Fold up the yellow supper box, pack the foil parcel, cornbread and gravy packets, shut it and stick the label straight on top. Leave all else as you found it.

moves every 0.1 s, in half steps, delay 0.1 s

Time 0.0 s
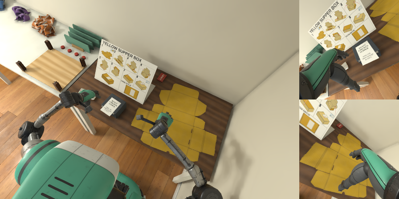C559 R532713338500600500546500589096t515488623i521606624m504606625r487607622l472604602e573687253 L435722370500600500454500411096t515512623i521394624m504394625r487393622l472396602e361728328

hold
R500494500 L500494500
R498480498e496506504 L500480498e494478498
R498462498e490502505 L498464498e490456493
R498450498502500500500e486490505 L498448498502500500500e490442492
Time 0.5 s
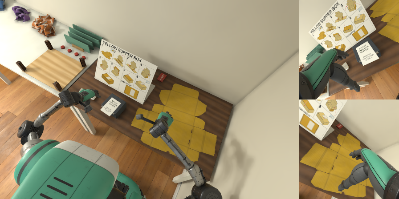C559 R532710338500600500546500589096t515488623i521606624m504606625r487607622l472604602e573688253 L435720370500600500454500411096t515512623i521394624m504394625r487393622l472396602e361726328

R498444498e486482505 L498444498e494440496
R498444498e486476505 L500444498e496440498
R500450500e488472503 L502450500e494444496
R500458502e488472501 L502456502e494448494
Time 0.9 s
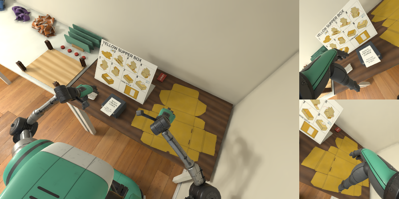C559 R531697337500600500546500589096t515488623i521606624m504606625r487607622l472604602e569683255 L435707370500600501454501411096t515512623i521394624m504394625r487393622l472396602e360711327

R502458502e488472501 L500456502e494450494
R500460500e488474503 L500458500e494452494
R500462500e488478503 L500460500e494454494
R500464500e486482503 L500464500e494454492
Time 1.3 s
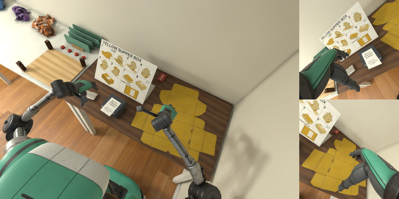C559 R532688338500600500546500589096t515488623i521606624m504606625r487607622l472604602e567677255 L435698370500600501453501411096t515512623i521394624m504394625r487393622l472396602e359700326

R500472502e486484501 L500472500e493456488
R500486502498500500500e488498503 L500486500498500500500e493470490
R500498500e492508504 L500498500
Re496510504
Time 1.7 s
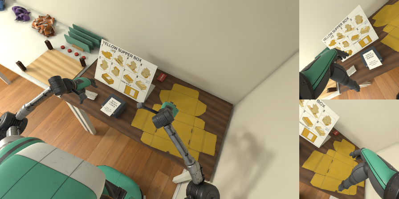C559 R532685338500600499546501589096t515488623i521606624m504606625r487607622l472604602e564676255 L435695370500600500453500411096t515512623i521394624m504394625r487393622l472396602e357694324

hold
hold
R514506499 L514504501
R534520500500498500500 L532514502500498500500
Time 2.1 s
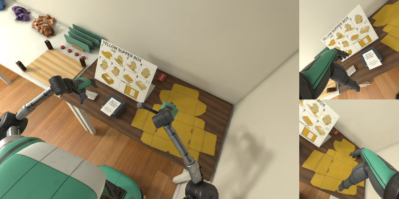C559 R533685338500600499546501589096t515488623i521606624m504606625r487607622l472604602e565677255 L436695370500600500454500411096t515512623i521394624m504394625r487393622l472396602e358694325

R564538501498496500500 L560528503498496500500
R586552500498496502500 L582542504498496502500
R602562501498496502500 L600550505498496502500
R608566502498496502500 L606554503498494502500
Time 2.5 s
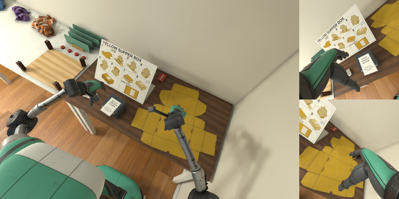C559 R549695338499600498543503590096t515488623i521606624m504606625r487607622l472604602e567680244 L452703371499600498456498410096t515512623i521394624m504394625r487393622l472396602e370698331

R608568500498496502500 L608554504498494500500
R608568500498496500500 L606556503498494500500
R608566500498496500500 L606556503496494500500
R608566500496494500500 L606556505496494500500
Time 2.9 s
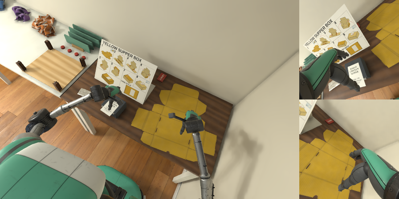C559 R571710339498600495540505591096t515488623i521606624m504606625r487607622l472604602e568681237 L474715372498600495460495409096t515512623i521394624m504394625r487393622l472396602e390703334

R610566502498494500500 L608556505498494500500
R608568502498496500500 L608556505498494500500
R608566502498496500500 L608556504498494500500
R606566501498496500500 L606556503498494500500
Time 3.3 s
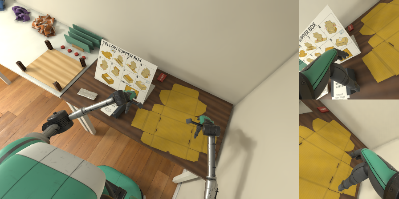C559 R594724339497600492536508593096t515488623i521606624m504606625r487607622l472604602e567684239 L496726373497600493464492407096t515512623i521394624m504394625r487393622l472396602e410704334

R602562501498496500500 L600554503498496500500
R594558503498496500500 L590548505498496500500
R572542502498496498500 L568536503498496500500
R546526502 L544524502
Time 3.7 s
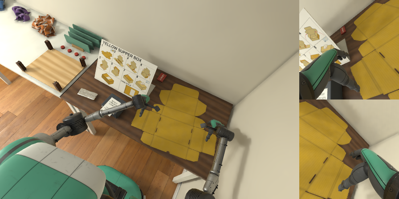C559 R612735339496599491534510594096t515488623i521606624m504606625r487607622l472604602e565684247 L514735374496599491466490406096t515512623i521394624m504394625r487393622l472396602e424702331

R522510503 L520512501500498498500
hold
hold
R498498500500500500500
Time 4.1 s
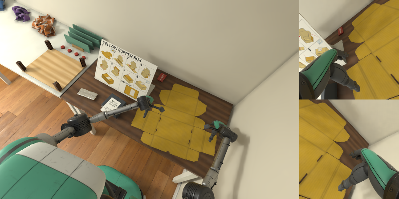C559 R616737340497600491533510594096t515488623i521606624m504606625r487607622l472604602e563684253 L518737374497599491467490406096t515512623i521394624m504394625r487393622l472396602e430701330

L500500500
R500500500
hold
R498498502e492514508
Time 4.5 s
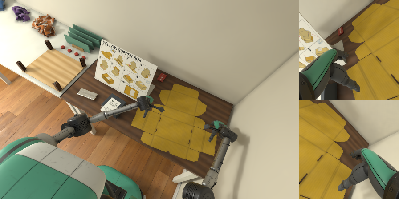C559 R616738340497600491533510594096t515488623i521606624m504606625r487607622l472604602e563684253 L518738374497600491467490406096t515512623i521394624m504394625r487393622l472396602e430701330

Re485524513
Re483526515
R498500500e483524513
Re481524517
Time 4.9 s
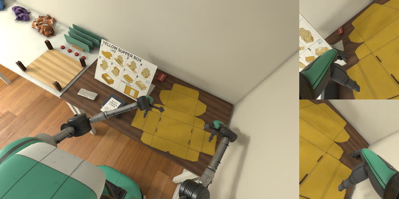C559 R616737340497600491533510594096t515488623i521606624m504606625r487607622l472604602e561687255 L518738374497600491467490406096t515512623i521394624m504394625r487393622l472396602e430701330

Re483520519
Re481516521
Re483514519
R498500500498498500500
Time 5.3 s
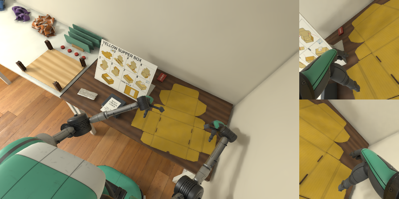C559 R616737340497600491533510594096t515488623i521606624m504606625r487607622l472604602e556692259 L518737374497600491467490406096t515512623i521394624m504394625r487393622l472396602e430701330

hold
hold
hold
R500516500 L500516500
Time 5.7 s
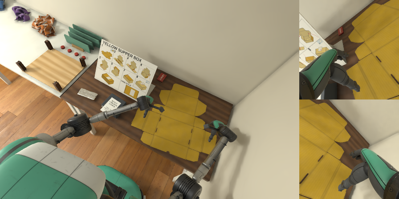C559 R616738340497599490533510594096t515488623i521606624m504606625r487607622l472604602e555692260 L518738374497600491467490406096t515512623i521394624m504394625r487393622l472396602e430701330

R498534500 L500536500
R498556500 L500556498
R498566500 L500566498
R500560500498500500500 L500560500
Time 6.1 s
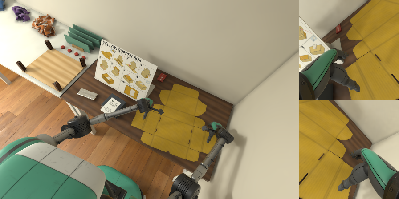C559 R616746340496599490533511594096t515488623i521606624m504606625r487607622l472604602e554693260 L518746374497599490467490406096t515512623i521394624m504394625r487393622l472396602e430703328

R500544498 L498546500
R500528500500500500500 L498530500500500500500
R498518500 L500518500
R500508500 L500508498
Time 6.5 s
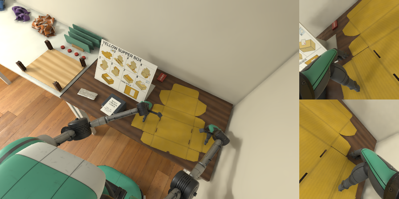C559 R616755340496599490533511594096t515488623i521606624m504605625r487607622l472604602e553692263 L518755374497599490467490406096t515512623i521394624m504394625r487393622l472396602e430705326

R500508498
Rm500501500
hold
Rm500502500
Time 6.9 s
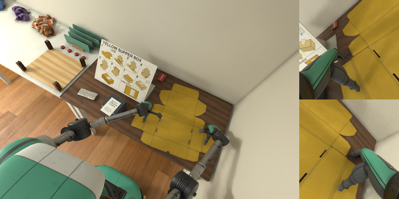C559 R616755340497600491533510594096t515488623i521606624m504605625r487607622l472604602e553693263 L518755374497600491467491406096t515512623i521394624m504393625r487393622l472396602e430705326

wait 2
Rm500503501 L500506500
Lm501501501
hold
R498506498
R494506496m500504500 L498506498
R489506489498502502500 L494506494
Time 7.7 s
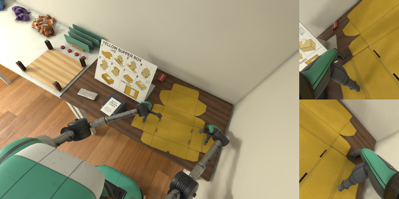C559 R616755340497600491533510594096t515488623i521606624m504606626r487607622l472604602e553693263 L518755374497600492467491406096t515512623i521394624m504393625r487393622l472396602e430705326

R477506479 L487506489496502502500
R465504470498504502500 L481504485496504502500
R460504464m501497500 L473504479498504502500m499505501
R460502462498504504500m500495500 L469504474498504502500
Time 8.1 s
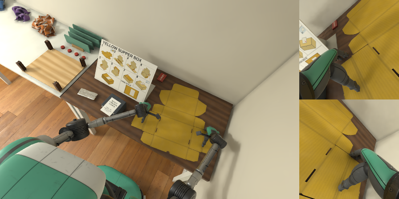C559 R611755335497600491535509593096t515488623i521606624m504611625r487607622l472604602e552701255 L515755372497600491465491407096t515512623i521394624m505391625r487393622l472396602e427707326

R458502460498504504500m500495500 L469502474498504502500m499505501
R458502460498506502500m500495501 L469502474496506502500m499505501
R460502460498506502500 L469502474496506502500
R460502460m501495501 L467502474498504502500
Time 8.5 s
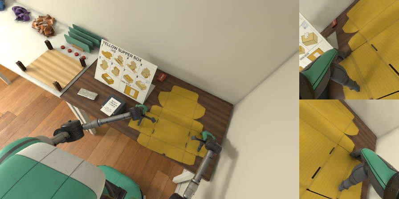C559 R602754326497600491539509592096t515488623i521606624m504608625r487607622l472604602e549711239 L508755366496600491462490408096t515512623i521394624m504394625r487393622l472396602e418712325

R458502460496504504500 L467502474498504500500
R458502462498506504500m501496501 L465502476498506500500
R458502462498506504500 L465502478498506502500
R458502462498504502500 L465502478498506502500m500501501
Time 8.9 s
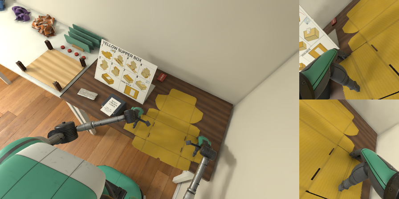C559 R594754319496600491542510590096t515488623i521606624m504606625r487607622l472604602e546715229 L502755361496600492458491410096t515512623i521394624m504395626r487393622l472396602e410714324

R458502462498504502500 L465502478498506502500
R458500462498506502500 L465502480498506502500m500501500
R458500464498506502500 L469502482498506502500
R462500468498504502500m500499500 L475502485
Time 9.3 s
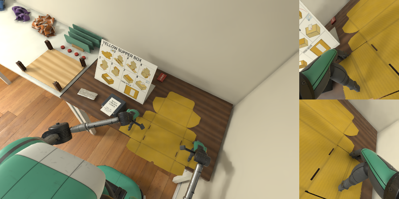C559 R586754311496600491546510589096t515488623i521606624m504605626r487607622l472604602e542718219 L495755357496600492454491412096t515512623i521394624m504394625r487393622l472396602e402716323

R471500475498504502500 L483502489
R483502483 L488502493498502500500
R490502492m500500501
L496502498
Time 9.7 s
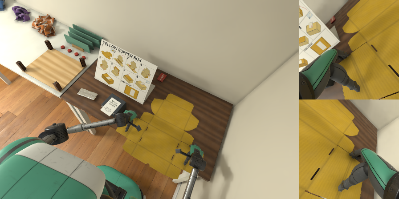C559 R582754307496599491547510588096t515488623i521606624m504606625r487607622l472604602e540718214 L493755356496600491453490412096t515512623i521394624m504394625r487393622l472396602e399716322

Rm500499500
Rm501499500
R498502500 L498502500
R490502499 L490502499m500502501
R482504497 L482504497
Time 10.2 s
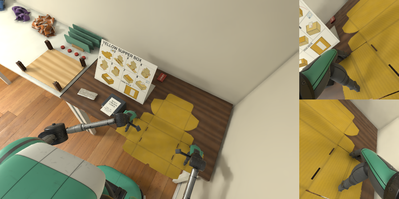C559 R582754307495599491547510588096t515488623i521606624m504607625r487607622l472604602e540718214 L492755355496600491453490412096t515512623i521394624m504394625r487393622l472396602e399716322

R476504497 L478504497
R478504497 L478504497
R486502497 L484504499
R494502500
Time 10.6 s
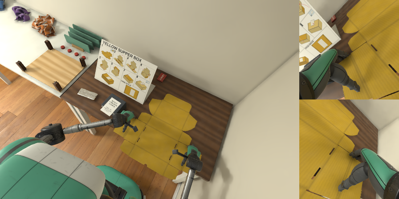C559 R578754306496600491547510588096t515488623i521606624m504607625r487607622l472604602e538719213 L488755355496600492453491412096t515512623i521394624m505393625r487393622l472396602e395717322

hold
Rm501497501 Lm499503500
R500502500t500503501i500497501m501499500r500497500l500498501 L500502500t500498501i500503501m499505500r500503500l500502501
R508490504t500508501i500492501m500499500r500492500l500494503 L502496502t500492501i500508501m499509500r500508500l500506503
R518476509500498502500t500511501i500489501r500488500l500492504 L508486506t500488501i500511501m500513500r500512500l500508504
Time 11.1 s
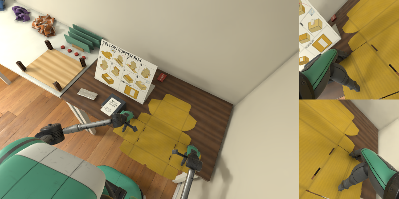C559 R578753307495599491547511588096t515491624i521602625m504606625r488603622l472602604e539719213 L488755355496600491453490412096t515510624i521398625m504397625r488397622l472398604e395717322

R511460513506490500500t500512500i500487500r500488500 L513472511500500502500t500487501i500513500m500512500r500512500
R490454507514482499500t500512500i500489500r500488500l501495502 L519460515500504500500i500512500m500512500r500512500l501505502
R448458495526472497500t500512500i500488500r500488500l501493503 L521454519502510496500i500512500m500512500r500512500l501507503
R409470483534462498500t500514500i500488500r500488500l500488503 L521454521504516492500t500497498i500505500m500510500r500510500l500512503
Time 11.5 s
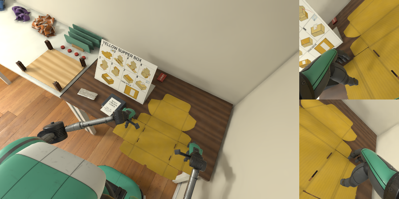C559 R575745308497600500536501593075t515506624i521586625m504606625r488587622l473594607e539718210 L492748358496600492450491414068t515497625i521414625m504413625r488413622l473406607e398715324

R383478476540456498500t500514500i500488500r500488500l500485502e432508412 L519462523509526486500t500492499i500505500m500505500r500505500l500510502
R375480476540454498500t500503500i500499500m500498500r500505500l500494501e424502414 L515470525511532483500t500501500i500501500m500500501r500503500l500507500
R373484476540452498500t501510499i500496500m500493501r500507500l500505499e426492418 L513476525511536479500t500493500i500507500m500503500
R375484476542452496500t500501500i500496500m500495500r500495500l500498500 L513478527511540477500t500498500i500502500m500502500
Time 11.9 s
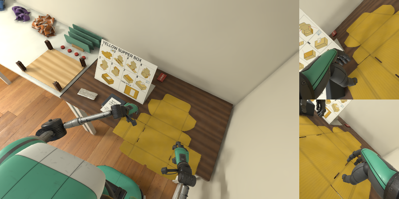C559 R553741305495597523508477597060t515517624i521578626m504605625r488582622l472582610e529719196 L495742362504600498435501424061t515493625i521418625m504418626r488418622l473417609e396713327

R377492474544456498500t500502500m500492500l500493500 L511484525511542479500t500496500
R379500472544458502500t499500501i500497500m500489500r500489500l500490500e433476439 L511484525511542479500t500497500i500501500m500501500
R382518466546464508500t500501500m500488500l500497500e412484455 L511484525511542477500t500488499i500506499m500503499
R386536462549470515500m500488500l500498500e389496474 L511484527509542476500t500498500i500501500m500500499
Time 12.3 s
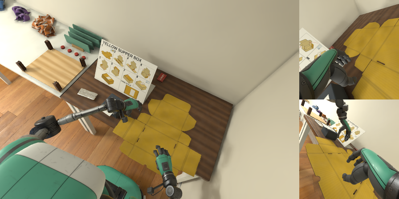C559 R524741299482584552476445580047t515520625i521573626m504591626r488573622l472576610e510713179 L499738368521598502415519451049t515486624i521422625m504421625r488419622l473417609e388709329

R394550463551476519500t500501500m500488500e386504496 L511484527509540476500i500497500m500499500
R404556467549480519500m500488500e421506508 L511484525511538479500
R423560480541486516500t500499500i500499500e469510512 L509486522509534480500
R446562491529490514500t501512498i500494499m500499499e503516518 L509488518507528484500
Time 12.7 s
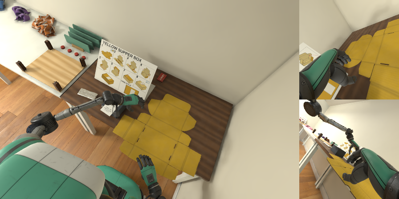C559 R504750293465559573474419553039t515521625i521572626m504577626r488573622l472575610e493714179 L501734373536593501409535477052t515487625i521420625m504420625r488419622l473417609e387705332

R472550499517494511500t499500500i501500500m500498500e513518521 L507492514507520488500
R488534503510498507500t500498500i500502500m500496500e513512515 L506494508505514490500
R494518502 L502496504
hold
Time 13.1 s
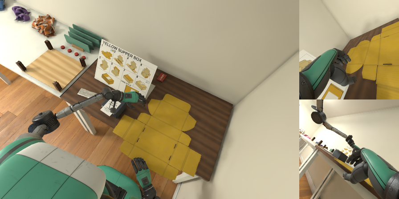C559 R501758294460550577478413544036t515522624i521572625m504574625r488573622l472575610e495717182 L503733375542591500410542488052t515487625i521420625m504420625r488419622l473417609e388705333

hold
hold
R500500508t500502500i500497500m500497500r500497500l500498500
R499502516t500505500i500495500m500495500r500494500l500496500
R497502526500498498500i500495500m500495500
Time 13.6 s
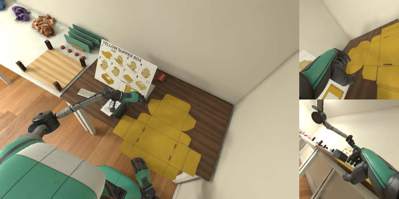C559 R500758294460550577478413545035t515522624i521571625m504571625r488571622l472574610e496718183 L503733375542591500410542488052t515487625i521420625m504420625r488419622l473417609e388705333

R494502534t500504500i500495500m500495500r500494500l500496500
R494502536t500504500i500495500m500495500r500494500l500495500
R494502532i500495500m500495500r500494500l500495500
R495498520500498500500t500504500i500495500m500495500r500494500l500494500
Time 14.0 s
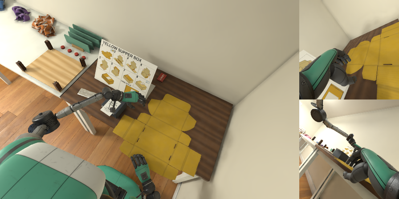C559 R500759301460550577477414545023t515527624i521565625m504565625r488563622l472569610e497721188 L503733375542591500410542488052t515487625i521420625m504420625r488419622l473417609e388705333

R498496508t500504500i500495500m500495500r500494500l500494500
R502494502t499504500i500495500m500495500r500494500l500494500
R500492500t499504500i500495500m500495500r500494500l500494500
R500492500t500504500i500494500m500495500r500494499l501493500
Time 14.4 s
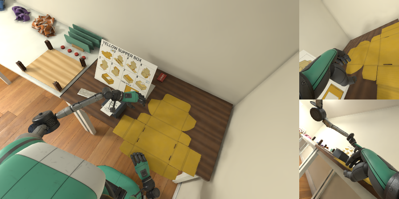C559 R499758303459550576476414544012t515532624i521559626m504558625r488556622l472561610e498721188 L503733375542591500410542488052t515487625i521420625m504420625r488419622l473417609e388705333

R500494500t500499500i500494500m500495500l501493500
Ri500494500m500495500
R500498500t500508498i500497498m500499499r500499500l500496499
R500498500t502522493i499493496m500498498r500498499
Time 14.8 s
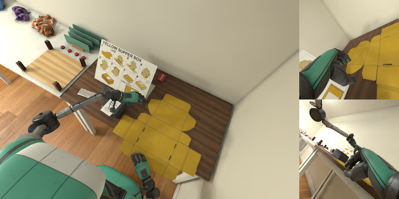C559 R499757303459550576476414544008t515530625i521553626m504553626r487551621l473554610e498721188 L503733375542591500410542488052t515487625i521420625m504420625r488419622l473417609e388705333

Rt503532487i499489494m500495497r501497499
Rt503529487i499485493m501493496r501496498
Rt502525489i499483492m501491495r501495498l500499500
hold
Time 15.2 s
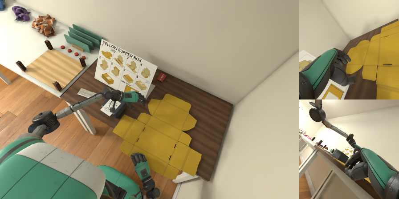C559 R499757303459550577477413544000t516539623i521554625m504554625r488551621l472552609e497721188 L503733375542591500410542488052t515487625i521420625m504420625r488419622l473417609e388705333

Rt501521491i499485493
R502496500t502525489i501484493 L500502500500502500500
R502490500500502502500 L502506500500504498500
R502478502500502504500i503484493 L504510502500506498500
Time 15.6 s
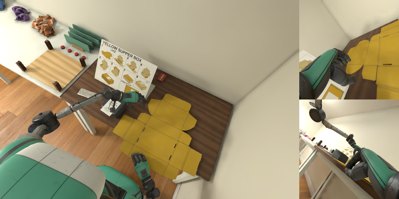C559 R499756303459549577477413543000t515539623i516553624m504554625r488550621l472551609e497721188 L503733375542591500410542489052t515487625i521420625m504420625r488419622l473417609e389705332

R500464504502502506500 L504516504500508496500
R500454504504502508500e505492488 L506520506500510494500
R500450504505502510500e503492490 L508524506500512492500
R502448504505500510500t501520492i503485494m500495498 L508524506500514492500
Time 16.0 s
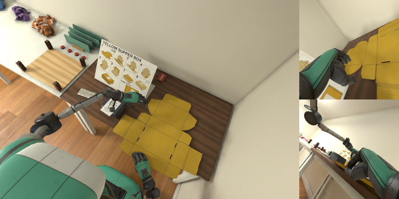C559 R499748304458545579482411541000t515539623i517553624m504552624r488549621l472551609e497720186 L504736376545589497411545495052t515487625i521420625m504420625r488419622l473417609e392707332

R504448504505502510500t500515494i503488495m500497499r500499499 L508524506498514492500
R502450504503502510500 L508522506498512492500
R500452502503502510500i500489496 L508520506500510492500
R500460502506500508500r500499500 L506516504500508494500
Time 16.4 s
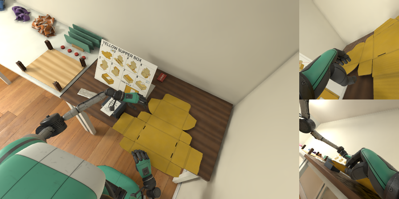C559 R499737305455539580489408539000t515539623i520553625m504552624r488549620l472551609e496719185 L506741377550586492414550503052t515487625i521420625m504420625r488419622l473417609e399709331

R500472502504500506500t500517493i500488495 L504510502500506496500
R502484502502500504500t500520492i500486494m500496498 L502506502500504498500
Rt501523490i499485493m500495498r501497499
R500498500t501524489
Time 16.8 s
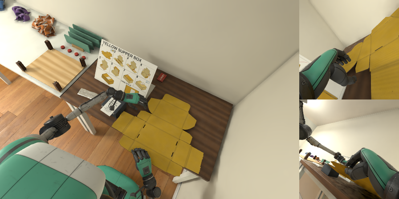C559 R499732305454536581493407537000t515539623i521553625m504552624r488549621l472551609e496719184 L507743378552585490415552506052t515487625i521420625m504420625r488419622l473417609e401709330

Rt501526488i498483492m501494497l500498500
Ri500482492
L502504498502500500500
Ri498484493 L506512494504502500500
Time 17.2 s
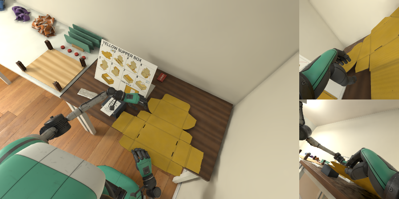C559 R499732305454536581493407537000t516539623i522552625m504551624r488548621l472549609e496719185 L507743378552585490415552507052t515487625i521420625m504420625r488419622l473417609e401709330

L513524489504504498500
L519532487506506498500
Rt500528487i492489495m500495498 L523528483506506496500e520504495
L527516483e516502497
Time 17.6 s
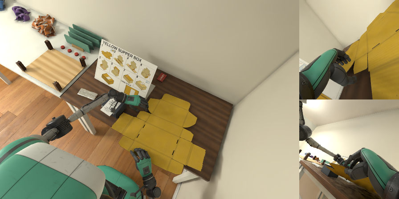C559 R499732305454536581493407537000t516538624i528550625m504550624r488549621l472549609e495719185 L509748376552585492416553510052t515487625i521420625m504420625r488419622l473417609e404710329

Rt501527487i493486493r500496498 L527506483500500496500
Rt502526488i497483492 L527500485500500496500
L523498487
Ri503482492 L518498491500500498500
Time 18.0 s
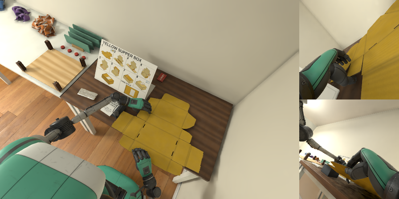C559 R499732305454536581493407537000t515539623i517552625m504551625r488548621l472549609e496719185 L515750373554584492417555512052t515487625i521420625m504420625r488419622l473417609e408711328

L510500495
Lt500499500
hold
hold
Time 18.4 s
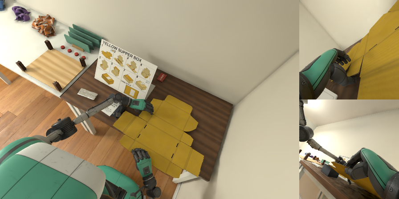C559 R499732305454536581493407537000t516539624i520552625m504550624r488547620l472549609e496719185 L517750372555583492418555513052t515487625i521420625m504420625r488419622l473417609e409711328

L498498500t500497500i500503500m500503500r500503500l500504500
L496498500500500498500t500499500i500505500m500505500r500505500l500506500
L496496500m500505500r500505500l500506500
Rt500527488i500483492r501498499 L494496500498500496500t500501500i500505500m500505500r500505500l500506500
L494496500i500505500m500505500r500505500l500506500
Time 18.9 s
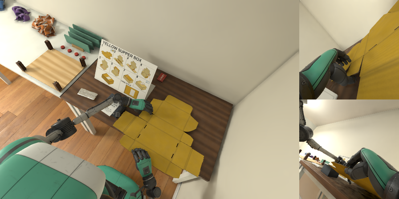C559 R499732305454536581493407537000t516539624i520552625m504550624r488547620l472549609e495719185 L517749372556583492418556513046t515486625i521424625m504425625r488424622l472424609e408711327

L494498500500500496500i500505500m500505500r500505500l500506500
L494496500i500504500m500505500r500505500l500505500
Ri501482491r500499499 L494496500500500498500i500504500m500505500r500505500l500505500
L494494500498500498500i500504500m500505500r500505500l500505500
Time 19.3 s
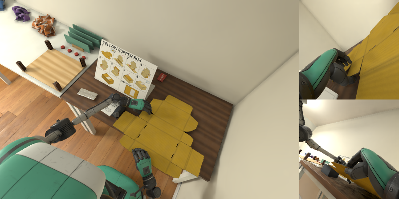C559 R499732305454536581493407537000t515539624i518552625m504550624r488548620l472549609e495719185 L515749372558581492420558512041t515487625i521430625m504431625r488430622l472431609e407712327

L494496500498500496500i500504500m500505500r500505500l500505500
Rt499527487i497485493m501496498 L494496500i500505500m500505500r500505500l500505500
Ri497487494 L494496500500500496500i500505500m500505500r500505500l500505500
L494496500i500505500m500505500r500505500l500505500
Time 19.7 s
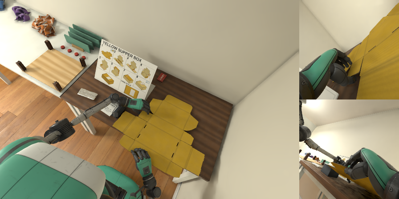C559 R499732305454536581493407537000t516538624i523551625m504550624r488548620l472549609e495719185 L514748372560580491421560512035t515487625i521436625m504438625r488437622l472437609e406713326

Li500505500m500505500r500505500l500505500
R500506500 L500498500500502500500i500505500m500505500r500505500l500505500
R500514500 L502500500500504502500i500505500m500505500r500505500l500505500
R500524500t500527487i496485493 L504500498500506504500i500505500m500505500r500505500l501504500
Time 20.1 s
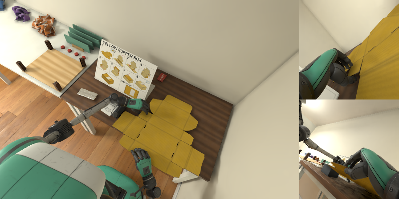C559 R499733305454536581493407537000t516538624i524552625m505551624r488548620l472549609e495719185 L514747372560579491422561513029t515487625i521442625m504444625r488443622l472443609e406713326

R498536500e504506508 L506502498500508506500i500505500m500505500r500505500
R498550500e520506507 L508502498500512508500i500505500r500504500
R498560500e521508511 L508502498499514510500t500489499i500502499m500500499r500505500l500503500
R500564500t499524489i497486494r500499500e511512519 L510504497499516510500t501479497i500505497m500502498
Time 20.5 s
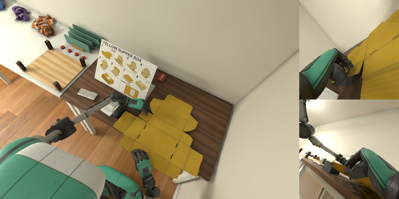C559 R499742305454535581493407536000t516538624i522552625m505551625r488549620l472549609e497721187 L515748371556582487420557518024t515487625i521447626m504449625r488449622l473447609e411709329

R498564500t498519492i498489495m499498499 L510504497501516510500t502469493i499509495m500504497
R498556500t499519492i499488495r500499500 L508502498501514510500t503469491i499512494m501506497
R498544500t500522491i500486494m500496499r500498499 L504500498500510508500t503478493i499508496r501504498
R500530500t501525489m501495498r501497499 L504500498500506506500t503477492i499511497m501510497r501507497l500502500
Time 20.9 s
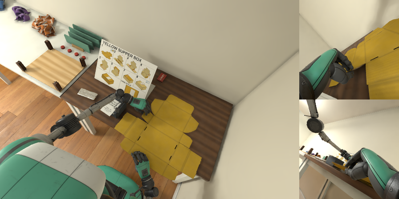C559 R499754305454535582493407536000t514538624i522551625m504552625r487550621l472549609e496723192 L516749371548586482419552527000t515468622i520454622m504450624r487450622l473449609e417705332

R500520500t502528486i498486493r501496498 L504502498500504504500m500511496
R500512500 Lt503475491i499512496m500511497r501506497
Ri496488494m500494497 Lt503473490r501505498
Rt503529486i493492496l501499500 Lt503472489i498509495m502510495r501504498
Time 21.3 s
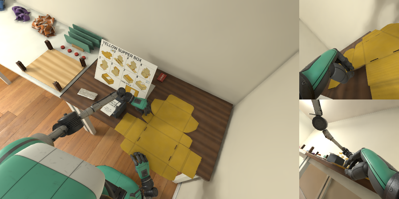C559 R499757305455534582493407535000t514537624i527548624m505552625r488552621l472549609e496724193 L517748370547586480419550529000t515470623i521457623m503452625r487452621l472451609e419703332

R500502500496498500500i494490495 Lr501503499
Rt503528487i497488494
hold
L500504498500500504500
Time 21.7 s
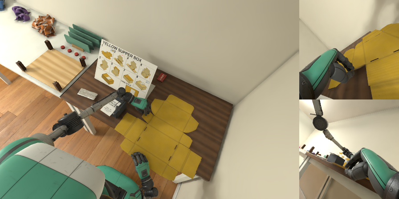C559 R499757305455535582493407535000t514537624i519550624m504552625r487552621l473549609e496724193 L517749370547586481419551529000t516469623i522457623m506453625r488452622l472451609e419703332

R500504502t504528487i501486494 L502500494501502510500
L505494488505506516500
L507486478509508524500
L507480472510510533500
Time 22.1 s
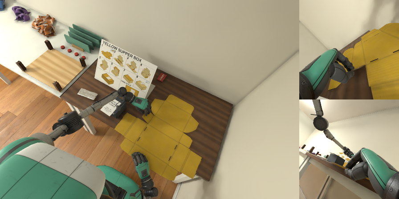C559 R499757305455535582493407535000t514537624i518550624m504552625r487552621l473549609e496724193 L517747369540590482416544533000t515469623i522457623m506454625r488452622l472451609e418702334

L508478466512510537500
L510480464514510537500t507473489m499509495
Rl500498499 L508484462514508533500
L504490460517508529500
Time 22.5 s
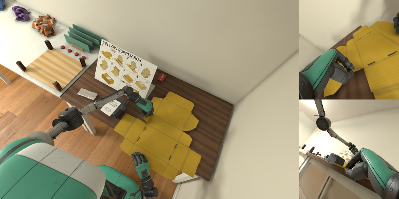C559 R499757304454535582493407535000t514537624i518550624m504552625r487552621l473549609e496724193 L518743364517598490411519542000t512469623i522457623m505455624r488453622l472451609e421696337

L498496458517508521500t509472489m501507496e491486512
L490500455517508513500e478496509
L484504457518508505500
L482508459516508499500t510472488i497511494r500501500
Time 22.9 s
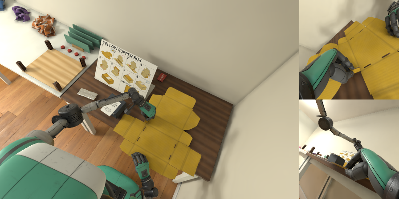C559 R499757304454535582492407535000t514537624i518550624m504552625r487552621l472549609e496724193 L518742357504600504412502548000t512468623i522457623m504455624r488454621l472451609e417694339

L480514461514508495500
L480518463514508493500
L482524463512508493500
L482524467510510495500
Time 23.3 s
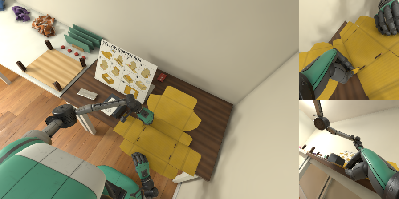C559 R499757304454535582492407535000t514537624i518550624m504552625r487552621l472549609e497724193 L515743350510598516415500553000t514468623i520455623m504455624r488453622l472451609e409698338

L485524473508508496500
L489520481504506496500
L493516490
Lt507474489i499514493
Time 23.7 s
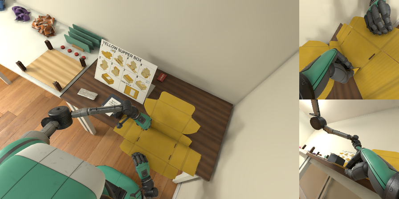C559 R499757304454535582492407535000t514537624i518550624m504552625r487552621l472549609e497724193 L513746346514597521418499558000t515467623i520455624m504455624r488454622l472451609e406700338

L496508498498500502500
hold
Rt505529487i501487494m500494498l499499500 L498506498
L498508498
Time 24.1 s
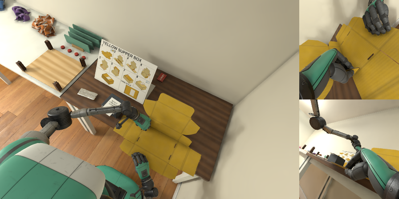C559 R499757304454535582492407535000t514537624i518550624m504552625r487552621l472549609e497724193 L512747346514597521419499558000t516467623i520455624m504455624r488454622l472451609e405700337

L496516496500500500500
L494526494
L494530494500500500500i499515492r500499500
L494528496502498500500
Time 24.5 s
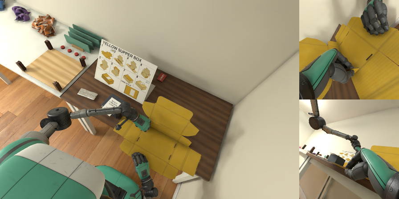C559 R499757304454535582492407535000t514537624i517550624m504552625r487552621l471549609e497724193 L512749344515597522419499559000t517467623i520455624m504455624r488454621l472451609e405701337

L496526498502498498500
L496526498502500498500t504475489r501503498
L494526498502500500500
L496526498502500500500
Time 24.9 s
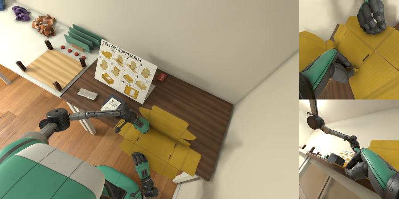C559 R499757305454535582492407535000t514537624i517550624m504552625r487552621l471549609e496724193 L511752343516596524419499558000t517467623i520455624m504455624r488454621l472451609e403702336

L496526498i499515492r500501500
L496528500t501475490i499513494m501507497r500501499
L496528500
Rl500498499 L496528500
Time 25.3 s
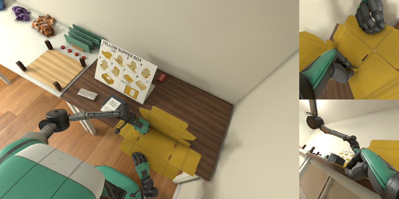C559 R499757305454535582492407535000t514537624i517550624m504552625r487552621l471549609e497724193 L511753343517595525419499559000t515467622i520455624m504455624r488454620l472451609e403703335

L496526502
hold
L498526502
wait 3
R502498506492500496500t502515495i502492497m500497499r500497499l500499500 L496526502
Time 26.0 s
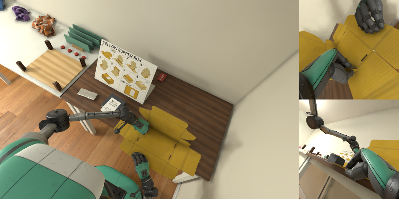C559 R499757305454535582492407535000t514537624i517550624m504552625r487552621l471549609e497724193 L511753343517595525419499558000t515467622i520455624m504455624r488454620l472451609e403703335

R499488510487502489500t499500500i500499500m500499500r500499500l499500500 L496528502
R501474516481506483500t500499500i499501500m500501500r500501500l500501500 L498530502
R503462520479510479500t500499499i499502499m500503500r500503500l500503500e520476459
R509452522481512479500t500500499i499502500m500504500r500504500l500503500 L498526502
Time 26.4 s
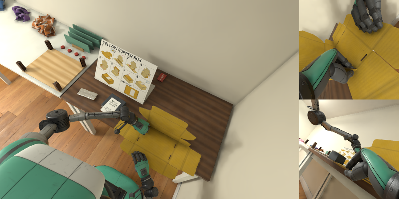C559 R499753307462549579484413546005t514532625i517551624m503553625r487552621l471550609e499721188 L511754343517595525419499558000t514467623i520455624m504455624r488454620l472451609e403703335

R513450521485514483500t499501499i499503500m500504500r500504500l500504500 L498526502
R519452523491514490500t499497499i500511501m500510500r500508500l499513501 L498528502
R523456525496514496500t499492499i501514501m500511500r500513500l500520500 L496530502
R527464527498514500500t499494499i502512501r500510500l501516500
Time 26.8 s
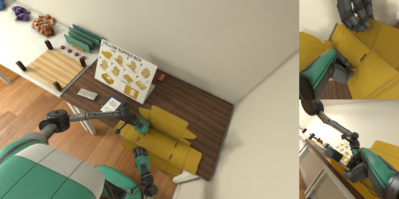C559 R501745310473557577481418554021t516523625i516558625m503561625r487559621l471559610e502718184 L511754343517595525419499558000t514467622i520455624m504455624r488455620l472451609e403703335

R531472530500514500500i503509500m501507500r500509500 L494530504
R532478534500516498500t497504499i503505500l501503500 L494530504
R534486536500516498500t496507499 L492530504
R534496538500514500500t495508499m500501500 L492530502
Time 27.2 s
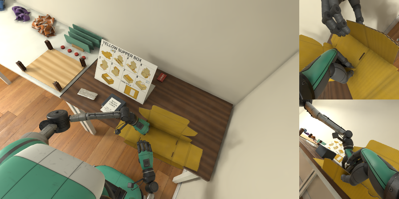C559 R507740316481558579487418556040t518515624i520569625m504569625r487570621l472572609e504719185 L512755343517595525419499558000t514467622i520454624m504455624r488455620l472451609e403704335

R536504540500512500500t494509499l500501500e513518529 L492532502
R534512542500510498500t493508499e512518531
R530518540500510498500t492507499e506518532
R524516531t492505499e499516528 L492528504
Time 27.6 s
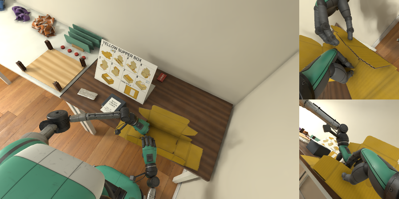C559 R514741324488557581492418557032t517522624i520570625m504570625r487570621l472573609e507723192 L512756343517595525419499558000t514467622i520454624m504455624r488455620l472451609e403704335

R517514523t493504499 L492530504
Rt494502500i501503501 L492532502
R505508510500502500500t495500500i501505501 L494532502500500502500
Rt496499501i501507502
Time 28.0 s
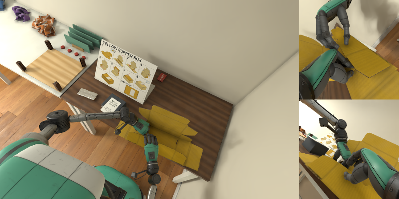C559 R516741326489557581492418556026t513526623i521565624m504570625r487570621l472573609e506724194 L512756343518595525419500558000t514467622i520454624m504455624r488455620l472451609e403704335

Rt497497501i500508502 L492534502
R504506508t498496501i500509502
R506500502498496500500t498495500i500510501
R506492494498490500500t499494500i500511501
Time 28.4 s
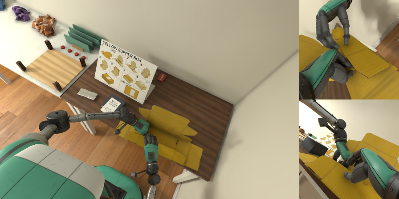C559 R516741326489557582493418556026t513526624i521565625m504570625r487570621l472573609e506724194 L512756343518595524418501558000t514467622i520454624m504455624r488455620l472451609e403704335

R507478484498486500500t499494500i500511501
R505468476500486500500t500495500i500508501
R501462474i500498500
R495460478500496500500t500500501i500494500
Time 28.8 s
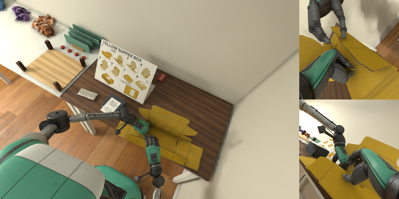C559 R517735321482557580487418556040t513519624i521577626m504570625r487570621l472573609e513721190 L512756343518595525419500558000t514467622i520455624m504455624r488455620l472451609e403704335

R495466486
R496476492t500503501i500497500
R498488498t501503500e514490491
R500498502t501504500e510494497
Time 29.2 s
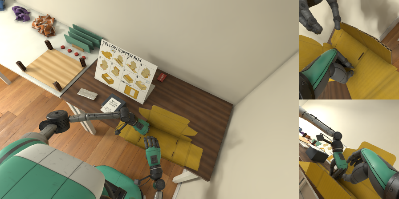C559 R515729318482557580487418556036t514520625i521571626m504570625r487570621l472573609e516717185 L512756343518595525419500558000t514467622i520455624m504455624r488455620l472451609e403704335

Rt501503499e502498500
hold
hold
hold
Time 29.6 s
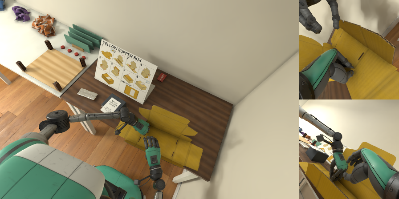C559 R515729318482557580487418556032t514523624i521570626m504570625r487570621l472573609e517716185 L512756343518595525419500558000t514467622i520455624m504455624r488455620l472451609e403704334

R504502506
R506504506
R504504506
hold
hold
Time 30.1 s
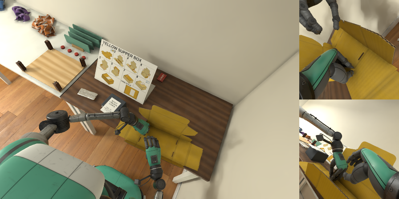C559 R515729318482557580487418556032t514523624i521570626m504570625r487570621l472573609e517717185 L512756343518595525419500558000t514467622i520455624m504455624r488455620l472451609e403704334

hold
R504500504498498500500
R508498506498494500500e508504506
R513496513498490498500e507510516
R523494515494484496500e515514527
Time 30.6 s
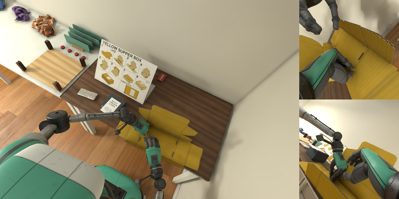C559 R516729318480558579485418556032t515523624i521570626m504570625r487570621l472573609e518717186 L512756343518595525419500558000t514467622i520455624m504455624r488455620l472451609e403704334

R533494518488480495500e526514537
R549500517478480495500e532514546
R567506513468482494500e537512552
R588510506456490496500e541510556
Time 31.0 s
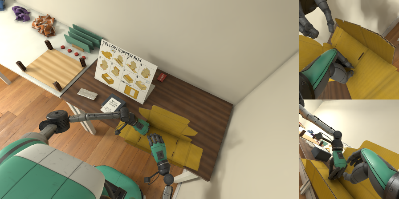C559 R524728321472567569474426562032t515523624i521570626m504570625r487570621l472573609e525720196 L512756343518595525419500558000t514467622i520455624m504455624r488455620l472451609e403704334

R608510500446504499500e543508560
R627506490440518503500e545504560
R637498483438532505500e543498560
R638490473439544509500e541494556
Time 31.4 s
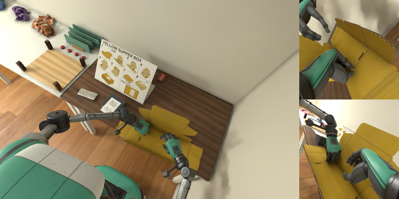C559 R543731319474586544476450583032t515523624i521570626m504570625r487570621l472573609e531722206 L512756343518595525419500558000t514467622i520455624m504455624r488455620l472451609e403704335

R630482467445550511500e537490552
R612478464453552514500e532490546
R592476467463548512500e526488535
R565482473473540511500e519490525
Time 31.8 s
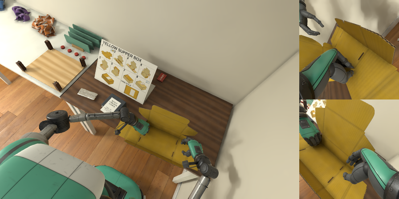C559 R572727309476596514515489598032t515523624i521570626m504570625r487570621l472573609e540719219 L512756343518595525419500558000t514467622i520455624m504455624r488455620l472451609e403704335

R541488482484526507500e511494517
R518494495492512502500
R506500502
hold
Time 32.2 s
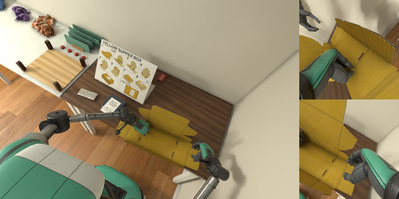C559 R580724305474596509531500595032t515523624i521570626m504570625r487570621l472573609e541718221 L512756343518595525419500558000t514467622i520455624m504455624r488455620l472451609e403704335

R502502504500500500500
R502502504m500501500r500501500l500501500
R507512510500502502500t500495500i500505499m500505500r500505500l500505500
R515528523500506504500
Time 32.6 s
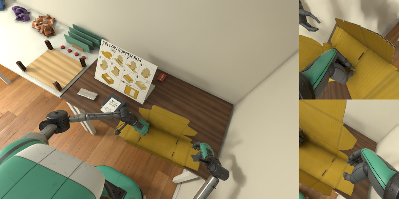C559 R580725306474596509532500595034t515522624i521571626m504571625r487572621l472574609e541718221 L512756343518595525419500558000t514467622i520455624m504455624r488455620l472451609e403704335

R530550540502512504500i500504500
R543572554504518506500
R537576562503518510500
R521568561505514514500
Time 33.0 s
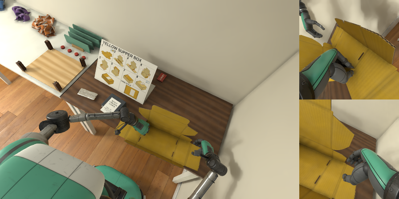C559 R587737315469594514542500591042t514519624i521575626m504575625r487575621l472577609e541719228 L512756343518595525419500558000t514467622i520455624m504455624r488455620l472451609e403704335

R497550554509510516500
R476534543511506519500
R463530522511500523500
R458536500507498524500
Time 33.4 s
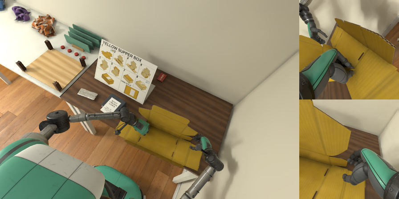C559 R587741323461589524547497588043t514519624i519579625m504575625r487575621l472577609e539720232 L512756343518595526419500558000t514467622i520455624m504456624r488455620l472451609e403704335

R455538482505496524500i502493500
R451538473503494524500i502485500
R451538475501490524500i502476500
R455538482497490522500i503470500
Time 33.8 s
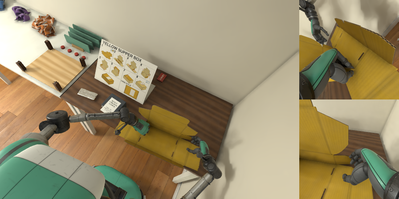C559 R582742317450580534550494586052t514518624i518595624m504575625r487575621l472577609e533724228 L512756343518595526419499558000t514467622i520455624m504456624r488455620l472451609e403704335

R458538494493488518500i502467499
Ri502467498
Ri500488499
Ri501505502
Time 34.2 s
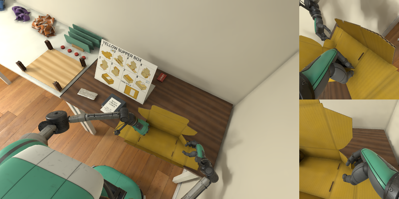C559 R577745316444577532547497588032t514518624i521554621m504576625r487575621l472577609e531725227 L511756343518595525419500558000t514467622i520455624m504456624r488455620l472451609e403704334

Ri501510503
Ri501514504
Ri501518504
Ri501522504
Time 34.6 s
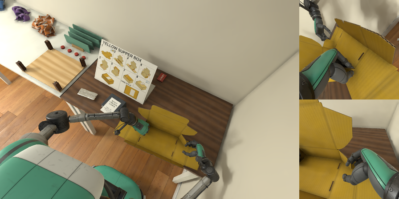C559 R577745316444577531546498589035t515518624i521558622m504578626r487575621l472577609e531725227 L511756343518595526419500558000t514468623i520455624m504456624r488455620l472451609e403704334

Ri501524503
Ri500525503m500494499
Ri499525502
Ri499525502m500488498
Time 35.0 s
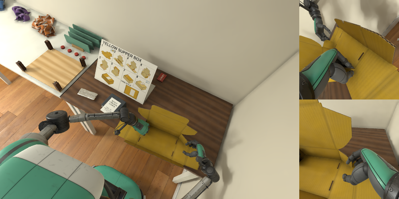C559 R577745315444577531546498589042t515518624i521566624m503584626r487575621l472577609e531725227 L511756343518595526419499558000t514468623i520455624m504456624r488455620l472451609e403704335

Ri499525501m501485498
Ri500525500m501482497
Ri500526500m502480497
Ri500527500m502478496
R484518507498498508500m502476495
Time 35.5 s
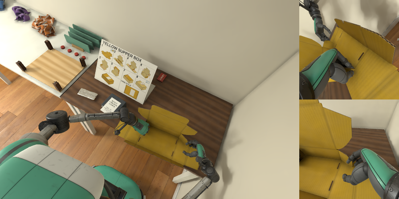C559 R577744315444577532546497589045t515518624i521570625m503586626r487575621l472577609e531725227 L511756343518595526419499558000t514468623i520455624m504456624r488455620l472451609e403704335

R474518505499496512500i500528499m502474494
R460520504499496514500i500529499m502472494
R450520505499498514500i500529498m502470493
R443520509497502512500i500530498m503468492
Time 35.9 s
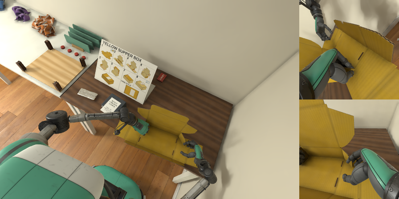C559 R571745315441573535547496588045t515518624i522571626m502586626r487575621l472577609e527727225 L511756343518595526418499558000t514468623i520455624m504457624r488455620l472451609e403704335

R441518515495506510500i499531497m503467491
R443518523494512508500i498533498m504466491
R448518529494518508500i497534497m504465490e461510478
R456518532494516508500i496535498e477504477
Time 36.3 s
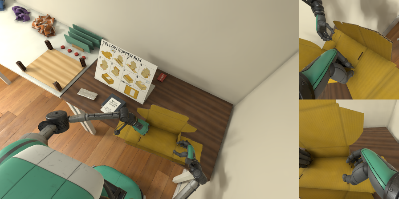C559 R562745317444572541556496583044t515518624i524572625m500583626r487575621l472578609e517730220 L511756343518595526418499558000t515468623i520455624m504457624r488455620l472451609e403704335

R467518526496510508500i494533497e489502483
R495518512496498508500i493532497m505472490e512496495
R528516493494486504500i493511497m500508503
R557512479488476495500i494504499m499519508
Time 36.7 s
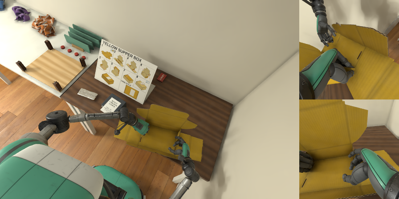C559 R559745319443571541556497583042t515518624i523598624m506552617r487575621l472578609e518729218 L511756343518595526418500558000t515467623i520454624m504457624r488455620l472451609e403704334

R576510472485474487500i494497500m499519507
R586502472479480473500i496492501m499514504
R581492474476488461500i503479502 L494534504
R563492479478492463500i503481501
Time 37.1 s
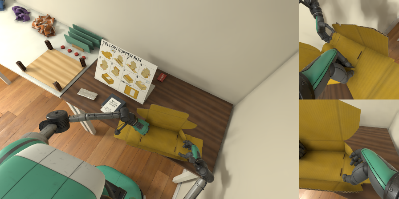C559 R573746313450583526544499590050t515518624i517594624m504572625r487575621l472578609e530725219 L512756343518595525418500558000t515468623i520454624m504457624r488455620l472451609e403704335

R547494488483496473500i503485500m500502500 L494532504
R528498495491498484500i501493500
R512502501
hold
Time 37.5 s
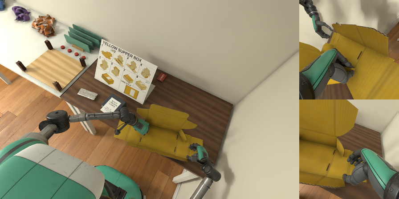C559 R582745309465592516542500591042t515518624i521575625m504575625r487575621l472578609e538720217 L511756343518595525418500558000t515468623i520454624m504457624r488455620l472451609e403704335

hold
hold
R506504506496496496500t500497500i500503500m500503500r500503500l500503500
R510504508493490490500t500492500i500509500m500509500r500509500l500508500
R515506513489480481500t501486500i500514500m500514500r500514500l500513499
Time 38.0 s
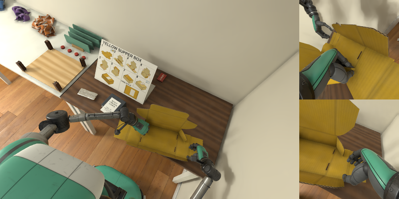C559 R582745310467593514540500592045t514517624i521576625m504577625r487577621l472579610e538720217 L511756343518595525418500558000t515468623i520454624m504457624r488455620l472451609e403704335

R517510517483474473500t501483500i500517500m500516500r500516500l500515497
R519512517481472471500t500487500m500512500r500512500
R517514515483476473500i500507500m500507500r500507500l500506498
R513518511487484477500t500497500
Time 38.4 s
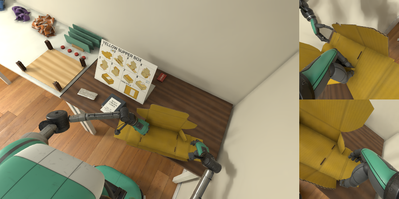C559 R586748312485599497522506597082t515499624i521595625m504595625r487595621l472596607e545715222 L511756343518595525418500558000t515468623i520454624m504457624r488455620l472451609e403704335

R508524506491490484500
R506526504493496488500
R504526502495498490500
R504520502496500492500
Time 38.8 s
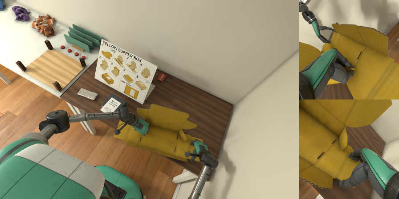C559 R588752312495600492518509598084t515497624i521596625m504596625r487596621l473596607e546715222 L511756343518595525418500558000t515468623i520454624m504457624r488455620l472451609e403704335

R502514504496500494500
R502508504
hold
hold
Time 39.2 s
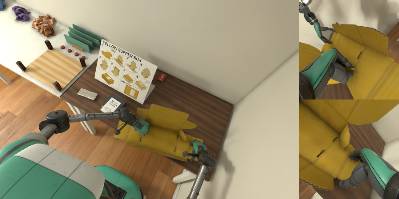C559 R588754312499599490518510598084t515497624i521596625m504596625r487596621l473596607e546715222 L511756343518595525418500558000t515468623i520454624m504457624r488455620l472451609e403704335

R502506504
R502508502
R502510502
R502512502
hold
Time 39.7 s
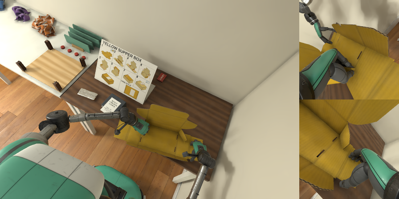C559 R588754312499600491518509598083t515497624i521596625m504595625r487596621l473596607e546715221 L511756343518595525418500558000t515467623i520454624m504457624r488455620l472451609e403704334

R502512502
R500514498m499502501
R496514492496504502500
R493514484496508502500
R489512473496510504500
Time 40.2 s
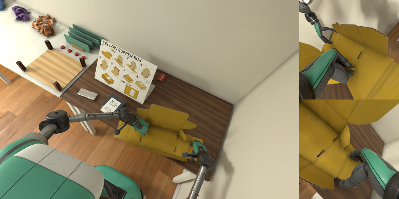C559 R588754311499600492519508598085t515497624i521596625m504597625r487596621l473596607e545716220 L511756343518595525418500558000t515467623i520454624m504457624r488455620l472451609e403704334

R486512467496512504500m500496502
R486512465496512504500m501493502
R484512465494514502500m501491502
R482512465494514504500m501489501
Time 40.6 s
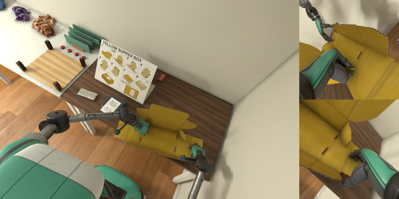C559 R585754306498600493527508596088t515497624i521596625m503604625r487596621l473596607e542717214 L511756343518595525418500558000t515467623i520454624m504457624r488455620l472451609e403704335

R482512467494514504500m500488501
R482512469494512504500m500488501
R483512471494512504500m500490501
R487512477496508504500m500491501
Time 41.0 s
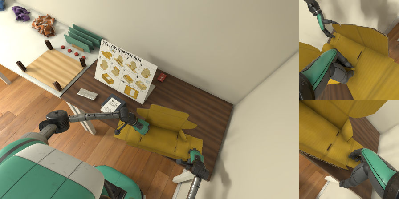C559 R581754298498600492537508593084t515497624i521596625m504596625r487596621l473596607e537718205 L511756343518595525418500558000t515468623i520454624m504457624r488455620l472451609e403704334

R493512486496506504500
hold
hold
Rm500495500
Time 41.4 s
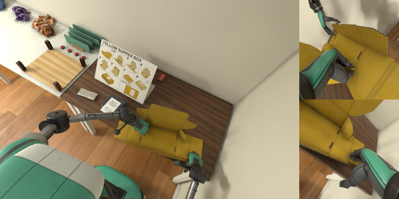C559 R579754296497600493540508591083t515497624i521596625m504594626r487596621l473596607e535718204 L511756343518595525418500558000t515468623i520454624m504457624r488455620l472451609e403704334

hold
R506508498494494504500m500496500
R516500497494482504500
R530492508494474502500m500497501
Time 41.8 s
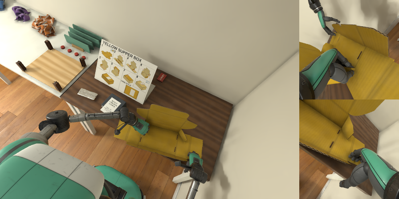C559 R580754295497600491534510593082t515497624i521596625m504592625r487596621l473596607e537717204 L511756343518595525418500558000t515468623i520454624m504457624r488455620l472451609e403704335

R543484528496470502500m500499501
R545484562498474502500m500504500
R541490594498486500500m500505499
R534496612
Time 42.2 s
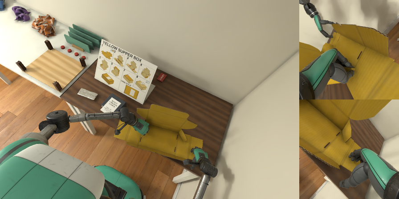C559 R588751306498599488518512598083t515497624i521596625m504594626r487596621l473596607e547713217 L511756343518595525418500558000t515468623i520454624m504457624r488455620l472451609e403704335

R530498616
R525506599
R516520571
R510528543
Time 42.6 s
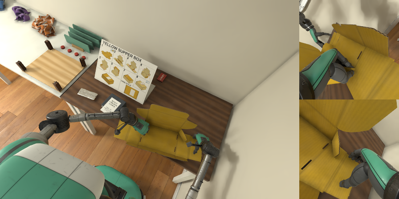C559 R593752325497599488518513598084t515497624i521596625m504596625r487596621l473596607e550711237 L511756343518595525418500558000t515468623i520454624m504457624r488455620l472451609e403704335

R507528522
R503520512
R502514504
R502514502498500500500m500502501
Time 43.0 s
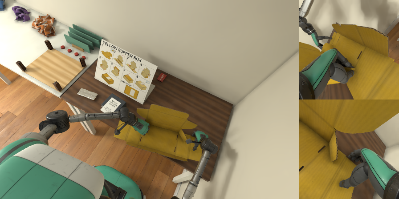C559 R594755328498599489518511598082t515497624i521595626m504594625r487596621l473596607e550710239 L511756343518595525418500558000t515467623i520454624m504457624r488455620l472451609e403704335

Rm500503501
hold
L496528502
Rm499504501 L496522502
Ri500502499m499505501 L496518502
L496516502
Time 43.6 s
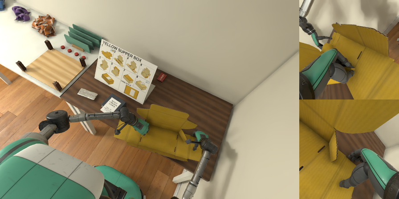C559 R594755328498599490518510598082t515497624i521595626m504593625r487596621l473596607e549711239 L511756343517595525418499558000t515467623i520454624m504457624r488455620l472451609e403704335

R500512500m499507501
Ri500500501 L496514502
Ri500499501m499508501
hold
Ri500499500m499509501 L498514502
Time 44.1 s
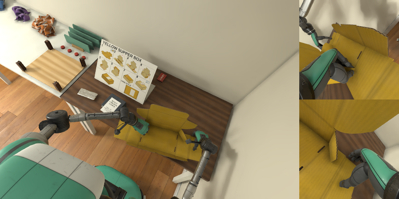C559 R594755328498599490518510598082t515497624i521596626m504593625r487596621l473596607e549711239 L511756343517595525419499558000t515467623i520454624m504457624r488455620l472451609e403704335

Rm499510500
hold
Rm498510500
Rm499510500 L498512502
hold
L498514502
hold
R500510500
R500510498
R498512494
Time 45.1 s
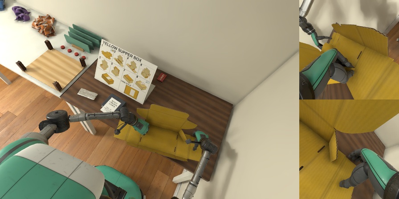C559 R594755328498599490518510598084t515497624i521596626m504598625r487596621l473596607e549711239 L511756343517595525419499558000t515467623i520454624m504457624r488455620l472451609e403704335

R495512486496502502500
R493510476496504502500m499505501
R492510470496506502500m500501501
R492510468496508504500m500496501
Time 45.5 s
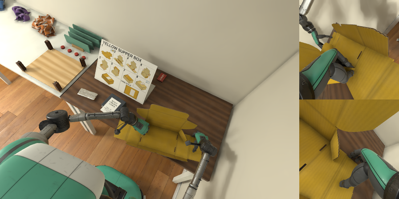C559 R593754324499600490520510597090t515497624i521598625m503607625r487596621l473596607e549712234 L511756343517595525419499558000t515467623i520454624m504456624r488455620l472451609e403704335

R492510466496510504500m500492501 L498512502
R492510466496512502500i500497500m500491501
R492508466496512502500m500490501
R490508465496512502500m500490501
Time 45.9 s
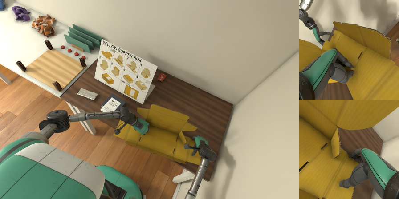C559 R591754318498600491527510596087t515497624i521596625m503601625r487596621l473596607e548714227 L511756343517595525419499558000t515467623i520454624m504456624r488455620l472451609e403704335

R490508465496512502500i500498501m501491501 L498512500t503476491m501507496
R488508465496512502500m501492501
R488508467496512502500
R488508467496510502500m500494500
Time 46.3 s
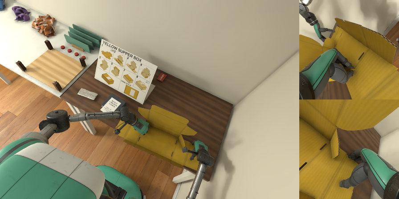C559 R589754313497600491534510593083t515497624i521594626m504597626r487596621l473596607e546715222 L511756343517595525419499558000t515467623i520455624m505456624r488455620l472451609e403704335

R490508469496510502500m500494500
R493508476496508504500i499501499
R497508484 Lt505475490i499512494m500508495
R498508492496502502500i499502499
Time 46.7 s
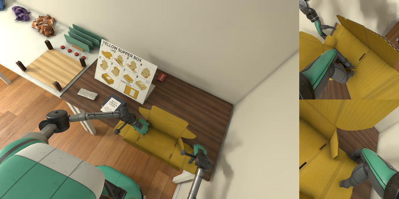C559 R588754308496599491539510591082t515497624i521594626m504595625r487596621l473596607e544716216 L511756343517595525419499558000t514468623i520455624m506455625r488455620l472451609e403704335

hold
Ri500502500m499497500
hold
L500514500
L500520500
Rm499497500 L498526500
L498530502
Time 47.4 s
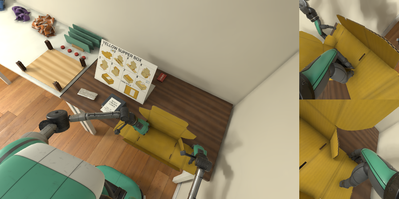C559 R587754307496599490540511591084t515497624i520596625m504595625r487596621l473596607e544716215 L511756343517595525419499558000t514468623i520456623m503456624r488455620l472451609e403704335

L498532502t504475490i499512494m502506497
Rm500497501 L498534502
Ri501499501
L496536500
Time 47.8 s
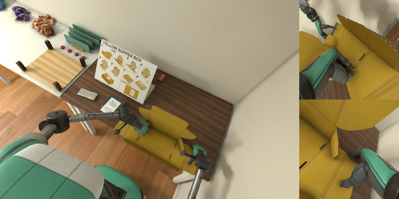C559 R587754307496599490540511591084t515497624i520597625m504596625r487596621l473596607e544716216 L511756343518595525419500558000t515468623i521456623m505456624r488455620l472451609e403704334

hold
hold
R494502500508506496500
R482494499520510491500m499498500
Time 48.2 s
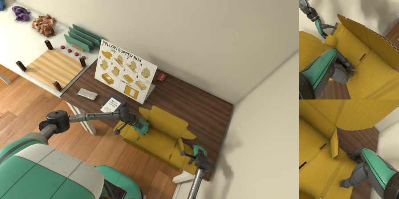C559 R587754307497600492541508591083t515497624i521596626m504595626r487596621l473596607e543716214 L512756343518595526418500558000t515469623i521457623m505456624r488455620l472451609e403704334

R464484498527510489500i500500499
R450480497523508489500m500500499
R442484497514506495500m500502500
R442490499
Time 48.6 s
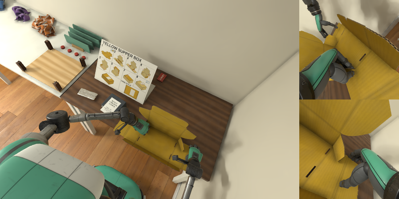C559 R579751306504600508546491588083t515497624i521596625m504594625r487596621l473596607e535719206 L512756343518595526418500558000t515469623i521457623m505457624r488455620l472451609e403704334

R450496505500500500500
R459498514
R467500520
R467502522
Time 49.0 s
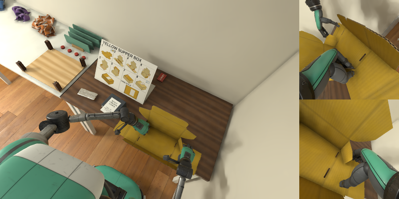C559 R569749307505599509547490588083t515497624i521596625m504596626r487596621l473596607e530721204 L512756343518595526418500558000t515469623i521457623m505457624r488455620l472451609e403704334

R469502522 L494536502
R469502522
R475500519i500500501
R481502515
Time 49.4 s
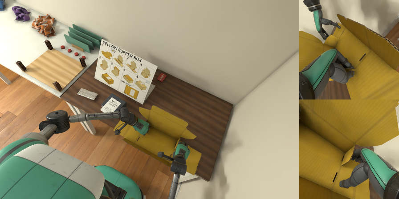C559 R562749311505600509547490588083t515497624i520596625m504596626r487596621l473596607e527724207 L512756343518595526418500558000t515469623i521457623m505457624r488455620l472451609e403704334

R489502511
Ri502499500
hold
hold
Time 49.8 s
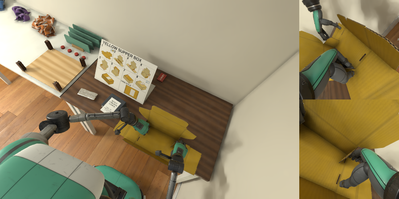C559 R560749312505600508547490588083t515497624i521596626m504596626r487596621l473596607e527724207 L512756343518595526418500558000t515469623i521457623m505457624r488455620l472451609e403704334

hold
R496502506
R490502509
R479502515i501501500
R475502519
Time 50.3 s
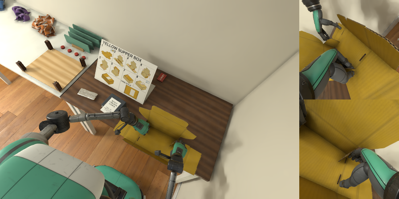C559 R559750313505600508547490588083t515497624i521595626m504596626r487596621l473596607e526725208 L512756343518595526418500558000t515469623i521457623m505457624r488455620l472451609e403704334

R477502517
R485502513i501501499
R498502506
R512502499i500501499
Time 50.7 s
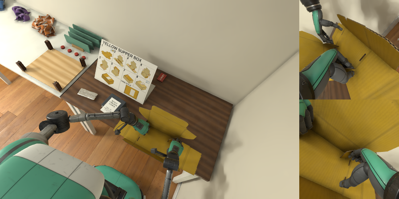C559 R554750315505600508547490588083t515497624i522595625m504596626r487596621l473596607e524726210 L512756343518595526418500558000t515469623i521457623m505457624r488455620l472451609e403704334

R529502489
R537502486
R541502482i500501500
R545504480
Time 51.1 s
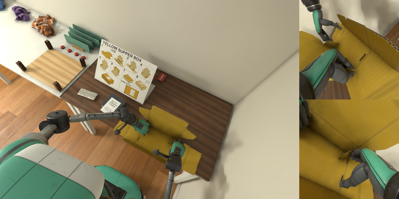C559 R559749312505600509546490588083t515497624i521596625m504596626r487596621l473596607e527724207 L512756343518595526418500558000t515469623i521457623m505457624r488455620l472451609e403704334

R553504475
R562504469500502502500
R566496461503500510500
R564492453505500516500i499499501
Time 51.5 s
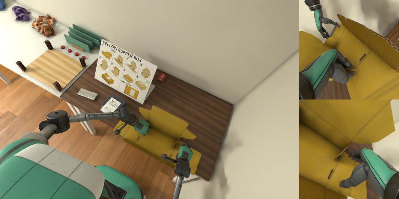C559 R569749307504600509547490588084t515497624i522597625m504596626r487596621l473596607e529721204 L512756343518595526418500558000t515469623i521457623m505457624r488455620l472451609e403704334

R552486457507498520500e513482475
R536486462507498520500
R514490469503500510500
R492498470496502496500
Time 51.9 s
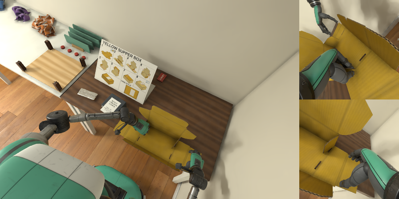C559 R579746297490598514547492588083t515497624i521596626m504596626r487596621l473596607e532717197 L512756343518595526418500558000t515469623i521457623m505457624r488455620l472451609e403704334

R472502463491502486500
R460504456489502481500
R453508476491502486500
R452512506493500490500
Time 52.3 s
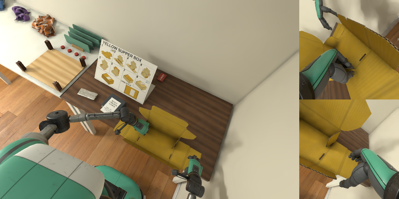C559 R573746288500600509547492588083t515497624i521596626m504596626r487596621l473596607e524716188 L512756343518595526418500558000t515469623i521457623m505457624r488455620l472451609e403704334

R464514534
R479510549
R499500550500502500500
R514490547500504500500
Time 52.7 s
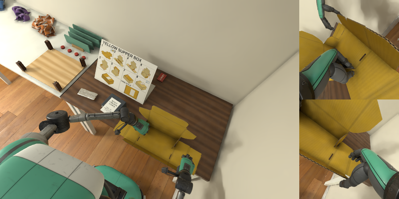C559 R566748294504600507547492588084t515497624i521596626m504596626r487596621l473596607e524719194 L512756343518595526418500558000t515469623i521457623m505457624r488455620l472451609e403704334

R520484545500512500500
R518482543500520500500
R510488541500528500500
R502496540498534500500t501502501
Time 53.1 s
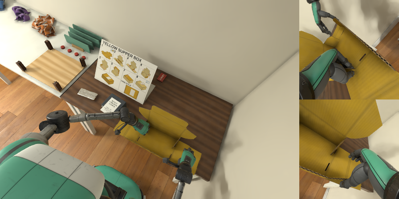C559 R569745301505600507554492584084t514497624i521596626m504596626r487596621l473596607e527722201 L512756343518595526418500558000t515469623i521457623m505457624r488455620l472451609e403704334

R492506538498536500500
R480514535500536500500
R469514526500536500500t503501500
R463510520498536500500t503501500
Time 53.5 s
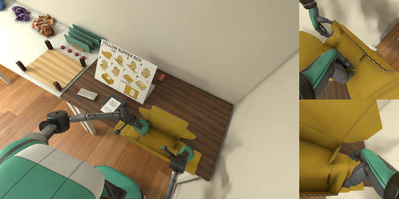C559 R567746308506600505575492565082t513498625i521596626m504596626r487596621l473596607e521728214 L512756343518595526418500558000t515469623i521457623m505457624r488455620l472451609e403704334

R459506516498536500500
R457502516498536500500t503499500e466512536
R465502512498530500500e483508527
R478502509498520500500t502498500e497502516
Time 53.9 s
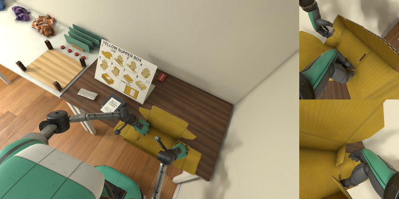C559 R558746311507600503589492544081t515500625i521596626m504596626r487596621l473596607e514730221 L512756343518595526418500558000t515469623i521457623m505457624r488455620l472451609e403704334

R502496502500500500500t501497499e512498499
R522484499500480500500
R532468498500462500500
R532450500500448500500
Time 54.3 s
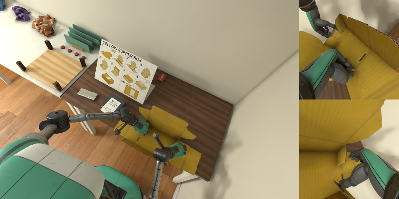C559 R559744311507600504587492548083t517498624i521596626m504596626r487596621l473596607e519729219 L512756343518595526418500558000t515469623i521457623m505457624r488455620l472451609e403704334

R516442505502438498500t499498500
R500440508506436496500t499500500
R490448509510436495500e554466453
R488456507514436497500e549464450
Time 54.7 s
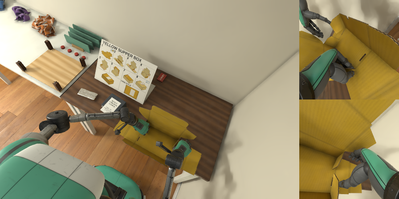C559 R561733311507599508563489577084t516497624i521596626m504596626r487596621l473596607e527726215 L512756343518595526418500558000t515469623i521457623m505457624r488455620l472451609e403704334

R490472499516434501500e533468448
R496488494518436503500e519474451
R503500488520436505500e516474457
R507504488520438507500e516478471
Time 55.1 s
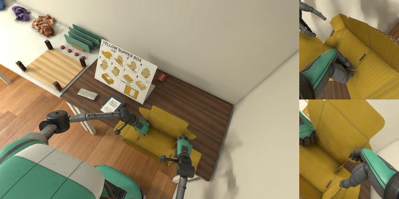C559 R558726311502598521521479596083t516497624i521596626m504596626r487596621l473596607e535719204 L512756343518595526418500558000t515469623i521457623m505457624r488455620l472451609e403704334

R509504488520438509500e519484489
R507506488520436507500e520490509
R507506490520436507500e523494525
R504504492520436507500e528496537
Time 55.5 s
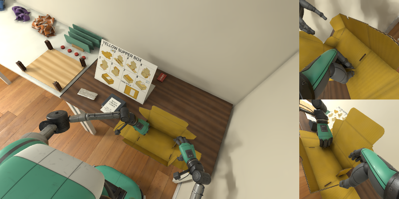C559 R557726308483593533472464589083t516497624i521596626m504596626r487596621l473596607e540715203 L512756343518595526418500558000t515469623i521457623m505457624r488455620l472451609e403704334

R504504492518436507500e532494548
R504506492516438507500
R504504494514450505500
R502504498510464505500
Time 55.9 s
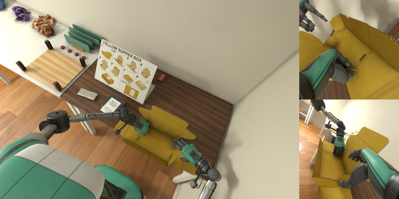C559 R557725306464587533439451563083t516497624i521596626m504596626r487596621l473596607e546713213 L512756343518595526418500558000t515469623i521457623m505457624r488455620l472451609e403704334

R502504500504480502500
hold
hold
R502502504
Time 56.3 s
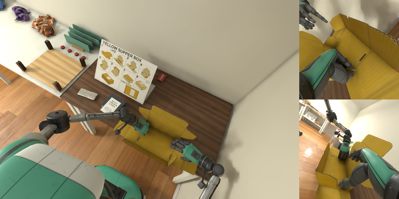C559 R557726305459586531433449553083t516497624i521596626m504596626r487596621l473596607e548713216 L512756343518595526418500558000t515469623i521457623m505457624r488455620l472451609e403704334

Ri500501500
Rt514508502i501508498m500504500r500501500
Rt544534496i502520493m501514499r500509499l499503499
Rt556561479i505538480m501539491r499519496l496509496
Rt539579460i505536476m501548481r496537485l491520487
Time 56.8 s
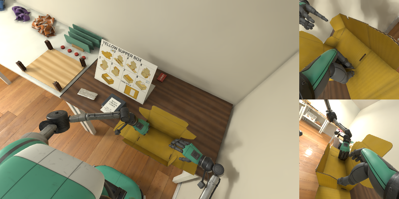C559 R557726305459586531433449553081t534507626i521605624m504601626r487599621l472597606e548713216 L512756343518595526418500558000t515469623i521457623m505457624r488455620l472451609e403704334

Rt500574455m500538479r496533484l490520484
Rt484548469m500516488r497521486l491519482
Rt483523485i501505494m500507493r499510491l496509490
Rt491508494m500504496r499508492l498505494
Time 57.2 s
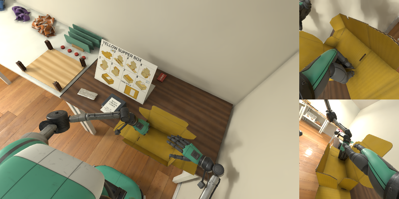C559 R557726305459586531433449553031t563599577i526640600m504650605r483638604l461620589e548713216 L512756343518595526418500558000t515469623i521457623m505457624r488455620l472451609e403704334

R502506504t494503499r499505495l499502497
R500522500r500503497
R496542494r500501499
R493568488
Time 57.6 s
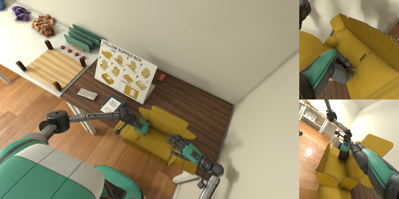C559 R557728304459586531433449553030t556604574i527643596m504653602r482645598l461621588e546714215 L512756343518595526418500558000t515469623i521457623m505457624r488455620l472451609e403704334

R491588484
R493590484
R495576490
R498552496
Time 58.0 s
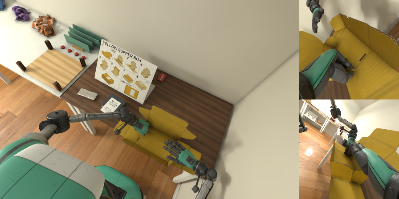C559 R555745301459586531433448553030t555604575i527643596m504653602r482645597l461621588e541717212 L512756343518595526418500558000t515469623i521457623m505457624r488455620l472451609e403704334

R500532502
R502514504
R502506504
hold
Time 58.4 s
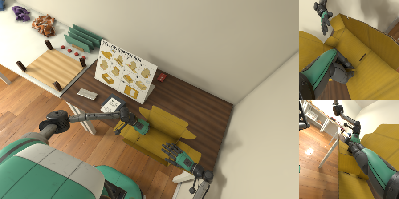C559 R554750300459586531433448553030t555604575i527643596m504653602r482645597l461621588e541718213 L512756343518595526418500558000t515469623i521457623m505457624r488455620l472451609e403704334

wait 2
R504504504
R504506504
R502508504
R502508502
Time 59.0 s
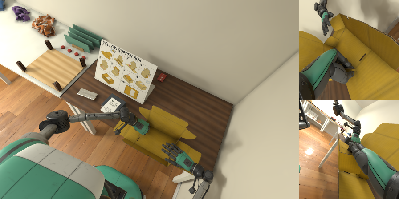C559 R555751300459586531433449553030t555604575i527643596m504653602r482645597l461621588e541718213 L512756343518595526418500558000t515469623i521457623m505457624r488455620l472451609e403704334

R502508502
R504508504
R507510514500498500500
R513510523
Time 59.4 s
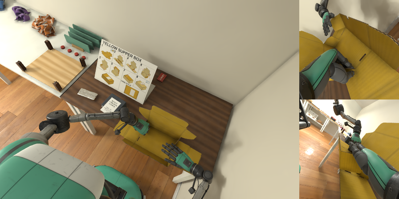C559 R555752300459586531433449553030t555604575i527643596m504653602r482645597l461621588e540718213 L512756343518595526418500558000t515469623i521457623m505457624r488455620l472451609e403704334

R515508527
R515510529t499501500
R515510529
R515508529500498500500t500501500
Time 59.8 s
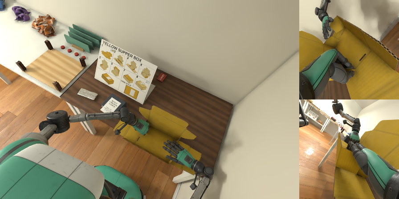C559 R557753305459586531433448553029t555604574i527643596m504653602r482645597l461621588e542718219 L512756343518595526418500558000t515469623i521457623m505457624r488455620l472451609e403704334

R515506529
R515506527t501499500
R509504518t498500501
Rt499500501
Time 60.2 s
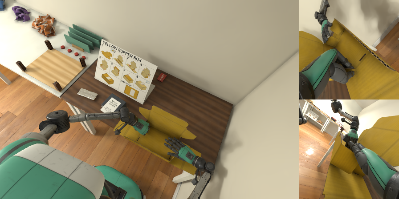C559 R560754310458585531432448552031t558603574i527643596m504653602r482645597l461621588e544716226 L512756343518595526418500558000t515469623i521457623m505457624r488455620l472451609e403704334

R504502504t497501501
Rt500501500
hold
hold
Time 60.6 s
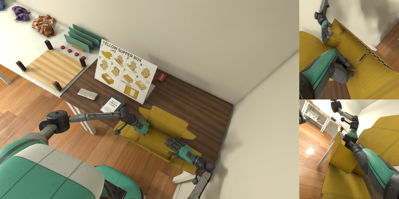C559 R560754310458585531432448552030t557603574i527643596m504653602r482645597l461621588e544716226 L512756343518595526418500558000t515469623i521457623m505457624r488455620l472451609e403704334

R502508504496498502500t496501500
R500512502492496504500t494502501
R498514502490494505500t498501501
R498514502490492507500t502499501
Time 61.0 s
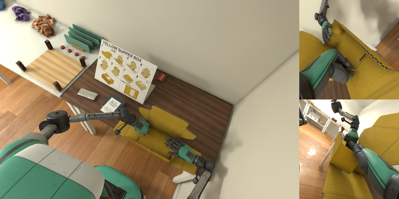C559 R560755310457586527432449552029t554605574i527643596m504653602r482645597l461621588e545716227 L512756343518595526418500558000t515469623i521457623m505457624r488455620l472451609e403704334

R496516500490492509500t500500501
R496516500490492507500t502499500
R496516500492494506500t502499500l499501498
hold
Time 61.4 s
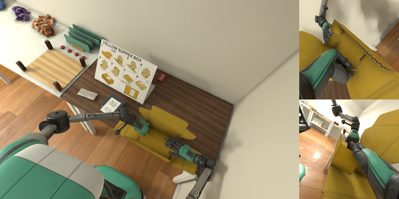C559 R559755310451585520432448551029t553605574i527643596m504653602r482645597l461623585e547714232 L512756343518595526418500558000t515469623i521457623m505457624r488455620l472451609e403704334

R498518502t503498501l499500499
Rt503498501l499500498
Rl499500498
Rt501499501l498500498
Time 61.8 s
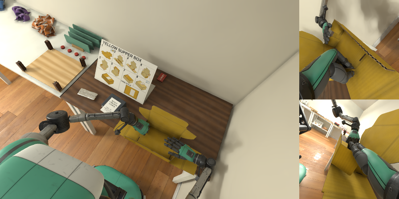C559 R559755310450584520432448551030t555604574i527643596m504653602r482645597l461624584e547714233 L512756343518595526418500558000t515469623i521457623m505457624r488455620l472451609e403704334

Rt501499501l498499498
Rl499497501
Rl499499498
Rl499501498
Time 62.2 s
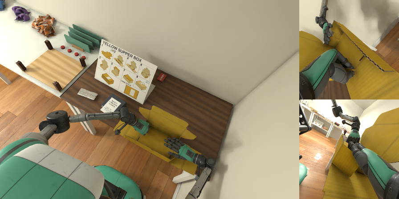C559 R559756309450585518432448552030t555604574i527643596m504653602r482645597l460622584e547714233 L512756343518595526418500558000t515469623i521457623m505457624r488455620l472451609e403704334

R498514502498500500500l500502500
Rl501502500 L500508502500500502500t502484495i499506497m500503498
R498514502 L496522502498500502500t500497500i500501500m500501500
R496516500l501497503 L494530500496500502500t500501500i499500500m500500499r500499500l500499500
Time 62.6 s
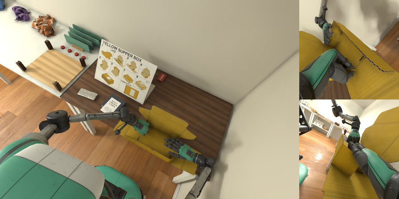C559 R559756310450585518432448552030t555604574i527643596m504653602r482645597l460626581e547714233 L512756343518595525418500558000t515470623i521457623m505456624r488455620l472451609e403704334

R496516498l500497504 L492528500t500501500i500498501m500498500r500498500l500498500
L494524502t501501499i500497501m500497500r500497500l500497500
Rl500498503 L494518502t501501500i501495502m500497501r500497500l500497500
Rl500496505 L500512500t502506500i501486502m500489501r500493500l500489500
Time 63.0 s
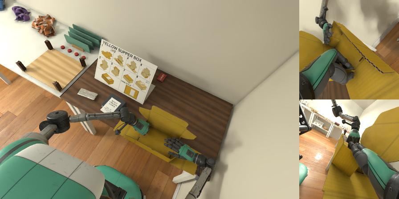C559 R559756310450585518432448552030t555604574i527643596m504653602r482645597l460625582e547714233 L512756343517595525418500558002t514473623i520458623m505454624r488452619l473448609e403704334

L512504497498498504500t502509501i501475502m500482501r500488501l499485500
Rl499495506 L528496493496496506500t502509501i501472501r499484502l500488500
L545484488494496504500t501506501i500476500m499489500r499487502l500492500
L551476489494494504500t499500500i499481499
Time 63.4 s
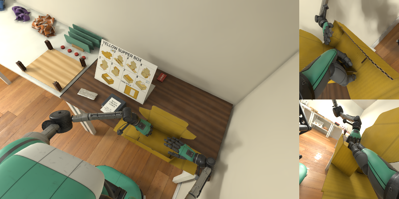C559 R559756310450585519432448551030t555604574i527643596m504653602r482645597l460624584e547714233 L516755341513596523417498556035t516484624i521432623m505436625r488436621l472434609e409704334

Rl499496505 L549470488496494504500t499496500i500498501m499498500
L538462492496492504500t499494500i500506503l500499500
Rl499496504 L518446497496488504500t499494500
L498434502494480502500i500506501
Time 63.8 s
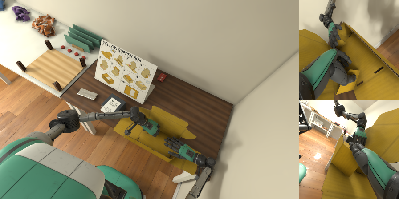C559 R559756310450584520431448551030t555604575i527643596m504653602r482645597l460624584e547714233 L523748340510597520415498552034t516481625i521430625m504434625r487434622l472432609e416702334

R496516498 L482430505494474500500t498496500
Rl500496504 L470438506492464500500
L458452508490450497500
L449464509488438495500t501500500
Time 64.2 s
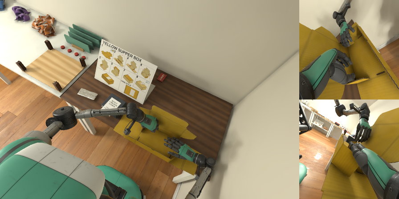C559 R559756310450585519431448551030t555604574i527643596m504653602r482645597l460621586e547714233 L517733340506598517404501527028t514477625i521434626m504434625r487434622l472432609e409699338

Rt499500500 L443472509488432495500t501499500
L445476509488430493500t501498500
Rt499500500 L450486505490428493500t500497500
Rl499498502 L452494500492428496500t500496500
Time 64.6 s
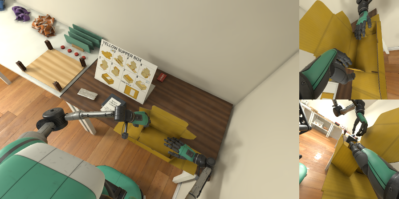C559 R559756310450585519432448551029t553604574i527643596m504653602r482645597l460621586e547714233 L505728342505599511403507477026t515475625i521434626m504434625r487434622l472432609e398703335

L456502496494428498500
R496516498t500500501 L456508494494428498500
Rl499499502 L458510492496430498500
Rt498501501 L457516482496432498500e505528474
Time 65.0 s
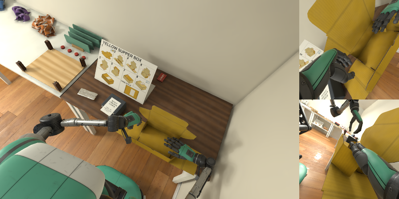C559 R559756310450585519432448551029t553605574i527643596m504653602r482645597l460622586e547714233 L497729341504600508423508437023t515472625i521434626m504434625r487434622l472432609e395707331

Rt497501501 L456530464498438500500e508530468
Rt498500500 L457540450498446502500e506534464
Rt498500500l500497504 L463540446500462502500
Rt498500500 L476532457500476502500
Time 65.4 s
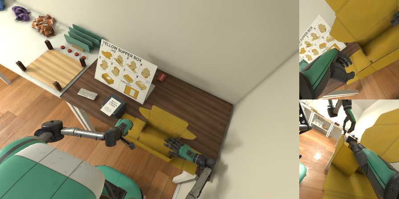C559 R559756310450585520432448551028t551605574i527643596m504653602r482645597l459624583e547714232 L487735331502600508458508410023t515472625i521434626m504434625r487434622l472432609e395715323

Rl500497504 L489518477
L498508492
Rt500500501l500495505
hold
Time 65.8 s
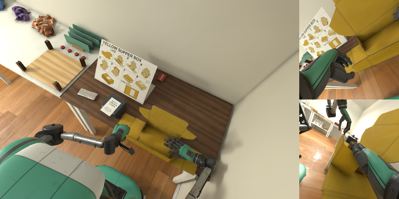C559 R559756310450585520431448551028t550606574i527643596m504653602r482645597l460625583e547714232 L485737328502600508462508408023t515472625i521434626m504434625r487434622l472432609e395717321

hold
Rt501499501l500496504 L502500502
Rt502498501
L504502504
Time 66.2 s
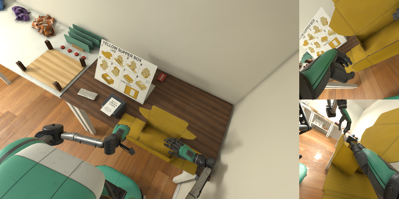C559 R559756310450585519432448551028t551605574i527643596m504653602r482645597l460621586e547714233 L485737328501600508462508408023t515472625i521434626m504434625r487434622l472432609e395717321

L504502502
Rt500500501
Rl500498503
Rt498500500
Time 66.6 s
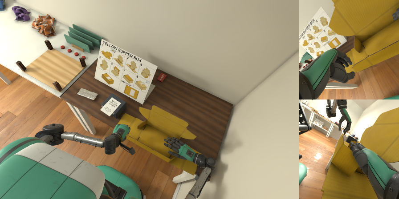C559 R559756310450585519431448551028t552605575i527643596m504653602r482645597l460622586e547714233 L485737328501600508462507408023t515472625i521434626m504434625r487434622l472432609e396717321

Rt500499500
hold
hold
R496520498t503499501
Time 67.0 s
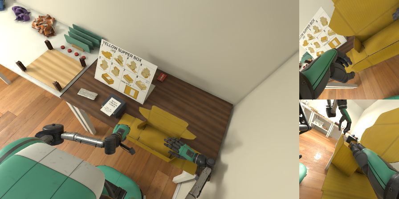C559 R559756310450585519431448551028t550605574i527643596m504653602r482645597l461623585e547714233 L485737328501600508462507408023t515472625i521434626m504434625r487434622l472432609e396717321

R494520496t502500501l499497503
R494522496t502499501
Rt499500500
R494520498
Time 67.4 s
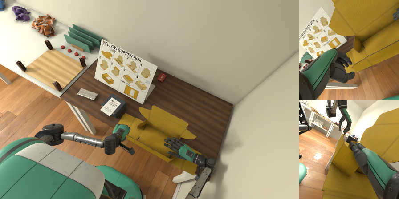C559 R559756310450585520432448551028t552605574i527643596m504653602r482645597l460622585e547714232 L485737328501600508462508408023t515472625i521434626m504434625r487434622l472432609e396717321

R494520496l499497504
hold
Rt501499501l499497504
hold
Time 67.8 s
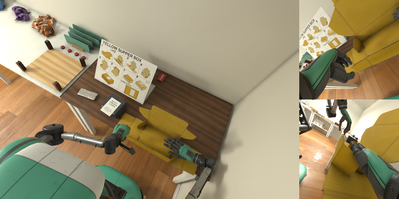C559 R559756310450585520431448551028t550606574i527643596m504653602r482645597l460624583e547714232 L485737328501600508462507408023t515472625i521434626m504434625r487434622l472432609e396717321

hold
Rl500494506 L502506504500498500500t500505500i500495500m500495500r500495500l500495500
Rl500494507 L502514508t500511500i500490500m500490500r500490500l500489500
Rl500495505 L499524510500496498500t500514500i500487500m500487500r500489500l500487500
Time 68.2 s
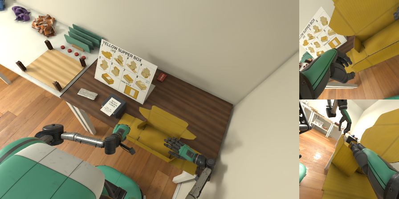C559 R559756310450585520431448551028t550605574i527643596m504653602r482645597l460623585e547714232 L485738329501600508463508407028t515475625i521432626m504431625r487431622l472429609e396717321

L499530510500496498500i500490500r500490500l500490500
L507532514500496498500
R496522498 L517530523502496498500m500498500
Rt501499501l500497504 L526522533500494498500
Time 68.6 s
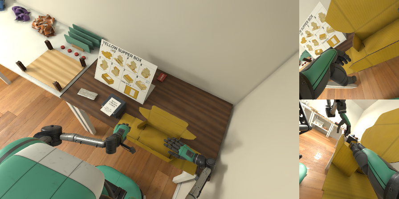C559 R559756309450585519431448551028t550605574i527643596m504653602r482645597l460622586e547714232 L486745332503600508466509406052t515487625i521420626m504420625r487419622l472417609e394718320

L532514542500492500500
Rl500497504 L534504548500488500500e536494510
L534500548500482500500e542494510
Rl499496504 L538498542500478498500
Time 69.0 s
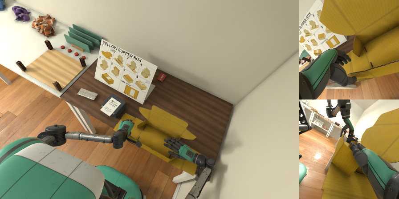C559 R559756310451585520431448551028t550605574i527643596m504653602r482645597l460624584e547714232 L492746341502600508474508404054t514489625i521420626m504420625r487419622l472417609e401717321

Rl499495505 L544500532500474500500t501498500
L551498519500472500500t501497500
L552498507502472500500t501496500
L550500495502476500500
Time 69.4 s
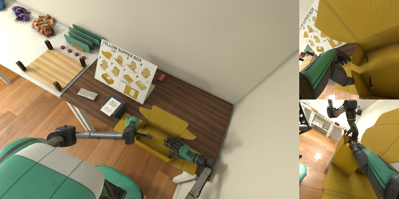C559 R559756310451585520431448551028t550605574i527643596m504653602r482645597l460622586e547714232 L500746345501600508490508401053t514488625i521420626m504420625r487419622l472417609e412717320

L547500486500482500500t503497500
L539500484500488500500
Rt501499502 L527502487500492500500t506501500
L514502493
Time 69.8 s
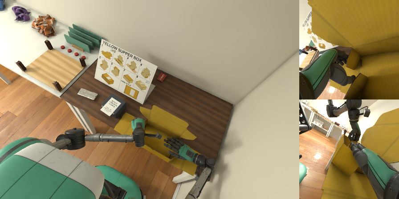C559 R559756310450585520431448551028t550605574i527643596m504653602r482645597l460622586e547714232 L509746343500600509503509400049t515484624i521419626m504420625r487419622l472417609e425716316

Rl500497503 Lt503502500
Rt500499501 Lt502503500
Rl500497503 Lt501503500
Rl500499502 Lt500503500
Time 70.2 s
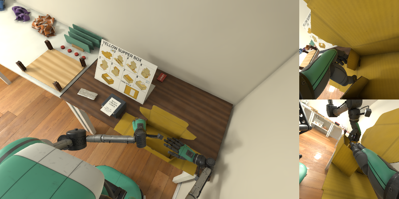C559 R559756309451585519431448551028t550605574i527643596m504653602r482645597l460621586e547714232 L509746343500600509503509400051t517485624i521419626m504420625r487419622l472417609e426716316

Rt501500501
Lt499502500
Lt499502500
R496522498496500502500t499499501
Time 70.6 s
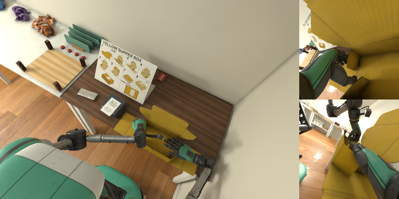C559 R559756309451585520431448551028t553605574i527643596m504653602r482645597l460624584e547714232 L509746343500600509503509400052t517487624i521419626m504420625r487419622l472417609e426716316

R496522500l499496505 Lt499502500
R498520502498500502500t500499501 Lt499502500
R498522502498500500500 Lt498501500
R498522502l500494506
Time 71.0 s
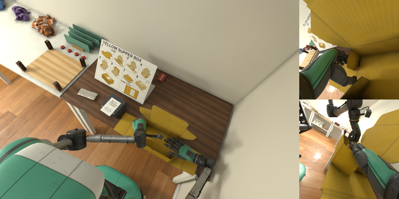C559 R559756310451585521431447550029t551605574i527643596m504653602r482645597l460624584e547714232 L509746343500600509503509400053t516487624i521419626m504420625r487419622l472417609e426716316

R498522502496500500500t500500501l500493507
R498522502t499500500
Rl499499501
hold
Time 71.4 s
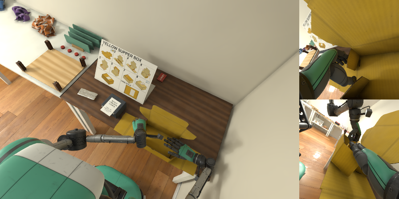C559 R559756310452585522430448550028t552605573i527643596m504653602r482645597l461620588e547714232 L509746342500600509503509400053t514487624i521419626m504420625r487419622l472417609e426716316

Lt500501500
Rl499500500 Li500501499
Rt500499502
L504502500500502500500t501506500i500495500m500495500r500494500l500495500
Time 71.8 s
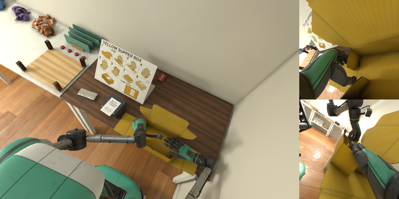C559 R559756310452585521431448550028t552605573i527643596m504653602r482645597l460622586e547714232 L509746343500600509503509400053t514487624i521420625m504420625r487419622l472417609e426716316

R496522500498500502500l499499501 L508504496500506500500t501514500i500488500m500489500r500489500l501491499
L512506493500514502500t501520499i500483500m500485500r500486500l501488497
L516508491500524502500t500519498i500489500r500490500l500492497
L519508489500528500500t500513498i500495500
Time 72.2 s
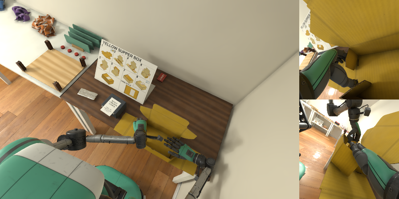C559 R559756310452585522431448550028t552605573i527643596m504653602r482645597l460623585e547714232 L510746341500600509496509400081t515502624i521405625m504407625r487407622l473406607e425716316

L519508487500530500500e483498513
Rt499499502 L519508487500530500500
L521508487500530500500t500494501i501502500m500501500
L521506487500530500500t500487502i501505501m500502500
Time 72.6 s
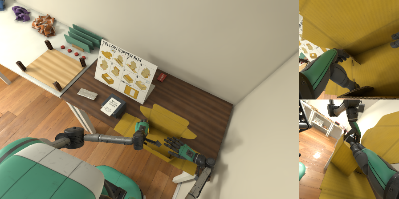C559 R559756310452585521431448550029t552605574i527643596m504653602r482645597l460623585e547714232 L514748338502600509473509404090t515509623i520403625m504404625r487404622l473406607e422716318

L521506487498532500500t500484502i501506501m500503500
L519506489498528500500t500490501
L514506493500520500500t500498500i501500500m500500501
Rl500498502 L508504498500512500500t500503500i500498500m500499500
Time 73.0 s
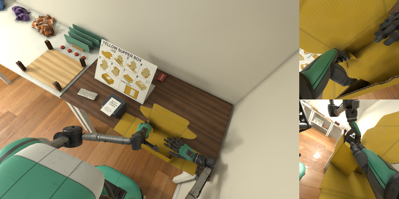C559 R559756310452585521431448550029t552605574i527643596m504653602r482645597l460623585e547714232 L518749335504600508455509411071t515494625i521409626m504407625r487404622l473406607e420715320

L496502506500506500500t500504500i500497500
L485502511t500504500
Rl501498503 L473502519t500503499m500499500
L467500522t500503499i500498499m500499500e463498516
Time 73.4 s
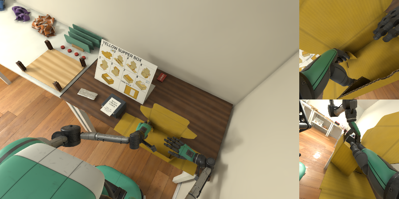C559 R559757310452585521431448550029t552605574i527643596m504653602r482645597l460623585e547714232 L515749337504600508452509413077t515498625i521407626m504405625r487404622l473406607e416716321

L467500522
Rl500498502 L471500519
L475500517t500502500
L473498519
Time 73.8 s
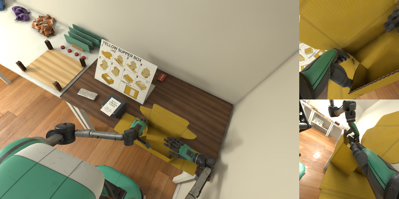C559 R559756310452585521431448550029t552605574i527643596m504653602r482645597l461622586e547715232 L508749341504600508452509412080t515500624i521405625m504405625r487404622l473406607e409715323

L467494522500500500500t500502500
Rt500499502l499499502 L459488524496500494500i500499500m500499500
L447482521489496483500
L435476515480492469500e394492497
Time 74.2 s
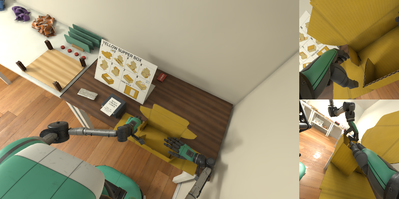C559 R559756310452585522431448550029t552605574i527643596m504653602r482645597l461624584e547715232 L499746344510599505454509412083t514502624i521404625m504404625r487404622l473405607e398715324

Rl499498502 L430474504470490456500e371486485
Rt499500501l499497503 L430474496467490448500e359478471
L430480492467488444500e358468459
Rt499500501l498496504 L433490487471486444500
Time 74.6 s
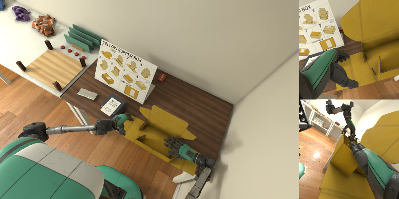C559 R559756310452585523430448549029t552605574i527643596m504653602r482645597l461624584e547714232 L486741343539591488461504408083t515502624i521404625m504404625r487404622l473405607e377712321

Rl498497503 L435506477477484443500
Rl498497503 L440520469483484443500
Rl498498502 L444530463485484445500e421482394
R498522500 L450534461487484449500e451506365
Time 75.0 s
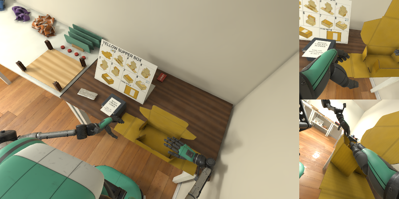C559 R559756310452585523430447549028t552605574i527643596m504653602r482645597l460623585e547715232 L473741336577561482475503403083t515502624i521404625m504404625r487404622l472405607e348703301

L448538461487482447500
Rl499498501 L442542459487480445500
L446542461488482453500
Rl499497502 L459534470490484463500
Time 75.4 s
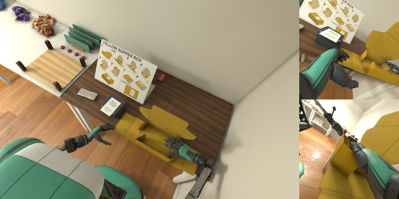C559 R559756310452585523430448549028t551605574i527643596m504653602r482645597l460623585e547714232 L462746328595528488487502401083t515502624i521404625m504404625r487404622l472405607e348708265

Rl499498501 L479522485493490478500
Rl498498500
Rl498499499 L502504502
Rl498500498
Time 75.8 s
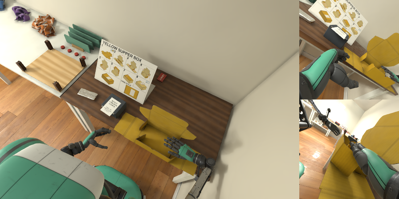C559 R559756311453585523430448549028t551605574i527643596m504653602r482645597l460623585e547714232 L459748326598518492492500400083t515502624i521404625m504404625r487404622l472405607e352709256

Rl498500498
Rl498500497
Rl498500497
Rt500499501l499501496
Rl501500498 L504500504
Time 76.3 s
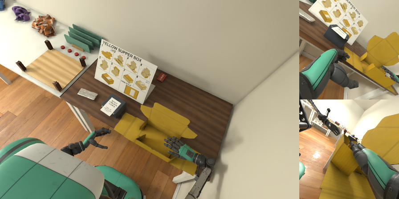C559 R559756310452585522431448550028t552605574i527643596m504653602r482645597l458624582e547714232 L459749326598518492492500400083t515502624i521404625m504404625r487404622l472405607e352709256

R496520500l501500501
Rt499500501l502499502
Rt500500501l501499503
Rl501498503
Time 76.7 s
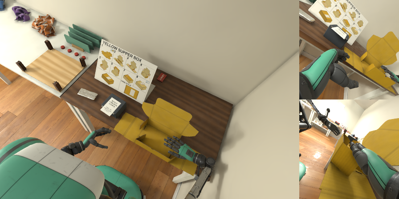C559 R559757311452585521431449551028t552605573i527643596m504653602r482645597l459625580e547714233 L459748327598518492492500400083t515502624i521404625m504404625r487404622l472405607e352709256

R496522500t498499502l501498504
Rt497500502
Rt498499502l501498504
R496522498496500502500l500497504
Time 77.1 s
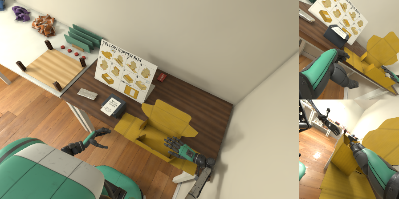C559 R559757310452585521431448550028t552605573i527643596m504653602r482645597l460625582e547714233 L459748326598518492492500400083t515502624i521404625m504404625r487404622l472405607e352709256

R496520496494500504500l500496504
R494520496l499498503
R494522496494500504500l499496505
R494522496494500504500
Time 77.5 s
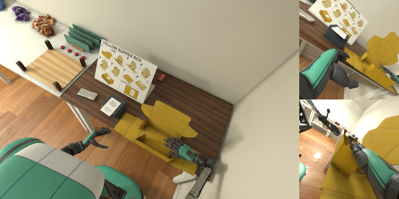C559 R559756310451585520431448551028t550605574i527643596m504653602r482645597l461625582e547714232 L459749327598518492492500400083t515502624i521404625m504404625r487404622l472405607e352709256

R494520494l498496504
R494520494492500504500l498497504
Rl497497504
R494522496494500504500l498497504
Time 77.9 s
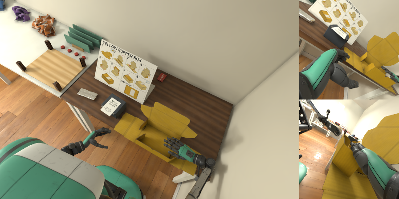C559 R559756309450585519431448551028t549605574i527643596m504653602r482645597l461625583e547714232 L459749327598518492492500400083t515502624i521404625m504404625r487404622l472405607e352709256

Rl497495506
R496522500
R496522500l497495506
Rt501500501l497494506
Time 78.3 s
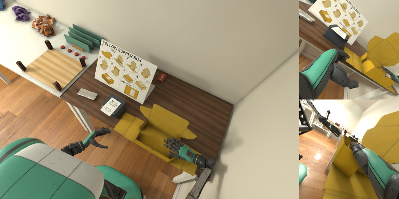C559 R559756309450584520431448550028t549605574i527643596m504653602r482645597l461625583e547714232 L459748326598518492492500400083t515502624i521404625m504404625r487404622l472405607e352709256

Rl497493506
R496522500t502499500l496494505
Rl496497503
Rl497498502
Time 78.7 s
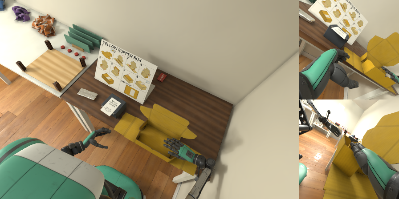C559 R559756309450585519431448551028t550606574i527643596m504653602r482645597l460621587e547714232 L459748326598518492492500400083t515502624i521404625m504404625r487404622l472405607e352709256

Rt503499501
Rt502499501
hold
R496520500l498496504
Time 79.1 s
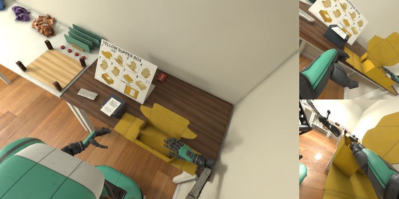C559 R559756309450585519431448551028t550606574i527643596m504653602r482645597l460622586e547714232 L459748326598518492492500400083t515502624i521404625m504404625r487404622l472405607e352709256

L506508502500500498500t500495500i500505500m500505500r500504500l500505502
L512524501498498494500t500490500i500511500m500510500r500510500l500511502
L520544501499498490500t500488500i500512500m500512500r500512500l500511502
Rl499497504 L532564502499496486500t500493500i500505500m500507500r500507500l500502500
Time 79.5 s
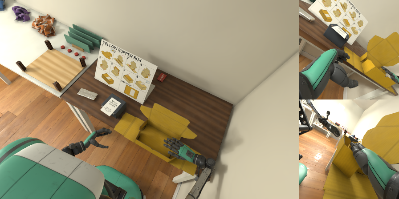C559 R559756309450585519431448551028t549606574i527643596m504653602r482645597l460621586e547714232 L461752326599515493493500400069t515495624i521412625m504411625r487411622l473414610e356712255

L542570502499496484500t501493500i500503500m500502500r500506500l500501500
Rt502500500l499498503 L550556503499496486500t500501500m500501500r500501500l500500499
Rl498497503 L554536503498496492500t501500500i500501500r500503500l500502500
Rl497498502 L556520501498496498500t500489499i500507500m500504500
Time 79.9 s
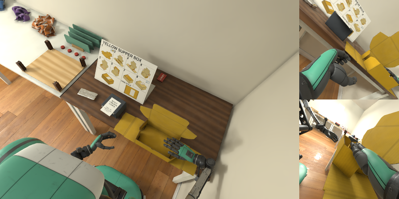C559 R558756309450584520431448550028t550606574i527643596m504653602r482645597l461623585e547714232 L468762327600505495495501400058t515489624i521416625m504416625r487417622l473416609e368720255

Rt500499500l497498502 L554508501t500499500i500501500m500501500r500501500
Rt502498501l497497503 L550500499500498502500t500496500i500502500m500502500r500501500
Rt502499501 L544494498t500503500m500502500e531508490
Rt503499501 L532486498t500501500m500502500
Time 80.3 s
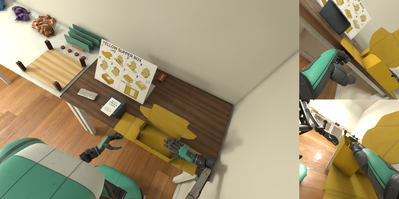C559 R559756309450585520431448551028t549606574i527643596m504653602r482645597l460624584e547714232 L480764326600503497497500400052t515485624i521419625m504418625r487419622l473417609e379725255

Rl497496504 L520478499
Rt500499501 L510472499500500504500
L508470498500500506500
Rt502498501 L508468498500500508500
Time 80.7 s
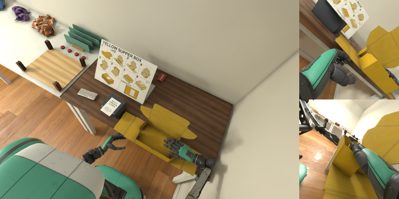C559 R559756309450585520431448551028t550606574i527643596m504653602r482645597l460623585e547714232 L483760326600505497497500400052t515486624i520419625m504420625r487419622l473417609e378724253

Rt503499501 L508466498501502512500i501500500
Rt502499500 L508468500507506516500
L508472504517512521500
Rl498496504 L505474510529522525500i501501500
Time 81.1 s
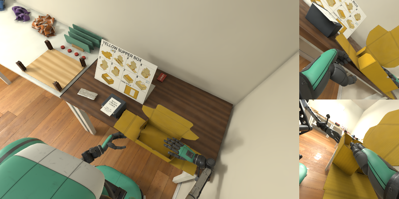C559 R559756309450584520431448551028t551605574i527643596m504653602r482645597l460623585e547714232 L484754325599513496496502400052t515486624i521419625m504420625r487419622l473417609e374723254

L503478516539530526500
Rt501500501 L501480520545536526500
Rt502499501 L501480524547538522500
Rt500500501 L503480526549540519500
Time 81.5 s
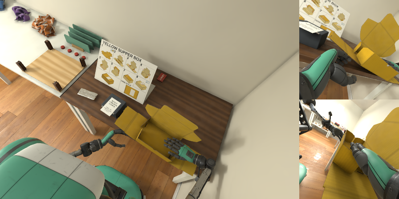C559 R559756309450584520432447551028t552605574i527643596m504653602r482645597l459623585e546715232 L484750327591536482471527408051t515486624i521420625m504420625r487419622l473417609e360720280

Rt499500500l500496505 L503482528549542515500
L503482528551542515500i500499500
R496518502l501499501 L504480530551542513500
R496518502494500502500l501499501 L508478530552542509500e510464585
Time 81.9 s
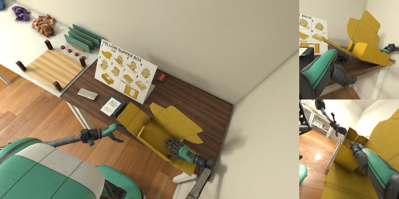C559 R559757309450584519432448551029t553605574i527643596m504653602r482645597l459620589e547714232 L484747332580554473443552436051t515486624i521420625m504420625r487419622l473417609e357711304

R494518502t499500501l501499501 L513476529552540507500e518472571
R494518502t499500501l501501500 L517474527552540505500i499499500e523476561
R494518502l501501499 L523470527552540503500
R494518502l501500500 L529466527550540501500
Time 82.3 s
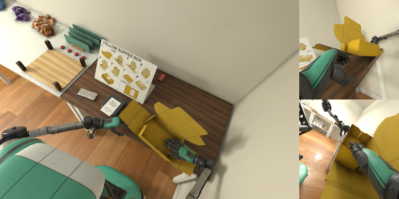C559 R559757308450584518432448552029t553605574i527643596m504653602r482645597l460620589e547714232 L485743337570566474429565473052t515486624i521420625m504420625r487419622l473417609e360707314

R494518502t498500501l501500499 L535466522546538500500
R494516502 L541468514538538500500
R494516502l500504496 L542472506526534501500i501500500
R496516502l499504495 L534482502514526503500
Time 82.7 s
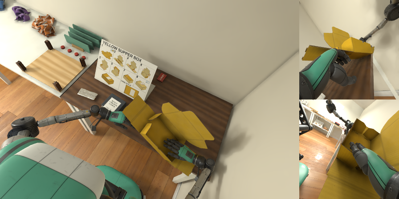C559 R559759308450585518432449552029t553605574i527643596m504653602r482645597l461619590e546714232 L492737341564574479427567516052t515486624i520419625m504420625r487419622l473417609e369704325

R496514502l499503495 L520490499506516504500
R494514502t499500501l499502496 L508496498500508502500
R494516502l499503495 L502498500
R494516502l499503495
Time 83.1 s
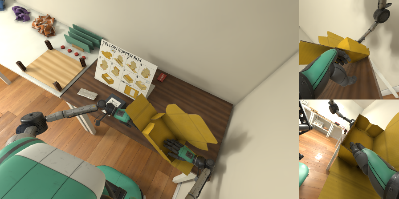C559 R559760308449584518432448552029t553604574i527643596m504653602r482645597l461621588e546714233 L496734341559577475429564530052t515486624i521419625m504420625r487419622l473417609e377703330

R494518504t498500500l499503495
R494516504l500503495
R494514502l500503494
R494514500t501500501l499503493
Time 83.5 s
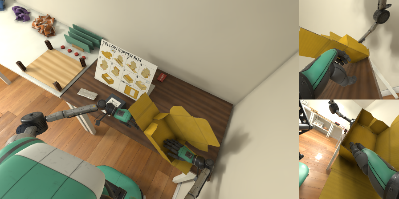C559 R559761308449584518432448552030t553604574i527643596m505654601r482645597l460622586e546715233 L496734341559577475429564530052t515486624i521419625m504420625r487419622l473417609e376703330

Rt503499501m499499502l499503493
R494514502t500500501m499498503l499503493
Rt495501500m499498502l500502494
Rm499497503l500501498
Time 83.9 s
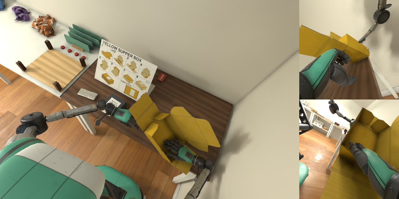C559 R559761308449584518433448552030t555604574i527643596m505655600r482645597l460626578e546715233 L496734341559577475429564530052t515486624i521419625m504420625r487419622l473417609e376703330

Rt497501500 L500502502
Rt500500501l500499502
Rm499496504l500499503 L500500502
Rt498500501l500499503
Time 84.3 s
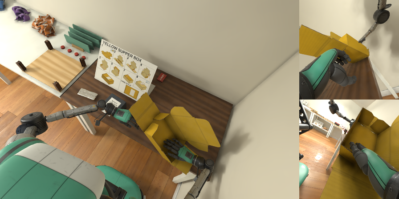C559 R559761308449584518433448552030t554605574i527643596m505655600r482645597l460626578e546715233 L496734341559577475429564530052t515486624i521419625m504420625r487419622l473417609e376703330

Rt496501501m499496504l499499503 L500500502
Rm499496504l499498503 L497500510500502500500
Rt496501501m499496505 L495500522500504500500
Rt497500501m499496505l500499502 L492498540500506500500
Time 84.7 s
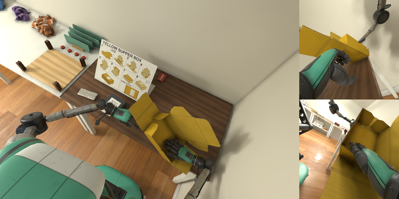C559 R559761308449584518432448552029t553605574i527643596m504654601r482645597l459624582e546715233 L495734342559577475430564531052t515486624i521419625m504420625r487419622l473417609e377703330

Rt498500501l501499502 L487498553500508500500
Rt498500500l501499502 L485498561500510500500
Rt497501500l501499502 L483498559500510500500
Rl500498502 L487498549500510500500
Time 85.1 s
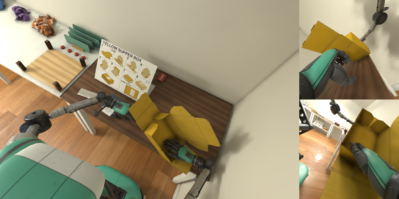C559 R559761308449584518432448552028t552605574i527643596m504653602r482645597l460623584e546715233 L492734354557577471432564535052t515486624i521419625m504420625r487419622l473417609e382702333

Rl500498502 L492500538
Rl500499502 L497502522
L497500510500502502500
Rt497500501l501500501 L500500502
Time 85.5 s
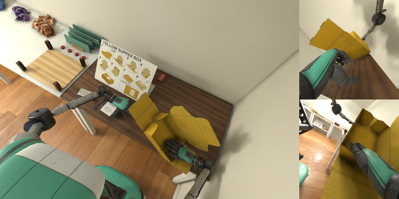C559 R559761308449584518432448552028t552605574i527643596m504653602r482645597l460622586e546715233 L491734359556577469433564537052t515486624i521419625m504420625r487419622l473417609e385701335

Rm500497504l501497503
Rl501500500
hold
Ri498497505m500493507r502491509l501502497
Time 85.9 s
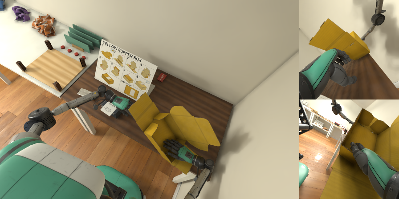C559 R559761308449584518433448552028t550605574i527643596m505654602r482645597l461622587e546715233 L491733358556577469433564538052t515486624i521419625m504420625r487419622l473417609e385701335

Rm499491509r502490510l501501499
Rm499492508r502490510
Ri499492508m499495505r502489509l500499501
Ri499490509m500494506r502489509l500499500
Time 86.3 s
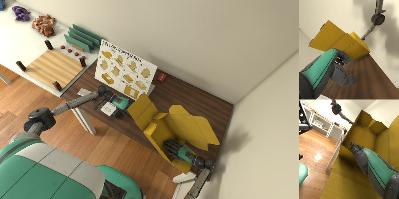C559 R558761309449584519433448552025t550606574i525640601m505650606r484638605l462623586e546715233 L490733358556577469433564538052t515486624i521419625m504420625r487419622l473417609e385701335

Ri499491508m500494506
Ri499493506m500494506l500501499
hold
hold
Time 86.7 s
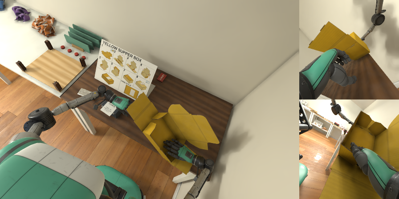C559 R558760309449584519433447552018t550606574i524629612m505648608r486634608l462622586e546715233 L490733358556577469433564538052t515486624i521419625m504420625r487419622l473417609e385701335

Ri500498501
Rm500494505
Rm500494506
Rm500493506
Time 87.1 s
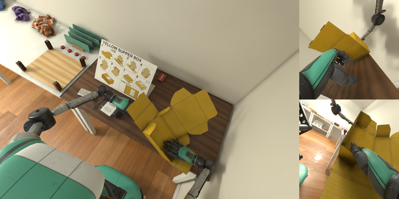C559 R558760309449584519433447552016t550606573i524626613m505647609r486634609l462622586e546715233 L490733358556577469433564538052t515486624i521419625m504420625r487419622l473417609e385701335

Ri499495503m499495504r500492505
Rm499494505r500490507
Ri499495503
Ri499495503
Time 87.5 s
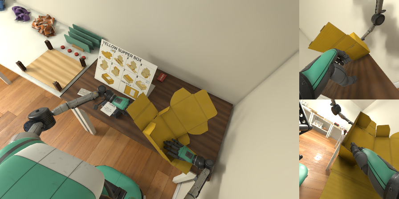C559 R558760309449584519433447552013t549606573i523622616m505646610r486632610l462622586e546715233 L490733358556577469433564538052t515486624i521419625m504420625r487419622l473417609e385701335

Ri499495503
Ri499495503
Ri499495503m499495504
hold
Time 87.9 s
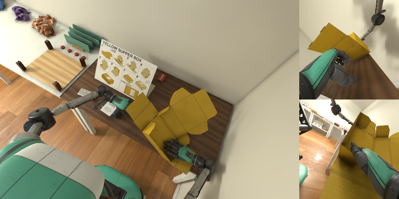C559 R558760309449584519433447552011t549606573i522618618m504645611r486631611l462622586e546715233 L490733358556577469433564538052t515486624i521419625m504420625r487419622l473417609e385701335

hold
hold
R496520500
R494516502
R492514502494500496500
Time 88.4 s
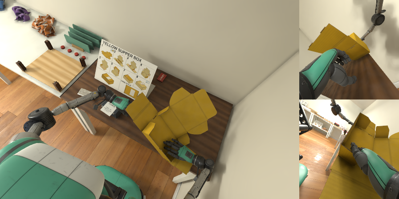C559 R558760309448584519433447552009t549606573i522617619m504644612r486630612l462622586e546714234 L490733358556577469433564538052t515486624i521419625m504420625r487419622l473417609e385701335

R492514504
R492514504494498496500i500497501m499497502
R490512503i500497502m499496503
R490512503496500496500r500495503
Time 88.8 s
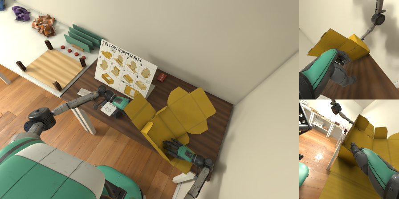C559 R558759309450585517432449553007t549606573i522614620m504641614r486628613l462622586e546715233 L491733358556577469433564538052t515486624i521419625m504420625r487419622l473417609e385701335

R490514505496500496500i500498501
R490514505r500496502
R488512505i500497501m499496502r500494504
R488512505496500496500
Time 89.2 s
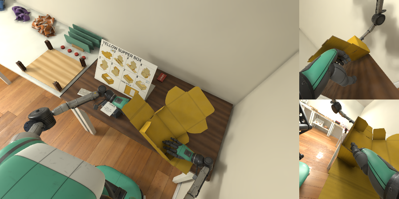C559 R557759310451586516431451554004t549606574i522611622m503638616r486624615l462622586e546715233 L491733358556577469433564538052t515486624i521419625m504420625r487419622l473417609e385701335

R488512505
R488512505
R488514505496500496500
R488512505
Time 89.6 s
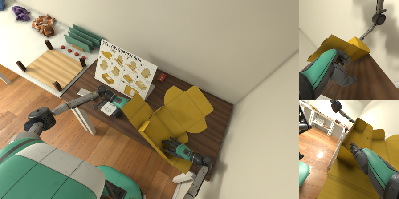C559 R556759311452586515431452554002t549606574i522610622m503635617r486623617l462622586e546715232 L491734359556577469433564538052t515486624i521419625m504420625r487419622l473417609e385701335

R488512503m500499501
R490514503m500497501 Lm500499500
R492514504496498496500m500496502
hold
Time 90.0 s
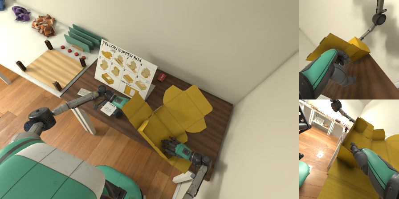C559 R555759311453587515431453554002t549606574i522610622m503634618r486623617l462622586e545716232 L491734359556577469433564538052t515486624i521419625m504420625r487419622l473417609e385701335

Lm501499500
R492514502496500498500
hold
Lm500498500
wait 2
R498504502496500496500
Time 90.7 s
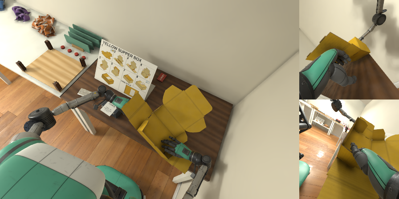C559 R555758311453587515430453554001t549606574i522610622m503633618r486623617l462622586e545716232 L491734358556577469433564538052t515486624i521419625m504419625r487419622l473417609e385701335

R496506500492500492500
R496502500489500485500
R498496498485498483500m500497502r500495503 Lm499499500
R498494498483498481500m499495503 Lm499499500
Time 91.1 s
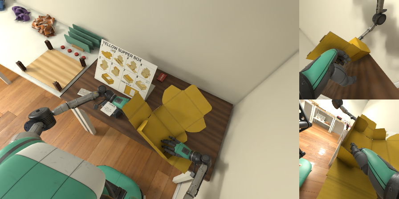C559 R555758311458590511428459556002t549605574i522610622m503634618r486623616l462622586e546715231 L491734359556577469433564538052t515486624i521419625m504419625r487419622l473417609e385701335

R498492500483500481500m500494503r500494503
R498494500485500481500r500494503
R498496500485500481500r500494503 Lm500499500
hold
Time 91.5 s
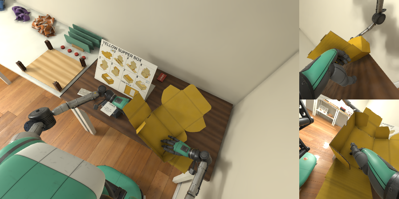C559 R555755311469595503424473559002t549605574i522610622m503634618r486621618l462622586e547714229 L491734359556577469433564538052t515486624i521419625m503420625r487419622l473417609e385701335

R498506500492500494500
Rm499493504
Lm501499500
R500500500500500500500
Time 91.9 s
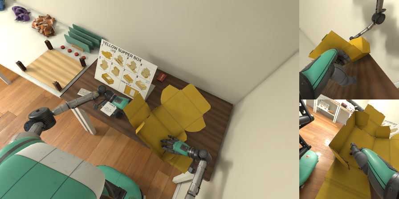C559 R555755311472596501423477560001t549605574i522610622m503634618r487620618l462622586e548713228 L491734359556577469433564538052t515486624i521419625m504420625r487419622l473417609e385701335

Rm499492504
Rm499497502r500493503
Rm499497502r500494502
Rm499497502r500494502
R500504500496500498500m499496502r500495502
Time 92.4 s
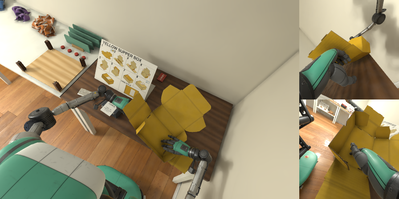C559 R556754311471596502423476559000t549605575i522610622m503631620r487614621l462622586e548714228 L491734359556577469433564537052t515486624i521419625m504419625r487419622l473417609e385701335

R500506498494500496500m500495502
R500508498490500493500m499494502r500495502
R498506498487500489500
R496502500485500483500
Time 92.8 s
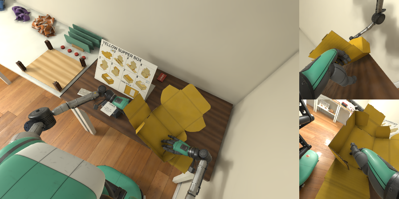C559 R556754311474597499423480560000t549605575i522610622m503629620r487615621l462622586e549713229 L491734359556577469433564538052t515486624i521419625m504420625r487419622l473417609e385701335

R496500500483500481500m500495503 Lm499499500
R496498502483500481500
R496498502483500481500
R494498502483500481500m500494503r499497501
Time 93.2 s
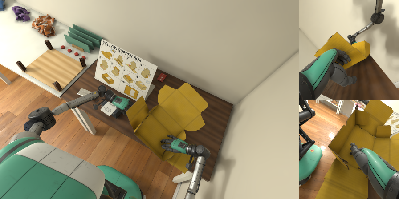C559 R555752311486599490421495561000t549605575i522610622m503630620r487611622l462622586e550711229 L491734359556577469433564538052t515486624i521419625m503420625r487419622l473417609e385701335

R494498502485500481500m500493503
R494498502485500483500r499499500
R496498502485500483500m500496502r501492502
R496498504483500481500 Lm501498501
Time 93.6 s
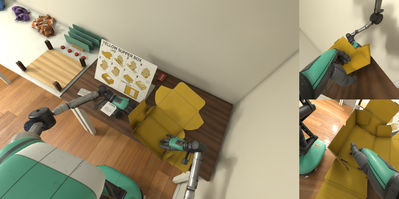C559 R554751312496598482422508561000t549605575i522610622m503628620r486609623l462622586e551711230 L491734359556577469433564538051t515486624i521419625m503421625r487419622l473417609e385701335

R494498504485500481500
R494496504485500481500m499496502 Lm501498501
R494496504485498483500m499496502 Lm500498500
R492496506487498483500m499496501
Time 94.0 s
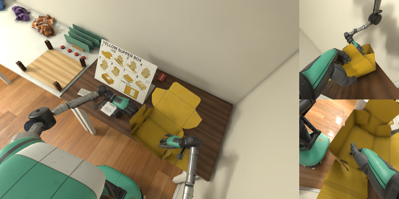C559 R554750312509595471424525559000t549605575i522610622m503626621r487602624l462622586e552709235 L491734359556577469433564538052t515486624i521419625m504420626r487419622l473417609e385701335

R492498506487500483500m500496501
R492498506487500483500
R496502504489500487500
R498506502492500492500
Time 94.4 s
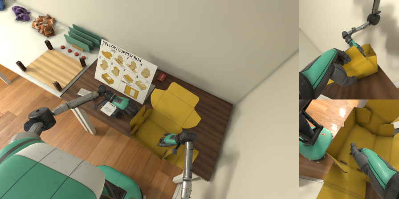C559 R552749313518592465426536557000t549605575i522610622m504624621r487602624l462622586e552708238 L491734359556577469433564538052t515486624i521419625m504419626r487419622l473417609e385701335

R500508498494500494500
hold
Lm500500499
hold
L500496502500500502500t500496500i500504500m500504500r500504500l500503500
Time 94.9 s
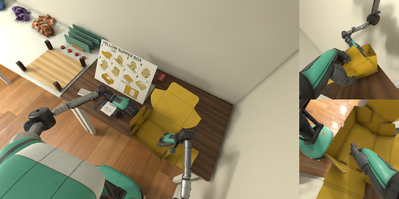C559 R552748314520591464427538557000t549605575i522610622m504623621r487602624l462622586e552708239 L491734359556577469433564538052t515486624i521419625m504419625r487419622l473417609e385701335

L498482502504500506500t500491500i500510500m500509500r500510500l500509500
L496460506507498512500t500496500i500502500m500500501r500505500l500506500
L492434510511498521500t501485498i499507499m500502500r500505500l500505500
L497418512515498527500t502475493i499512497m500505498r500504500l500504500
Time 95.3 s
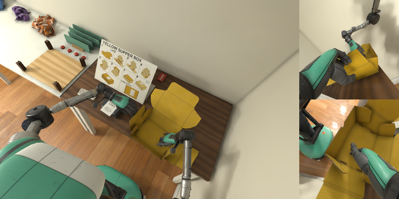C559 R552748314520591464427538557000t549605575i522610622m504623621r487602624l462622586e552708239 L489726360549583473427556540039t515479624i521425625m504424625r487426622l472424609e382695338

L519420515518500531500t502470490i499517496m500509497
L549436517520502535500t502479492i500513497m500509498
R502510498 L587458520520504539500t498517506i501494503m500500502
L607484523520506539500t498523508
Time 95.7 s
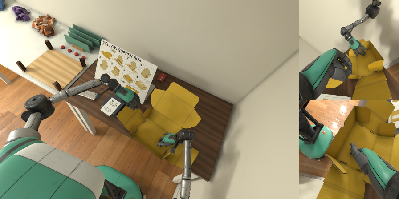C559 R552748313520591464427539557000t549605575i522610622m504623621r487602624l462622586e552708239 L497714364526595485417530547003t517455618i521440623m504433623r487430622l472428609e393682346

L603516521520506533500t498521507m500497502
L581546518517504527500
L559570515513504519500
L541582514509502512500t500501500
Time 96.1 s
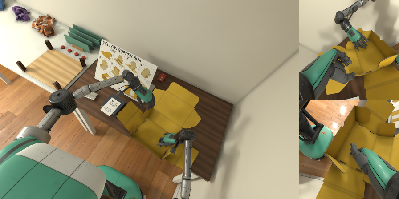C559 R552748314520591464427538557000t549605575i522610622m505623621r487602624l462622586e552708239 L512719368507600495415509552030t515475625i521431626m504430625r487430622l472428609e415676347

L526582509506502506500
L514574505
L506564502502500500500
L502556500
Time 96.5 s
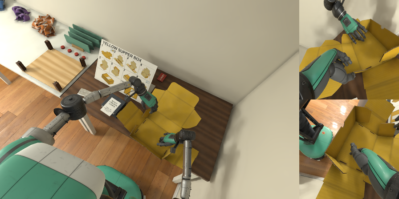C559 R552748314520591464427538557000t549605575i522610622m504623621r487602624l462622586e552708239 L517736370502600498415503553030t515476625i521431626m504430625r487430622l472428609e428680342

Rm498499501 L500542500
L500528500
hold
hold
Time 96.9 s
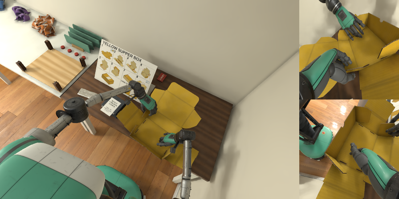C559 R552748314520591464427538557000t549605575i522610622m504623621r487602624l462622586e552708239 L517742370503600498415503553030t515476625i521431626m504430625r487430622l472428609e429682340

hold
L502500502t500498500i500502500m500501500r500502500l500501500
Lt500494500i500506500m500505500r500506500l500505500
L502500502i500506500m500505500
L500500504t500494500i500507500m500505500r500506500l500505500
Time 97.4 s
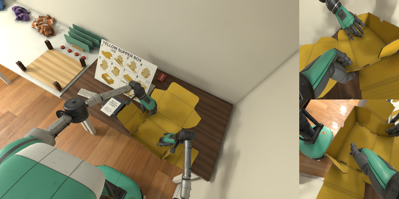C559 R552748314520591464427538557000t549605575i522610622m504623621r487602624l462622586e552708239 L517742370503600498415503553024t515473625i521435626m504433625r487434622l472431609e429682340

Lt500495500i500507500m500505500r500506500l500506500
L500500504t500495500i500507500m500505500r500506500l500506500
Lt500495500i500507500m500505500r500506500l500506500
L502500502t500495500i500507500m500505500r500506500l500506500
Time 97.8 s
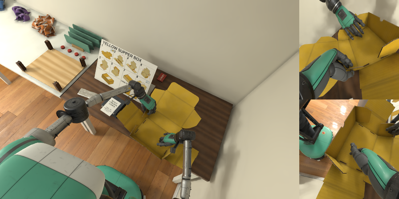C559 R552748314520591464427538557000t549605575i522610622m504623622r487602624l462622586e552708239 L517742371503600498415503553009t515466625i521444626m504440626r487442622l472438610e430682340

L502500502t500495500m500505500r500501499l500506500
Lt500500499i500504499m500506500l500506500
L498502498m500506500l501505500
L496500492502502498500t501492498i499505498m500501499l501506500
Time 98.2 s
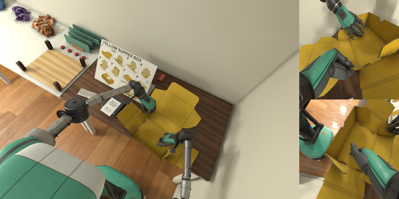C559 R552748314520591464427538557000t549605575i522610622m504623621r487602624l462622586e552708239 L517742371503600498415503553003t515465625i521449626m504445626r487442622l472445610e430682340

L495502484506502498500t502478493i499510496m500502497r500502499l500505500
L493502478508504498500t504468487i498515493m500505496r501503499
L491504476510506499500t505468485i498518492m501508496
L491506476510506497500t504470486i497519491
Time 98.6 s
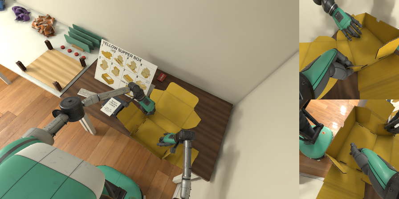C559 R552748314520591464427538557000t549605575i522610622m504623622r487602624l462622586e552708239 L515742367504600504417501556000t515460624i522449626m504446625r488443621l472451610e422683343

L491510476510506497500t504471486i496520490
L489512475510508495500i498521490
L487516477510508493500m500506497
L487518477510506493500
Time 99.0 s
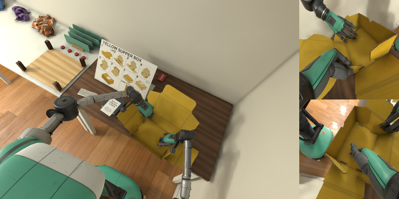C559 R552748314520591464427538557000t549605575i522610622m504623622r487602624l462622586e552708239 L513744362509599512420500560000t515460624i521448626m505447624r488445620l472451610e414685344

L487520479508504494500
L485522479506504496500t505472486i498523489m500505498r500501500l502501499
L483522479502498498500
L481518479500490502500
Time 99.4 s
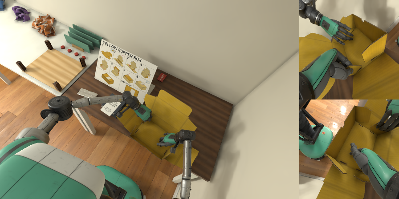C559 R552748313520591464427538557000t549605575i522610622m504623622r487602624l462622586e552708239 L512746358514597518421500561000t515460624i521448626m505448624r488446620l471450610e409687344

L481510483498484502500m500503499r500501500
L481506481498482502500
L481504481498482502500
L483504479496482502500
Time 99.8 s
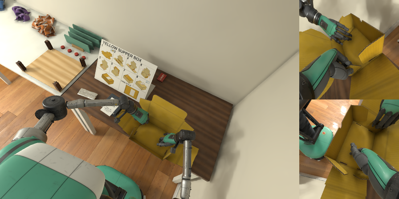C559 R552748313520591464427538556000t549605575i522610622m506623622r487602624l462622586e552708239 L508747354512597521415500553000t515460624i522448626m505448624r488447620l472449610e403687345

L487504483496486502500
L491504488498490502500
L496504494498494500500
Rm496499501
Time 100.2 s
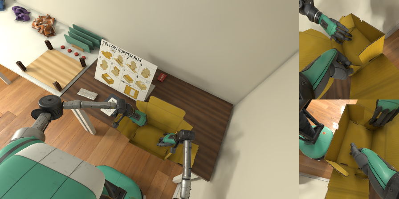C559 R552748313520591464427538556000t549605575i522610622m506623622r487602624l462622586e552708239 L505747351511597521411500545000t515460624i522448626m505447624r488447620l472449610e398687345

hold
hold
L498508500
L498514498
L498516498500498502500
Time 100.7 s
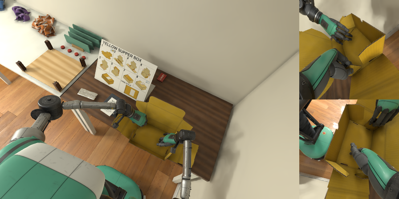C559 R552748313520591464427538556000t549605575i522610622m506623622r487602624l462622586e552708239 L505748351511597521411501545000t515460624i522448626m505447624r488447620l472449610e398687345

L500516498t505472487i497524488m500502499r500501500
L500516500
L500516500498500502500
hold
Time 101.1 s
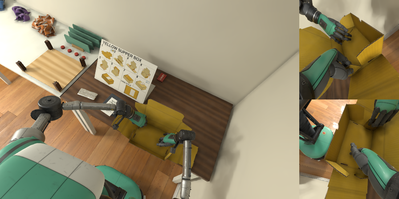C559 R552748313520591464427538556000t549605575i522610622m506623622r487602624l462622586e552708239 L505748350511597522410500544000t515460624i521448626m505447624r488447620l473450609e398687344

L500514504
L500514504
hold
hold
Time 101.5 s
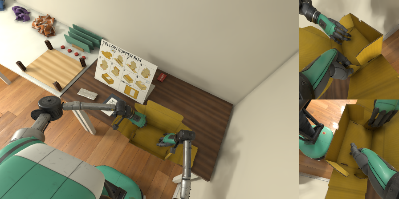C559 R552748313520591464427538556000t549605575i522610622m506623622r487602624l462622586e552708239 L505749350511597522410500544000t515460624i521448626m505447624r488447620l473450609e398688344

L500514504
R504504500 L500516504
R504494500 Lt505473487i498525487m499501500r500501500l500502499
R504478500496502498500 L500514506
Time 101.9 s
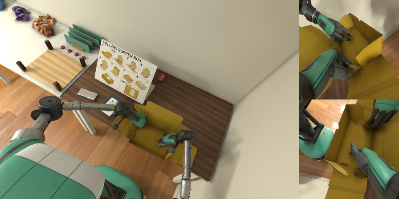C559 R552748313521591463427539556000t549605575i522610622m504623622r487602624l462622586e552708239 L505749350511597522410500544000t515460624i521448626m504447624r488448620l473450609e398688344

R502456502500502500500
R502448500508500508500m500499500e523476487 L498514506
R500452494519500519500e524478465
R501464490531500530500 L500516506t504473487r500502499l499501500
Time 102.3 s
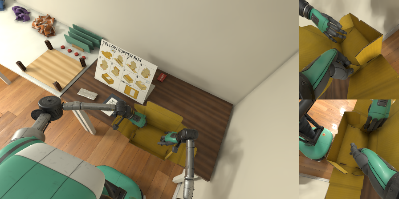C559 R552738313515594469425532558000t549605575i522610622m503621623r487602624l462622586e556704236 L505749350511597522410500545000t516460624i521448626m504447624r488448621l473450609e398688344

R501474486540500540500
R501486484546500544500
R501500484550500547500
R501518484548500544500
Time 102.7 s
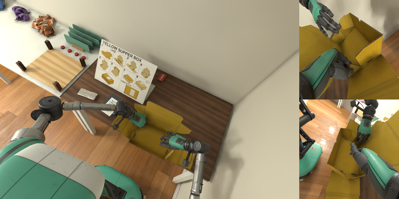C559 R550735310486599500421489561000t549605575i522610622m503621623r487602624l462622586e554708222 L505749350511597522410501544000t516460624i521448626m504447624r488448620l472450609e398688344

R501532484546500544500
R501536488540500538500
R500530492531500528500
R500520496517500517500 Lt503473488i497526487r500501500l499502499
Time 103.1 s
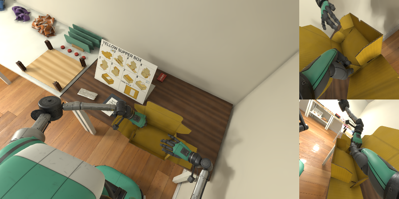C559 R550740308463589525428455553000t549605575i522610622m503621623r487602624l462622586e547714216 L505749350511597522410501544000t516460624i521448626m504447624r488448620l472450609e398688344

hold
hold
hold
R502502502500500500500
Rt506499500i502516491m501525486r498521491l498500499 Lm501500501r500502499l500501500
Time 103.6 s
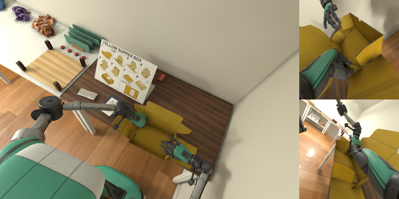C559 R549741308458586530431449551000t549605575i522610622m503621623r487602624l462622586e544716216 L506749350511597521410500544000t516461624i522449626m504447624r488449620l472451609e398688344

Rt507499500i505532477m502527485r495541475
R500500502i504528479m502525483
Rm501511490 Lt502473488m500506496r500501500
Ri501505494m500506494r499507493
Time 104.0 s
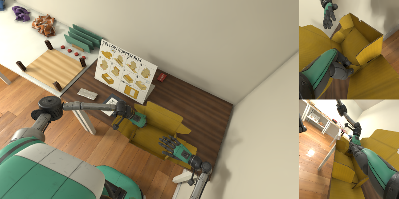C559 R549741308458586530431448550027t555604574i526640601m504651604r483642601l460622585e544716216 L506749350511597521410500544000t516461624i522449626m504448625r488449620l472451609e398688344

Ri501503496
Rm500501499 Lm500503498r500502499
hold
hold
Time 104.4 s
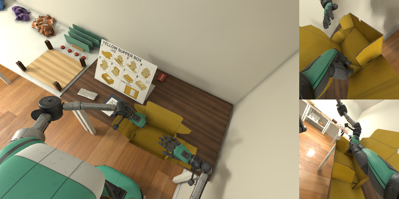C559 R549741308458586530431448550030t556604574i527643597m504654602r482645598l460622585e544716216 L506749350511597521410500544000t515461624i522449626m504448624r488449620l472451609e398688344

R502510502
R502520502
R502532502
R502538502
R502536502
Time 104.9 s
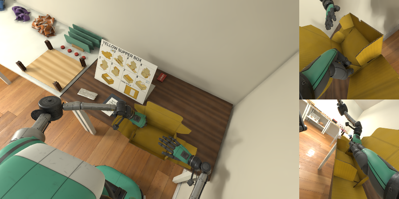C559 R549745308458586530431448550030t556604574i527643597m504654602r482645598l460622585e543716216 L506749350511597521410500544000t515461624i522449626m504448624r487449620l472451609e398688344

R500526504500500498500
hold
R502504502 Lt501473488i497526486m501502499l499501500
hold
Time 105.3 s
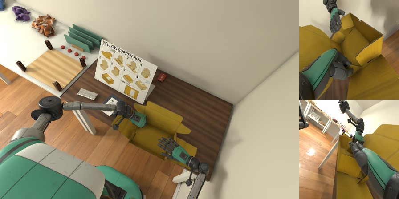C559 R549750308459586530430449550030t556604574i527643597m504654602r482645598l460622585e542717217 L506749350511597521410500544000t515461624i521449626m504448624r487449620l472451609e398688344

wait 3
R500500502
hold
R500500502
hold
hold
R500502502
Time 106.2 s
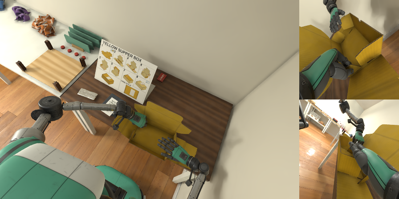C559 R549750308459586530430449550030t556604574i527643597m504654602r482645598l460622585e542717217 L506749350511597521410500544000t515461624i521449626m505448624r487449620l471451609e398688344

R500504502 Lm500501500r501503499l501502499
R502506502
R502508502
R500508502
R500508502
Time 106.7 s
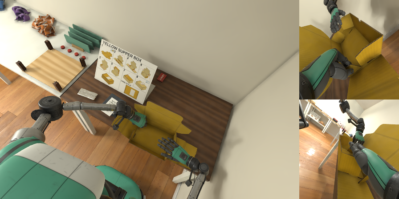C559 R550751308459586530430449550030t556604574i527643597m504654602r482645598l460622585e542717217 L506749350511597521410500544000t515461624i521449626m505448624r488450620l472451609e398688344

R502508508
R505508518
R505508524
R507508526
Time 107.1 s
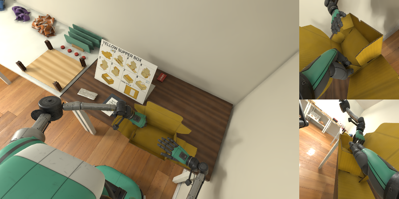C559 R550753310458586530431449550030t556604574i527643597m504654602r482645598l460622585e542718220 L506749350511597521410500544000t515461624i521449626m505448624r488450620l472451609e398688344

R507510526
R505508526
R505506526
R507506526
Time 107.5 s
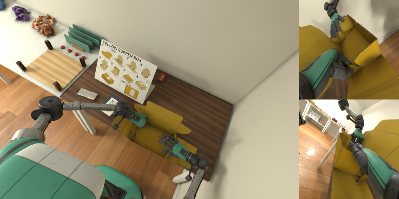C559 R551753314458586530431448550029t556604574i527643597m504654602r482645598l460622585e543717224 L506749350511597521410500544000t515461624i521449626m505448624r488450620l472451609e398688344

R505506522 L498516506
hold
hold
hold
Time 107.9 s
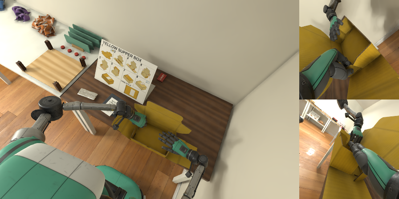C559 R552754318458586530431449550029t556604574i527643597m504654602r482645598l460622585e543717228 L506749350511597522410500544000t515461624i521449626m505448624r488450620l472451609e398688344

hold
R500508502496496504500
R498512500492494506500
R496514500490492507500
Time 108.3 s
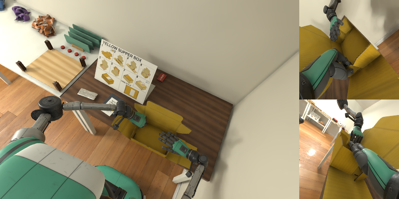C559 R551755318456586527431448550029t555604574i527643597m504654602r482645598l460622585e544717230 L506749350511597522410500544000t515461624i521449626m505448624r488450620l471451609e398688344

R494514498488492507500t500500501
R494514498488492507500
R494512498490492507500
R496510498t498500501
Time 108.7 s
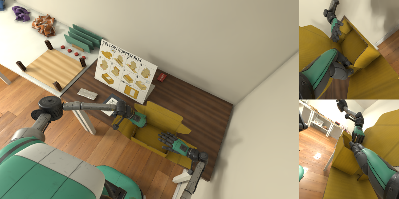C559 R551756317451585518431449551029t555604574i527643597m504654602r482645598l460622585e545715234 L506749350511597522410500544000t515461624i521449626m505448624r488450620l471451609e398688344

R496512498t496501501
Rt498500501 Lt501473488m499500500l502501499
R498514500t502499501
Rt502499501
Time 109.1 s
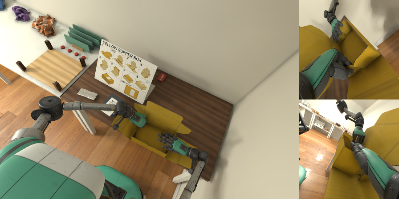C559 R550756317449585516431449551028t551606574i527643597m504654602r482645598l460622585e545715236 L506749350511597522410500544000t515461624i521449626m504448625r488450620l472451609e398688344

Rt503498501l500501500
Rt507496501
Rt504498501l501500501
Rt506497501
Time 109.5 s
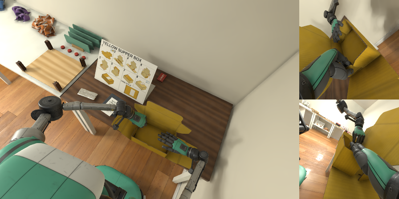C559 R550756317449585516431449551029t554604574i527643597m504654602r482645598l460624585e545715236 L506749350511597521410501544000t515461624i521449626m504448625r488450620l472451609e398688344

R496514498l501498502 Lt501476490i498521490l501501500
Rt504498501l500497503 Lt500489496i499511495r500501499
Rl500498502 Lt500501500i499500500r500499500l500500499
R498514498l499501499 Li500499500m500499500l500498500
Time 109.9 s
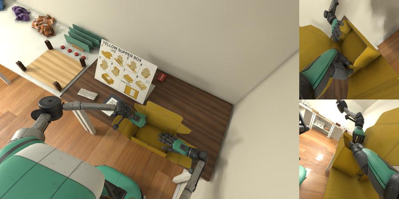C559 R550756317449585516431449551030t557603574i527643597m504654602r482645598l461621587e545715236 L505750350511597521410500544000t514462624i520448626m504448625r488449620l472451609e398688344

Rl500502498 Lt500501500i500499500m500498500r500498500l500498500
Lt501501500i500498500m500497500r500498500l500498500
Rl500501498 Lt500502499i500494500m500495500r500496500l500497500
Rl499501498 Lt501508499i500483499m500490500r500491500l500486500
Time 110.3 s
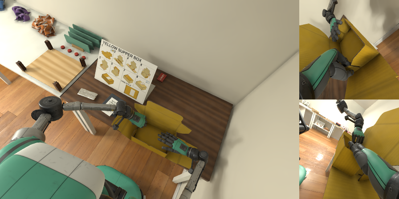C559 R550756317450585516431449551030t557603574i527643597m504654602r482645598l461623585e545715236 L505751350510597521410500544003t514465625i520449626m504445625r488447620l472448609e398688344

Lt501514499i501480498m500488500r500487501l500482500
Rt501499501l499500500 Lt501510500i501486499m500490500r500488501
Rl500499501 Lt500504501i501495501m500494501r500492501l501492500
Rt500499502 Lt500499501
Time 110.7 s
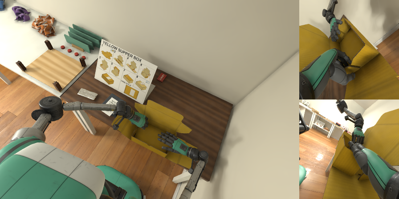C559 R550756317450585516431449551030t558603574i527643597m504654602r482645598l460624584e545715236 L505751351510597521410500544031t515477624i521430625m504432625r488433621l472430609e398688344

Lt500498500
Rl500499501 Li500501500
Rt499499501l501499501
Rl501499501
L500498500
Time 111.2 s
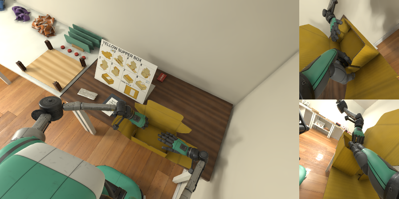C559 R550756317450585516431449551030t555604575i527643597m504654602r482645598l460622585e545715236 L505751351510597521410500544029t515475624i521431626m504431625r488431622l473429609e398688344

L500494500
Rt504498501 L500488498
Rt505498501 L498474498498498498500
L496458498498496496500
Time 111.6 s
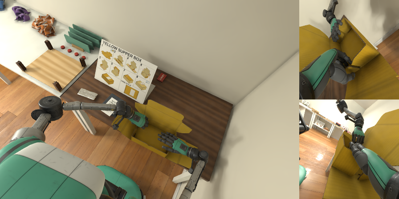C559 R550756317450585516431449551030t554604574i527643597m504654602r482645598l461622585e545715236 L505750350510597521410500544029t515475624i521431626m504431625r488431622l473429609e398688344

Rl499500500 L490440497496496494500
Rt500499501 L484428495496494494500
L468432496497492490500
L450444497497492484500
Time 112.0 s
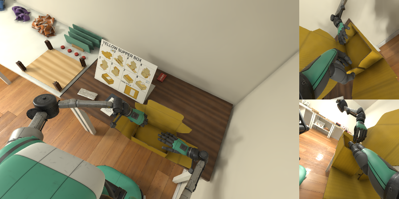C559 R550756317450585516431449551030t556604574i527643597m504654602r482645598l460622585e545715236 L502737350514597520409505540029t515475624i521431626m504431625r488431622l473429609e389683345

Rt502499501l500500501 L430460498497492480500
Rt503498501 L418470500497490478500
L414478502497490478500
Rt500499501 L412480502497490476500
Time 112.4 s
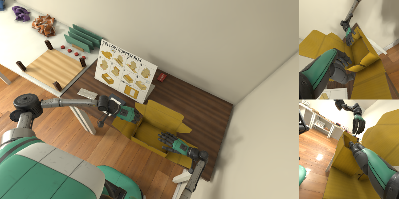C559 R550756317450585516431449551030t556604574i527643597m504654602r482645598l460623586e545715236 L488728349528594519408520534029t515475624i521431626m504431625r488431622l473429609e367680338

Rl501500500 L416488502499490476500
Rt500500502l501500501 L420498502501490476500
Rl500501500 L432508503501490478500
Rl500499501 L444514503501490480500
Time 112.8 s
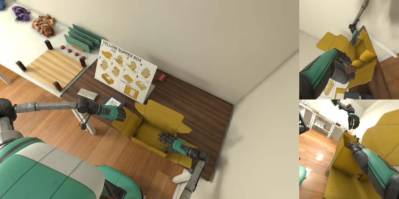C559 R550756317449585516430449550030t555604574i527643597m504654602r482645598l460623585e545715236 L471725349543588522411536527029t515475624i521431626m504431625r488431622l473429609e349673326

Rt501499501l500497503 L454518504503490482500
Rl500499500 L460520506503492486500
Rl500501499 L466520504501494488500
Rl500502497 L470518502501494490500
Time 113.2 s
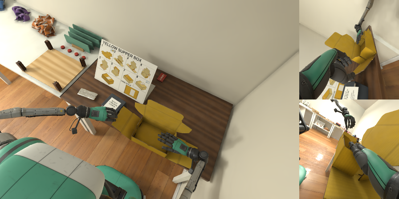C559 R550756317450585517430449550030t556604574i527643597m504654602r482645598l461621587e545715235 L463728349551582526414546523029t515475624i521431626m504431625r488431622l473429609e343670320

Rl500502498 L470516502503494490500
L472522503503494488500
L474534503501494488500e491512482
L478544505501496488500e495526484
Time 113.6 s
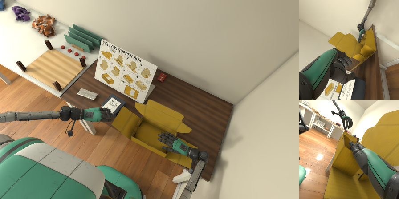C559 R550756317450585517431449550030t556604574i527643597m504654602r482645598l460624584e545715235 L456732350557577529418554519029t515475624i521431626m504431625r488431622l473429609e339671314

L488548505501498488500e501542484
L496546502498498492500
Rl500499501 L500534500498500496500
L500524500498500498500
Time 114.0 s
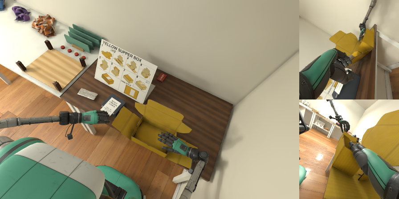C559 R550756317450585517430449550030t556604574i527643597m504654602r482645598l460624584e545715235 L454741350562572530422560517029t515475624i521431626m504431625r488431622l473429609e340679311

hold
Rt500499501l499499501 L502502500500500500500
hold
hold
hold
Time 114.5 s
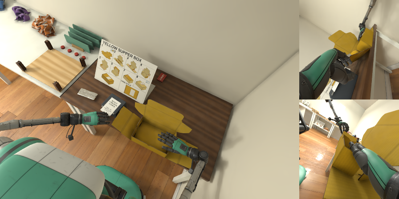C559 R550756317450585517430449551029t555604574i527643597m504654602r482645598l460622585e545715236 L454743350563572530423561517029t515475624i521431626m504431625r488431622l473429609e340680311

Rt502499501
hold
L500498500
Rl501500500
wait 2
R494514498
R492516500
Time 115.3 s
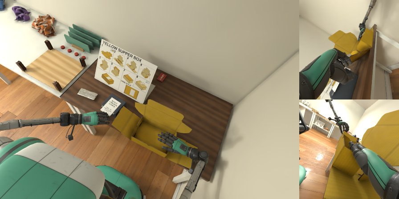C559 R550756317450585517430449550030t556604574i527643597m504654602r482645598l460623585e545715235 L453742350563572530423561517029t515475624i521431626m504431625r488431622l473429609e340680311

R490514499
R488514501
R488516501
R488516501
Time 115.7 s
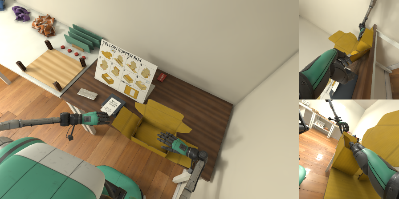C559 R549756318450585517431449550029t555604574i527643597m504654602r482645598l460623585e545715235 L453743350563572530423561517029t515475624i521431626m504431625r488431622l473429609e340680311

R488516501
R488516501t501498501
R488516499l499500500
Rt501499501
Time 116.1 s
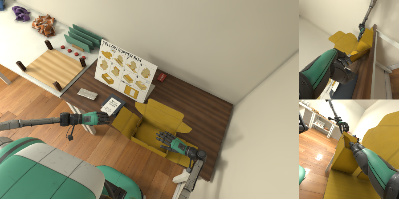C559 R548756319450585517430449550029t554604574i527643597m504654602r482645598l460623585e544716235 L453742350563572530423561517029t515475624i521431626m504431625r488431622l473429609e340680311

R494516498t505498501
Rt503498501
Rt500499501
Rt498500501
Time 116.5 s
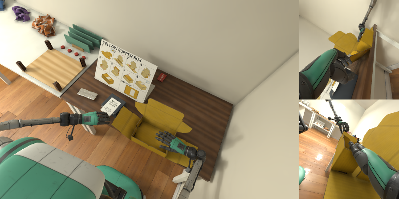C559 R547756319450585517430449550030t555603574i527643597m504654602r482645598l460623585e544716235 L453742350563572530423561517029t515475624i521431626m504431625r488431622l473429609e340680311

Rt501499501 L506500502
Rt500500501l501500500 L512500503498502500500
Rt499500501 L520498503494506498500
L528494501492510498500
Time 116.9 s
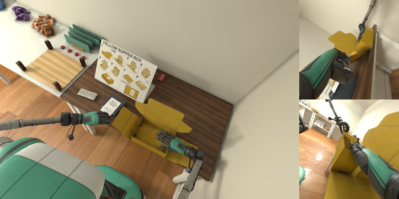C559 R547756319450585517430449550029t554604574i527643597m504654602r482645598l460623585e544716235 L455743350563572528423561518029t515475624i521431626m504431625r488431622l473429609e340681312

Rt498500500l500500501 L532488502492510498500
L532482502492510500500
Rt499500500 L532478500490512499500
Rl500498502 L532476500490512499500
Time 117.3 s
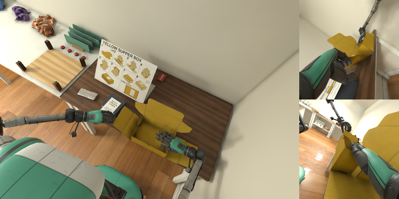C559 R547756319450585517430449550028t550605574i527643597m504654602r482645598l460623585e544716235 L462739350567573517425564520028t515475624i521432625m504431625r488431622l473429609e344683317

Rl500497503 L532478498490512501500
Rl500498502 L534478498490512503500
Rl499501499 L534478498490512503500
L534476498492510502500
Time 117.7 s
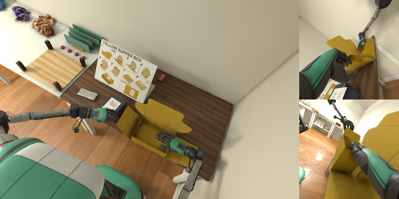C559 R547756319450585517430449550028t550605574i527643597m504654602r482645598l460622587e544716235 L468734349567574506427564522028t515475624i521432625m504431625r488431622l473429609e349683322

L528478497492508502500m501500500
Rl500501498 L522484497494508502500
L514490499496506502500
Rt500499501 L508496500
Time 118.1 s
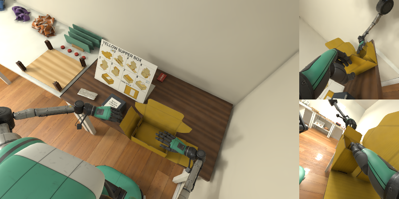C559 R547756319450585517430449550028t550605574i527643597m504654602r482645598l460623584e544716235 L472731348566575499427564524028t515475624i521432625m505432625r488431622l473429609e352683325

hold
Rt501499502l500499501
Lm499499500
Rt503499502 L506498500
Rt500499501l500499501 L512496499498502502500
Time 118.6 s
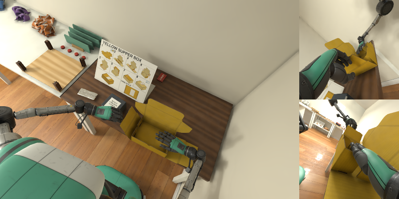C559 R547756319450585517430449550028t551605575i527643597m504654602r482645598l460623584e544716235 L473731348566575499427564523028t515475624i521432625m504432625r488431622l473429609e352683325

Rt500499501 L522494497496506502500
Rl500500501 L534492496492510502500
Rt498501500 L540490496492510504500
Rl500499501 L542488494492510504500
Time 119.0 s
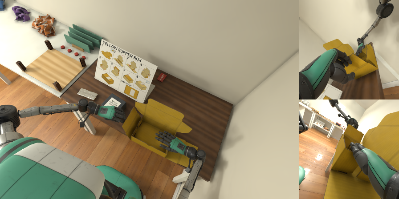C559 R547756319450585517430449550028t550605575i527643597m504654602r482645598l460624585e544716235 L479729347564576492427564525028t515475624i521432625m504431625r488431622l473429609e357685329

L542490494492512504500
Rt499500501 L544492494492512504500
Rt501499501 L544496496492512504500
Rl501500500 L542496496492510502500
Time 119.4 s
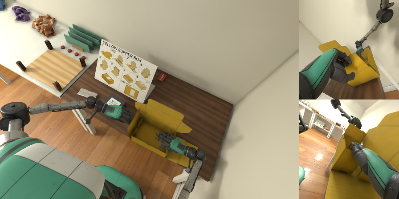C559 R547756318450585517430449550027t550606574i527643597m504654602r482645598l460622586e544716235 L486728345562577483428564527028t515475624i521432625m504431625r488431622l473429609e363686333

Rt502498501 L540498494492508502500m501499501
Rt501499501 L534500492494506502500
Rt502498502 L528502491
Rt501499502l499500500 L524504493
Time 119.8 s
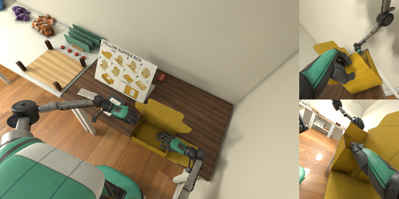C559 R547756319450585517430449550028t551605574i527643597m504654602r482645598l461622586e544716235 L494727343560576476429564528029t515475624i521432625m505431626r488431622l473429609e372688337

L522506493
Rt500499501 L516504495
Rt499500500l500500501 L512504497m499501499
Rt499500500
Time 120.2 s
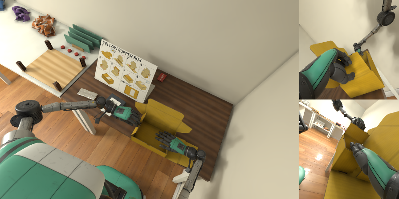C559 R547756319450585517430449550028t551605574i527643597m504654602r482645598l460623585e544716235 L497728342560576476429565528028t515475624i521433625m504431626r488431622l473429609e375689338

Rt498501500
Rl500501499 Li499498500
Rl499500500
Rt500499501l500500499
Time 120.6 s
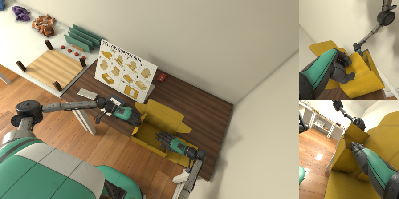C559 R547756318450585517430449550027t550606574i527643597m504654602r482645598l460623585e544716235 L497728342560576476429565528028t515475624i521433625m504432625r488431622l473429609e375690338

Rt501499501 L504504502t500501500i500497500m500499500r500499500l500499500
L506510502500500502500i500496501
Rt500499501 L510516501
L512524499502502504500
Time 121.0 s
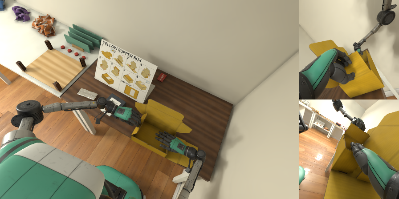C559 R547756319450585517430449550028t550606574i527643597m504654602r482645598l461621588e544716235 L497729342559577476429564528030t515476624i521430625m504431625r488431622l473428609e375690338

Rl499502497 L512530497i501498500
L510534499502500504500i501499500
Rt500500501l499502496 L508536498502500506500i501501500
Rl499502496 L508536496504500508500
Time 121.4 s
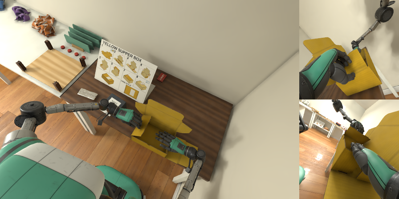C559 R547756319450585517430449550028t549606574i527643597m504654602r482645598l460621588e544716235 L499735341558578476428562529032t515476624i521427626m504431625r488430622l473428609e378692338

Rl499502495 L508536496504500508500i500504500
Rl499502495 L508534498504500508500
Rt500499501l500502495 L506536500504500508500
Rt501499502l500501496 L504538500503500510500
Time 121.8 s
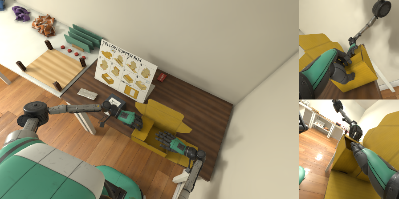C559 R547756318450585517430449550027t549606574i527643597m504654602r482645598l459623583e544716235 L500741341554582478425558531031t515476624i521430626m504429625r488430622l473428609e381693339

Rl500501498 L504542500503500512500
L504540500505500516500i499502499m501503500
Rt499499501 L506534500509500522500m501504500
Rl500500501 L510526501511500529500i499503499
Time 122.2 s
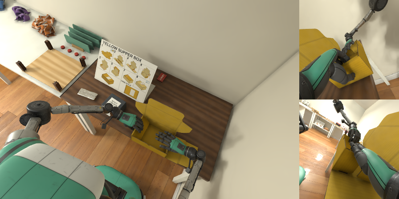C559 R547756318450585517430449550028t552605574i527643597m504654602r482645598l459624580e544716235 L501748340545588482419548534031t515476624i521430625m504429626r488428622l472428609e385691341

Rt500498501 L512522499512502535500m500504500
Rt503498502l501499502 L514520499514502537500i500502500r499502499
Rl501499502 L514516499514502533500
Rl501499502 L510512499513500525500r500501500
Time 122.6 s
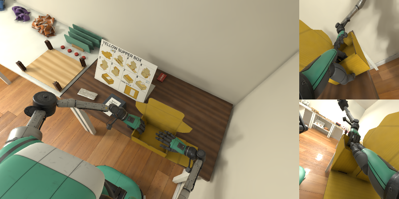C559 R547756319450585517430449550029t553604575i527643597m504654602r482645598l460624582e544716235 L502753340522597490411524538031t515477624i520432625m504431626r487430621l472428609e395679347

Rt500499501l500499502 L508508498509500516500i501499500
Rl500499502 L504504500504500508500t500497500
Rt499500500l500499502 Li500499500r500499500
Rl500499502 Lt500496500m499501499
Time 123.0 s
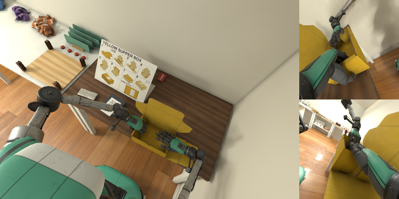C559 R547756319450585517430449550029t552605575i527643597m504654602r482645598l460623584e544716235 L502754340515599494409516539031t515478624i521431625m504432626r488431622l472428609e400674349

Rl500499502
Rt499500501l500499502 L502502500500500502500t500498500i500504500r500505500l500505500
L500502502502500504500t500499500m500501500r500505500
Rl499499501 L498502504502500506500i500504500m501500500r500505500l500505500
Rt501499500l499499501 L498502504502500506500t501494499i500501500m501501500r500501500l500504500
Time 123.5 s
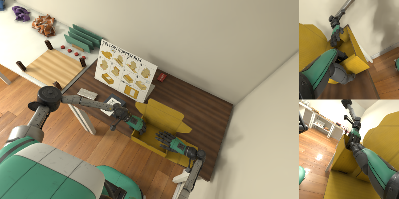C559 R547756319450585517430449550028t551605574i527643597m504654602r482645598l461623586e544716235 L502754341513599495409514539030t515477625i521433625m503432625r487432622l472432609e400673349

L496502502504500508500t502482496i500507498m500504499r500503499
L496502502504500508500t503472491i500512496m500507498r500504499
Rt501500501l500500499 L498502502502500506500t503472489i499514495m500507497r501505499
Rt502499501l500501499 L500500500502500506500t503474490i499513496m500507498
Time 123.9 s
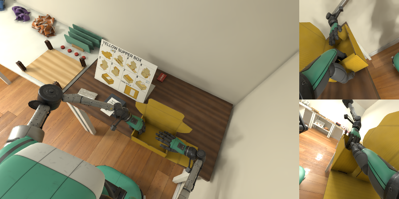C559 R547756319450585517430449550028t550605574i527643597m504654602r482645598l460622587e544716235 L500755341507600497408508539012t516466623i521440623m504437624r487436621l472435609e402670349

Rt500500501 L504498500t502480492r500502499l500503500
Rt499499501l500501499 L506498498502500502500i500511497m500504500r500502500
Lt502481492i500513496m500505499l500504500
Rl501500500 Lt502479491m500506498l500504500
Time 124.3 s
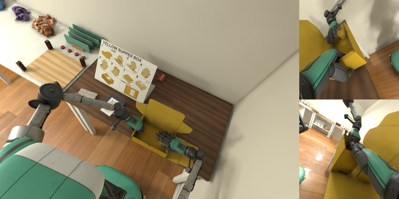C559 R547756319450585517430449550028t551605574i527643597m504654602r482645598l460623585e544716235 L500755342505600498408505539005t516462622i521443623m504441623r488439621l472438609e403669350

L504498500t502478491i499513495r500502500
Rt502499502 Lt502477490m501506498
Rt501499502 L504498500r500502499l501503499
Rl499500499 Li500513495r500503499
hold
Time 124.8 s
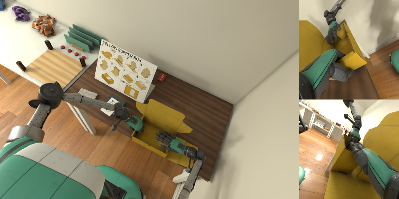C559 R547756319450585517430449550029t551605574i527643597m504654602r482645598l461623585e544716235 L500755341505600498408505539004t515462622i520444624m505442624r488440621l472440609e403669350

Rt500500501l499500500 L502502500494500500500t502480492i500511496m500505498r500501500l501502500
Rl500499501 L502506500484502499500t501482493i500509496m500504498
Rl500499501 L502512500476502499500t501484494i500508497
Rt499500500 L500514500474502499500t501485495i500507498m500503499
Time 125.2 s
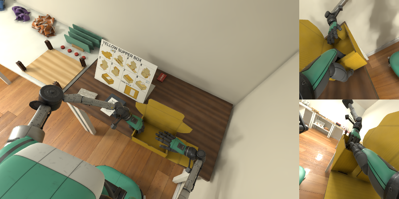C559 R547756318450585517430449550029t553605574i527643597m504654602r482645598l460622585e544716235 L500755341505599489409509540004t515463623i520444624m505443623r488441621l473440610e402674349

Rl500500501 L500518498472502499500t501486495i500506498
Rt499499501l501500500 L500520496470504498500t501487496m500502499l499502499
L498520494476502499500i500505498
Rt499500501 L498522496484500499500t503486496i500504499l499500500
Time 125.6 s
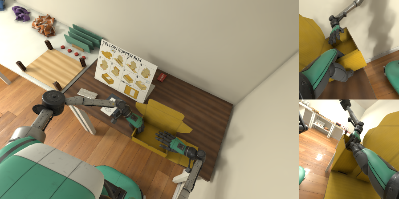C559 R547756319450585517430449550028t551605574i527643597m504654602r482645598l461622585e544716235 L500755341507596473410518541006t513465624i521445624m504444623r488441621l472442609e403681347

Rt499500501 L498522496t504484495m500500501l500501500
Rl500499501 L498524496492496502500
hold
Li500503498
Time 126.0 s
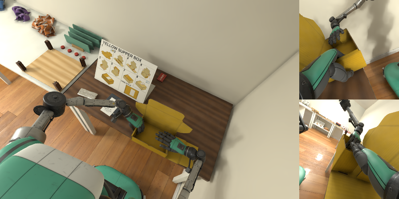C559 R547756318450585517430449550028t550606574i527643597m504654602r482645598l461622585e544716235 L500756341507596472411518541006t513466624i521446624m504444624r488441621l472442609e404681347

Rl500499502
Lt503484495
Rl499500500
Rl499501499
Rl499502498
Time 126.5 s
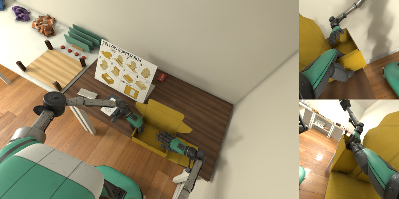C559 R547756318450585517430449550028t550606574i527643597m504654602r482645598l460622586e544716235 L500756341507596473411518541006t514466624i521446623m504444624r488441621l472442609e404681347

hold
Rl500501498 L496526496
Rl500501499 L496528496
Rl500501498
Rt500499501l500500501 L496528496
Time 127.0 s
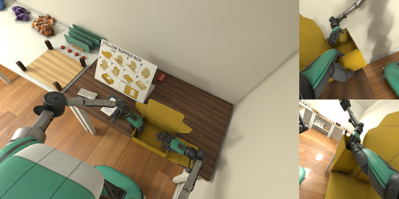C559 R547756318450585517430449550028t550606574i527643597m504654602r482645598l460624584e544716235 L500756341507596473411518541006t514466624i521446623m504444624r488441621l472442609e404681347

Rl500499501 L496530496
hold
hold
Rt501500501
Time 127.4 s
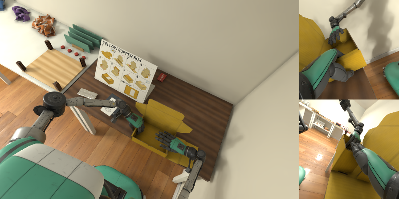C559 R547756318450585517430449550028t549606574i527643597m504654602r482645598l460624584e544716235 L500756341507596473411518541006t514466624i521446623m504444624r488441621l472442609e404681347

Rl501499501
Rt500500501
Rt500499501l501498501
Rt498499501l500499501
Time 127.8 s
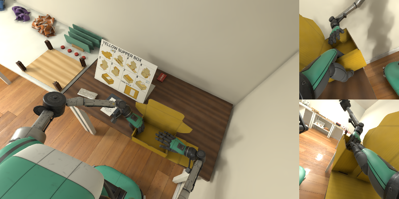C559 R547756318450585517430449550028t552605574i527643597m504654602r482645598l460623585e544716235 L500756341507596473411518541006t514466624i521446623m504444624r488441621l472442609e404681347

Rt500499501l500499501
Rl500501500
Rt504498501l500500501 L496532494
L496534496
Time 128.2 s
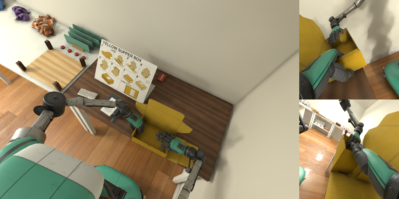C559 R547756318450585517430449550028t550605574i527643597m504654602r482645598l460622585e544716235 L500756341507596473411518541006t514466624i521446623m504444624r488441621l472442609e404681347

Rl500499500
Rt502499501 L496536494
Rt501499501
Rl500499501 L496536494
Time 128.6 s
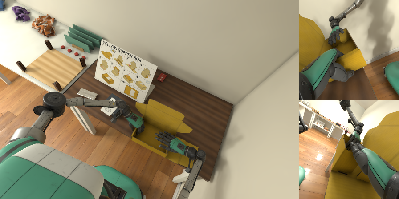C559 R547756318450585517430449551029t552605574i527643597m504654602r482645598l460622585e544716235 L500756341508596474411518541006t515466624i521446623m504444624r488441621l472442609e404682347

R500518500l500499501
Rt501500500 L496538494
Rt501500500l500499501
Rl500500501
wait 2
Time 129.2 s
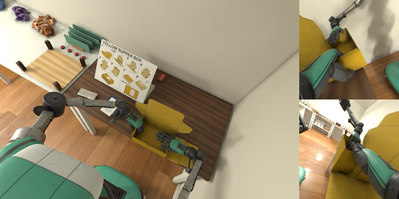C559 R547756318450585517430449550028t551606574i527643597m504654602r482645598l460621587e544716236 L501756341508596474411518541006t515466624i521446623m504444624r488441621l471442609e404682346

Rl499501499
Rl499502498
L494532494t502477491i499506498m500501499r500501500
Rt500499501l500501498 L494522494t503471487i499509496m500503498r500502500
Rl500499501 L496516496
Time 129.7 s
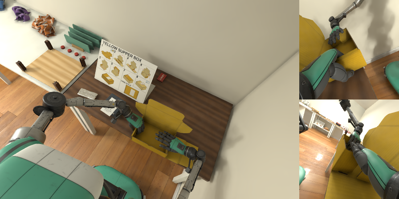C559 R547756318450585517430449550028t551606574i527643597m504654602r482645598l460624585e544716235 L500756341507596474411518542005t515466624i520446623m504445623r488442621l471442609e403681347

Rt500499502l501500500 L496512496r500502499
R498516498 L498508496i500510496r500502499
L498508496
L498506496
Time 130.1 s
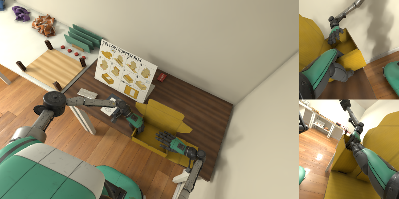C559 R547756318450585517430449550028t551605574i527643597m504654602r482645598l461624584e544716235 L500756340506596473411518541005t514465624i520446623m504445623r488444620l471442609e403681347

Rt500499501l499500500 Ll501501500
Lt505472487
Rl499499500 L498506498
L498504498
hold
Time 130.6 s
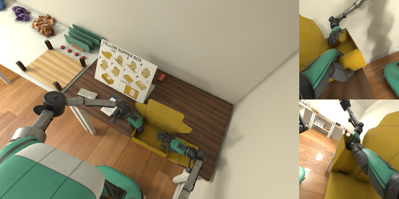C559 R547756318450585517430449550028t550605574i527643597m504654602r482645598l460623584e544716235 L500756340506596473411518541005t514465624i520446624m504445623r488444620l472442609e403681347

Rl500499501
hold
Lt506472487
Rl501499501 Ll500501500
hold
Rl501500501 L498508500
L498514500
L498520500l501501500
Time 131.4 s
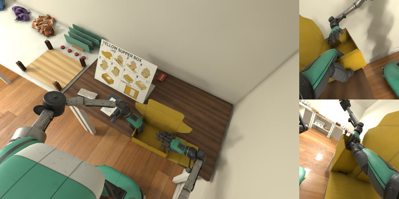C559 R547756318450585517430449550028t550605574i527643597m504654602r482645598l461622586e544716235 L500756340506596473411518541005t514465623i520446624m504445623r488444620l471443609e403681347

Rl499501499 L498524500
L498530500
L498532498t504472487
Rl499501499 L498534498l501501500
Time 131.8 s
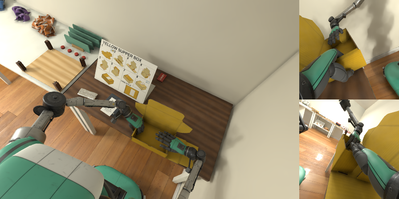C559 R547756318450585517430449550028t550605574i527643597m504654602r482645598l460623585e544716235 L500756340507596474411518542005t515465623i521446623m504445623r488444620l471443609e403682346

Lt503472488
Rt501500500l500501498 L496534498
Rl501500500
L496536498
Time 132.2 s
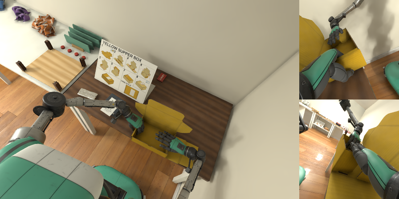C559 R547756318450585517430449550028t550606574i527643597m504654602r482645598l460623585e544716235 L500756340508596474411518542005t515465623i521446623m504445623r488444620l471443609e403682347

Rt501499501
Rl500500499
Rl499501498
Rl499501498
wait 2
Rl499502496 L498530498t503477491i500507497m500501500r500500501
L498520496486496507500t502481493i500505498m500500501r500499501
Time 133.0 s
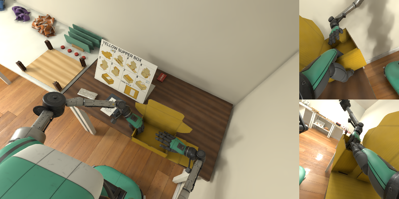C559 R547756318450585517430449550028t550606574i527643597m504654602r482645598l460622587e544716235 L500756340507596474411518542005t515465623i521446623m504445623r488444620l471443609e403681347

Rl500502496 L498514494485496511500t502483495i500503499m500499501l501500500
Rl500502495 L498510494485496511500t502485495
Rl500503494 L498508492487498511500t502487496i500502499m500499500
Rl499503494 L498508492487500511500
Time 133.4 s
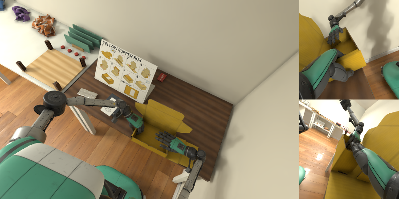C559 R547756318450585517430449550028t550606574i527643597m504654602r482645598l460624583e544716235 L500756340503596472410515541006t513465624i521445624m504443624r488443621l471443610e404680347

Rl500500497 L498508492489500513500t504489497m500499500
Rl500500498 L499508490489500513500
Rl500500499 L499510490491502512500t504491497
Rt500499502l500501501 Lt504489497i499505499m500501500l502502499
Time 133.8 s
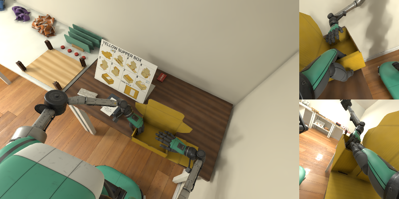C559 R547756318450585517430449550028t551606574i527643597m504654602r482645598l460625579e544716235 L499755339498595470409511540006t513464624i521444624m504442624r488443621l471442610e406679347

Rl500500502 L498514492t504490497
Rl500499503
Rt500499501
Rl500499502 Ll501501500
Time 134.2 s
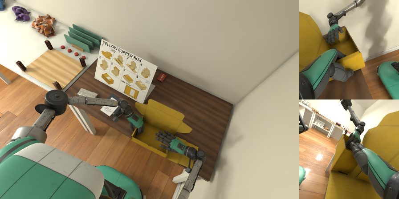C559 R547756318450585517430449550028t550605574i527643597m504654602r482645598l460625582e544716235 L499755339498595470409511540006t513464624i520444625m504443624r488443621l471442609e406679347

Rl500499502
L498518492
Rt501500501l500498503 L498522492t505490497
Rl500499501 L498528492
Rl500499501 L498530492t502490497i500503499
Rt500499501 L498532492
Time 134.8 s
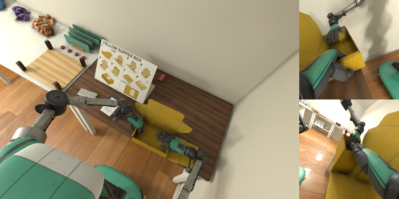C559 R547756318450585517430449550028t552605574i527643597m504654602r482645598l460623585e544716235 L499755339498596470409511540006t514465624i520445625m504443624r488443621l471443609e406679347

Rl500499501 Ll502501500
Rt501499501l500499502 L496534492
hold
Rl500500501 Ll501501499
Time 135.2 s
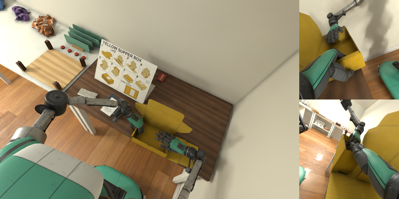C559 R547756318450585517430449550028t551605574i527643597m504654602r482645598l460622585e544716235 L500756339499596471409511541006t514465624i520445625m504443624r488443621l472443610e406679347

Rt500499501
Rt500499501l501499501
Rl501497503 Ll501500500
Rt499500500l501498502
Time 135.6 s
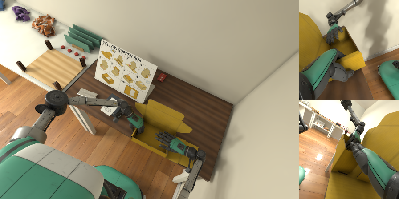C559 R547756318450585517430449550028t551605574i527643597m504654602r482645598l461620588e544716235 L500756339498596472410510541006t515465624i520445624m504443624r488443621l471443609e407679347

Rl500500499
Rt499500500
Rt499500501l499502497 L496530492t501494498i500501499l501500500
L498524492496498506500t500499500i500501500l501500500
L499518490500498506500t500501500i500499500m500499500r500499500l500499500
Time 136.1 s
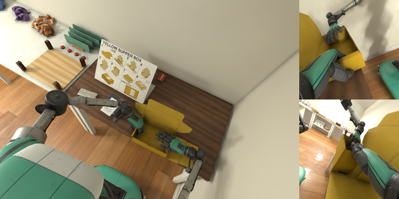C559 R547756318450585517430449550027t549606574i527643597m504654602r482645598l460622585e544716235 L500756339498596473409510541007t515466624i521445624m504443624r488443621l471443609e406678347

L501512490502500504500t500501500i500498500m500498500r500498500l500498500
L500504494504500502500t500501499i500497500m500497500r500497500l500497500
L502498494508498500500t501501499i500496500m500496500r500496501l501496500
L502494496508498500500t501502499i500496500m500496500r500495500l500496500
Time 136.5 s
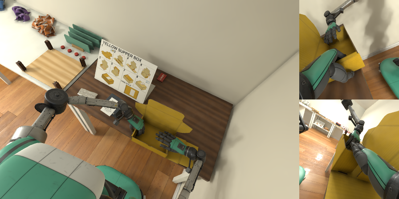C559 R547756318450585517430449550027t549606574i527643597m504654602r482645598l460622585e544716235 L500756338497598479409506541014t514470624i521442624m504440624r488441621l471440609e406676348

Lr500497500
Ll500499500
Rt500499502
L502500502t500499500i500499500r500498500l501498500
hold
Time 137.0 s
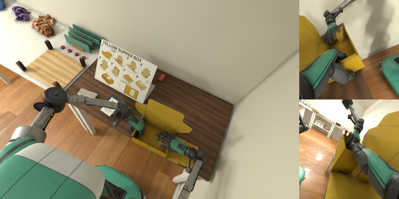C559 R547756318450585517430449550028t550606574i527643597m504654602r482645598l460622585e544716235 L500755338497598480409506541018t515471623i521439624m504437624r488437621l471437609e406675348

Lt500499501i500498501m500499501l501496500
Rl500500501 Lt500500501
hold
Rt500499501l500501500 Ll500499500
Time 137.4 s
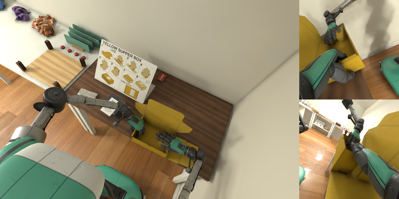C559 R547756318450585517430449550028t550606574i527643597m504654602r482645598l460623585e544716235 L500755338497598480409506541019t515471624i521437625m504437625r488436621l472434609e406675348

Rl500501499
Rl500501498 L502504502
Rt499500501
Rl500501499
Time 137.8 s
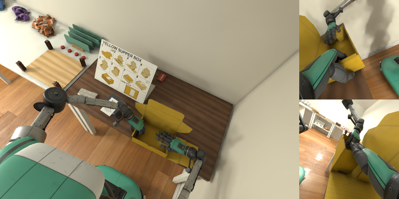C559 R547756319450585517430449550028t550605574i527643597m504654602r482645598l460623585e544716235 L500756338497598480409506541019t515471624i521437625m504436625r488436621l472433609e406675348

R496514498 Li500499500m500499500r500499501
hold
hold
L502500502504500498500t500497500i500502500m500502500r500502500l500502500
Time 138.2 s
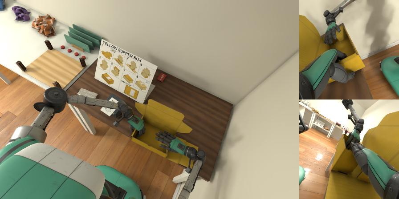C559 R547756318450585517430449550028t550606574i527643597m504654602r482645598l460624584e544716235 L500756338497598480409506541020t515471624i521436625m504436625r488435622l472433609e406675348

L502496504508498496500t500495500i500505500m500504500r500506500l500505500
R498508500t500500501 L500496504510498497500t500499500m500504500
R498500500l500499500 L502496504510498497500i500505500m500505500r500506500l501505500
R498484500t501499501l500499501 L502496502i500505500m500505500r500506500l501505500
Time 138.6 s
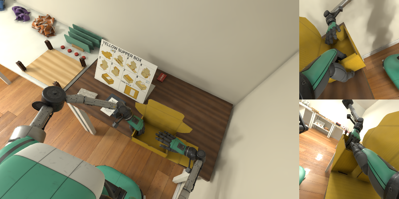C559 R547756318450585517430449550028t551605575i527643597m504654602r482645598l460624584e544716235 L500755339500599486409505540015t515469625i521440625m504439625r488440622l472438609e405673349

R498468498t499500500l499500499 Li500505500m500505500r500506500l500505500
R496456494502502500500t501500500l500499501 Li500505500m500505500r500501499l500505500
R495452488504504498500t504499499l500499501 L498500500i500506500m500505500r500500499l500505500
R495452482504508496500 L494500502m500503500
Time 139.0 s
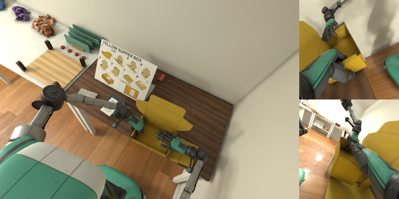C559 R547749318450585518431449551029t552605575i527643597m504654602r482645598l460623584e544716232 L500755339500599488408505540011t515471625i521446626m504445626r488444622l472444609e404672349

R493452480506508496500t503499499 L488502503502500500500t501486496i500506497m500502498r500501500l500504500
R493452480506508496500 L480502507502502500500t503474491i499510494m500504497r500502499
R495454482506508496500t501500500 L474500509t504467486i499513492m500506496r500504499l501502499
R497464488504506496500 L467500512500504500500t503471488i499515493l502503499
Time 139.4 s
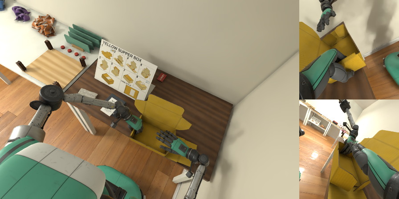C559 R545738313455586525432449553030t556604574i527643597m504654602r482645598l460623585e544716221 L496755340500599489409505541004t515466623i520447625m504447625r488446621l472447610e401672349

R496476492 L463500514i499518492m501508496
R498490496500502500500 L461500514498504500500r501502499
R500496498t501500500 L463500514500504500500l500501500
L465500512500504500500
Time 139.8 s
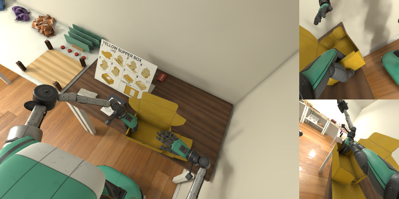C559 R545735312457586526432450554030t556604574i527643597m504654602r482645598l460623585e544716219 L489755343500599488410505544003t516465624i521447625m505447624r488447620l473449609e394672349

L469498510
Rt499500500 L478498507t501473488r500501500l501502499
L486500505500502502500
hold
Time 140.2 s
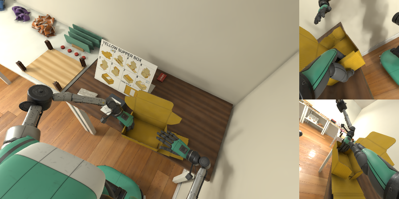C559 R545735312456586526432450554030t558603574i527643597m504654602r482645598l460623585e544716219 L484755345500599488411505545003t516465623i521447625m505447624r488447621l473449609e390672348

L498500502
Rt499501500
hold
Rt501500500
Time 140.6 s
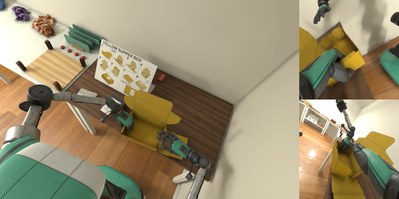C559 R545735312456586526432450554030t556604574i527643597m504654602r482645598l460623585e544716219 L484755345499599488411505545003t516465623i521447625m505447624r488448621l473450609e390672348

Rt500500501
R498500498t501500500 L498498498
Rt499500500
L498498498
Rt497501500
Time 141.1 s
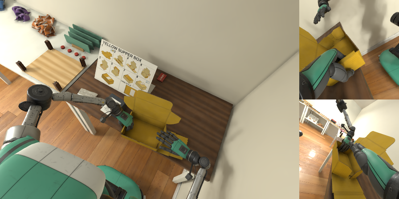C559 R545735312456586526433450554030t557603574i527643597m504654602r482645598l460623585e544716218 L483755345499599488411505545003t516465623i521447625m505447624r488448621l473450609e390672348

Rt500500501
Rt499500500 Lt500473489i498519491r500502499
Rt502499500 L500498500500502500500
Rt498501500 L500498502500506500500
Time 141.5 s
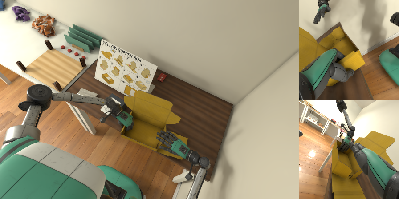C559 R545735312456586526432450554030t556604575i527643597m504654602r482645598l460623585e544716218 L483755345499599488411505545003t516465624i522447625m505447624r488448621l473450609e390671348

Rt500501500 L500500502500512500500
L500500502500516500500
L500500502500516500500
Rt499500500 L500498502500514498500
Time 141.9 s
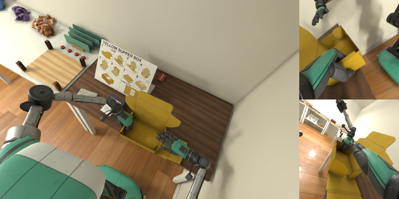C559 R545735312456586526432450554030t556604574i527643597m504654602r482645598l460623585e544716218 L483755345498599488415505553003t516466624i523447625m505448624r488448620l473450609e392673348

Rt499500500 L500498502500510498500
L498500502500504500500
hold
Lt499472488m500506497l502501500
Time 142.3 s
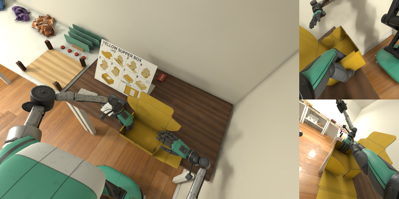C559 R545735312456586526432450554030t555604574i527643597m504654602r482645598l460623585e544716218 L483755346498599488418505557003t516466624i523447625m505448624r488448620l473450609e393673348

hold
Rt504498501i499499502 L500498498
Rt519482511i498495507m500493507r501498502
Rt522454529i496480518m500483514r502489510l502497504
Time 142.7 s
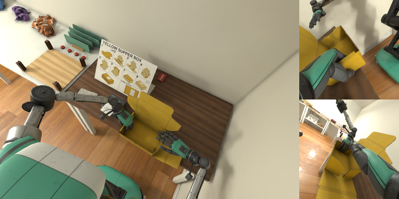C559 R545735312456586526432450554032t561600576i526642599m504652603r482645598l460623585e544716218 L483755346498599488418505557003t516466624i523447625m505448624r488448620l474449609e393673348

Rt501426544i496471522m500466520r503478517l506491511
Rt458411540i496472518m500468514r504474518l508489512
Rt444429522m499477508r503481511l509488511
Rt454458505i499490504m500486503r502486506
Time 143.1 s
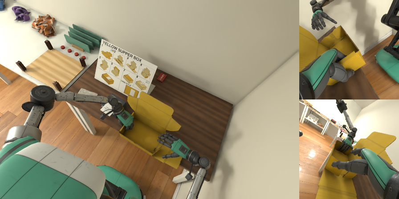C559 R545735312456586526432450554091t539507626i521610622m504615623r487618618l468611597e544716218 L483755346498599488418505557003t516466624i523447625m505448624r488448620l474449609e393673348

Rt479482497i500495502m500491502r501489504l503496503
Rt491492498l501496503 Lt499473488i496519490l500501499
Rt496496499l501497502
hold
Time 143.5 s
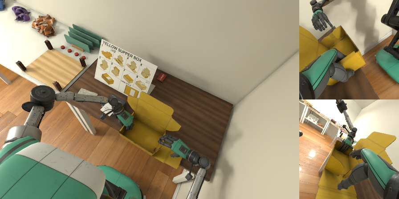C559 R545735312456586526432450554096t516488623i521606624m504607625r487607622l471605602e544716218 L483755346498599488418505557003t516466624i521447625m504448624r488448620l473449609e393673348

hold
hold
Rt499507501i500492501m500497500r500497500l500497502 Lt499481493i499513494m500504498
Rt499509501i500491501m500491500r500491500l500495503 Lt500494499i500504499m500501500r500501500l501500500
Ri500493501m500495500r500490500 Lt500501500i500499500m500499500r500499500l500499500
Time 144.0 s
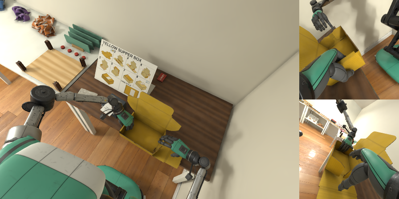C559 R545735312456586526432450554096t515492624i521600625m504605625r488605622l472600604e544716218 L483755346498599488418505557004t515466624i520447625m504447624r488448620l473449609e393673348

Rm500495500r500496500 Lt500501500i501499500m500499500r500498500l500498500
Rt500502500i500498500m500499500r500498500 Lt500501499i500499499m500498499r500497500l500497500
Rt500507501i500496500m500498500r500499500 Lt500502500i500498500m500497500r500497500l500497500
Rt500502500i499500500 Lt500505500i500491500m500492500r500492500l499492500
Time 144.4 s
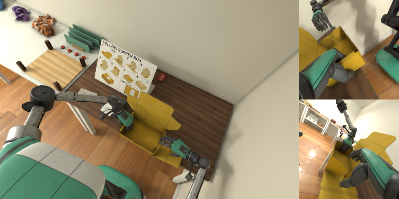C559 R545735312456586526432450554085t515498624i521596626m504599625r488598622l472596607e544716218 L483755346498599488418505557009t515469624i520445625m504446625r488446620l473447609e393673348

Rt500498500i500501500m500497500 Lt500509500i500487500m500489501r500491500l499486501
Ri500502500 Li501487499m500491500r500490501
Lt500504500i501493499m500493500r500493501l500491500
Lt500499500i501500500m500495500
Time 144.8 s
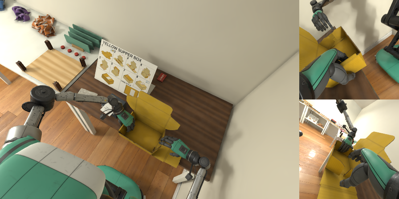C559 R545735312456586526432450554083t515498624i521595625m504596625r488597622l472596607e544716218 L483754346498599488418505557029t515477624i520432625m504434625r488436621l472434610e393673348

Lt500496500
hold
Lt500496500i500501500r500502500l500502500
Lt500490498i499504499m500503499
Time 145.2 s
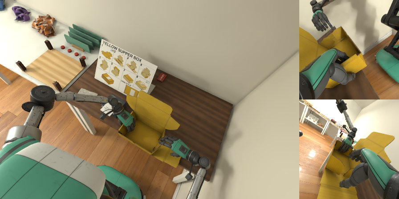C559 R545735312456586526432450554084t515497624i521596625m504596625r488597622l472596607e544716218 L483754346498599488418505557031t515476624i521431625m504430625r488433621l472431609e393673348

L500500500t501483496i499508498m500505499
R500498500500502500500 L500496500t501483496i499509498r500502500
R498496498498512498500 L502480502498498498500t501489497i500509498m500504499r500503500l500502500
R498494498494524496500 L502458504496496496500t500495499i500506499l500503500
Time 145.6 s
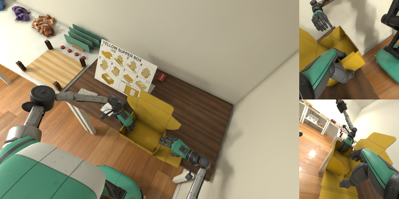C559 R545735312457586526433450554084t515497624i521596625m504596625r488597622l472596607e543716218 L483754346498599488418505557018t515466623i521433625m504433624r488435621l472433609e393673348

R496490496488540495500 L502432504496494496500t500499500i500504499m500502500r500503500
R494486496484552493500 L502414504498494494500t500501501i500502500m500500501r500501500
R494484496482560493500 L508408502502492492500t500502501i500501500m500499501r500501500
R494484498482560491500 L518418495508492494500t500502500
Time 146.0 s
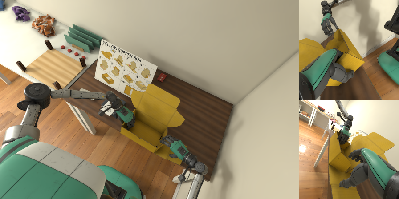C559 R544733312470591529452459577084t515497624i521596625m504596625r488597622l472596607e539716205 L484740347503599487416509553020t515469624i521434625m504435625r488437622l472435609e387666349

R494486498482560491500 L549442474514494503500t500499500i500503500m500501500r500502500l501502500
R492486500482560493500t501502500 L574472456518498509500t500498500i500502500
R492486502482560493500e475512489 L581510450516500509500t501494499i500501500m500501500
R496486502482558491500e473522511 L564542461512500509500
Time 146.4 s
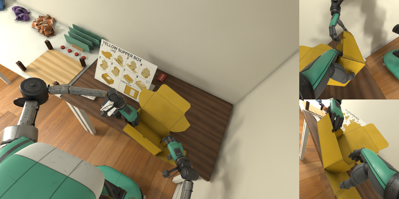C559 R544731311486595527483471594085t514496624i521596625m504596625r488597622l472596607e536715199 L492730343501600496414504551024t515474625i521434626m504435625r488437622l473437609e393660350

R494488504482558491500 L533570480506498504500t500497499
R494494506482558493500 L508584492
R499520514484556497500 L498582498502500498500
R509546516484550499500 L498572502
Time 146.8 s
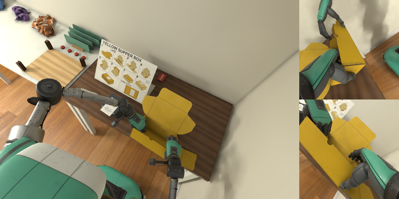C559 R544730311502599516528484595084t514497624i521596625m504596625r488597622l472596607e529722205 L501744338497600501414497550024t515474625i521433626m504435625r488439622l473437609e405665350

R513556517488536499500 L500552502t500497500
R511548513492522500500 L500536500
R506528506496510500500 L500518500
R502510502
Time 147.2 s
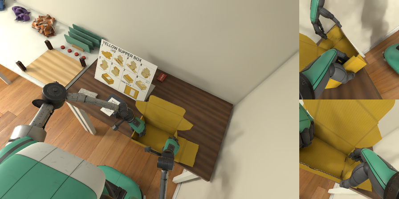C559 R546740314504600508550491586084t515497624i521596625m504596625r488597622l472596607e525725210 L501754338498600501414497551024t515473625i521434626m504435625r488439622l473437609e407669349

R500500500500500500500 L498502500
hold
hold
L500508500
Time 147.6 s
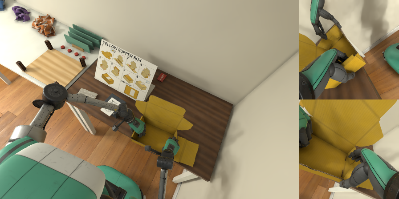C559 R546740314504600508550491586084t515497624i521596625m504596625r488597622l472596607e525725210 L501754338498600502414497551023t515473625i521434626m504435625r488439622l473437609e407669349

L500512500
L500514500
L500512500
L500512500
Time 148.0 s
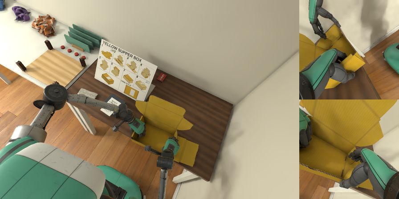C559 R546740314504600508550491586084t515497624i521596625m504596625r488597622l472596607e525725210 L501756338498600502414497551023t515473625i521434626m504435625r488439622l473437609e407670349

L498514500
L498518500
L498518502
hold
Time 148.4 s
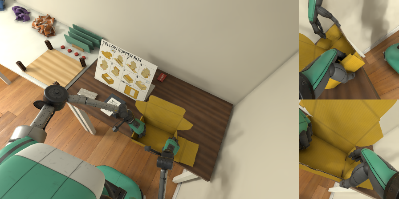C559 R546740314505600508550491586083t515498624i521596625m504596625r488597622l472596607e525725210 L501757338499600501414499550024t515474625i521435625m504435625r488439622l473437609e407671349

L496518502
hold
hold
R508494502500496500500 L496512504498500500500t500494498
R514488503502492500500 L494504504496498498500t501485496i500505499m500502499r500502499
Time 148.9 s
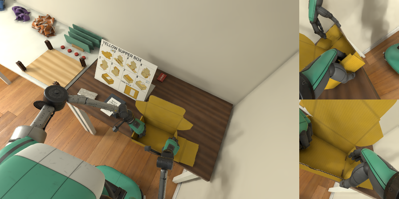C559 R547740314504600508549491587083t515498624i521596625m504596625r488597622l472596607e525725210 L501757338500600500414500551023t515474625i521435625m504435625r488439622l473437609e407672349

R524478501504488498500 L494496506496498494500t502475492i499511497m500505498r500503499
R530470498504484498500 L496490504496498494500t503469488i499517494m500507497r500505498
R532466496504480498500 Lt503474489i499517494m500507497r500505498
R532466496504480498500 L498494500t503477491i500518494m500507498r500505498l500501500
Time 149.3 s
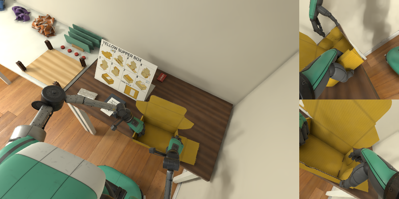C559 R552734314505599511539488591084t515498624i521596625m504596625r488597622l472596607e531722209 L500756338503600497413504549011t515463622i520437624m504438624r488440621l473437609e403673349

R526474497504484498500 L500498500i500517494
R516482499504490498500 Lm500505499l500502500
R508492498 Lt502479491i499516494m500506498r501503499l500503500
hold
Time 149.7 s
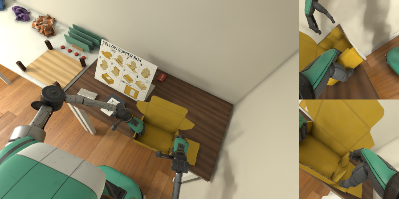C559 R556730314505599514531485594083t515498624i521596625m504596625r488597622l472596607e535720208 L500756338503600497413504549005t515461622i521440624m504441623r487443620l473439609e403673349

R500500500
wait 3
Lt503478491i499516494m501505498l500501500
hold
hold
Lt503477490i499517493m500506498l500501500
L500500500498500500500t502479491i499514494r500502500
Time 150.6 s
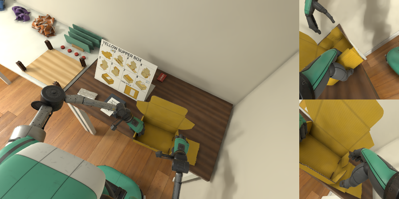C559 R556730314505599514531485594083t515498624i521596625m504596625r488597622l472596607e535720208 L500755338503600497413504549004t515461623i522441624m504443624r488444620l473442609e403673349

L500504500490500503500t502482493i499513495m500505498l500501500
L498510500482498507500t501485494i498512496
L498514498476498509500t501486495m500504499
L498514500474500509500t501487496m500503499
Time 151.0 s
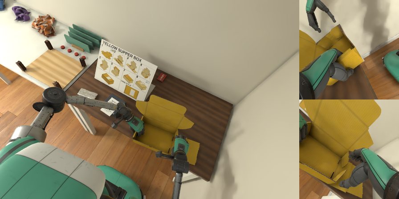C559 R556730314505599514531485594083t515498624i521596625m504596625r488597622l472596607e535720208 L500757338500599486412506548004t515462623i521442625m504443623r488444620l472443609e405677348

L498516498474500509500t502487496
L496520496475500511500i500510496m500501500
L494524494484500509500m500500501r500498501
L492526492t502483494i500505498
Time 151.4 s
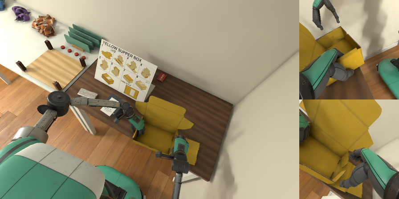C559 R556730313505599514531485594083t515498624i521596625m504596625r488597622l472596607e535720208 L501757338496596473412509547005t515464624i520444624m504445623r488447619l472443609e409680347

hold
hold
Lt502484494r499496502
hold
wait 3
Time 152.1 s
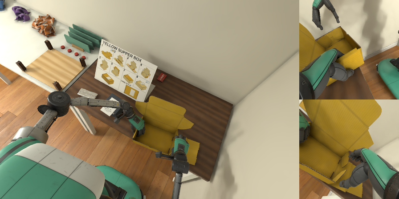C559 R556730313505599514531485594083t515498624i521596625m504596625r488597622l472596607e535720208 L500757338496596474412509547005t515464624i520443624m504445623r488446619l472443609e408680347

R502500504500490502500
R500500508502478504500
R499498514506460506500
R497498520508446508500
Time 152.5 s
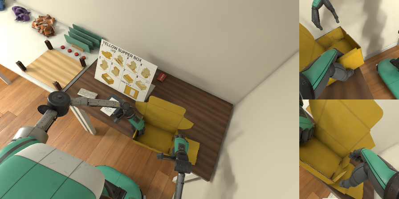C559 R555730315500599516516484597083t515498624i521596625m504596625r488597622l472596607e538718207 L500757338496596474412509547005t515464624i520443624m504445623r488446619l472443609e408680347

R499498522510440508500
R497498524512438509500e533484530
R497496524511436511500e530490546
R495496526511434511500
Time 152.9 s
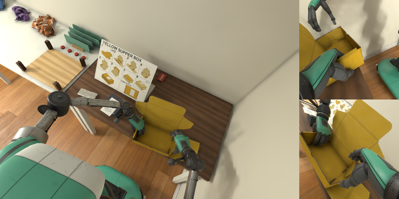C559 R553729319486597520474477594083t515498624i521596625m504596625r488597622l472596607e545714213 L500757338496596474412509547005t515464624i520443624m504445623r488446619l472443609e408680347

R497496526511434511500
R495498526510436508500
R495498526510438508500
R495498526510440508500
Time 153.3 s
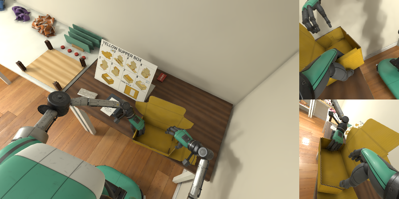C559 R551728324470594517436468570083t515498624i521596625m504596625r488597622l472596607e550711229 L500757338496596474412509547005t515464624i520443624m504445623r488446619l472443609e408680347

R497496520508454506500
R499498514504468504500
R500500508502484502500
hold
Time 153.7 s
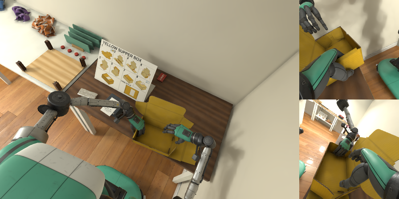C559 R550728327463592512422462550083t515498624i521596625m504596625r488597622l472596607e552708240 L500757338496596474412509547005t515464624i520443624m504445623r488446619l472443609e408680347

hold
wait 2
R504502502
R504504504
hold
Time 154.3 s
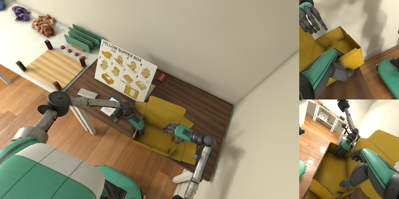C559 R551728327463592512422462550083t515498624i521596625m504596625r488597622l472596607e552708241 L500757338496596474412509547005t515464624i520443624m504445623r488446619l472443609e408680347

hold
hold
L492526494490498503500t502486495i500505498
L490526493488496499500t502487495i500504498m500499501
L490528493486494497500t502488496i500504499
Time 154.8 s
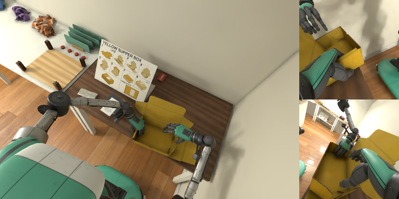C559 R551728327463592512422462550083t515498624i521596625m504596625r488597622l472596607e552708241 L500757338496596473412510547005t515464624i520443624m504445623r488446619l472443609e408680347

L490526495484494497500i500503499
L490528495482494497500t502488496r500495503
L492528496482494497500t502489496
L492528494484496499500
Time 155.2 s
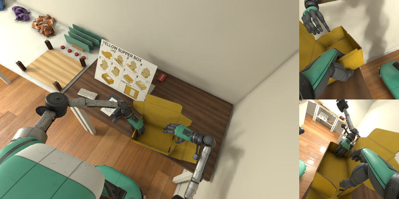C559 R551728327463592512422462550083t515498624i521596625m504596625r488597622l472596607e552708241 L500756338504595469412518543006t514464624i520443624m504444623r488445619l472443609e404684346

L492530494
hold
hold
L494532494
hold
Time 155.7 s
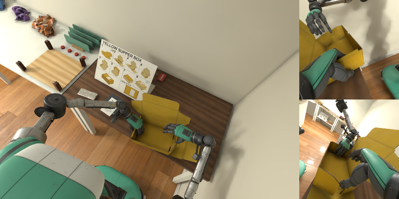C559 R550728327463592512422462550083t515498624i521596625m504596625r488597622l472596607e552708241 L500756338507595468412520542006t514465624i520444624m504444623r488445619l472443609e404684346

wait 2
L494524494488498509500t501491498i500501500m500498502
L496512494489498513500t501493498i501500500r499495503
L498504494493500518500t501495499m500497502
L500500492495500518500t501496499i501500500
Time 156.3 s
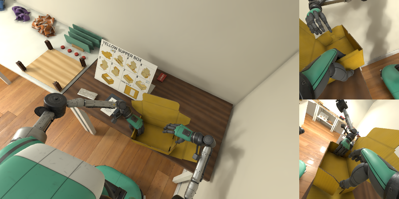C559 R551728327463592512422462550083t515498624i521596625m504596625r488597622l472596607e552708241 L500756338504595468411518542006t514464624i521443625m504444624r488444619l472443609e404683346

L500500494495500514500t501497499m500499500
Li499501500m500499500r500499501
L496502498t501498500i499501500
Lr500501500
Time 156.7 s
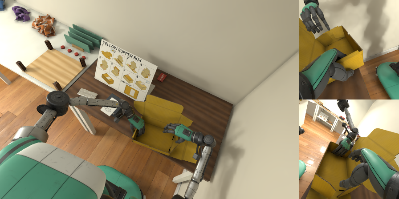C559 R551728327463592512422462550083t515498624i521596625m504596625r488597622l472596607e552708241 L500756337496595468410510542008t514464624i521441625m504441625r488442621l472443609e407680347

R500500500 L498502498r500499500
Li500502499m500501500r500499500l500501500
hold
hold
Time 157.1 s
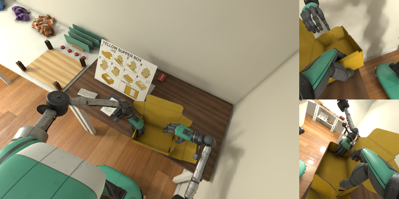C559 R551728327463592512422462550083t515498624i521596625m504596625r488597622l472596607e552708241 L500755337496595468410511542009t514465625i521441625m504441625r488441621l472444609e407680347

L498506500
L498512500
L498514500
L496516500498498502500t501497499
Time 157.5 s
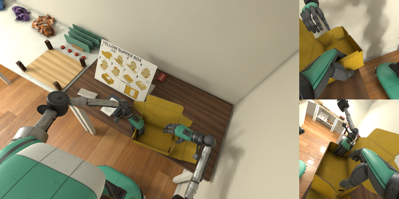C559 R551728327463592512422462550083t515498624i521596625m504596625r488597622l472596607e552708241 L500756337496595468410511542009t515465625i521441625m504441625r488442621l472444609e407681347

L496518500
L496520500
hold
Lt500496499r499497501
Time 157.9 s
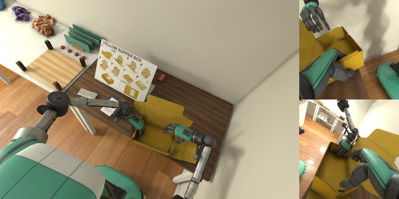C559 R551728327463592512422462550083t515498624i521596625m504596625r488597622l472596607e552708241 L500756337497595468410511542010t515466625i521441625m504441625r488442621l472444609e407681347

hold
hold
L494516500492498504500t500492498i500503500m500501500r500498501
L492510498488498505500
L492508494482498509500t500492498i500503499
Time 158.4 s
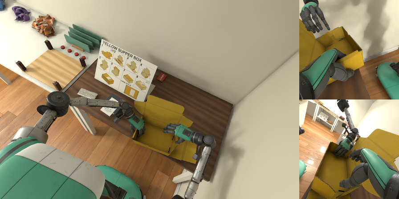C559 R551728327463592512422462550083t515498624i521596625m504596625r488597622l472596607e552708241 L500756337496595468410511542009t515465624i521441625m504442625r488442620l472444609e407681347

L493506490475498511500t501492498i500503499m500502500
L493504490473500511500i500503499l501501500
L493506490471500511500
L493508490473500511500m500501499
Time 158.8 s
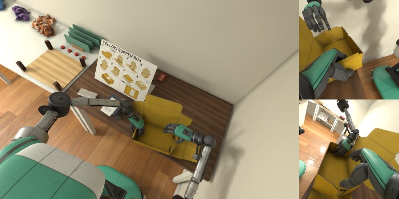C559 R551728327463592512422462550083t515498624i521596625m504596625r488597622l472596607e552708241 L499754335492590458409511541006t514464624i521442625m504443625r488440621l472445609e410682346

L492510492477498511500
L494512492482498509500
L494514494
Lt502492498
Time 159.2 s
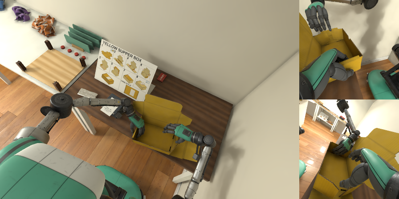C559 R551728327463592512422462550083t515498624i521596625m504596625r488597622l472596607e552708241 L499752334490587451409512539006t514464624i521443625m504443625r488440621l472445609e411683346

L494516496488500505500
hold
hold
hold
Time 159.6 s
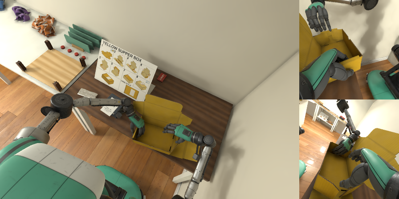C559 R551728327463592512422462550083t515498624i521596625m504596625r488597622l472596607e552708241 L499752334490586451409512540006t514464624i521442625m504443625r488440621l472445609e411683346

L494522496
L494528494
L492530494
L492532494
L492532494
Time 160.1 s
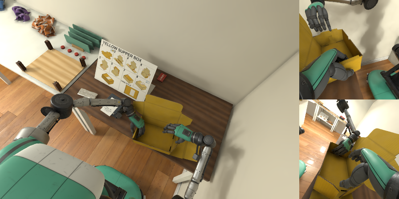C559 R551728327463592512422462550083t515498624i521596625m504596625r488597622l472596607e552708241 L499753334490587451409512540006t515464625i521443625m504443624r488440621l472445609e411683345

L492534494
hold
L490534493
L490534493
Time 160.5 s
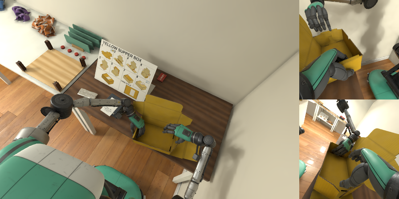C559 R551728327463592513422462550083t515498624i521596625m504596625r488597622l472596607e552708241 L500753335491587452409512540006t516464625i521443625m504443624r488440621l472445609e411683345

hold
hold
Lt500487496i500505499m500501500r500501500
L490536493t501481493i499508497m500503499
Lt501480492i499509497r500502499
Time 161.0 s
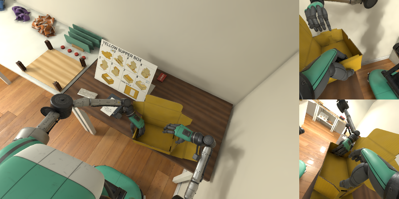C559 R551728327463592513422462550083t515498624i521596625m504596625r488597622l472596607e552708241 L500753335491588453409512540006t516464625i521443625m504443624r488440621l472445609e411683345

Lt501479492i499510496m500504498
hold
hold
Lm501504499
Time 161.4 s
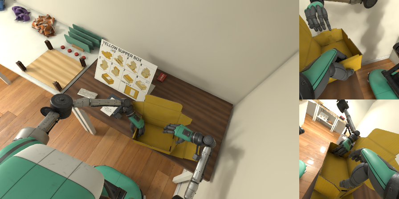C559 R550728327463592513422462550083t515498624i521596625m504596625r488597622l472596607e552708241 L500753335491588453409512540004t516463624i521443625m504444624r488442620l472445609e411683345

hold
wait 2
L490538492t501483494i500507498m500503499r500499501
L490540492t500486495i500506498m500502499
L490542492t500487496i500505498m500501499
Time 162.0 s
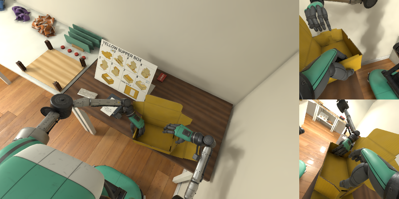C559 R551728327463592513422462550083t515498624i521596625m504596625r488597622l472596607e552708241 L500753335491588453409512540004t516463624i521443625m504444625r488442621l472445609e411683345

Lt500489496
Lt500490497i500504499m500501500
L488542491
Lt499491497
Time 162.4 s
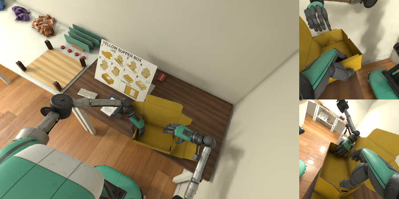C559 R550728326463592513422462550083t515498624i521596625m504596625r488597622l472596607e552708241 L500753335491588453409512540005t517464624i521443625m504444624r488441621l472445609e411683345

L488542491i499503499
hold
hold
L488542491481498513500t499488496i500505498r500501500
L490540492483498515500
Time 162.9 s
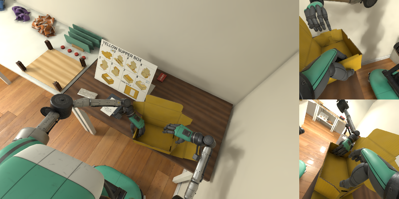C559 R551728326463592513422462550083t515498624i521596625m504596625r488597622l472596607e552708241 L500753335491588454409512540005t517464624i520443625m504444625r488441621l472445609e411683345

L490538492483500517500
L490538492483500519500t499488496r500501500
L490538492485498519500
L488536491485498519500
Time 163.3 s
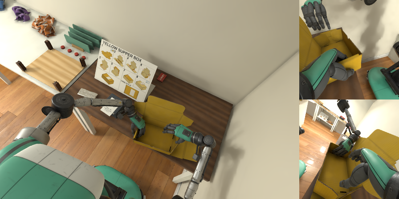C559 R551728327463592513422462550083t515498624i521596625m504596625r488597622l472596607e552708241 L500753335486588455409506541005t517463624i521443625m504444625r488442621l472445609e413682346

L488536491483500517500
L488538491
hold
hold
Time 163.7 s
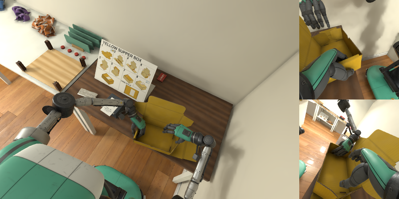C559 R550728327463592513422462550083t515498624i521596625m504596625r488597622l472596607e552708241 L500753335484588456409503540005t517463624i521443625m504444625r488443621l472445609e414681346

hold
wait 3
R484502491500500500500
R463502476502500498500
R438502457506498496500
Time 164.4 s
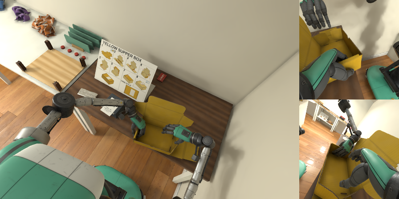C559 R548728325464592513422462550083t515498624i521596625m504596625r488597622l472596607e551709239 L500753335484588456409503540005t517463624i521443625m504444625r488443621l472445609e414681346

R421502444508498496500
R417508442508498496500
R427516448508498496500
R453532470
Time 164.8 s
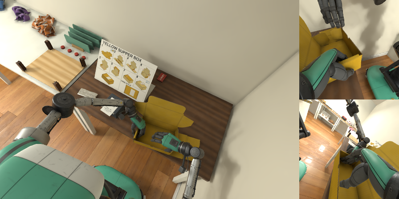C559 R532728313468593518420463547083t515498624i521596625m504596625r488597622l472596607e547714223 L500753335484588456409503540005t517463624i521443625m504444625r488443621l472445609e414681346

R478548491
R498548508
R505536516
R509520520500500500500
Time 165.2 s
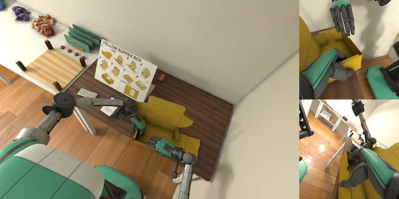C559 R527737311468593519420462546083t515498624i521596625m504596625r488597622l472596607e542717217 L500753335484588456409503540005t517463624i521443625m504444625r488443621l472445609e414681346

R509510520
R509504518
R507502514
R505504512
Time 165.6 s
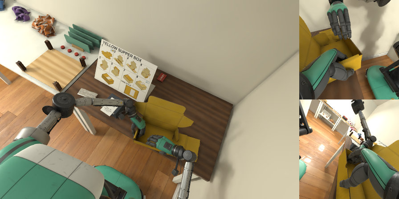C559 R529738314468593519420462546083t515498624i521596625m504596625r488597622l472596607e543717219 L500753335484588456409503540005t517463624i521443625m504444625r488443621l472445609e414681346

hold
R504502508
hold
hold
Rt498500500
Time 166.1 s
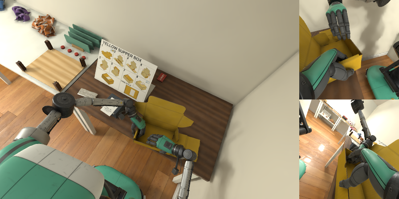C559 R529738315468593519420462546084t516497624i521596625m504596625r488597622l472596607e543718220 L500753335484588456409503540005t517463624i521443625m504444625r488443621l472445609e414681346

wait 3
R504502506t497501501
hold
R504504506
R504504506t497502500
hold
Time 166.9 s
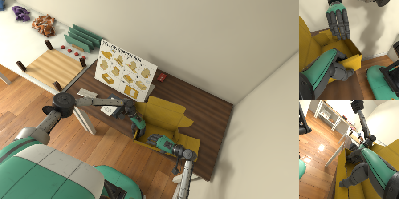C559 R529738315468593519420462546084t516497625i521596625m504596625r488597622l472596607e543717220 L500753335484588456409503540005t517463624i521443625m504444625r488443621l472445609e414681346

Rt497502499
Rt498502499
hold
hold
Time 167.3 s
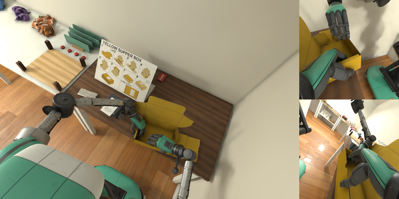C559 R529738315468593519420462546083t514499624i521596625m504596625r488597622l472596607e543718221 L500754335484588456409503540005t517463624i521443625m504444625r488443621l472445609e414681346

R502492502t499500500 L488526493487500511500t500486496i500507498m500503499r500501500
R502480500 L488516491492500510500t500483494i500508497m500503498
R500464496 L490506492492500506500i499509497m500504498
R498452492500502500500 L490498492496500504500r500502499
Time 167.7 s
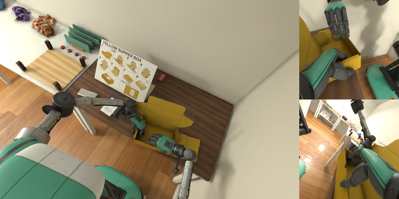C559 R529736315468593519420462546083t514498624i521596625m504596625r488597622l472596607e544717220 L500753335482589457408501540004t517461624i521442626m504442625r488443621l472445609e413679346

R499452488498510500500t500500501 L492496492
R505462488496522500500 L494498496
R514478493492540498500t502499500 L494500500496502502500
R522492497490554497500e480502451 L490500503
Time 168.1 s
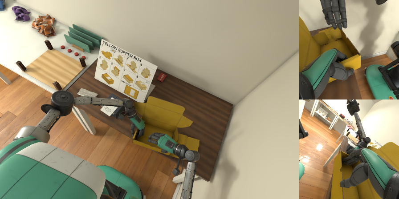C559 R530727313471593521425464556083t514498625i521596625m504596625r488597622l472596607e544715215 L498753334481588457409501540004t516461624i520442626m504442625r488444621l472445609e412679347

R524502497488562497500e473504449 L482500507498506500500
R522504499488566495500e472504453 L473500511498508500500
R522504499488566495500e474504461 L469502512498508500500
R524502499488566495500e473508473 L467502514500508500500
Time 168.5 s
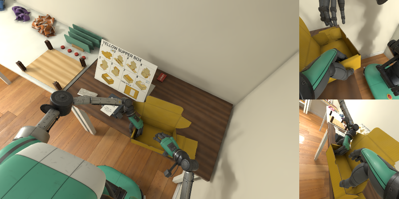C559 R535727313482596523452471583084t515497624i521596625m504596625r488597622l472596607e540716207 L495753335480588457410501544004t516461624i520442626m504442625r488444621l473445609e411679347

R524502501488566495500e473512487 L465500516500510502500
R522504501488564495500e474516501 L465500514500510502500
R522504503488562495500e473520513 L465500514498510500500
R522504503488560495500 L465500514498510500500
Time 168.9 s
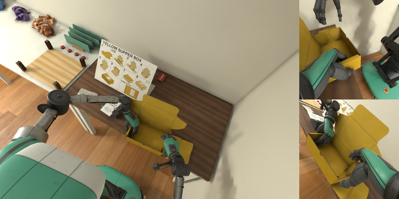C559 R541728313496598519501481598084t515497624i521596625m504596625r488597622l472596607e534719204 L487753338476588459414501551004t516461624i520442626m504442625r488444621l473445609e407678347

R516502503490548495500 L467498514498508500500
R510502501492532496500 L471500513500508502500r500501500l500501500
R506502500496516498500 L480500509
L488500505500504500500
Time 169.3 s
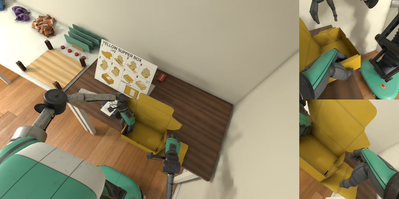C559 R544728313504599514529485595084t515497624i521596625m504596625r488597622l472596607e531722208 L481752341474588459417501555004t516461624i520442626m504442625r487444621l473445609e405678348

hold
L496500500
L498500500
hold
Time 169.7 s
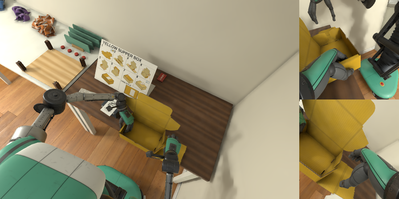C559 R545728313504599514531486594084t515497624i521596625m504596625r488597622l472596607e531722208 L479752342474588460418501557004t516461624i520442626m504442625r487444621l472446609e404678348

hold
hold
R498498498
R496498496
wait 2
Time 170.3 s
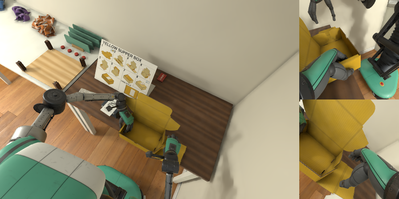C559 R544728312504599514531486594084t515497624i521596625m504596625r488597622l472596607e530722208 L479752342474588460418501557004t516461624i520442626m504442625r487444621l472446609e404678348

hold
Lt500491497i500506498m500503499
Lt500499500i500501500m500501500r500501500
Lt500501500i500499500m500499500r500499500l500499500
Lt500501500i500498500m500498500r500498500l500498500
Lt500502500i500498500m500497500r500497500l500497500
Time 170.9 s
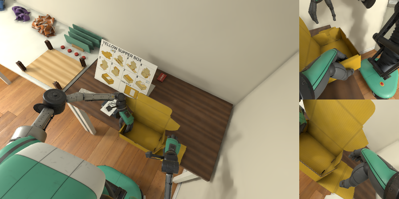C559 R544728312504599514531486594084t515497624i521596625m504596625r488597622l472596607e530722208 L479752342474588460418501557008t516463624i520440626m504442626r487443621l472445609e404678348

Lt500502500i500497500m500497500r500496500l500496500
Lt500509500i500493500m500493500r500491500l500489500
Lt499509500m500493500r500491500
Ll500492500
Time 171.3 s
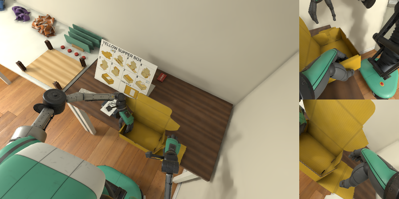C559 R544728312504599514531486594084t515497624i521596625m504596625r488597622l472596607e530722208 L479752342474588460418501557015t516467624i520437626m504438626r487438621l472440609e404678348

Ll500494500
hold
Li501500500
hold
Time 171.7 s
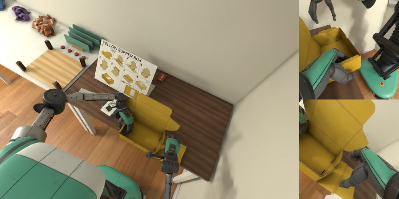C559 R544728312504599514531486594084t515497624i521596625m504596625r488597622l472596607e530722208 L479752342474588460418501557026t515473624i520432626m504432626r487432622l472430609e404678348

hold
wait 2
L500494500502500498500
L500480502506498494500
L502460504515494489500
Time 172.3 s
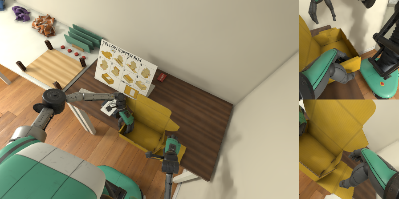C559 R544728312504599514531486594084t515497624i521596625m504596625r488597622l472596607e530722208 L479752342475588461418501557026t515474624i521432626m504432626r487432622l472429609e404678348

L502438506523492483500
L502426506527492479500
L504422508529490477500
L516430503529490481500
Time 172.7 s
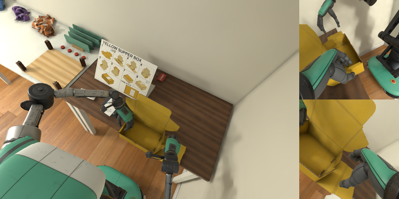C559 R544728312504599514531486594084t515497624i521596625m504596625r488597622l472596607e530722208 L481737344490597478414503552026t515474624i521432626m504432626r487432622l472429609e389667349

L539444490529492487500
R502502500498502500500 L563464475524496491500
R504506500 L582484460520498497500
R506510502498504502500 L580510460516498499500
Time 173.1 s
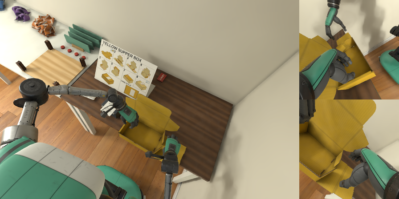C559 R544729312504599513532487594084t515497624i521596625m504596625r488597622l472596607e530722208 L492730340497600496412499548026t515474624i521432626m504432626r487432622l472429609e393660350

R506516502498508502500 L558544471510498499500
R508522504498512500500 L527570485504498500500
R508526506496514500500 L506580496
R508526508496514502500 L500574500
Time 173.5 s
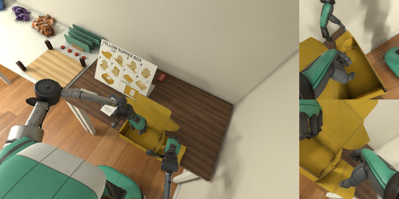C559 R546733313504599510539489591084t515497624i521596625m504596625r488597622l472596607e529723209 L500741337496600500412497547026t515474624i521432626m504432626r487432622l472429609e403664350

R510526507496512502500 L498568502502500498500
R510522505498510502500 L498556500
R506516502498508500500 L500542500
R502508500 L500524500
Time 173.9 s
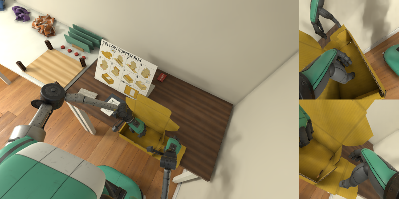C559 R548738314504600508546491588084t515497624i521596625m504596625r488597622l472596607e527725211 L500753337497600501412497547026t515474624i521432626m504432626r487432622l472429609e405670349

L500510500
R500500500
hold
hold
L498502500
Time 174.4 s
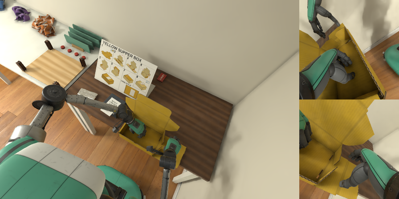C559 R548738314504600508547491588084t515497624i521596625m504596625r488597622l472596607e527725211 L500755337497600501412497547026t515474624i521432626m504432626r487432622l472429609e405671349

L498508500
L498512500
L500514500
L500514500
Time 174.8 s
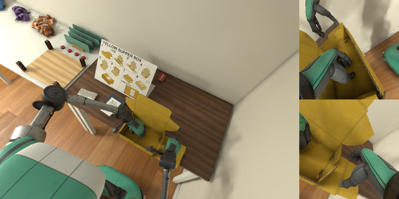C559 R548738314504600508547491588084t515497624i521596625m504596625r488597622l472596607e527725211 L500756337497600501412497547026t515474624i521433626m504432626r487432622l472429609e405672349

L500516500
L498520500i499498500
Lm500498500
L496522502i499496500
Li500496501
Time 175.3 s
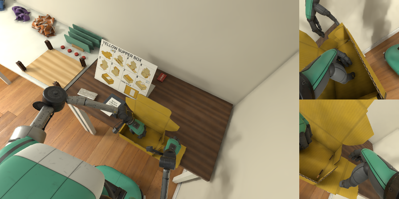C559 R548738314504600508547491588084t515497624i521596625m504596625r488597622l472596607e527725211 L500757336498600501412497547025t515474624i521434624m504433625r487432622l472429609e406673349

hold
Lt500501500i500496501
Li500495501m500498501
R500506504 L496522502i500495502
R496518506500502502500 L496524502
R490532509 Lt500496500i500498501m500500501
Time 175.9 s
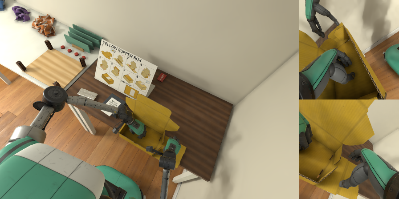C559 R547740314504600508547491588084t515497624i521596625m504596625r488597622l472596607e526725211 L501757336498600501412498547026t515475624i521435624m504433625r487432622l472429609e406673349

R481546515500502500500 Lt501491498i500501500m500501500
R473546521
R467534524 Lt500492499
R461518528 Lt500497500i500499501
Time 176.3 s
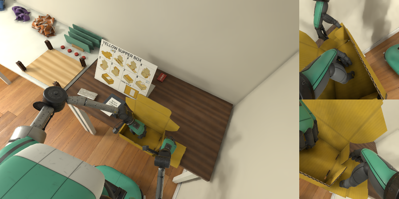C559 R543747317504600508548491587084t515497624i521596625m504596625r488597622l472596607e523726211 L501757336498600501412498547019t516469623i521436624m504434624r487432622l472429609e406673349

R459508528 Lt500500501
R457504528 Lt500502501i500498501m500499501
R459502526 Lt499503501
R459502524 Lt499504501i500497501m500498501
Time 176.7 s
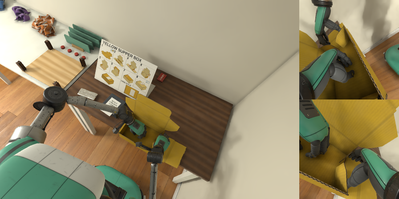C559 R535749322504600508548491587084t514497624i521596625m504596625r488597622l472596607e519728215 L501757336498600501412498547017t516468623i521436624m504434624r487432622l472429609e406673349

R459500524t502500500
R461500520i501500500 Lt499505501
R471500517t502499500
R486500509t502499500
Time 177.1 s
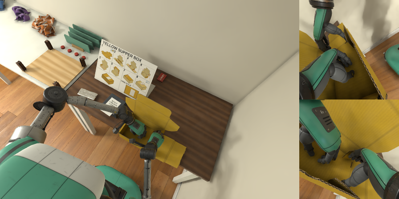C559 R526749326504600508548491587082t514499624i521595626m504596625r488597622l472596607e515730220 L501757336498600501412498547017t516468623i521436624m504434624r487432622l472429609e406673349

R502500502
R516500493t502499500 L492524504i500496501
R531502486t501498500 Lt499506501
R537502482i500501499
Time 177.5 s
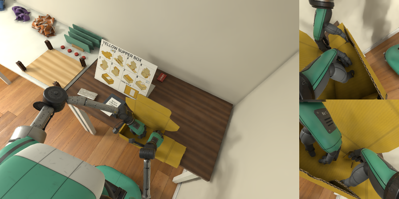C559 R529749324504600508548491587082t517498625i521595626m504596625r488597622l472596607e515730219 L501757336499600501412498547018t516468623i521436624m504434624r487432622l472429609e406673349

R537500482t499498500
R533500484i500502500
R531500486i500502500 Lt499505501
R531498486 Li500497501
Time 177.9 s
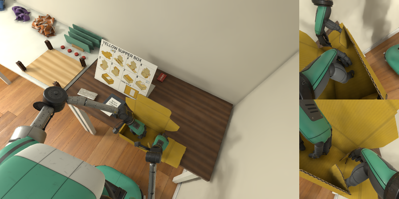C559 R535749321504600508548491587085t516497625i521596625m504596625r488597622l472596607e518728215 L501757336499600501412498547018t516468623i521436624m504434624r487432622l472429609e406673349

R537494484t499500500 Lt499504501
R543490476502502506500t499501500i500499500 L494524504
R548482462507506518500 Lt500503501i500498501m500499501
R547476450514508535500t500501500
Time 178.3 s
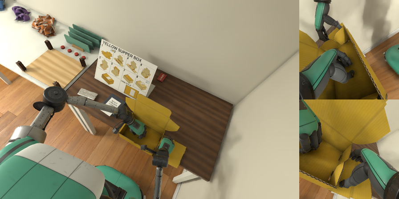C559 R543747315499599510550492586084t515497625i521596625m504596625r488597622l472596607e521726209 L501757336499600501412498547018t516468623i521436624m504434624r487432622l472429609e406673349

R541474442522510549500 L492526504
R535476436527512557500
R531478436529514558500
R521488435533514556500
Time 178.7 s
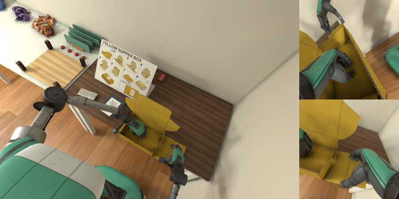C559 R549741304469591526557496582083t515498625i521596625m504596625r488597622l472596607e519723199 L501757336499600501412498547018t516468623i521436624m504434624r487432622l472429609e406673349

R507506432537516552500e414492454
R496524430541518550500e402486453
R488536429544520546500e415470446
R486540429544522546500e431462444
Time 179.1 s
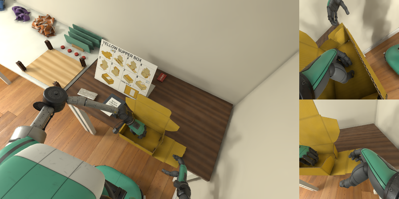C559 R549741290444564553567497574083t515498625i521596625m504596625r488597622l472596607e504721188 L501757336499600501412498547018t516468623i521436624m504434624r487432622l472429609e406673349

R482542429544524546500e438468461
R483538437540522542500e447478479
R486530453530516532500e464488492
R489520473521508521500e482494499
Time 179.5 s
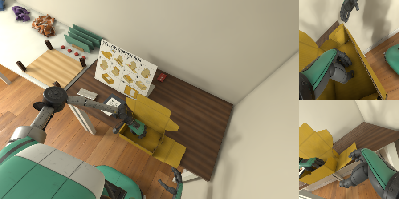C559 R546747276441524577579499561083t515498625i521596625m504596625r488597622l472596607e489713179 L501757336499600501412498547018t516468623i521436624m504434624r487432622l472429609e406673349

R495512490e494498500
R498504500502500504500
hold
hold
hold
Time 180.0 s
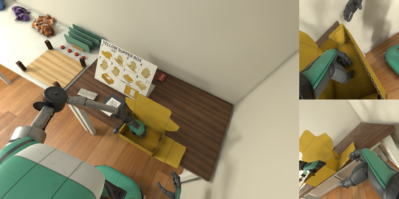C559 R545748274441517579580500560083t515498625i521596625m504596625r488597622l472596607e489713179 L501757336499600501412498547018t516468623i521436624m504434624r487432622l472429609e406673349

hold
R502502508
hold
hold
hold
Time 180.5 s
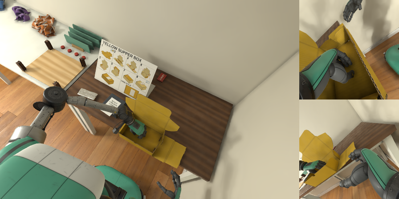C559 R545749275441517579580500560083t515498625i521596625m504596625r488597622l472596607e489713179 L501757336499600501412498547018t516468623i521436624m504434624r487432622l472429609e406673349

R502518506504500504500t500503500i500494500m500495500r500496500l500496502e510506503
R503540510508502506500t500509500i500489500m500490500r500490500l500490502e522512509
R503562518512504509500t500511500i500487500m500488500r500488500l500489502e529522522
R499572528512504509500t500510500i500494500m500489500r500489500e524532537
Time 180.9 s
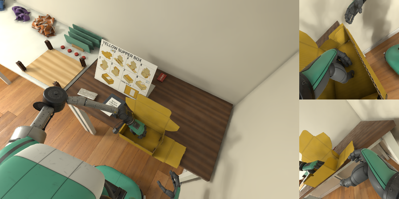C559 R545754276441512580581500559070t515503625i521588625m504589625r488590622l473588609e491715180 L501757336499600501412498547018t516468623i521436624m504434624r487432622l472429609e406673349

R490562540510504508500t500503500i500495500m500495500r500495500l500497500e510534547
R482540547506504506500t500503500m500497500r500496500
R479520551502504502500t500503500r500498500
R479508551e497510516
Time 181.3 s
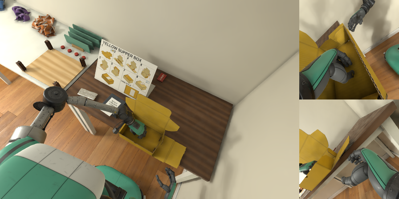C559 R543765285444503583583500556055t515511625i521581625m504581625r488581622l473583609e493722190 L501757336499600501412498547018t516468623i521436624m504434624r487432622l472429609e406673349

R477500549i500498500m500499500e506502502
R478496541t500506500i500495500m500498500e502500500
R480488529500502500500t500501500i500500501m499500500e494498498
R485482521i500502500e490496493
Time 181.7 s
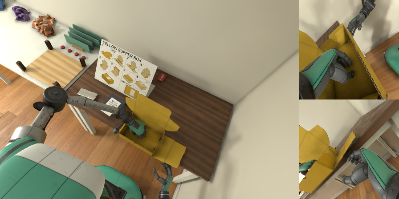C559 R538764293444503583583500556049t515515625i521578625m504579625r488581622l473583609e493722191 L501757336499600501412498547018t516468623i521436624m504434624r487432622l472429609e406673349

R491476512498500500500m500501500e495492488
R496470508496500498500e499488480
R498466504494500496500e508482468
R496468504492500494500e514480467
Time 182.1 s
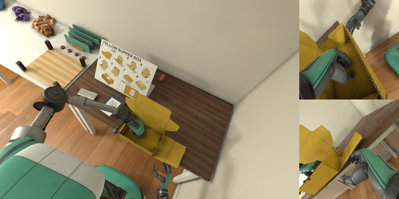C559 R536759295444505583583500556052t515514625i521581625m504580625r488581622l473583609e492721188 L501757336499600501412498547018t516468623i521436624m504434624r487432622l472429609e406673349

R498468506491496488500e518480469
R500468506491492482500i500499500
R504472504492482470500
R506476502494472458500
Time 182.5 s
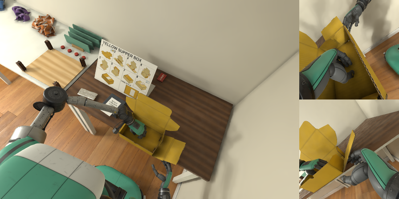C559 R535753295442517580580495559052t515513625i520580625m504580625r488581622l473583609e496717182 L501757336499600501412498547018t516468623i521436624m504434624r487432622l472429609e406673349

R512480505499466450500
R516482507505462448500
R519482511511460446500i502500501
R521484513513460449500e565506527
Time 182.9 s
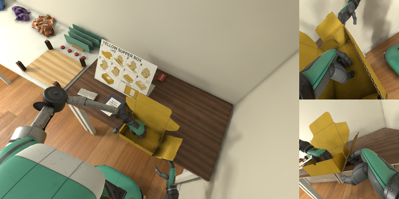C559 R538749295434541563552465578051t515513625i520579625m504580625r488581622l473583609e510716183 L501757336499600501412498547018t516468623i521436624m504434624r487432622l472429609e406673349

R519484515515460449500e567504529
R519482515517458451500i501502500
R519480519519458451500
R519476523521458451500i501503500
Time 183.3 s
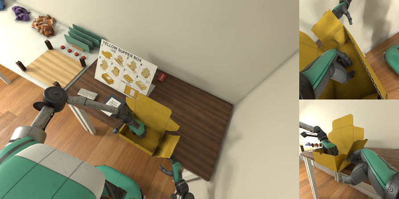C559 R541746297435557551517446582051t515513625i521578626m504580625r488581622l473583609e520717187 L501757336499600501412498547018t516468623i521436624m504435624r487432622l472429609e406673349

R517474529524460453500
R514472533526460455500i500504500
R508470538526460455500
R504466542526462457500i500504499
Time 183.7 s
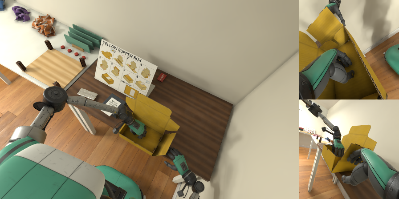C559 R545740303444570544468432566052t515513625i522580626m504580625r488581622l473583609e535717201 L501757336499600501412498547018t516468623i521436624m504435624r487432622l472429609e406673349

R496468544522462465500i500503499
R486472543515464475500
R484482533507472484500
R487488523500480492500
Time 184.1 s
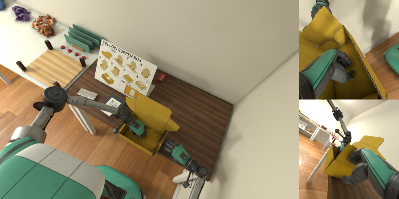C559 R543735310448575541442434548052t515513625i522581625m504580625r488581622l473583609e541717210 L501757336499600501412498547018t516468623i521436624m504435624r487432622l472429609e406673349

R491494514i499502501e515492515
hold
R500502502500500500500i499501501
hold
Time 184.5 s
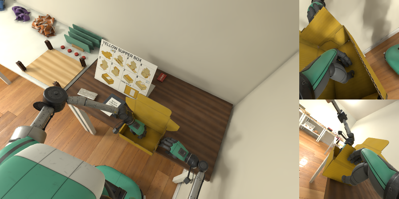C559 R541734311447576537437436544053t515513625i520582626m504580625r488581622l473583609e544715214 L501757336499600501412498547018t516468623i521436624m504435624r487432622l472429609e406673349

hold
R496500508t500503500i500499500m500497500r500497500l500497500
R489498511500498500500t500509500i501493500m500492500r500491500l500491500
R483494517500496500500t500510500i501488500m500490500r500490500l500494500
R477494521498496500500t500505499i500498499m500499499r500495500l500496500
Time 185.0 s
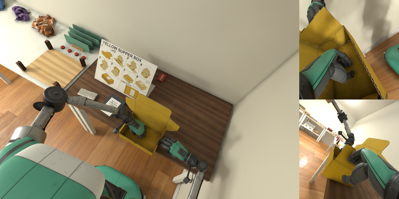C559 R540734312447576537437435543043t515519625i521577626m504575625r488575622l473577609e544715216 L501757336499600501412498547018t516468623i521436624m504435624r487432622l472429609e406673349

R475500521498496500500t501515497i500493499m500496499r500497500l500496500
R475506519498498498500t502524493i499490497m500493498
R477514517498498496500t502526492i500489498m500491499
R481524515496500494500t501515495m500493499
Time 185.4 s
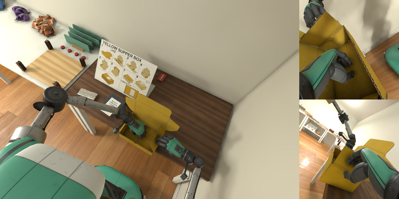C559 R536733315446577535436436542019t516534622i521566624m504570624r488571622l473573609e544716218 L501757336498600501412498547018t516468623i521436624m504435624r487432622l472429609e406673349

R483532513494500494500t498481505i501510503m500504502
R485536511494500494500t498477507i500514504m500507503
R490540509494500492500t499479506i500514504m500506502
R488550507492500492500t498474507i500508501m500502500
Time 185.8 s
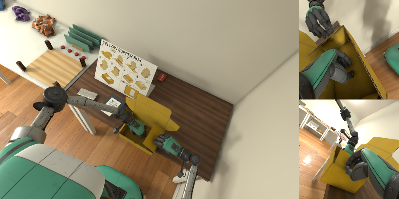C559 R533737317450580533433440543010t517545617i521570626m504569625r488570622l473572609e543717219 L501757336499600501412498547018t516468623i521437624m504435624r487432622l472429609e406673349

R488556507492500492500t497468509i500499500
R486564507492498492500t497463510i500496499m500499500
R484570507491498490500t496456511
R482574509485500483500t496449513 Lt500503501
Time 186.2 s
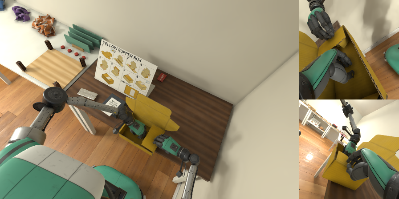C559 R533739317454583532430444544003t518553612i521571626m504572625r488570622l473572609e544716219 L501757336498600502412498547018t515469623i521437623m504435624r487432622l472429609e406673349

R502504508500500502500t496445513i500498500 L502504508498500500500
R504504508t496442512m500496501
Rt497441507m500498500
Li500498501
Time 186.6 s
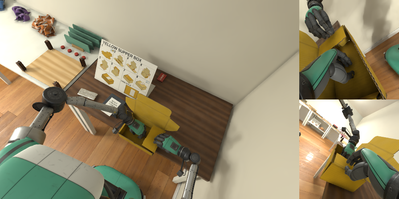C559 R533736319452582532431443543013t522541620i521569626m504569625r488570622l473572609e544716220 L501757337499600501412499547020t516470623i521435624m504434625r487432622l472429609e405673349

Rt491450503m500501500
Rt492453502
Rt492454502 Lt499501500m500499500
Rt491454502 Lt499501500
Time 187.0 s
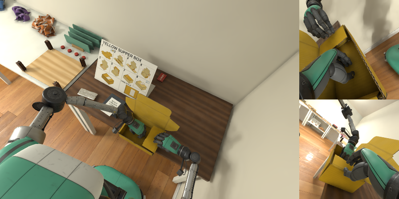C559 R533735318453582532430443544017t521537621i521569626m504569625r488570622l473572609e545716220 L501757337499600501412499547022t516471624i521435625m504433625r487432622l472429609e406673349

Rt491455502
Rt489456502 L502508504t500502501i500497501
Rt489457502 L504514504
Rt488457502 L502518504
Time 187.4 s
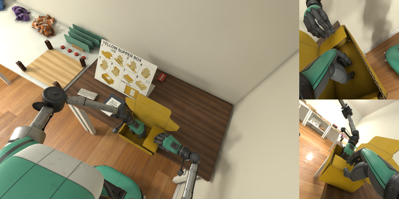C559 R533735318453582532430443544018t520536621i521569626m504570625r488570622l473572609e545716220 L501757337499600501412499547023t515472624i521435625m504433625r487432622l472429609e406674349

L502522504500500502500
Rt488457502
L500524504
Rt488457502
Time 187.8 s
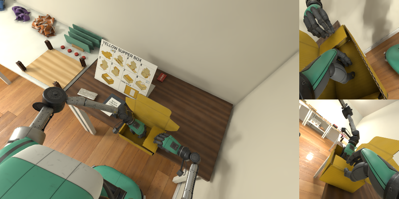C559 R533735318453582532430444544018t518537621i521569626m504570625r488570622l473572609e545716219 L501757337499600502412498547024t516473624i521436625m504432625r487432622l472429609e406673349

L500524504
Rt487457501
hold
hold
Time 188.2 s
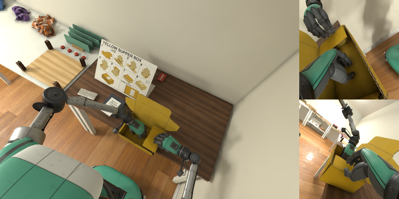C559 R533735318453582532430444544018t518537621i521569626m504570625r488570622l473572609e545716219 L501757337499600502412498547024t516473624i521436625m504432625r487432622l472429609e406673349

hold
hold
R504534508491500490500t488450500i500508500m500507500r500507500l500507500
R503532510481500481500t488444498i500514500m500513500r500511500l500510500
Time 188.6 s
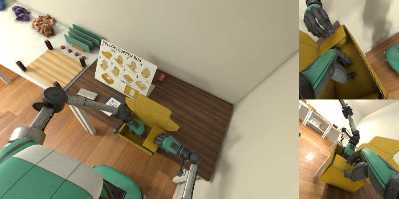C559 R533735318453583532430444544019t518536620i521569626m504570625r488570622l473572609e545716219 L501757337499600502412498547024t516473624i521436625m504432625r487432622l472429609e406673349

R506530508479500475500t489441496i500516500m500515500r500515500l501513500
R508532506479500473500m500511500r500511500 L500526504
R508538504483498479500t489452493
R506518506493498488500t497487495
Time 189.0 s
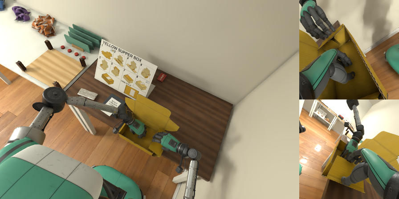C559 R534738317470594518421466551088t509483620i521586626m504586626r488586622l473586609e550712221 L501757337499600501412498547024t516473624i521436625m504433625r487432622l472429609e406673349

R508504500t501504501l500501500 L496524504
R506504496500500498500t503510503 L496522502
R508506496t504513503
R508508498502500504500t505514503l499501500
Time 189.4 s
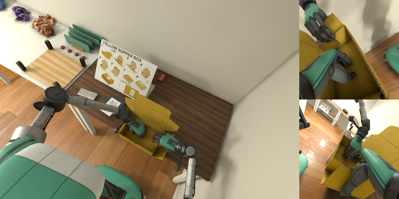C559 R535739317474595516420470551088t509484619i521586626m504587626r488587622l473587609e550711221 L501757337498600501412498547024t517474624i521436625m504432625r487432622l472429609e406673349

R508510500505500510500t505512502l499502500
R506514500509500516500
R506516498511500519500t502506501
R506516498511500519500t501506502
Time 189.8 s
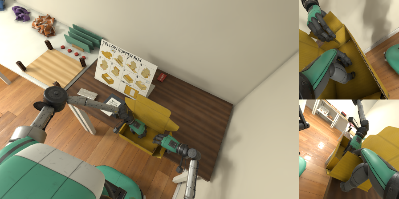C559 R536741317467592520422461550075t514497622i521586626m504587626r488587622l472590609e548713220 L501757337498600501412498547024t517474624i521436625m504433625r487432622l472429609e406673349

R504514500509502514500t501509503i500497500m500498500r500496500l500498500
R502510502505502510500t501518502i500493499m500496499r500495500l500501500
R498508504504500506500t502526500i500489499m500494499l501500500
Rt502525500i500493499l500499500
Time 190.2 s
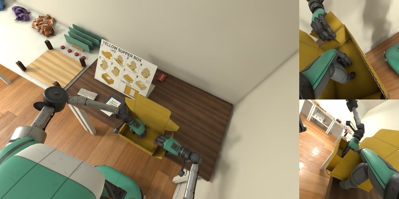C559 R537742316459587526426452547068t514500624i521581625m504584625r488583622l472589609e546714219 L502757337498600502412498547025t517474624i521436625m504433625r487432622l472429609e407673349

Rt501518501i500499501m500499500l500499500
Rt501512501i500504501m500502500
R496508506500500504500t501510501i500505501m500503501l500501500
R504510500503500512500t501506502i500509501m500507501r500505500l500503499
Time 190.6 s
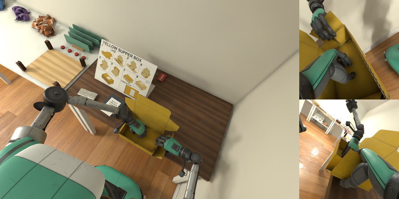C559 R537742316459587527426451547065t515501624i521579626m504582625r488582622l472589609e546714219 L502757337498600502412498547025t517474624i521436625m504433625r487432622l472429609e407673349

R512510495509500520500t500497501i500514501m500514501r500514501l500507497
R512508495513500525500t500492500i500520499m500518500r500517500l500510496
R506502500517500529500t501492499m500514499r500513499l500509496
R502498500516500531500t501494499r500509499l500506497
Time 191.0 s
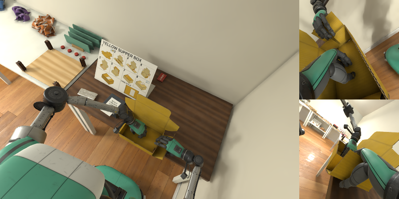C559 R539742315448579532434439543091t514493624i521598626m504599626r488597623l472598606e543717220 L502757337498600501412498547024t517474624i521436625m504433625r487432622l472429609e406673349

R502496500517500529500t501497499i500503499l500503498
R504496500517500527500m500501500
R504494502517502525500i500501500
R502492502515502525500t501502501l499504498
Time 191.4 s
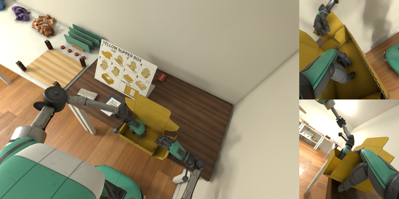C559 R539740315435564540446424535096t515487622i521603625m504604625r488604622l473599605e540719222 L501757337498600501412498547025t517474624i521436625m504432625r487432622l472429609e406673349

R500488504513500521500t501504501
R494484506511498519500t501505501
R488480509507500514500t501506502
R483478513505500510500t501506501e492504500
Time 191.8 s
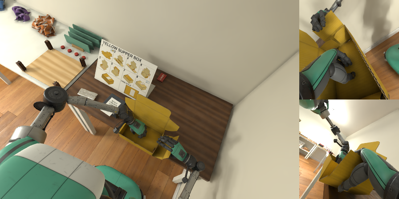C559 R539737315427550546458413528096t515487622i521604625m504604625r488604622l472601604e538721225 L502757337498600501412498547025t517474624i521436625m504433625r487432622l472429609e406673349

R479480515504500506500t501508502
R477482517t501509502
R475486517t500509502
R475492517
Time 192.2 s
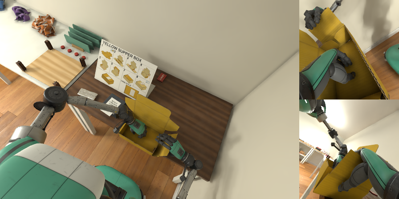C559 R536732317425545548462411525096t516487622i521604625m504604625r488604622l472602604e536722225 L502757337498600501412498547025t517474624i521436625m504433625r487432622l472429609e407673349

R477494515498500500500t500506501
R483498513498500498500
R489500511498500496500
R496500508l500501499
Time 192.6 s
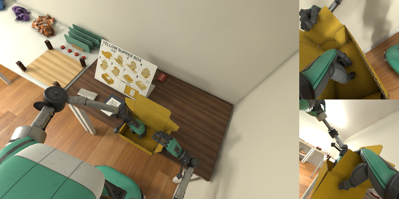C559 R531731319425547547461412526096t515492623i521604625m504604625r488604622l472602604e535723225 L502757337498600501412498547024t517474624i521436625m504433625r487432622l472429609e407673349

hold
Rl500502499
hold
Rl499504498
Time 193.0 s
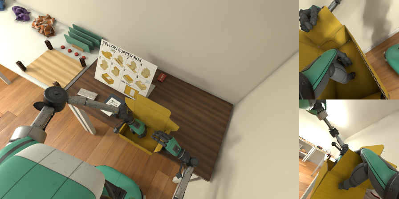C559 R530731319426548547460413527096t516492623i521604625m504604625r488604622l473601604e535723225 L502757337498600501412498547025t517474624i521436625m504433625r487432622l472429609e407673349

Rl499502499
hold
hold
hold
Rl500499500
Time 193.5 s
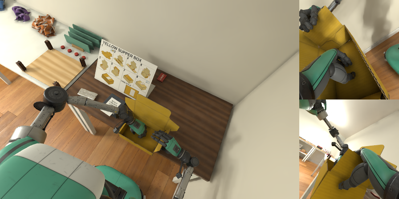C559 R530731319426548547460412527096t516492623i521604625m504604625r488604622l472604602e535723225 L502757337498600501412498547025t517474624i521436625m504433625r487432622l472429609e407673349

Rl500499501
Rt499503500
Rl500499501
Rl500498501
Rt500503501l500499501
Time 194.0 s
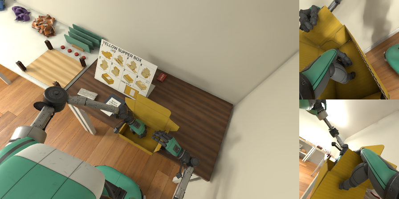C559 R530731319426548547460412527096t515492623i521604625m504604625r488604622l472602603e535723225 L502757337498600501412498547025t517474624i521436625m504433625r487432622l472429609e407673349

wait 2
R500502504
Rt500505501i500499500m500497500r500498500l500499501
R500502504502500502500t500501500i500502499m500502500r500503500l500503498
R500500502504500502500m500503500l499504498
R502496500508500504500
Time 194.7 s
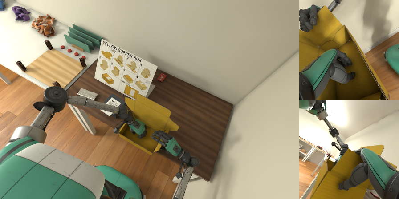C559 R530731319426548547460412526096t515491623i521604625m504604625r487605622l472603603e535723224 L502757337498600501412498547025t517474624i521436625m504433625r487432622l472429609e407673349

R502492498512500505500
R502490496516500505500l500499500
R500490496516498503500
R500492498514498503500
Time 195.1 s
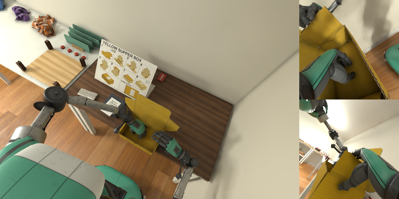C559 R530729319425543551462410519096t515490623i521606624m504606625r487607622l472605602e533723225 L502757337498600501412498547025t517474624i521436625m504433625r487432622l472429609e407673349

R502494500510498503500t500503501
R502496500506500502500
Rt500504501
hold
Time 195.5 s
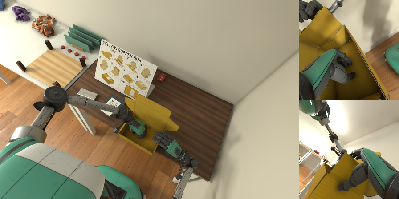C559 R531728318424538553462408512096t515489623i521606624m504606625r487607622l472604602e533724225 L502757337498600501412498547025t517474624i521436625m504433625r487432622l472429609e407673349

hold
Rt501503500
hold
Rt501503501
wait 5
R500502504
Rt500502500
hold
hold
hold
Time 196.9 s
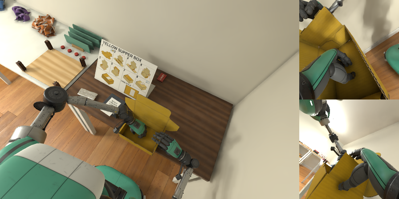C559 R531727318424538553462408512096t515490623i521606624m504606625r487607622l472604602e533724225 L502757337498600501412498547025t517474624i521436625m504433625r487432622l472429609e407673349

hold
hold
hold
hold
hold
hold
hold
hold
hold
hold
hold
Rt501502500
hold
hold
Rt501502501
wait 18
Rt500502500
hold
hold
hold
R504494504502504506500t500507503i500496501m500498500r500498500l501486507
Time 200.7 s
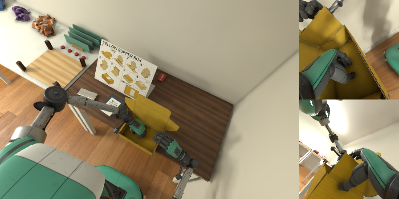C559 R531728318424538553462408512096t515490622i521606624m504606625r487607622l472604602e532724225 L502757337498600501412498547025t517474624i521436625m504433625r487432622l472429609e407673349

R506488504501506510500t500515502i500488501m500492500r500493500l501484507
R506484504501504512500t500519502i500484501m500487500r500489500
R504480506501502512500t500515501i500487500m500488500r500489500
R500478508501500512500t500499500i500494500m500488500r500489500l500499501
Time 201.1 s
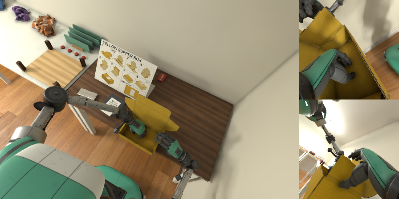C559 R532725317424533556468406512081t514498624i521591625m504596625r488598622l473589609e531724225 L502757337498600501412498547025t517474624i521436625m504433625r487432622l472429609e407673349

R498482508501500512500t501504500i500497500m500499500r500490500
R500488508503500512500t501515500i500492500m500498500
R500494506501500512500t501530499i500487500m500496500
R498498508499500510500t502535496i500483499m500491500
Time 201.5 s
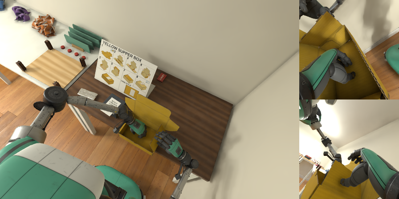C559 R531721318421525556477403511056t515514624i521581625m504589625r488586622l473588609e530725226 L502757337498600501412498547025t517474624i521436625m504432625r487432622l472429609e407673349

R498502508500500508500t500494500i500505500m500496500
R498504508500500506500t499480501
R500508506498500506500t499472501m500502500
R500512504496500506500t499482499
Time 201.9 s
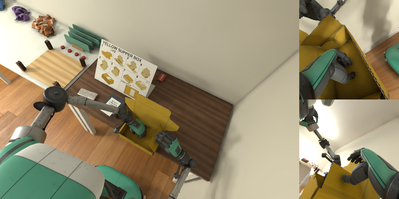C559 R530721319420522556481402512061t515509625i521585625m504585625r488586622l473588609e528726227 L501757337498600501412498547024t517474624i521436625m504432625r487432622l472429609e407673349

R502512504t500488499
R502508504t500493499
R502504504498500500500t500496499
Rt500498499
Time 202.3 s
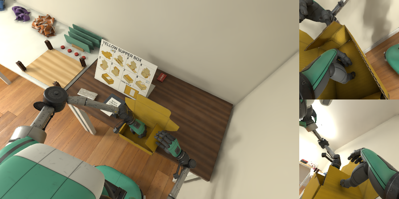C559 R530722319420522555483402513069t515502624i521586625m504586625r488586622l473588609e528726227 L501757337498600501412498547024t517474624i521436625m504432625r487432622l472429609e407673349

Rt500499500
R502504502t500501501i500497500m500497500r500497500
R506512500494498494500t500509501i500491500m500492500r500492500l500494500e516492495
R508522500489496485500t500513500i500487500m500488500r500488500l500490500
R512530499485496479500t501511500i500488500m500488500r500488500l500491499
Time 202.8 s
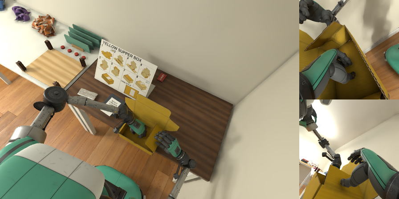C559 R531724319420526554479403516057t515508624i521580625m504580625r488581622l473584610e531724226 L501757337498600501412498547024t517474624i521436625m504432625r487432622l472429609e407673349

R512534497485498477500t500511500i500495500m500495500r500495500l500491499
R510536499485498475500t500508500i500496500m500495500r500495500l500496500
R506540500483498475500i500496500m500498500l500495500
R502540502483498475500t501511498i500489498m500493499
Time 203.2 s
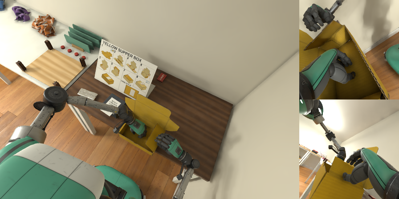C559 R533730318424542549465409524032t515525624i521571625m504572625r488572622l473574609e534723225 L501757337498600501412498547024t517474624i521436625m504432625r487432622l472429609e407673349

R498542504483500475500t501515496i499486497m500492498
R494538506483498473500t499485504i500503500m500501500
R490534507481498473500t498475507i500508502m500504501
R488534509479498471500t498465509
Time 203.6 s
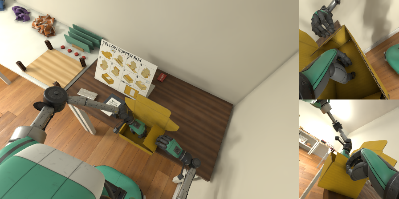C559 R533738318434562542448422534002t517549616i521564624m504567624r488570622l473572609e539720222 L502757337498600502412498547025t517474624i521436625m504433625r487432622l472429609e407673349

R486544509478500469500t498459510
R484554509478498469500t497452510
R484564509478498469500t497446510
R480574509476498467500t496440510
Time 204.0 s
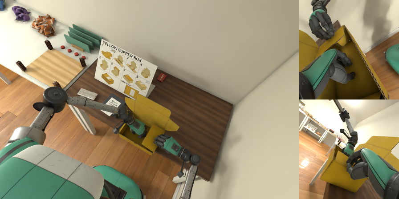C559 R534739318449580533433439543000t518555613i521569626m504571625r488570622l473572609e544716221 L501757337498600502412498547025t516474624i521436625m504433625r487432622l472429609e407673349

R504502508502500504500i500498500m500496500r500499500l499498500 L504504508
Rt496438512 L504504508
Rt498443507l500499500
Rt494452503m499500500
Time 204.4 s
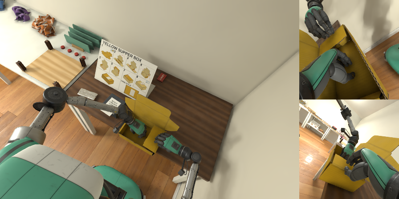C559 R534736319449580533433440543014t522539621i521568626m504567625r488569622l472570609e544716221 L501757337498600501412498547025t516474625i521434625m504432625r487432622l472429609e406673349

Rt492453502m500501500
Rt492455502
Rt491455502
Rt490456502
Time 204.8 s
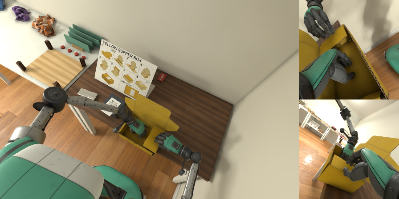C559 R534735319450580532432440543016t521537621i521567626m504568626r488569622l473570609e545716221 L501757337499600501412498547025t516474625i521434625m504432625r487432622l472429609e406673349

Rt489456502
Rt488456502 L502510504
L504514504
Rt487457502 L502518504
L502520504
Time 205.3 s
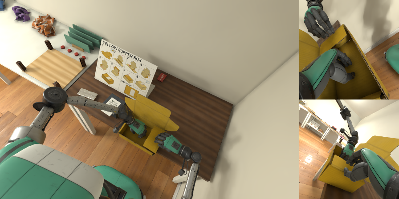C559 R534735319450580532432441543016t519537621i521567626m504568626r488569622l473570609e545716221 L501757337499600502412498547026t516474625i521435625m504432625r487432622l472429609e407674348

Rt487457502 L502522504
hold
Rt487457502
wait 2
R493528514490498492500t493476504i500496500m500496500r500495500l500496500
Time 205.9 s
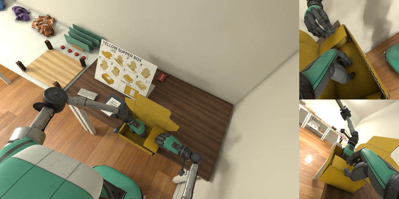C559 R534735318450580532432440543016t518537621i521567626m504568626r488569622l473570609e544716221 L502757337499600502412498547026t516475625i521435625m504432625r487432622l472429609e407674348

R487520517483498481500t496487504
R483512517479498473500t497490504m500496500
R481504513479498471500t496491504
R483502511480498469500t496489503i500499500 L498522504500500500500
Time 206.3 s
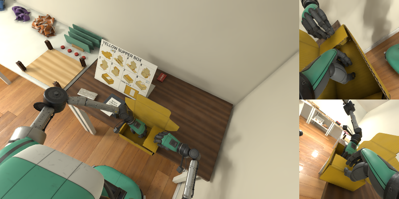C559 R532735320462590522424456548011t519538622i521564626m504564626r488564622l473567609e549712223 L502757337498600501412498547026t516475625i521436625m504433625r487432622l472429609e407673349

R486504509482498469500t497496501i500497499m500498499
R488506509482500467500t497494502i501500500m500500499
R490504509480500467500t497493502i500501500m500501500
R490502509480498469500t497492502 L498520504
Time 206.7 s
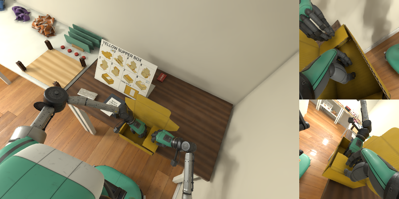C559 R530735320481598510417479552012t517535623i521562625m504562625r488564622l473567609e552709226 L502757337498600502412498547026t517475625i521435625m504432625r487432622l472429609e407673349

R492500510480498469500t497493502
R492498510480498469500
R493496510480500469500t499500500
R494496508481500471500t501503499
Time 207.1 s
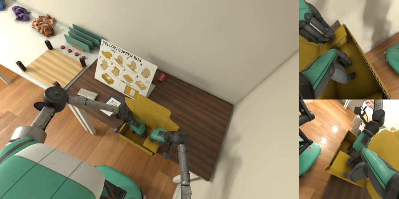C559 R529735321505600495415507552022t514527625i521563625m504564625r488564622l473567609e555706234 L502757338498600501412498547026t517475625i521435625m504432625r487432622l472429609e407673349

R496498506485500475500
R498498504491500486500
hold
Ri501502500
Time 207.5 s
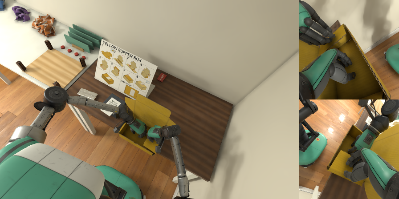C559 R528734321522596484418527551018t514530624i521562625m504564625r488564622l473567609e555704242 L502757338498600501412498547026t517475625i521435625m504432625r487432622l472429609e407673349

hold
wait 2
R504504502500498500500i500501501
R504506502
R502506502500500500500
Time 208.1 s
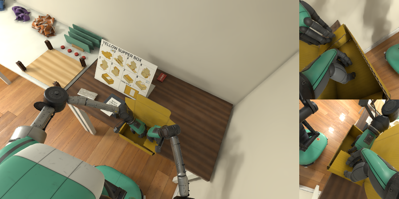C559 R529734321522596484418527550019t515530624i522563625m504564625r488564622l473567609e555704242 L502757338498600501412498547026t517475625i521435625m504432625r487432622l472429609e407673349

R502504502
hold
Ri499502500
Rt498484500
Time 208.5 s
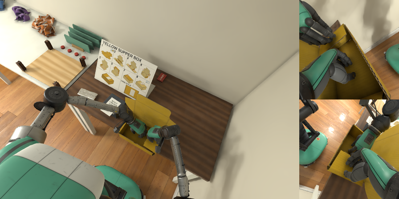C559 R529734321522596484418527550019t515530624i521563625m504564625r488564622l473567609e555704242 L502757338498600501412498547026t517475625i521435625m504432625r487432622l472429609e407673349

Rt496472500
Rt496473500
Rt497480499
Rt498486499
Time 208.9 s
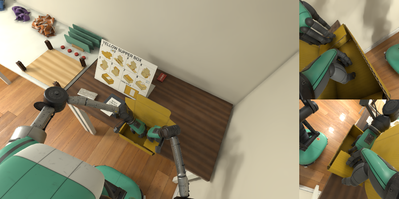C559 R529734321522596484418527550048t510501625i520563625m504564625r488564622l473567609e555704241 L502757338498600501412498547026t517475625i521435625m504432625r487432622l472429609e407673349

Rt498488498
Rt498488497
Rt499490496
hold
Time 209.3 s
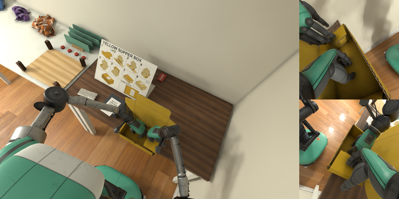C559 R529734321522596484418527550063t508486622i520563625m504564625r488564622l473567609e555704241 L502757338498600501412498547026t517475625i521435625m504432625r487432622l472429609e407673349

hold
hold
Rt500501501
hold
R502502502502500502500t499500500
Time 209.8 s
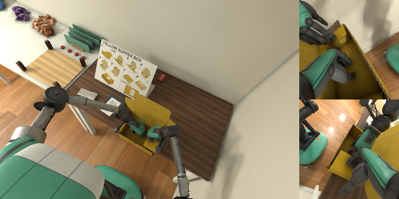C559 R529734321522596484418527550066t508483620i520563625m504564625r488564622l473567609e555704242 L502757338498600501412498547026t517475625i521435625m504432625r487432622l472429609e407673349

R504504502506500508500
R506504500511500517500
R508506500515500525500t500499500
R508508498519502529500
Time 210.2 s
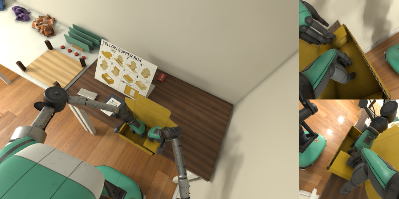C559 R529735321516598488417520551066t507483620i520563625m504564625r488564622l473567609e555704239 L502757338498600501412498547026t517475625i521435625m504432625r487432622l472429609e407673349

R508510498520502531500
R508508498520502531500
R508508498521502529500
R508510498521500529500
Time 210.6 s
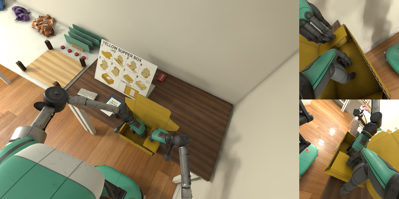C559 R529736321492600504416491553066t507483620i520564625m504564625r488564622l473567609e554708227 L502757338498600501412498547026t517475625i521435625m504432625r487432622l472429609e407673349

R506512500518500531500
R506514500518500531500
R506514500518500531500
R506514500520500531500
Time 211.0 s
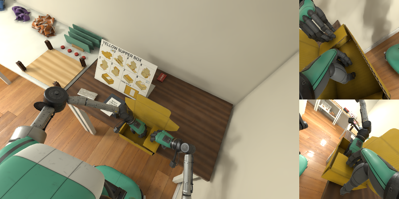C559 R529737320471594518420466550067t507483620i520565625m504564625r488564622l473567609e549712222 L502757338498600501412498547026t517475625i521435625m504432625r487432622l472429609e407673349

R506514500520500531500
R504514502517500527500
R502512502511500521500
R502508502507500514500
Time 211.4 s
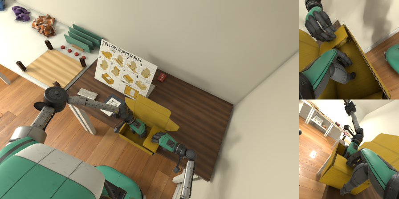C559 R529738321453583530430444544067t507483620i520565625m504564625r488564622l473567609e544716221 L502757338498600501412498547026t517475625i521435625m504432625r487432622l472429609e407673349

Rm500499500
hold
hold
Rt503516504
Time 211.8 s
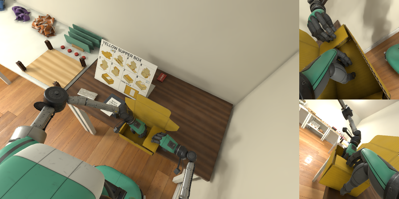C559 R529739320449580532432440542067t507483620i520565625m504564625r488564622l473567609e543717221 L502757338498600501412498547026t517475625i521435625m504432625r487432622l472429609e407673349

Rt503517504
Rt503517503
Rt503513501
Rt502510500
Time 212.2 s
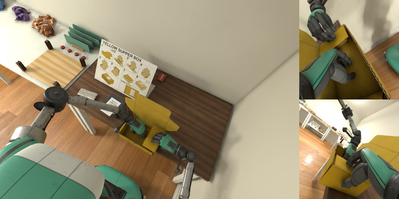C559 R529739320449580532432440542049t510501624i520565625m504564625r488564622l473567609e543717221 L502757338498600501412498547026t517475625i521435625m504432625r487432622l472429609e407673349

hold
Rt502508500
Rt502509500
Rt503509500
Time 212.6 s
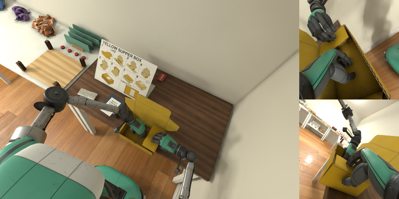C559 R529739320449580532432440542043t512507624i520565625m504565626r488564622l473567609e543717221 L502757338498600501412498547026t517475625i521435625m504432625r487432622l472429609e407673349

hold
Rt502504501
Rt502503501
R500504502t502508500i501498500r500504500l500503500 L498520502
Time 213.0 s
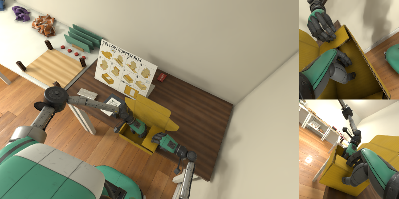C559 R529739320449580532432440542041t513509625i520565625m504565626r488564622l473567609e543717221 L502757338498600501412498547026t517475625i521435625m504432625r487432622l472429609e407673349

R502510500498500500500t502514499i500496499m500497499r500498500l500498500
R504518498496500498500t502513499i500496499r500494500l500494500
R504526496494500496500
R504530498494500494500t503507499
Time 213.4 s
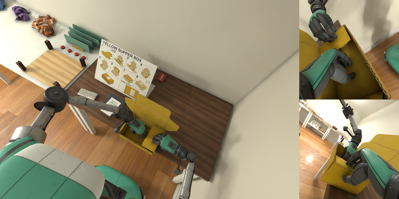C559 R530741320451582531431442543031t513517624i521563625m504564625r487562622l473562609e544716221 L502757338498600502412497547026t517475625i521435625m504432625r487432622l472429609e407673349

R504536500493500490500r500497499
R502540500489500485500t501502500i500499500
R502540500485500481500t500500501m500499500
R502536502483500477500t499498500i500501500m500501500l500500499
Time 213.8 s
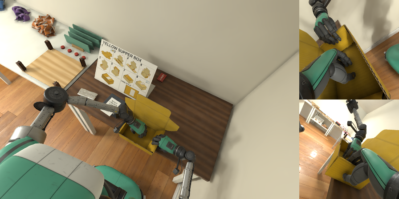C559 R530747319459588526425452546028t515519624i521562625m504563625r487562622l473563609e545716221 L502757338498600502412498547026t517475625i521435625m504432625r487432622l472429609e407673349

R500532504481500473500t501502500i500497500m500497500r500497499l500499500
R496526506480502469500i500506500m500506500r500508499l500509500
R498522506480502469500t501505500i500508500m500507500r501506499l499508500
R498518506481502473500i500509500m500508500r501506499l500508500
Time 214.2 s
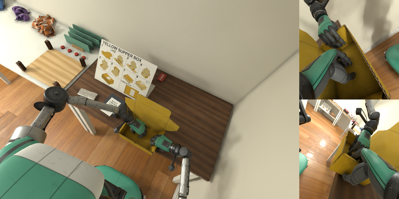C559 R530752320476596515419472551029t515521624i521564625m504565625r487566622l473568609e547714222 L502757338498600501412498547026t517475625i521435625m504432625r487432622l472429609e407673349

R500510504489500483500t500504500m500504500r501506500l500503500
Rt500504500i500501500m500502500l500501500
R502502502498500498500i500499500
Rm500499500r499499500
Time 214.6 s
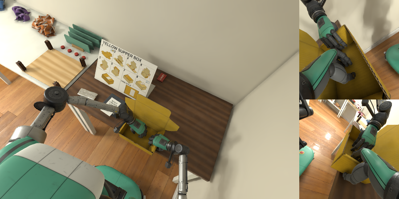C559 R530754319487599508416484553033t515523624i521571625m504572625r488573622l472572609e549712224 L502757338498600502412498547026t517475625i521435625m504432625r487432622l472429609e407673349

Rm500498500r499497500
Rt500504500i500498500
R504502500498498498500m500497500
R504504500496498496500i501498500
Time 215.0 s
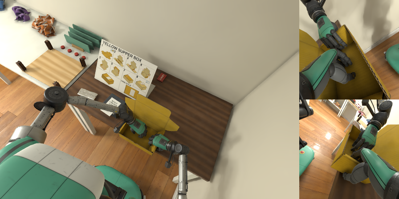C559 R530754319487599508416485553032t515523625i521570625m504571625r487571622l472572609e549712224 L502757338498600502412498547026t517475625i521435625m504432625r487432622l472429609e407673349

R504504500496496496500r500498500
R504504500496496494500
R506504498496496494500r500499500
R506504498496496494500m500498499
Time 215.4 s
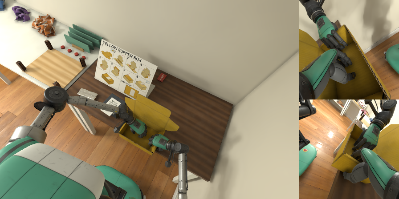C559 R531754319492600505414490550029t515526625i522570626m504570626r487570622l472572609e550712226 L502757338498600501412498547026t517475625i521435625m504432625r487432622l472429609e407673349

R506506496494496494500t500501500i499498500
R508506496494498494500t500499500m500497499r501499500
Rt500498500
Ri500496499m500496499
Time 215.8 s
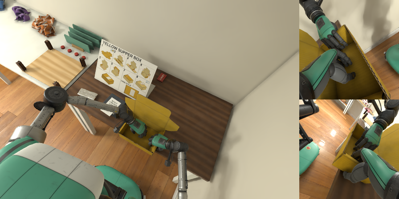C559 R531754319495600503413494549030t515526625i521571626m504571625r487571622l472572609e550711226 L502757338498600501412498547026t517475625i521435625m504432625r487432622l472429609e407673349

Rm500495499r500498499
Ri500495499
Rm501494499
Ri500495499
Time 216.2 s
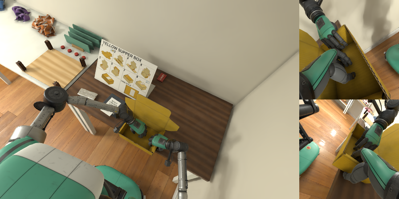C559 R531754319495600503413494549031t515525625i521571626m504571625r488571621l472572609e550711227 L502757338498600501412498547026t517475625i521435625m504432625r487432622l472429609e407673349

Ri500495499r500498500
Ri500495499
Rr500498500
Ri500495499m500494499
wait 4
Ri500495500
Rm500494498
hold
Ri500495499
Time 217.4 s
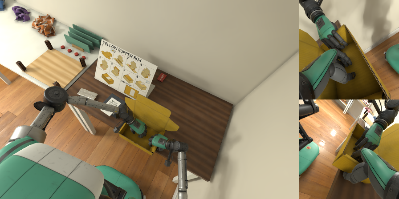C559 R531754319495600503413494549030t515525625i521569626m504569625r487570622l472572609e550711227 L502757338498600501412498547026t517475625i521435625m504432625r487432622l472429609e407673349

hold
hold
hold
hold
Ri500495498m501495498
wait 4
Rm500496500r500501500
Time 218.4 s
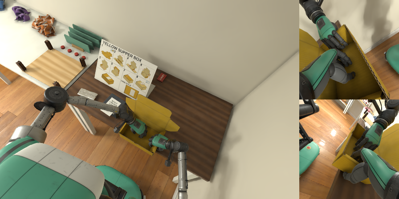C559 R531754319495600503413494549029t515525625i521568625m504568624r488569621l472572609e550711226 L502757337499600501412498547025t516473624i521434625m504432625r487432622l472429609e407673349

Ri499497500
hold
Rm500497499
hold
hold
Ri500498500m501497500
hold
Ri501498500m500498500
hold
hold
hold
hold
Rm500498499
Ri500498499
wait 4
Ri499498500
hold
hold
hold
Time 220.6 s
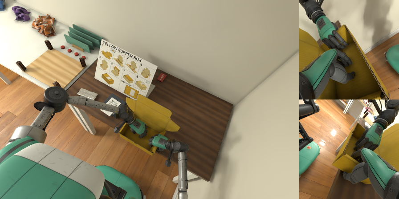C559 R532754318495600503413495549030t515525625i521570626m504569625r487570622l472572609e550711226 L502757337499600501412498547025t516473624i521433625m504432625r487432622l472429609e407673349

hold
hold
hold
Ri501498500
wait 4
Rm500498500
hold
hold
hold
Ri499497499
Rt500497500i499500499m501500500r500502500l500502500
R502504500500498500500
R502504502m500501500r500502500
R502502504498498500500i501500500
R500502504498498500500
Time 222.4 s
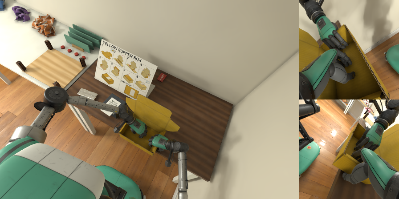C559 R531755318495600503413495548034t515522625i520570625m504571625r487572622l472574609e550711226 L502757337499600501412498547025t516473624i521434625m504432625r487432622l472429609e407673349

hold
Ri500501500
hold
Rm500500499
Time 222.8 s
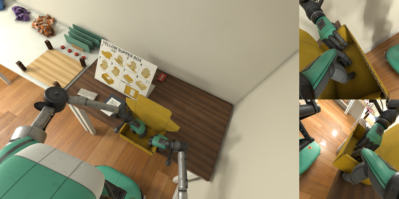C559 R531755318495600502412495548035t515522625i521572625m504571625r487572622l472574609e550711227 L502757337499600501412498547025t516473624i521434625m504432625r487432622l472429609e407673349

Rt500503500i499498501m500499500r500497500l500497500
Rt500506500i500496500m500499500r500495500l500495500
Ri500501500m500500501r500495500l500495500
Rt500505500m500501500r500495500l500495500
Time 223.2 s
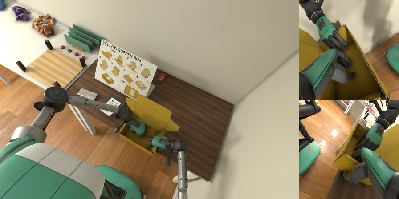C559 R531755318495600502412495548030t515526625i521570626m504571625r487569622l472571609e550711227 L502757337499600501412498547025t516473624i521434625m504432625r487432622l472429609e407673349

Rt500504499i500496500m500498500r500499500
Rt501516495i500489498m500495498r500497499
Rt503527490i499484496m500492497r500495499
Rt503530488i499484495m500492497
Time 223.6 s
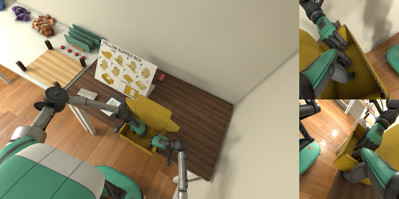C559 R531755318495600502412495547026t515528624i521569625m504570625r487568622l472567609e550711227 L502757337499600501412498547025t516473624i521434625m504432625r487432622l472429609e407673349

R502500502m500492498r501495499l500499500
R502500502t503528489i500485496r501495499
R502498502500498500500r501495499
R502498502
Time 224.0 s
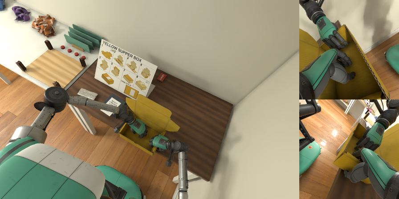C559 R532755318495600502412495547018t515532623i521565624m504565624r488565621l473566609e550711227 L502757337499600501412498547026t516474624i521434625m504432625r487432622l472429609e407673349

Rt503526490i499486496m500495499r500496499l500498500
R502498502m500495499l500497500
R502498502t503526490i499486496m500495499r500496499
R502498502i499486496m500494499l500497500
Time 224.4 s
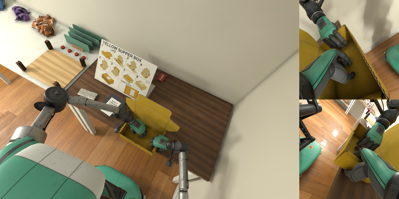C559 R533755317496600502412495547011t515537623i521562624m504562624r488562621l473563609e551711227 L502757337499600501412498547026t516474624i521434625m504432625r487432622l472429609e407673349

R502498502500498500500t503524490r500497499
R502498502t503524490i499487496m501495499r500497499l500497500
Ri500487496m501495499
Rt503523489i500487495m500495498r500499500l500498500
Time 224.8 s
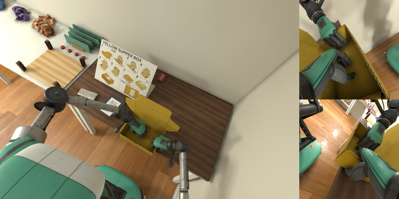C559 R534755317496600502411495546004t515540622i521559624m505559624r488559620l473560609e551710227 L502757337499600501412498547026t516474624i521434625m504432625r487432622l472429609e407673349

Rt503524489i499486495m500494498l500498500
Rl500498500
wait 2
R500496502490498505500t502522490i500487495m500496498r500499500l500498499
R498494500479498511500t502518493i501490497m500497499
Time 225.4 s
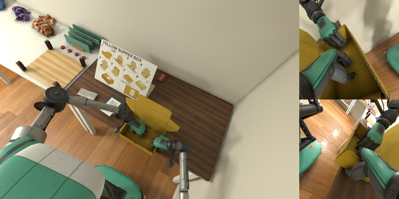C559 R534755317496600502411495546004t515540623i520558624m504559624r488559620l472559609e551710227 L502757337499600501412498547026t516474624i521434625m504432625r487432622l472429609e407673349

R496492500475500513500t502514495i501491497m500498499l500499500
R496490498475500513500t501512496i500492498m500499500
R496490498473498513500t501511496i499493498r500501501
R496490496473498513500t503511496i499494498
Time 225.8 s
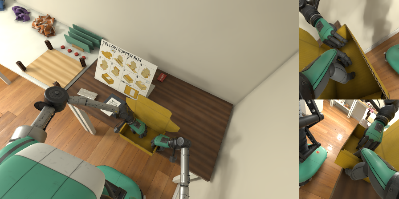C559 R533754316488598486411495546005t514539623i521558625m504559624r488559620l472558609e551710233 L502757337498600501412498547026t516474624i522434625m504432625r487432622l472429609e407673349

R496492498473498513500t504511497i500493498m500498500l500499500
R496494496473498513500t504510497r500499500
R496494496473498513500
R498496496475500511500l500499500
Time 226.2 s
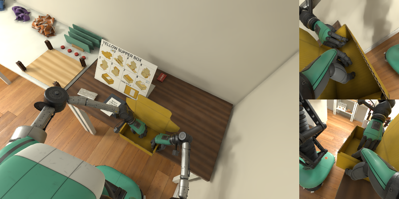C559 R532752314479592467411496546006t513538624i521559626m504559625r488559621l472557609e550709243 L502757337499600501412498547025t516474624i522434625m504432625r487432622l472429609e407673349

R498500498484500507500
hold
Rl501499500
Rt504511497
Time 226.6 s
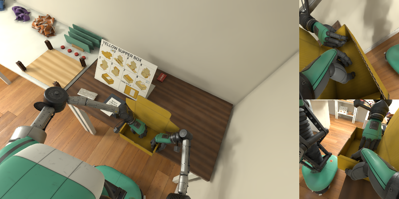C559 R531751314476589460411496546006t513538624i521558626m504559625r488559621l472556609e550708245 L502757337499600501412498547025t516474624i521434625m504432625r487432622l472429609e407673349

Rl500499500
R500512500
R500518500
R500524498
R500526498
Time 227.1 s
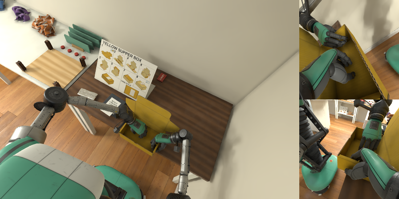C559 R531751314476589461411496545006t515538624i521558625m504558625r488559621l472556610e549709245 L502757337499600501412498547025t516473624i521434625m504432625r487432622l472429609e407674348

R500528498t501511496m500498499
R500528498
R500530496
R502530496 L498522506
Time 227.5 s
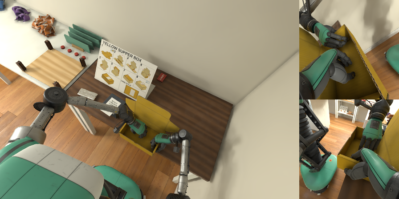C559 R531752314477590462411496545005t516537624i521558625m504558625r488559621l472556609e549709245 L502757337499600501412498547025t516473624i521434625m504432625r487432622l472429609e407674348

R502530496
R502530496
R500532496
hold
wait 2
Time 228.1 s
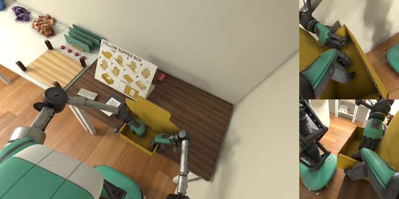C559 R531753314478591464411496545005t517537624i521557625m504557624r488559621l471555609e549709245 L502757337499600501412498547025t516473624i521434625m504432625r487432622l472429609e407674348

R502526494488502505500t499506498i500498499 L498510506t499503501i500497501m500497501r500498500l500498501
R502520494t499500500i500500501m500501500l501500500 L498496504t499512501i500487501m500488501r500488501l500491501
R500514494490502503500t500499500i500501500r500501500l500501500 L500468504t499523500i500479501m500484501r500482501l500482500
R500506494492500504500t500498500i500501500m500502500r500502500l500502500 L502438502t500523499i500476500m500480500r500479500l500482498
R500502494494500502500i500501499r500501500 L502418502t500516499m500484499l501488497
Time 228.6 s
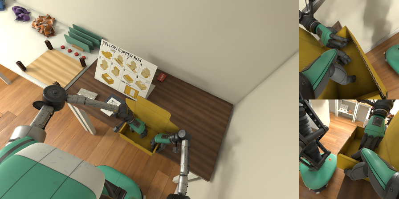C559 R531753314479591463410497544009t517535624i521559626m504558624r488560621l471556609e550709244 L502750338498600502412498547063t515493625i521413626m504416626r487414623l472411609e405670349

R500498494m500501500 L502412500i500493499r500491499l501493497
R500498496496500502500 L496410502498498500500
L486414501
R502502504l500501500 L466426506496494496500
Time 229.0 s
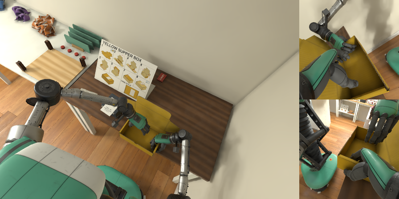C559 R531752314479590462410497544010t517534624i521559625m504559624r488560621l471557609e550709244 L501734338499600501411498546079t515500624i521406625m504406625r487406622l473408608e402663350

R503502510 L445438513496490494500
R505502520500498500500 L427452518494486492500
R507502528 L421464518494484492500
R508502536498496500500 L437476515494486492500
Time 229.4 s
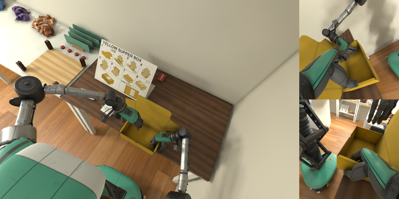C559 R532752318479590462410497543011t517534624i521559625m504559624r488560621l471558609e549708248 L487721341505600499407505538079t515500624i521406625m504406625r487405622l473408608e382657348

R510502537498496500500t500501500 L457486510496492496500
R510502539500494500500 L480496505
R510502537500496500500t500502499 L496500502498500500500
R510502535498496500500
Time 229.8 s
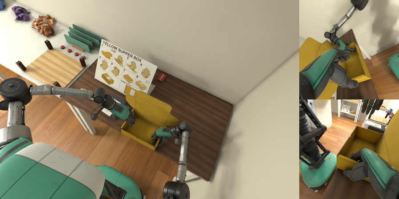C559 R534752325480590461408497540011t517534625i521559625m504559624r488560621l471558609e546704259 L482719342507600497406508534079t515500624i521406625m504406625r487405622l473408608e375657345

R508502530
R507504522500498500500
R503504514500498500500
L500500500
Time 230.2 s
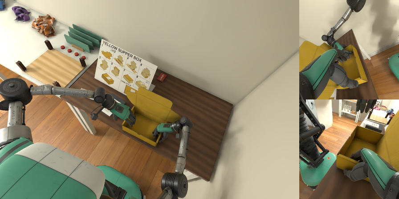C559 R536752330481590461408497538010t517534624i521559625m504559624r488560621l471558609e545701265 L482719342507600497406508534079t515500624i521406625m504406625r487405622l473408608e375657345

hold
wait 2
Rt499498500i500504500m500503500r500503500l500503500
Rt498490500i500510500m500509500r500509500l500510500
Rt498488501m500510501r500510500l500511500
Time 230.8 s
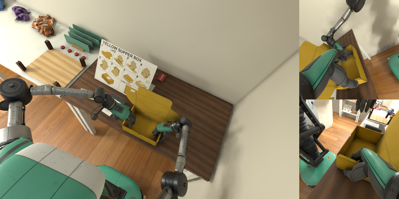C559 R536752331481590461408497538013t517533624i521561625m504561624r488562621l471560609e544701266 L482719342507600497406508534079t515500624i521406625m504406625r487405622l473408608e375657345

Rt499492501
Rt499497500i500503500l502506500
hold
hold
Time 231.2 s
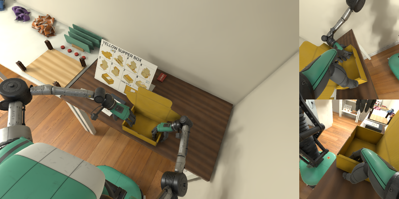C559 R536752331481590461408497538031t515524625i521569625m504569625r488570621l471570610e544701266 L482719342507600497406508534079t515500624i521406625m504406625r487405622l473408608e375657345

hold
hold
R500496498504500500500
R500486498512502499500
R500466496520502495500
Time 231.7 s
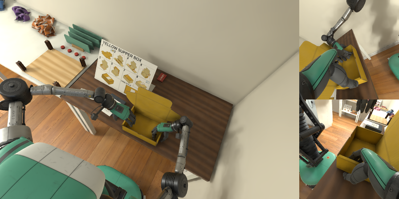C559 R536752331482591463408497538031t515524624i521570625m504570625r488570621l473572610e545701265 L482719342507600497406508534079t515500624i521406625m504406625r487405622l473408608e375657345

R500446496526502491500
R500428496528504491500
R502418496528506491500
R515418489526512491500
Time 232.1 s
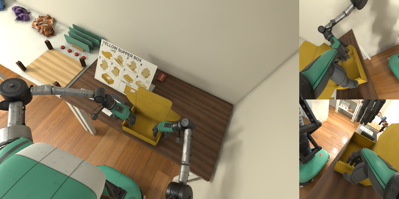C559 R536738331488598484408495540031t515524624i521570625m504570625r488570621l473572610e551704252 L482719342507600497406508534079t515500624i521406625m504406625r487405622l473408608e375657345

R531426482522520491500
R552438469518532493500
R564450459516538497500
R558466463512532499500
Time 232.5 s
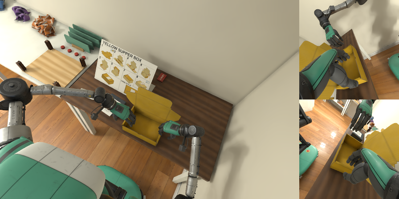C559 R546724326493600501418493557031t515524624i521570625m504570625r488571621l473572610e557702237 L482719342507600496406508534079t515500624i521406625m504406625r487405622l473408608e375657345

R539478474508522498500
R519490489504512500500
hold
hold
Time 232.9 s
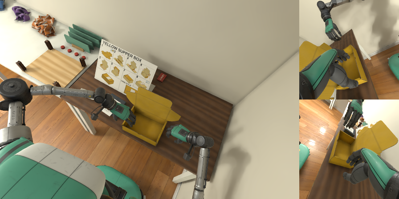C559 R551722322493600506425491565031t515524624i521570625m504570625r488571621l473572610e558702230 L482719342507600497406508534079t515500624i521406625m504406625r487405622l473408608e375657345

hold
hold
hold
R500498498e504494494
R500496496
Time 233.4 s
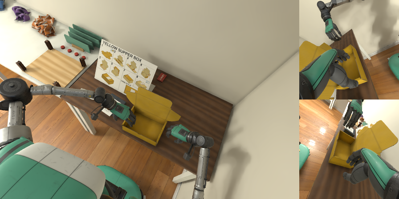C559 R551722322493600506424491565031t515524624i521570625m504570625r488571621l473572610e559701230 L482719342507600497406508534079t515500624i521406625m504406625r487405622l473408608e375657345

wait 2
R498500500
hold
L496498506502496498500
L483496519502490492500
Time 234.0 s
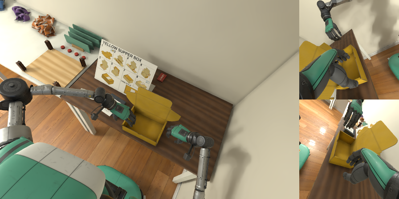C559 R551721322493600505424491565031t515524624i521570625m504570625r488571621l473572610e559701229 L482719342507600497406508534079t515500624i521406625m504406625r487405622l473408608e375657345

L464494538505482484500
L441490563509470474500
L424486580514462465500
L415486592514456461500
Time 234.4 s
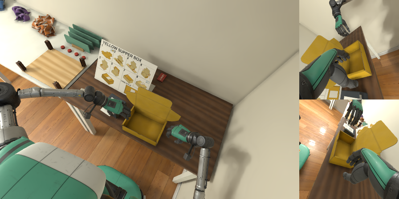C559 R551721322493600505424491565031t515524624i521570625m504570625r488571621l473572610e559701229 L474718352521598504404520519079t515500624i521406625m504406625r487405622l473408608e363659340

L419488588514458463500
L434490573512464469500
L449492557509472474500
L455494552507474476500
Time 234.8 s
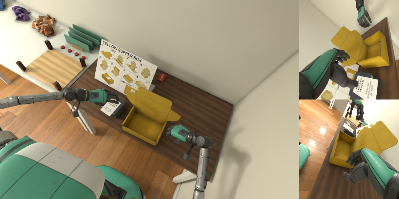C559 R551721322493600506424491565031t515524624i521570625m504570625r488571621l473572610e559701229 L458714370543587523411546494079t515500624i521406625m504406625r487405622l473408608e344661323

L462496546507478480500
L470498533507484488500
L479498523504488492500
L483498519502490492500
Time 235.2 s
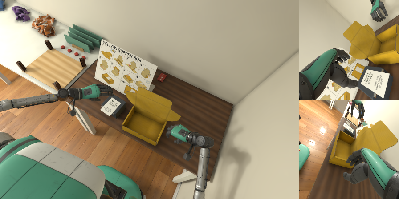C559 R551721322493600505424491565031t515524624i521570625m504570625r488571621l473572610e559701229 L452713378549581532418555485079t515500624i521406625m504406625r487405622l473408608e341662319

L483498519502490492500
L483498519505492490500
L481498519505492490500
L481498521505490490500
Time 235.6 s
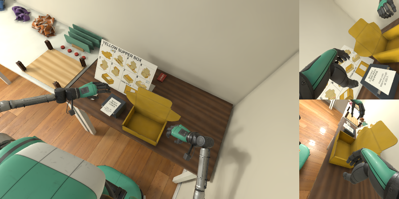C559 R551721322493600505424491565031t515524624i521570625m504570625r488571621l473572610e559701229 L449713382552577537423561481079t515500624i521406625m504406625r487405622l473408608e340662317

L481496523505488490500
L479496527505486488500
L477494529505486488500
L483496519
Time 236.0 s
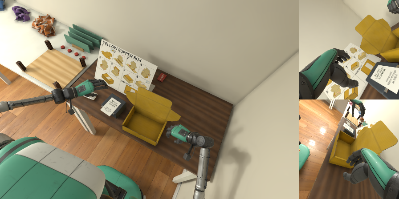C559 R551721322493600505424491565031t515524624i521570625m504570625r488571621l473572610e559701229 L444712388554572544430567476079t515500624i521406625m504406625r487405622l473408608e339661316

L494498506502496498500
hold
L500500498500500500500
L500500500
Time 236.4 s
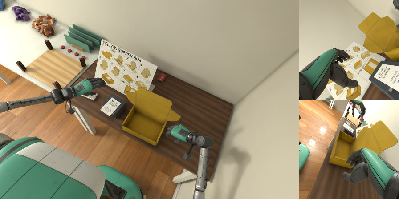C559 R551721322493600505424491565031t515524624i521570625m504570625r488571621l473572610e559701229 L444712389554571546431568475079t515500624i521406625m504406625r487405622l473408608e339661316

hold
hold
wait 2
L502500498
hold
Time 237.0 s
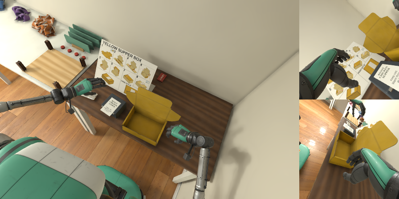C559 R551721322493600505424491565031t515524624i521570625m504570625r488571621l473572610e559701229 L444712389554571545431568475079t515500624i521406625m504406625r487405622l473408608e339661316

hold
hold
hold
L506500500
L516500501500502504500
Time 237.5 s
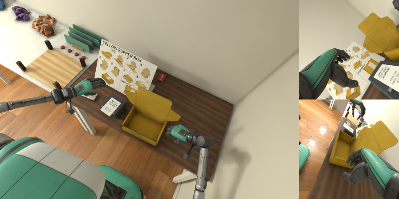C559 R551721322493600505424491565031t515524624i521570625m504570625r488571621l473572610e559701229 L444712389554571545431568475079t515500624i521406625m504406625r487405622l473408608e339661316

L528502501500506508500
L538502504499506510500
L548502506501506514500
Re498500500 L556502511501506516500e529538529
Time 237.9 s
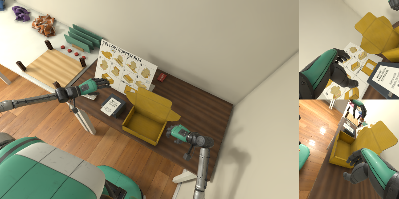C559 R551721322493600505424491565031t515524624i521570625m504570625r488571621l473572610e559701229 L452713389550575543425563478079t515500624i521406625m504406625r487405622l473408608e342665321

L557500515501502516500
L553498521499496516500
L545492530497490514500e541560524
L532490540495482514500e545568518
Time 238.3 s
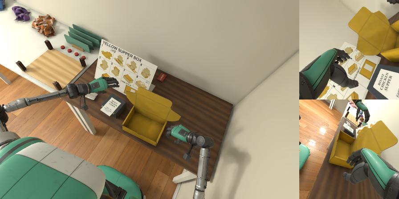C559 R551721322493600505424491565031t515524624i521570625m504570625r488571621l473572610e559701229 L463713394541581543419553477079t515500624i521406625m504406625r487405622l473408608e350676327

L514494545493474512500e546576508
L491498552490466509500e544578498
L467508554484458507500e545580490
L443518555478452507500e545580480
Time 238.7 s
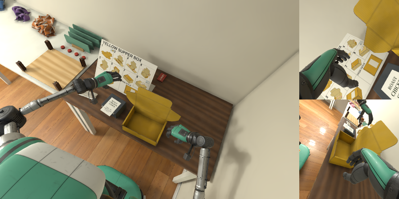C559 R551721322493600505424491565031t515524624i521570625m504570625r488571621l473572610e559701229 L462712403527586544421546458079t515500624i521406625m504406625r487405622l473408608e357688328

L421534548472448507500e543578472
L404550537468446504500e540572466
L395564523466446504500e534568460
L392570506464450504500e530558459
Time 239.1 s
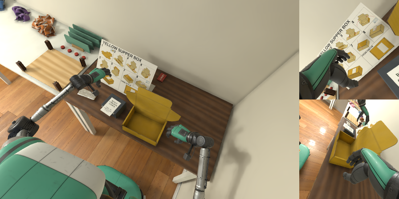C559 R551721322493600505424491565031t515524624i521570625m504570625r488571621l473572610e559701229 L442722412508596528446528421079t515500624i521406625m504406625r487405622l473408608e368707321

L396572493466454504500e528548461
L409568483468460504500e524540463
L425560478472466505500e520530471
L443546479478476505500e513520479
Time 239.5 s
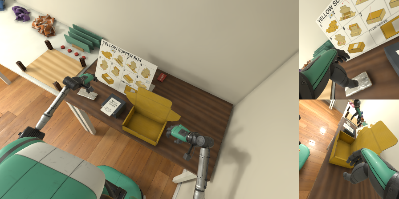C559 R551721322493600505424491565031t515524624i521570625m504570625r488571621l473572610e559701229 L424735409502600509469509405079t515500624i521406625m504406625r487405622l473408608e372714314

L465526486486486503500e507512486
L484510493494494502500
hold
hold
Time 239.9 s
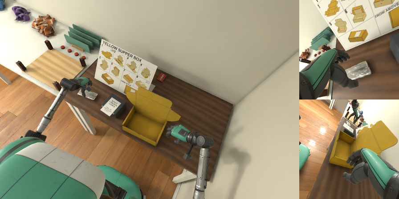C559 R551721322493600505424491565031t515524624i521570625m504570625r488571621l473572610e559701229 L417740406500600500478500402079t515500624i521406625m504406625r487405622l473408608e373717311

hold
hold
L496514500500506500500
L494532502500512500500
L490546501500518500500
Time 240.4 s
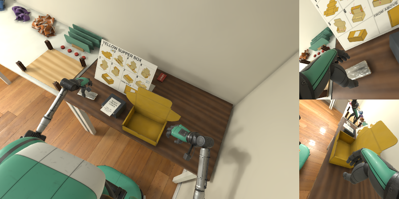C559 R551721322493600505424491565031t515524624i521570625m504570625r488571621l473572610e559701229 L417742406500600500476500403079t515500624i521406625m504406625r487405622l473408608e373717311

L490552501500518500500
L492550500
L498542500502504500500
L500530498
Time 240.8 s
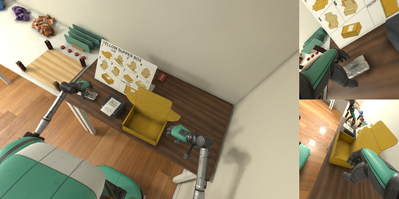C559 R551721322493600505424491565031t515524624i521570625m504570625r488571621l473572610e559701229 L415754407500600500466500406079t515500624i521406625m504406625r487405622l473408608e372718308

L500522498
hold
L500504500
hold
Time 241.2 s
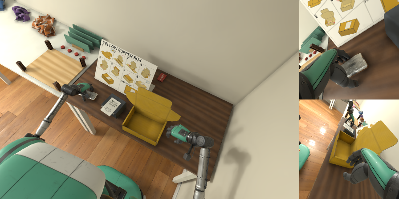C559 R551721322493600505424491565031t515524624i521570625m504570625r488571621l473572610e559701229 L415757406500600500466500406079t515500624i521406625m504406625r487405622l473408608e372718307

hold
Lt500497500i500503500m500503500r500503500l499504501
Lt500495500i500505500m500505500r500505500l499506501
Lt500495500i500505500m500505500r500505500l499504501
Lt500495500i500505500m500505500r500505500l499500499
Lt500495500i500505500m500505500r500505500l499498498
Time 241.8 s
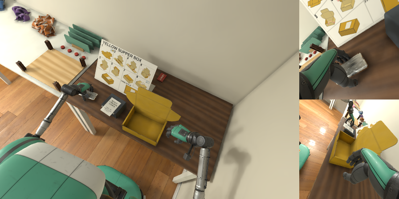C559 R551721322493600505424491565031t515524624i521570625m504570625r488571621l473572610e559701229 L415756406500600500466500406070t515496624i521411625m504411625r487410622l473417611e372718307

Lt500495500i500505500m500505500r500505500
Lt500495500i500505500m500505500r500505500l499493498
Lt500495500i500505500m500505500r500505500
Lt500495500i500505500m500505500r500505500
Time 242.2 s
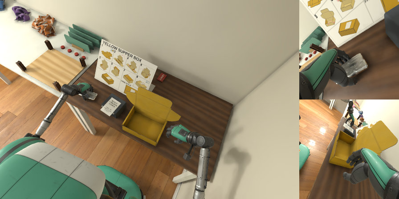C559 R551721322493600505424491565031t515524624i521570625m504570625r488571621l473572610e559701229 L415756406500600500466500406059t515490624i521416625m504416625r487416622l472413609e372718307

Lt500501500i500501500m500501500r500505500
Lt500495500i500501500r500504500
Lt500490500i500504500m500501500r500501500l501501500
L500496500t501486499i500506500m500503500r500502500
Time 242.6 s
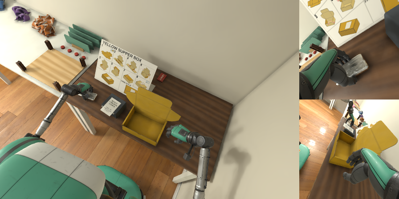C559 R551721322493600505424491565031t515524624i521570625m504570625r488571621l473572610e559701229 L415756406500600500466500406056t515489624i521419625m504419625r487420622l472409609e372718307

L500482500l500501500
L500462500t500487498i500508499m500504499l500502501
L500434500m500505499
L500412500r500503499
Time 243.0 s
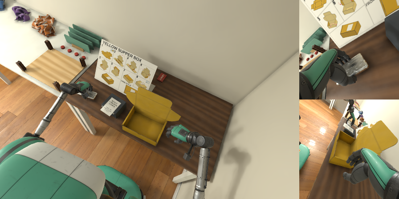C559 R551721322493600505424491565031t515524624i521570625m504570625r488571621l473572610e559701229 L415750406500600500466500406052t516487624i521420625m504420625r487420622l472411609e371717309

L500400502l500499500
L502406500498500500500
L502424500
L500448500
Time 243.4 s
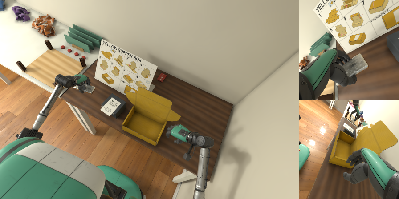C559 R551721322493600505424491565031t515524624i521570625m504570625r488571621l473572610e559701229 L416733406500600500466500406052t515487624i521420625m504420625r487420621l473412609e370714313

L500472500
hold
hold
hold
L513498489
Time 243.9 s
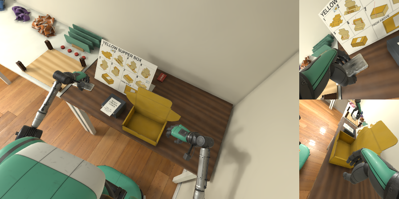C559 R551721322493600505424491565031t515524624i521570625m504570625r488571621l473572610e559701229 L416728406500600500466500406052t515487624i521420625m504420625r487420621l473412609e370712316

L529498477500502500500
L554496459
L575496442500502500500
L590496430500502500500
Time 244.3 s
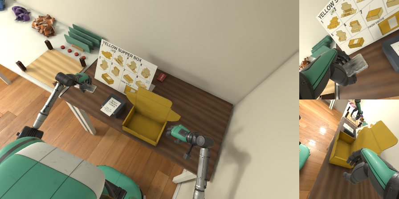C559 R551721322493600505424491565031t515524624i521570625m504570625r488571621l473572610e559701229 L423727401500600500465500406052t515487624i521420625m504420625r487420621l473412609e372715314

L596496427500504500500
L598494427
L598494427500504500500
L598494427498504500500
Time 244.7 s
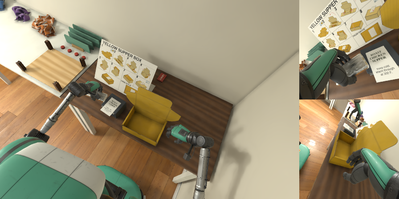C559 R551721322493600505424491565031t515524624i521570625m504570625r488571621l473572610e559701229 L443726385500600500463500407052t515487624i521420625m504420625r487420621l473412609e379719313

L598496427498504500500t499487498r501502500
L600496429
L604496431500504500500
L607498437
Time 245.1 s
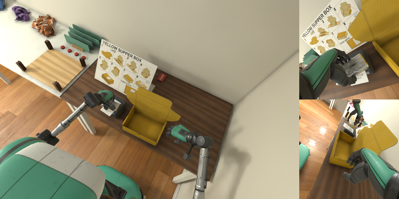C559 R551721322493600505424491565031t515524624i521570625m504570625r488571621l473572610e559701229 L464726371500600500461500408052t515487624i521420625m504420625r488420621l473412609e392721313

L609500443
L611502450e582494506
L613500452e568476532
L613500452e559456553
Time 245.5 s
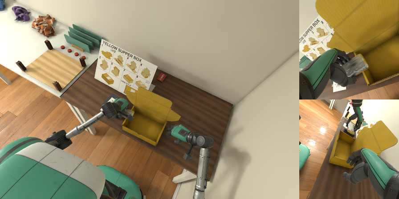C559 R551721322493600505424491565031t515524624i521570625m504570625r488571621l473572610e559701229 L487726359500600500460500408052t515487624i521420625m504420625r488420621l473412609e408720316

L608506455e557448557
L594520465e550454543
L574538472e541474516
L549562484e522496493
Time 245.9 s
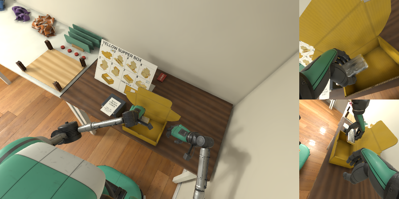C559 R551721322493600505424491565031t515524624i521570625m504570625r488571621l473572610e559701229 L507728351499600500460500408052t515487624i521420625m504420625r488420621l473412609e417712324

L528580493e507512482
L514588501e497518480
L510584501e495518482
L506568500
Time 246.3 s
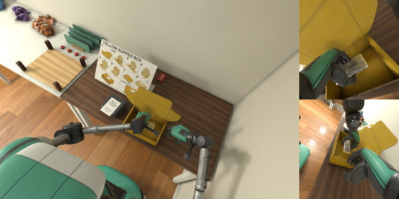C559 R551721322493600505424491565031t515524624i521570625m504570625r488571621l473572610e559701229 L515745349499600500460500408052t515487624i521420625m504420625r488420621l473412609e421713321

L502552500
L500532500
L498518500
hold
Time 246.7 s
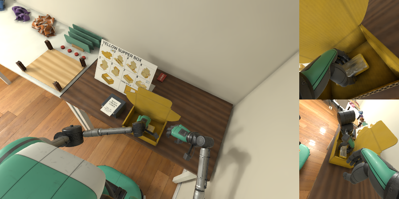C559 R551721322493600505424491565031t515524624i521570625m504570625r488571621l473572610e559701229 L516754349500600500460500408052t515487624i521420625m504420625r488420621l473412609e420715320

hold
hold
L500500500t500490500i500505500m500503500r500502500
Lt500497500i500502500m500501500r500501500
Lt500501500i500499500m500499500r500499500
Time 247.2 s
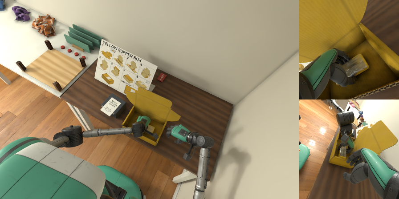C559 R551721322493600505424491565031t515524624i521570625m504570625r488571621l473572610e559701229 L516755349500600500460500408052t515488624i521421625m504420625r488420621l473412609e420715319

Li500498500m500498500r500498500
Lt500501500i500498500m500498500r500497500l500498499
Lt500502500i500498500m500497500r500497500l500497499
Lt500505500i500494500m500494500r500494500l500493498
Lt500505500i500494500m500493500
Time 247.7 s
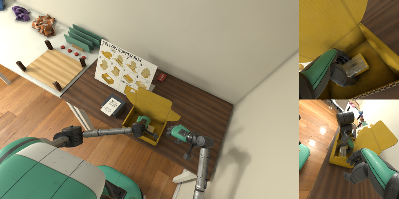C559 R551721322493600505424491565031t515524624i521570625m504570625r488571621l473572610e559701229 L516755349500600500460500408058t515490624i521418625m504417625r488417622l473411609e420715319

Lt500503500m500493500r500496500
Ll499499500
L500498500m500497500l499500500
L500486500l500502501
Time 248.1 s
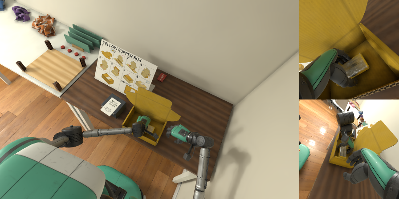C559 R551721322493600505424491565031t515524624i521570625m504570625r488571621l473572610e559701229 L516755349500600500460500408068t515494624i521412625m504410625r488412622l472407608e420715319

L500466500m500501500l500503501
L498440500m500502500
L494418500m500503500
L482404501e499480524
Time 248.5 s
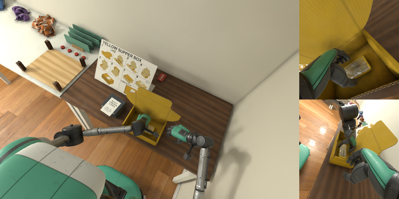C559 R551721322493600505424491565031t515524624i521570625m504570625r488571621l473572610e559701229 L515747349500600500460500408068t515494624i521412625m504411625r488412622l472410609e420714320

L464406504e486480529
L439418521500500502500
L416440536500502504500
L401460551502504504500
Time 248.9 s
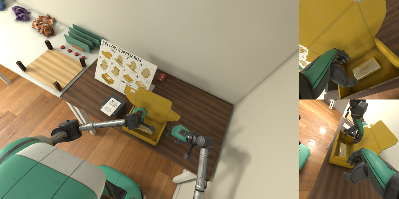C559 R551721322493600506424491565031t515524624i521570625m504570625r488571621l473572610e559701229 L506729352500600500460500408067t515494624i521412625m504412625r488412622l472410609e417711326

L395478561502504504500
L392486567502504504500
L392488569502504506500e401480513
L392488571502504506500e401474511
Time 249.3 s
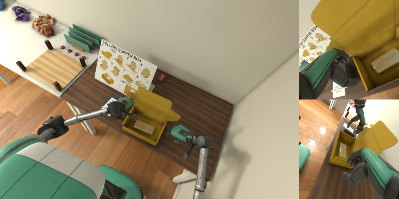C559 R551721322493600506424491565031t515524624i521570625m504570625r488571621l473572610e559701229 L481724366497600502457501410067t515494624i521412625m504412625r488412622l472410609e394708330

L392488571504504504500
L392488567504506504500
L390486567502506504500
L391486565502506506500
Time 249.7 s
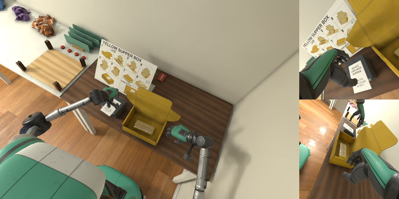C559 R551721322493600505424491565031t515524624i521570625m504570625r488571621l473572610e559701229 L459722380494600504453501412067t515494624i521412625m504412625r488412622l472410609e374702329

L389486560504506506500
L389486556506508506500
L387484554508510506500
L385484552508512506500
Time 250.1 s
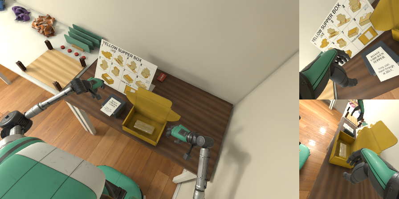C559 R551721322493600506424491565031t515524624i521570625m504570625r488571621l473572610e559701229 L435719393490599508448502415067t515494624i521412625m504412625r488412622l472410609e357692325

L385484550506512508500e425426470
L385484550506510508500
L385482550508510508500
L387484548508512508500e455428470
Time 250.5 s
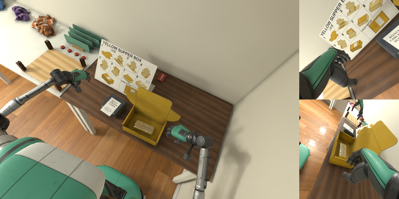C559 R551721322493600506424491565031t515524624i521570625m504570625r488571621l473572610e559701229 L414716402486598513442502419067t515494624i521412625m504412625r488412622l472410609e346681320

L390484544508512506500e473476471
L389486526506514506500e486542459
L382492502506514508500e493578446
L377494478508514508500e493580432
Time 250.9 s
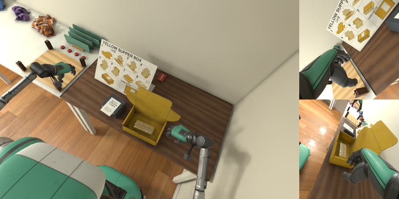C559 R551721322493600505424491565031t515524624i521570625m504570625r488571621l473572610e559701229 L390713409483597520434503425067t515494624i521412625m504412625r488412622l472410609e339676313

L376496460508514508500
L378496450508516508500
L380496448508516508500
L382498450508516508500
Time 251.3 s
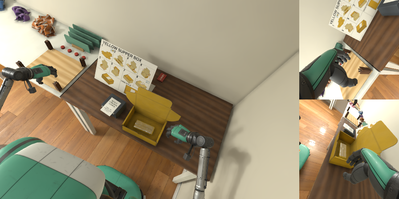C559 R551721322493600506424491565031t515524624i521570625m504570625r488571621l473572610e559701229 L365712402481594528426505433067t515494624i521412625m504412625r488412622l472410609e339691298

L382498450508516508500
L386498452508516506500
L396498455506514506500e498506470
L422498466504510504500
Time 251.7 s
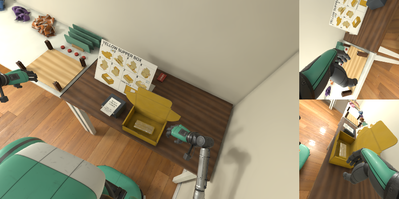C559 R551721322493600505424491565031t515524624i521570625m504570625r488571621l473572610e559701229 L338711391480591538418505443067t515494624i521412625m504412625r488412622l472410609e340698286

L449498477502508504500
L477500489
hold
L500500500
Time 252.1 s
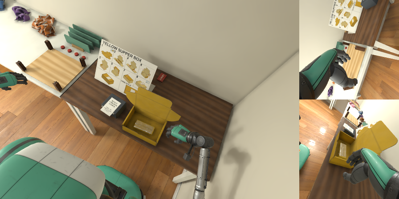C559 R551721322493600505424491565031t515524624i521570625m504570625r488571621l473572610e559701229 L331711388480590539416505446067t515494624i521412625m504412625r488412622l472410609e339698285

hold
hold
hold
B500501498
B500506492
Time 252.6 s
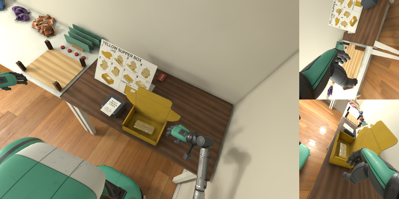C559 R551721322493600505424491565031t515524624i521570625m504570625r488571621l473572610e559701229 L331711388480590539416504446067t515494624i521412625m504412625r488412622l472410609e339698285

B499512483
B499519475
B499526467
B499532459
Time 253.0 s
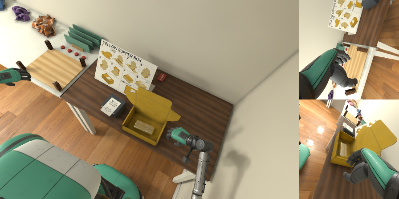C559 R550721318493600506429491570031t515524624i521570625m504570625r488571621l473572610e551701225 L335710398482590540412504452067t515494624i521412625m504412625r488412622l472410609e336698296

B499537451
B499542445
B499547439
B499550435
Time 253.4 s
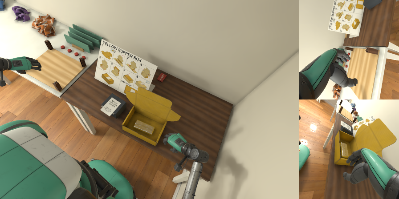C559 R545721310494600507439491579031t515524624i521570625m504570625r488571621l473572610e537701219 L343710419488590542407504464067t515494624i521412625m504412625r488412622l472410609e331698313

B499553431
B500554428
B500556427
B500556427
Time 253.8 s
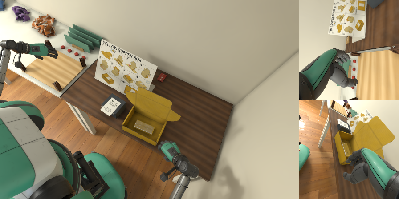C559 R535721299496600508458491591031t515524624i521570625m504570625r488571621l473572610e503701212 L362711451498590544401504486067t515494624i521412625m504412625r488412622l472410609e327697354

B499555428
B500553429
B499552433
B499549437
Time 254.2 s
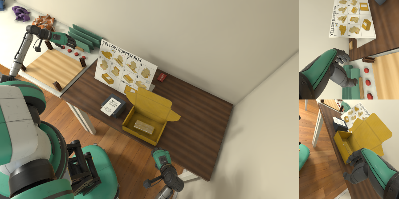C559 R525721292498600509476491597031t515524624i521570625m504570625r488570621l473572610e482701211 L383711472506590543400504504067t515494624i521412625m504412625r488412622l472410609e330697379

B499544442
B499539448
B499534455
B499529463
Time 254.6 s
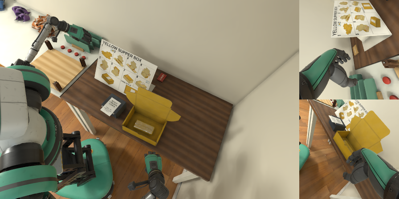C559 R515721287499600509493491599031t515524624i521570625m504570625r488571621l473572610e455701216 L407711490513590542402504522067t515494624i521412625m504412625r488412622l472410609e339697411

B499522471
B499516480
B500509488
hold
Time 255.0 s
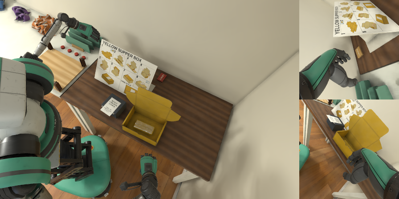C559 R511721286500600509499491600031t515524624i521570625m504570625r488571621l473572610e446701219 L416711495516590541404504528067t515494624i521412625m504412625r488412622l472410609e344697421

hold
hold
hold
hold
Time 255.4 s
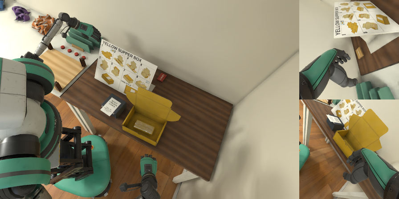C559 R511721285500600509500491600031t515524624i521570625m504570625r488571621l473572610e446701219 L416710494516590541404504528067t515494624i521412625m504412625r488412622l472410609e344698421

L506504508500502500500t500502500i500498500m500498500r500498500l500498499
L515508513t500508500i500492500m500492500r500492500l500493497
L527514523502506498500t500513500i500487500m500487500r500487500l500490496
L536520534504508498500t500515499i500488500m500484500r500485500l500488494
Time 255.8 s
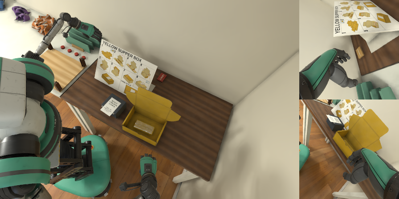C559 R511721285500600509499491600031t515524624i521570625m504570625r488571621l473572610e446701219 L419712497517590541405505530083t515502624i521404626m504405625r488404622l472403606e346696423

L544526540504510498500
L548528538502510498500i500495499r500494500l500496498
L551530531502508498500
L553532521
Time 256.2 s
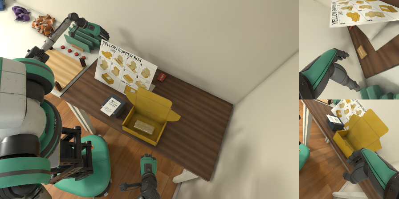C559 R511721285500600509499491600031t515524624i521570625m504570625r488571621l473572610e446701219 L429718505521589541407505537096t515511623i521395625m504394625r487393622l473397603e354692429

L556536507502502500500
L558536497502502500500t500501500
L560538493
L561540491502502498500
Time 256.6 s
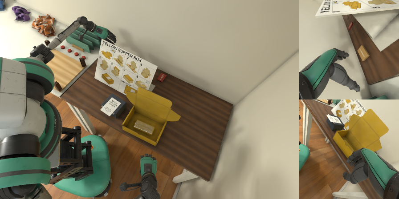C559 R511721285500600509499491600031t515524624i521570625m504570625r488571621l473572610e446701219 L441726506521589541407504538096t515512623i521395625m504394625r487393622l472396602e360691432

L559540491
L555540489
L549538486
L543538484e524506501
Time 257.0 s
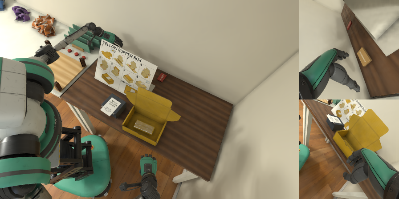C559 R511721285500600509499491600031t515524624i521570625m504570625r488571621l473572610e446701219 L452734504521588542408504539096t515512623i521395625m504394625r487393622l472396602e367693433

L539536484
L535536484
L533536482
L529532483
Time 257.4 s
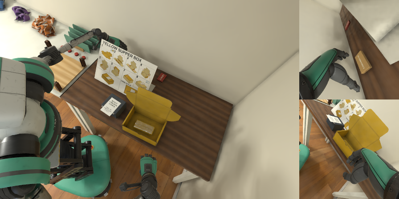C559 R511721285500600509499491600031t515524624i521570625m504570625r488571621l473572610e446701219 L460742501522588542408504539096t515512623i521395625m504394625r487393622l472396602e372695432

L523524489
L514516493
L506506496
L502502498
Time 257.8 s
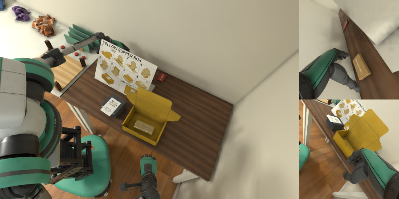C559 R511721285500600509499491600031t515524624i521570625m504570625r488571621l473572610e446701219 L464746499522588542408505539096t515512623i521395625m504394625r487393622l472396602e374696432

hold
hold
L500506498
L502514494498502500500
L505526490
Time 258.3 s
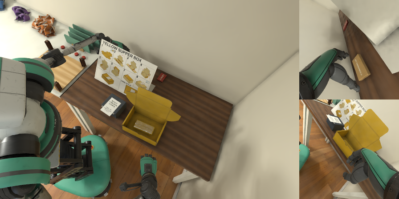C559 R511721285500600509499491600031t515524624i521570625m504570625r488571621l473572610e446701219 L464747498522588541408505539096t515512623i521395625m504394625r487393622l472396602e375697431

L505532490
L502536494
L500532498
L500522498
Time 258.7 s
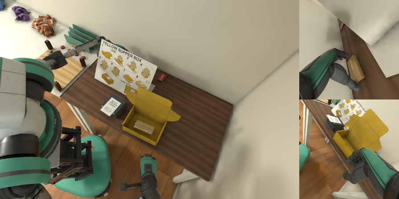C559 R511721285500600509499491600031t515524624i521570625m504570625r488571621l473572610e446701219 L465754497523588541408505540096t515512623i521395625m504394625r487393622l472396602e377700430

L500514500
L500508500
hold
hold
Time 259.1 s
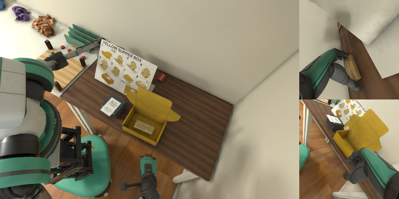C559 R511721285500600509499491600031t515524624i521570625m504570625r488571621l473572610e446701219 L465756497523588541408505540096t515512623i521395625m504394625r487393622l472396602e377700429

hold
L502502504t500493502i500505501m500505500r500505500l500504502
L504506506
L504506506t500493501i500499500m500505500r500504500l500504502
Lt501499500m500505500r500504500l499505502
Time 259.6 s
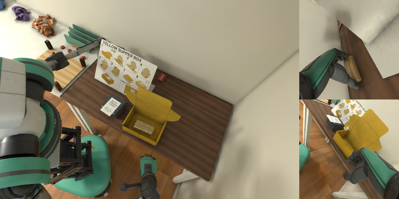C559 R511721285500600509499491600031t515524624i521570625m504570625r488571621l473572610e446701219 L465757498523588541408505539095t514509624i521400626m504399625r488398622l473403606e379700429

Lm500505500r500504500l499505502
Lm500505500r500504500l500505502
Lt501498501i499500500m500501500r500503500l499495498
Lt501492502i500503501m500501500
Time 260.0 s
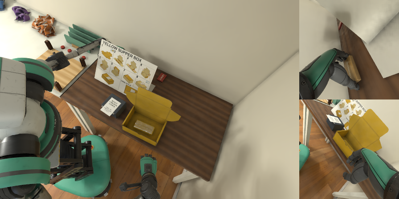C559 R511721285500600509499491600031t515524624i521570625m504570625r488571621l473572610e446701219 L465757498522588541408505540093t514509624i521397625m504403625r488402622l473410609e379700429

Lt501486503i500506501m500502500
L500498500t501485503i500506502m500503501
L498490500t501486502i500506501m500506500r500502500
L496478502m500508500l500499500
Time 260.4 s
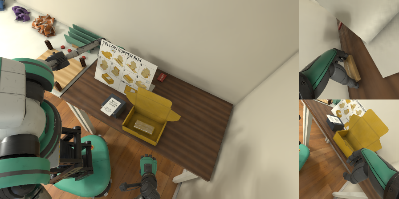C559 R511721285500600509499491600031t515524624i521570625m504570625r488571621l473572610e446701219 L465757498522588541408505539088t515503625i521399626m504401625r488404622l472405607e379700429

L490460503i500507502m500509500
L488448503
L488452503
L492466502
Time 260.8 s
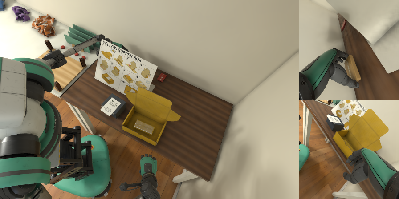C559 R511721285500600509499491600031t515524624i521570625m504570625r488571621l473572610e446701219 L463749499523588541408505539080t515499626i521402627m504406625r488405622l472404607e375698431

L496484502t500493500i500503500m500501500r500502500l500502501
Lt500495500r500503500
L500500500t500508498i500494498m500505500r500504500
Lt500509498i500496498r500505500l500504502
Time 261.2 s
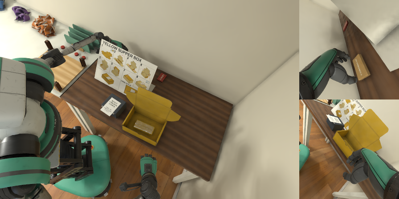C559 R511721285500600509499491600031t515524624i521570625m504570625r488571621l473572610e446701219 L462746499522588541408505539067t515491626i521406627m504410625r488408622l472406608e373697431

Lt500507498m500505500r500505500l500504502
Lt500500499i500502499m500505500r500505500l500504501
Lt500497500i500503500m500505500r500505500l500506501
Lt500496500i500503500m500504500r500504500l501505500
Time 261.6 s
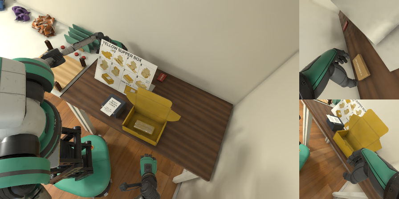C559 R511721285500600509499491600031t515524624i521570625m504570625r488571621l473572610e446701219 L462746499522588541408505539070t515496624i521406625m504418625r488414622l473414610e373697431

Lt500498500i500501500m500506499r500503500l501503500
Lt500505500i498495500m500517490r500513497l501505499
Lt500512500i496490499m501531473r501535480l502524493
Lt500515499i495489498m502531458r502542457l505541472
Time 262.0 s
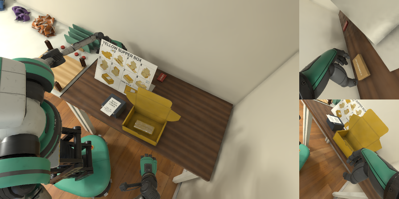C559 R511721285500600509499491600031t515524624i521570625m504570625r488571621l473572610e446701219 L462746499522588541408505539065t515497625i520403626m504431619r488424620l475423611e373697431

Lt500509499m502518465r502527452l504534455
Lt500507498m501506480r501507468l502516460
Lt500504499m500502493r501500487l499501477
Lm500500495r500500495l500499494
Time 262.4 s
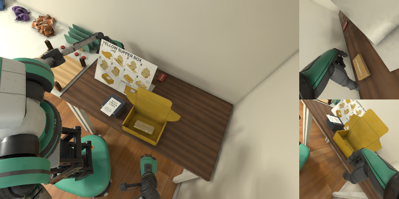C559 R511721285500600509499491600031t515524624i521570625m504570625r488571621l473572610e446701219 L462746499523588541408505539070t515510623i516395624m506456579r490459570l479462565e373697431

Lm500500496r500500498l501500498
Lr500500498l501499498
Ll501500498
hold
Ll500500499
hold
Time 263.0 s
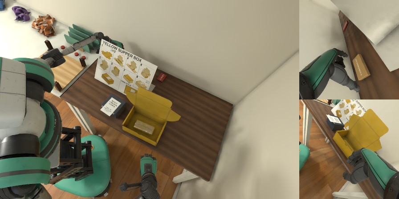C559 R511721285500600509499491600031t515524624i521570625m504570625r488571621l473572610e446701219 L462746499522588541408505539072t515513623i516395624m506457574r490460566l479461560e373697431

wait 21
L504508498498502504500
L508518498496506506500
L510528499495508510500
L510536497495508510500
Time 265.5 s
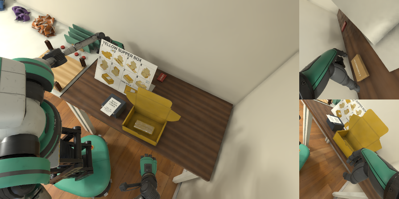C559 R511721285500600509499491600031t515524624i521570625m504570625r488571621l473572610e446701219 L463748499521590539409503542072t515513623i516395624m506457574r490460566l479461560e376696432

L508536496496506506500
L504530498
L500522500500500502500
L498516500
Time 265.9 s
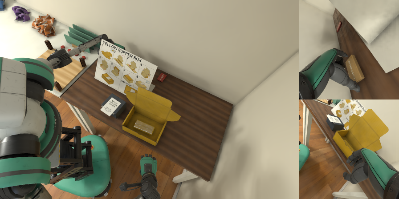C559 R511721285500600509499491600031t515524624i521570625m504570625r488571621l473572610e446701219 L465755498519591536411501545072t515513623i516395624m506457574r490460566l479461560e383697431

L500508500
hold
hold
hold
hold
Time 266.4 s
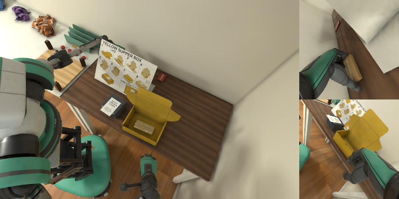C559 R511721285500600509499491600031t515524624i521570625m504570625r488571621l473572610e446701219 L465757498518591536411500545072t515513623i516395624m506457574r490460566l479461560e384697431

hold
L498498502
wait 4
L500500500
L500504500
L500506500
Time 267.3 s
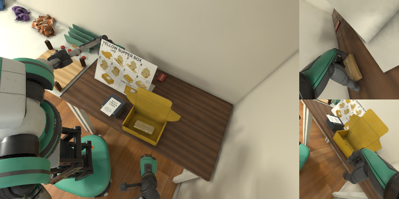C559 R511721285500600509499491600031t515524624i521570625m504570625r488571621l473572610e446701219 L464757498518591536411500545072t515513623i516395624m506457574r490460566l479461560e384697431

L500508500
L500508500
L500508498
L500498500
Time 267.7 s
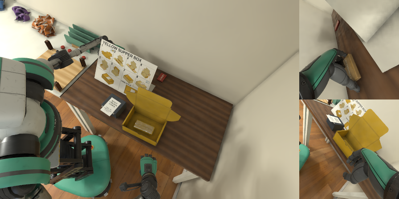C559 R511721285500600509499491600031t515524624i521570625m504570625r488571621l473572610e446701219 L464758499518591536411500545072t515513623i515395624m506457574r490460566l479461560e385697431

L500498500t501499500
hold
hold
hold
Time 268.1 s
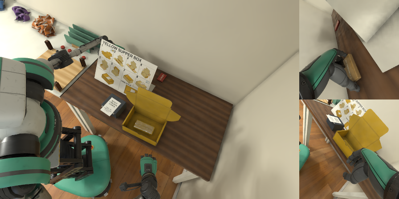C559 R511721285500600509499491600031t515524624i521570625m504570625r488571621l473572610e446701219 L464758499518591536411500545072t515512623i515395624m506457574r490460566l479461560e385697431

hold
hold
hold
hold
hold
hold
Lt501499500
hold
Lt501498500
Lt501497500
Lt501496501
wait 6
Lt501498500
hold
hold
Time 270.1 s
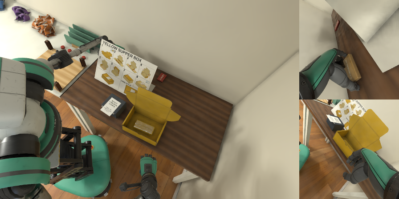C559 R511721285500600509499491600031t515524624i521570625m504570625r488571621l473572610e446701219 L464758498518591536411500545068t515509623i515395624m506457574r490460566l479461560e385697431

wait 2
Lt501494503i500506502
Lt500488503i500511502
L500500500t500490501
Lt500498500i500502500
Lt501497501i500506502m500500499
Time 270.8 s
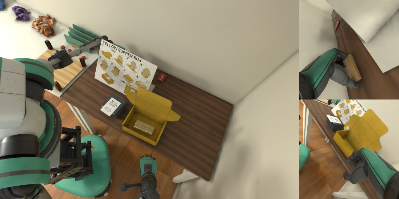C559 R511721285500600509499491600031t515524624i521570625m504570625r488571621l473572610e446701219 L464758498518591536411500545060t514504625i515401625m506457574r490460566l479461560e385697431

Lt501491503i500512503m500500497r500500497l500500498
Lt502485503i501516503l501500497
Lm500500497r500500497
Lm500500497r500500497l501499497
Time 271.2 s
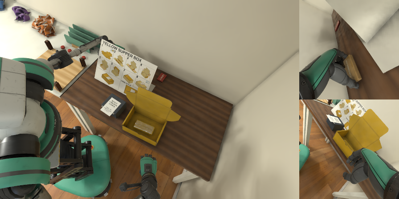C559 R511721285500600509499491600031t515524624i521570625m504570625r488571621l473572610e446701219 L464757498518591536411500545061t514505625i515402626m506457572r490460563l479461557e385697431

Li500514502m500500497r500500497
L498502500m500500497r500500497l500500498
Lm500500497r500500497l500500498
hold
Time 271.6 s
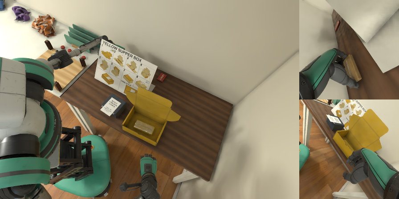C559 R511721285500600509499491600031t515524624i521570625m504570625r488571621l473572610e446701219 L464758498518591536411500545060t514505625i515402626m506456568r490460560l479461555e384697431

Lm500500497r500499498l500499498
hold
hold
Lm500499498r499499499l500499499
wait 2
L500500500r500499499l500499499
L500496500
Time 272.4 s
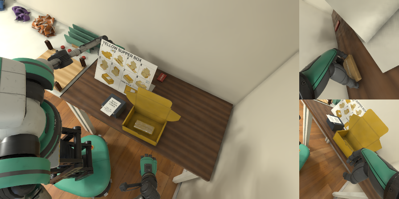C559 R511721285500600509499491600031t515524624i521570625m504570625r488571621l473572610e446701219 L464757498518591536411500545061t514505625i515402626m506455563r490458557l478459552e385697431

L500490500
L500484502
L500476502
L500470500t499485502r500499500
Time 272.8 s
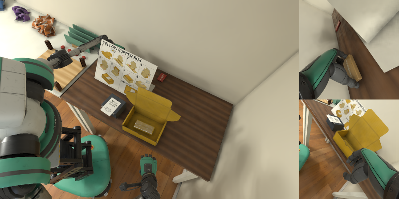C559 R511721285500600509499491600031t515524624i521570625m504570625r488571621l473572610e446701219 L464755498518591536410500545061t516505625i515403626m506455563r490458556l478458551e383697431

L500464500
L498464500
L498468500
L500478500
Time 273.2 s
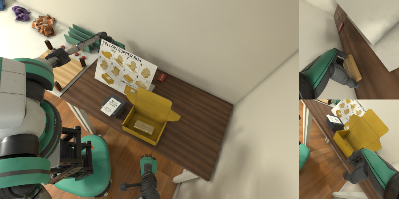C559 R511721285500600509499491600031t515524624i521570625m504570625r488571621l473572610e446701219 L464749498518591536411500545061t515505625i515403626m506455563r490457556l478458551e381695432

L500488500
hold
hold
hold
L494494502
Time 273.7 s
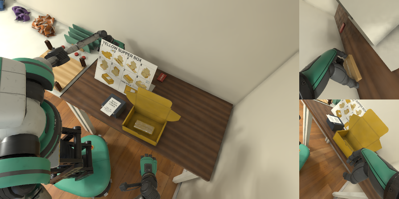C559 R511721285500600509499491600031t515524624i521570625m504570625r488571621l473572610e446701219 L464747498518591536411500545061t515505625i515403626m506455563r490457556l478458551e380694433

L486486505
L475474513
L465464516500498500500
L451456520
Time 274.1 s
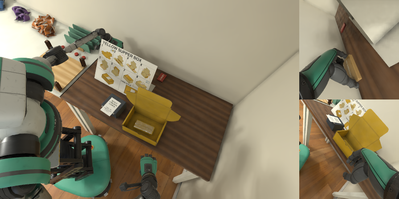C559 R511721285500600509499491600031t515524624i521570625m504570625r488571621l473572610e446701219 L459742501518591536410500544061t515505625i515403626m506455563r490457556l478458551e377693434

L441450521500498500500
L437448519500496500500
L433450517500496500500
L429452512500496500500
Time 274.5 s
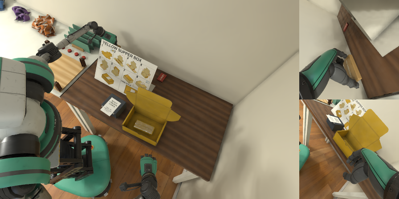C559 R511721285500600509499491600031t515524624i521570625m504570625r488571621l473572610e446701219 L446732505517591537409500542061t515505625i515403626m506455563r490457556l478458551e367689435

L428454506500496500500
L428460496500494502500
L429466488498492502500
L431472476498492502500
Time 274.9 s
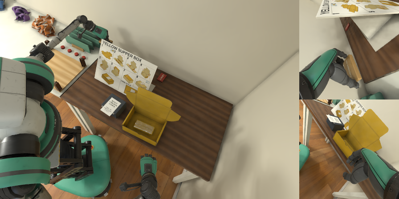C559 R511721285500600509499491600031t515524624i521570625m504570625r488571621l473572610e446701219 L431723504516591538408500538061t515505625i515403626m506455563r490457556l478458551e357691431

L436478467500492500500e448524465
L444486461500492500500
L454490462500492502500
L467494470
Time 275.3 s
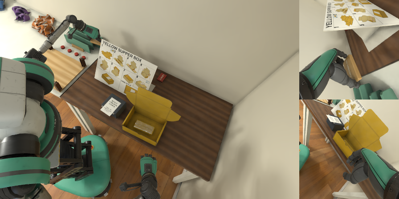C559 R511721285500600509499491600031t515524624i521570625m504570625r488571621l473572610e446701219 L419719497514591539406500533061t515505625i515403626m506455563r490457556l478458551e347696423

L479498481498496502500
L490500492498498500500t498485502i501514502
L498500496
hold
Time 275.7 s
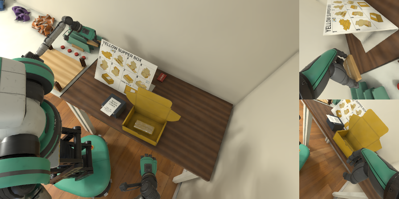C559 R511721285500600509499491600031t515524624i521570625m504570625r488571621l473572610e446701219 L417719494513591539405500531061t514504625i515403626m506455563r490457556l478458551e345698421

Lt501486502
hold
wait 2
L502500498
hold
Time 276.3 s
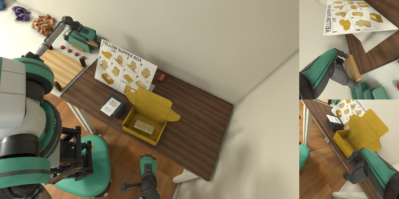C559 R511721285500600509499491600031t515524624i521570625m504570625r488571621l473572610e446701219 L417719494513591538405500531061t514505625i515403626m506455563r490457556l478458551e345698421

hold
hold
B500498502
Lt502485502 B500490509
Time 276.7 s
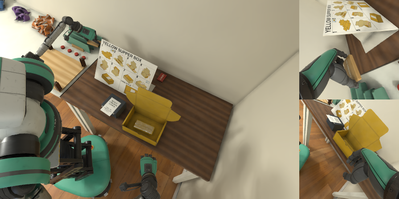C559 R511721286500600509499491600031t515524624i521570625m504570625r488571621l473572610e446701218 L417719494513591538405500531061t514505625i515403626m506455563r490457556l478458551e345698421

B500479520
B501469531
B501460539
B502452546
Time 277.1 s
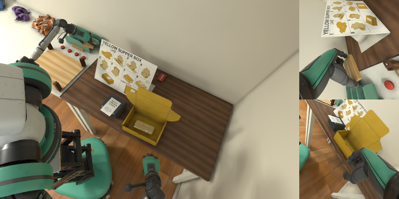C559 R516721285499600508491491599031t515524624i521570625m504570625r488571621l473572610e457701212 L405719485510591539403500524060t515504625i515403626m506455563r490457556l478458551e339698405

B502446552
B503443556
B502442556
B503444555
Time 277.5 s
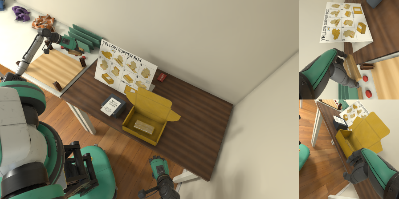C559 R525721283498600508478491597031t515524624i521570625m504570625r488571621l473572610e473701205 L388719466504591540401500510060t515504625i515403626m506455563r490457556l478458551e334698383

B502447552
B502453546
B501461538
B501470529
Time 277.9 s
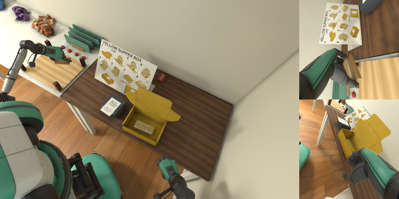C559 R536721282496600508463491593031t515524624i521570625m504570625r488571621l473572610e499701197 L372718442498591541400500495060t515504625i515403626m506455563r490457556l478458551e331698348

B500480519
B500491509
hold
L496504506
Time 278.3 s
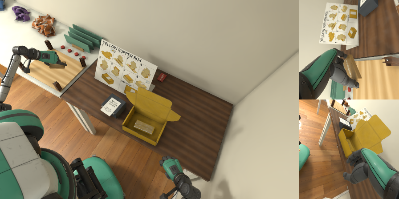C559 R538721283496600508460491591031t515524624i521570625m504570625r488571621l473572610e505701196 L369719437497591541400500491060t515504625i515403626m506455563r490457556l478458551e331698341

hold
hold
hold
L514498491500502500500
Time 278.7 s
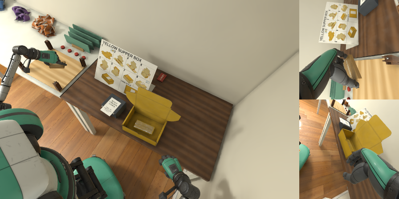C559 R537721283496600508460491591031t515524624i521570625m504570625r488571621l473572610e505701196 L368719437497591540400500491060t515504625i515403626m506455563r490457556l478458551e331698341

L531500484500504500500
L555502473500506500500
L578502460500508500500
L599502449500512500500
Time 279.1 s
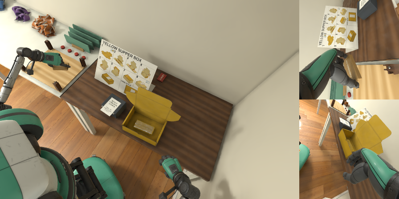C559 R537721283496600508460491591031t515524624i521570625m504570625r488571621l473572610e505701196 L379719432498591541400500495060t515504625i515403626m506455563r490457556l478458551e332700340

L609500443500514500500
L613502444500514500500
L613502444500512500500e505498510
L611504442500512498500e507494516
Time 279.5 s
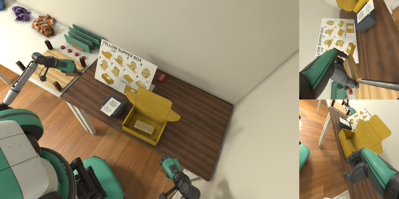C559 R538721283496600508460491591031t515524624i521570625m504570625r488571621l473572610e505701196 L400720422501591541400499504060t515504625i515403626m506455563r490457556l478458551e333701340

L609504437500514498500
L606504433500514498500
L602502427500514498500
L598506421498514500500
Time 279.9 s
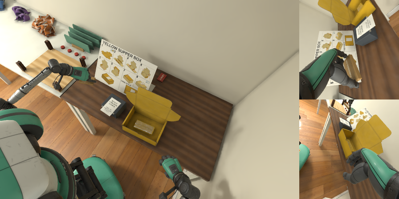C559 R537721283496600508460491591031t515524624i521570625m504570625r488571621l473572610e505701196 L423721408505591541401500513060t515504625i515403626m506455563r490457556l478458551e335700344

L596506419500514500500
L594508417500514498500
L594508417500514498500t499485502
L594508417500514498500
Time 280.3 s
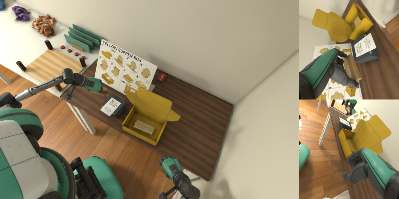C559 R537721283496600508460491591031t515524624i521570625m504570625r488571621l473572610e505701196 L445722389509591540403500524060t515504625i515403626m506455563r490457556l478458551e341696354

L594508419500514498500e560504543
L598506421498512498500e580530532
L602506425498512498500e599548519
L606506431500510498500e612554506
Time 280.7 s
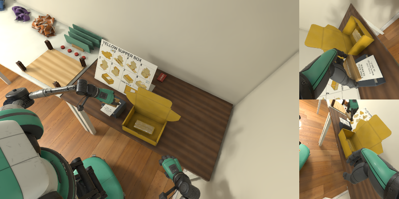C559 R537721283496600508460491591031t515524624i521570625m504570625r488571621l473572610e505701196 L466724373513591538405500532060t514504625i515403626m506455563r490457556l478458551e357701361

L609506435500510500500e618552494
L611506436500510500500e623544486
L611506438500510498500
L607510439500508498500
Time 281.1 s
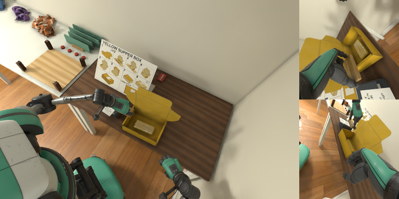C559 R538721283496600508460491591031t515524624i521570625m504570625r488571621l473572610e505701196 L486725361515591538408500538060t514504625i515403626m506455563r490457556l478458551e376708360

L603514443500508498500
L588528454500506500500t501485502i500513502
L572546468500506500500
L549564482
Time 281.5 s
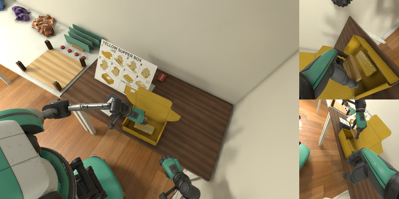C559 R538721283496600508460491591031t515524624i521570625m504570625r488571621l473572610e505701196 L507731350517591537410499543060t514504625i515402626m506455563r490457556l478458551e400712354

L532576494
L520574499
L512564501
L506548502
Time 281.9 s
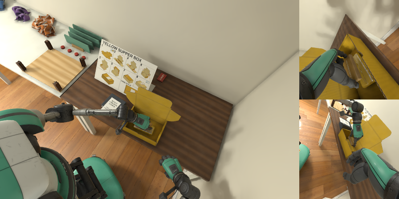C559 R537721283496600508460491591031t515524624i521570625m504570625r488571621l473572610e505701196 L513744348517591537410500544060t515504625i515402626m506455563r490457556l478458551e401714351

L502536502
L500522500
L500514500
L500504500500500498500
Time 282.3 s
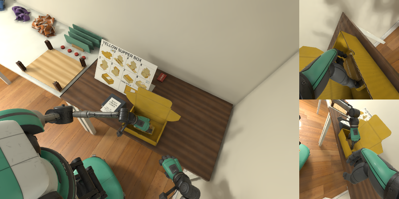C559 R538721283496600508460491591031t515524624i521570625m504570625r488571621l473572610e505701196 L513751349518591537410500544060t515504625i515402626m506455563r490457556l478458551e401716349

hold
hold
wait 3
L498500502
hold
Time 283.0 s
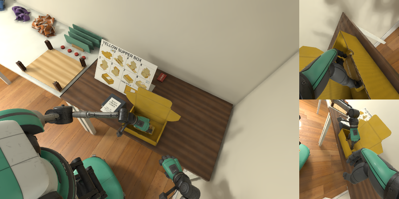C559 R538721283496600508460491591031t515524624i521570625m504570625r488571621l473572610e505701196 L513751349518591537410500544060t515504625i515402626m506455563r490457556l478458551e400716349

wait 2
Lt501493501i500507501
Lt500501500i500501500
Li500499500
Lt500501500i500499500
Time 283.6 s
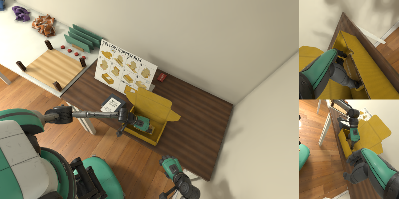C559 R538721283496600508460491591031t515524624i521570625m504570625r488571621l473572610e505701196 L513751349518591537410500544063t515507625i515401625m506455563r490457556l478458551e400716349

Lt500501500i500498500
Lt500502500i500498500
Lt500504499i500495499m500501504r500502503l501502502
Lt500505499i500495499m500500506r500501503l500501502
Lt500503499m500500506r500502507l501502505
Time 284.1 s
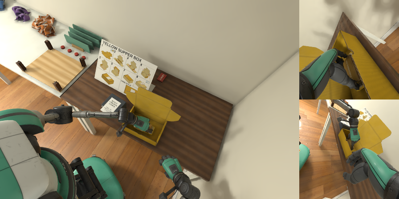C559 R537721283496600508460491591031t515524624i521570625m504570625r488571621l473572610e505701196 L513751349518591537410500544067t515509624i515397625m506456564r490457557l478458551e400716349

Li500499500m500500506l500501503
Lm500501505r500500504l501502504
Lr500500502l501501503
Lm500500502r500500502
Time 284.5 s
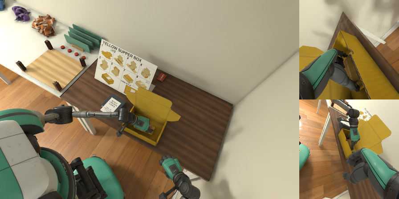C559 R537721283496600508460491591031t515524624i521570625m504570625r488571621l473572610e505701196 L513751349518591537410500544071t515512623i515395624m506457573r490459564l479461557e400716349

Ll500500502
Lr500501501
Lr500501501
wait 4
L500492500
L500478500
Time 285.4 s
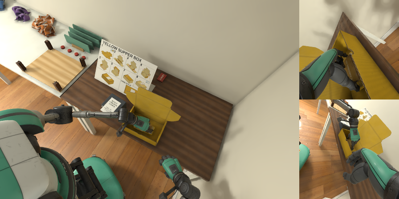C559 R538721283496600508460491591031t515524624i521570625m504570625r488571621l473572610e505701196 L513751349518591537410500544071t515512623i515395624m506456574r490460566l479461559e400716349

L498456500
L494434500498500502500
L484418501496498502500
L466410506492498504500
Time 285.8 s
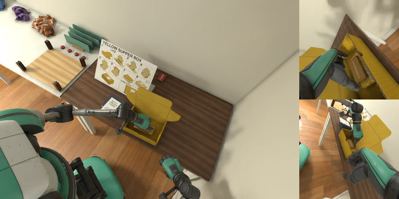C559 R538721283496600508460491591031t515524624i521570625m504570625r488571621l473572610e505701196 L511738349518592536410501543071t515512623i515394624m506456574r490460566l479461559e401714352

L443416519486494501500
L420432532478488499500
L402454545474480497500
L391470557470472494500e391502510
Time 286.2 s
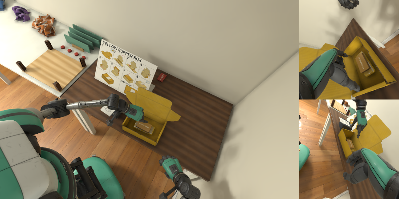C559 R538721283496600508460491591031t515524624i521570625m504570625r488571621l473572610e505701196 L496724354517596524407507535071t515512623i515394624m506456574r490460566l479461559e389712357

L385480562468470492500e378500498
L385484562468468490500e374494490
L385486562468468490500e377488480
L385486564468468492500e386490466
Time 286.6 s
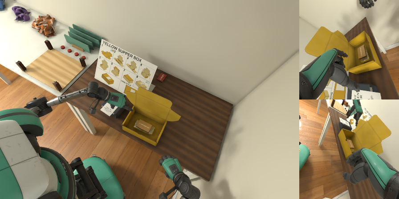C559 R537721283496600508460491591031t515524624i521570625m504570625r488571621l473572610e504701196 L476721365520598509403518514071t515512623i515394624m506456574r490460566l479461559e370711356

L387486562468468492500e402494453
L391486559470470492500e423502444
L407490549476476493500e447506449
L434494537482482495500
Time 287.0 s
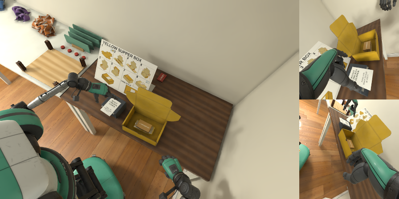C559 R537721283496600508460491591031t515524624i521570625m504570625r488571621l473572610e505701196 L453717376527596493404526489071t515512623i515394624m506456574r490460566l479461559e350711347

L461498522488488499500
L483498511
L496500504
L500500502500500500500
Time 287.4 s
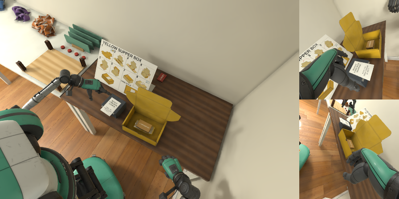C559 R537721283496600508460491591031t515524624i521570625m504570625r488571621l473572610e505701196 L446717380529595488405526480071t515512623i515394624m506456574r490460566l479461559e345711341

hold
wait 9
Rt500495501i499506502m500495497r500498500
Rt500484502i498518502m501483485r501486493l501495499
Rt500475501i495527500m502474466r501474476l504477487
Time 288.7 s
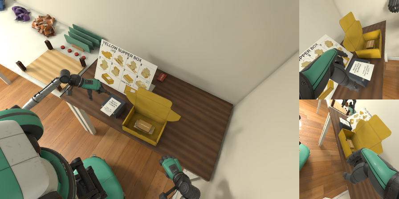C559 R537721283496600508460491591032t515523624i521572626m504569625r488570621l473572610e505701196 L446717380529595488405526480071t515512623i515394624m506456574r490460566l479461559e345711341

Rt501473499i495525498m502482461r502473456l507466466
Rt500479497i496518497m501493468r500485455l504475457
Rt500488497m501499486r501497472l502492468
Rm500499493r501500492l501499485
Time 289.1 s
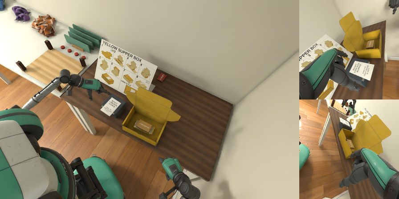C559 R537721283496600508460491591066t515493625i516603625m506544582r489539578l479539577e505701196 L446717380529595488405526480071t515512623i515394624m506456574r490460566l479461559e345711341

Rm500500496r501500498l501500497
Rm500500497r500500498l500500498
Rr500500498l500500498
R500498502r500500498
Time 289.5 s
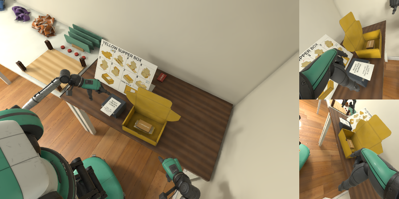C559 R537721283496600508460491591071t515488623i515604624m506544575r490540567l479539562e505701196 L446717380529595488405526480071t515512623i515394624m506456574r490460566l479461559e345711341

R504494504498502498500l500500498
R511486511494506494500e514484505
R519476515491508488500e522474507
R527468519489512483500e527466511
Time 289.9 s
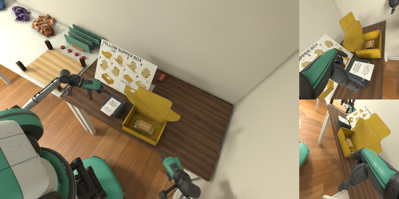C559 R539719284499600505462495592071t515488623i515604624m506544575r490540566l478539560e506700197 L446717380529595488405526480071t515512623i515394624m506456574r490460566l479461559e345711341

R533460522489516481500e529460512
R539452522489520477500e531450512
R547444518489524473500e533442512
R553436515490528469500e532436506
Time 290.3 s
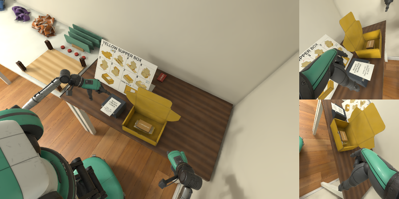C559 R548709289516599495477509597071t515488623i515604624m506544575r490540566l478539560e514688200 L446717380529595488405526480071t515512623i515394624m506456574r490460566l479461559e345711341

R556430509492532468500e528432503
R560422503496534466500e522430499
R560418497500534466500e516430493
R559420489502534466500e512434491
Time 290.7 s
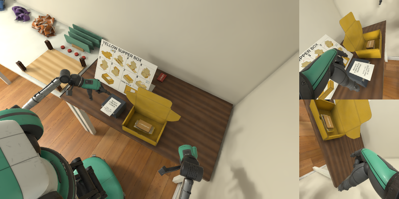C559 R561694290536592484504516599071t515488623i515604624m506544575r490540566l478539560e519674201 L446717380529595488405526480071t515512623i515394624m506456574r490460566l479461559e345711341

R557420485506532468500e507438486
R551422483508530470500e503444486
R545428480507528472500e499450484
R537438480507524476500e497460484
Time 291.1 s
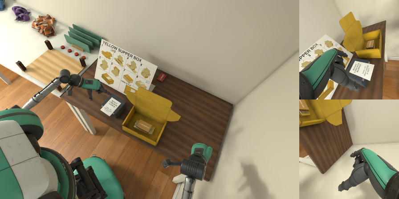C559 R572679287549584479526509596071t515488623i515604624m506544575r490540566l478539560e520664199 L446717380529595488405526480071t515512623i515394624m506456574r490460566l479461559e345711341

R529448481507518480500e497470488
R521464485505512486500e497480490
R512478491504508492500e498486496
R506490496
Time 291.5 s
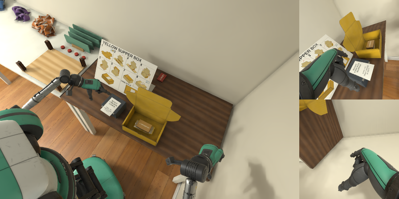C559 R578669283556579476539500592071t515488623i515604624m506544575r490540566l478539560e519657196 L446717380529595488405526480071t515512623i515394624m506456574r490460566l479461559e345711341

hold
hold
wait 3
R498500502
hold
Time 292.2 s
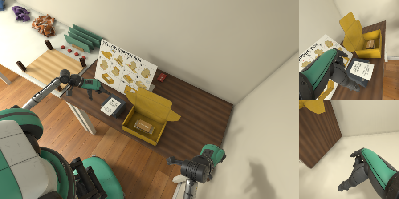C559 R578669283557579476539500592071t515488623i515604624m506544575r490540566l478539560e519657196 L446717380529595488405526480071t515512623i515394624m506456574r490460566l479461559e345711341

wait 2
R500498500
hold
B500499503
B501497509
B502494517
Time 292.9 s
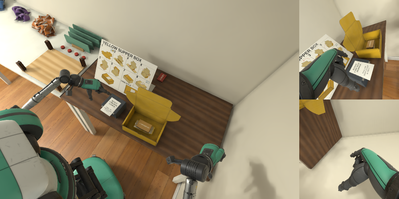C559 R578669285557579477538500593071t515488623i515604624m506544575r490540566l478539560e520656197 L445717380529595488406526479071t515512623i515394624m506456574r490460566l479461559e345711340

B503491525
B504489532
B505487539
B506484546
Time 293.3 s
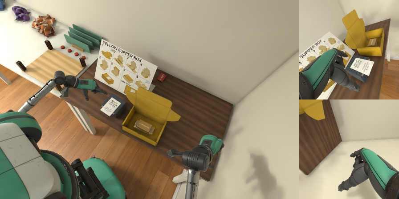C559 R579669297559579482529500596071t515488623i515604624m506544575r490540566l478539560e529656205 L438717380530595491408526471071t515512623i515394624m506456574r490460566l479461559e342711331

L500500500 B506482553
B507480559
B508478565
B510476570
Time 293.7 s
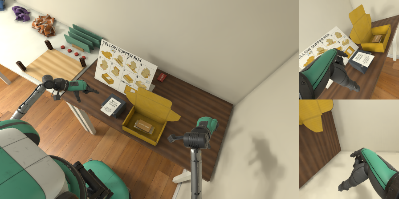C559 R578669320561579492513500599071t515488623i515604624m506544575r490540566l478539560e544656221 L425717378531595496414526456071t515512623i515394624m506456574r490460566l479461559e339711314

B510474575
B510473579
B511472582
B512472584
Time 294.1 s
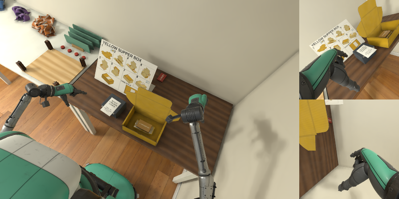C559 R572669346561579504493500600071t515488623i515604624m506544575r490540566l478539560e557656239 L411717373531595502424526440071t515512623i515394624m506456574r490460566l479461559e338711296

B512471586
B512471587
B512470587
B511471587
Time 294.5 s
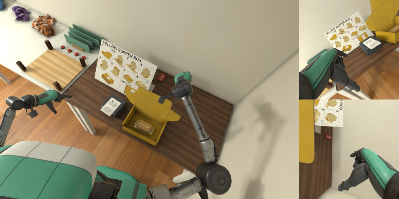C559 R557669377558579519469500595071t515488623i515604624m506544575r490540566l478539560e569656269 L395717363530595510442526423071t515512623i515394624m506456574r490460566l479461559e343711271

B511471586
B511472584
B511472581
B511473578
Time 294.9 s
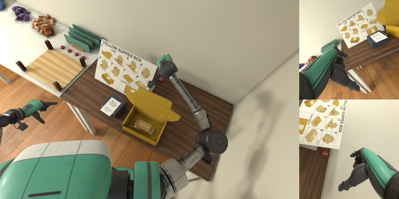C559 R536669402552579533447500585071t515488623i515604624m506544575r490540566l478539560e573656301 L381717350526595517462526411071t515512623i515394624m506456574r490460566l479461559e354711247

B510474575
B509476571
B508478565
B508480559
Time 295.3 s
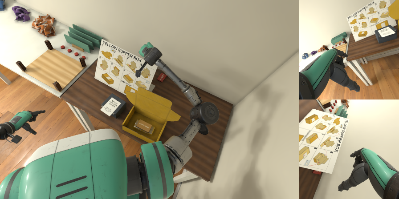C559 R510669422543579544428500570071t515488623i515604624m506544575r490540566l478539560e569656336 L372717334522595522484526405071t515512623i515394624m506456574r490460566l479461559e372711226

B507482553
B506484547
B505486540
B504489533
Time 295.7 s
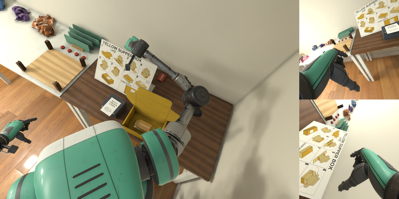C559 R492669430536579549419500559071t515488623i515604624m506544575r490540566l478539560e563656353 L368717324518595525498526403071t515512623i515394624m506456574r490460566l479461559e383711217

B503491525
B502494517
B501497509
hold
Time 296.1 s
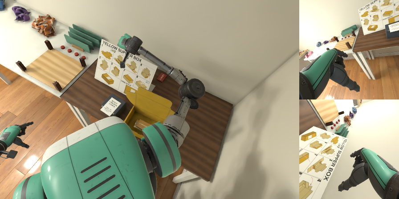C559 R486669433533579551416500555071t515488623i515604624m506544575r490540566l478539560e561656359 L367717320517595526503526403071t515512623i515394624m506456574r490460566l479461559e387711214

hold
hold
R500500500
hold
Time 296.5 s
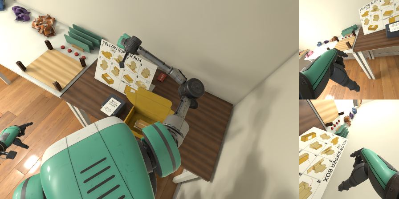C559 R485669432533579552416500554071t515488623i515604624m506544575r490540566l478539560e560656360 L367717320517595526503526403071t515512623i515394624m506456574r490460566l479461559e388711214

hold
hold
hold
hold
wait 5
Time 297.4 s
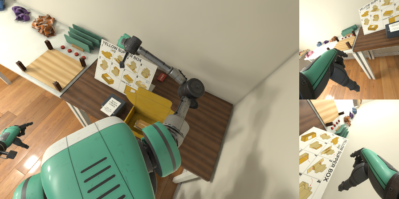C559 R485669433533579551416500554071t515488623i515604624m506544575r490540566l478539560e560657360 L367717320517595526503526403071t515512623i515394624m506456574r490460566l479461559e388711214

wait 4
R514500501t500510502i500495501
R532502500i500489501
R560504501t500509501i500489500
R584506500498500502500t500505500i500493499
R606508501t500504500i500499500
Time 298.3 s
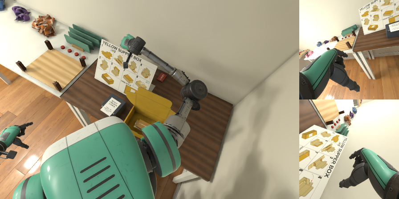C559 R491670433533579552416500554056t515497625i515592626m506544575r490540566l478539560e565657357 L367717320517595526503526403071t515512623i515394624m506456574r490460566l479461559e388711214

R616510502498500502500t500501500i500499500
R622510502498500502500t500505500i500494500m500500499r500500499l500501499
R622510502t500502500i500499500r500501500
R620512502496500500500t500505500i500497500
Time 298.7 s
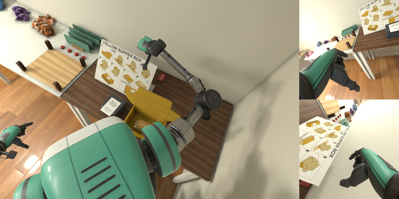C559 R518672433532580551416499554048t515502625i515588625m506544574r490540565l478539559e583657341 L367717320517595526503526403071t515512623i515394624m506456574r490460566l479461559e388711214

R616516504t499500500i500503500r500500501l501500500
R604530507498500502500t500499500m500500501
R590550511496498504500i500503500
R569574514t500499500
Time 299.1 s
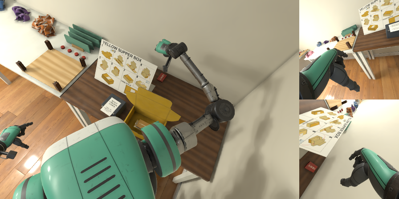C559 R540677435531581550416500554049t515503625i515590626m506543574r490540566l479539559e590655330 L367717320517595526503526404071t515512623i515394624m506456574r490460566l479461559e388711214

R553592517496498502500
R543604520494498502500
R535608522494498504500
R525608525496496504500
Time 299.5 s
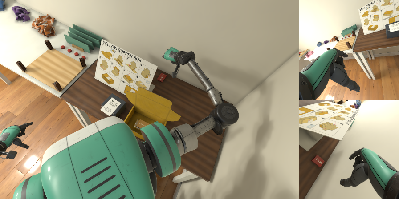C559 R551696438529584547415500552050t515503625i515591626m506544575r490540566l479539559e591656329 L367717320517595526503526403071t515512623i515394624m506456574r490460566l479461559e388711214

R515602527496496502500
R504596530496496502500
R494592534
R486588535498496502500
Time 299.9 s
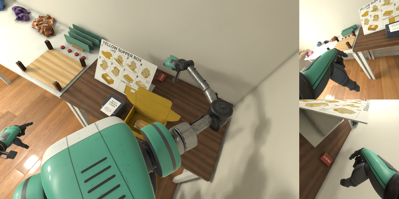C559 R553717445525586544413500550050t515503625i515591626m506544575r490540566l479539559e586660336 L367717320517595526503526403071t515512623i515394624m506456574r490460566l479461559e388711214

R482582533
R483578527498498500500e464526542
R483572523
R485556519
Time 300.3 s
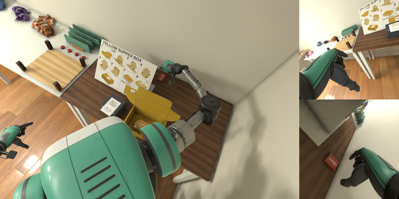C559 R550733450524587543412500548050t515503625i515591626m506544575r490540566l479539559e581665343 L367717320517595526503526403071t515512623i515394624m506456574r490460566l479461559e388711214

R485552511
R490534507
R492522506
R498510504
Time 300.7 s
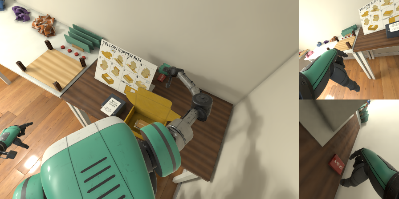C559 R547744454524587543412500548050t515503625i515591626m506544575r490540566l479539559e575670348 L367717320517595526503526403071t515512623i515394624m506456574r490460566l479461559e388711214

hold
hold
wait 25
R498500500
R496508502
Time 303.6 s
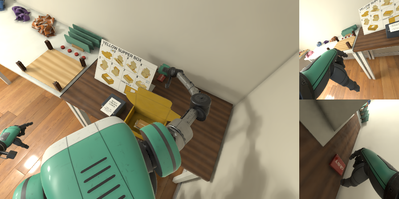C559 R547745454524587543412500548050t515503625i515591626m506544575r490540566l479539559e574671348 L367717320517595526503526403071t515512623i515394624m506456574r490460566l479461559e388711214

R492516506502502500500
R490528507502504498500
R490534509502506498500
R492536506
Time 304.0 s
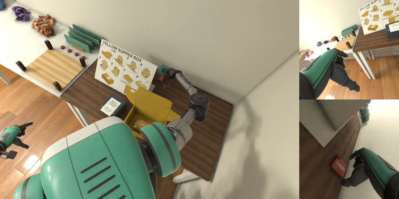C559 R545750455525586544413500550050t515503625i515591626m506544575r490540566l479539559e571673350 L367717320517595526503526403071t515512623i515394624m506456574r490460566l479461559e388711214

R496532502500502500500
R500524500
R502516500
hold
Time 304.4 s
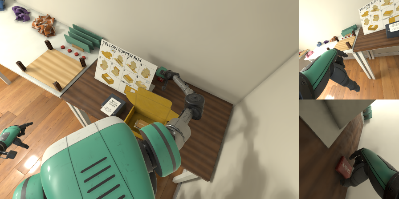C559 R545755456526587543414500551050t515503625i515591626m506544575r490540566l479539559e569676351 L367717320517595526503526403071t515512623i515394624m506456574r490460566l479461559e388711214

hold
hold
hold
hold
hold
hold
hold
hold
hold
Ri501501500
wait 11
Ri501501499
hold
hold
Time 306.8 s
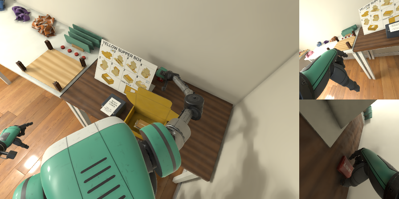C559 R545756456526586543414500551050t515503625i515591625m506544575r490540566l479539559e569677351 L367717320517595526503526403071t515512623i515394624m506456574r490460566l479461559e388711214

Ri501500500
hold
R498500498t500503500i500493501
R496500494t501504500i500492501
R496498492i500492501
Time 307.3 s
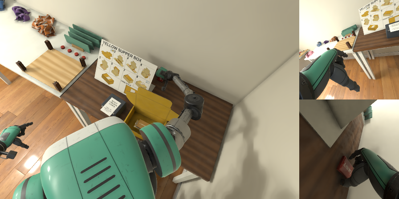C559 R544756455526586543414500551048t514504624i515589625m506544575r490540566l479539559e569676351 L367717320517595526503526403071t515512623i515394624m506456574r490460566l479461559e388711214

Rt500504500i500494500
Rt500504500i500495500
Rt500504500i500495500
Rt500504500i500495500
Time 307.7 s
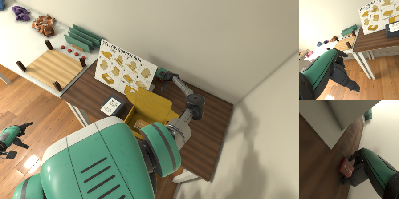C559 R544756455526586543414500551039t515508624i515582625m506544575r490540566l479539559e570676351 L367717320517595526503526403071t515512623i515394624m506456574r490460566l479461559e388711214

Rt500504500i500495500
Rt500504500i500495500
Rt500504500i500495500
Rt500504500i500495500
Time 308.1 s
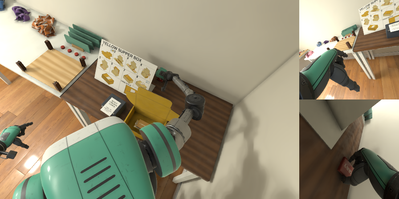C559 R544756455526586543414500551032t515513624i515576625m506544575r490540566l479539559e570676351 L367717320517595526503526403071t515512623i515394624m506456574r490460566l479461559e388711214

Rt501501500i501497500
Rt501507499i501492499m500500498r500500498l500500499
Rt501513499i502487498m500500497r500500497l500500497
Rt501515498i502485497m500500497
Rt501516498i502484497m500500497r500500497l501500497
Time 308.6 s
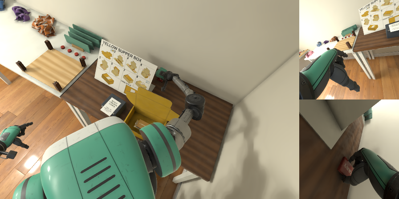C559 R544756455526586543414500551030t515514624i515575626m506544572r490540564l479539557e570676351 L367717320517595526503526403071t515512623i515394624m506456574r490460566l479461559e388711214

Rm500500497r500500497
Rm500500497r500500497l501501498
Rm500500497r500500497l500500498
hold
Rm500500497r500501497l500500498
hold
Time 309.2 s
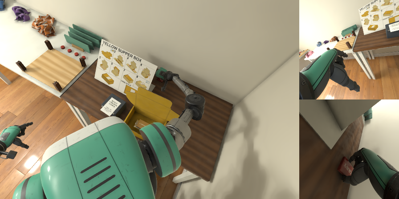C559 R544756455526586543414500551030t515515624i515574625m506544566r491540558l479540553e570676351 L367717320517595526503526403071t515512623i515394624m506456574r490460566l479461559e388711214

Rm500500497l500501498
Rr499501499
R502500502
Rt500515498m500501499r499501499l500501499
hold
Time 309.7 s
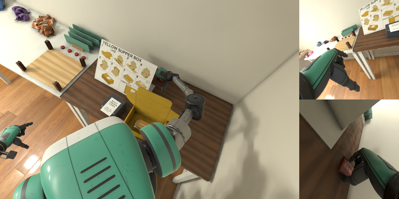C559 R544756455526586543414500551030t515515624i515574625m506544564r490541557l479541551e570676351 L367717320517595526503526403071t515512623i515394624m506456574r490460566l479461559e388711214

hold
Rm500501499r500502499
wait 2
R500498500
R500494500
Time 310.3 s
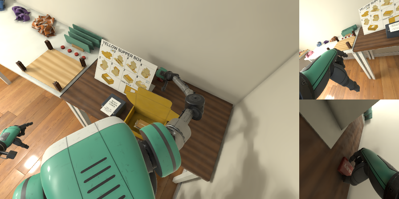C559 R544756455526586543414500551030t515515624i515574625m506545562r490543556l478542551e570676351 L367717320517595526503526403071t515512623i515394624m506456574r490460566l479461559e388711214

R500484500
R502472498
R504458494e520470491
R508446490e527464487
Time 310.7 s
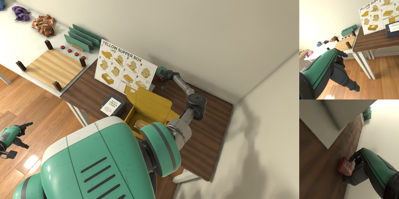C559 R545751454526586543414500551030t515515624i515574625m506545562r490543556l478542551e572672350 L367717320517595526503526403071t515512623i515394624m506456574r490460566l479461559e388711214

R515432485500498500500
R519420481
R521410475
R522404471
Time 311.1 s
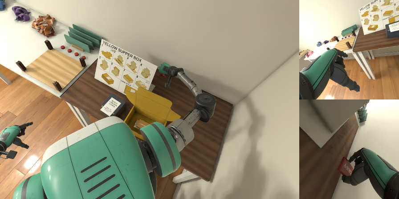C559 R548737451526586544414500550030t515515624i515574625m506545562r490543556l478541551e578667346 L367717320517595526503526403071t515512623i515394624m506456574r490460566l479461559e387711214

R522396465t502516498
R520392463500498500500
R512386463502500500500
R502384466
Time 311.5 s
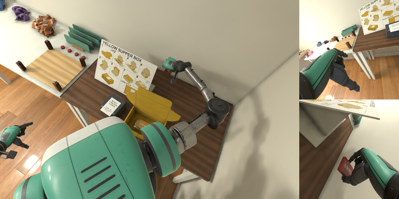C559 R552716444526586545413500550030t516515625i515574625m506545562r490543556l478541551e587660336 L367717320517595526503526403071t515512623i515394624m506456574r490460566l479461559e387711214

R488384469502502500500
R475384475502502498500
R465384478
R457388480500502498500
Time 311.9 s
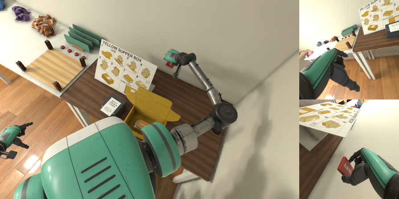C559 R550692438527584546414500551030t516515625i515574625m506545562r490543556l478541551e591656329 L367717320517595526503526403071t515512623i515394624m506456574r490460566l479461559e387711214

R443404483502504498500
R429424486
R408450491
R390470496
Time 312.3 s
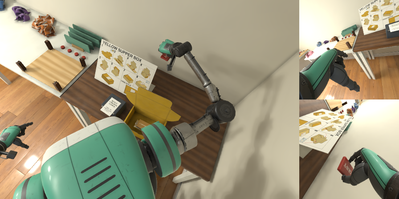C559 R535673434529583547415500553030t516515625i515574625m506545562r490543556l478541551e587656335 L367717320517595526503526403071t515512623i515394624m506456574r490460566l479461559e387711214

R380486498500502500500e455500562
R376490498502502498500e451496564
R376490498
R376494496
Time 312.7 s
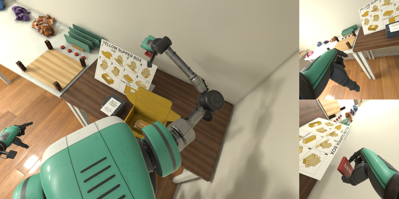C559 R509670433530583547416500554030t516515625i515574625m506545562r490543556l478542551e576656348 L367717320517595526503526403071t515512623i515394624m506456574r490460566l479461559e388711214

R384492496
R396494497502500500500
R422494498
R448496499
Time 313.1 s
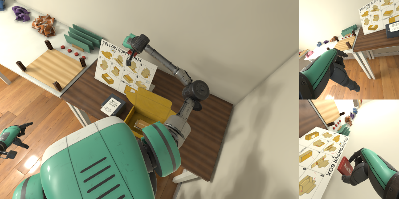C559 R488669433531583547416500554030t516515625i515574625m506545562r490543556l478541551e563656359 L367717320517595526503526403071t515512623i515394624m506456574r490460566l479461559e388711214

R474496499e484492509
hold
hold
hold
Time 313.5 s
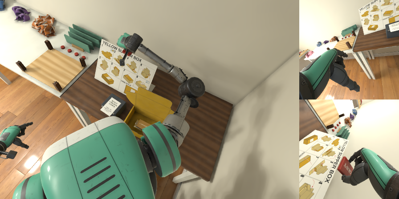C559 R485669432530583547416500554030t516515625i515574625m506545562r490543556l478541551e560655360 L367717320517595526503526403071t515512623i515394624m506456574r490460566l479461559e388711214

hold
R500500500
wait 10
Rt500516498
hold
hold
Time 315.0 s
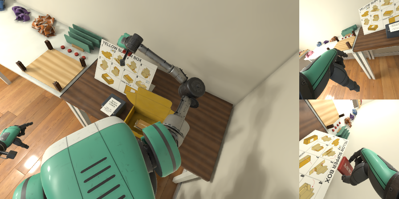C559 R485669432530583547416500554030t516515625i515574625m506545562r490543556l478541551e560655360 L367717320517595526503526403071t515512623i515394624m506456574r490460566l479461559e388711214

hold
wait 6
B499501496
B498504488
B496507478
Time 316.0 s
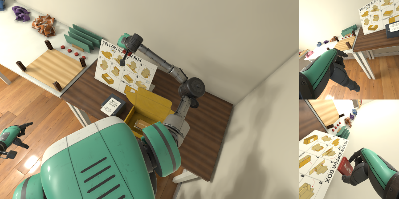C559 R486669432531583547416500555030t515515625i515574625m506545562r490543556l478542551e561655358 L367717321517595526502526403071t515512623i515394624m506456574r490460566l479461559e386711215

B494511468
B492514458
B491517449
B489520441
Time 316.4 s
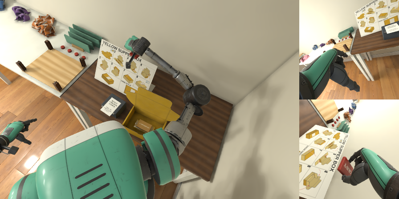C559 R497669427534583544421500561030t515515625i515574625m506545562r490543556l478541551e566655348 L370717326519595524494526404071t515512623i515394624m506456574r490460566l479461559e380711218

B488523433
B487524427
B487526422
B486527419
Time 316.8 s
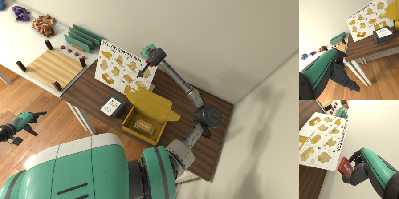C559 R524669410543583536436500577030t515515625i515574625m506545562r490543556l478542551e575655314 L378717339524595520473526407071t515512623i515394624m506456574r490460566l479461559e364711233

B486528417
B486528416
B486529416
B486528419
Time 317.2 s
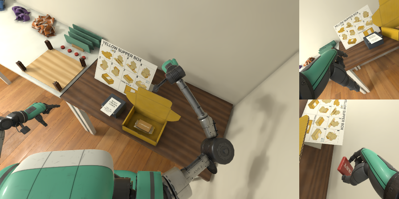C559 R550669385550583525456500590030t515515625i515574625m506545562r490543556l478541551e576655279 L390717351528595513452526416071t515512623i515394624m506456574r490460566l479461559e351711252

B486526422
B487524427
B488523432
B489521439
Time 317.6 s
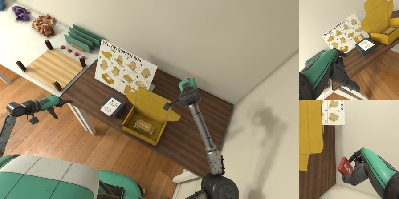C559 R566669357555583513477500597030t515515625i515574625m506545562r490543556l478541551e569655249 L404717358530595507435526429071t515512623i515394624m506456574r490460566l479461559e344711270

B490518447
B492514456
B494511466
B496508476
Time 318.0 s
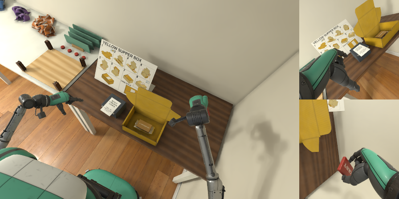C559 R573669338556583505491500600030t515515625i515574625m506545562r490543556l478541551e563655234 L412717362531595503426526438071t515512623i515394624m506456574r490460566l479461559e342711280

B497505486
hold
hold
hold
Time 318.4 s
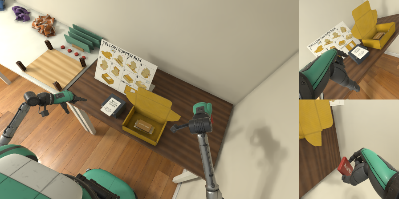C559 R575669332556583503495500600030t515515625i515574625m506545562r490543556l478541551e560655228 L416717363531595501423526442071t515512623i515394624m506456574r490460566l479461559e341711284

hold
hold
hold
hold
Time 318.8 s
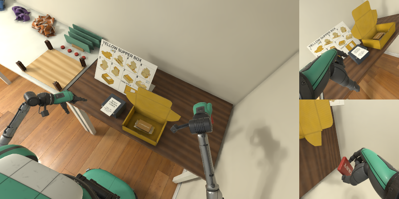C559 R576669332556583503495500600030t515515625i515574625m506545562r490543556l478541551e560655228 L416717363531595501423526442071t515512623i515394624m506456574r490460566l479461559e341711284

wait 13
Rt502516498
hold
hold
hold
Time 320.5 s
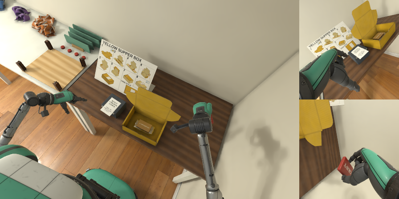C559 R576669332556583503495500600030t516515625i515574625m506545562r490543556l478541551e560655228 L416717363531595501423526442071t515512623i515394624m506456574r490460566l479461559e341711284

hold
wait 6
R484500501500502500500
R466502504500504502500
R437506509500508502500
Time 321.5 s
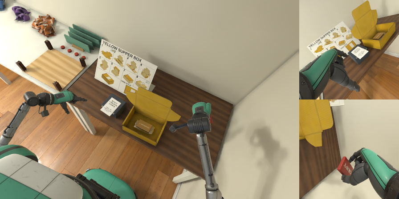C559 R572669332556583502497500600030t516515625i515574625m506545562r490543556l478541551e560655229 L416717363531595501423526442071t515512623i515394624m506456574r490460566l479461559e341711284

R413508512500512504500
R391512514500514506500t500516498
R381514516500516506500
R379516518500518504500e480492569
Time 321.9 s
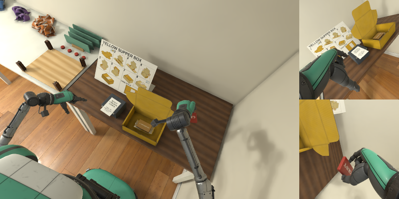C559 R552672334553585497507500600030t516515625i515574625m506545562r490543556l478542551e558655238 L416717363531595501423526442071t515512623i515394624m506456574r490460566l479461559e341711284

R383522518500518504500e474490575
R393538519500518504500
R407560519500520504500
R421580524500520502500
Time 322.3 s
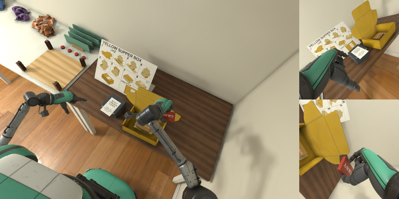C559 R529680338549586490520500598030t516515625i515574625m506545562r490543556l478542551e552655254 L416717363531595501423526442071t515512623i515394624m506456574r490460566l479461559e341711284

R431594526500522500500
R439602527500522500500e455538564
R443604525500520500500e453542556
R453608524500516500500e456544546
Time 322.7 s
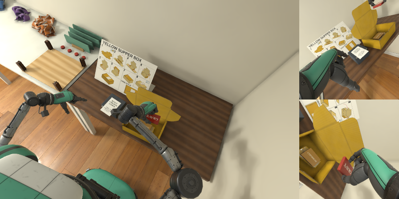C559 R516701343547586482535500593030t516515625i515574625m506545562r490543556l478542551e543663267 L416717363531595501423526442071t515512623i515394624m506456574r490460566l479461559e341711284

R465612522502512500500e460546534
R483614521502508500500
R497614520
R505610516
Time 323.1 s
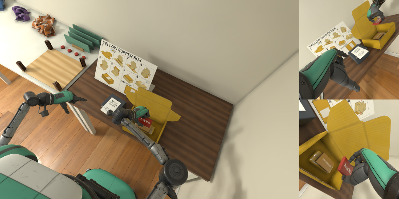C559 R511721347546586479542500591030t516515625i515574625m506545562r490543556l478541551e536671272 L416717363531595501423526442071t515512623i515394624m506456574r490460566l479461559e341711284

R505600512
R504580508e486528501
R504564504
R504544504
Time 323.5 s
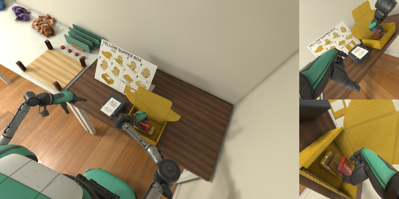C559 R512742350546586479542500591030t516515625i515574625m506545562r490543556l478542551e531681272 L416717363531595501423526442071t515512623i515394624m506456574r490460566l479461559e341711284

R502532500
R500520500
R500512500
R500506500
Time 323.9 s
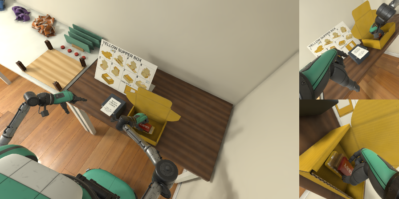C559 R512747350546587479542500591030t514515625i515574625m506545562r490543556l478542551e530683272 L416717363531595501423526442071t515512623i515394624m506456574r490460566l479461559e341711284

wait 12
R500500500500500500500
Rt503516498
hold
hold
R500500500
hold
hold
hold
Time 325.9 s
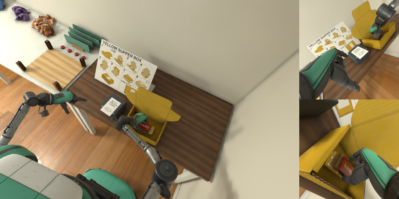C559 R512747350546587479542500591033t514513625i515576626m506545562r490543556l478541551e530683272 L416717363531595501423526442071t515512623i515394624m506456574r490460566l479461559e341711284

Rt502511499i501489498
Rt500503500i500497500
Rt500499500i500501500
Rt500499500i500501500
Rt500498500i500502500
Rt500498500i500502500
Rt500494500i500508500m500499502r500499502l500499501
Rt501495500i500508500m500498507r500498504l500499503
Rt501498500m500498507r500498507l501498506
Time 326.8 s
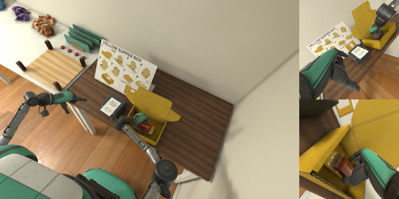C559 R512747350546587479542499591039t514509625i515581626m506545564r490543557l478541551e530683272 L416717363531595501423526442071t515512623i515394624m506456574r490460566l479461559e341711284

Rm500499507r500499504
R500496500m500500505r500500504
R502488498m500500504r500500502l500500502
R504472494r500500502
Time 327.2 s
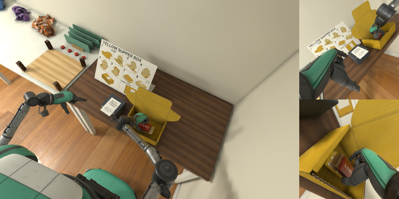C559 R512746350546587479542499591041t515508625i515585626m506543573r490541563l479539557e531683272 L416717363531595501423526442071t515512623i515394624m506456574r490460566l479461559e341711284

R507446490498502502500r500500502l500500502
R509424484500502504500
R512410469502504506500r500499501
R513410447504506508500r500499501e548464464
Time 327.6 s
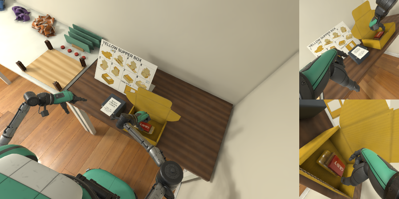C559 R514732346543588479543500590041t515508625i515585626m506543574r490541565l478539559e537678269 L416717363531595501423526442071t515512623i515394624m506456574r490460566l479461559e341711284

R510420426504510508500e550468457
R504436418502512508500l500500501e542478456
R502458430500510506500e530490465
R500472454500508504500e517492479
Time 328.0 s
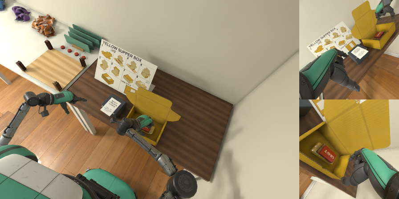C559 R515718331537591480548500587041t515508625i515585626m506543574r490540566l478539560e546673260 L416717362531595501423526442071t515512623i515394624m506456574r490460566l479461559e341711284

R499490478
R498496494
hold
hold
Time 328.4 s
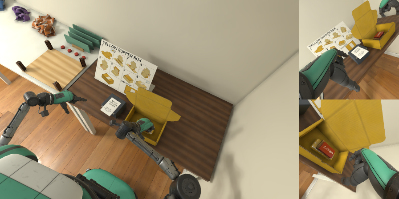C559 R515717328536591479550500587041t515508625i515585626m506543574r490540566l478539560e547672259 L416717363531595501423526442071t515512623i515394624m506456574r490460566l479461559e341711284

hold
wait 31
R502500500498500500500
R502500500492498502500
R504502498486494505500e498508498
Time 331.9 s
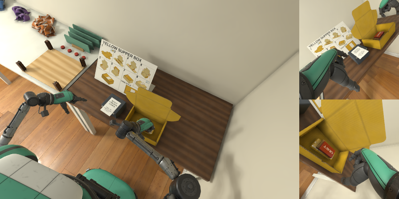C559 R515717328536590476550503587041t515508625i515585626m506543574r490540566l478539560e547672259 L416717363531595501423526442071t515512623i515394624m506456574r490460566l479461559e341711284

R506504498482490509500e498516496
R508506498477486511500e498518494
R510508499471482515500e498520496
R512506497469478520500e496522494
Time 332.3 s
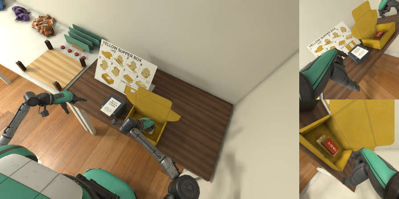C559 R516718328532588465540521589041t515508625i515585626m506543574r490540566l478539560e546676258 L416717363531595501423526442071t515512623i515394624m506456574r490460566l479461559e341711284

R512508497467474526500e496526492
R514508495468468530500e497528490
R516510495470462537500e497530488
R520508493474458543500e497532486
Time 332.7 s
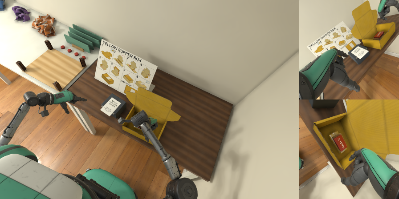C559 R519720326523584451512548587041t515508625i515585626m506543574r490540566l478539560e545681256 L416717363531595501423526442071t515512623i515394624m506456574r490460566l479461559e341711284

R522506493480454547500e495532484
R524508493489450552500e495536482
R528508495499450556500e493534480
R532510494507452556500e493536478
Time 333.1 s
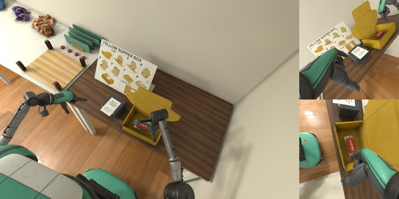C559 R523721325509585449464551578041t515508625i515585626m506543574r490540566l478539560e544688253 L416717363531595501423526442071t515512623i515394624m506456574r490460566l479461559e341711284

R534510494519454557500e493534478
R536514494529458556500e493534476
R540512494537464552500e493530476
R542512492544470548500e493528476
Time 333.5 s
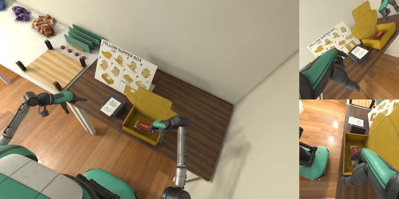C559 R530724325486593466427514567041t515508625i515585626m506543574r490540566l478539560e543695248 L416717363531595501423526442071t515512623i515394624m506456574r490460566l479461559e341711284

R542512492548478544500e493528476
R542512492550484537500e493526476
R542512492549490531500
R540512492547496524500
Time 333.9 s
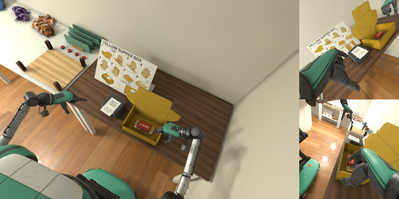C559 R538726324462593496421470554041t515508625i515585626m506543574r490540566l478539560e542700243 L416717363531595501423526442071t515512623i515394624m506456574r490460566l479461559e341711284

R538510492543500520500
R534508492537502516500
R528506493531504512500
R520506493524504507500
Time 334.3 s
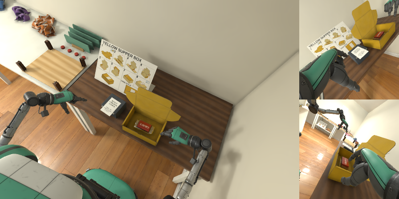C559 R545727324452585519427448544041t515508625i515585626m506543574r490540566l478539560e541703240 L416717363531595501423526442071t515512623i515394624m506456574r490460566l479461559e341711284

R514504495514502503500
R506502498506500500500
R502498500502500500500
hold
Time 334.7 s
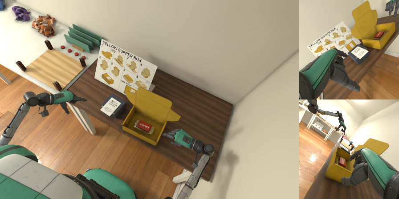C559 R547728323450582528429443540041t515508625i515585626m506543574r490540566l478539560e540704238 L416717363531595501423526442071t515512623i515394624m506456574r490460566l479461559e341711284

hold
R500500500
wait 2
Rt500496500i501505500m500501508r500500503l501500500
Rt500489501i503510501m499507528r500497518l501497510
Rt500483499i505517499m498533546r498518546l500505533
Rt500484498i505512499m498557541r497556552l496534547
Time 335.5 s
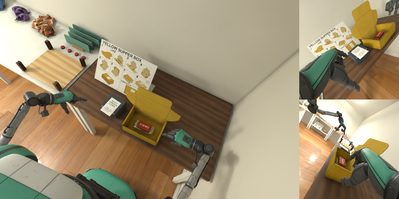C559 R547728323450582528429443540048t515504625i516590626m505543585r490539572l479538562e540704238 L416717363531595501423526442071t515512623i515394624m506456574r490460566l479461559e341711284

Rm500555522r498562535l492564531
Ri501505499m499528506r500544509l494553511
Rm500512499r500520498l498530496
Rr500510498l500510496
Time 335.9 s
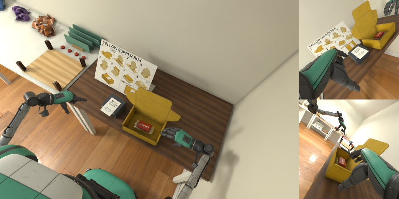C559 R547728323450582528429443540096t515488623i521605624m504602627r488599623l472596606e540704238 L416717363531595501423526442071t515512623i515394624m506456574r490460566l479461559e341711284

Rl500507496
hold
Li501500500m500500506r500500501
Rl499502499 Li503500500m499495523r500503513l501501506
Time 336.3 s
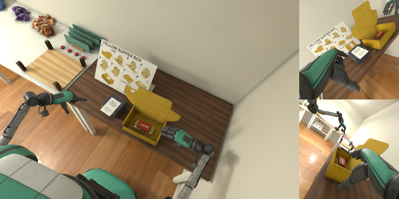C559 R547728323450582528429443540096t515488623i521606624m504606625r488607622l473602603e540704238 L416717363531595501423526442071t515512623i515395624m506457575r490460566l479461559e341711284

Li505500500m498472544r498486542l500497529
Li505499500m498449544r496450554l496472547
Lm499444525r497434539l493443538
Lm500469507r499448513l492439513
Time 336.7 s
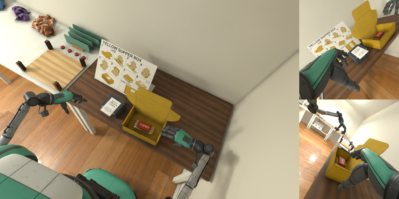C559 R547728323450582528429443540096t515488623i521606624m504606625r488607622l472604602e540704238 L416717363531595501423526442090t515512623i520394624m504420624r487432619l478448601e341711284

Lm500483499l497465497
Lr501492498l499485494
Ll500494497
Ll500496498
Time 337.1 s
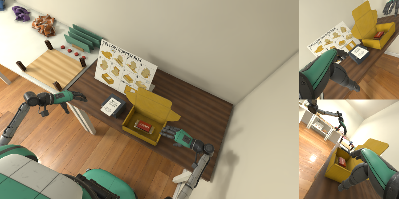C559 R547728323450582528429443540096t515488623i521606624m504606625r488607622l472604602e540704238 L416717363531595501423526442096t515512623i521394624m504394625r488394622l472396602e341711284

hold
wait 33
Rt500502501i500497501m500497500r500497500l500498501 L508494500500498500500t500493501i500508501m500504500r500502500l500502501
R498500500t500508501i500492501m500491500r500491500l501494503 L520486501498496498500t500487501i500514501m500509500r500508500l500506503
R498502502t500511501i500489501m500488500r500488500l501492504 L536474500496494496500t500485501i500516501m500513500r500512500l500508504
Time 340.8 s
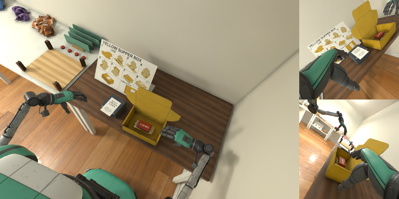C559 R547728323450582528429443540096t515490624i521602625m504602625r488603622l472602604e540704238 L418715363532595501424526441090t515505624i521402625m504398625r488397622l472398604e341711286

R498504502t500513501i500487500m500488500r500488500 L550466501494490496500t500487500i500514500m500513500r500511500
R498504502i500489500m500488500r500488500l500494503 L562456501492488494500t500487500i500514500m500513500r500511500l500504502
R496504500i500488500m500488500r500488500l500493503 L572450502492486494500t500486500i500513500m500512500r500512500l501507503
R496506502i500488500m500488500r500488500l500491502 L576446502492484494500t500485500i500512500m500512500r500512500l501512503
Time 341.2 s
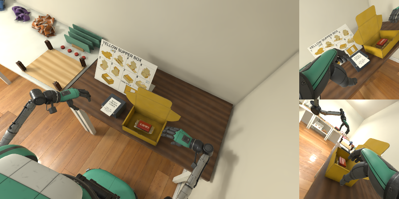C559 R546729324450582528429443540067t515504626i521586625m504586625r488587622l472593608e540705238 L430707363535594499430526433056t515488624i521420625m504414625r488412622l472406607e344709296

R496506502t500502498i500488500m500488500r500488500l500489501 L576444502492484492500t500488500i500511500m500512500r500512500l500516502e541494564
R496506502t500508499i500488500m500488500r500488500l500488500 L576444502492484492500t500492500i500505500m500512500r500512500l500513500e551498565
R496506502t500510500i500489500m500488500r500488500l500488500 L578446502492484492500t500499500i500504500m500506500r500511500l500510499
R496506502t500511500i500495500m500495500r500495500l500488500 L578446502492484492500t500498500m500505500r500505500l500504500
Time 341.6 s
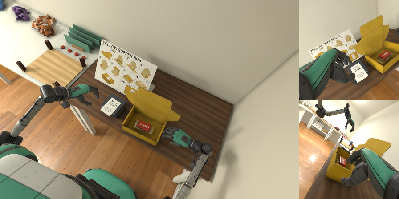C559 R545730324450582528429443540046t515510624i521571626m504571625r488572622l473578609e539705239 L446696363540592498439525424032t515477624i521430625m504428625r488427622l473424609e354708310

R496506502t500512500i500496500m500496500r500496500l500495500 L576446502492484492500m500499500r500503500l500505500
R494506502t500511500l500496500 L576448502492486492500t501490498i500505499m500502500
R494506502t500502500i500497500 L578450502492486492500t501499500i500500501m500501500
R494506502t501510498i500493498m500496499 L582458504492488492500t501493499i500503500m500503500
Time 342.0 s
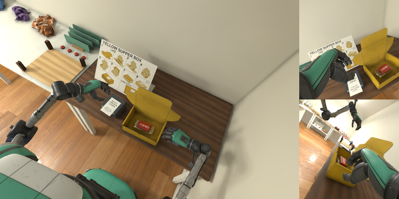C559 R545731325450582528429443540031t515522625i521567626m504568625r488568622l472571609e539706239 L461686364544590497448523418025t515472624i521434625m504429625r488430622l473428609e365706319

R496506502t500504500i501500500m499500500 L584468508492490492500t500504501i500498500
R496506502t500508499i500498500m500499500 L587480512494494492500
R496504504t499499501i500504501m500502501 L589486517494496492500
R494506504t500499500m500501500 L589492519494498492500
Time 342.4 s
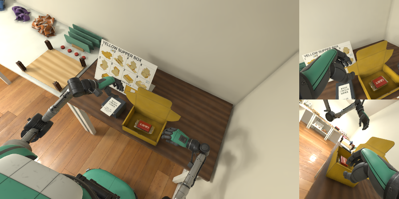C559 R544733325450582528429443540023t515528624i521565625m504566625r488568622l472570609e538706239 L481680367550587495454521414027t515474624i521432625m504432625r488430622l473429609e386702328

R494506502 L589494519494498492500
R494506502 L591494519494498492500
R496504502 L589494517496500492500
L581496516496500492500
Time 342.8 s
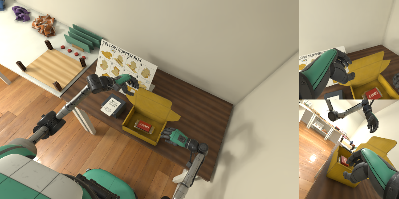C559 R542734326450582528429443540026t515526624i521567625m504567625r488568622l472570609e538707239 L500678370554584491456520412028t515475624i521432625m504432625r488430622l473429609e401698330

R498502500 L567496515496498492500e544478502
L548496510e524478507
R496500500 L530498508498498496500e510482507
R498500500
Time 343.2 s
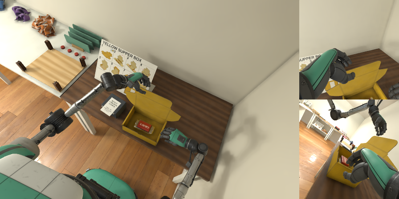C559 R542735326450582528429443540026t515526624i521567625m504567625r488568622l472570609e538707239 L511677373557582490457519412028t515475624i521432625m504432625r488430622l473429609e408693331

L504498502
R500500500
L500500500
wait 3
R498498500
hold
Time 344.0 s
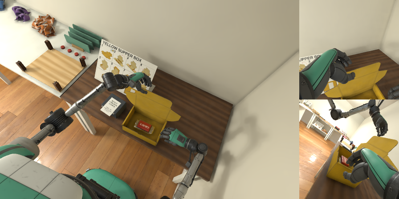C559 R542735326450582528429443540026t515526624i521567625m504567625r488568622l472570609e537707239 L512677373558581490458519411028t515475624i521432625m504432625r488430622l473429609e408693331

R500498500
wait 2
L498502500t500495500i500503500m500505500r500505500l500505500
R498502500 L498504500
R498504500 L498508500t500495500i500503500m500505500r500505500l500505500
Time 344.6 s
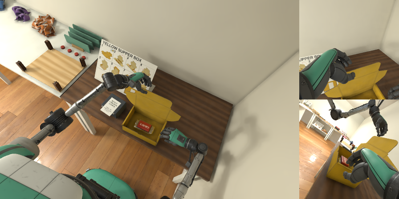C559 R542734326450582528429443540026t515526624i521567625m504567625r488568622l472570609e537707239 L512678373558581490458519411024t515473624i521433625m504434625r488433622l472431609e408693331

R498504500 L500510500t500496500i500504500m500505500r500505500l500505500
R498504500 L500514500t500496500m500505500r500505500l500505500
R496506502 L498518500t500496500i500504500m500505500r500505500l500505500
R494510502 L498520500t500495500i500504500m500505500r500506500l500505500
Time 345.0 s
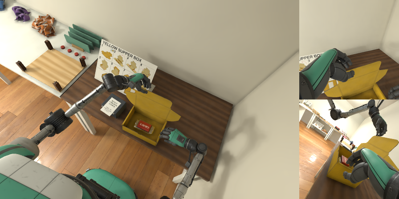C559 R542735326450582528429443540026t515526624i521567625m504567625r488568622l472570609e537707239 L512680373558581490458519411015t515468624i521437625m504440625r488438622l472437609e407694330

R494510502 L498520502t500495500i500504500m500505500r500505500l500505500
R496508500 L498520502t500495500i500504500m500505500r500506500l500505500
R496506500 L498520500t500495500i500504500m500505500r500506500l500505500
R496506500 L498516500t499495500i500504500m500504500l500504500
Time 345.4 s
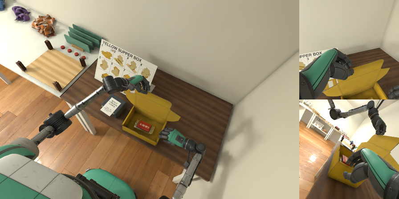C559 R541737326450582528429443540026t515526624i521567625m504567625r488568622l472570609e536708239 L511685373558581490458519412003t516462625i521442625m504446626r488446622l472444609e406697329

R496506502 L498514500502498500500t499500499i500504500m500500499
L498512502t499500499i500504500m500500499r500501499
R500502500 Lt500496499i500500499m500502499r500502499l501502500
L500504500t501484495i499505498m500505498l501503500
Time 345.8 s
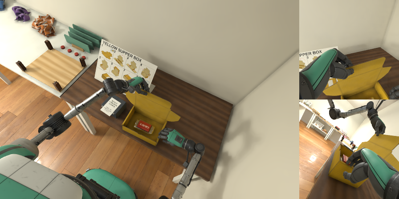C559 R540738327450582528429443540026t515526624i521567625m504567625r488568622l472570609e536708240 L511687373558581491458520411001t515462625i521446626m504447625r488448622l472447609e405698329

R500500500 Lt503473489i499510495m501508497r500503499
Lt503467484i499515493m501510495r501505498
Lt503469485l501502499
Ll501503499
R500500500 Lm501510495
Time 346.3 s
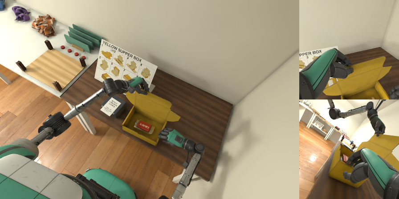C559 R540739327450582528429443540026t515526624i521567625m504567625r488568622l472570609e536708240 L511687373557581491458520412000t516459624i521446625m504448625r488449622l472448609e405698329

R500504500
R500510500
R500514500
R500514500
hold
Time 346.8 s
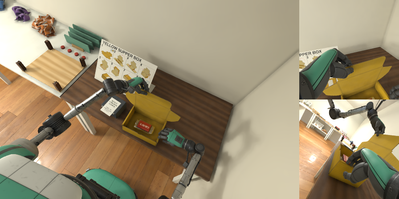C559 R540739327450582529429442540027t515526624i521568626m504569625r488568622l472570609e536708240 L511687373557581491458520412000t516459624i521446625m505448625r488449622l472449609e405698329

R498512500m500497501
hold
Rm500496501
Ri500498500
Rm500496500
Rm500495500
Ri500499499 L500502498506500496500
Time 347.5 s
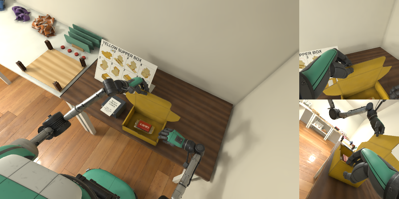C559 R540739326450581530429442540027t515526624i521568626m504569625r488568622l472570609e536708240 L511687373558581491458520412000t516459624i521446625m505448625r488449622l472449609e405698329

L498502494512500493500i499514494m500511494l502503499
Rm500495500 L495504488523498489500
Rm500494500 L493506484531498486500
L491510480535498484500
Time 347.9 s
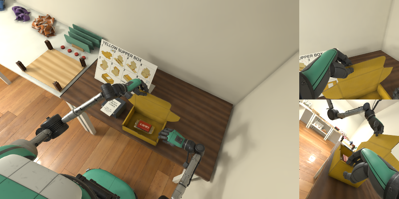C559 R540739326450581530429442539027t515526624i521567625m504569625r488568622l472570609e536708240 L510687371563577503460536416000t517458624i522445625m506448625r488449622l473449609e400704326

L491512480535498484500
L491516480535498484500
L491520482537500482500t501472486i498517493m499512494
Rm500494499 L491524482537500482500
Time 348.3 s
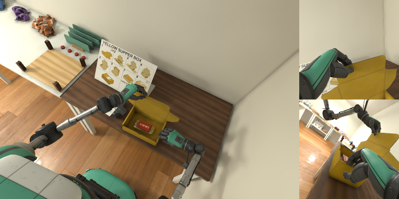C559 R540739326450581530429442539027t515526624i521567625m504569626r488568622l472570609e536708240 L508688367573565522466562429000t518457624i522443626m505448626r488450622l474450609e392712318

L493528482535498484500i498519492
Rm501493499 L495526488527498489500
L498526494516498493500t499475487i499521490l500502499
L502522502508498496500
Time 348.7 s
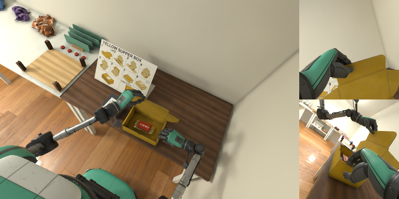C559 R540739326450581530429442540026t515526624i521567625m504568626r488568622l472570609e536708240 L506689363579552534473578444000t518456623i520442626m503448626r488450621l473450609e388719309

R500516500
Ri500500501 Lt498477488m502512493
hold
Rm500492498 L504518508
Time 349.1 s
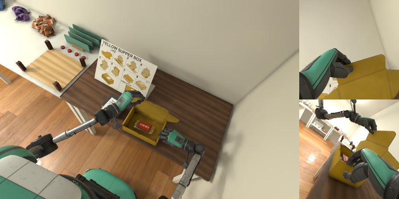C559 R540739327450581530429441539027t515526624i521567626m504568626r488568622l472570609e536708240 L506690362579550535473579445000t518455623i519442626m505447626r488450622l473450609e388720308

L502522506504498498500
L502528502510498495500t497478489i501522490m500514492
Rm501492498 L500538496520498491500
Ri500501499 L498546494527498487500t501474487i502519493m501510495l500501500
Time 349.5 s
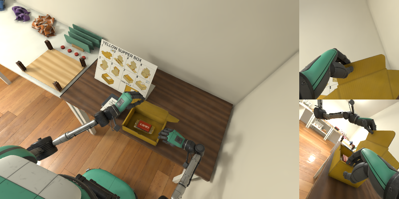C559 R540739326450581530429441539026t515526624i521567626m504568626r488568622l472570609e536708240 L506690361581545538476584451000t517455623i517442626m503447626r488450622l473450609e388721305

L500548496523496489500
L502546500514496493500
R500516500 L508534504506498498500
L510526507
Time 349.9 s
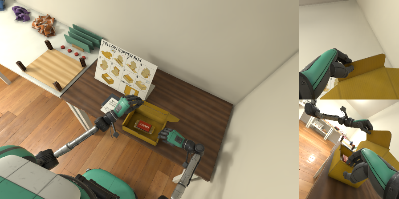C559 R540739327450581530429442540026t515526624i521568625m504567625r488568622l472570609e536708240 L504694359584531545483593466000t520454623i524442626m506445627r488447623l472447610e391728289

hold
hold
hold
L508526504504498498500
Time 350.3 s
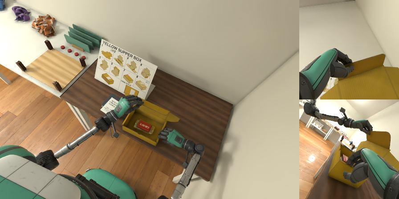C559 R540739327450581530429442540026t515526624i521568625m504567625r488568622l472570609e536708240 L504694360584531545483593466000t520454623i524442626m506445627r488447623l472447610e391728289

Rm500493499 L508536502512498493500
L508550500523498489500
L508560498531498486500t499474486i496517493l501505498e562504431
Rm501493499 L510564501533500484500e554498463
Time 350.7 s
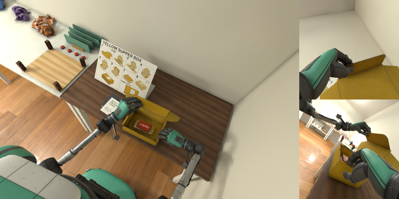C559 R540739327450581530429442539027t515526624i521568625m504568625r488568622l472570609e536708240 L504700359586516549491598484000t519456624i524444626m506444627r487445624l472446611e400730277

L512560507531500482500t501472485i496513494r501509496e540494500
L511550511525498485500e529492518
L509540510515498489500t503470484i499510496m499512494l503506498e521492521
L508528508504500494500
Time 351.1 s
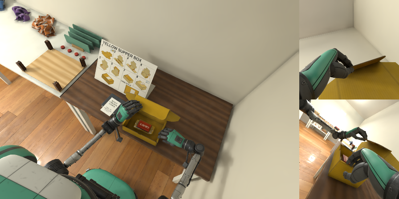C559 R540739327450581530429442540027t515526624i521568625m504568625r488568622l472570609e536708240 L504706360586495551502600506000t517459624i520446625m505444627r487443624l471444611e406728279

Rm500492499
Ri500499501
L506516504t504468484i499508497r502512495
L504502504500500500500
hold
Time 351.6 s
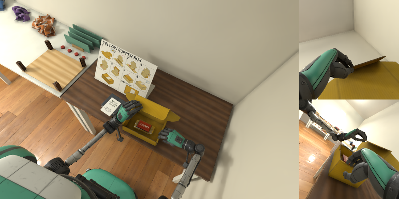C559 R540739327450581530429441539026t515526624i521567626m504568626r488568622l472570609e536708240 L505707360586493551503600508000t517458624i522446625m503444627r487442624l471444611e406728281

Lt505468482l502506498
L504510504
L502502502500500500500
Lt505469483i499510496
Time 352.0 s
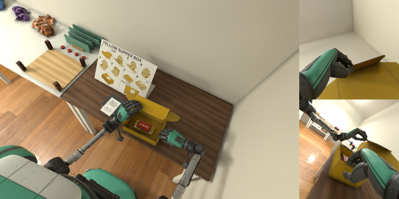C559 R540739327450581530429441539026t515526624i521567626m504568626r488568622l472570609e536708240 L504706360586493551502599511000t518457624i522445625m503444627r487443624l471445611e406728281

Rm500492498
hold
Lt504471485r501508497l501504499
Rm501492498 Lt502485494i499505498m501506498r501505498l501502499
Lt500501500i500499500m500500501r501500500l501500500
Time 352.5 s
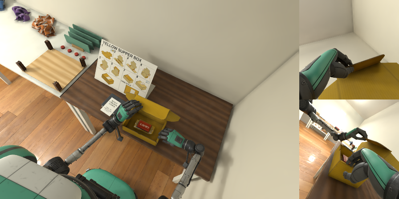C559 R540739327450581530429441539026t515526624i521567626m504567625r488568622l472570609e536708240 L504705359586492550502599512000t518456624i522444626m503444627r487444624l471445610e406728281

Lm500499500r500499500l500499500
Lt500501500i500499500m500499499r500499500l500498500
Lt500501500i500498500m500498499r500498499l500498500
Ri500500499 Lt500503500i500497500m500497499r500497500l499496500
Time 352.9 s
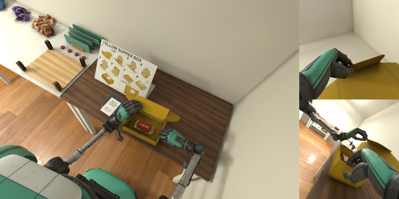C559 R540739327450581530429441539026t515526624i521567626m504567625r488568622l472570609e536708240 L504705360586492551503599511002t518458624i522442626m504441627r487442624l471443611e406728281

Lt499510500i500491499m500493498r500492499l502491499
Lt498516500i500486499m501492497r500488498l502486498
Lt498517500i499483498m501486497r500485497l502485498
Rm500492499 Li499487498m501488497r501490498l500491499
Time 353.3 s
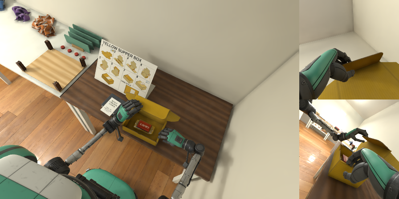C559 R540739327450581530429441539026t515526624i521567625m504567625r488568622l472570609e536708240 L504706360586492551503599511030t516473624i521426625m504429625r487429622l473429609e406728281

Lt499506500i499495499m500492498r501497500
Li500501501m500497500r501502501
Li500504501m500501501
R500514500 Li500505501m500505502r500502500
Li500505500m500506501
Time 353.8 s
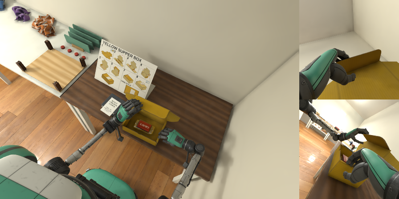C559 R540739327450581530429441539026t515526624i521567625m504568625r488568622l472570609e536708240 L504706360586492551503599511043t516479624i521420625m504421624r488426622l473425609e406728281

Li500506501r500502499
Rm500492498 Lm500504500
Li500505500r500501500
Lr500499500
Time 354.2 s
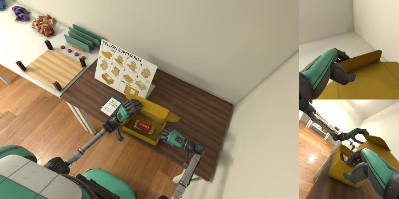C559 R540739327450581530429442539026t515526624i521567625m504567625r488568622l472570609e536708240 L504706360586492551503599511039t515479624i521424626m504426625r488427621l473425609e406728281

Li500504499m499502500r500499500
Lm499502500
hold
hold
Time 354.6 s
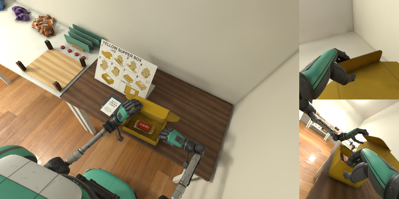C559 R540739327450581530429442539026t515526624i521567625m504567625r488568622l472570609e536708240 L504706360586492551503599511037t515479624i521426625m503428626r488427621l473425609e406728281

L496508498492500504500e482504495
L488512491482500507500e460510490
L475502483471502513500m501501499e433514483
L467488474463502514500e421512476
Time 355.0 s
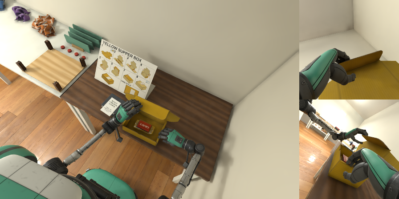C559 R540739327450581530429441539026t515526624i521567625m504567625r488568622l472570609e536708240 L503707358586499551499600502037t515479624i521427625m503427626r488427621l473425609e399730279

L469484472467502512500e433506477
L477488479476502509500e457502482
Rm500493499 Li500500499
L498498498496500502500i500498500
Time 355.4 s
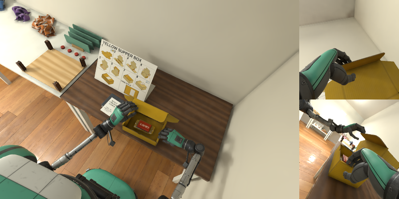C559 R540739327450581530429442539026t515526624i521567625m504567625r488568622l472570609e536708240 L497705354586516548491598483036t515479624i521428625m504427625r488426621l473425609e389730275

hold
hold
Li500501500
hold
L504502504
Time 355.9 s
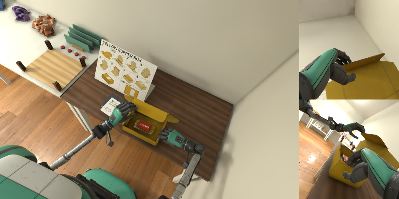C559 R540739327450581530429442539026t515526624i521567625m504567625r488568622l472570609e536708240 L497705353586517548491598481037t515479624i521427625m504427625r488426621l473425609e388731275

L506502504m499502500
hold
hold
L502504502
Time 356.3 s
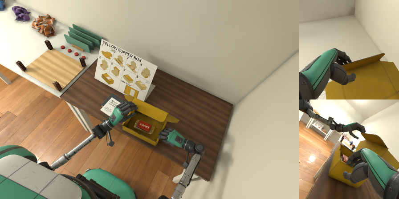C559 R540739327450581530429442539026t515526624i521567625m504567625r488568622l472570609e536708240 L497704353586517548491598481037t515479624i521427625m503427625r488426621l473425609e389731275

hold
R502512498t500495500i500506500m500499499r500505500l500505500 L498502504496500502500m501502500
R504506498m500500499 L490500505492500504500
R510494495m500500499 L478496505486502505500
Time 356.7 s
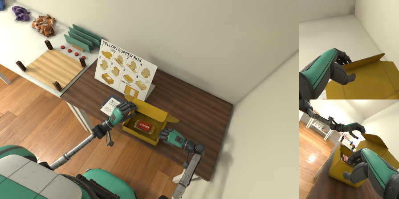C559 R540739326450581529429442540031t515524624i521570625m504569625r488570622l472572609e536708240 L497705353586519548490597480037t515479624i521427625m504427626r488426621l473425609e388731275

R518476493494500500500m500499499 L464492506478502509500r500501500
R524462491490506499500m500501500 L448486507469502512500
R528456491484518501500m500504501 L436484507463502514500
R535456490474530505500 L431484509459504516500
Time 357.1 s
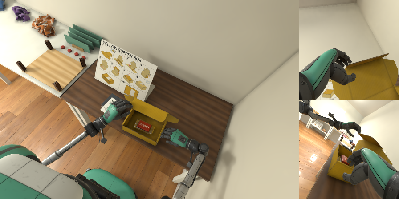C559 R545734325451583526430444545035t515522624i521573625m504569624r488573622l472575609e538706239 L488704355585533542483591463036t515479624i521427625m504428626r488427621l473425609e378729279

R539456490466542506500 L433484515457504516500m500500499
R543458490462550506500 L445486523455504516500m500499500
R542458492460552508500 L460492534453506514500m500498500
R542458496459552510500 L476496547453508510500
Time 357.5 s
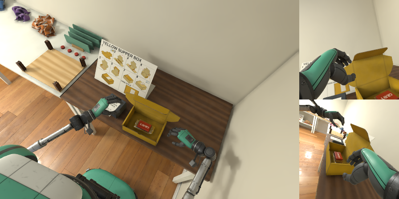C559 R554724322455587518455460580036t515521624i521573625m504572625r488573622l472575609e543704229 L475702358581555522470569434036t515479624i521427625m504428625r488427621l473425609e356717296

R540460502461552512500 L489502562454508508500
R537462514467550518500 L498504570454508506500
R534464532475548529500 L504506574454506506500
R531466552482548537500 L506508574454506504500
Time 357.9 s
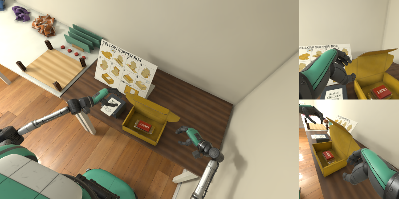C559 R560717324451586513486478596036t515521624i521573625m504572625r488573622l472575609e546701227 L473704369579562500464546419037t515479624i521427625m504427625r488427621l473425609e352705311

R527468563490548544500 L508508575454506504500
R523470567494546546500 L508506571456506502500
R521472565494544544500 L507506558462506502500
R517478555494538536500 L506506542472506503500
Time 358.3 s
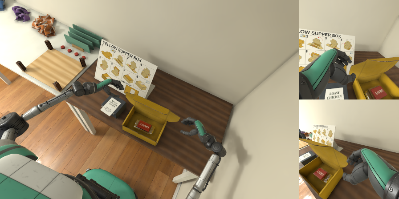C559 R565709337432569526525488596036t515521624i521573625m504572625r488573622l472575609e545699235 L475706383577560476459516410037t515479624i521427625m504427625r488427621l473425609e358696324

R510484539497528524500 L505504528482504501500
R505490520499516514500 L503502514490502501500
L500500506
hold
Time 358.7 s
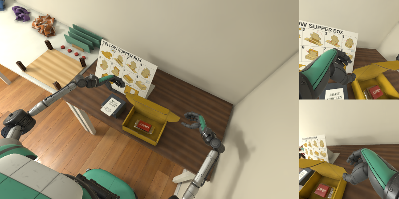C559 R567706345427558536542496591036t515521624i521573625m504572625r488573622l472575609e544699239 L475706388575557467457505410037t515479624i521427625m504427625r488427621l473425609e364695328

L500500500500498500500
R500500500
hold
hold
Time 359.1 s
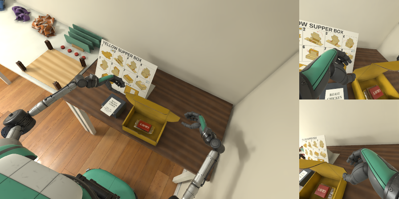C559 R567706345427558537542496591036t515521624i521573625m504572625r488573622l472575609e544699239 L475706389575557467457505410037t515479624i521427625m504427625r488427621l473425609e365695328

hold
L500498498
L498498496
hold
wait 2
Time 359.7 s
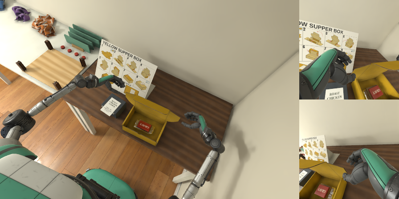C559 R567706345427558536542496591036t515521624i521573625m504572625r488573622l472575609e544699239 L475706388575557468457505410037t515479624i521427625m504427625r488427621l473425609e364695328

R496502502t500504500i500496500m500495500r500495500l500495500 L502500498t500496500i500504500m500505500r500504500l500506500
R494504502 L504502496
R488508503500502502500t500504500m500495500r500495500l500495500 L510506493t500496500i500504500m500505500r500504500l500506500
R486510505t500503500i500497500m500495500r500495500l500495500e499506490 L514510491500498500500t500497500i500504500m500505500r500504500l500505500
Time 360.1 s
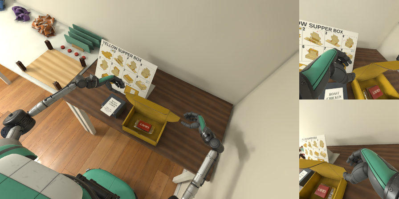C559 R566707345427558537542496590028t515525624i521569625m504567625r488568622l472570609e544700239 L476707387575557468457505410029t516475624i521431625m504432625r488431621l473431609e365695327

R482512507t500503500i500497500m500495500r500495500l500495500 L518514491t499497500i500504500m500505500r500504500l500505500
R482512507500502500500t500503500i500497500m500495500r500495500l500495500 L521514489498498500500t499497500i500504500m500505500r500504500l500505500
R478514509t500503500i500497500m500495500r500495500l500495500 L521514489498496500500t500496500i500504500m500505500r500504500l500504500
R478514509500504500500t500503500i500497500m500495500r500495500l500494500 L519514489t500496500i500504500m500505500r500504500l500504500
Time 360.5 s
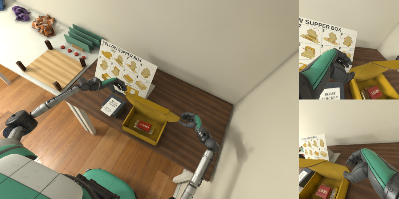C559 R562710347427558538544496590020t515528624i521566625m504561625r488562622l472564609e543702238 L480710385576557469459504409020t515472624i521436625m504438625r488436621l473437609e366697327

R480514507t500503500i500497500m500495500r500495500l500494500 L518514491t500496500i500504500m500505500r500504500l500504500
R484512505502502502500t499504501i500497501m500495500r500494500l501494500 L516512491500498500500t500496500i500504500m500505500r500504500l500504500
R488508505i500497501m500495500r500494500l501494500 L512508495t500496500i500504500m500505500r500504500l500504500
R492504504t500505500i500496500m500494500r500494500l500495500 L508504494t500496500i500504500m500505500r500504500l500504500
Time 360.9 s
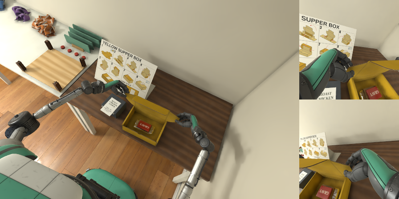C559 R559712348428557539545496589012t515532625i521562626m504555626r488555622l473556609e541704237 L484712384576557469460504408009t515467624i521441625m504444626r488441621l473442609e368698327

Rt500507500i500493500m500495500l500497500 L504502498t500496500i500504500m500505500r500504500l500504500
Rt500507500i500494500 Lt500496500i500505500r500504500l500504500
Rt500502500i500494500 Lt500496500i500505500m500501499r500505500
Rt500504499m500498499l500499500 Lt500501500i500505500m500500499r500505500
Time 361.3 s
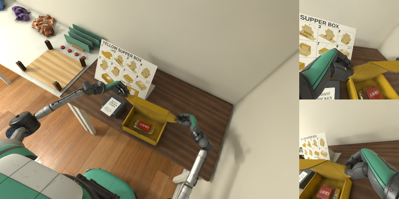C559 R558713349428557539545496589002t515537626i521555626m504552626r487552622l472553609e541704237 L484712384576557470460504408002t515463625i521446625m504447626r488446621l473446609e369699327

R498500500498502500500t501513496i500494498m501495498r500497499l500496500 L500500498500498500500t501492497i500503498m500504498r500506500l500504500
R496500496498508500500t502522491i499491495m501492496r500496498 L498500496498492500500t502482493i499507496m500507497r500502499
R494502492500516502500t503528488i499489494m501490495r501495498 L497502490498484500500t503474489i499510495m500508497r500503499
R489502485500526502500t503526488r501495498 L495502482498476500500t502476490r501503498e481508487
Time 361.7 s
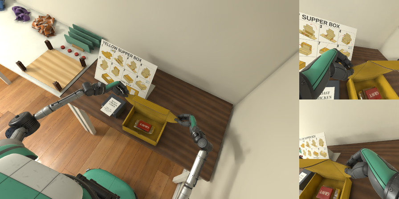C559 R558713348430557543550497586000t515539624i520552624m504552626r487551622l472549609e541705234 L484713383578557473466503406000t516461624i521448624m504448625r487449622l473450609e367699326

R485500481498534504500 L495502478496468500500i499511495m501508496l500501500
R483500479498538504500 L495502476496464500500m501509496
R481500481498538506500 L497504474494462500500
R479500483498536508500 L499504474492462498500
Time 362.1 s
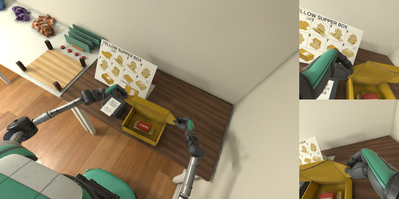C559 R556713345440557557568499573000t515539624i520552624m504552626r487551622l472549609e540709225 L483712379582556489486502401000t515461624i520449624m504448625r488448622l473451609e366703322

R475500487497536510500 L503506472490462497500
R473500489497536512500 L505506472488464497500
R472498491497536512500 L507506472488466497500
R476498493495530510500 L507506478490472497500
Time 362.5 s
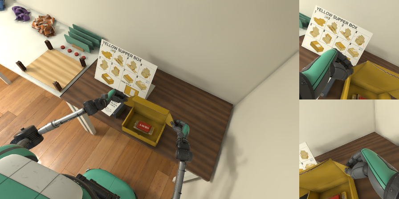C559 R551713342455555571586505550000t515539624i520552624m504552626r487551622l472549609e532716218 L483712374584554510515495401000t515461624i520449624m503449625r488449621l473451609e372714313

R484498495498522508500 L507506484492478498500i500509496r500502499
R492498500 L505506490494488500500
R496500500
R498498502500500502500
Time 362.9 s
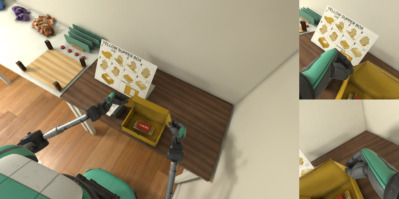C559 R550713341461554574591508541000t515539624i520552624m504552626r487550622l472549609e528718218 L484712373583554517525492404000t515461624i520449624m503449625r488449621l473451609e376717311

hold
R498498502500502502500 L504506498498500500500
R492500500500506504500i500491497m500489495 L506506494496494498500
R486500497502514508500 L509506486494488496500
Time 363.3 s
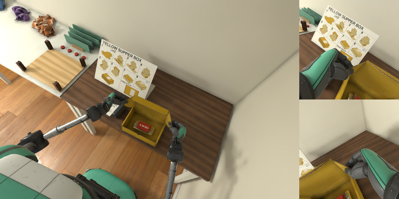C559 R549713341462554575591509539000t515539624i521552624m504552626r487550622l472549609e527719218 L484712372583553518527491404000t515461624i520449624m503449625r488449621l473451609e377717310

R476502497501524510500 L513508477492478494500e533518480
R470500496501530512500e449526513 L517510473490470493500
R466502498501534514500e443526519 L519510473488466491500
R464502500503536516500e439526525 L521510473489464489500
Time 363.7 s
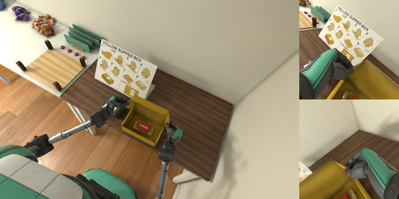C559 R546713340473552581596514523000t515538625i521551625m501552626r487550622l472549609e521723220 L486712369581551529541486410000t515462624i520449624m503449625r488450621l473451609e383720307

R464502504505536516500 L523510475491464488500t501476489m501509495
R463502510507534516500 L525510477493466488500e557508483
R465502512509532516500e452512530 L525510479493468488500i501508497r500501500e550498497
R465502510511530517500e473506521 L525512479495470486500e546498492
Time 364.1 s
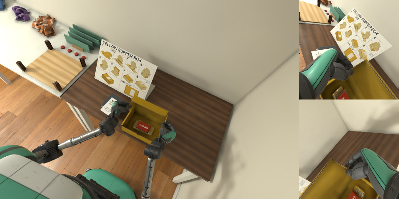C559 R541714340494547588597522495001t514537624i521552625m501554627r487552622l472549609e506728226 L489713365574545550564477427000t515463624i520449624m503447625r488449621l473451609e397723302

R468508500513522513500e492502498 L517518475499478486500
R470516490515512511500m504485493r501493497e499502472 L510524470503488486500
R473524481518502509500e495504450 L500532468505500486500i499507497m502513494
R475528475518494505500e477506439 L494536468505508486500
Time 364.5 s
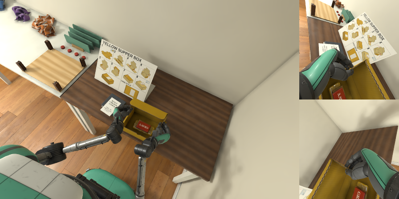C559 R537717338505539592595527484002t512538624i522553625m502556628r486554623l472549609e505729222 L490715360570537561571473435001t514463624i522449624m503445626r487448622l473451609e398724298

R477532475516490503500t506526490m503482490r502491496e473506437 L490542469505512488500
R479534475512490501500 L489544471507514490500t502476490r501505498e447514469
R483538477508494498500 L489546473508516494500
R485538479506498494500t509527489m505481489 L489546477508518496500
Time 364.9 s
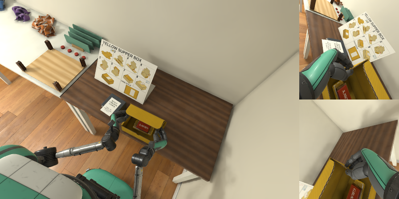C559 R534723332504531595596524488002t511537624i522553625m500556628r487552622l472549609e499729210 L487722355576528559565474429001t514463624i522449624m504445627r488448622l473451609e388727293

R487534483502498494500 L493542484506516498500t503476490m501515492
R489526489500498494500 L495534486504514500500
R492514496t509525490i498489495r500499500
L504514494496508500500
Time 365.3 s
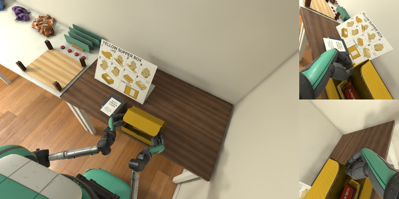C559 R533728329507529595597518487001t512539624i522553625m501555627r488546620l472549609e496729205 L485727353579525555560478423002t513462624i522448624m504444627r488452620l473451609e381727291

Lt505476490m501517491
hold
R496502502500498504500t508528488i499488495m504481489r500499500 Lt503482493i499506498m500512494
R496502502500502504500t508530487i499487494m504480489e504500504 L504502498498508502500t499494498i500502499m497504498
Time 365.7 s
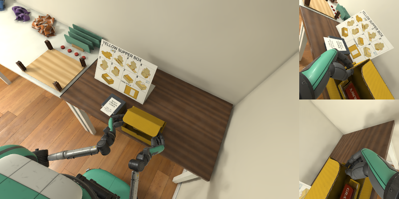C559 R533728329508529595597519487001t514539624i520553625m502555627r488546620l472549609e495729205 L484727353580525555560477423002t516463624i522447625m508444627r488452620l473451609e381727291

R496500502500508502500i499486494e505502510 L504500500498512506500t497500500i500500499m497500500r500499500l500499500
R496498504500512502500r500499500e507502516 L502500502498514508500t498501500i500500499m499499500r500498500l500498500
R494498504500516502500e509502520 L500500504498512508500t498501500i500499500m499498500r500497500l500497500
R494500504500516502500e509500520 L498500504498512508500t498501499i500498500m499497500r500497500l500497500
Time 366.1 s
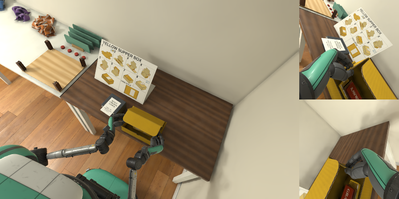C559 R533728329517529594595519477000t516540624i519553625m505554627r488545620l472549609e496730208 L485727353582529549556479420007t514466624i522445625m505443627r488450620l473449609e379726294

R496500502500512502500 L498498504498510508500t499505499i500494500m499492499r500492501l499493500
R498502502500506502500e502502508 L498498502t500508500i500491500m500492499r500487501l499489500
Re506502502 Lt501506501i499490501m500495499
Lt502502501i499494501r499492501l500492500
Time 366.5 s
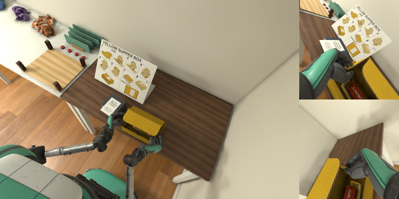C559 R533728330522529593594519471000t516540624i519553625m505554627r488545620l472549609e496730211 L484727353583533545553480417020t513471624i522438625m504435626r488440621l472440609e377725295

R500502500 Li499499500l501494500
Rt504528487i501488495r500499499
Ll500498500
L500500502
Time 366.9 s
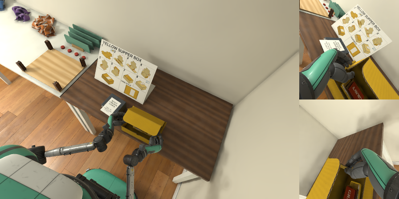C559 R533728329522529593594519471000t516540624i521553625m505554627r488544620l472549609e497730211 L484727353583533545553480417022t515472625i521435625m504435626r487435622l473433609e377725295

hold
L500500502
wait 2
L494500494
L487498485498502502500
L477492477498506506500
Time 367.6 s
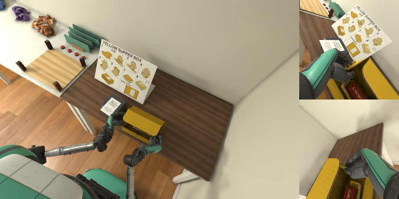C559 R533728329522529593594520471000t516540624i522552625m505554627r488544619l472549609e497730211 L484727353583533545553480417022t515472625i521435625m504435626r487435622l472433609e377725295

Rt503528487m500481488 L467482474497510510500
L459466482501522520500e443472527
L454452494504534530500e429452552
L454438506508544536500e424432570
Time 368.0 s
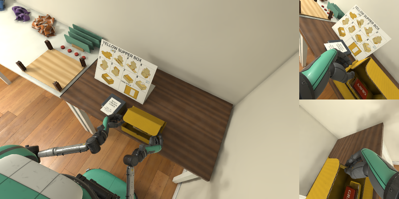C559 R533728329522529593594520471000t516540624i522552625m505554626r488544619l472549609e497730211 L476722348583542535545485412022t515472625i521435625m504435626r487435622l472433609e365720299

L457430512510548541500e430418577
L473428513512550543500
L491430514516548545500
L513436513520546547500
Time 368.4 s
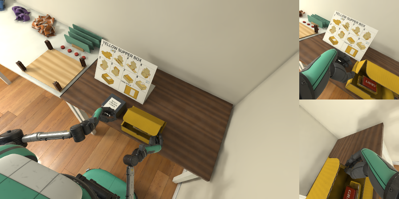C559 R532728329522529593594519471000t516540624i522553625m505553626r488544619l472549609e497730211 L469711348578561515519500402022t515472625i521435625m504435626r487435622l472433609e355707311

L529442512522544547500
L540444510522544545500
L544446508524542545500
L550452501522538543500
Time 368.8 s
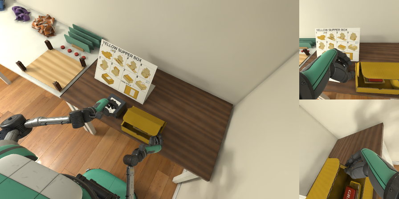C559 R533728329522529593594519471000t516540624i522552625m505553626r488544619l472549609e497730211 L474699351553585504480517403022t515472625i521435625m504435626r487435622l472433609e366696328

L560462493520532539500
L577480478516520533500e610468536
L594496465515508527500e625474522
Rt502527488m501480488 L604506455511500523500e636478507
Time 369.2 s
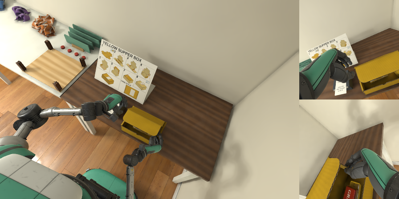C559 R532728329522530593594519471000t516540624i522552625m505553626r488544619l472549609e497730211 L487693348529595508457520412022t515472625i521435625m504435626r487435622l472433609e389689336

L609510451509498518500
L607512451509496516500
L596512455509496514500
L572510466507496512500
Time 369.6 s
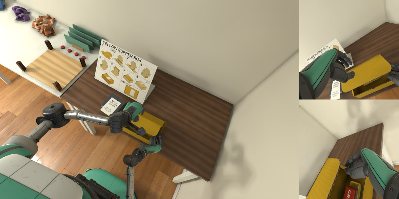C559 R533728329522529593594519471000t516539624i522552625m504553626r488544619l472549609e497730211 L508696339515598515456520413022t515472625i521435625m504435626r487435622l472433609e416685332

L547506478506498506500
L522502491
L506500498500500500500
hold
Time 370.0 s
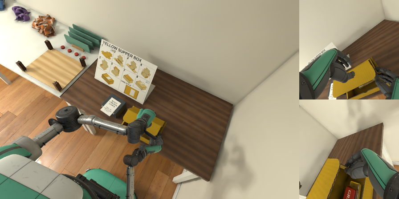C559 R533728329522529593594519471000t516539624i522552625m504553626r488544619l472549609e497730211 L517697335510598519456521413022t515472625i521435625m504435626r487435622l472433609e424683329

hold
L500508502t500502500i500498501m500498500r500497500l500497500
Rm502480487 L500516502498500500500t500508500i500492501m500492500r500491500l500491500
L498526504t500513500i500487500m500487500r500490500l500488500
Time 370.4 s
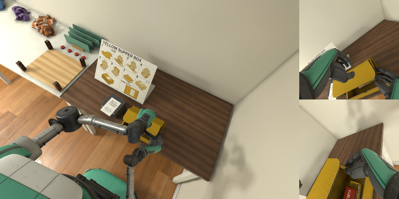C559 R533728329522529593594519471000t516539624i522552625m504553626r488544619l472549609e497730211 L517698335510598518456521413024t515473625i521434626m504434626r487433622l472431609e423684329

L498534506496500502500t500515500i500485500m500486500r500489500l501488500e492508502
L502538508490500505500m500490500r500489500
L503538512484500507500i500495500l500496500
L507536516477500511500l499496500
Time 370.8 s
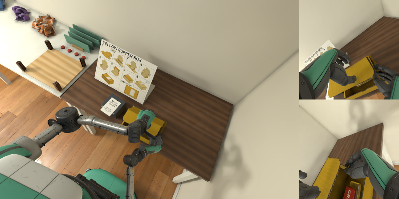C559 R533728329522529593594519471000t516539625i522552625m503553626r488544619l472549609e497730211 L517705336507599513455515412055t515488625i521418626m504418626r487419622l473418609e423685329

L509534520475500513500
L513532523475500513500
L513530523477500511500
L509524518482500507500
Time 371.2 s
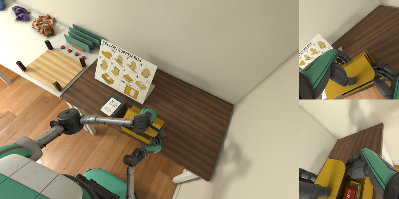C559 R533728329522529593594519471000t516539625i522552625m503553626r488544619l472549609e497730211 L519712340498600495455495411059t514491625i521417626m504417626r487416622l472414609e426685327

Ri498489495m502479486 L505518514488500505500
L504510508t501496500
Lt501495500
Lt501495500i500501500m500501500r500505500l500505500
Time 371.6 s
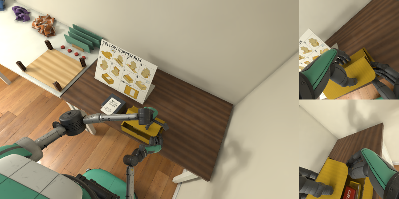C559 R533728329522530593594519471000t516539625i521552625m504553626r488544619l472549609e497730211 L520715342494599488455486412061t515493625i521417626m504417626r487416622l472414609e428685326

Lt501491500i500503500m500503500r500506500l500506500
Rt501521492i499492497m501485492 Lm500503500l500505500
R502500500500496500500t500507498i500497499m500494497 Li500503499m500502499r500503500l500503500
R504500498498494498500t501500500i500501500m501500500 Lt500492499i500503499m500503499r500503500l500502500
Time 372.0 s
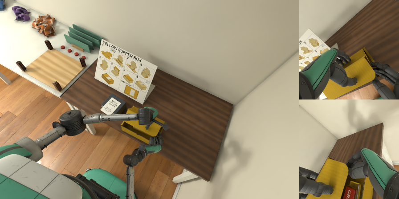C559 R533728329522529593594519471000t515539625i520552625m504553626r488544619l472549609e497730211 L520715342494599488455487412057t515491625i521419626m504419626r487422622l472420609e428685326

R506500496496490498500t501499500i500501500m501501500r500502500l500502500 L500502502l500502500
R508498496494486496500t500499500i500502500m501502500r500503500l500503500 Lt500495500i500501500m500502500
R510498497492484496500t500498499i500502499m500502499r500504500l500504500 Lt500497500m500501500
R510498495492484496500t500495500i500506500m501508500r499508501l500506500 Lt500498500i500499500
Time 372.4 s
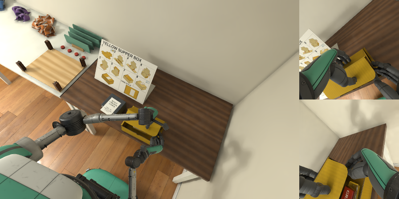C559 R534728329516532593596516478004t516537625i521555625m504556627r488546619l472551609e502729207 L520715342495599488455487412054t515490624i521421625m504421625r487424622l473422609e428685326

R505498486494486496500t500490499i500512500m500512499r499515502l500518500 Lt500498500
R499500474496490496500i500511501m500513499r499518502l500515500 Lt500499500
R494502456498494498500t499494500m500506499
R491506443m500501500r500508500l500504500e505480436 Lm500499500
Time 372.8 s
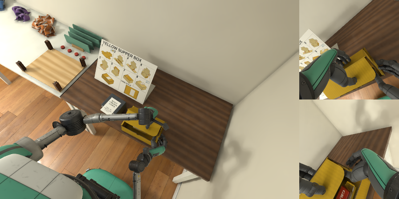C559 R534728325508535593598512487025t516528624i521566625m504569625r487563621l472567609e506726200 L520715342495599488455487412055t515491624i521420625m504421625r487424622l473422609e428685326

R497508444498496494500l500502500
R506508452499490488500 Lt500499500
R514506471499480478500
R517504485498472468500 Li500499500
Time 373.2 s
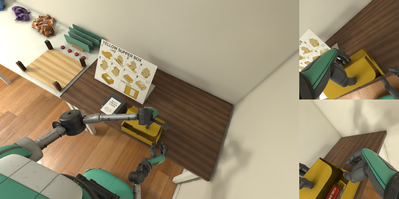C559 R534729314505536593600506492027t515526625i521567625m504568625r487568621l472570609e510720187 L520715342495599488455487412056t515491624i521420625m504420625r487424622l473422609e428685326

R518504493496466462500
R518502495496464460500e556454471
R518500497496464460500e551456477
R518500497496464460500e539462482
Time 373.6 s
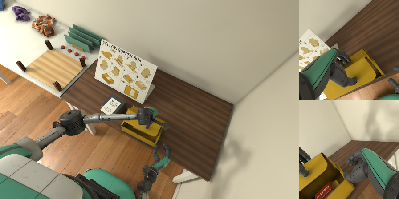C559 R537729313492538592596479517027t515526625i521567626m504568625r487568621l472570609e521711180 L520715342494599488455487412057t515491624i521419625m504420625r487424622l473422609e428685326

R518500501496464458500e519476487
R514502505496464458500e492500494
R511504511496464458500e466526506
R507506516496462458500e437554523
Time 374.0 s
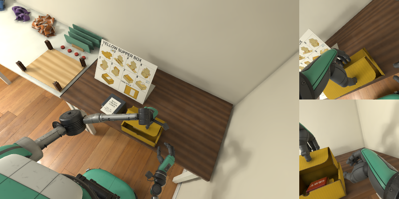C559 R540729314482545587578452541027t515526625i521567626m504568625r487568621l472570609e521710179 L520715342494599488455487412057t515491624i521419625m504420625r487424622l473422609e428685326

R505506520496462458500e428564542
R503510520496462458500e451554552
R503506522498460456500e491530552
R503506520496460456500e524512547
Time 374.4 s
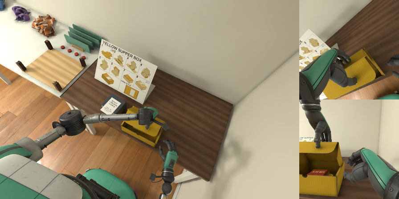C559 R541732317474555580546434560027t515526625i521567626m504568625r487568621l472570609e512720189 L520715342494599488455487412057t515491624i521419625m504420625r487424622l473422609e428685326

R503504520496460456500
R505506520496462456500
R505506520496462458500
R503506520496462458500
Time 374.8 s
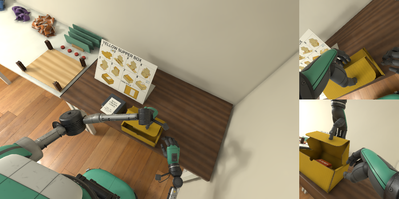C559 R542733321473565571505427569027t515526625i521567626m504568625r487568621l472570609e521719198 L520715342494599488455487412057t515492624i521419625m504420625r487424622l473422609e428685326

R503504516496468466500
R503504510497478476500
R502502504499488488500
R500500502
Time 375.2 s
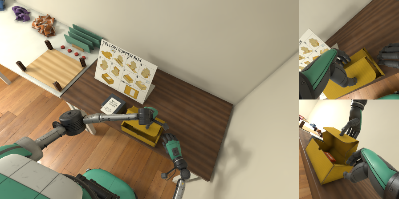C559 R542735324475572564476431568027t515526625i521567626m504568625r487568621l472570609e527717203 L520715342494599488455487412057t515492624i521419625m504420625r487424622l473422609e428685326

hold
hold
R494504504500502500500
R490508505
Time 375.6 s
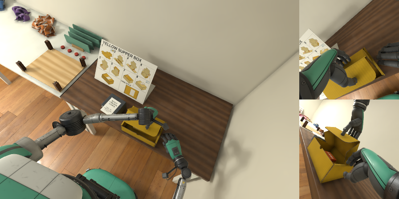C559 R542735324475573564474432568027t515526625i521567626m504568625r487568621l472570609e527717204 L520715342494599488455487412057t515492624i521419625m504420625r487424622l473422609e428685326

R484514509
R482518509
R488516507
R494512504
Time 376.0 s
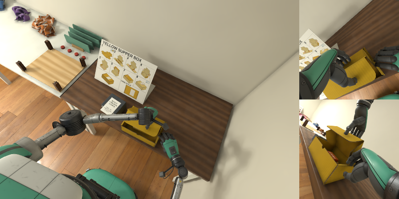C559 R539738326475573564474432568027t515526625i521567625m504568625r487568621l472570609e525718204 L520715342494599488455487412057t515492624i521419625m504420625r487424622l473422609e428685326

R498506502i501500500
hold
hold
hold
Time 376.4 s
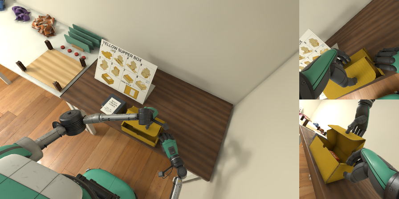C559 R539739326475573564474432568026t515526625i521567625m504568625r487568621l472570609e525719205 L520715342494599488455487412057t515492624i521419625m504420625r487424622l473422609e428685326

R500502500i500501500
R500508500
R498512502
R498514502m500499500
R498514502
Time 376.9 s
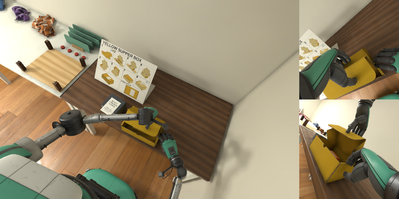C559 R539740326475573564475431568027t515526625i521568625m504569625r487568621l472570609e525719205 L520715342494599488455487412057t515492624i521419625m504420625r487424622l473422609e428685326

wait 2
Ri499498500m500497500
hold
Rm499496500
hold
R500514502i500497499 L500504500504500498500t500494500i500502500m500502500r500501499
Rm500495500 L498508496510500495500t500491500i500504500r500502499
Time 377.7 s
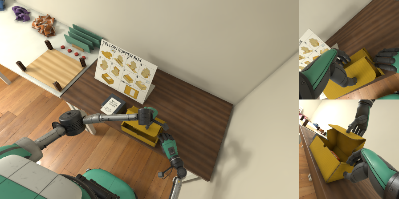C559 R538740326475572565474431567028t515526625i521568626m503569625r487568621l472570609e524719205 L519715342494599488455487412057t515491624i521419625m504420625r487424622l473422609e428685326

L496514492521500489500t500491500m500503500l500501500
L493522486529500485500t500492500i500504500m500504500r500501500l500502500
Ri500497500 L493528486529500485500i500504500m500505499l500503500
Rm501494500 L496530492525500489500m500504500l500502500
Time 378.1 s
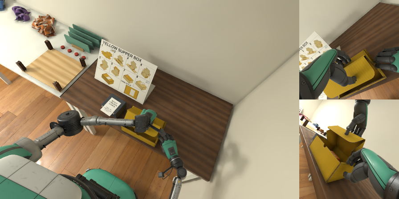C559 R539740326475572565474430567028t515526625i521568625m503569626r487568621l472570609e524719205 L518717339503600504454505411050t515487624i521422625m504422625r487425621l473424609e422690327

Rm501494499 L502532502516500493500t500493500i500503500l500502500
Rm501493499 L506536508m500502500e492508502
L505536512t501495500i500501500m500501500
Rm500493498 L505530512t501496500i500499501
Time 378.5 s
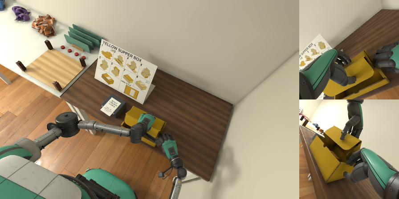C559 R539740326476572565475430567027t515526625i521568626m504569626r487568621l472570609e524720205 L519723339507599514455516412047t514487625i521425625m504424625r487426621l473426609e420692327

L503520510t501497499
Ri501497499 Lt501497500i500499500
Rm500492498 L502508506t501497500m500500501
L502508506
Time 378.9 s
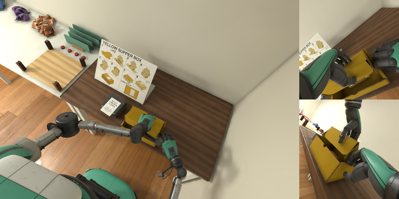C559 R539740326475572565474430567027t515526625i521567626m504569626r487568621l472570609e524720205 L519725340507599514455516412050t515489624i521424626m504424625r487426621l473426609e420692327

Ri500497499 Lt501497500
hold
L502510504502500498500i500499500
Rm501492498 L498516498510498495500m500500499
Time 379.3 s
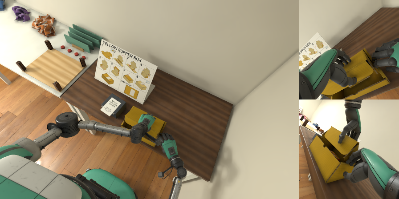C559 R539740326475572565474430567027t515526625i521567625m504568626r487568621l472570609e524720205 L519725340507599514455515412052t515490624i521423625m504423626r487426621l473426609e420693327

L494524492518498491500
Rm501491498 L493532488527498487500t501494500i500501500
Ri499497500 L493532486529500485500t501490500i500503500m500502500
Rm500491497 L495530488525500487500t501488500i500504500m500503500
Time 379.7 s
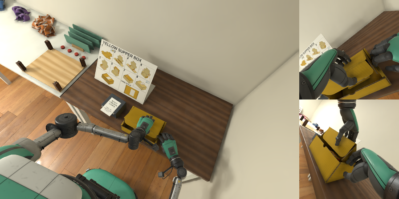C559 R539740326475572565475430567027t515526625i521567625m505568626r487568621l472570609e524720205 L518729338515595528457532415054t515490624i521422625m504421625r487425621l473426609e417697326

L496520494516500491500m500504500r500501500
Ri500498500 Lt500492499i500505499m500505499
Rm500491497 Lt500495499i500504499m500504499r500501500
Lt500497500i500502500
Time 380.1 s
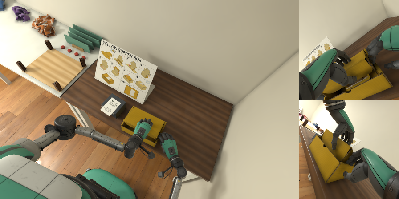C559 R539740326475572565475430567027t515526625i521567625m504568625r487568621l472570609e524720205 L517732337520591537459542419049t515486625i521422625m504421626r487425621l473426609e415699325

Lt500498500
Rm500490498 Lt500498500i500501500m500502500
Lt500499500i500501500m500500501r500501500
Rm500490497 Lt500499500i500499500m500499500r500499500l500499500
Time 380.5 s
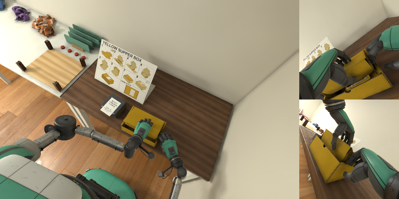C559 R539740326475572565474430567027t515526625i521567625m504568625r487568621l472570609e524720205 L517732337520591537459542419051t515488625i521422625m504421625r487425622l473426609e415699325

L502504502t500500499i500499500m500498500r500498500l500498500
Ri500499500 Lt500501500i500498500m500497500r500497500l500497500
Lt500501500i500498500m500497500r500497500l500496500
Lt500505501i500491500m500492500r500488500l500488500
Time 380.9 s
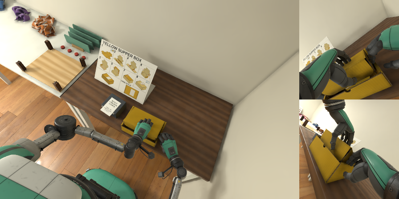C559 R539740326475572565474430567026t515526625i521567626m504568626r487568621l472570609e524720205 L517732336520591537459542419058t515492624i521420625m504418626r487422622l473424609e415699325

Lt500507500i500487499m500491499r500487500l500486499
Ri501499500 Lt500506500i500490500
Li500497500m500497500
L502502502496500502500l500499500
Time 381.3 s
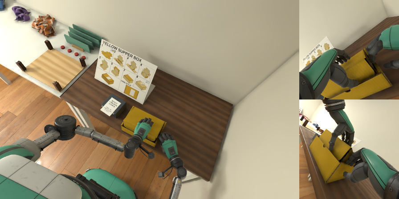C559 R539740326475572565474430567026t515526625i521567626m504568626r487568621l472570609e524720205 L517732337520591537459542419076t515500624i521408625m504410625r487410622l473410608e415699325

L500502502492500506500t500499500
Ri500499499m500490496 L500500502484500509500t500497500
L498498502475500513500l500499500e506488504
R502512500 L498496500469500514500t500497500
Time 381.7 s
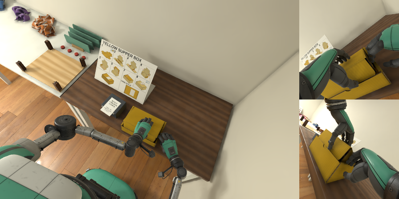C559 R539740326475572565474430567026t515526625i521567625m504568625r487568621l472570609e524720205 L517732336516594531458535417077t515500624i521409625m504409626r487409622l473409608e416698325

R506504498 L498498500467500516500l500499500
R514492495494500498500m501490497 L498508498469500516500l500499500
R524476493494496496500m501497500 L496522496473500515500m500502500
R532464502488490491500i500500501m500506503 L496526494479500511500i500501500m500503500
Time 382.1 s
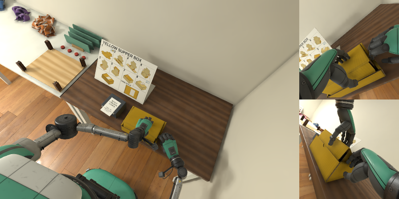C559 R540739325476574563473432569022t515526625i521567625m504558622r487568621l472570609e527717204 L516732336505600508455509411075t515498624i521408625m504407625r487409622l473408608e418696325

R535462512479480485500i500501501m500508503 L496524494488500505500
R537464522469472476500 L498518496494500504500m500504500
R541468530463466470500m500503501 Lm501505500
R542472534460464466500 L498506500
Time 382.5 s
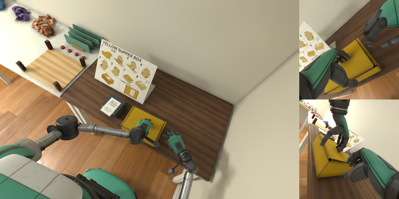C559 R546732327476583550458445572026t515526625i521567626m504566625r487568621l472570609e538710211 L515736334501600501455501411075t515498624i521409625m504407625r487409622l473407608e419697324

R542472536458462466500 Lm501505500
R538470536460462466500 Lm500505501
R534470536464464468500 Lm500505501
R527474527469470472500 L498504500498500500500m500505501
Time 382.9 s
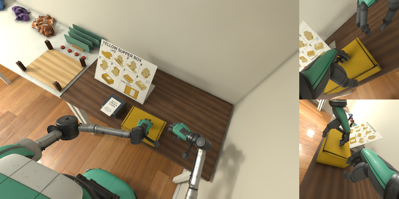C559 R555728334489598518430479568026t515526625i521567626m504567626r487568621l472570609e548696235 L515736335500600501455501411074t515498624i521409625m504408625r487409622l473407608e419697324

R519480519477480481500
R511488511487488489500 L498504498
hold
R500498502
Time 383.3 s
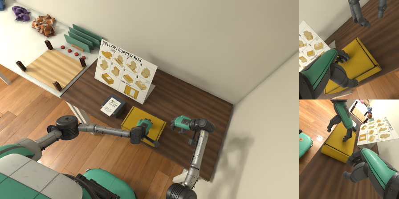C559 R559725337501600500418501557026t515526625i521567626m504567626r487568621l472570609e547685252 L515736335501600500455501411073t515498624i521409625m504409625r487409622l473407608e419697324

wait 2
Lm499504500
L500506500
L500508500
hold
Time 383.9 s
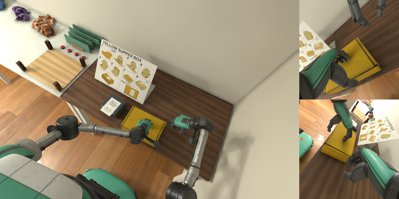C559 R559724338502600500418501557026t515526625i521567626m504567626r487568621l472570609e546685253 L515736334501600500455501411073t515498624i521409625m504410625r487409622l473407608e419697324

Lm500502501
hold
L498506500
Lm501501500
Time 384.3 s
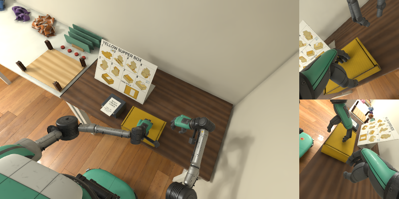C559 R559724338502600500418501557026t515526625i521567626m504567626r487568621l472570609e546685252 L515737334501600500455500411073t515498624i521409625m503411625r487409622l473407608e419697324

L498504500
Lm501500500
hold
Rt500498500i500503500m500503500r500503501l500503500 L498496498
L496484498m500499500
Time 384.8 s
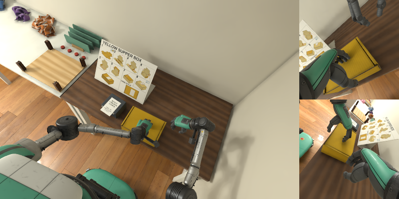C559 R559724338502600500418501557027t515526625i521568626m504568626r487568621l472570609e546685252 L515737334500600500455500411073t515498624i521409625m505411625r487409622l473407608e418697324

Rt500498500 L484468501504500498500
L466454506508500496500
R498500500500500498500 L439450513516500493500
L411456521525500489500
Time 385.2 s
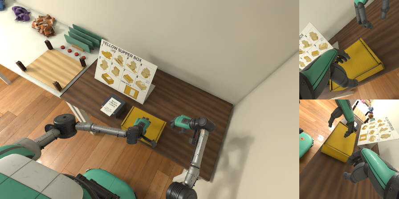C559 R560725338502600500418501557031t515524625i521570626m504570626r487571622l472573609e546685252 L509728336503600506455507411073t515498624i521409625m504410625r487409622l473407608e412697327

R496498500 L388468528531500486500e380498532
R492498504 L378474532533500484500e364492527
R484498507 L374480534537500482500e353486513
R473500513502500500500 L374492536539502482500e346482496
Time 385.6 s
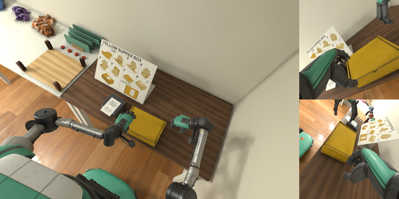C559 R559725338502600500418502557031t515524625i521570626m504570626r487571622l472573609e546685252 L488723342514596526457529415073t515498624i521409625m504410625r487409622l473407608e392696332

R467498516 L376502538543504478500e337472478
R463500518 L376518538545508474500e336464460
R461496518 L378528538547510474500e349456446
R463498516502500498500 L382534536545512476500e375452442
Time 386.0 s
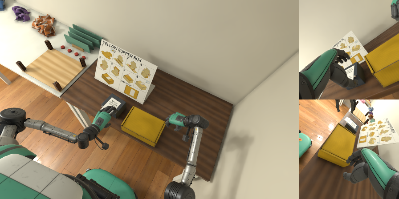C559 R550724342502600501418501557031t515524625i521570626m504570626r487571622l472573609e545687254 L460724351532577556463564433073t515498624i521409625m504410625r487409622l473407608e352689325

R471498515 L402530529539512480500e412458451
R482500509 L429524520529510485500
R490500505 L459516512516506491500
L484508507
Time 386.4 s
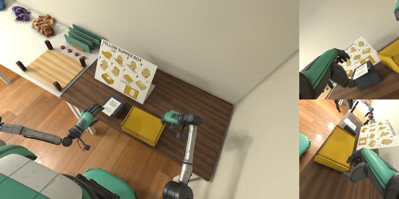C559 R546724344503600502418502557031t515524625i521570626m504570626r487571622l472573609e544688254 L445728356543560567467580450073t515498624i521409625m504410625r487409622l473407608e340683318

hold
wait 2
Li500499500
R500500500 Lt500503500i500496500m500497500r500507499l500502501
Lt500508500i501492500m501492500r501531490l502519503
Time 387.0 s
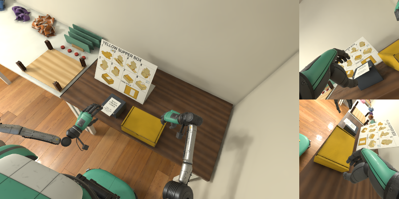C559 R546724344503600502418501557031t515524625i521570626m504570626r487571622l472573609e544688254 L444729357544559568467581451075t515498624i521408625m504409625r487410621l473407608e339682317

Lt500512499i502491500m501487500r502548467l506545491
Lt500511499i502490499m502488500r503540451l507552465
Lt500507499m501492500r501518459l503531453
Li501496499r501503478l501508463
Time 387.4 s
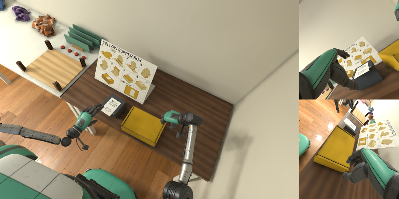C559 R546724344503600502418501557031t515524625i521570626m504570626r487571622l472573609e544688254 L444729357544559568467581451096t515512623i523395625m506395625r490460574l479463577e339682317

Ll499497486
Ll501500497
Lr500500498l501500498
hold
L498504498502500498500t500496501i500508501m500504500
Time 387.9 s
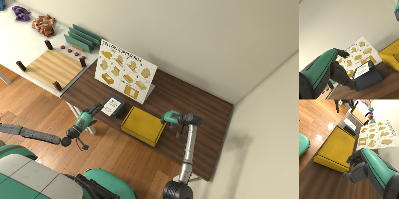C559 R546724344503600502418501557031t515524625i521570626m504570626r487571622l472573609e544688254 L444729357544559568467581451096t515512623i524394624m506394626r490460567l479461561e339682317

L498512494506500494500t500490501i500514501m500510499l500500499
L497522490512500493500t500489501i500514501m500511500
L497532486517500489500t500487500i500512500m500512500
L497536486519498489500t500488500i500512500m500513500
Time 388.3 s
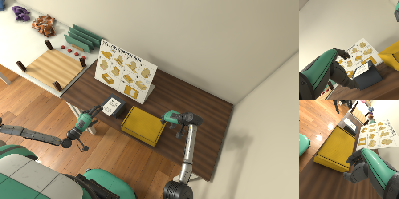C559 R546724344503600502418501557031t515524625i521570626m504570626r487571622l472573609e544688254 L444731356546554570470584455083t515503624i524407625m506403625r490460566l479461560e340684317

L499532488514500491500t500487500i500511500m500512500
L501522490510500493500t500487500i500512500m500512500
L500510494t500488500i500512500m500512500
L500504498502500498500t500490500i500512500m500512500
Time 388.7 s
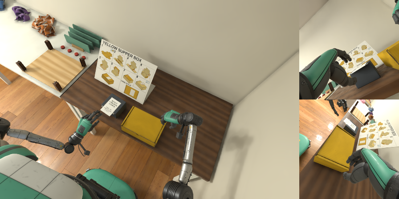C559 R546724344503600502418501557031t515524625i521570626m504570626r487571622l472573609e544688254 L444737353549542576477591465049t515486624i524424626m506420625r490460566l479461560e344692316

L500500500t500491500i500506500m500512500
Lt500491500i500504500m500505500
Lt500497500m500505500
Lt500497500
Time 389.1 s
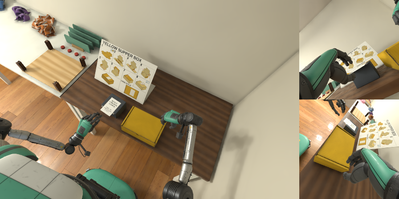C559 R546724344503600502418501557031t515524625i521570626m504570626r487571622l472573609e544688254 L444737353549542576477591465028t515475624i524433626m506432625r490460566l479461560e344692316

Lt500497499i499503499m500503499l500500499
L504502508t500500499i500501500m501500500
L511506519t500499500
L522510531
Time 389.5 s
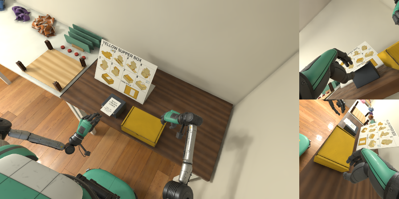C559 R546724344503600502418501557031t515524625i521570626m504570626r487571622l472573609e544688254 L444737354549542576477591465024t515473624i524435625m506434625r490460566l479461559e345693317

L530514542
L530512544m499500500
L526508537e525508513
L519504527e519502511
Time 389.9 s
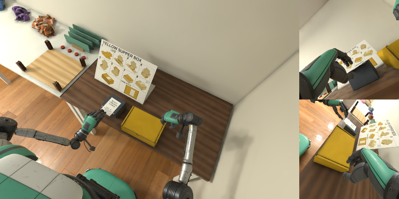C559 R546724344503600502418501557031t515524625i521570626m504570626r487571622l472573609e544688254 L450740363549542576477591465024t515472624i524434626m506434625r490460566l479461559e350696319

L513500519
hold
L502500502
hold
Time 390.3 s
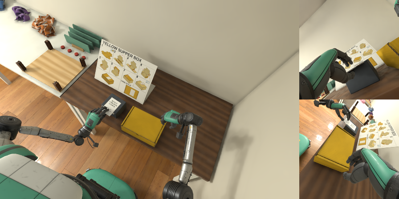C559 R546724344503600502418501557031t515524625i521570626m504570626r487571622l472573609e544688254 L453741366549542576477591465023t515472624i524434626m506434625r490460566l479461559e352696320

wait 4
L500500498
hold
hold
hold
Lt500496500i500505500m500504500
Li500506500m500505500
Lt500496500i500506500m500505500
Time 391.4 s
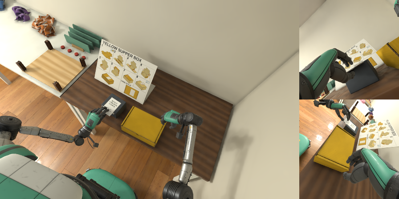C559 R546724344503600502418501557031t515524625i521570626m504570626r487571622l472573609e544688254 L453741366549542576477591465020t515471624i524437626m506436625r490460566l479461559e352696320

Lt500496500i500506500m500505500
Lt500496500i500506500m500505500
Lt500496500i500506500m500505500
Lt500496500i500506500m500505500
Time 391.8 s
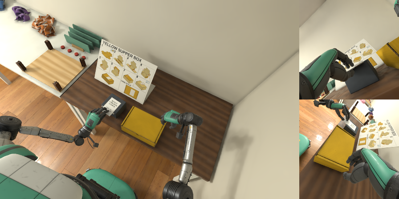C559 R546724344503600502418501557031t515524625i521570626m504570626r487571622l472573609e544688254 L453741366549542576477591465008t515466624i524444626m506442625r490460566l479461559e352696320

Lt500496500m500505500
Lt500496500m500505500
Lt500498499i499504498m500501499
Lt501492497i498507497m500503498r500500498l500500499
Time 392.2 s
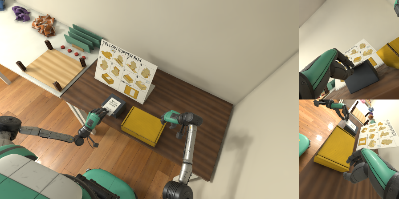C559 R546724344503600502418501557031t515524625i521570626m504570626r487571622l472573609e544688254 L453741366549542576477591465000t515463625i525448626m506447626r490460566l479461559e352696320

L500500500t501486494i497510496m500505496r500500497l501500497
L500496500t501484494i497510496m500506496r500500497
L500490498i497511496r500500497l501499497
L498480496m499505498r500500497
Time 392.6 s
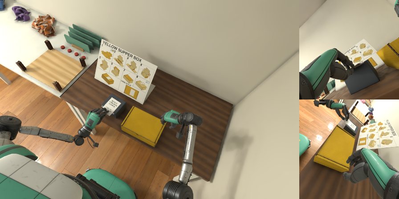C559 R546724344503600502418501557031t515524625i521570626m504570626r487571622l472573609e544688254 L453740366549542576477591465000t515461623i525449626m506449624r490460562l479461556e352696320

L496464494r500500497l501499498
L493444488502500500500r500500497l500500498
L491428486504500498500i497507497m500506497l500500498
L489420481504500496500t502487495r500499497l500500498
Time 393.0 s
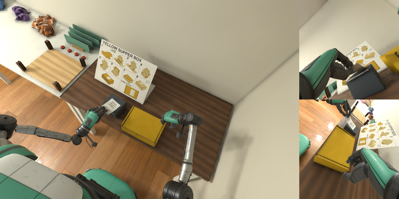C559 R546724344503600502418501557031t515524625i521570626m504570626r487571622l472573609e544688254 L451729364549541577477591466000t515460623i524451625m506448624r490460559l479460553e347691320

L487418477504500496500
L487426479504500496500
L489446483504500498500r500499499l500499499
L493466490504500498500
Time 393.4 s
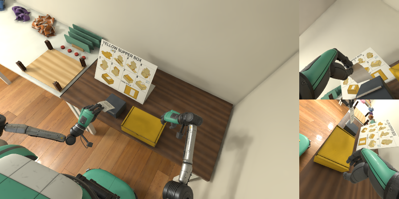C559 R546724344503600502418501557031t515524625i521570626m504570626r487571622l472573609e544688254 L449715360550538578479592468000t515460623i524451625m506448624r490459557l479460552e341684318

L498484496
Lt503487495r499499499l500499499
hold
L500500500
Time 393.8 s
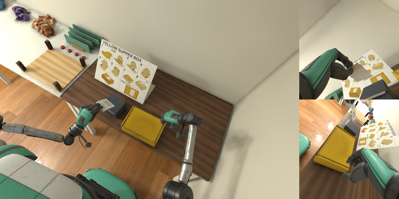C559 R546724344503600502418501557031t515524625i521570626m504570626r487571622l472573609e544688254 L449712359550537578479593469000t515460623i524450625m506448624r490458556l478458551e341684318

L504500498e508498508
L518500495500498498500e519514511
L541502490500494496500e539538514
L567504483502488492500e569564518
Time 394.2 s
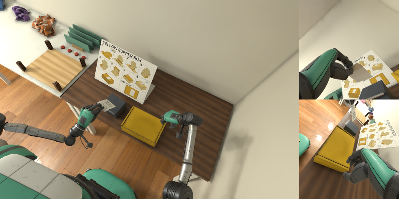C559 R546724344503600502418501557031t515524625i521570626m504570626r487571622l472573609e544688254 L453713358549536579481593469000t515460623i524450625m506448624r490458556l478458551e345687320

L589506479503484490500e599580517
L603508475503482490500e620586510
L610510472503484490500e630580499
L612510468503486490500e631568489
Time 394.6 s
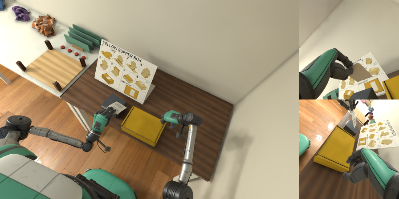C559 R546724344503600502418501557031t515524625i521570626m504570626r487571622l472573609e544688254 L473714354542531585492595470000t515460623i524450625m506448624r490458556l478458551e368704322

L610512466504490492500e627554480
L608516465504494496500e619540474
L604518465504498496500e610528470
L596518467504500498500e600518467
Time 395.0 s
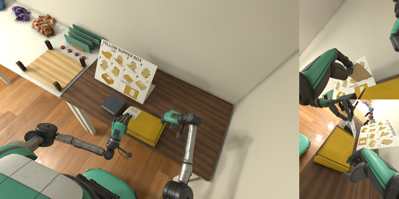C559 R546724344503600502418501557031t515524625i521570626m504570626r487571622l472573609e544688254 L493717348539527588497596472000t515460623i524450625m506448624r490458556l478458551e388712319

L582518470e584510468
L559512477502502500500e559504475
L535506486e537502486
L514504495
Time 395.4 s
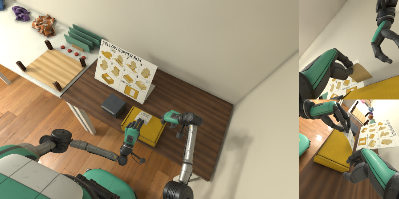C559 R546724344503600502418501557031t515524625i521570626m504570626r487571622l472573609e544688254 L509720343539524589498597475000t515460623i524450625m506448624r490458556l478458551e407714312

hold
hold
hold
L500504496
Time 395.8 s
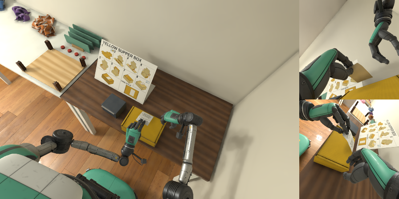C559 R546724344503600502418501557031t515524625i521570626m504570626r487571622l472573609e544688254 L509720343539524589498597474000t515460623i524450625m506448624r490458556l478458551e408714312

L500510494
L500518492
L501522490
L499524490498500500500
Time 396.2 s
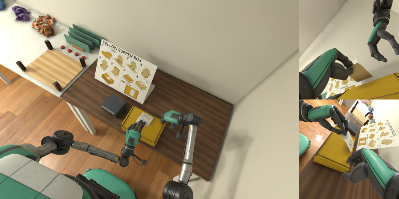C559 R546724344503600502418501557031t515524625i521570626m504570626r487571622l472573609e544688254 L509723341539524589498597474000t515460623i524450625m506448624r490458556l478458551e408715311

L498520492496500500500
L496518494492500504500
L496518494488500507500
L496518494481500511500
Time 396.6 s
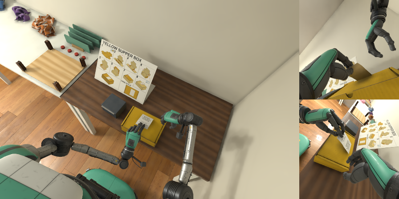C559 R546724344503600502418501557031t515524625i521570626m504570626r487571622l472573609e544688254 L509728340539530587496595469000t515460623i524450625m506448624r490458556l478458551e408717309

L498516494477500511500
L498512496477500511500
L498508498484500509500
L498504498492500506500
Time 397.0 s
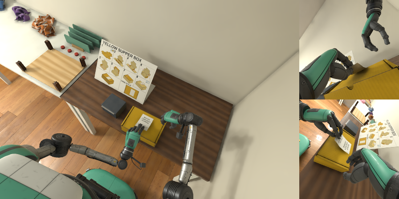C559 R546724344503600502418501557031t515524625i521570626m504570626r487571622l472573609e544688254 L508731339536545582489589456000t515460623i524450625m506448624r490458556l478458551e406718308

hold
hold
hold
R488500505 L500500502496498502500
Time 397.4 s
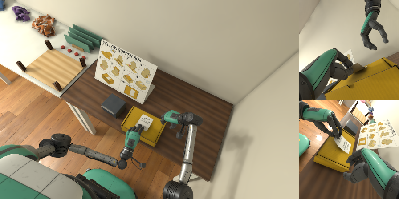C559 R546724344503600502418501557031t515524625i521570626m504570626r487571622l472573609e544688254 L508731338535546581488588455000t515460623i524450625m506448624r490458556l478458551e405718308

R475502513 L500500502490498503500
R459504522 L502498502484500507500
R448504529 L502498504479500511500e498494508
R442504531 L502498506475500513500
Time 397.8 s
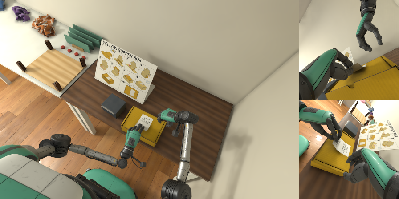C559 R538725348503600502418501557031t515524625i521570626m504570626r487571622l472573609e542689257 L509732339532556576484582446000t515460623i524450625m506448624r490458556l478458551e405718308

R440506531 L502498506473500513500
R442508529 L502500506473500513500
R442510529 L502498504475500513500
R443512525 L502498502482500509500
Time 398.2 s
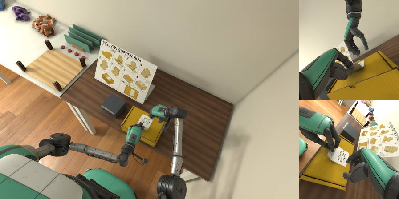C559 R526727355503600502418501557031t515524625i521570626m504570626r487571622l472573609e537690262 L509732340526572564477569431000t515460623i524450625m506448624r490458556l478458551e406717309

R445514523 L500498502488500505500
R455518516e477516511
R466524508 L500498500
R482528503
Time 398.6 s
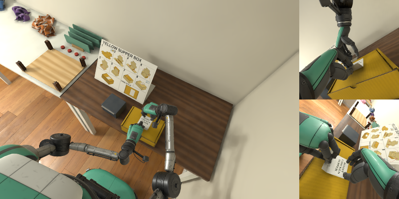C559 R517730358502600501418501557031t515524625i521570626m504570626r487571622l472573609e534691264 L509732340525576560475565428000t515460623i524450625m506448624r490458556l478458551e406717309

R492526500
R498522498
R498516498
hold
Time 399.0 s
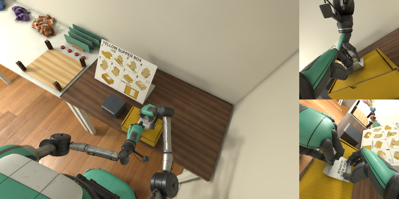C559 R515735358502600502418501557031t515524625i521570625m504570626r487571622l472573609e532694264 L509732340525576560475565428000t515460623i524450625m506448624r490458556l478458551e406717309

hold
hold
R502508498502500500500
R502512498502500502500i500501500
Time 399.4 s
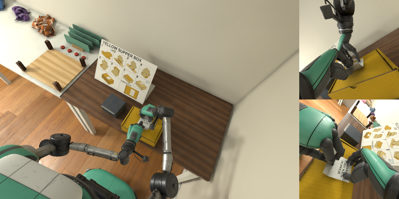C559 R515735358502600503418500557031t515524625i521569625m504570626r487571622l472573609e532694264 L509732340525576560475565428000t515460623i524450625m506448624r490458556l478458551e406717309

R502516496504500504500
R502518496504498506500
R502518498
R502518500500500502500t501499500
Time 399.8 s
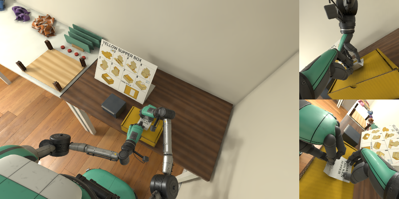C559 R515735358499600505418496557031t514524624i521570625m504570626r487571622l472573609e532695263 L509732340525576560475565428000t515460623i524450625m506448624r490458556l478458551e406717309

hold
Rt501499500
R502520498
hold
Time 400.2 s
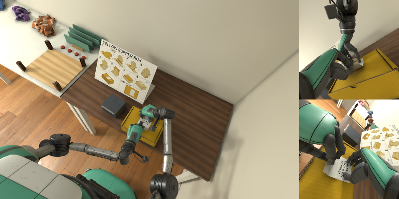C559 R515736358499600505418496557031t515524624i521570625m504570625r487571622l472573609e532695263 L509732340525576560475565428000t515460623i524450625m506448624r490458556l478458551e406717309

hold
Rt501499501
Rt501504500i500497500m500499500
Rt501506499i500496499m500498499
hold
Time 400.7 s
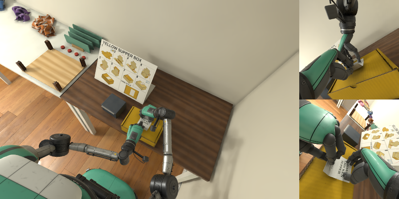C559 R515736358499600505418496557030t515524624i521569625m504569625r487571622l472573609e532695263 L509732340525576560475565428000t515460623i524450625m506448624r490458556l478458551e406717309

Rt501505500
R498518500498500500500t501503500
R498518500496500498500m500501500
Rt500497501i500504501m500502501
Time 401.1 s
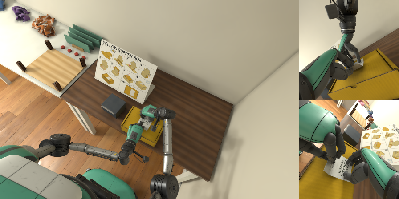C559 R516736358500600504418498557026t515526623i521566624m504568624r487571622l472573609e532695263 L509732340525576560475565428000t515460623i524450625m506448624r490458556l478458551e406717309

R500502502500500500500
Rt500497501i500506501m499503501
R502502502i500506501m499503501
Rt500499500i500505501 Lt504487495i498507497r500499500
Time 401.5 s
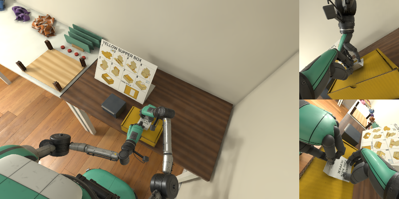C559 R516736358501600504418499557030t515524624i521568625m504569625r487571622l472573609e532695263 L509732340525576560475565428000t515460623i524450625m506448624r490458556l478458551e406717309

Rm500502501
hold
R498510500t500501500i500502501
R496520498
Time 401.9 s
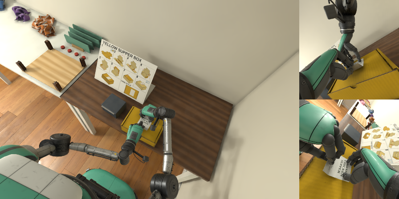C559 R516736358501600504418498557033t515523624i521571625m504570625r487571622l472573609e532695263 L509732340525576560475565428000t515460623i524450625m506448624r490457556l478458551e406717309

R496522498500500500500
hold
Rt501502500
Rt501503500
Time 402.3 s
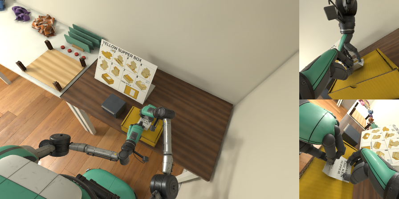C559 R515736358501600506418497557033t514522624i521569625m504570625r487571622l472573609e532695263 L509732340525576560475565428000t515460623i524450625m506448624r490457556l478458551e406717309

Ri501504501
hold
Rt501504500 Li498506498
Lt502494498i499503499m499503499
Rm501501500 Lt500501500i500500499m500499500
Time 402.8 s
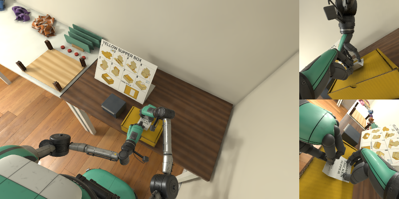C559 R515736358501600505418497557033t514522624i521569625m504570625r487571622l472573609e532695263 L509732340525576560475565428000t515460623i524450625m506448624r490457556l478458551e406717309

Rt502505500i501504501 Li500499500
Lt500502500i500498500m501498500
R498520498 Lt500502500i500497500m500498500
Rm499499500 Lt500503500i500496500m500496500
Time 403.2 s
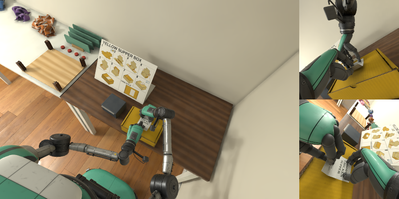C559 R516735358501600505418498557033t515523625i521570626m505571625r487571622l472573609e532695263 L509732339525576560475565428000t515462623i524448625m507446625r490457556l478458551e406717309

Lt500508500i500489500m500493500r500501502l500501501
Rt502505499 Lt501510501i500491500m500493501r500502506l501502505
Lt501510501r500501504l500501504
Rt502506499i501504500 Lt501507501r500501503l500501503
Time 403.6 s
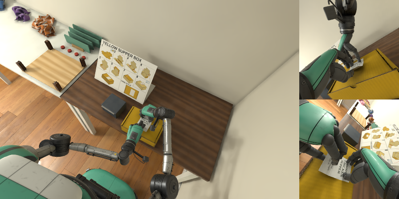C559 R516735358501600505418498557032t515523625i521570626m504570625r487571622l472573609e532695263 L509732340525576560475565428014t514469624i524440625m507440625r490458558l478459552e406717309

L500500500496500502500r500502504l501502503
L498500498492500504500l501502503
Rt501504500 L496498494488500505500t501501500
Rt501503500 L496496492488500507500t501500500r500500502l500500501
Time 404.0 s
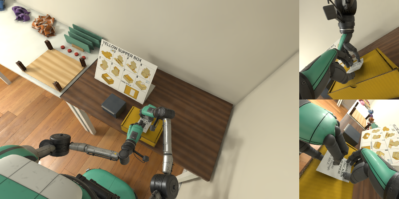C559 R515736358501600505418498557031t516525624i522571625m504570625r487571622l472573609e532695263 L509732339523579557474562426021t515474624i524438625m506438625r490461564l479462557e406717309

Ri500503501 L496498492486500507500t500497500r500499501l500499501
L498500494486500507500t499494500r500499501
L498500496486500507500r500499501l501499501
Ri500502501m501500500 L498498496488500507500
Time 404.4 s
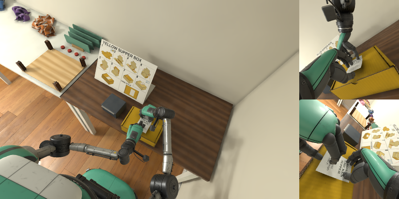C559 R515736358501600505418498557031t515525624i521571625m504570625r487571622l472573609e532695263 L508732337519585549471553420018t515471624i524438625m506438625r490460565l478461559e407717308

Rt501502500 L498500498490500503500l500500501
hold
L500502502
Rm499500500
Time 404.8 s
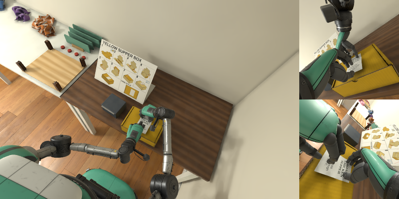C559 R515735358501600505418497557031t515524625i521570626m505570625r487571622l472573609e532695263 L507732336517588545470548417016t515469624i524438625m506438625r490460566l478461560e408717308

Rt501502499
hold
Ri500502500
Rt501501500 L500502506
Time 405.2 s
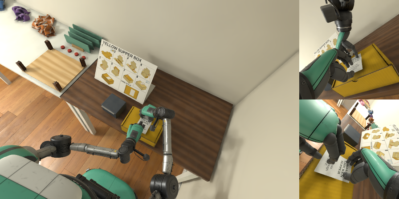C559 R515736358500600506418497557030t515525624i521570625m504570625r487571622l472573609e532695263 L507732336517588545470548417016t515469624i524438625m506438625r490460566l478461560e408717308

hold
Ri500503501 L502502506
R500520498t501500500 L502502504
Rt501499501m501501500
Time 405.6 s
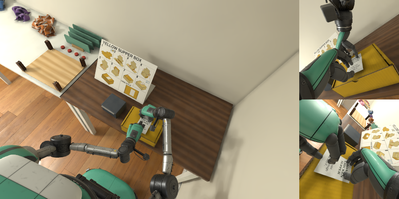C559 R515736358500600505418497557030t515525624i521570625m504570625r487571622l472573609e532695263 L507732337517588545470548417016t515469624i524438625m506438625r490460566l478461560e407717308

hold
L498500498
L496496494
Rt501498501 L495494488500500502500
Rm499499500 L489490483
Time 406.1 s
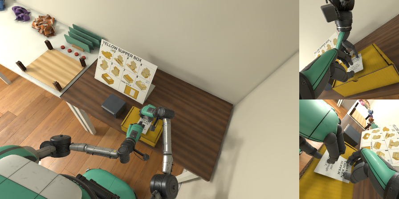C559 R515736358501600505418497557030t515525624i521569625m505571625r487571622l472573609e532695263 L506731336517588545470548417016t515469624i524438625m506438625r490460566l478461560e407718307

L477488485504502498500
R502518498t501497501i500504501 L460488492510502497500e457504512
R502506498500500502500 L436488505520504493500e427500522
R502494500 L415488516527506489500e397496527
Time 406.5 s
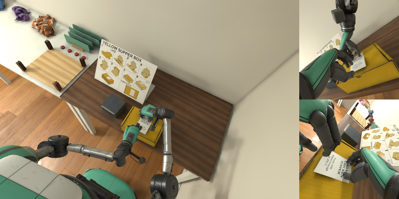C559 R515735358501600505418498557029t515526624i521570626m504570625r487571622l472573609e532695263 L500729333519585549470553420016t515469624i524438625m506438625r490460566l478461560e398718309

R509490514t501496500 L399490523531508488500e373486526
R513492527i500499500 L391490522535508486500e365472521
R509508520t499500499i500497499 L395490523535508486500e371460515
R504522508t499501500 L407490521531508488500e387456510
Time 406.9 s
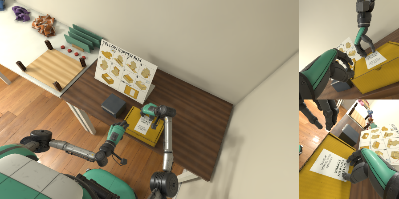C559 R517735362500600505418497557034t516522625i521572626m504570625r487571622l472573609e530692267 L479726337530570565472572436016t515469624i524438625m506438625r490460566l478461560e372713314

R502518500 L429494516522506491500
Rt499502500 L455498512514504495500
Rt499502500 L480500509
R504516500500500502500 L496502506502500500500
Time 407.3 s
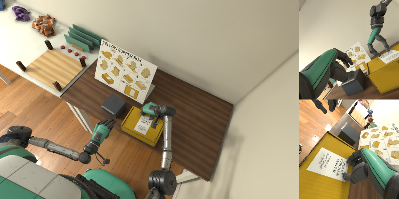C559 R517735362500600505418497557032t515523624i521570625m504570625r487571622l472573609e530692267 L466724340536558573474582448016t515469624i524438625m506438625r490460566l478461560e359707314

R502516500t499502500
hold
Rt498502500
R500516500498500500500 L502500502500500500500
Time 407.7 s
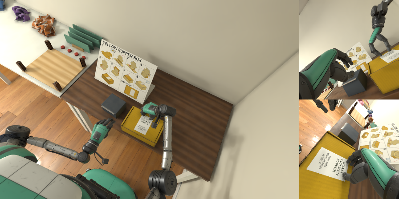C559 R517735362500600505418497557032t516523624i521570625m504570625r487571622l472573609e530692267 L466724340536558573474582449016t515469624i524438625m506438625r490460566l478461560e359708314

R500516500498500498500
R502516500498500498500t498502500i500499500
R502514500
R502502500t498503500
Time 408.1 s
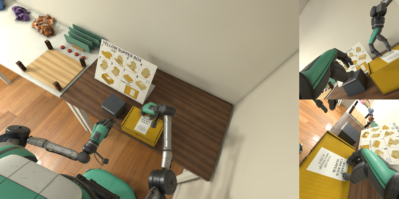C559 R517736362501600504418498557032t516523625i521570625m504570625r487571622l472573609e530692267 L466724340536558573474582449016t515469624i524438625m506438625r490460566l478461560e359708314

R498492494t498503500
R484492465
R469498438t501499500
R473512447t501498500i500501500
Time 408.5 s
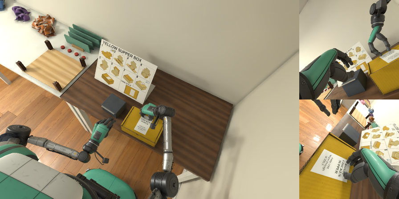C559 R514735356502600504418499557029t514526625i521569625m504570625r487571622l472573609e534696260 L466724341536558573474582448016t515469624i524438625m506438625r490460566l478461560e359708314

R487520475
R498518496
R500514500 L500502504
R500504500
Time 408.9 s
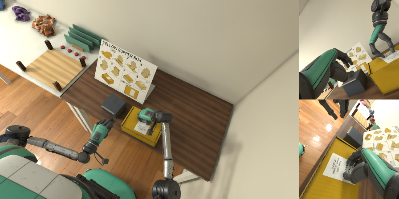C559 R512736353501600505418498557030t514524624i521569625m504569625r487571622l472573609e535698258 L466724340536558573474582449016t515469624i524438625m506438625r490460566l478461560e359708314

R500492498t501500500m500501500
R493490484i501502501
R485494473
R489512475i500499500
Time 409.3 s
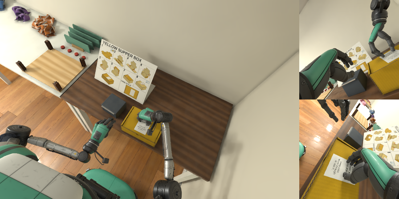C559 R511735350501600504418499557032t515524624i521571626m504570625r487571622l472573609e536698255 L466724341536558573474582448016t515469624i524438625m506438625r490460566l478461560e359708314

R497522490i500499500
R500520500
hold
Ri500501500
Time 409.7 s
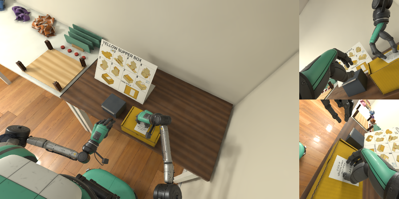C559 R510736349501600505418498557032t515523624i521569625m504570625r487571622l472573609e536699254 L466724340536558573474582449016t515469624i524438625m506438625r490460566l478461560e359707314

hold
hold
R502502498
R500490496t499501500
R493488486
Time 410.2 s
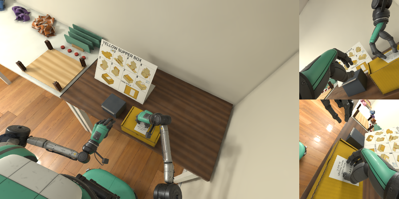C559 R510736348501600504418499557032t515524624i521570625m504570625r487571622l472573609e536699254 L466724341536558573474582449016t515469624i524438625m506438625r490460566l478461560e359708314

R487494473
R489512475
R495522490t500499500
R498518500
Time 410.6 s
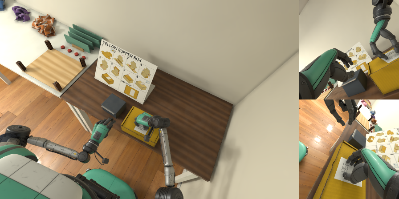C559 R508736345501600504418499557031t514524624i521570625m504570625r487571622l472573609e538700250 L466724341536558573474582449016t515469624i524438625m506438625r490460566l478461560e359708314

R500512500
R502500500t501500500
R502490496
R493488484i500501501
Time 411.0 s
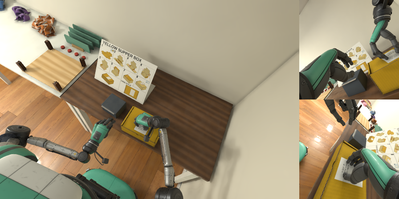C559 R508736344501600504418499557032t515523624i521570625m504570625r487571622l472573609e538700250 L466724341536558573474582448016t515469624i524438625m506438625r490460566l478461560e359708314

R485494471
R487512475
R495522490
R498518500
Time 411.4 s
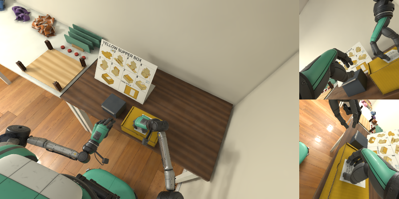C559 R506736340501600505418498557032t515523624i521569626m504570625r487571622l472573609e539702247 L466724340536558573474582449016t515469624i524438625m506438625r490460566l478461560e359708314

hold
Ri500501500
Ri500502500
Rt500501500
Ri500502500
Rt500497500i500506500m500504500r500504500l500504500 Lt500503500i500497500m500497500
R502504500t499489500i500513500m501511500r500509500l500509500 L498498502t500508500i500492500m500491500
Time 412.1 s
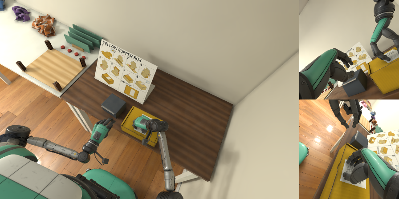C559 R506736340501600505418498557031t515524624i521569625m504570625r487571622l472573609e539702247 L466724340536558573474582449016t515469624i524438625m506438625r490460566l478461560e359708314

R502494500t499481500i500521500m501514500r500514500l500513500 L496498504t500513500i500487500m500486500
R504474498t500481500i500522500m501517500r500511500l501509500 L492496506502500500500t500515500i500485500m500485500
R510454495500502500500t500492500i500511500m500509500 L488492505502500498500
R529444485500504502500t501500500i500498500m499502500l500503500 L484488503502500498500
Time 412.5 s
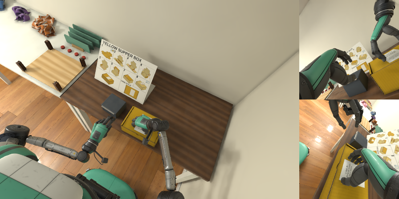C559 R507733340501600504418499557069t515506624i521591625m505587625r487585622l472586610e539701247 L465724341536557574474582449046t515483625i524423625m506422625r490460566l478461560e358707314

R549444476502506504500i500494500 L484488503502500498500
R570446464502510506500i500494500m500497500e528486461 L484488505504500498500
R584448456500512508500t500501500 L484488507
R591448451500512508500 L482488507
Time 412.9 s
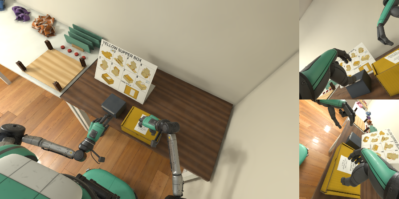C559 R520720333498600505422495562063t515507624i521586625m504586625r487585622l472589609e546697239 L461721343537555575475583451052t515487624i524420625m507420625r490460566l478461560e354704314

R591448451500512508500 L482488505502500498500
R586452454500512508500 L484488505504500498500
R578458460500510506500 L486490505
R560468469500508504500 L490494503
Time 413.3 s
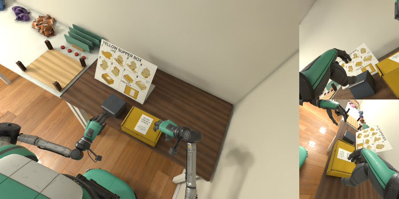C559 R538710324493600506427491568063t515508624i521585625m504585625r487585622l472588609e552691229 L458718344538554576476584452052t515487624i524420625m507420625r490460566l478461560e350701314

R539480480 L494496502
R519490489500502502500 L496498502
hold
R500500500
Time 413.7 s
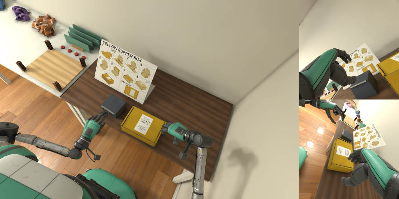C559 R544707321492599507429489570063t515508624i521585625m504585625r487585622l472588609e553690227 L457718344538554576476584452052t515487624i524420625m507420625r490460566l478461560e349700314

hold
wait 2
L500498498
L500498496
hold
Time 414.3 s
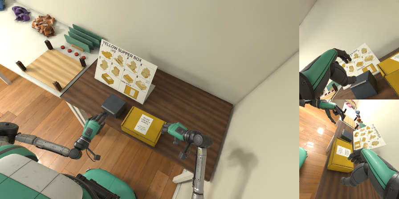C559 R544707321492599506429490570063t515508624i521585625m504585625r487585622l472588609e553690227 L457718344538554576476584452052t515487624i524420625m507420625r490460566l478461560e349700314

hold
hold
hold
hold
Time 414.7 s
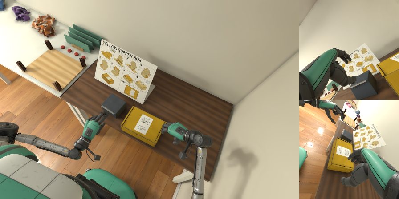C559 R543707321492599506429490570063t515508624i521585625m504585625r487585622l472588609e553690227 L457718344538554576476584452052t515487624i524420625m507420625r490460566l478461560e349700314

hold
hold
hold
hold
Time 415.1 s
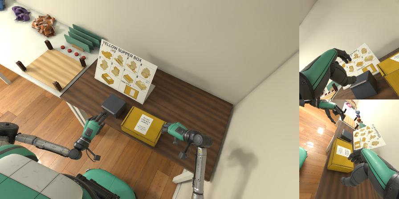C559 R543707321492599506429490570063t515508624i521585625m504585625r487585622l472588609e553690227 L457718344538554576476584452052t515487624i524420625m507420625r490460566l478461560e349700314

done
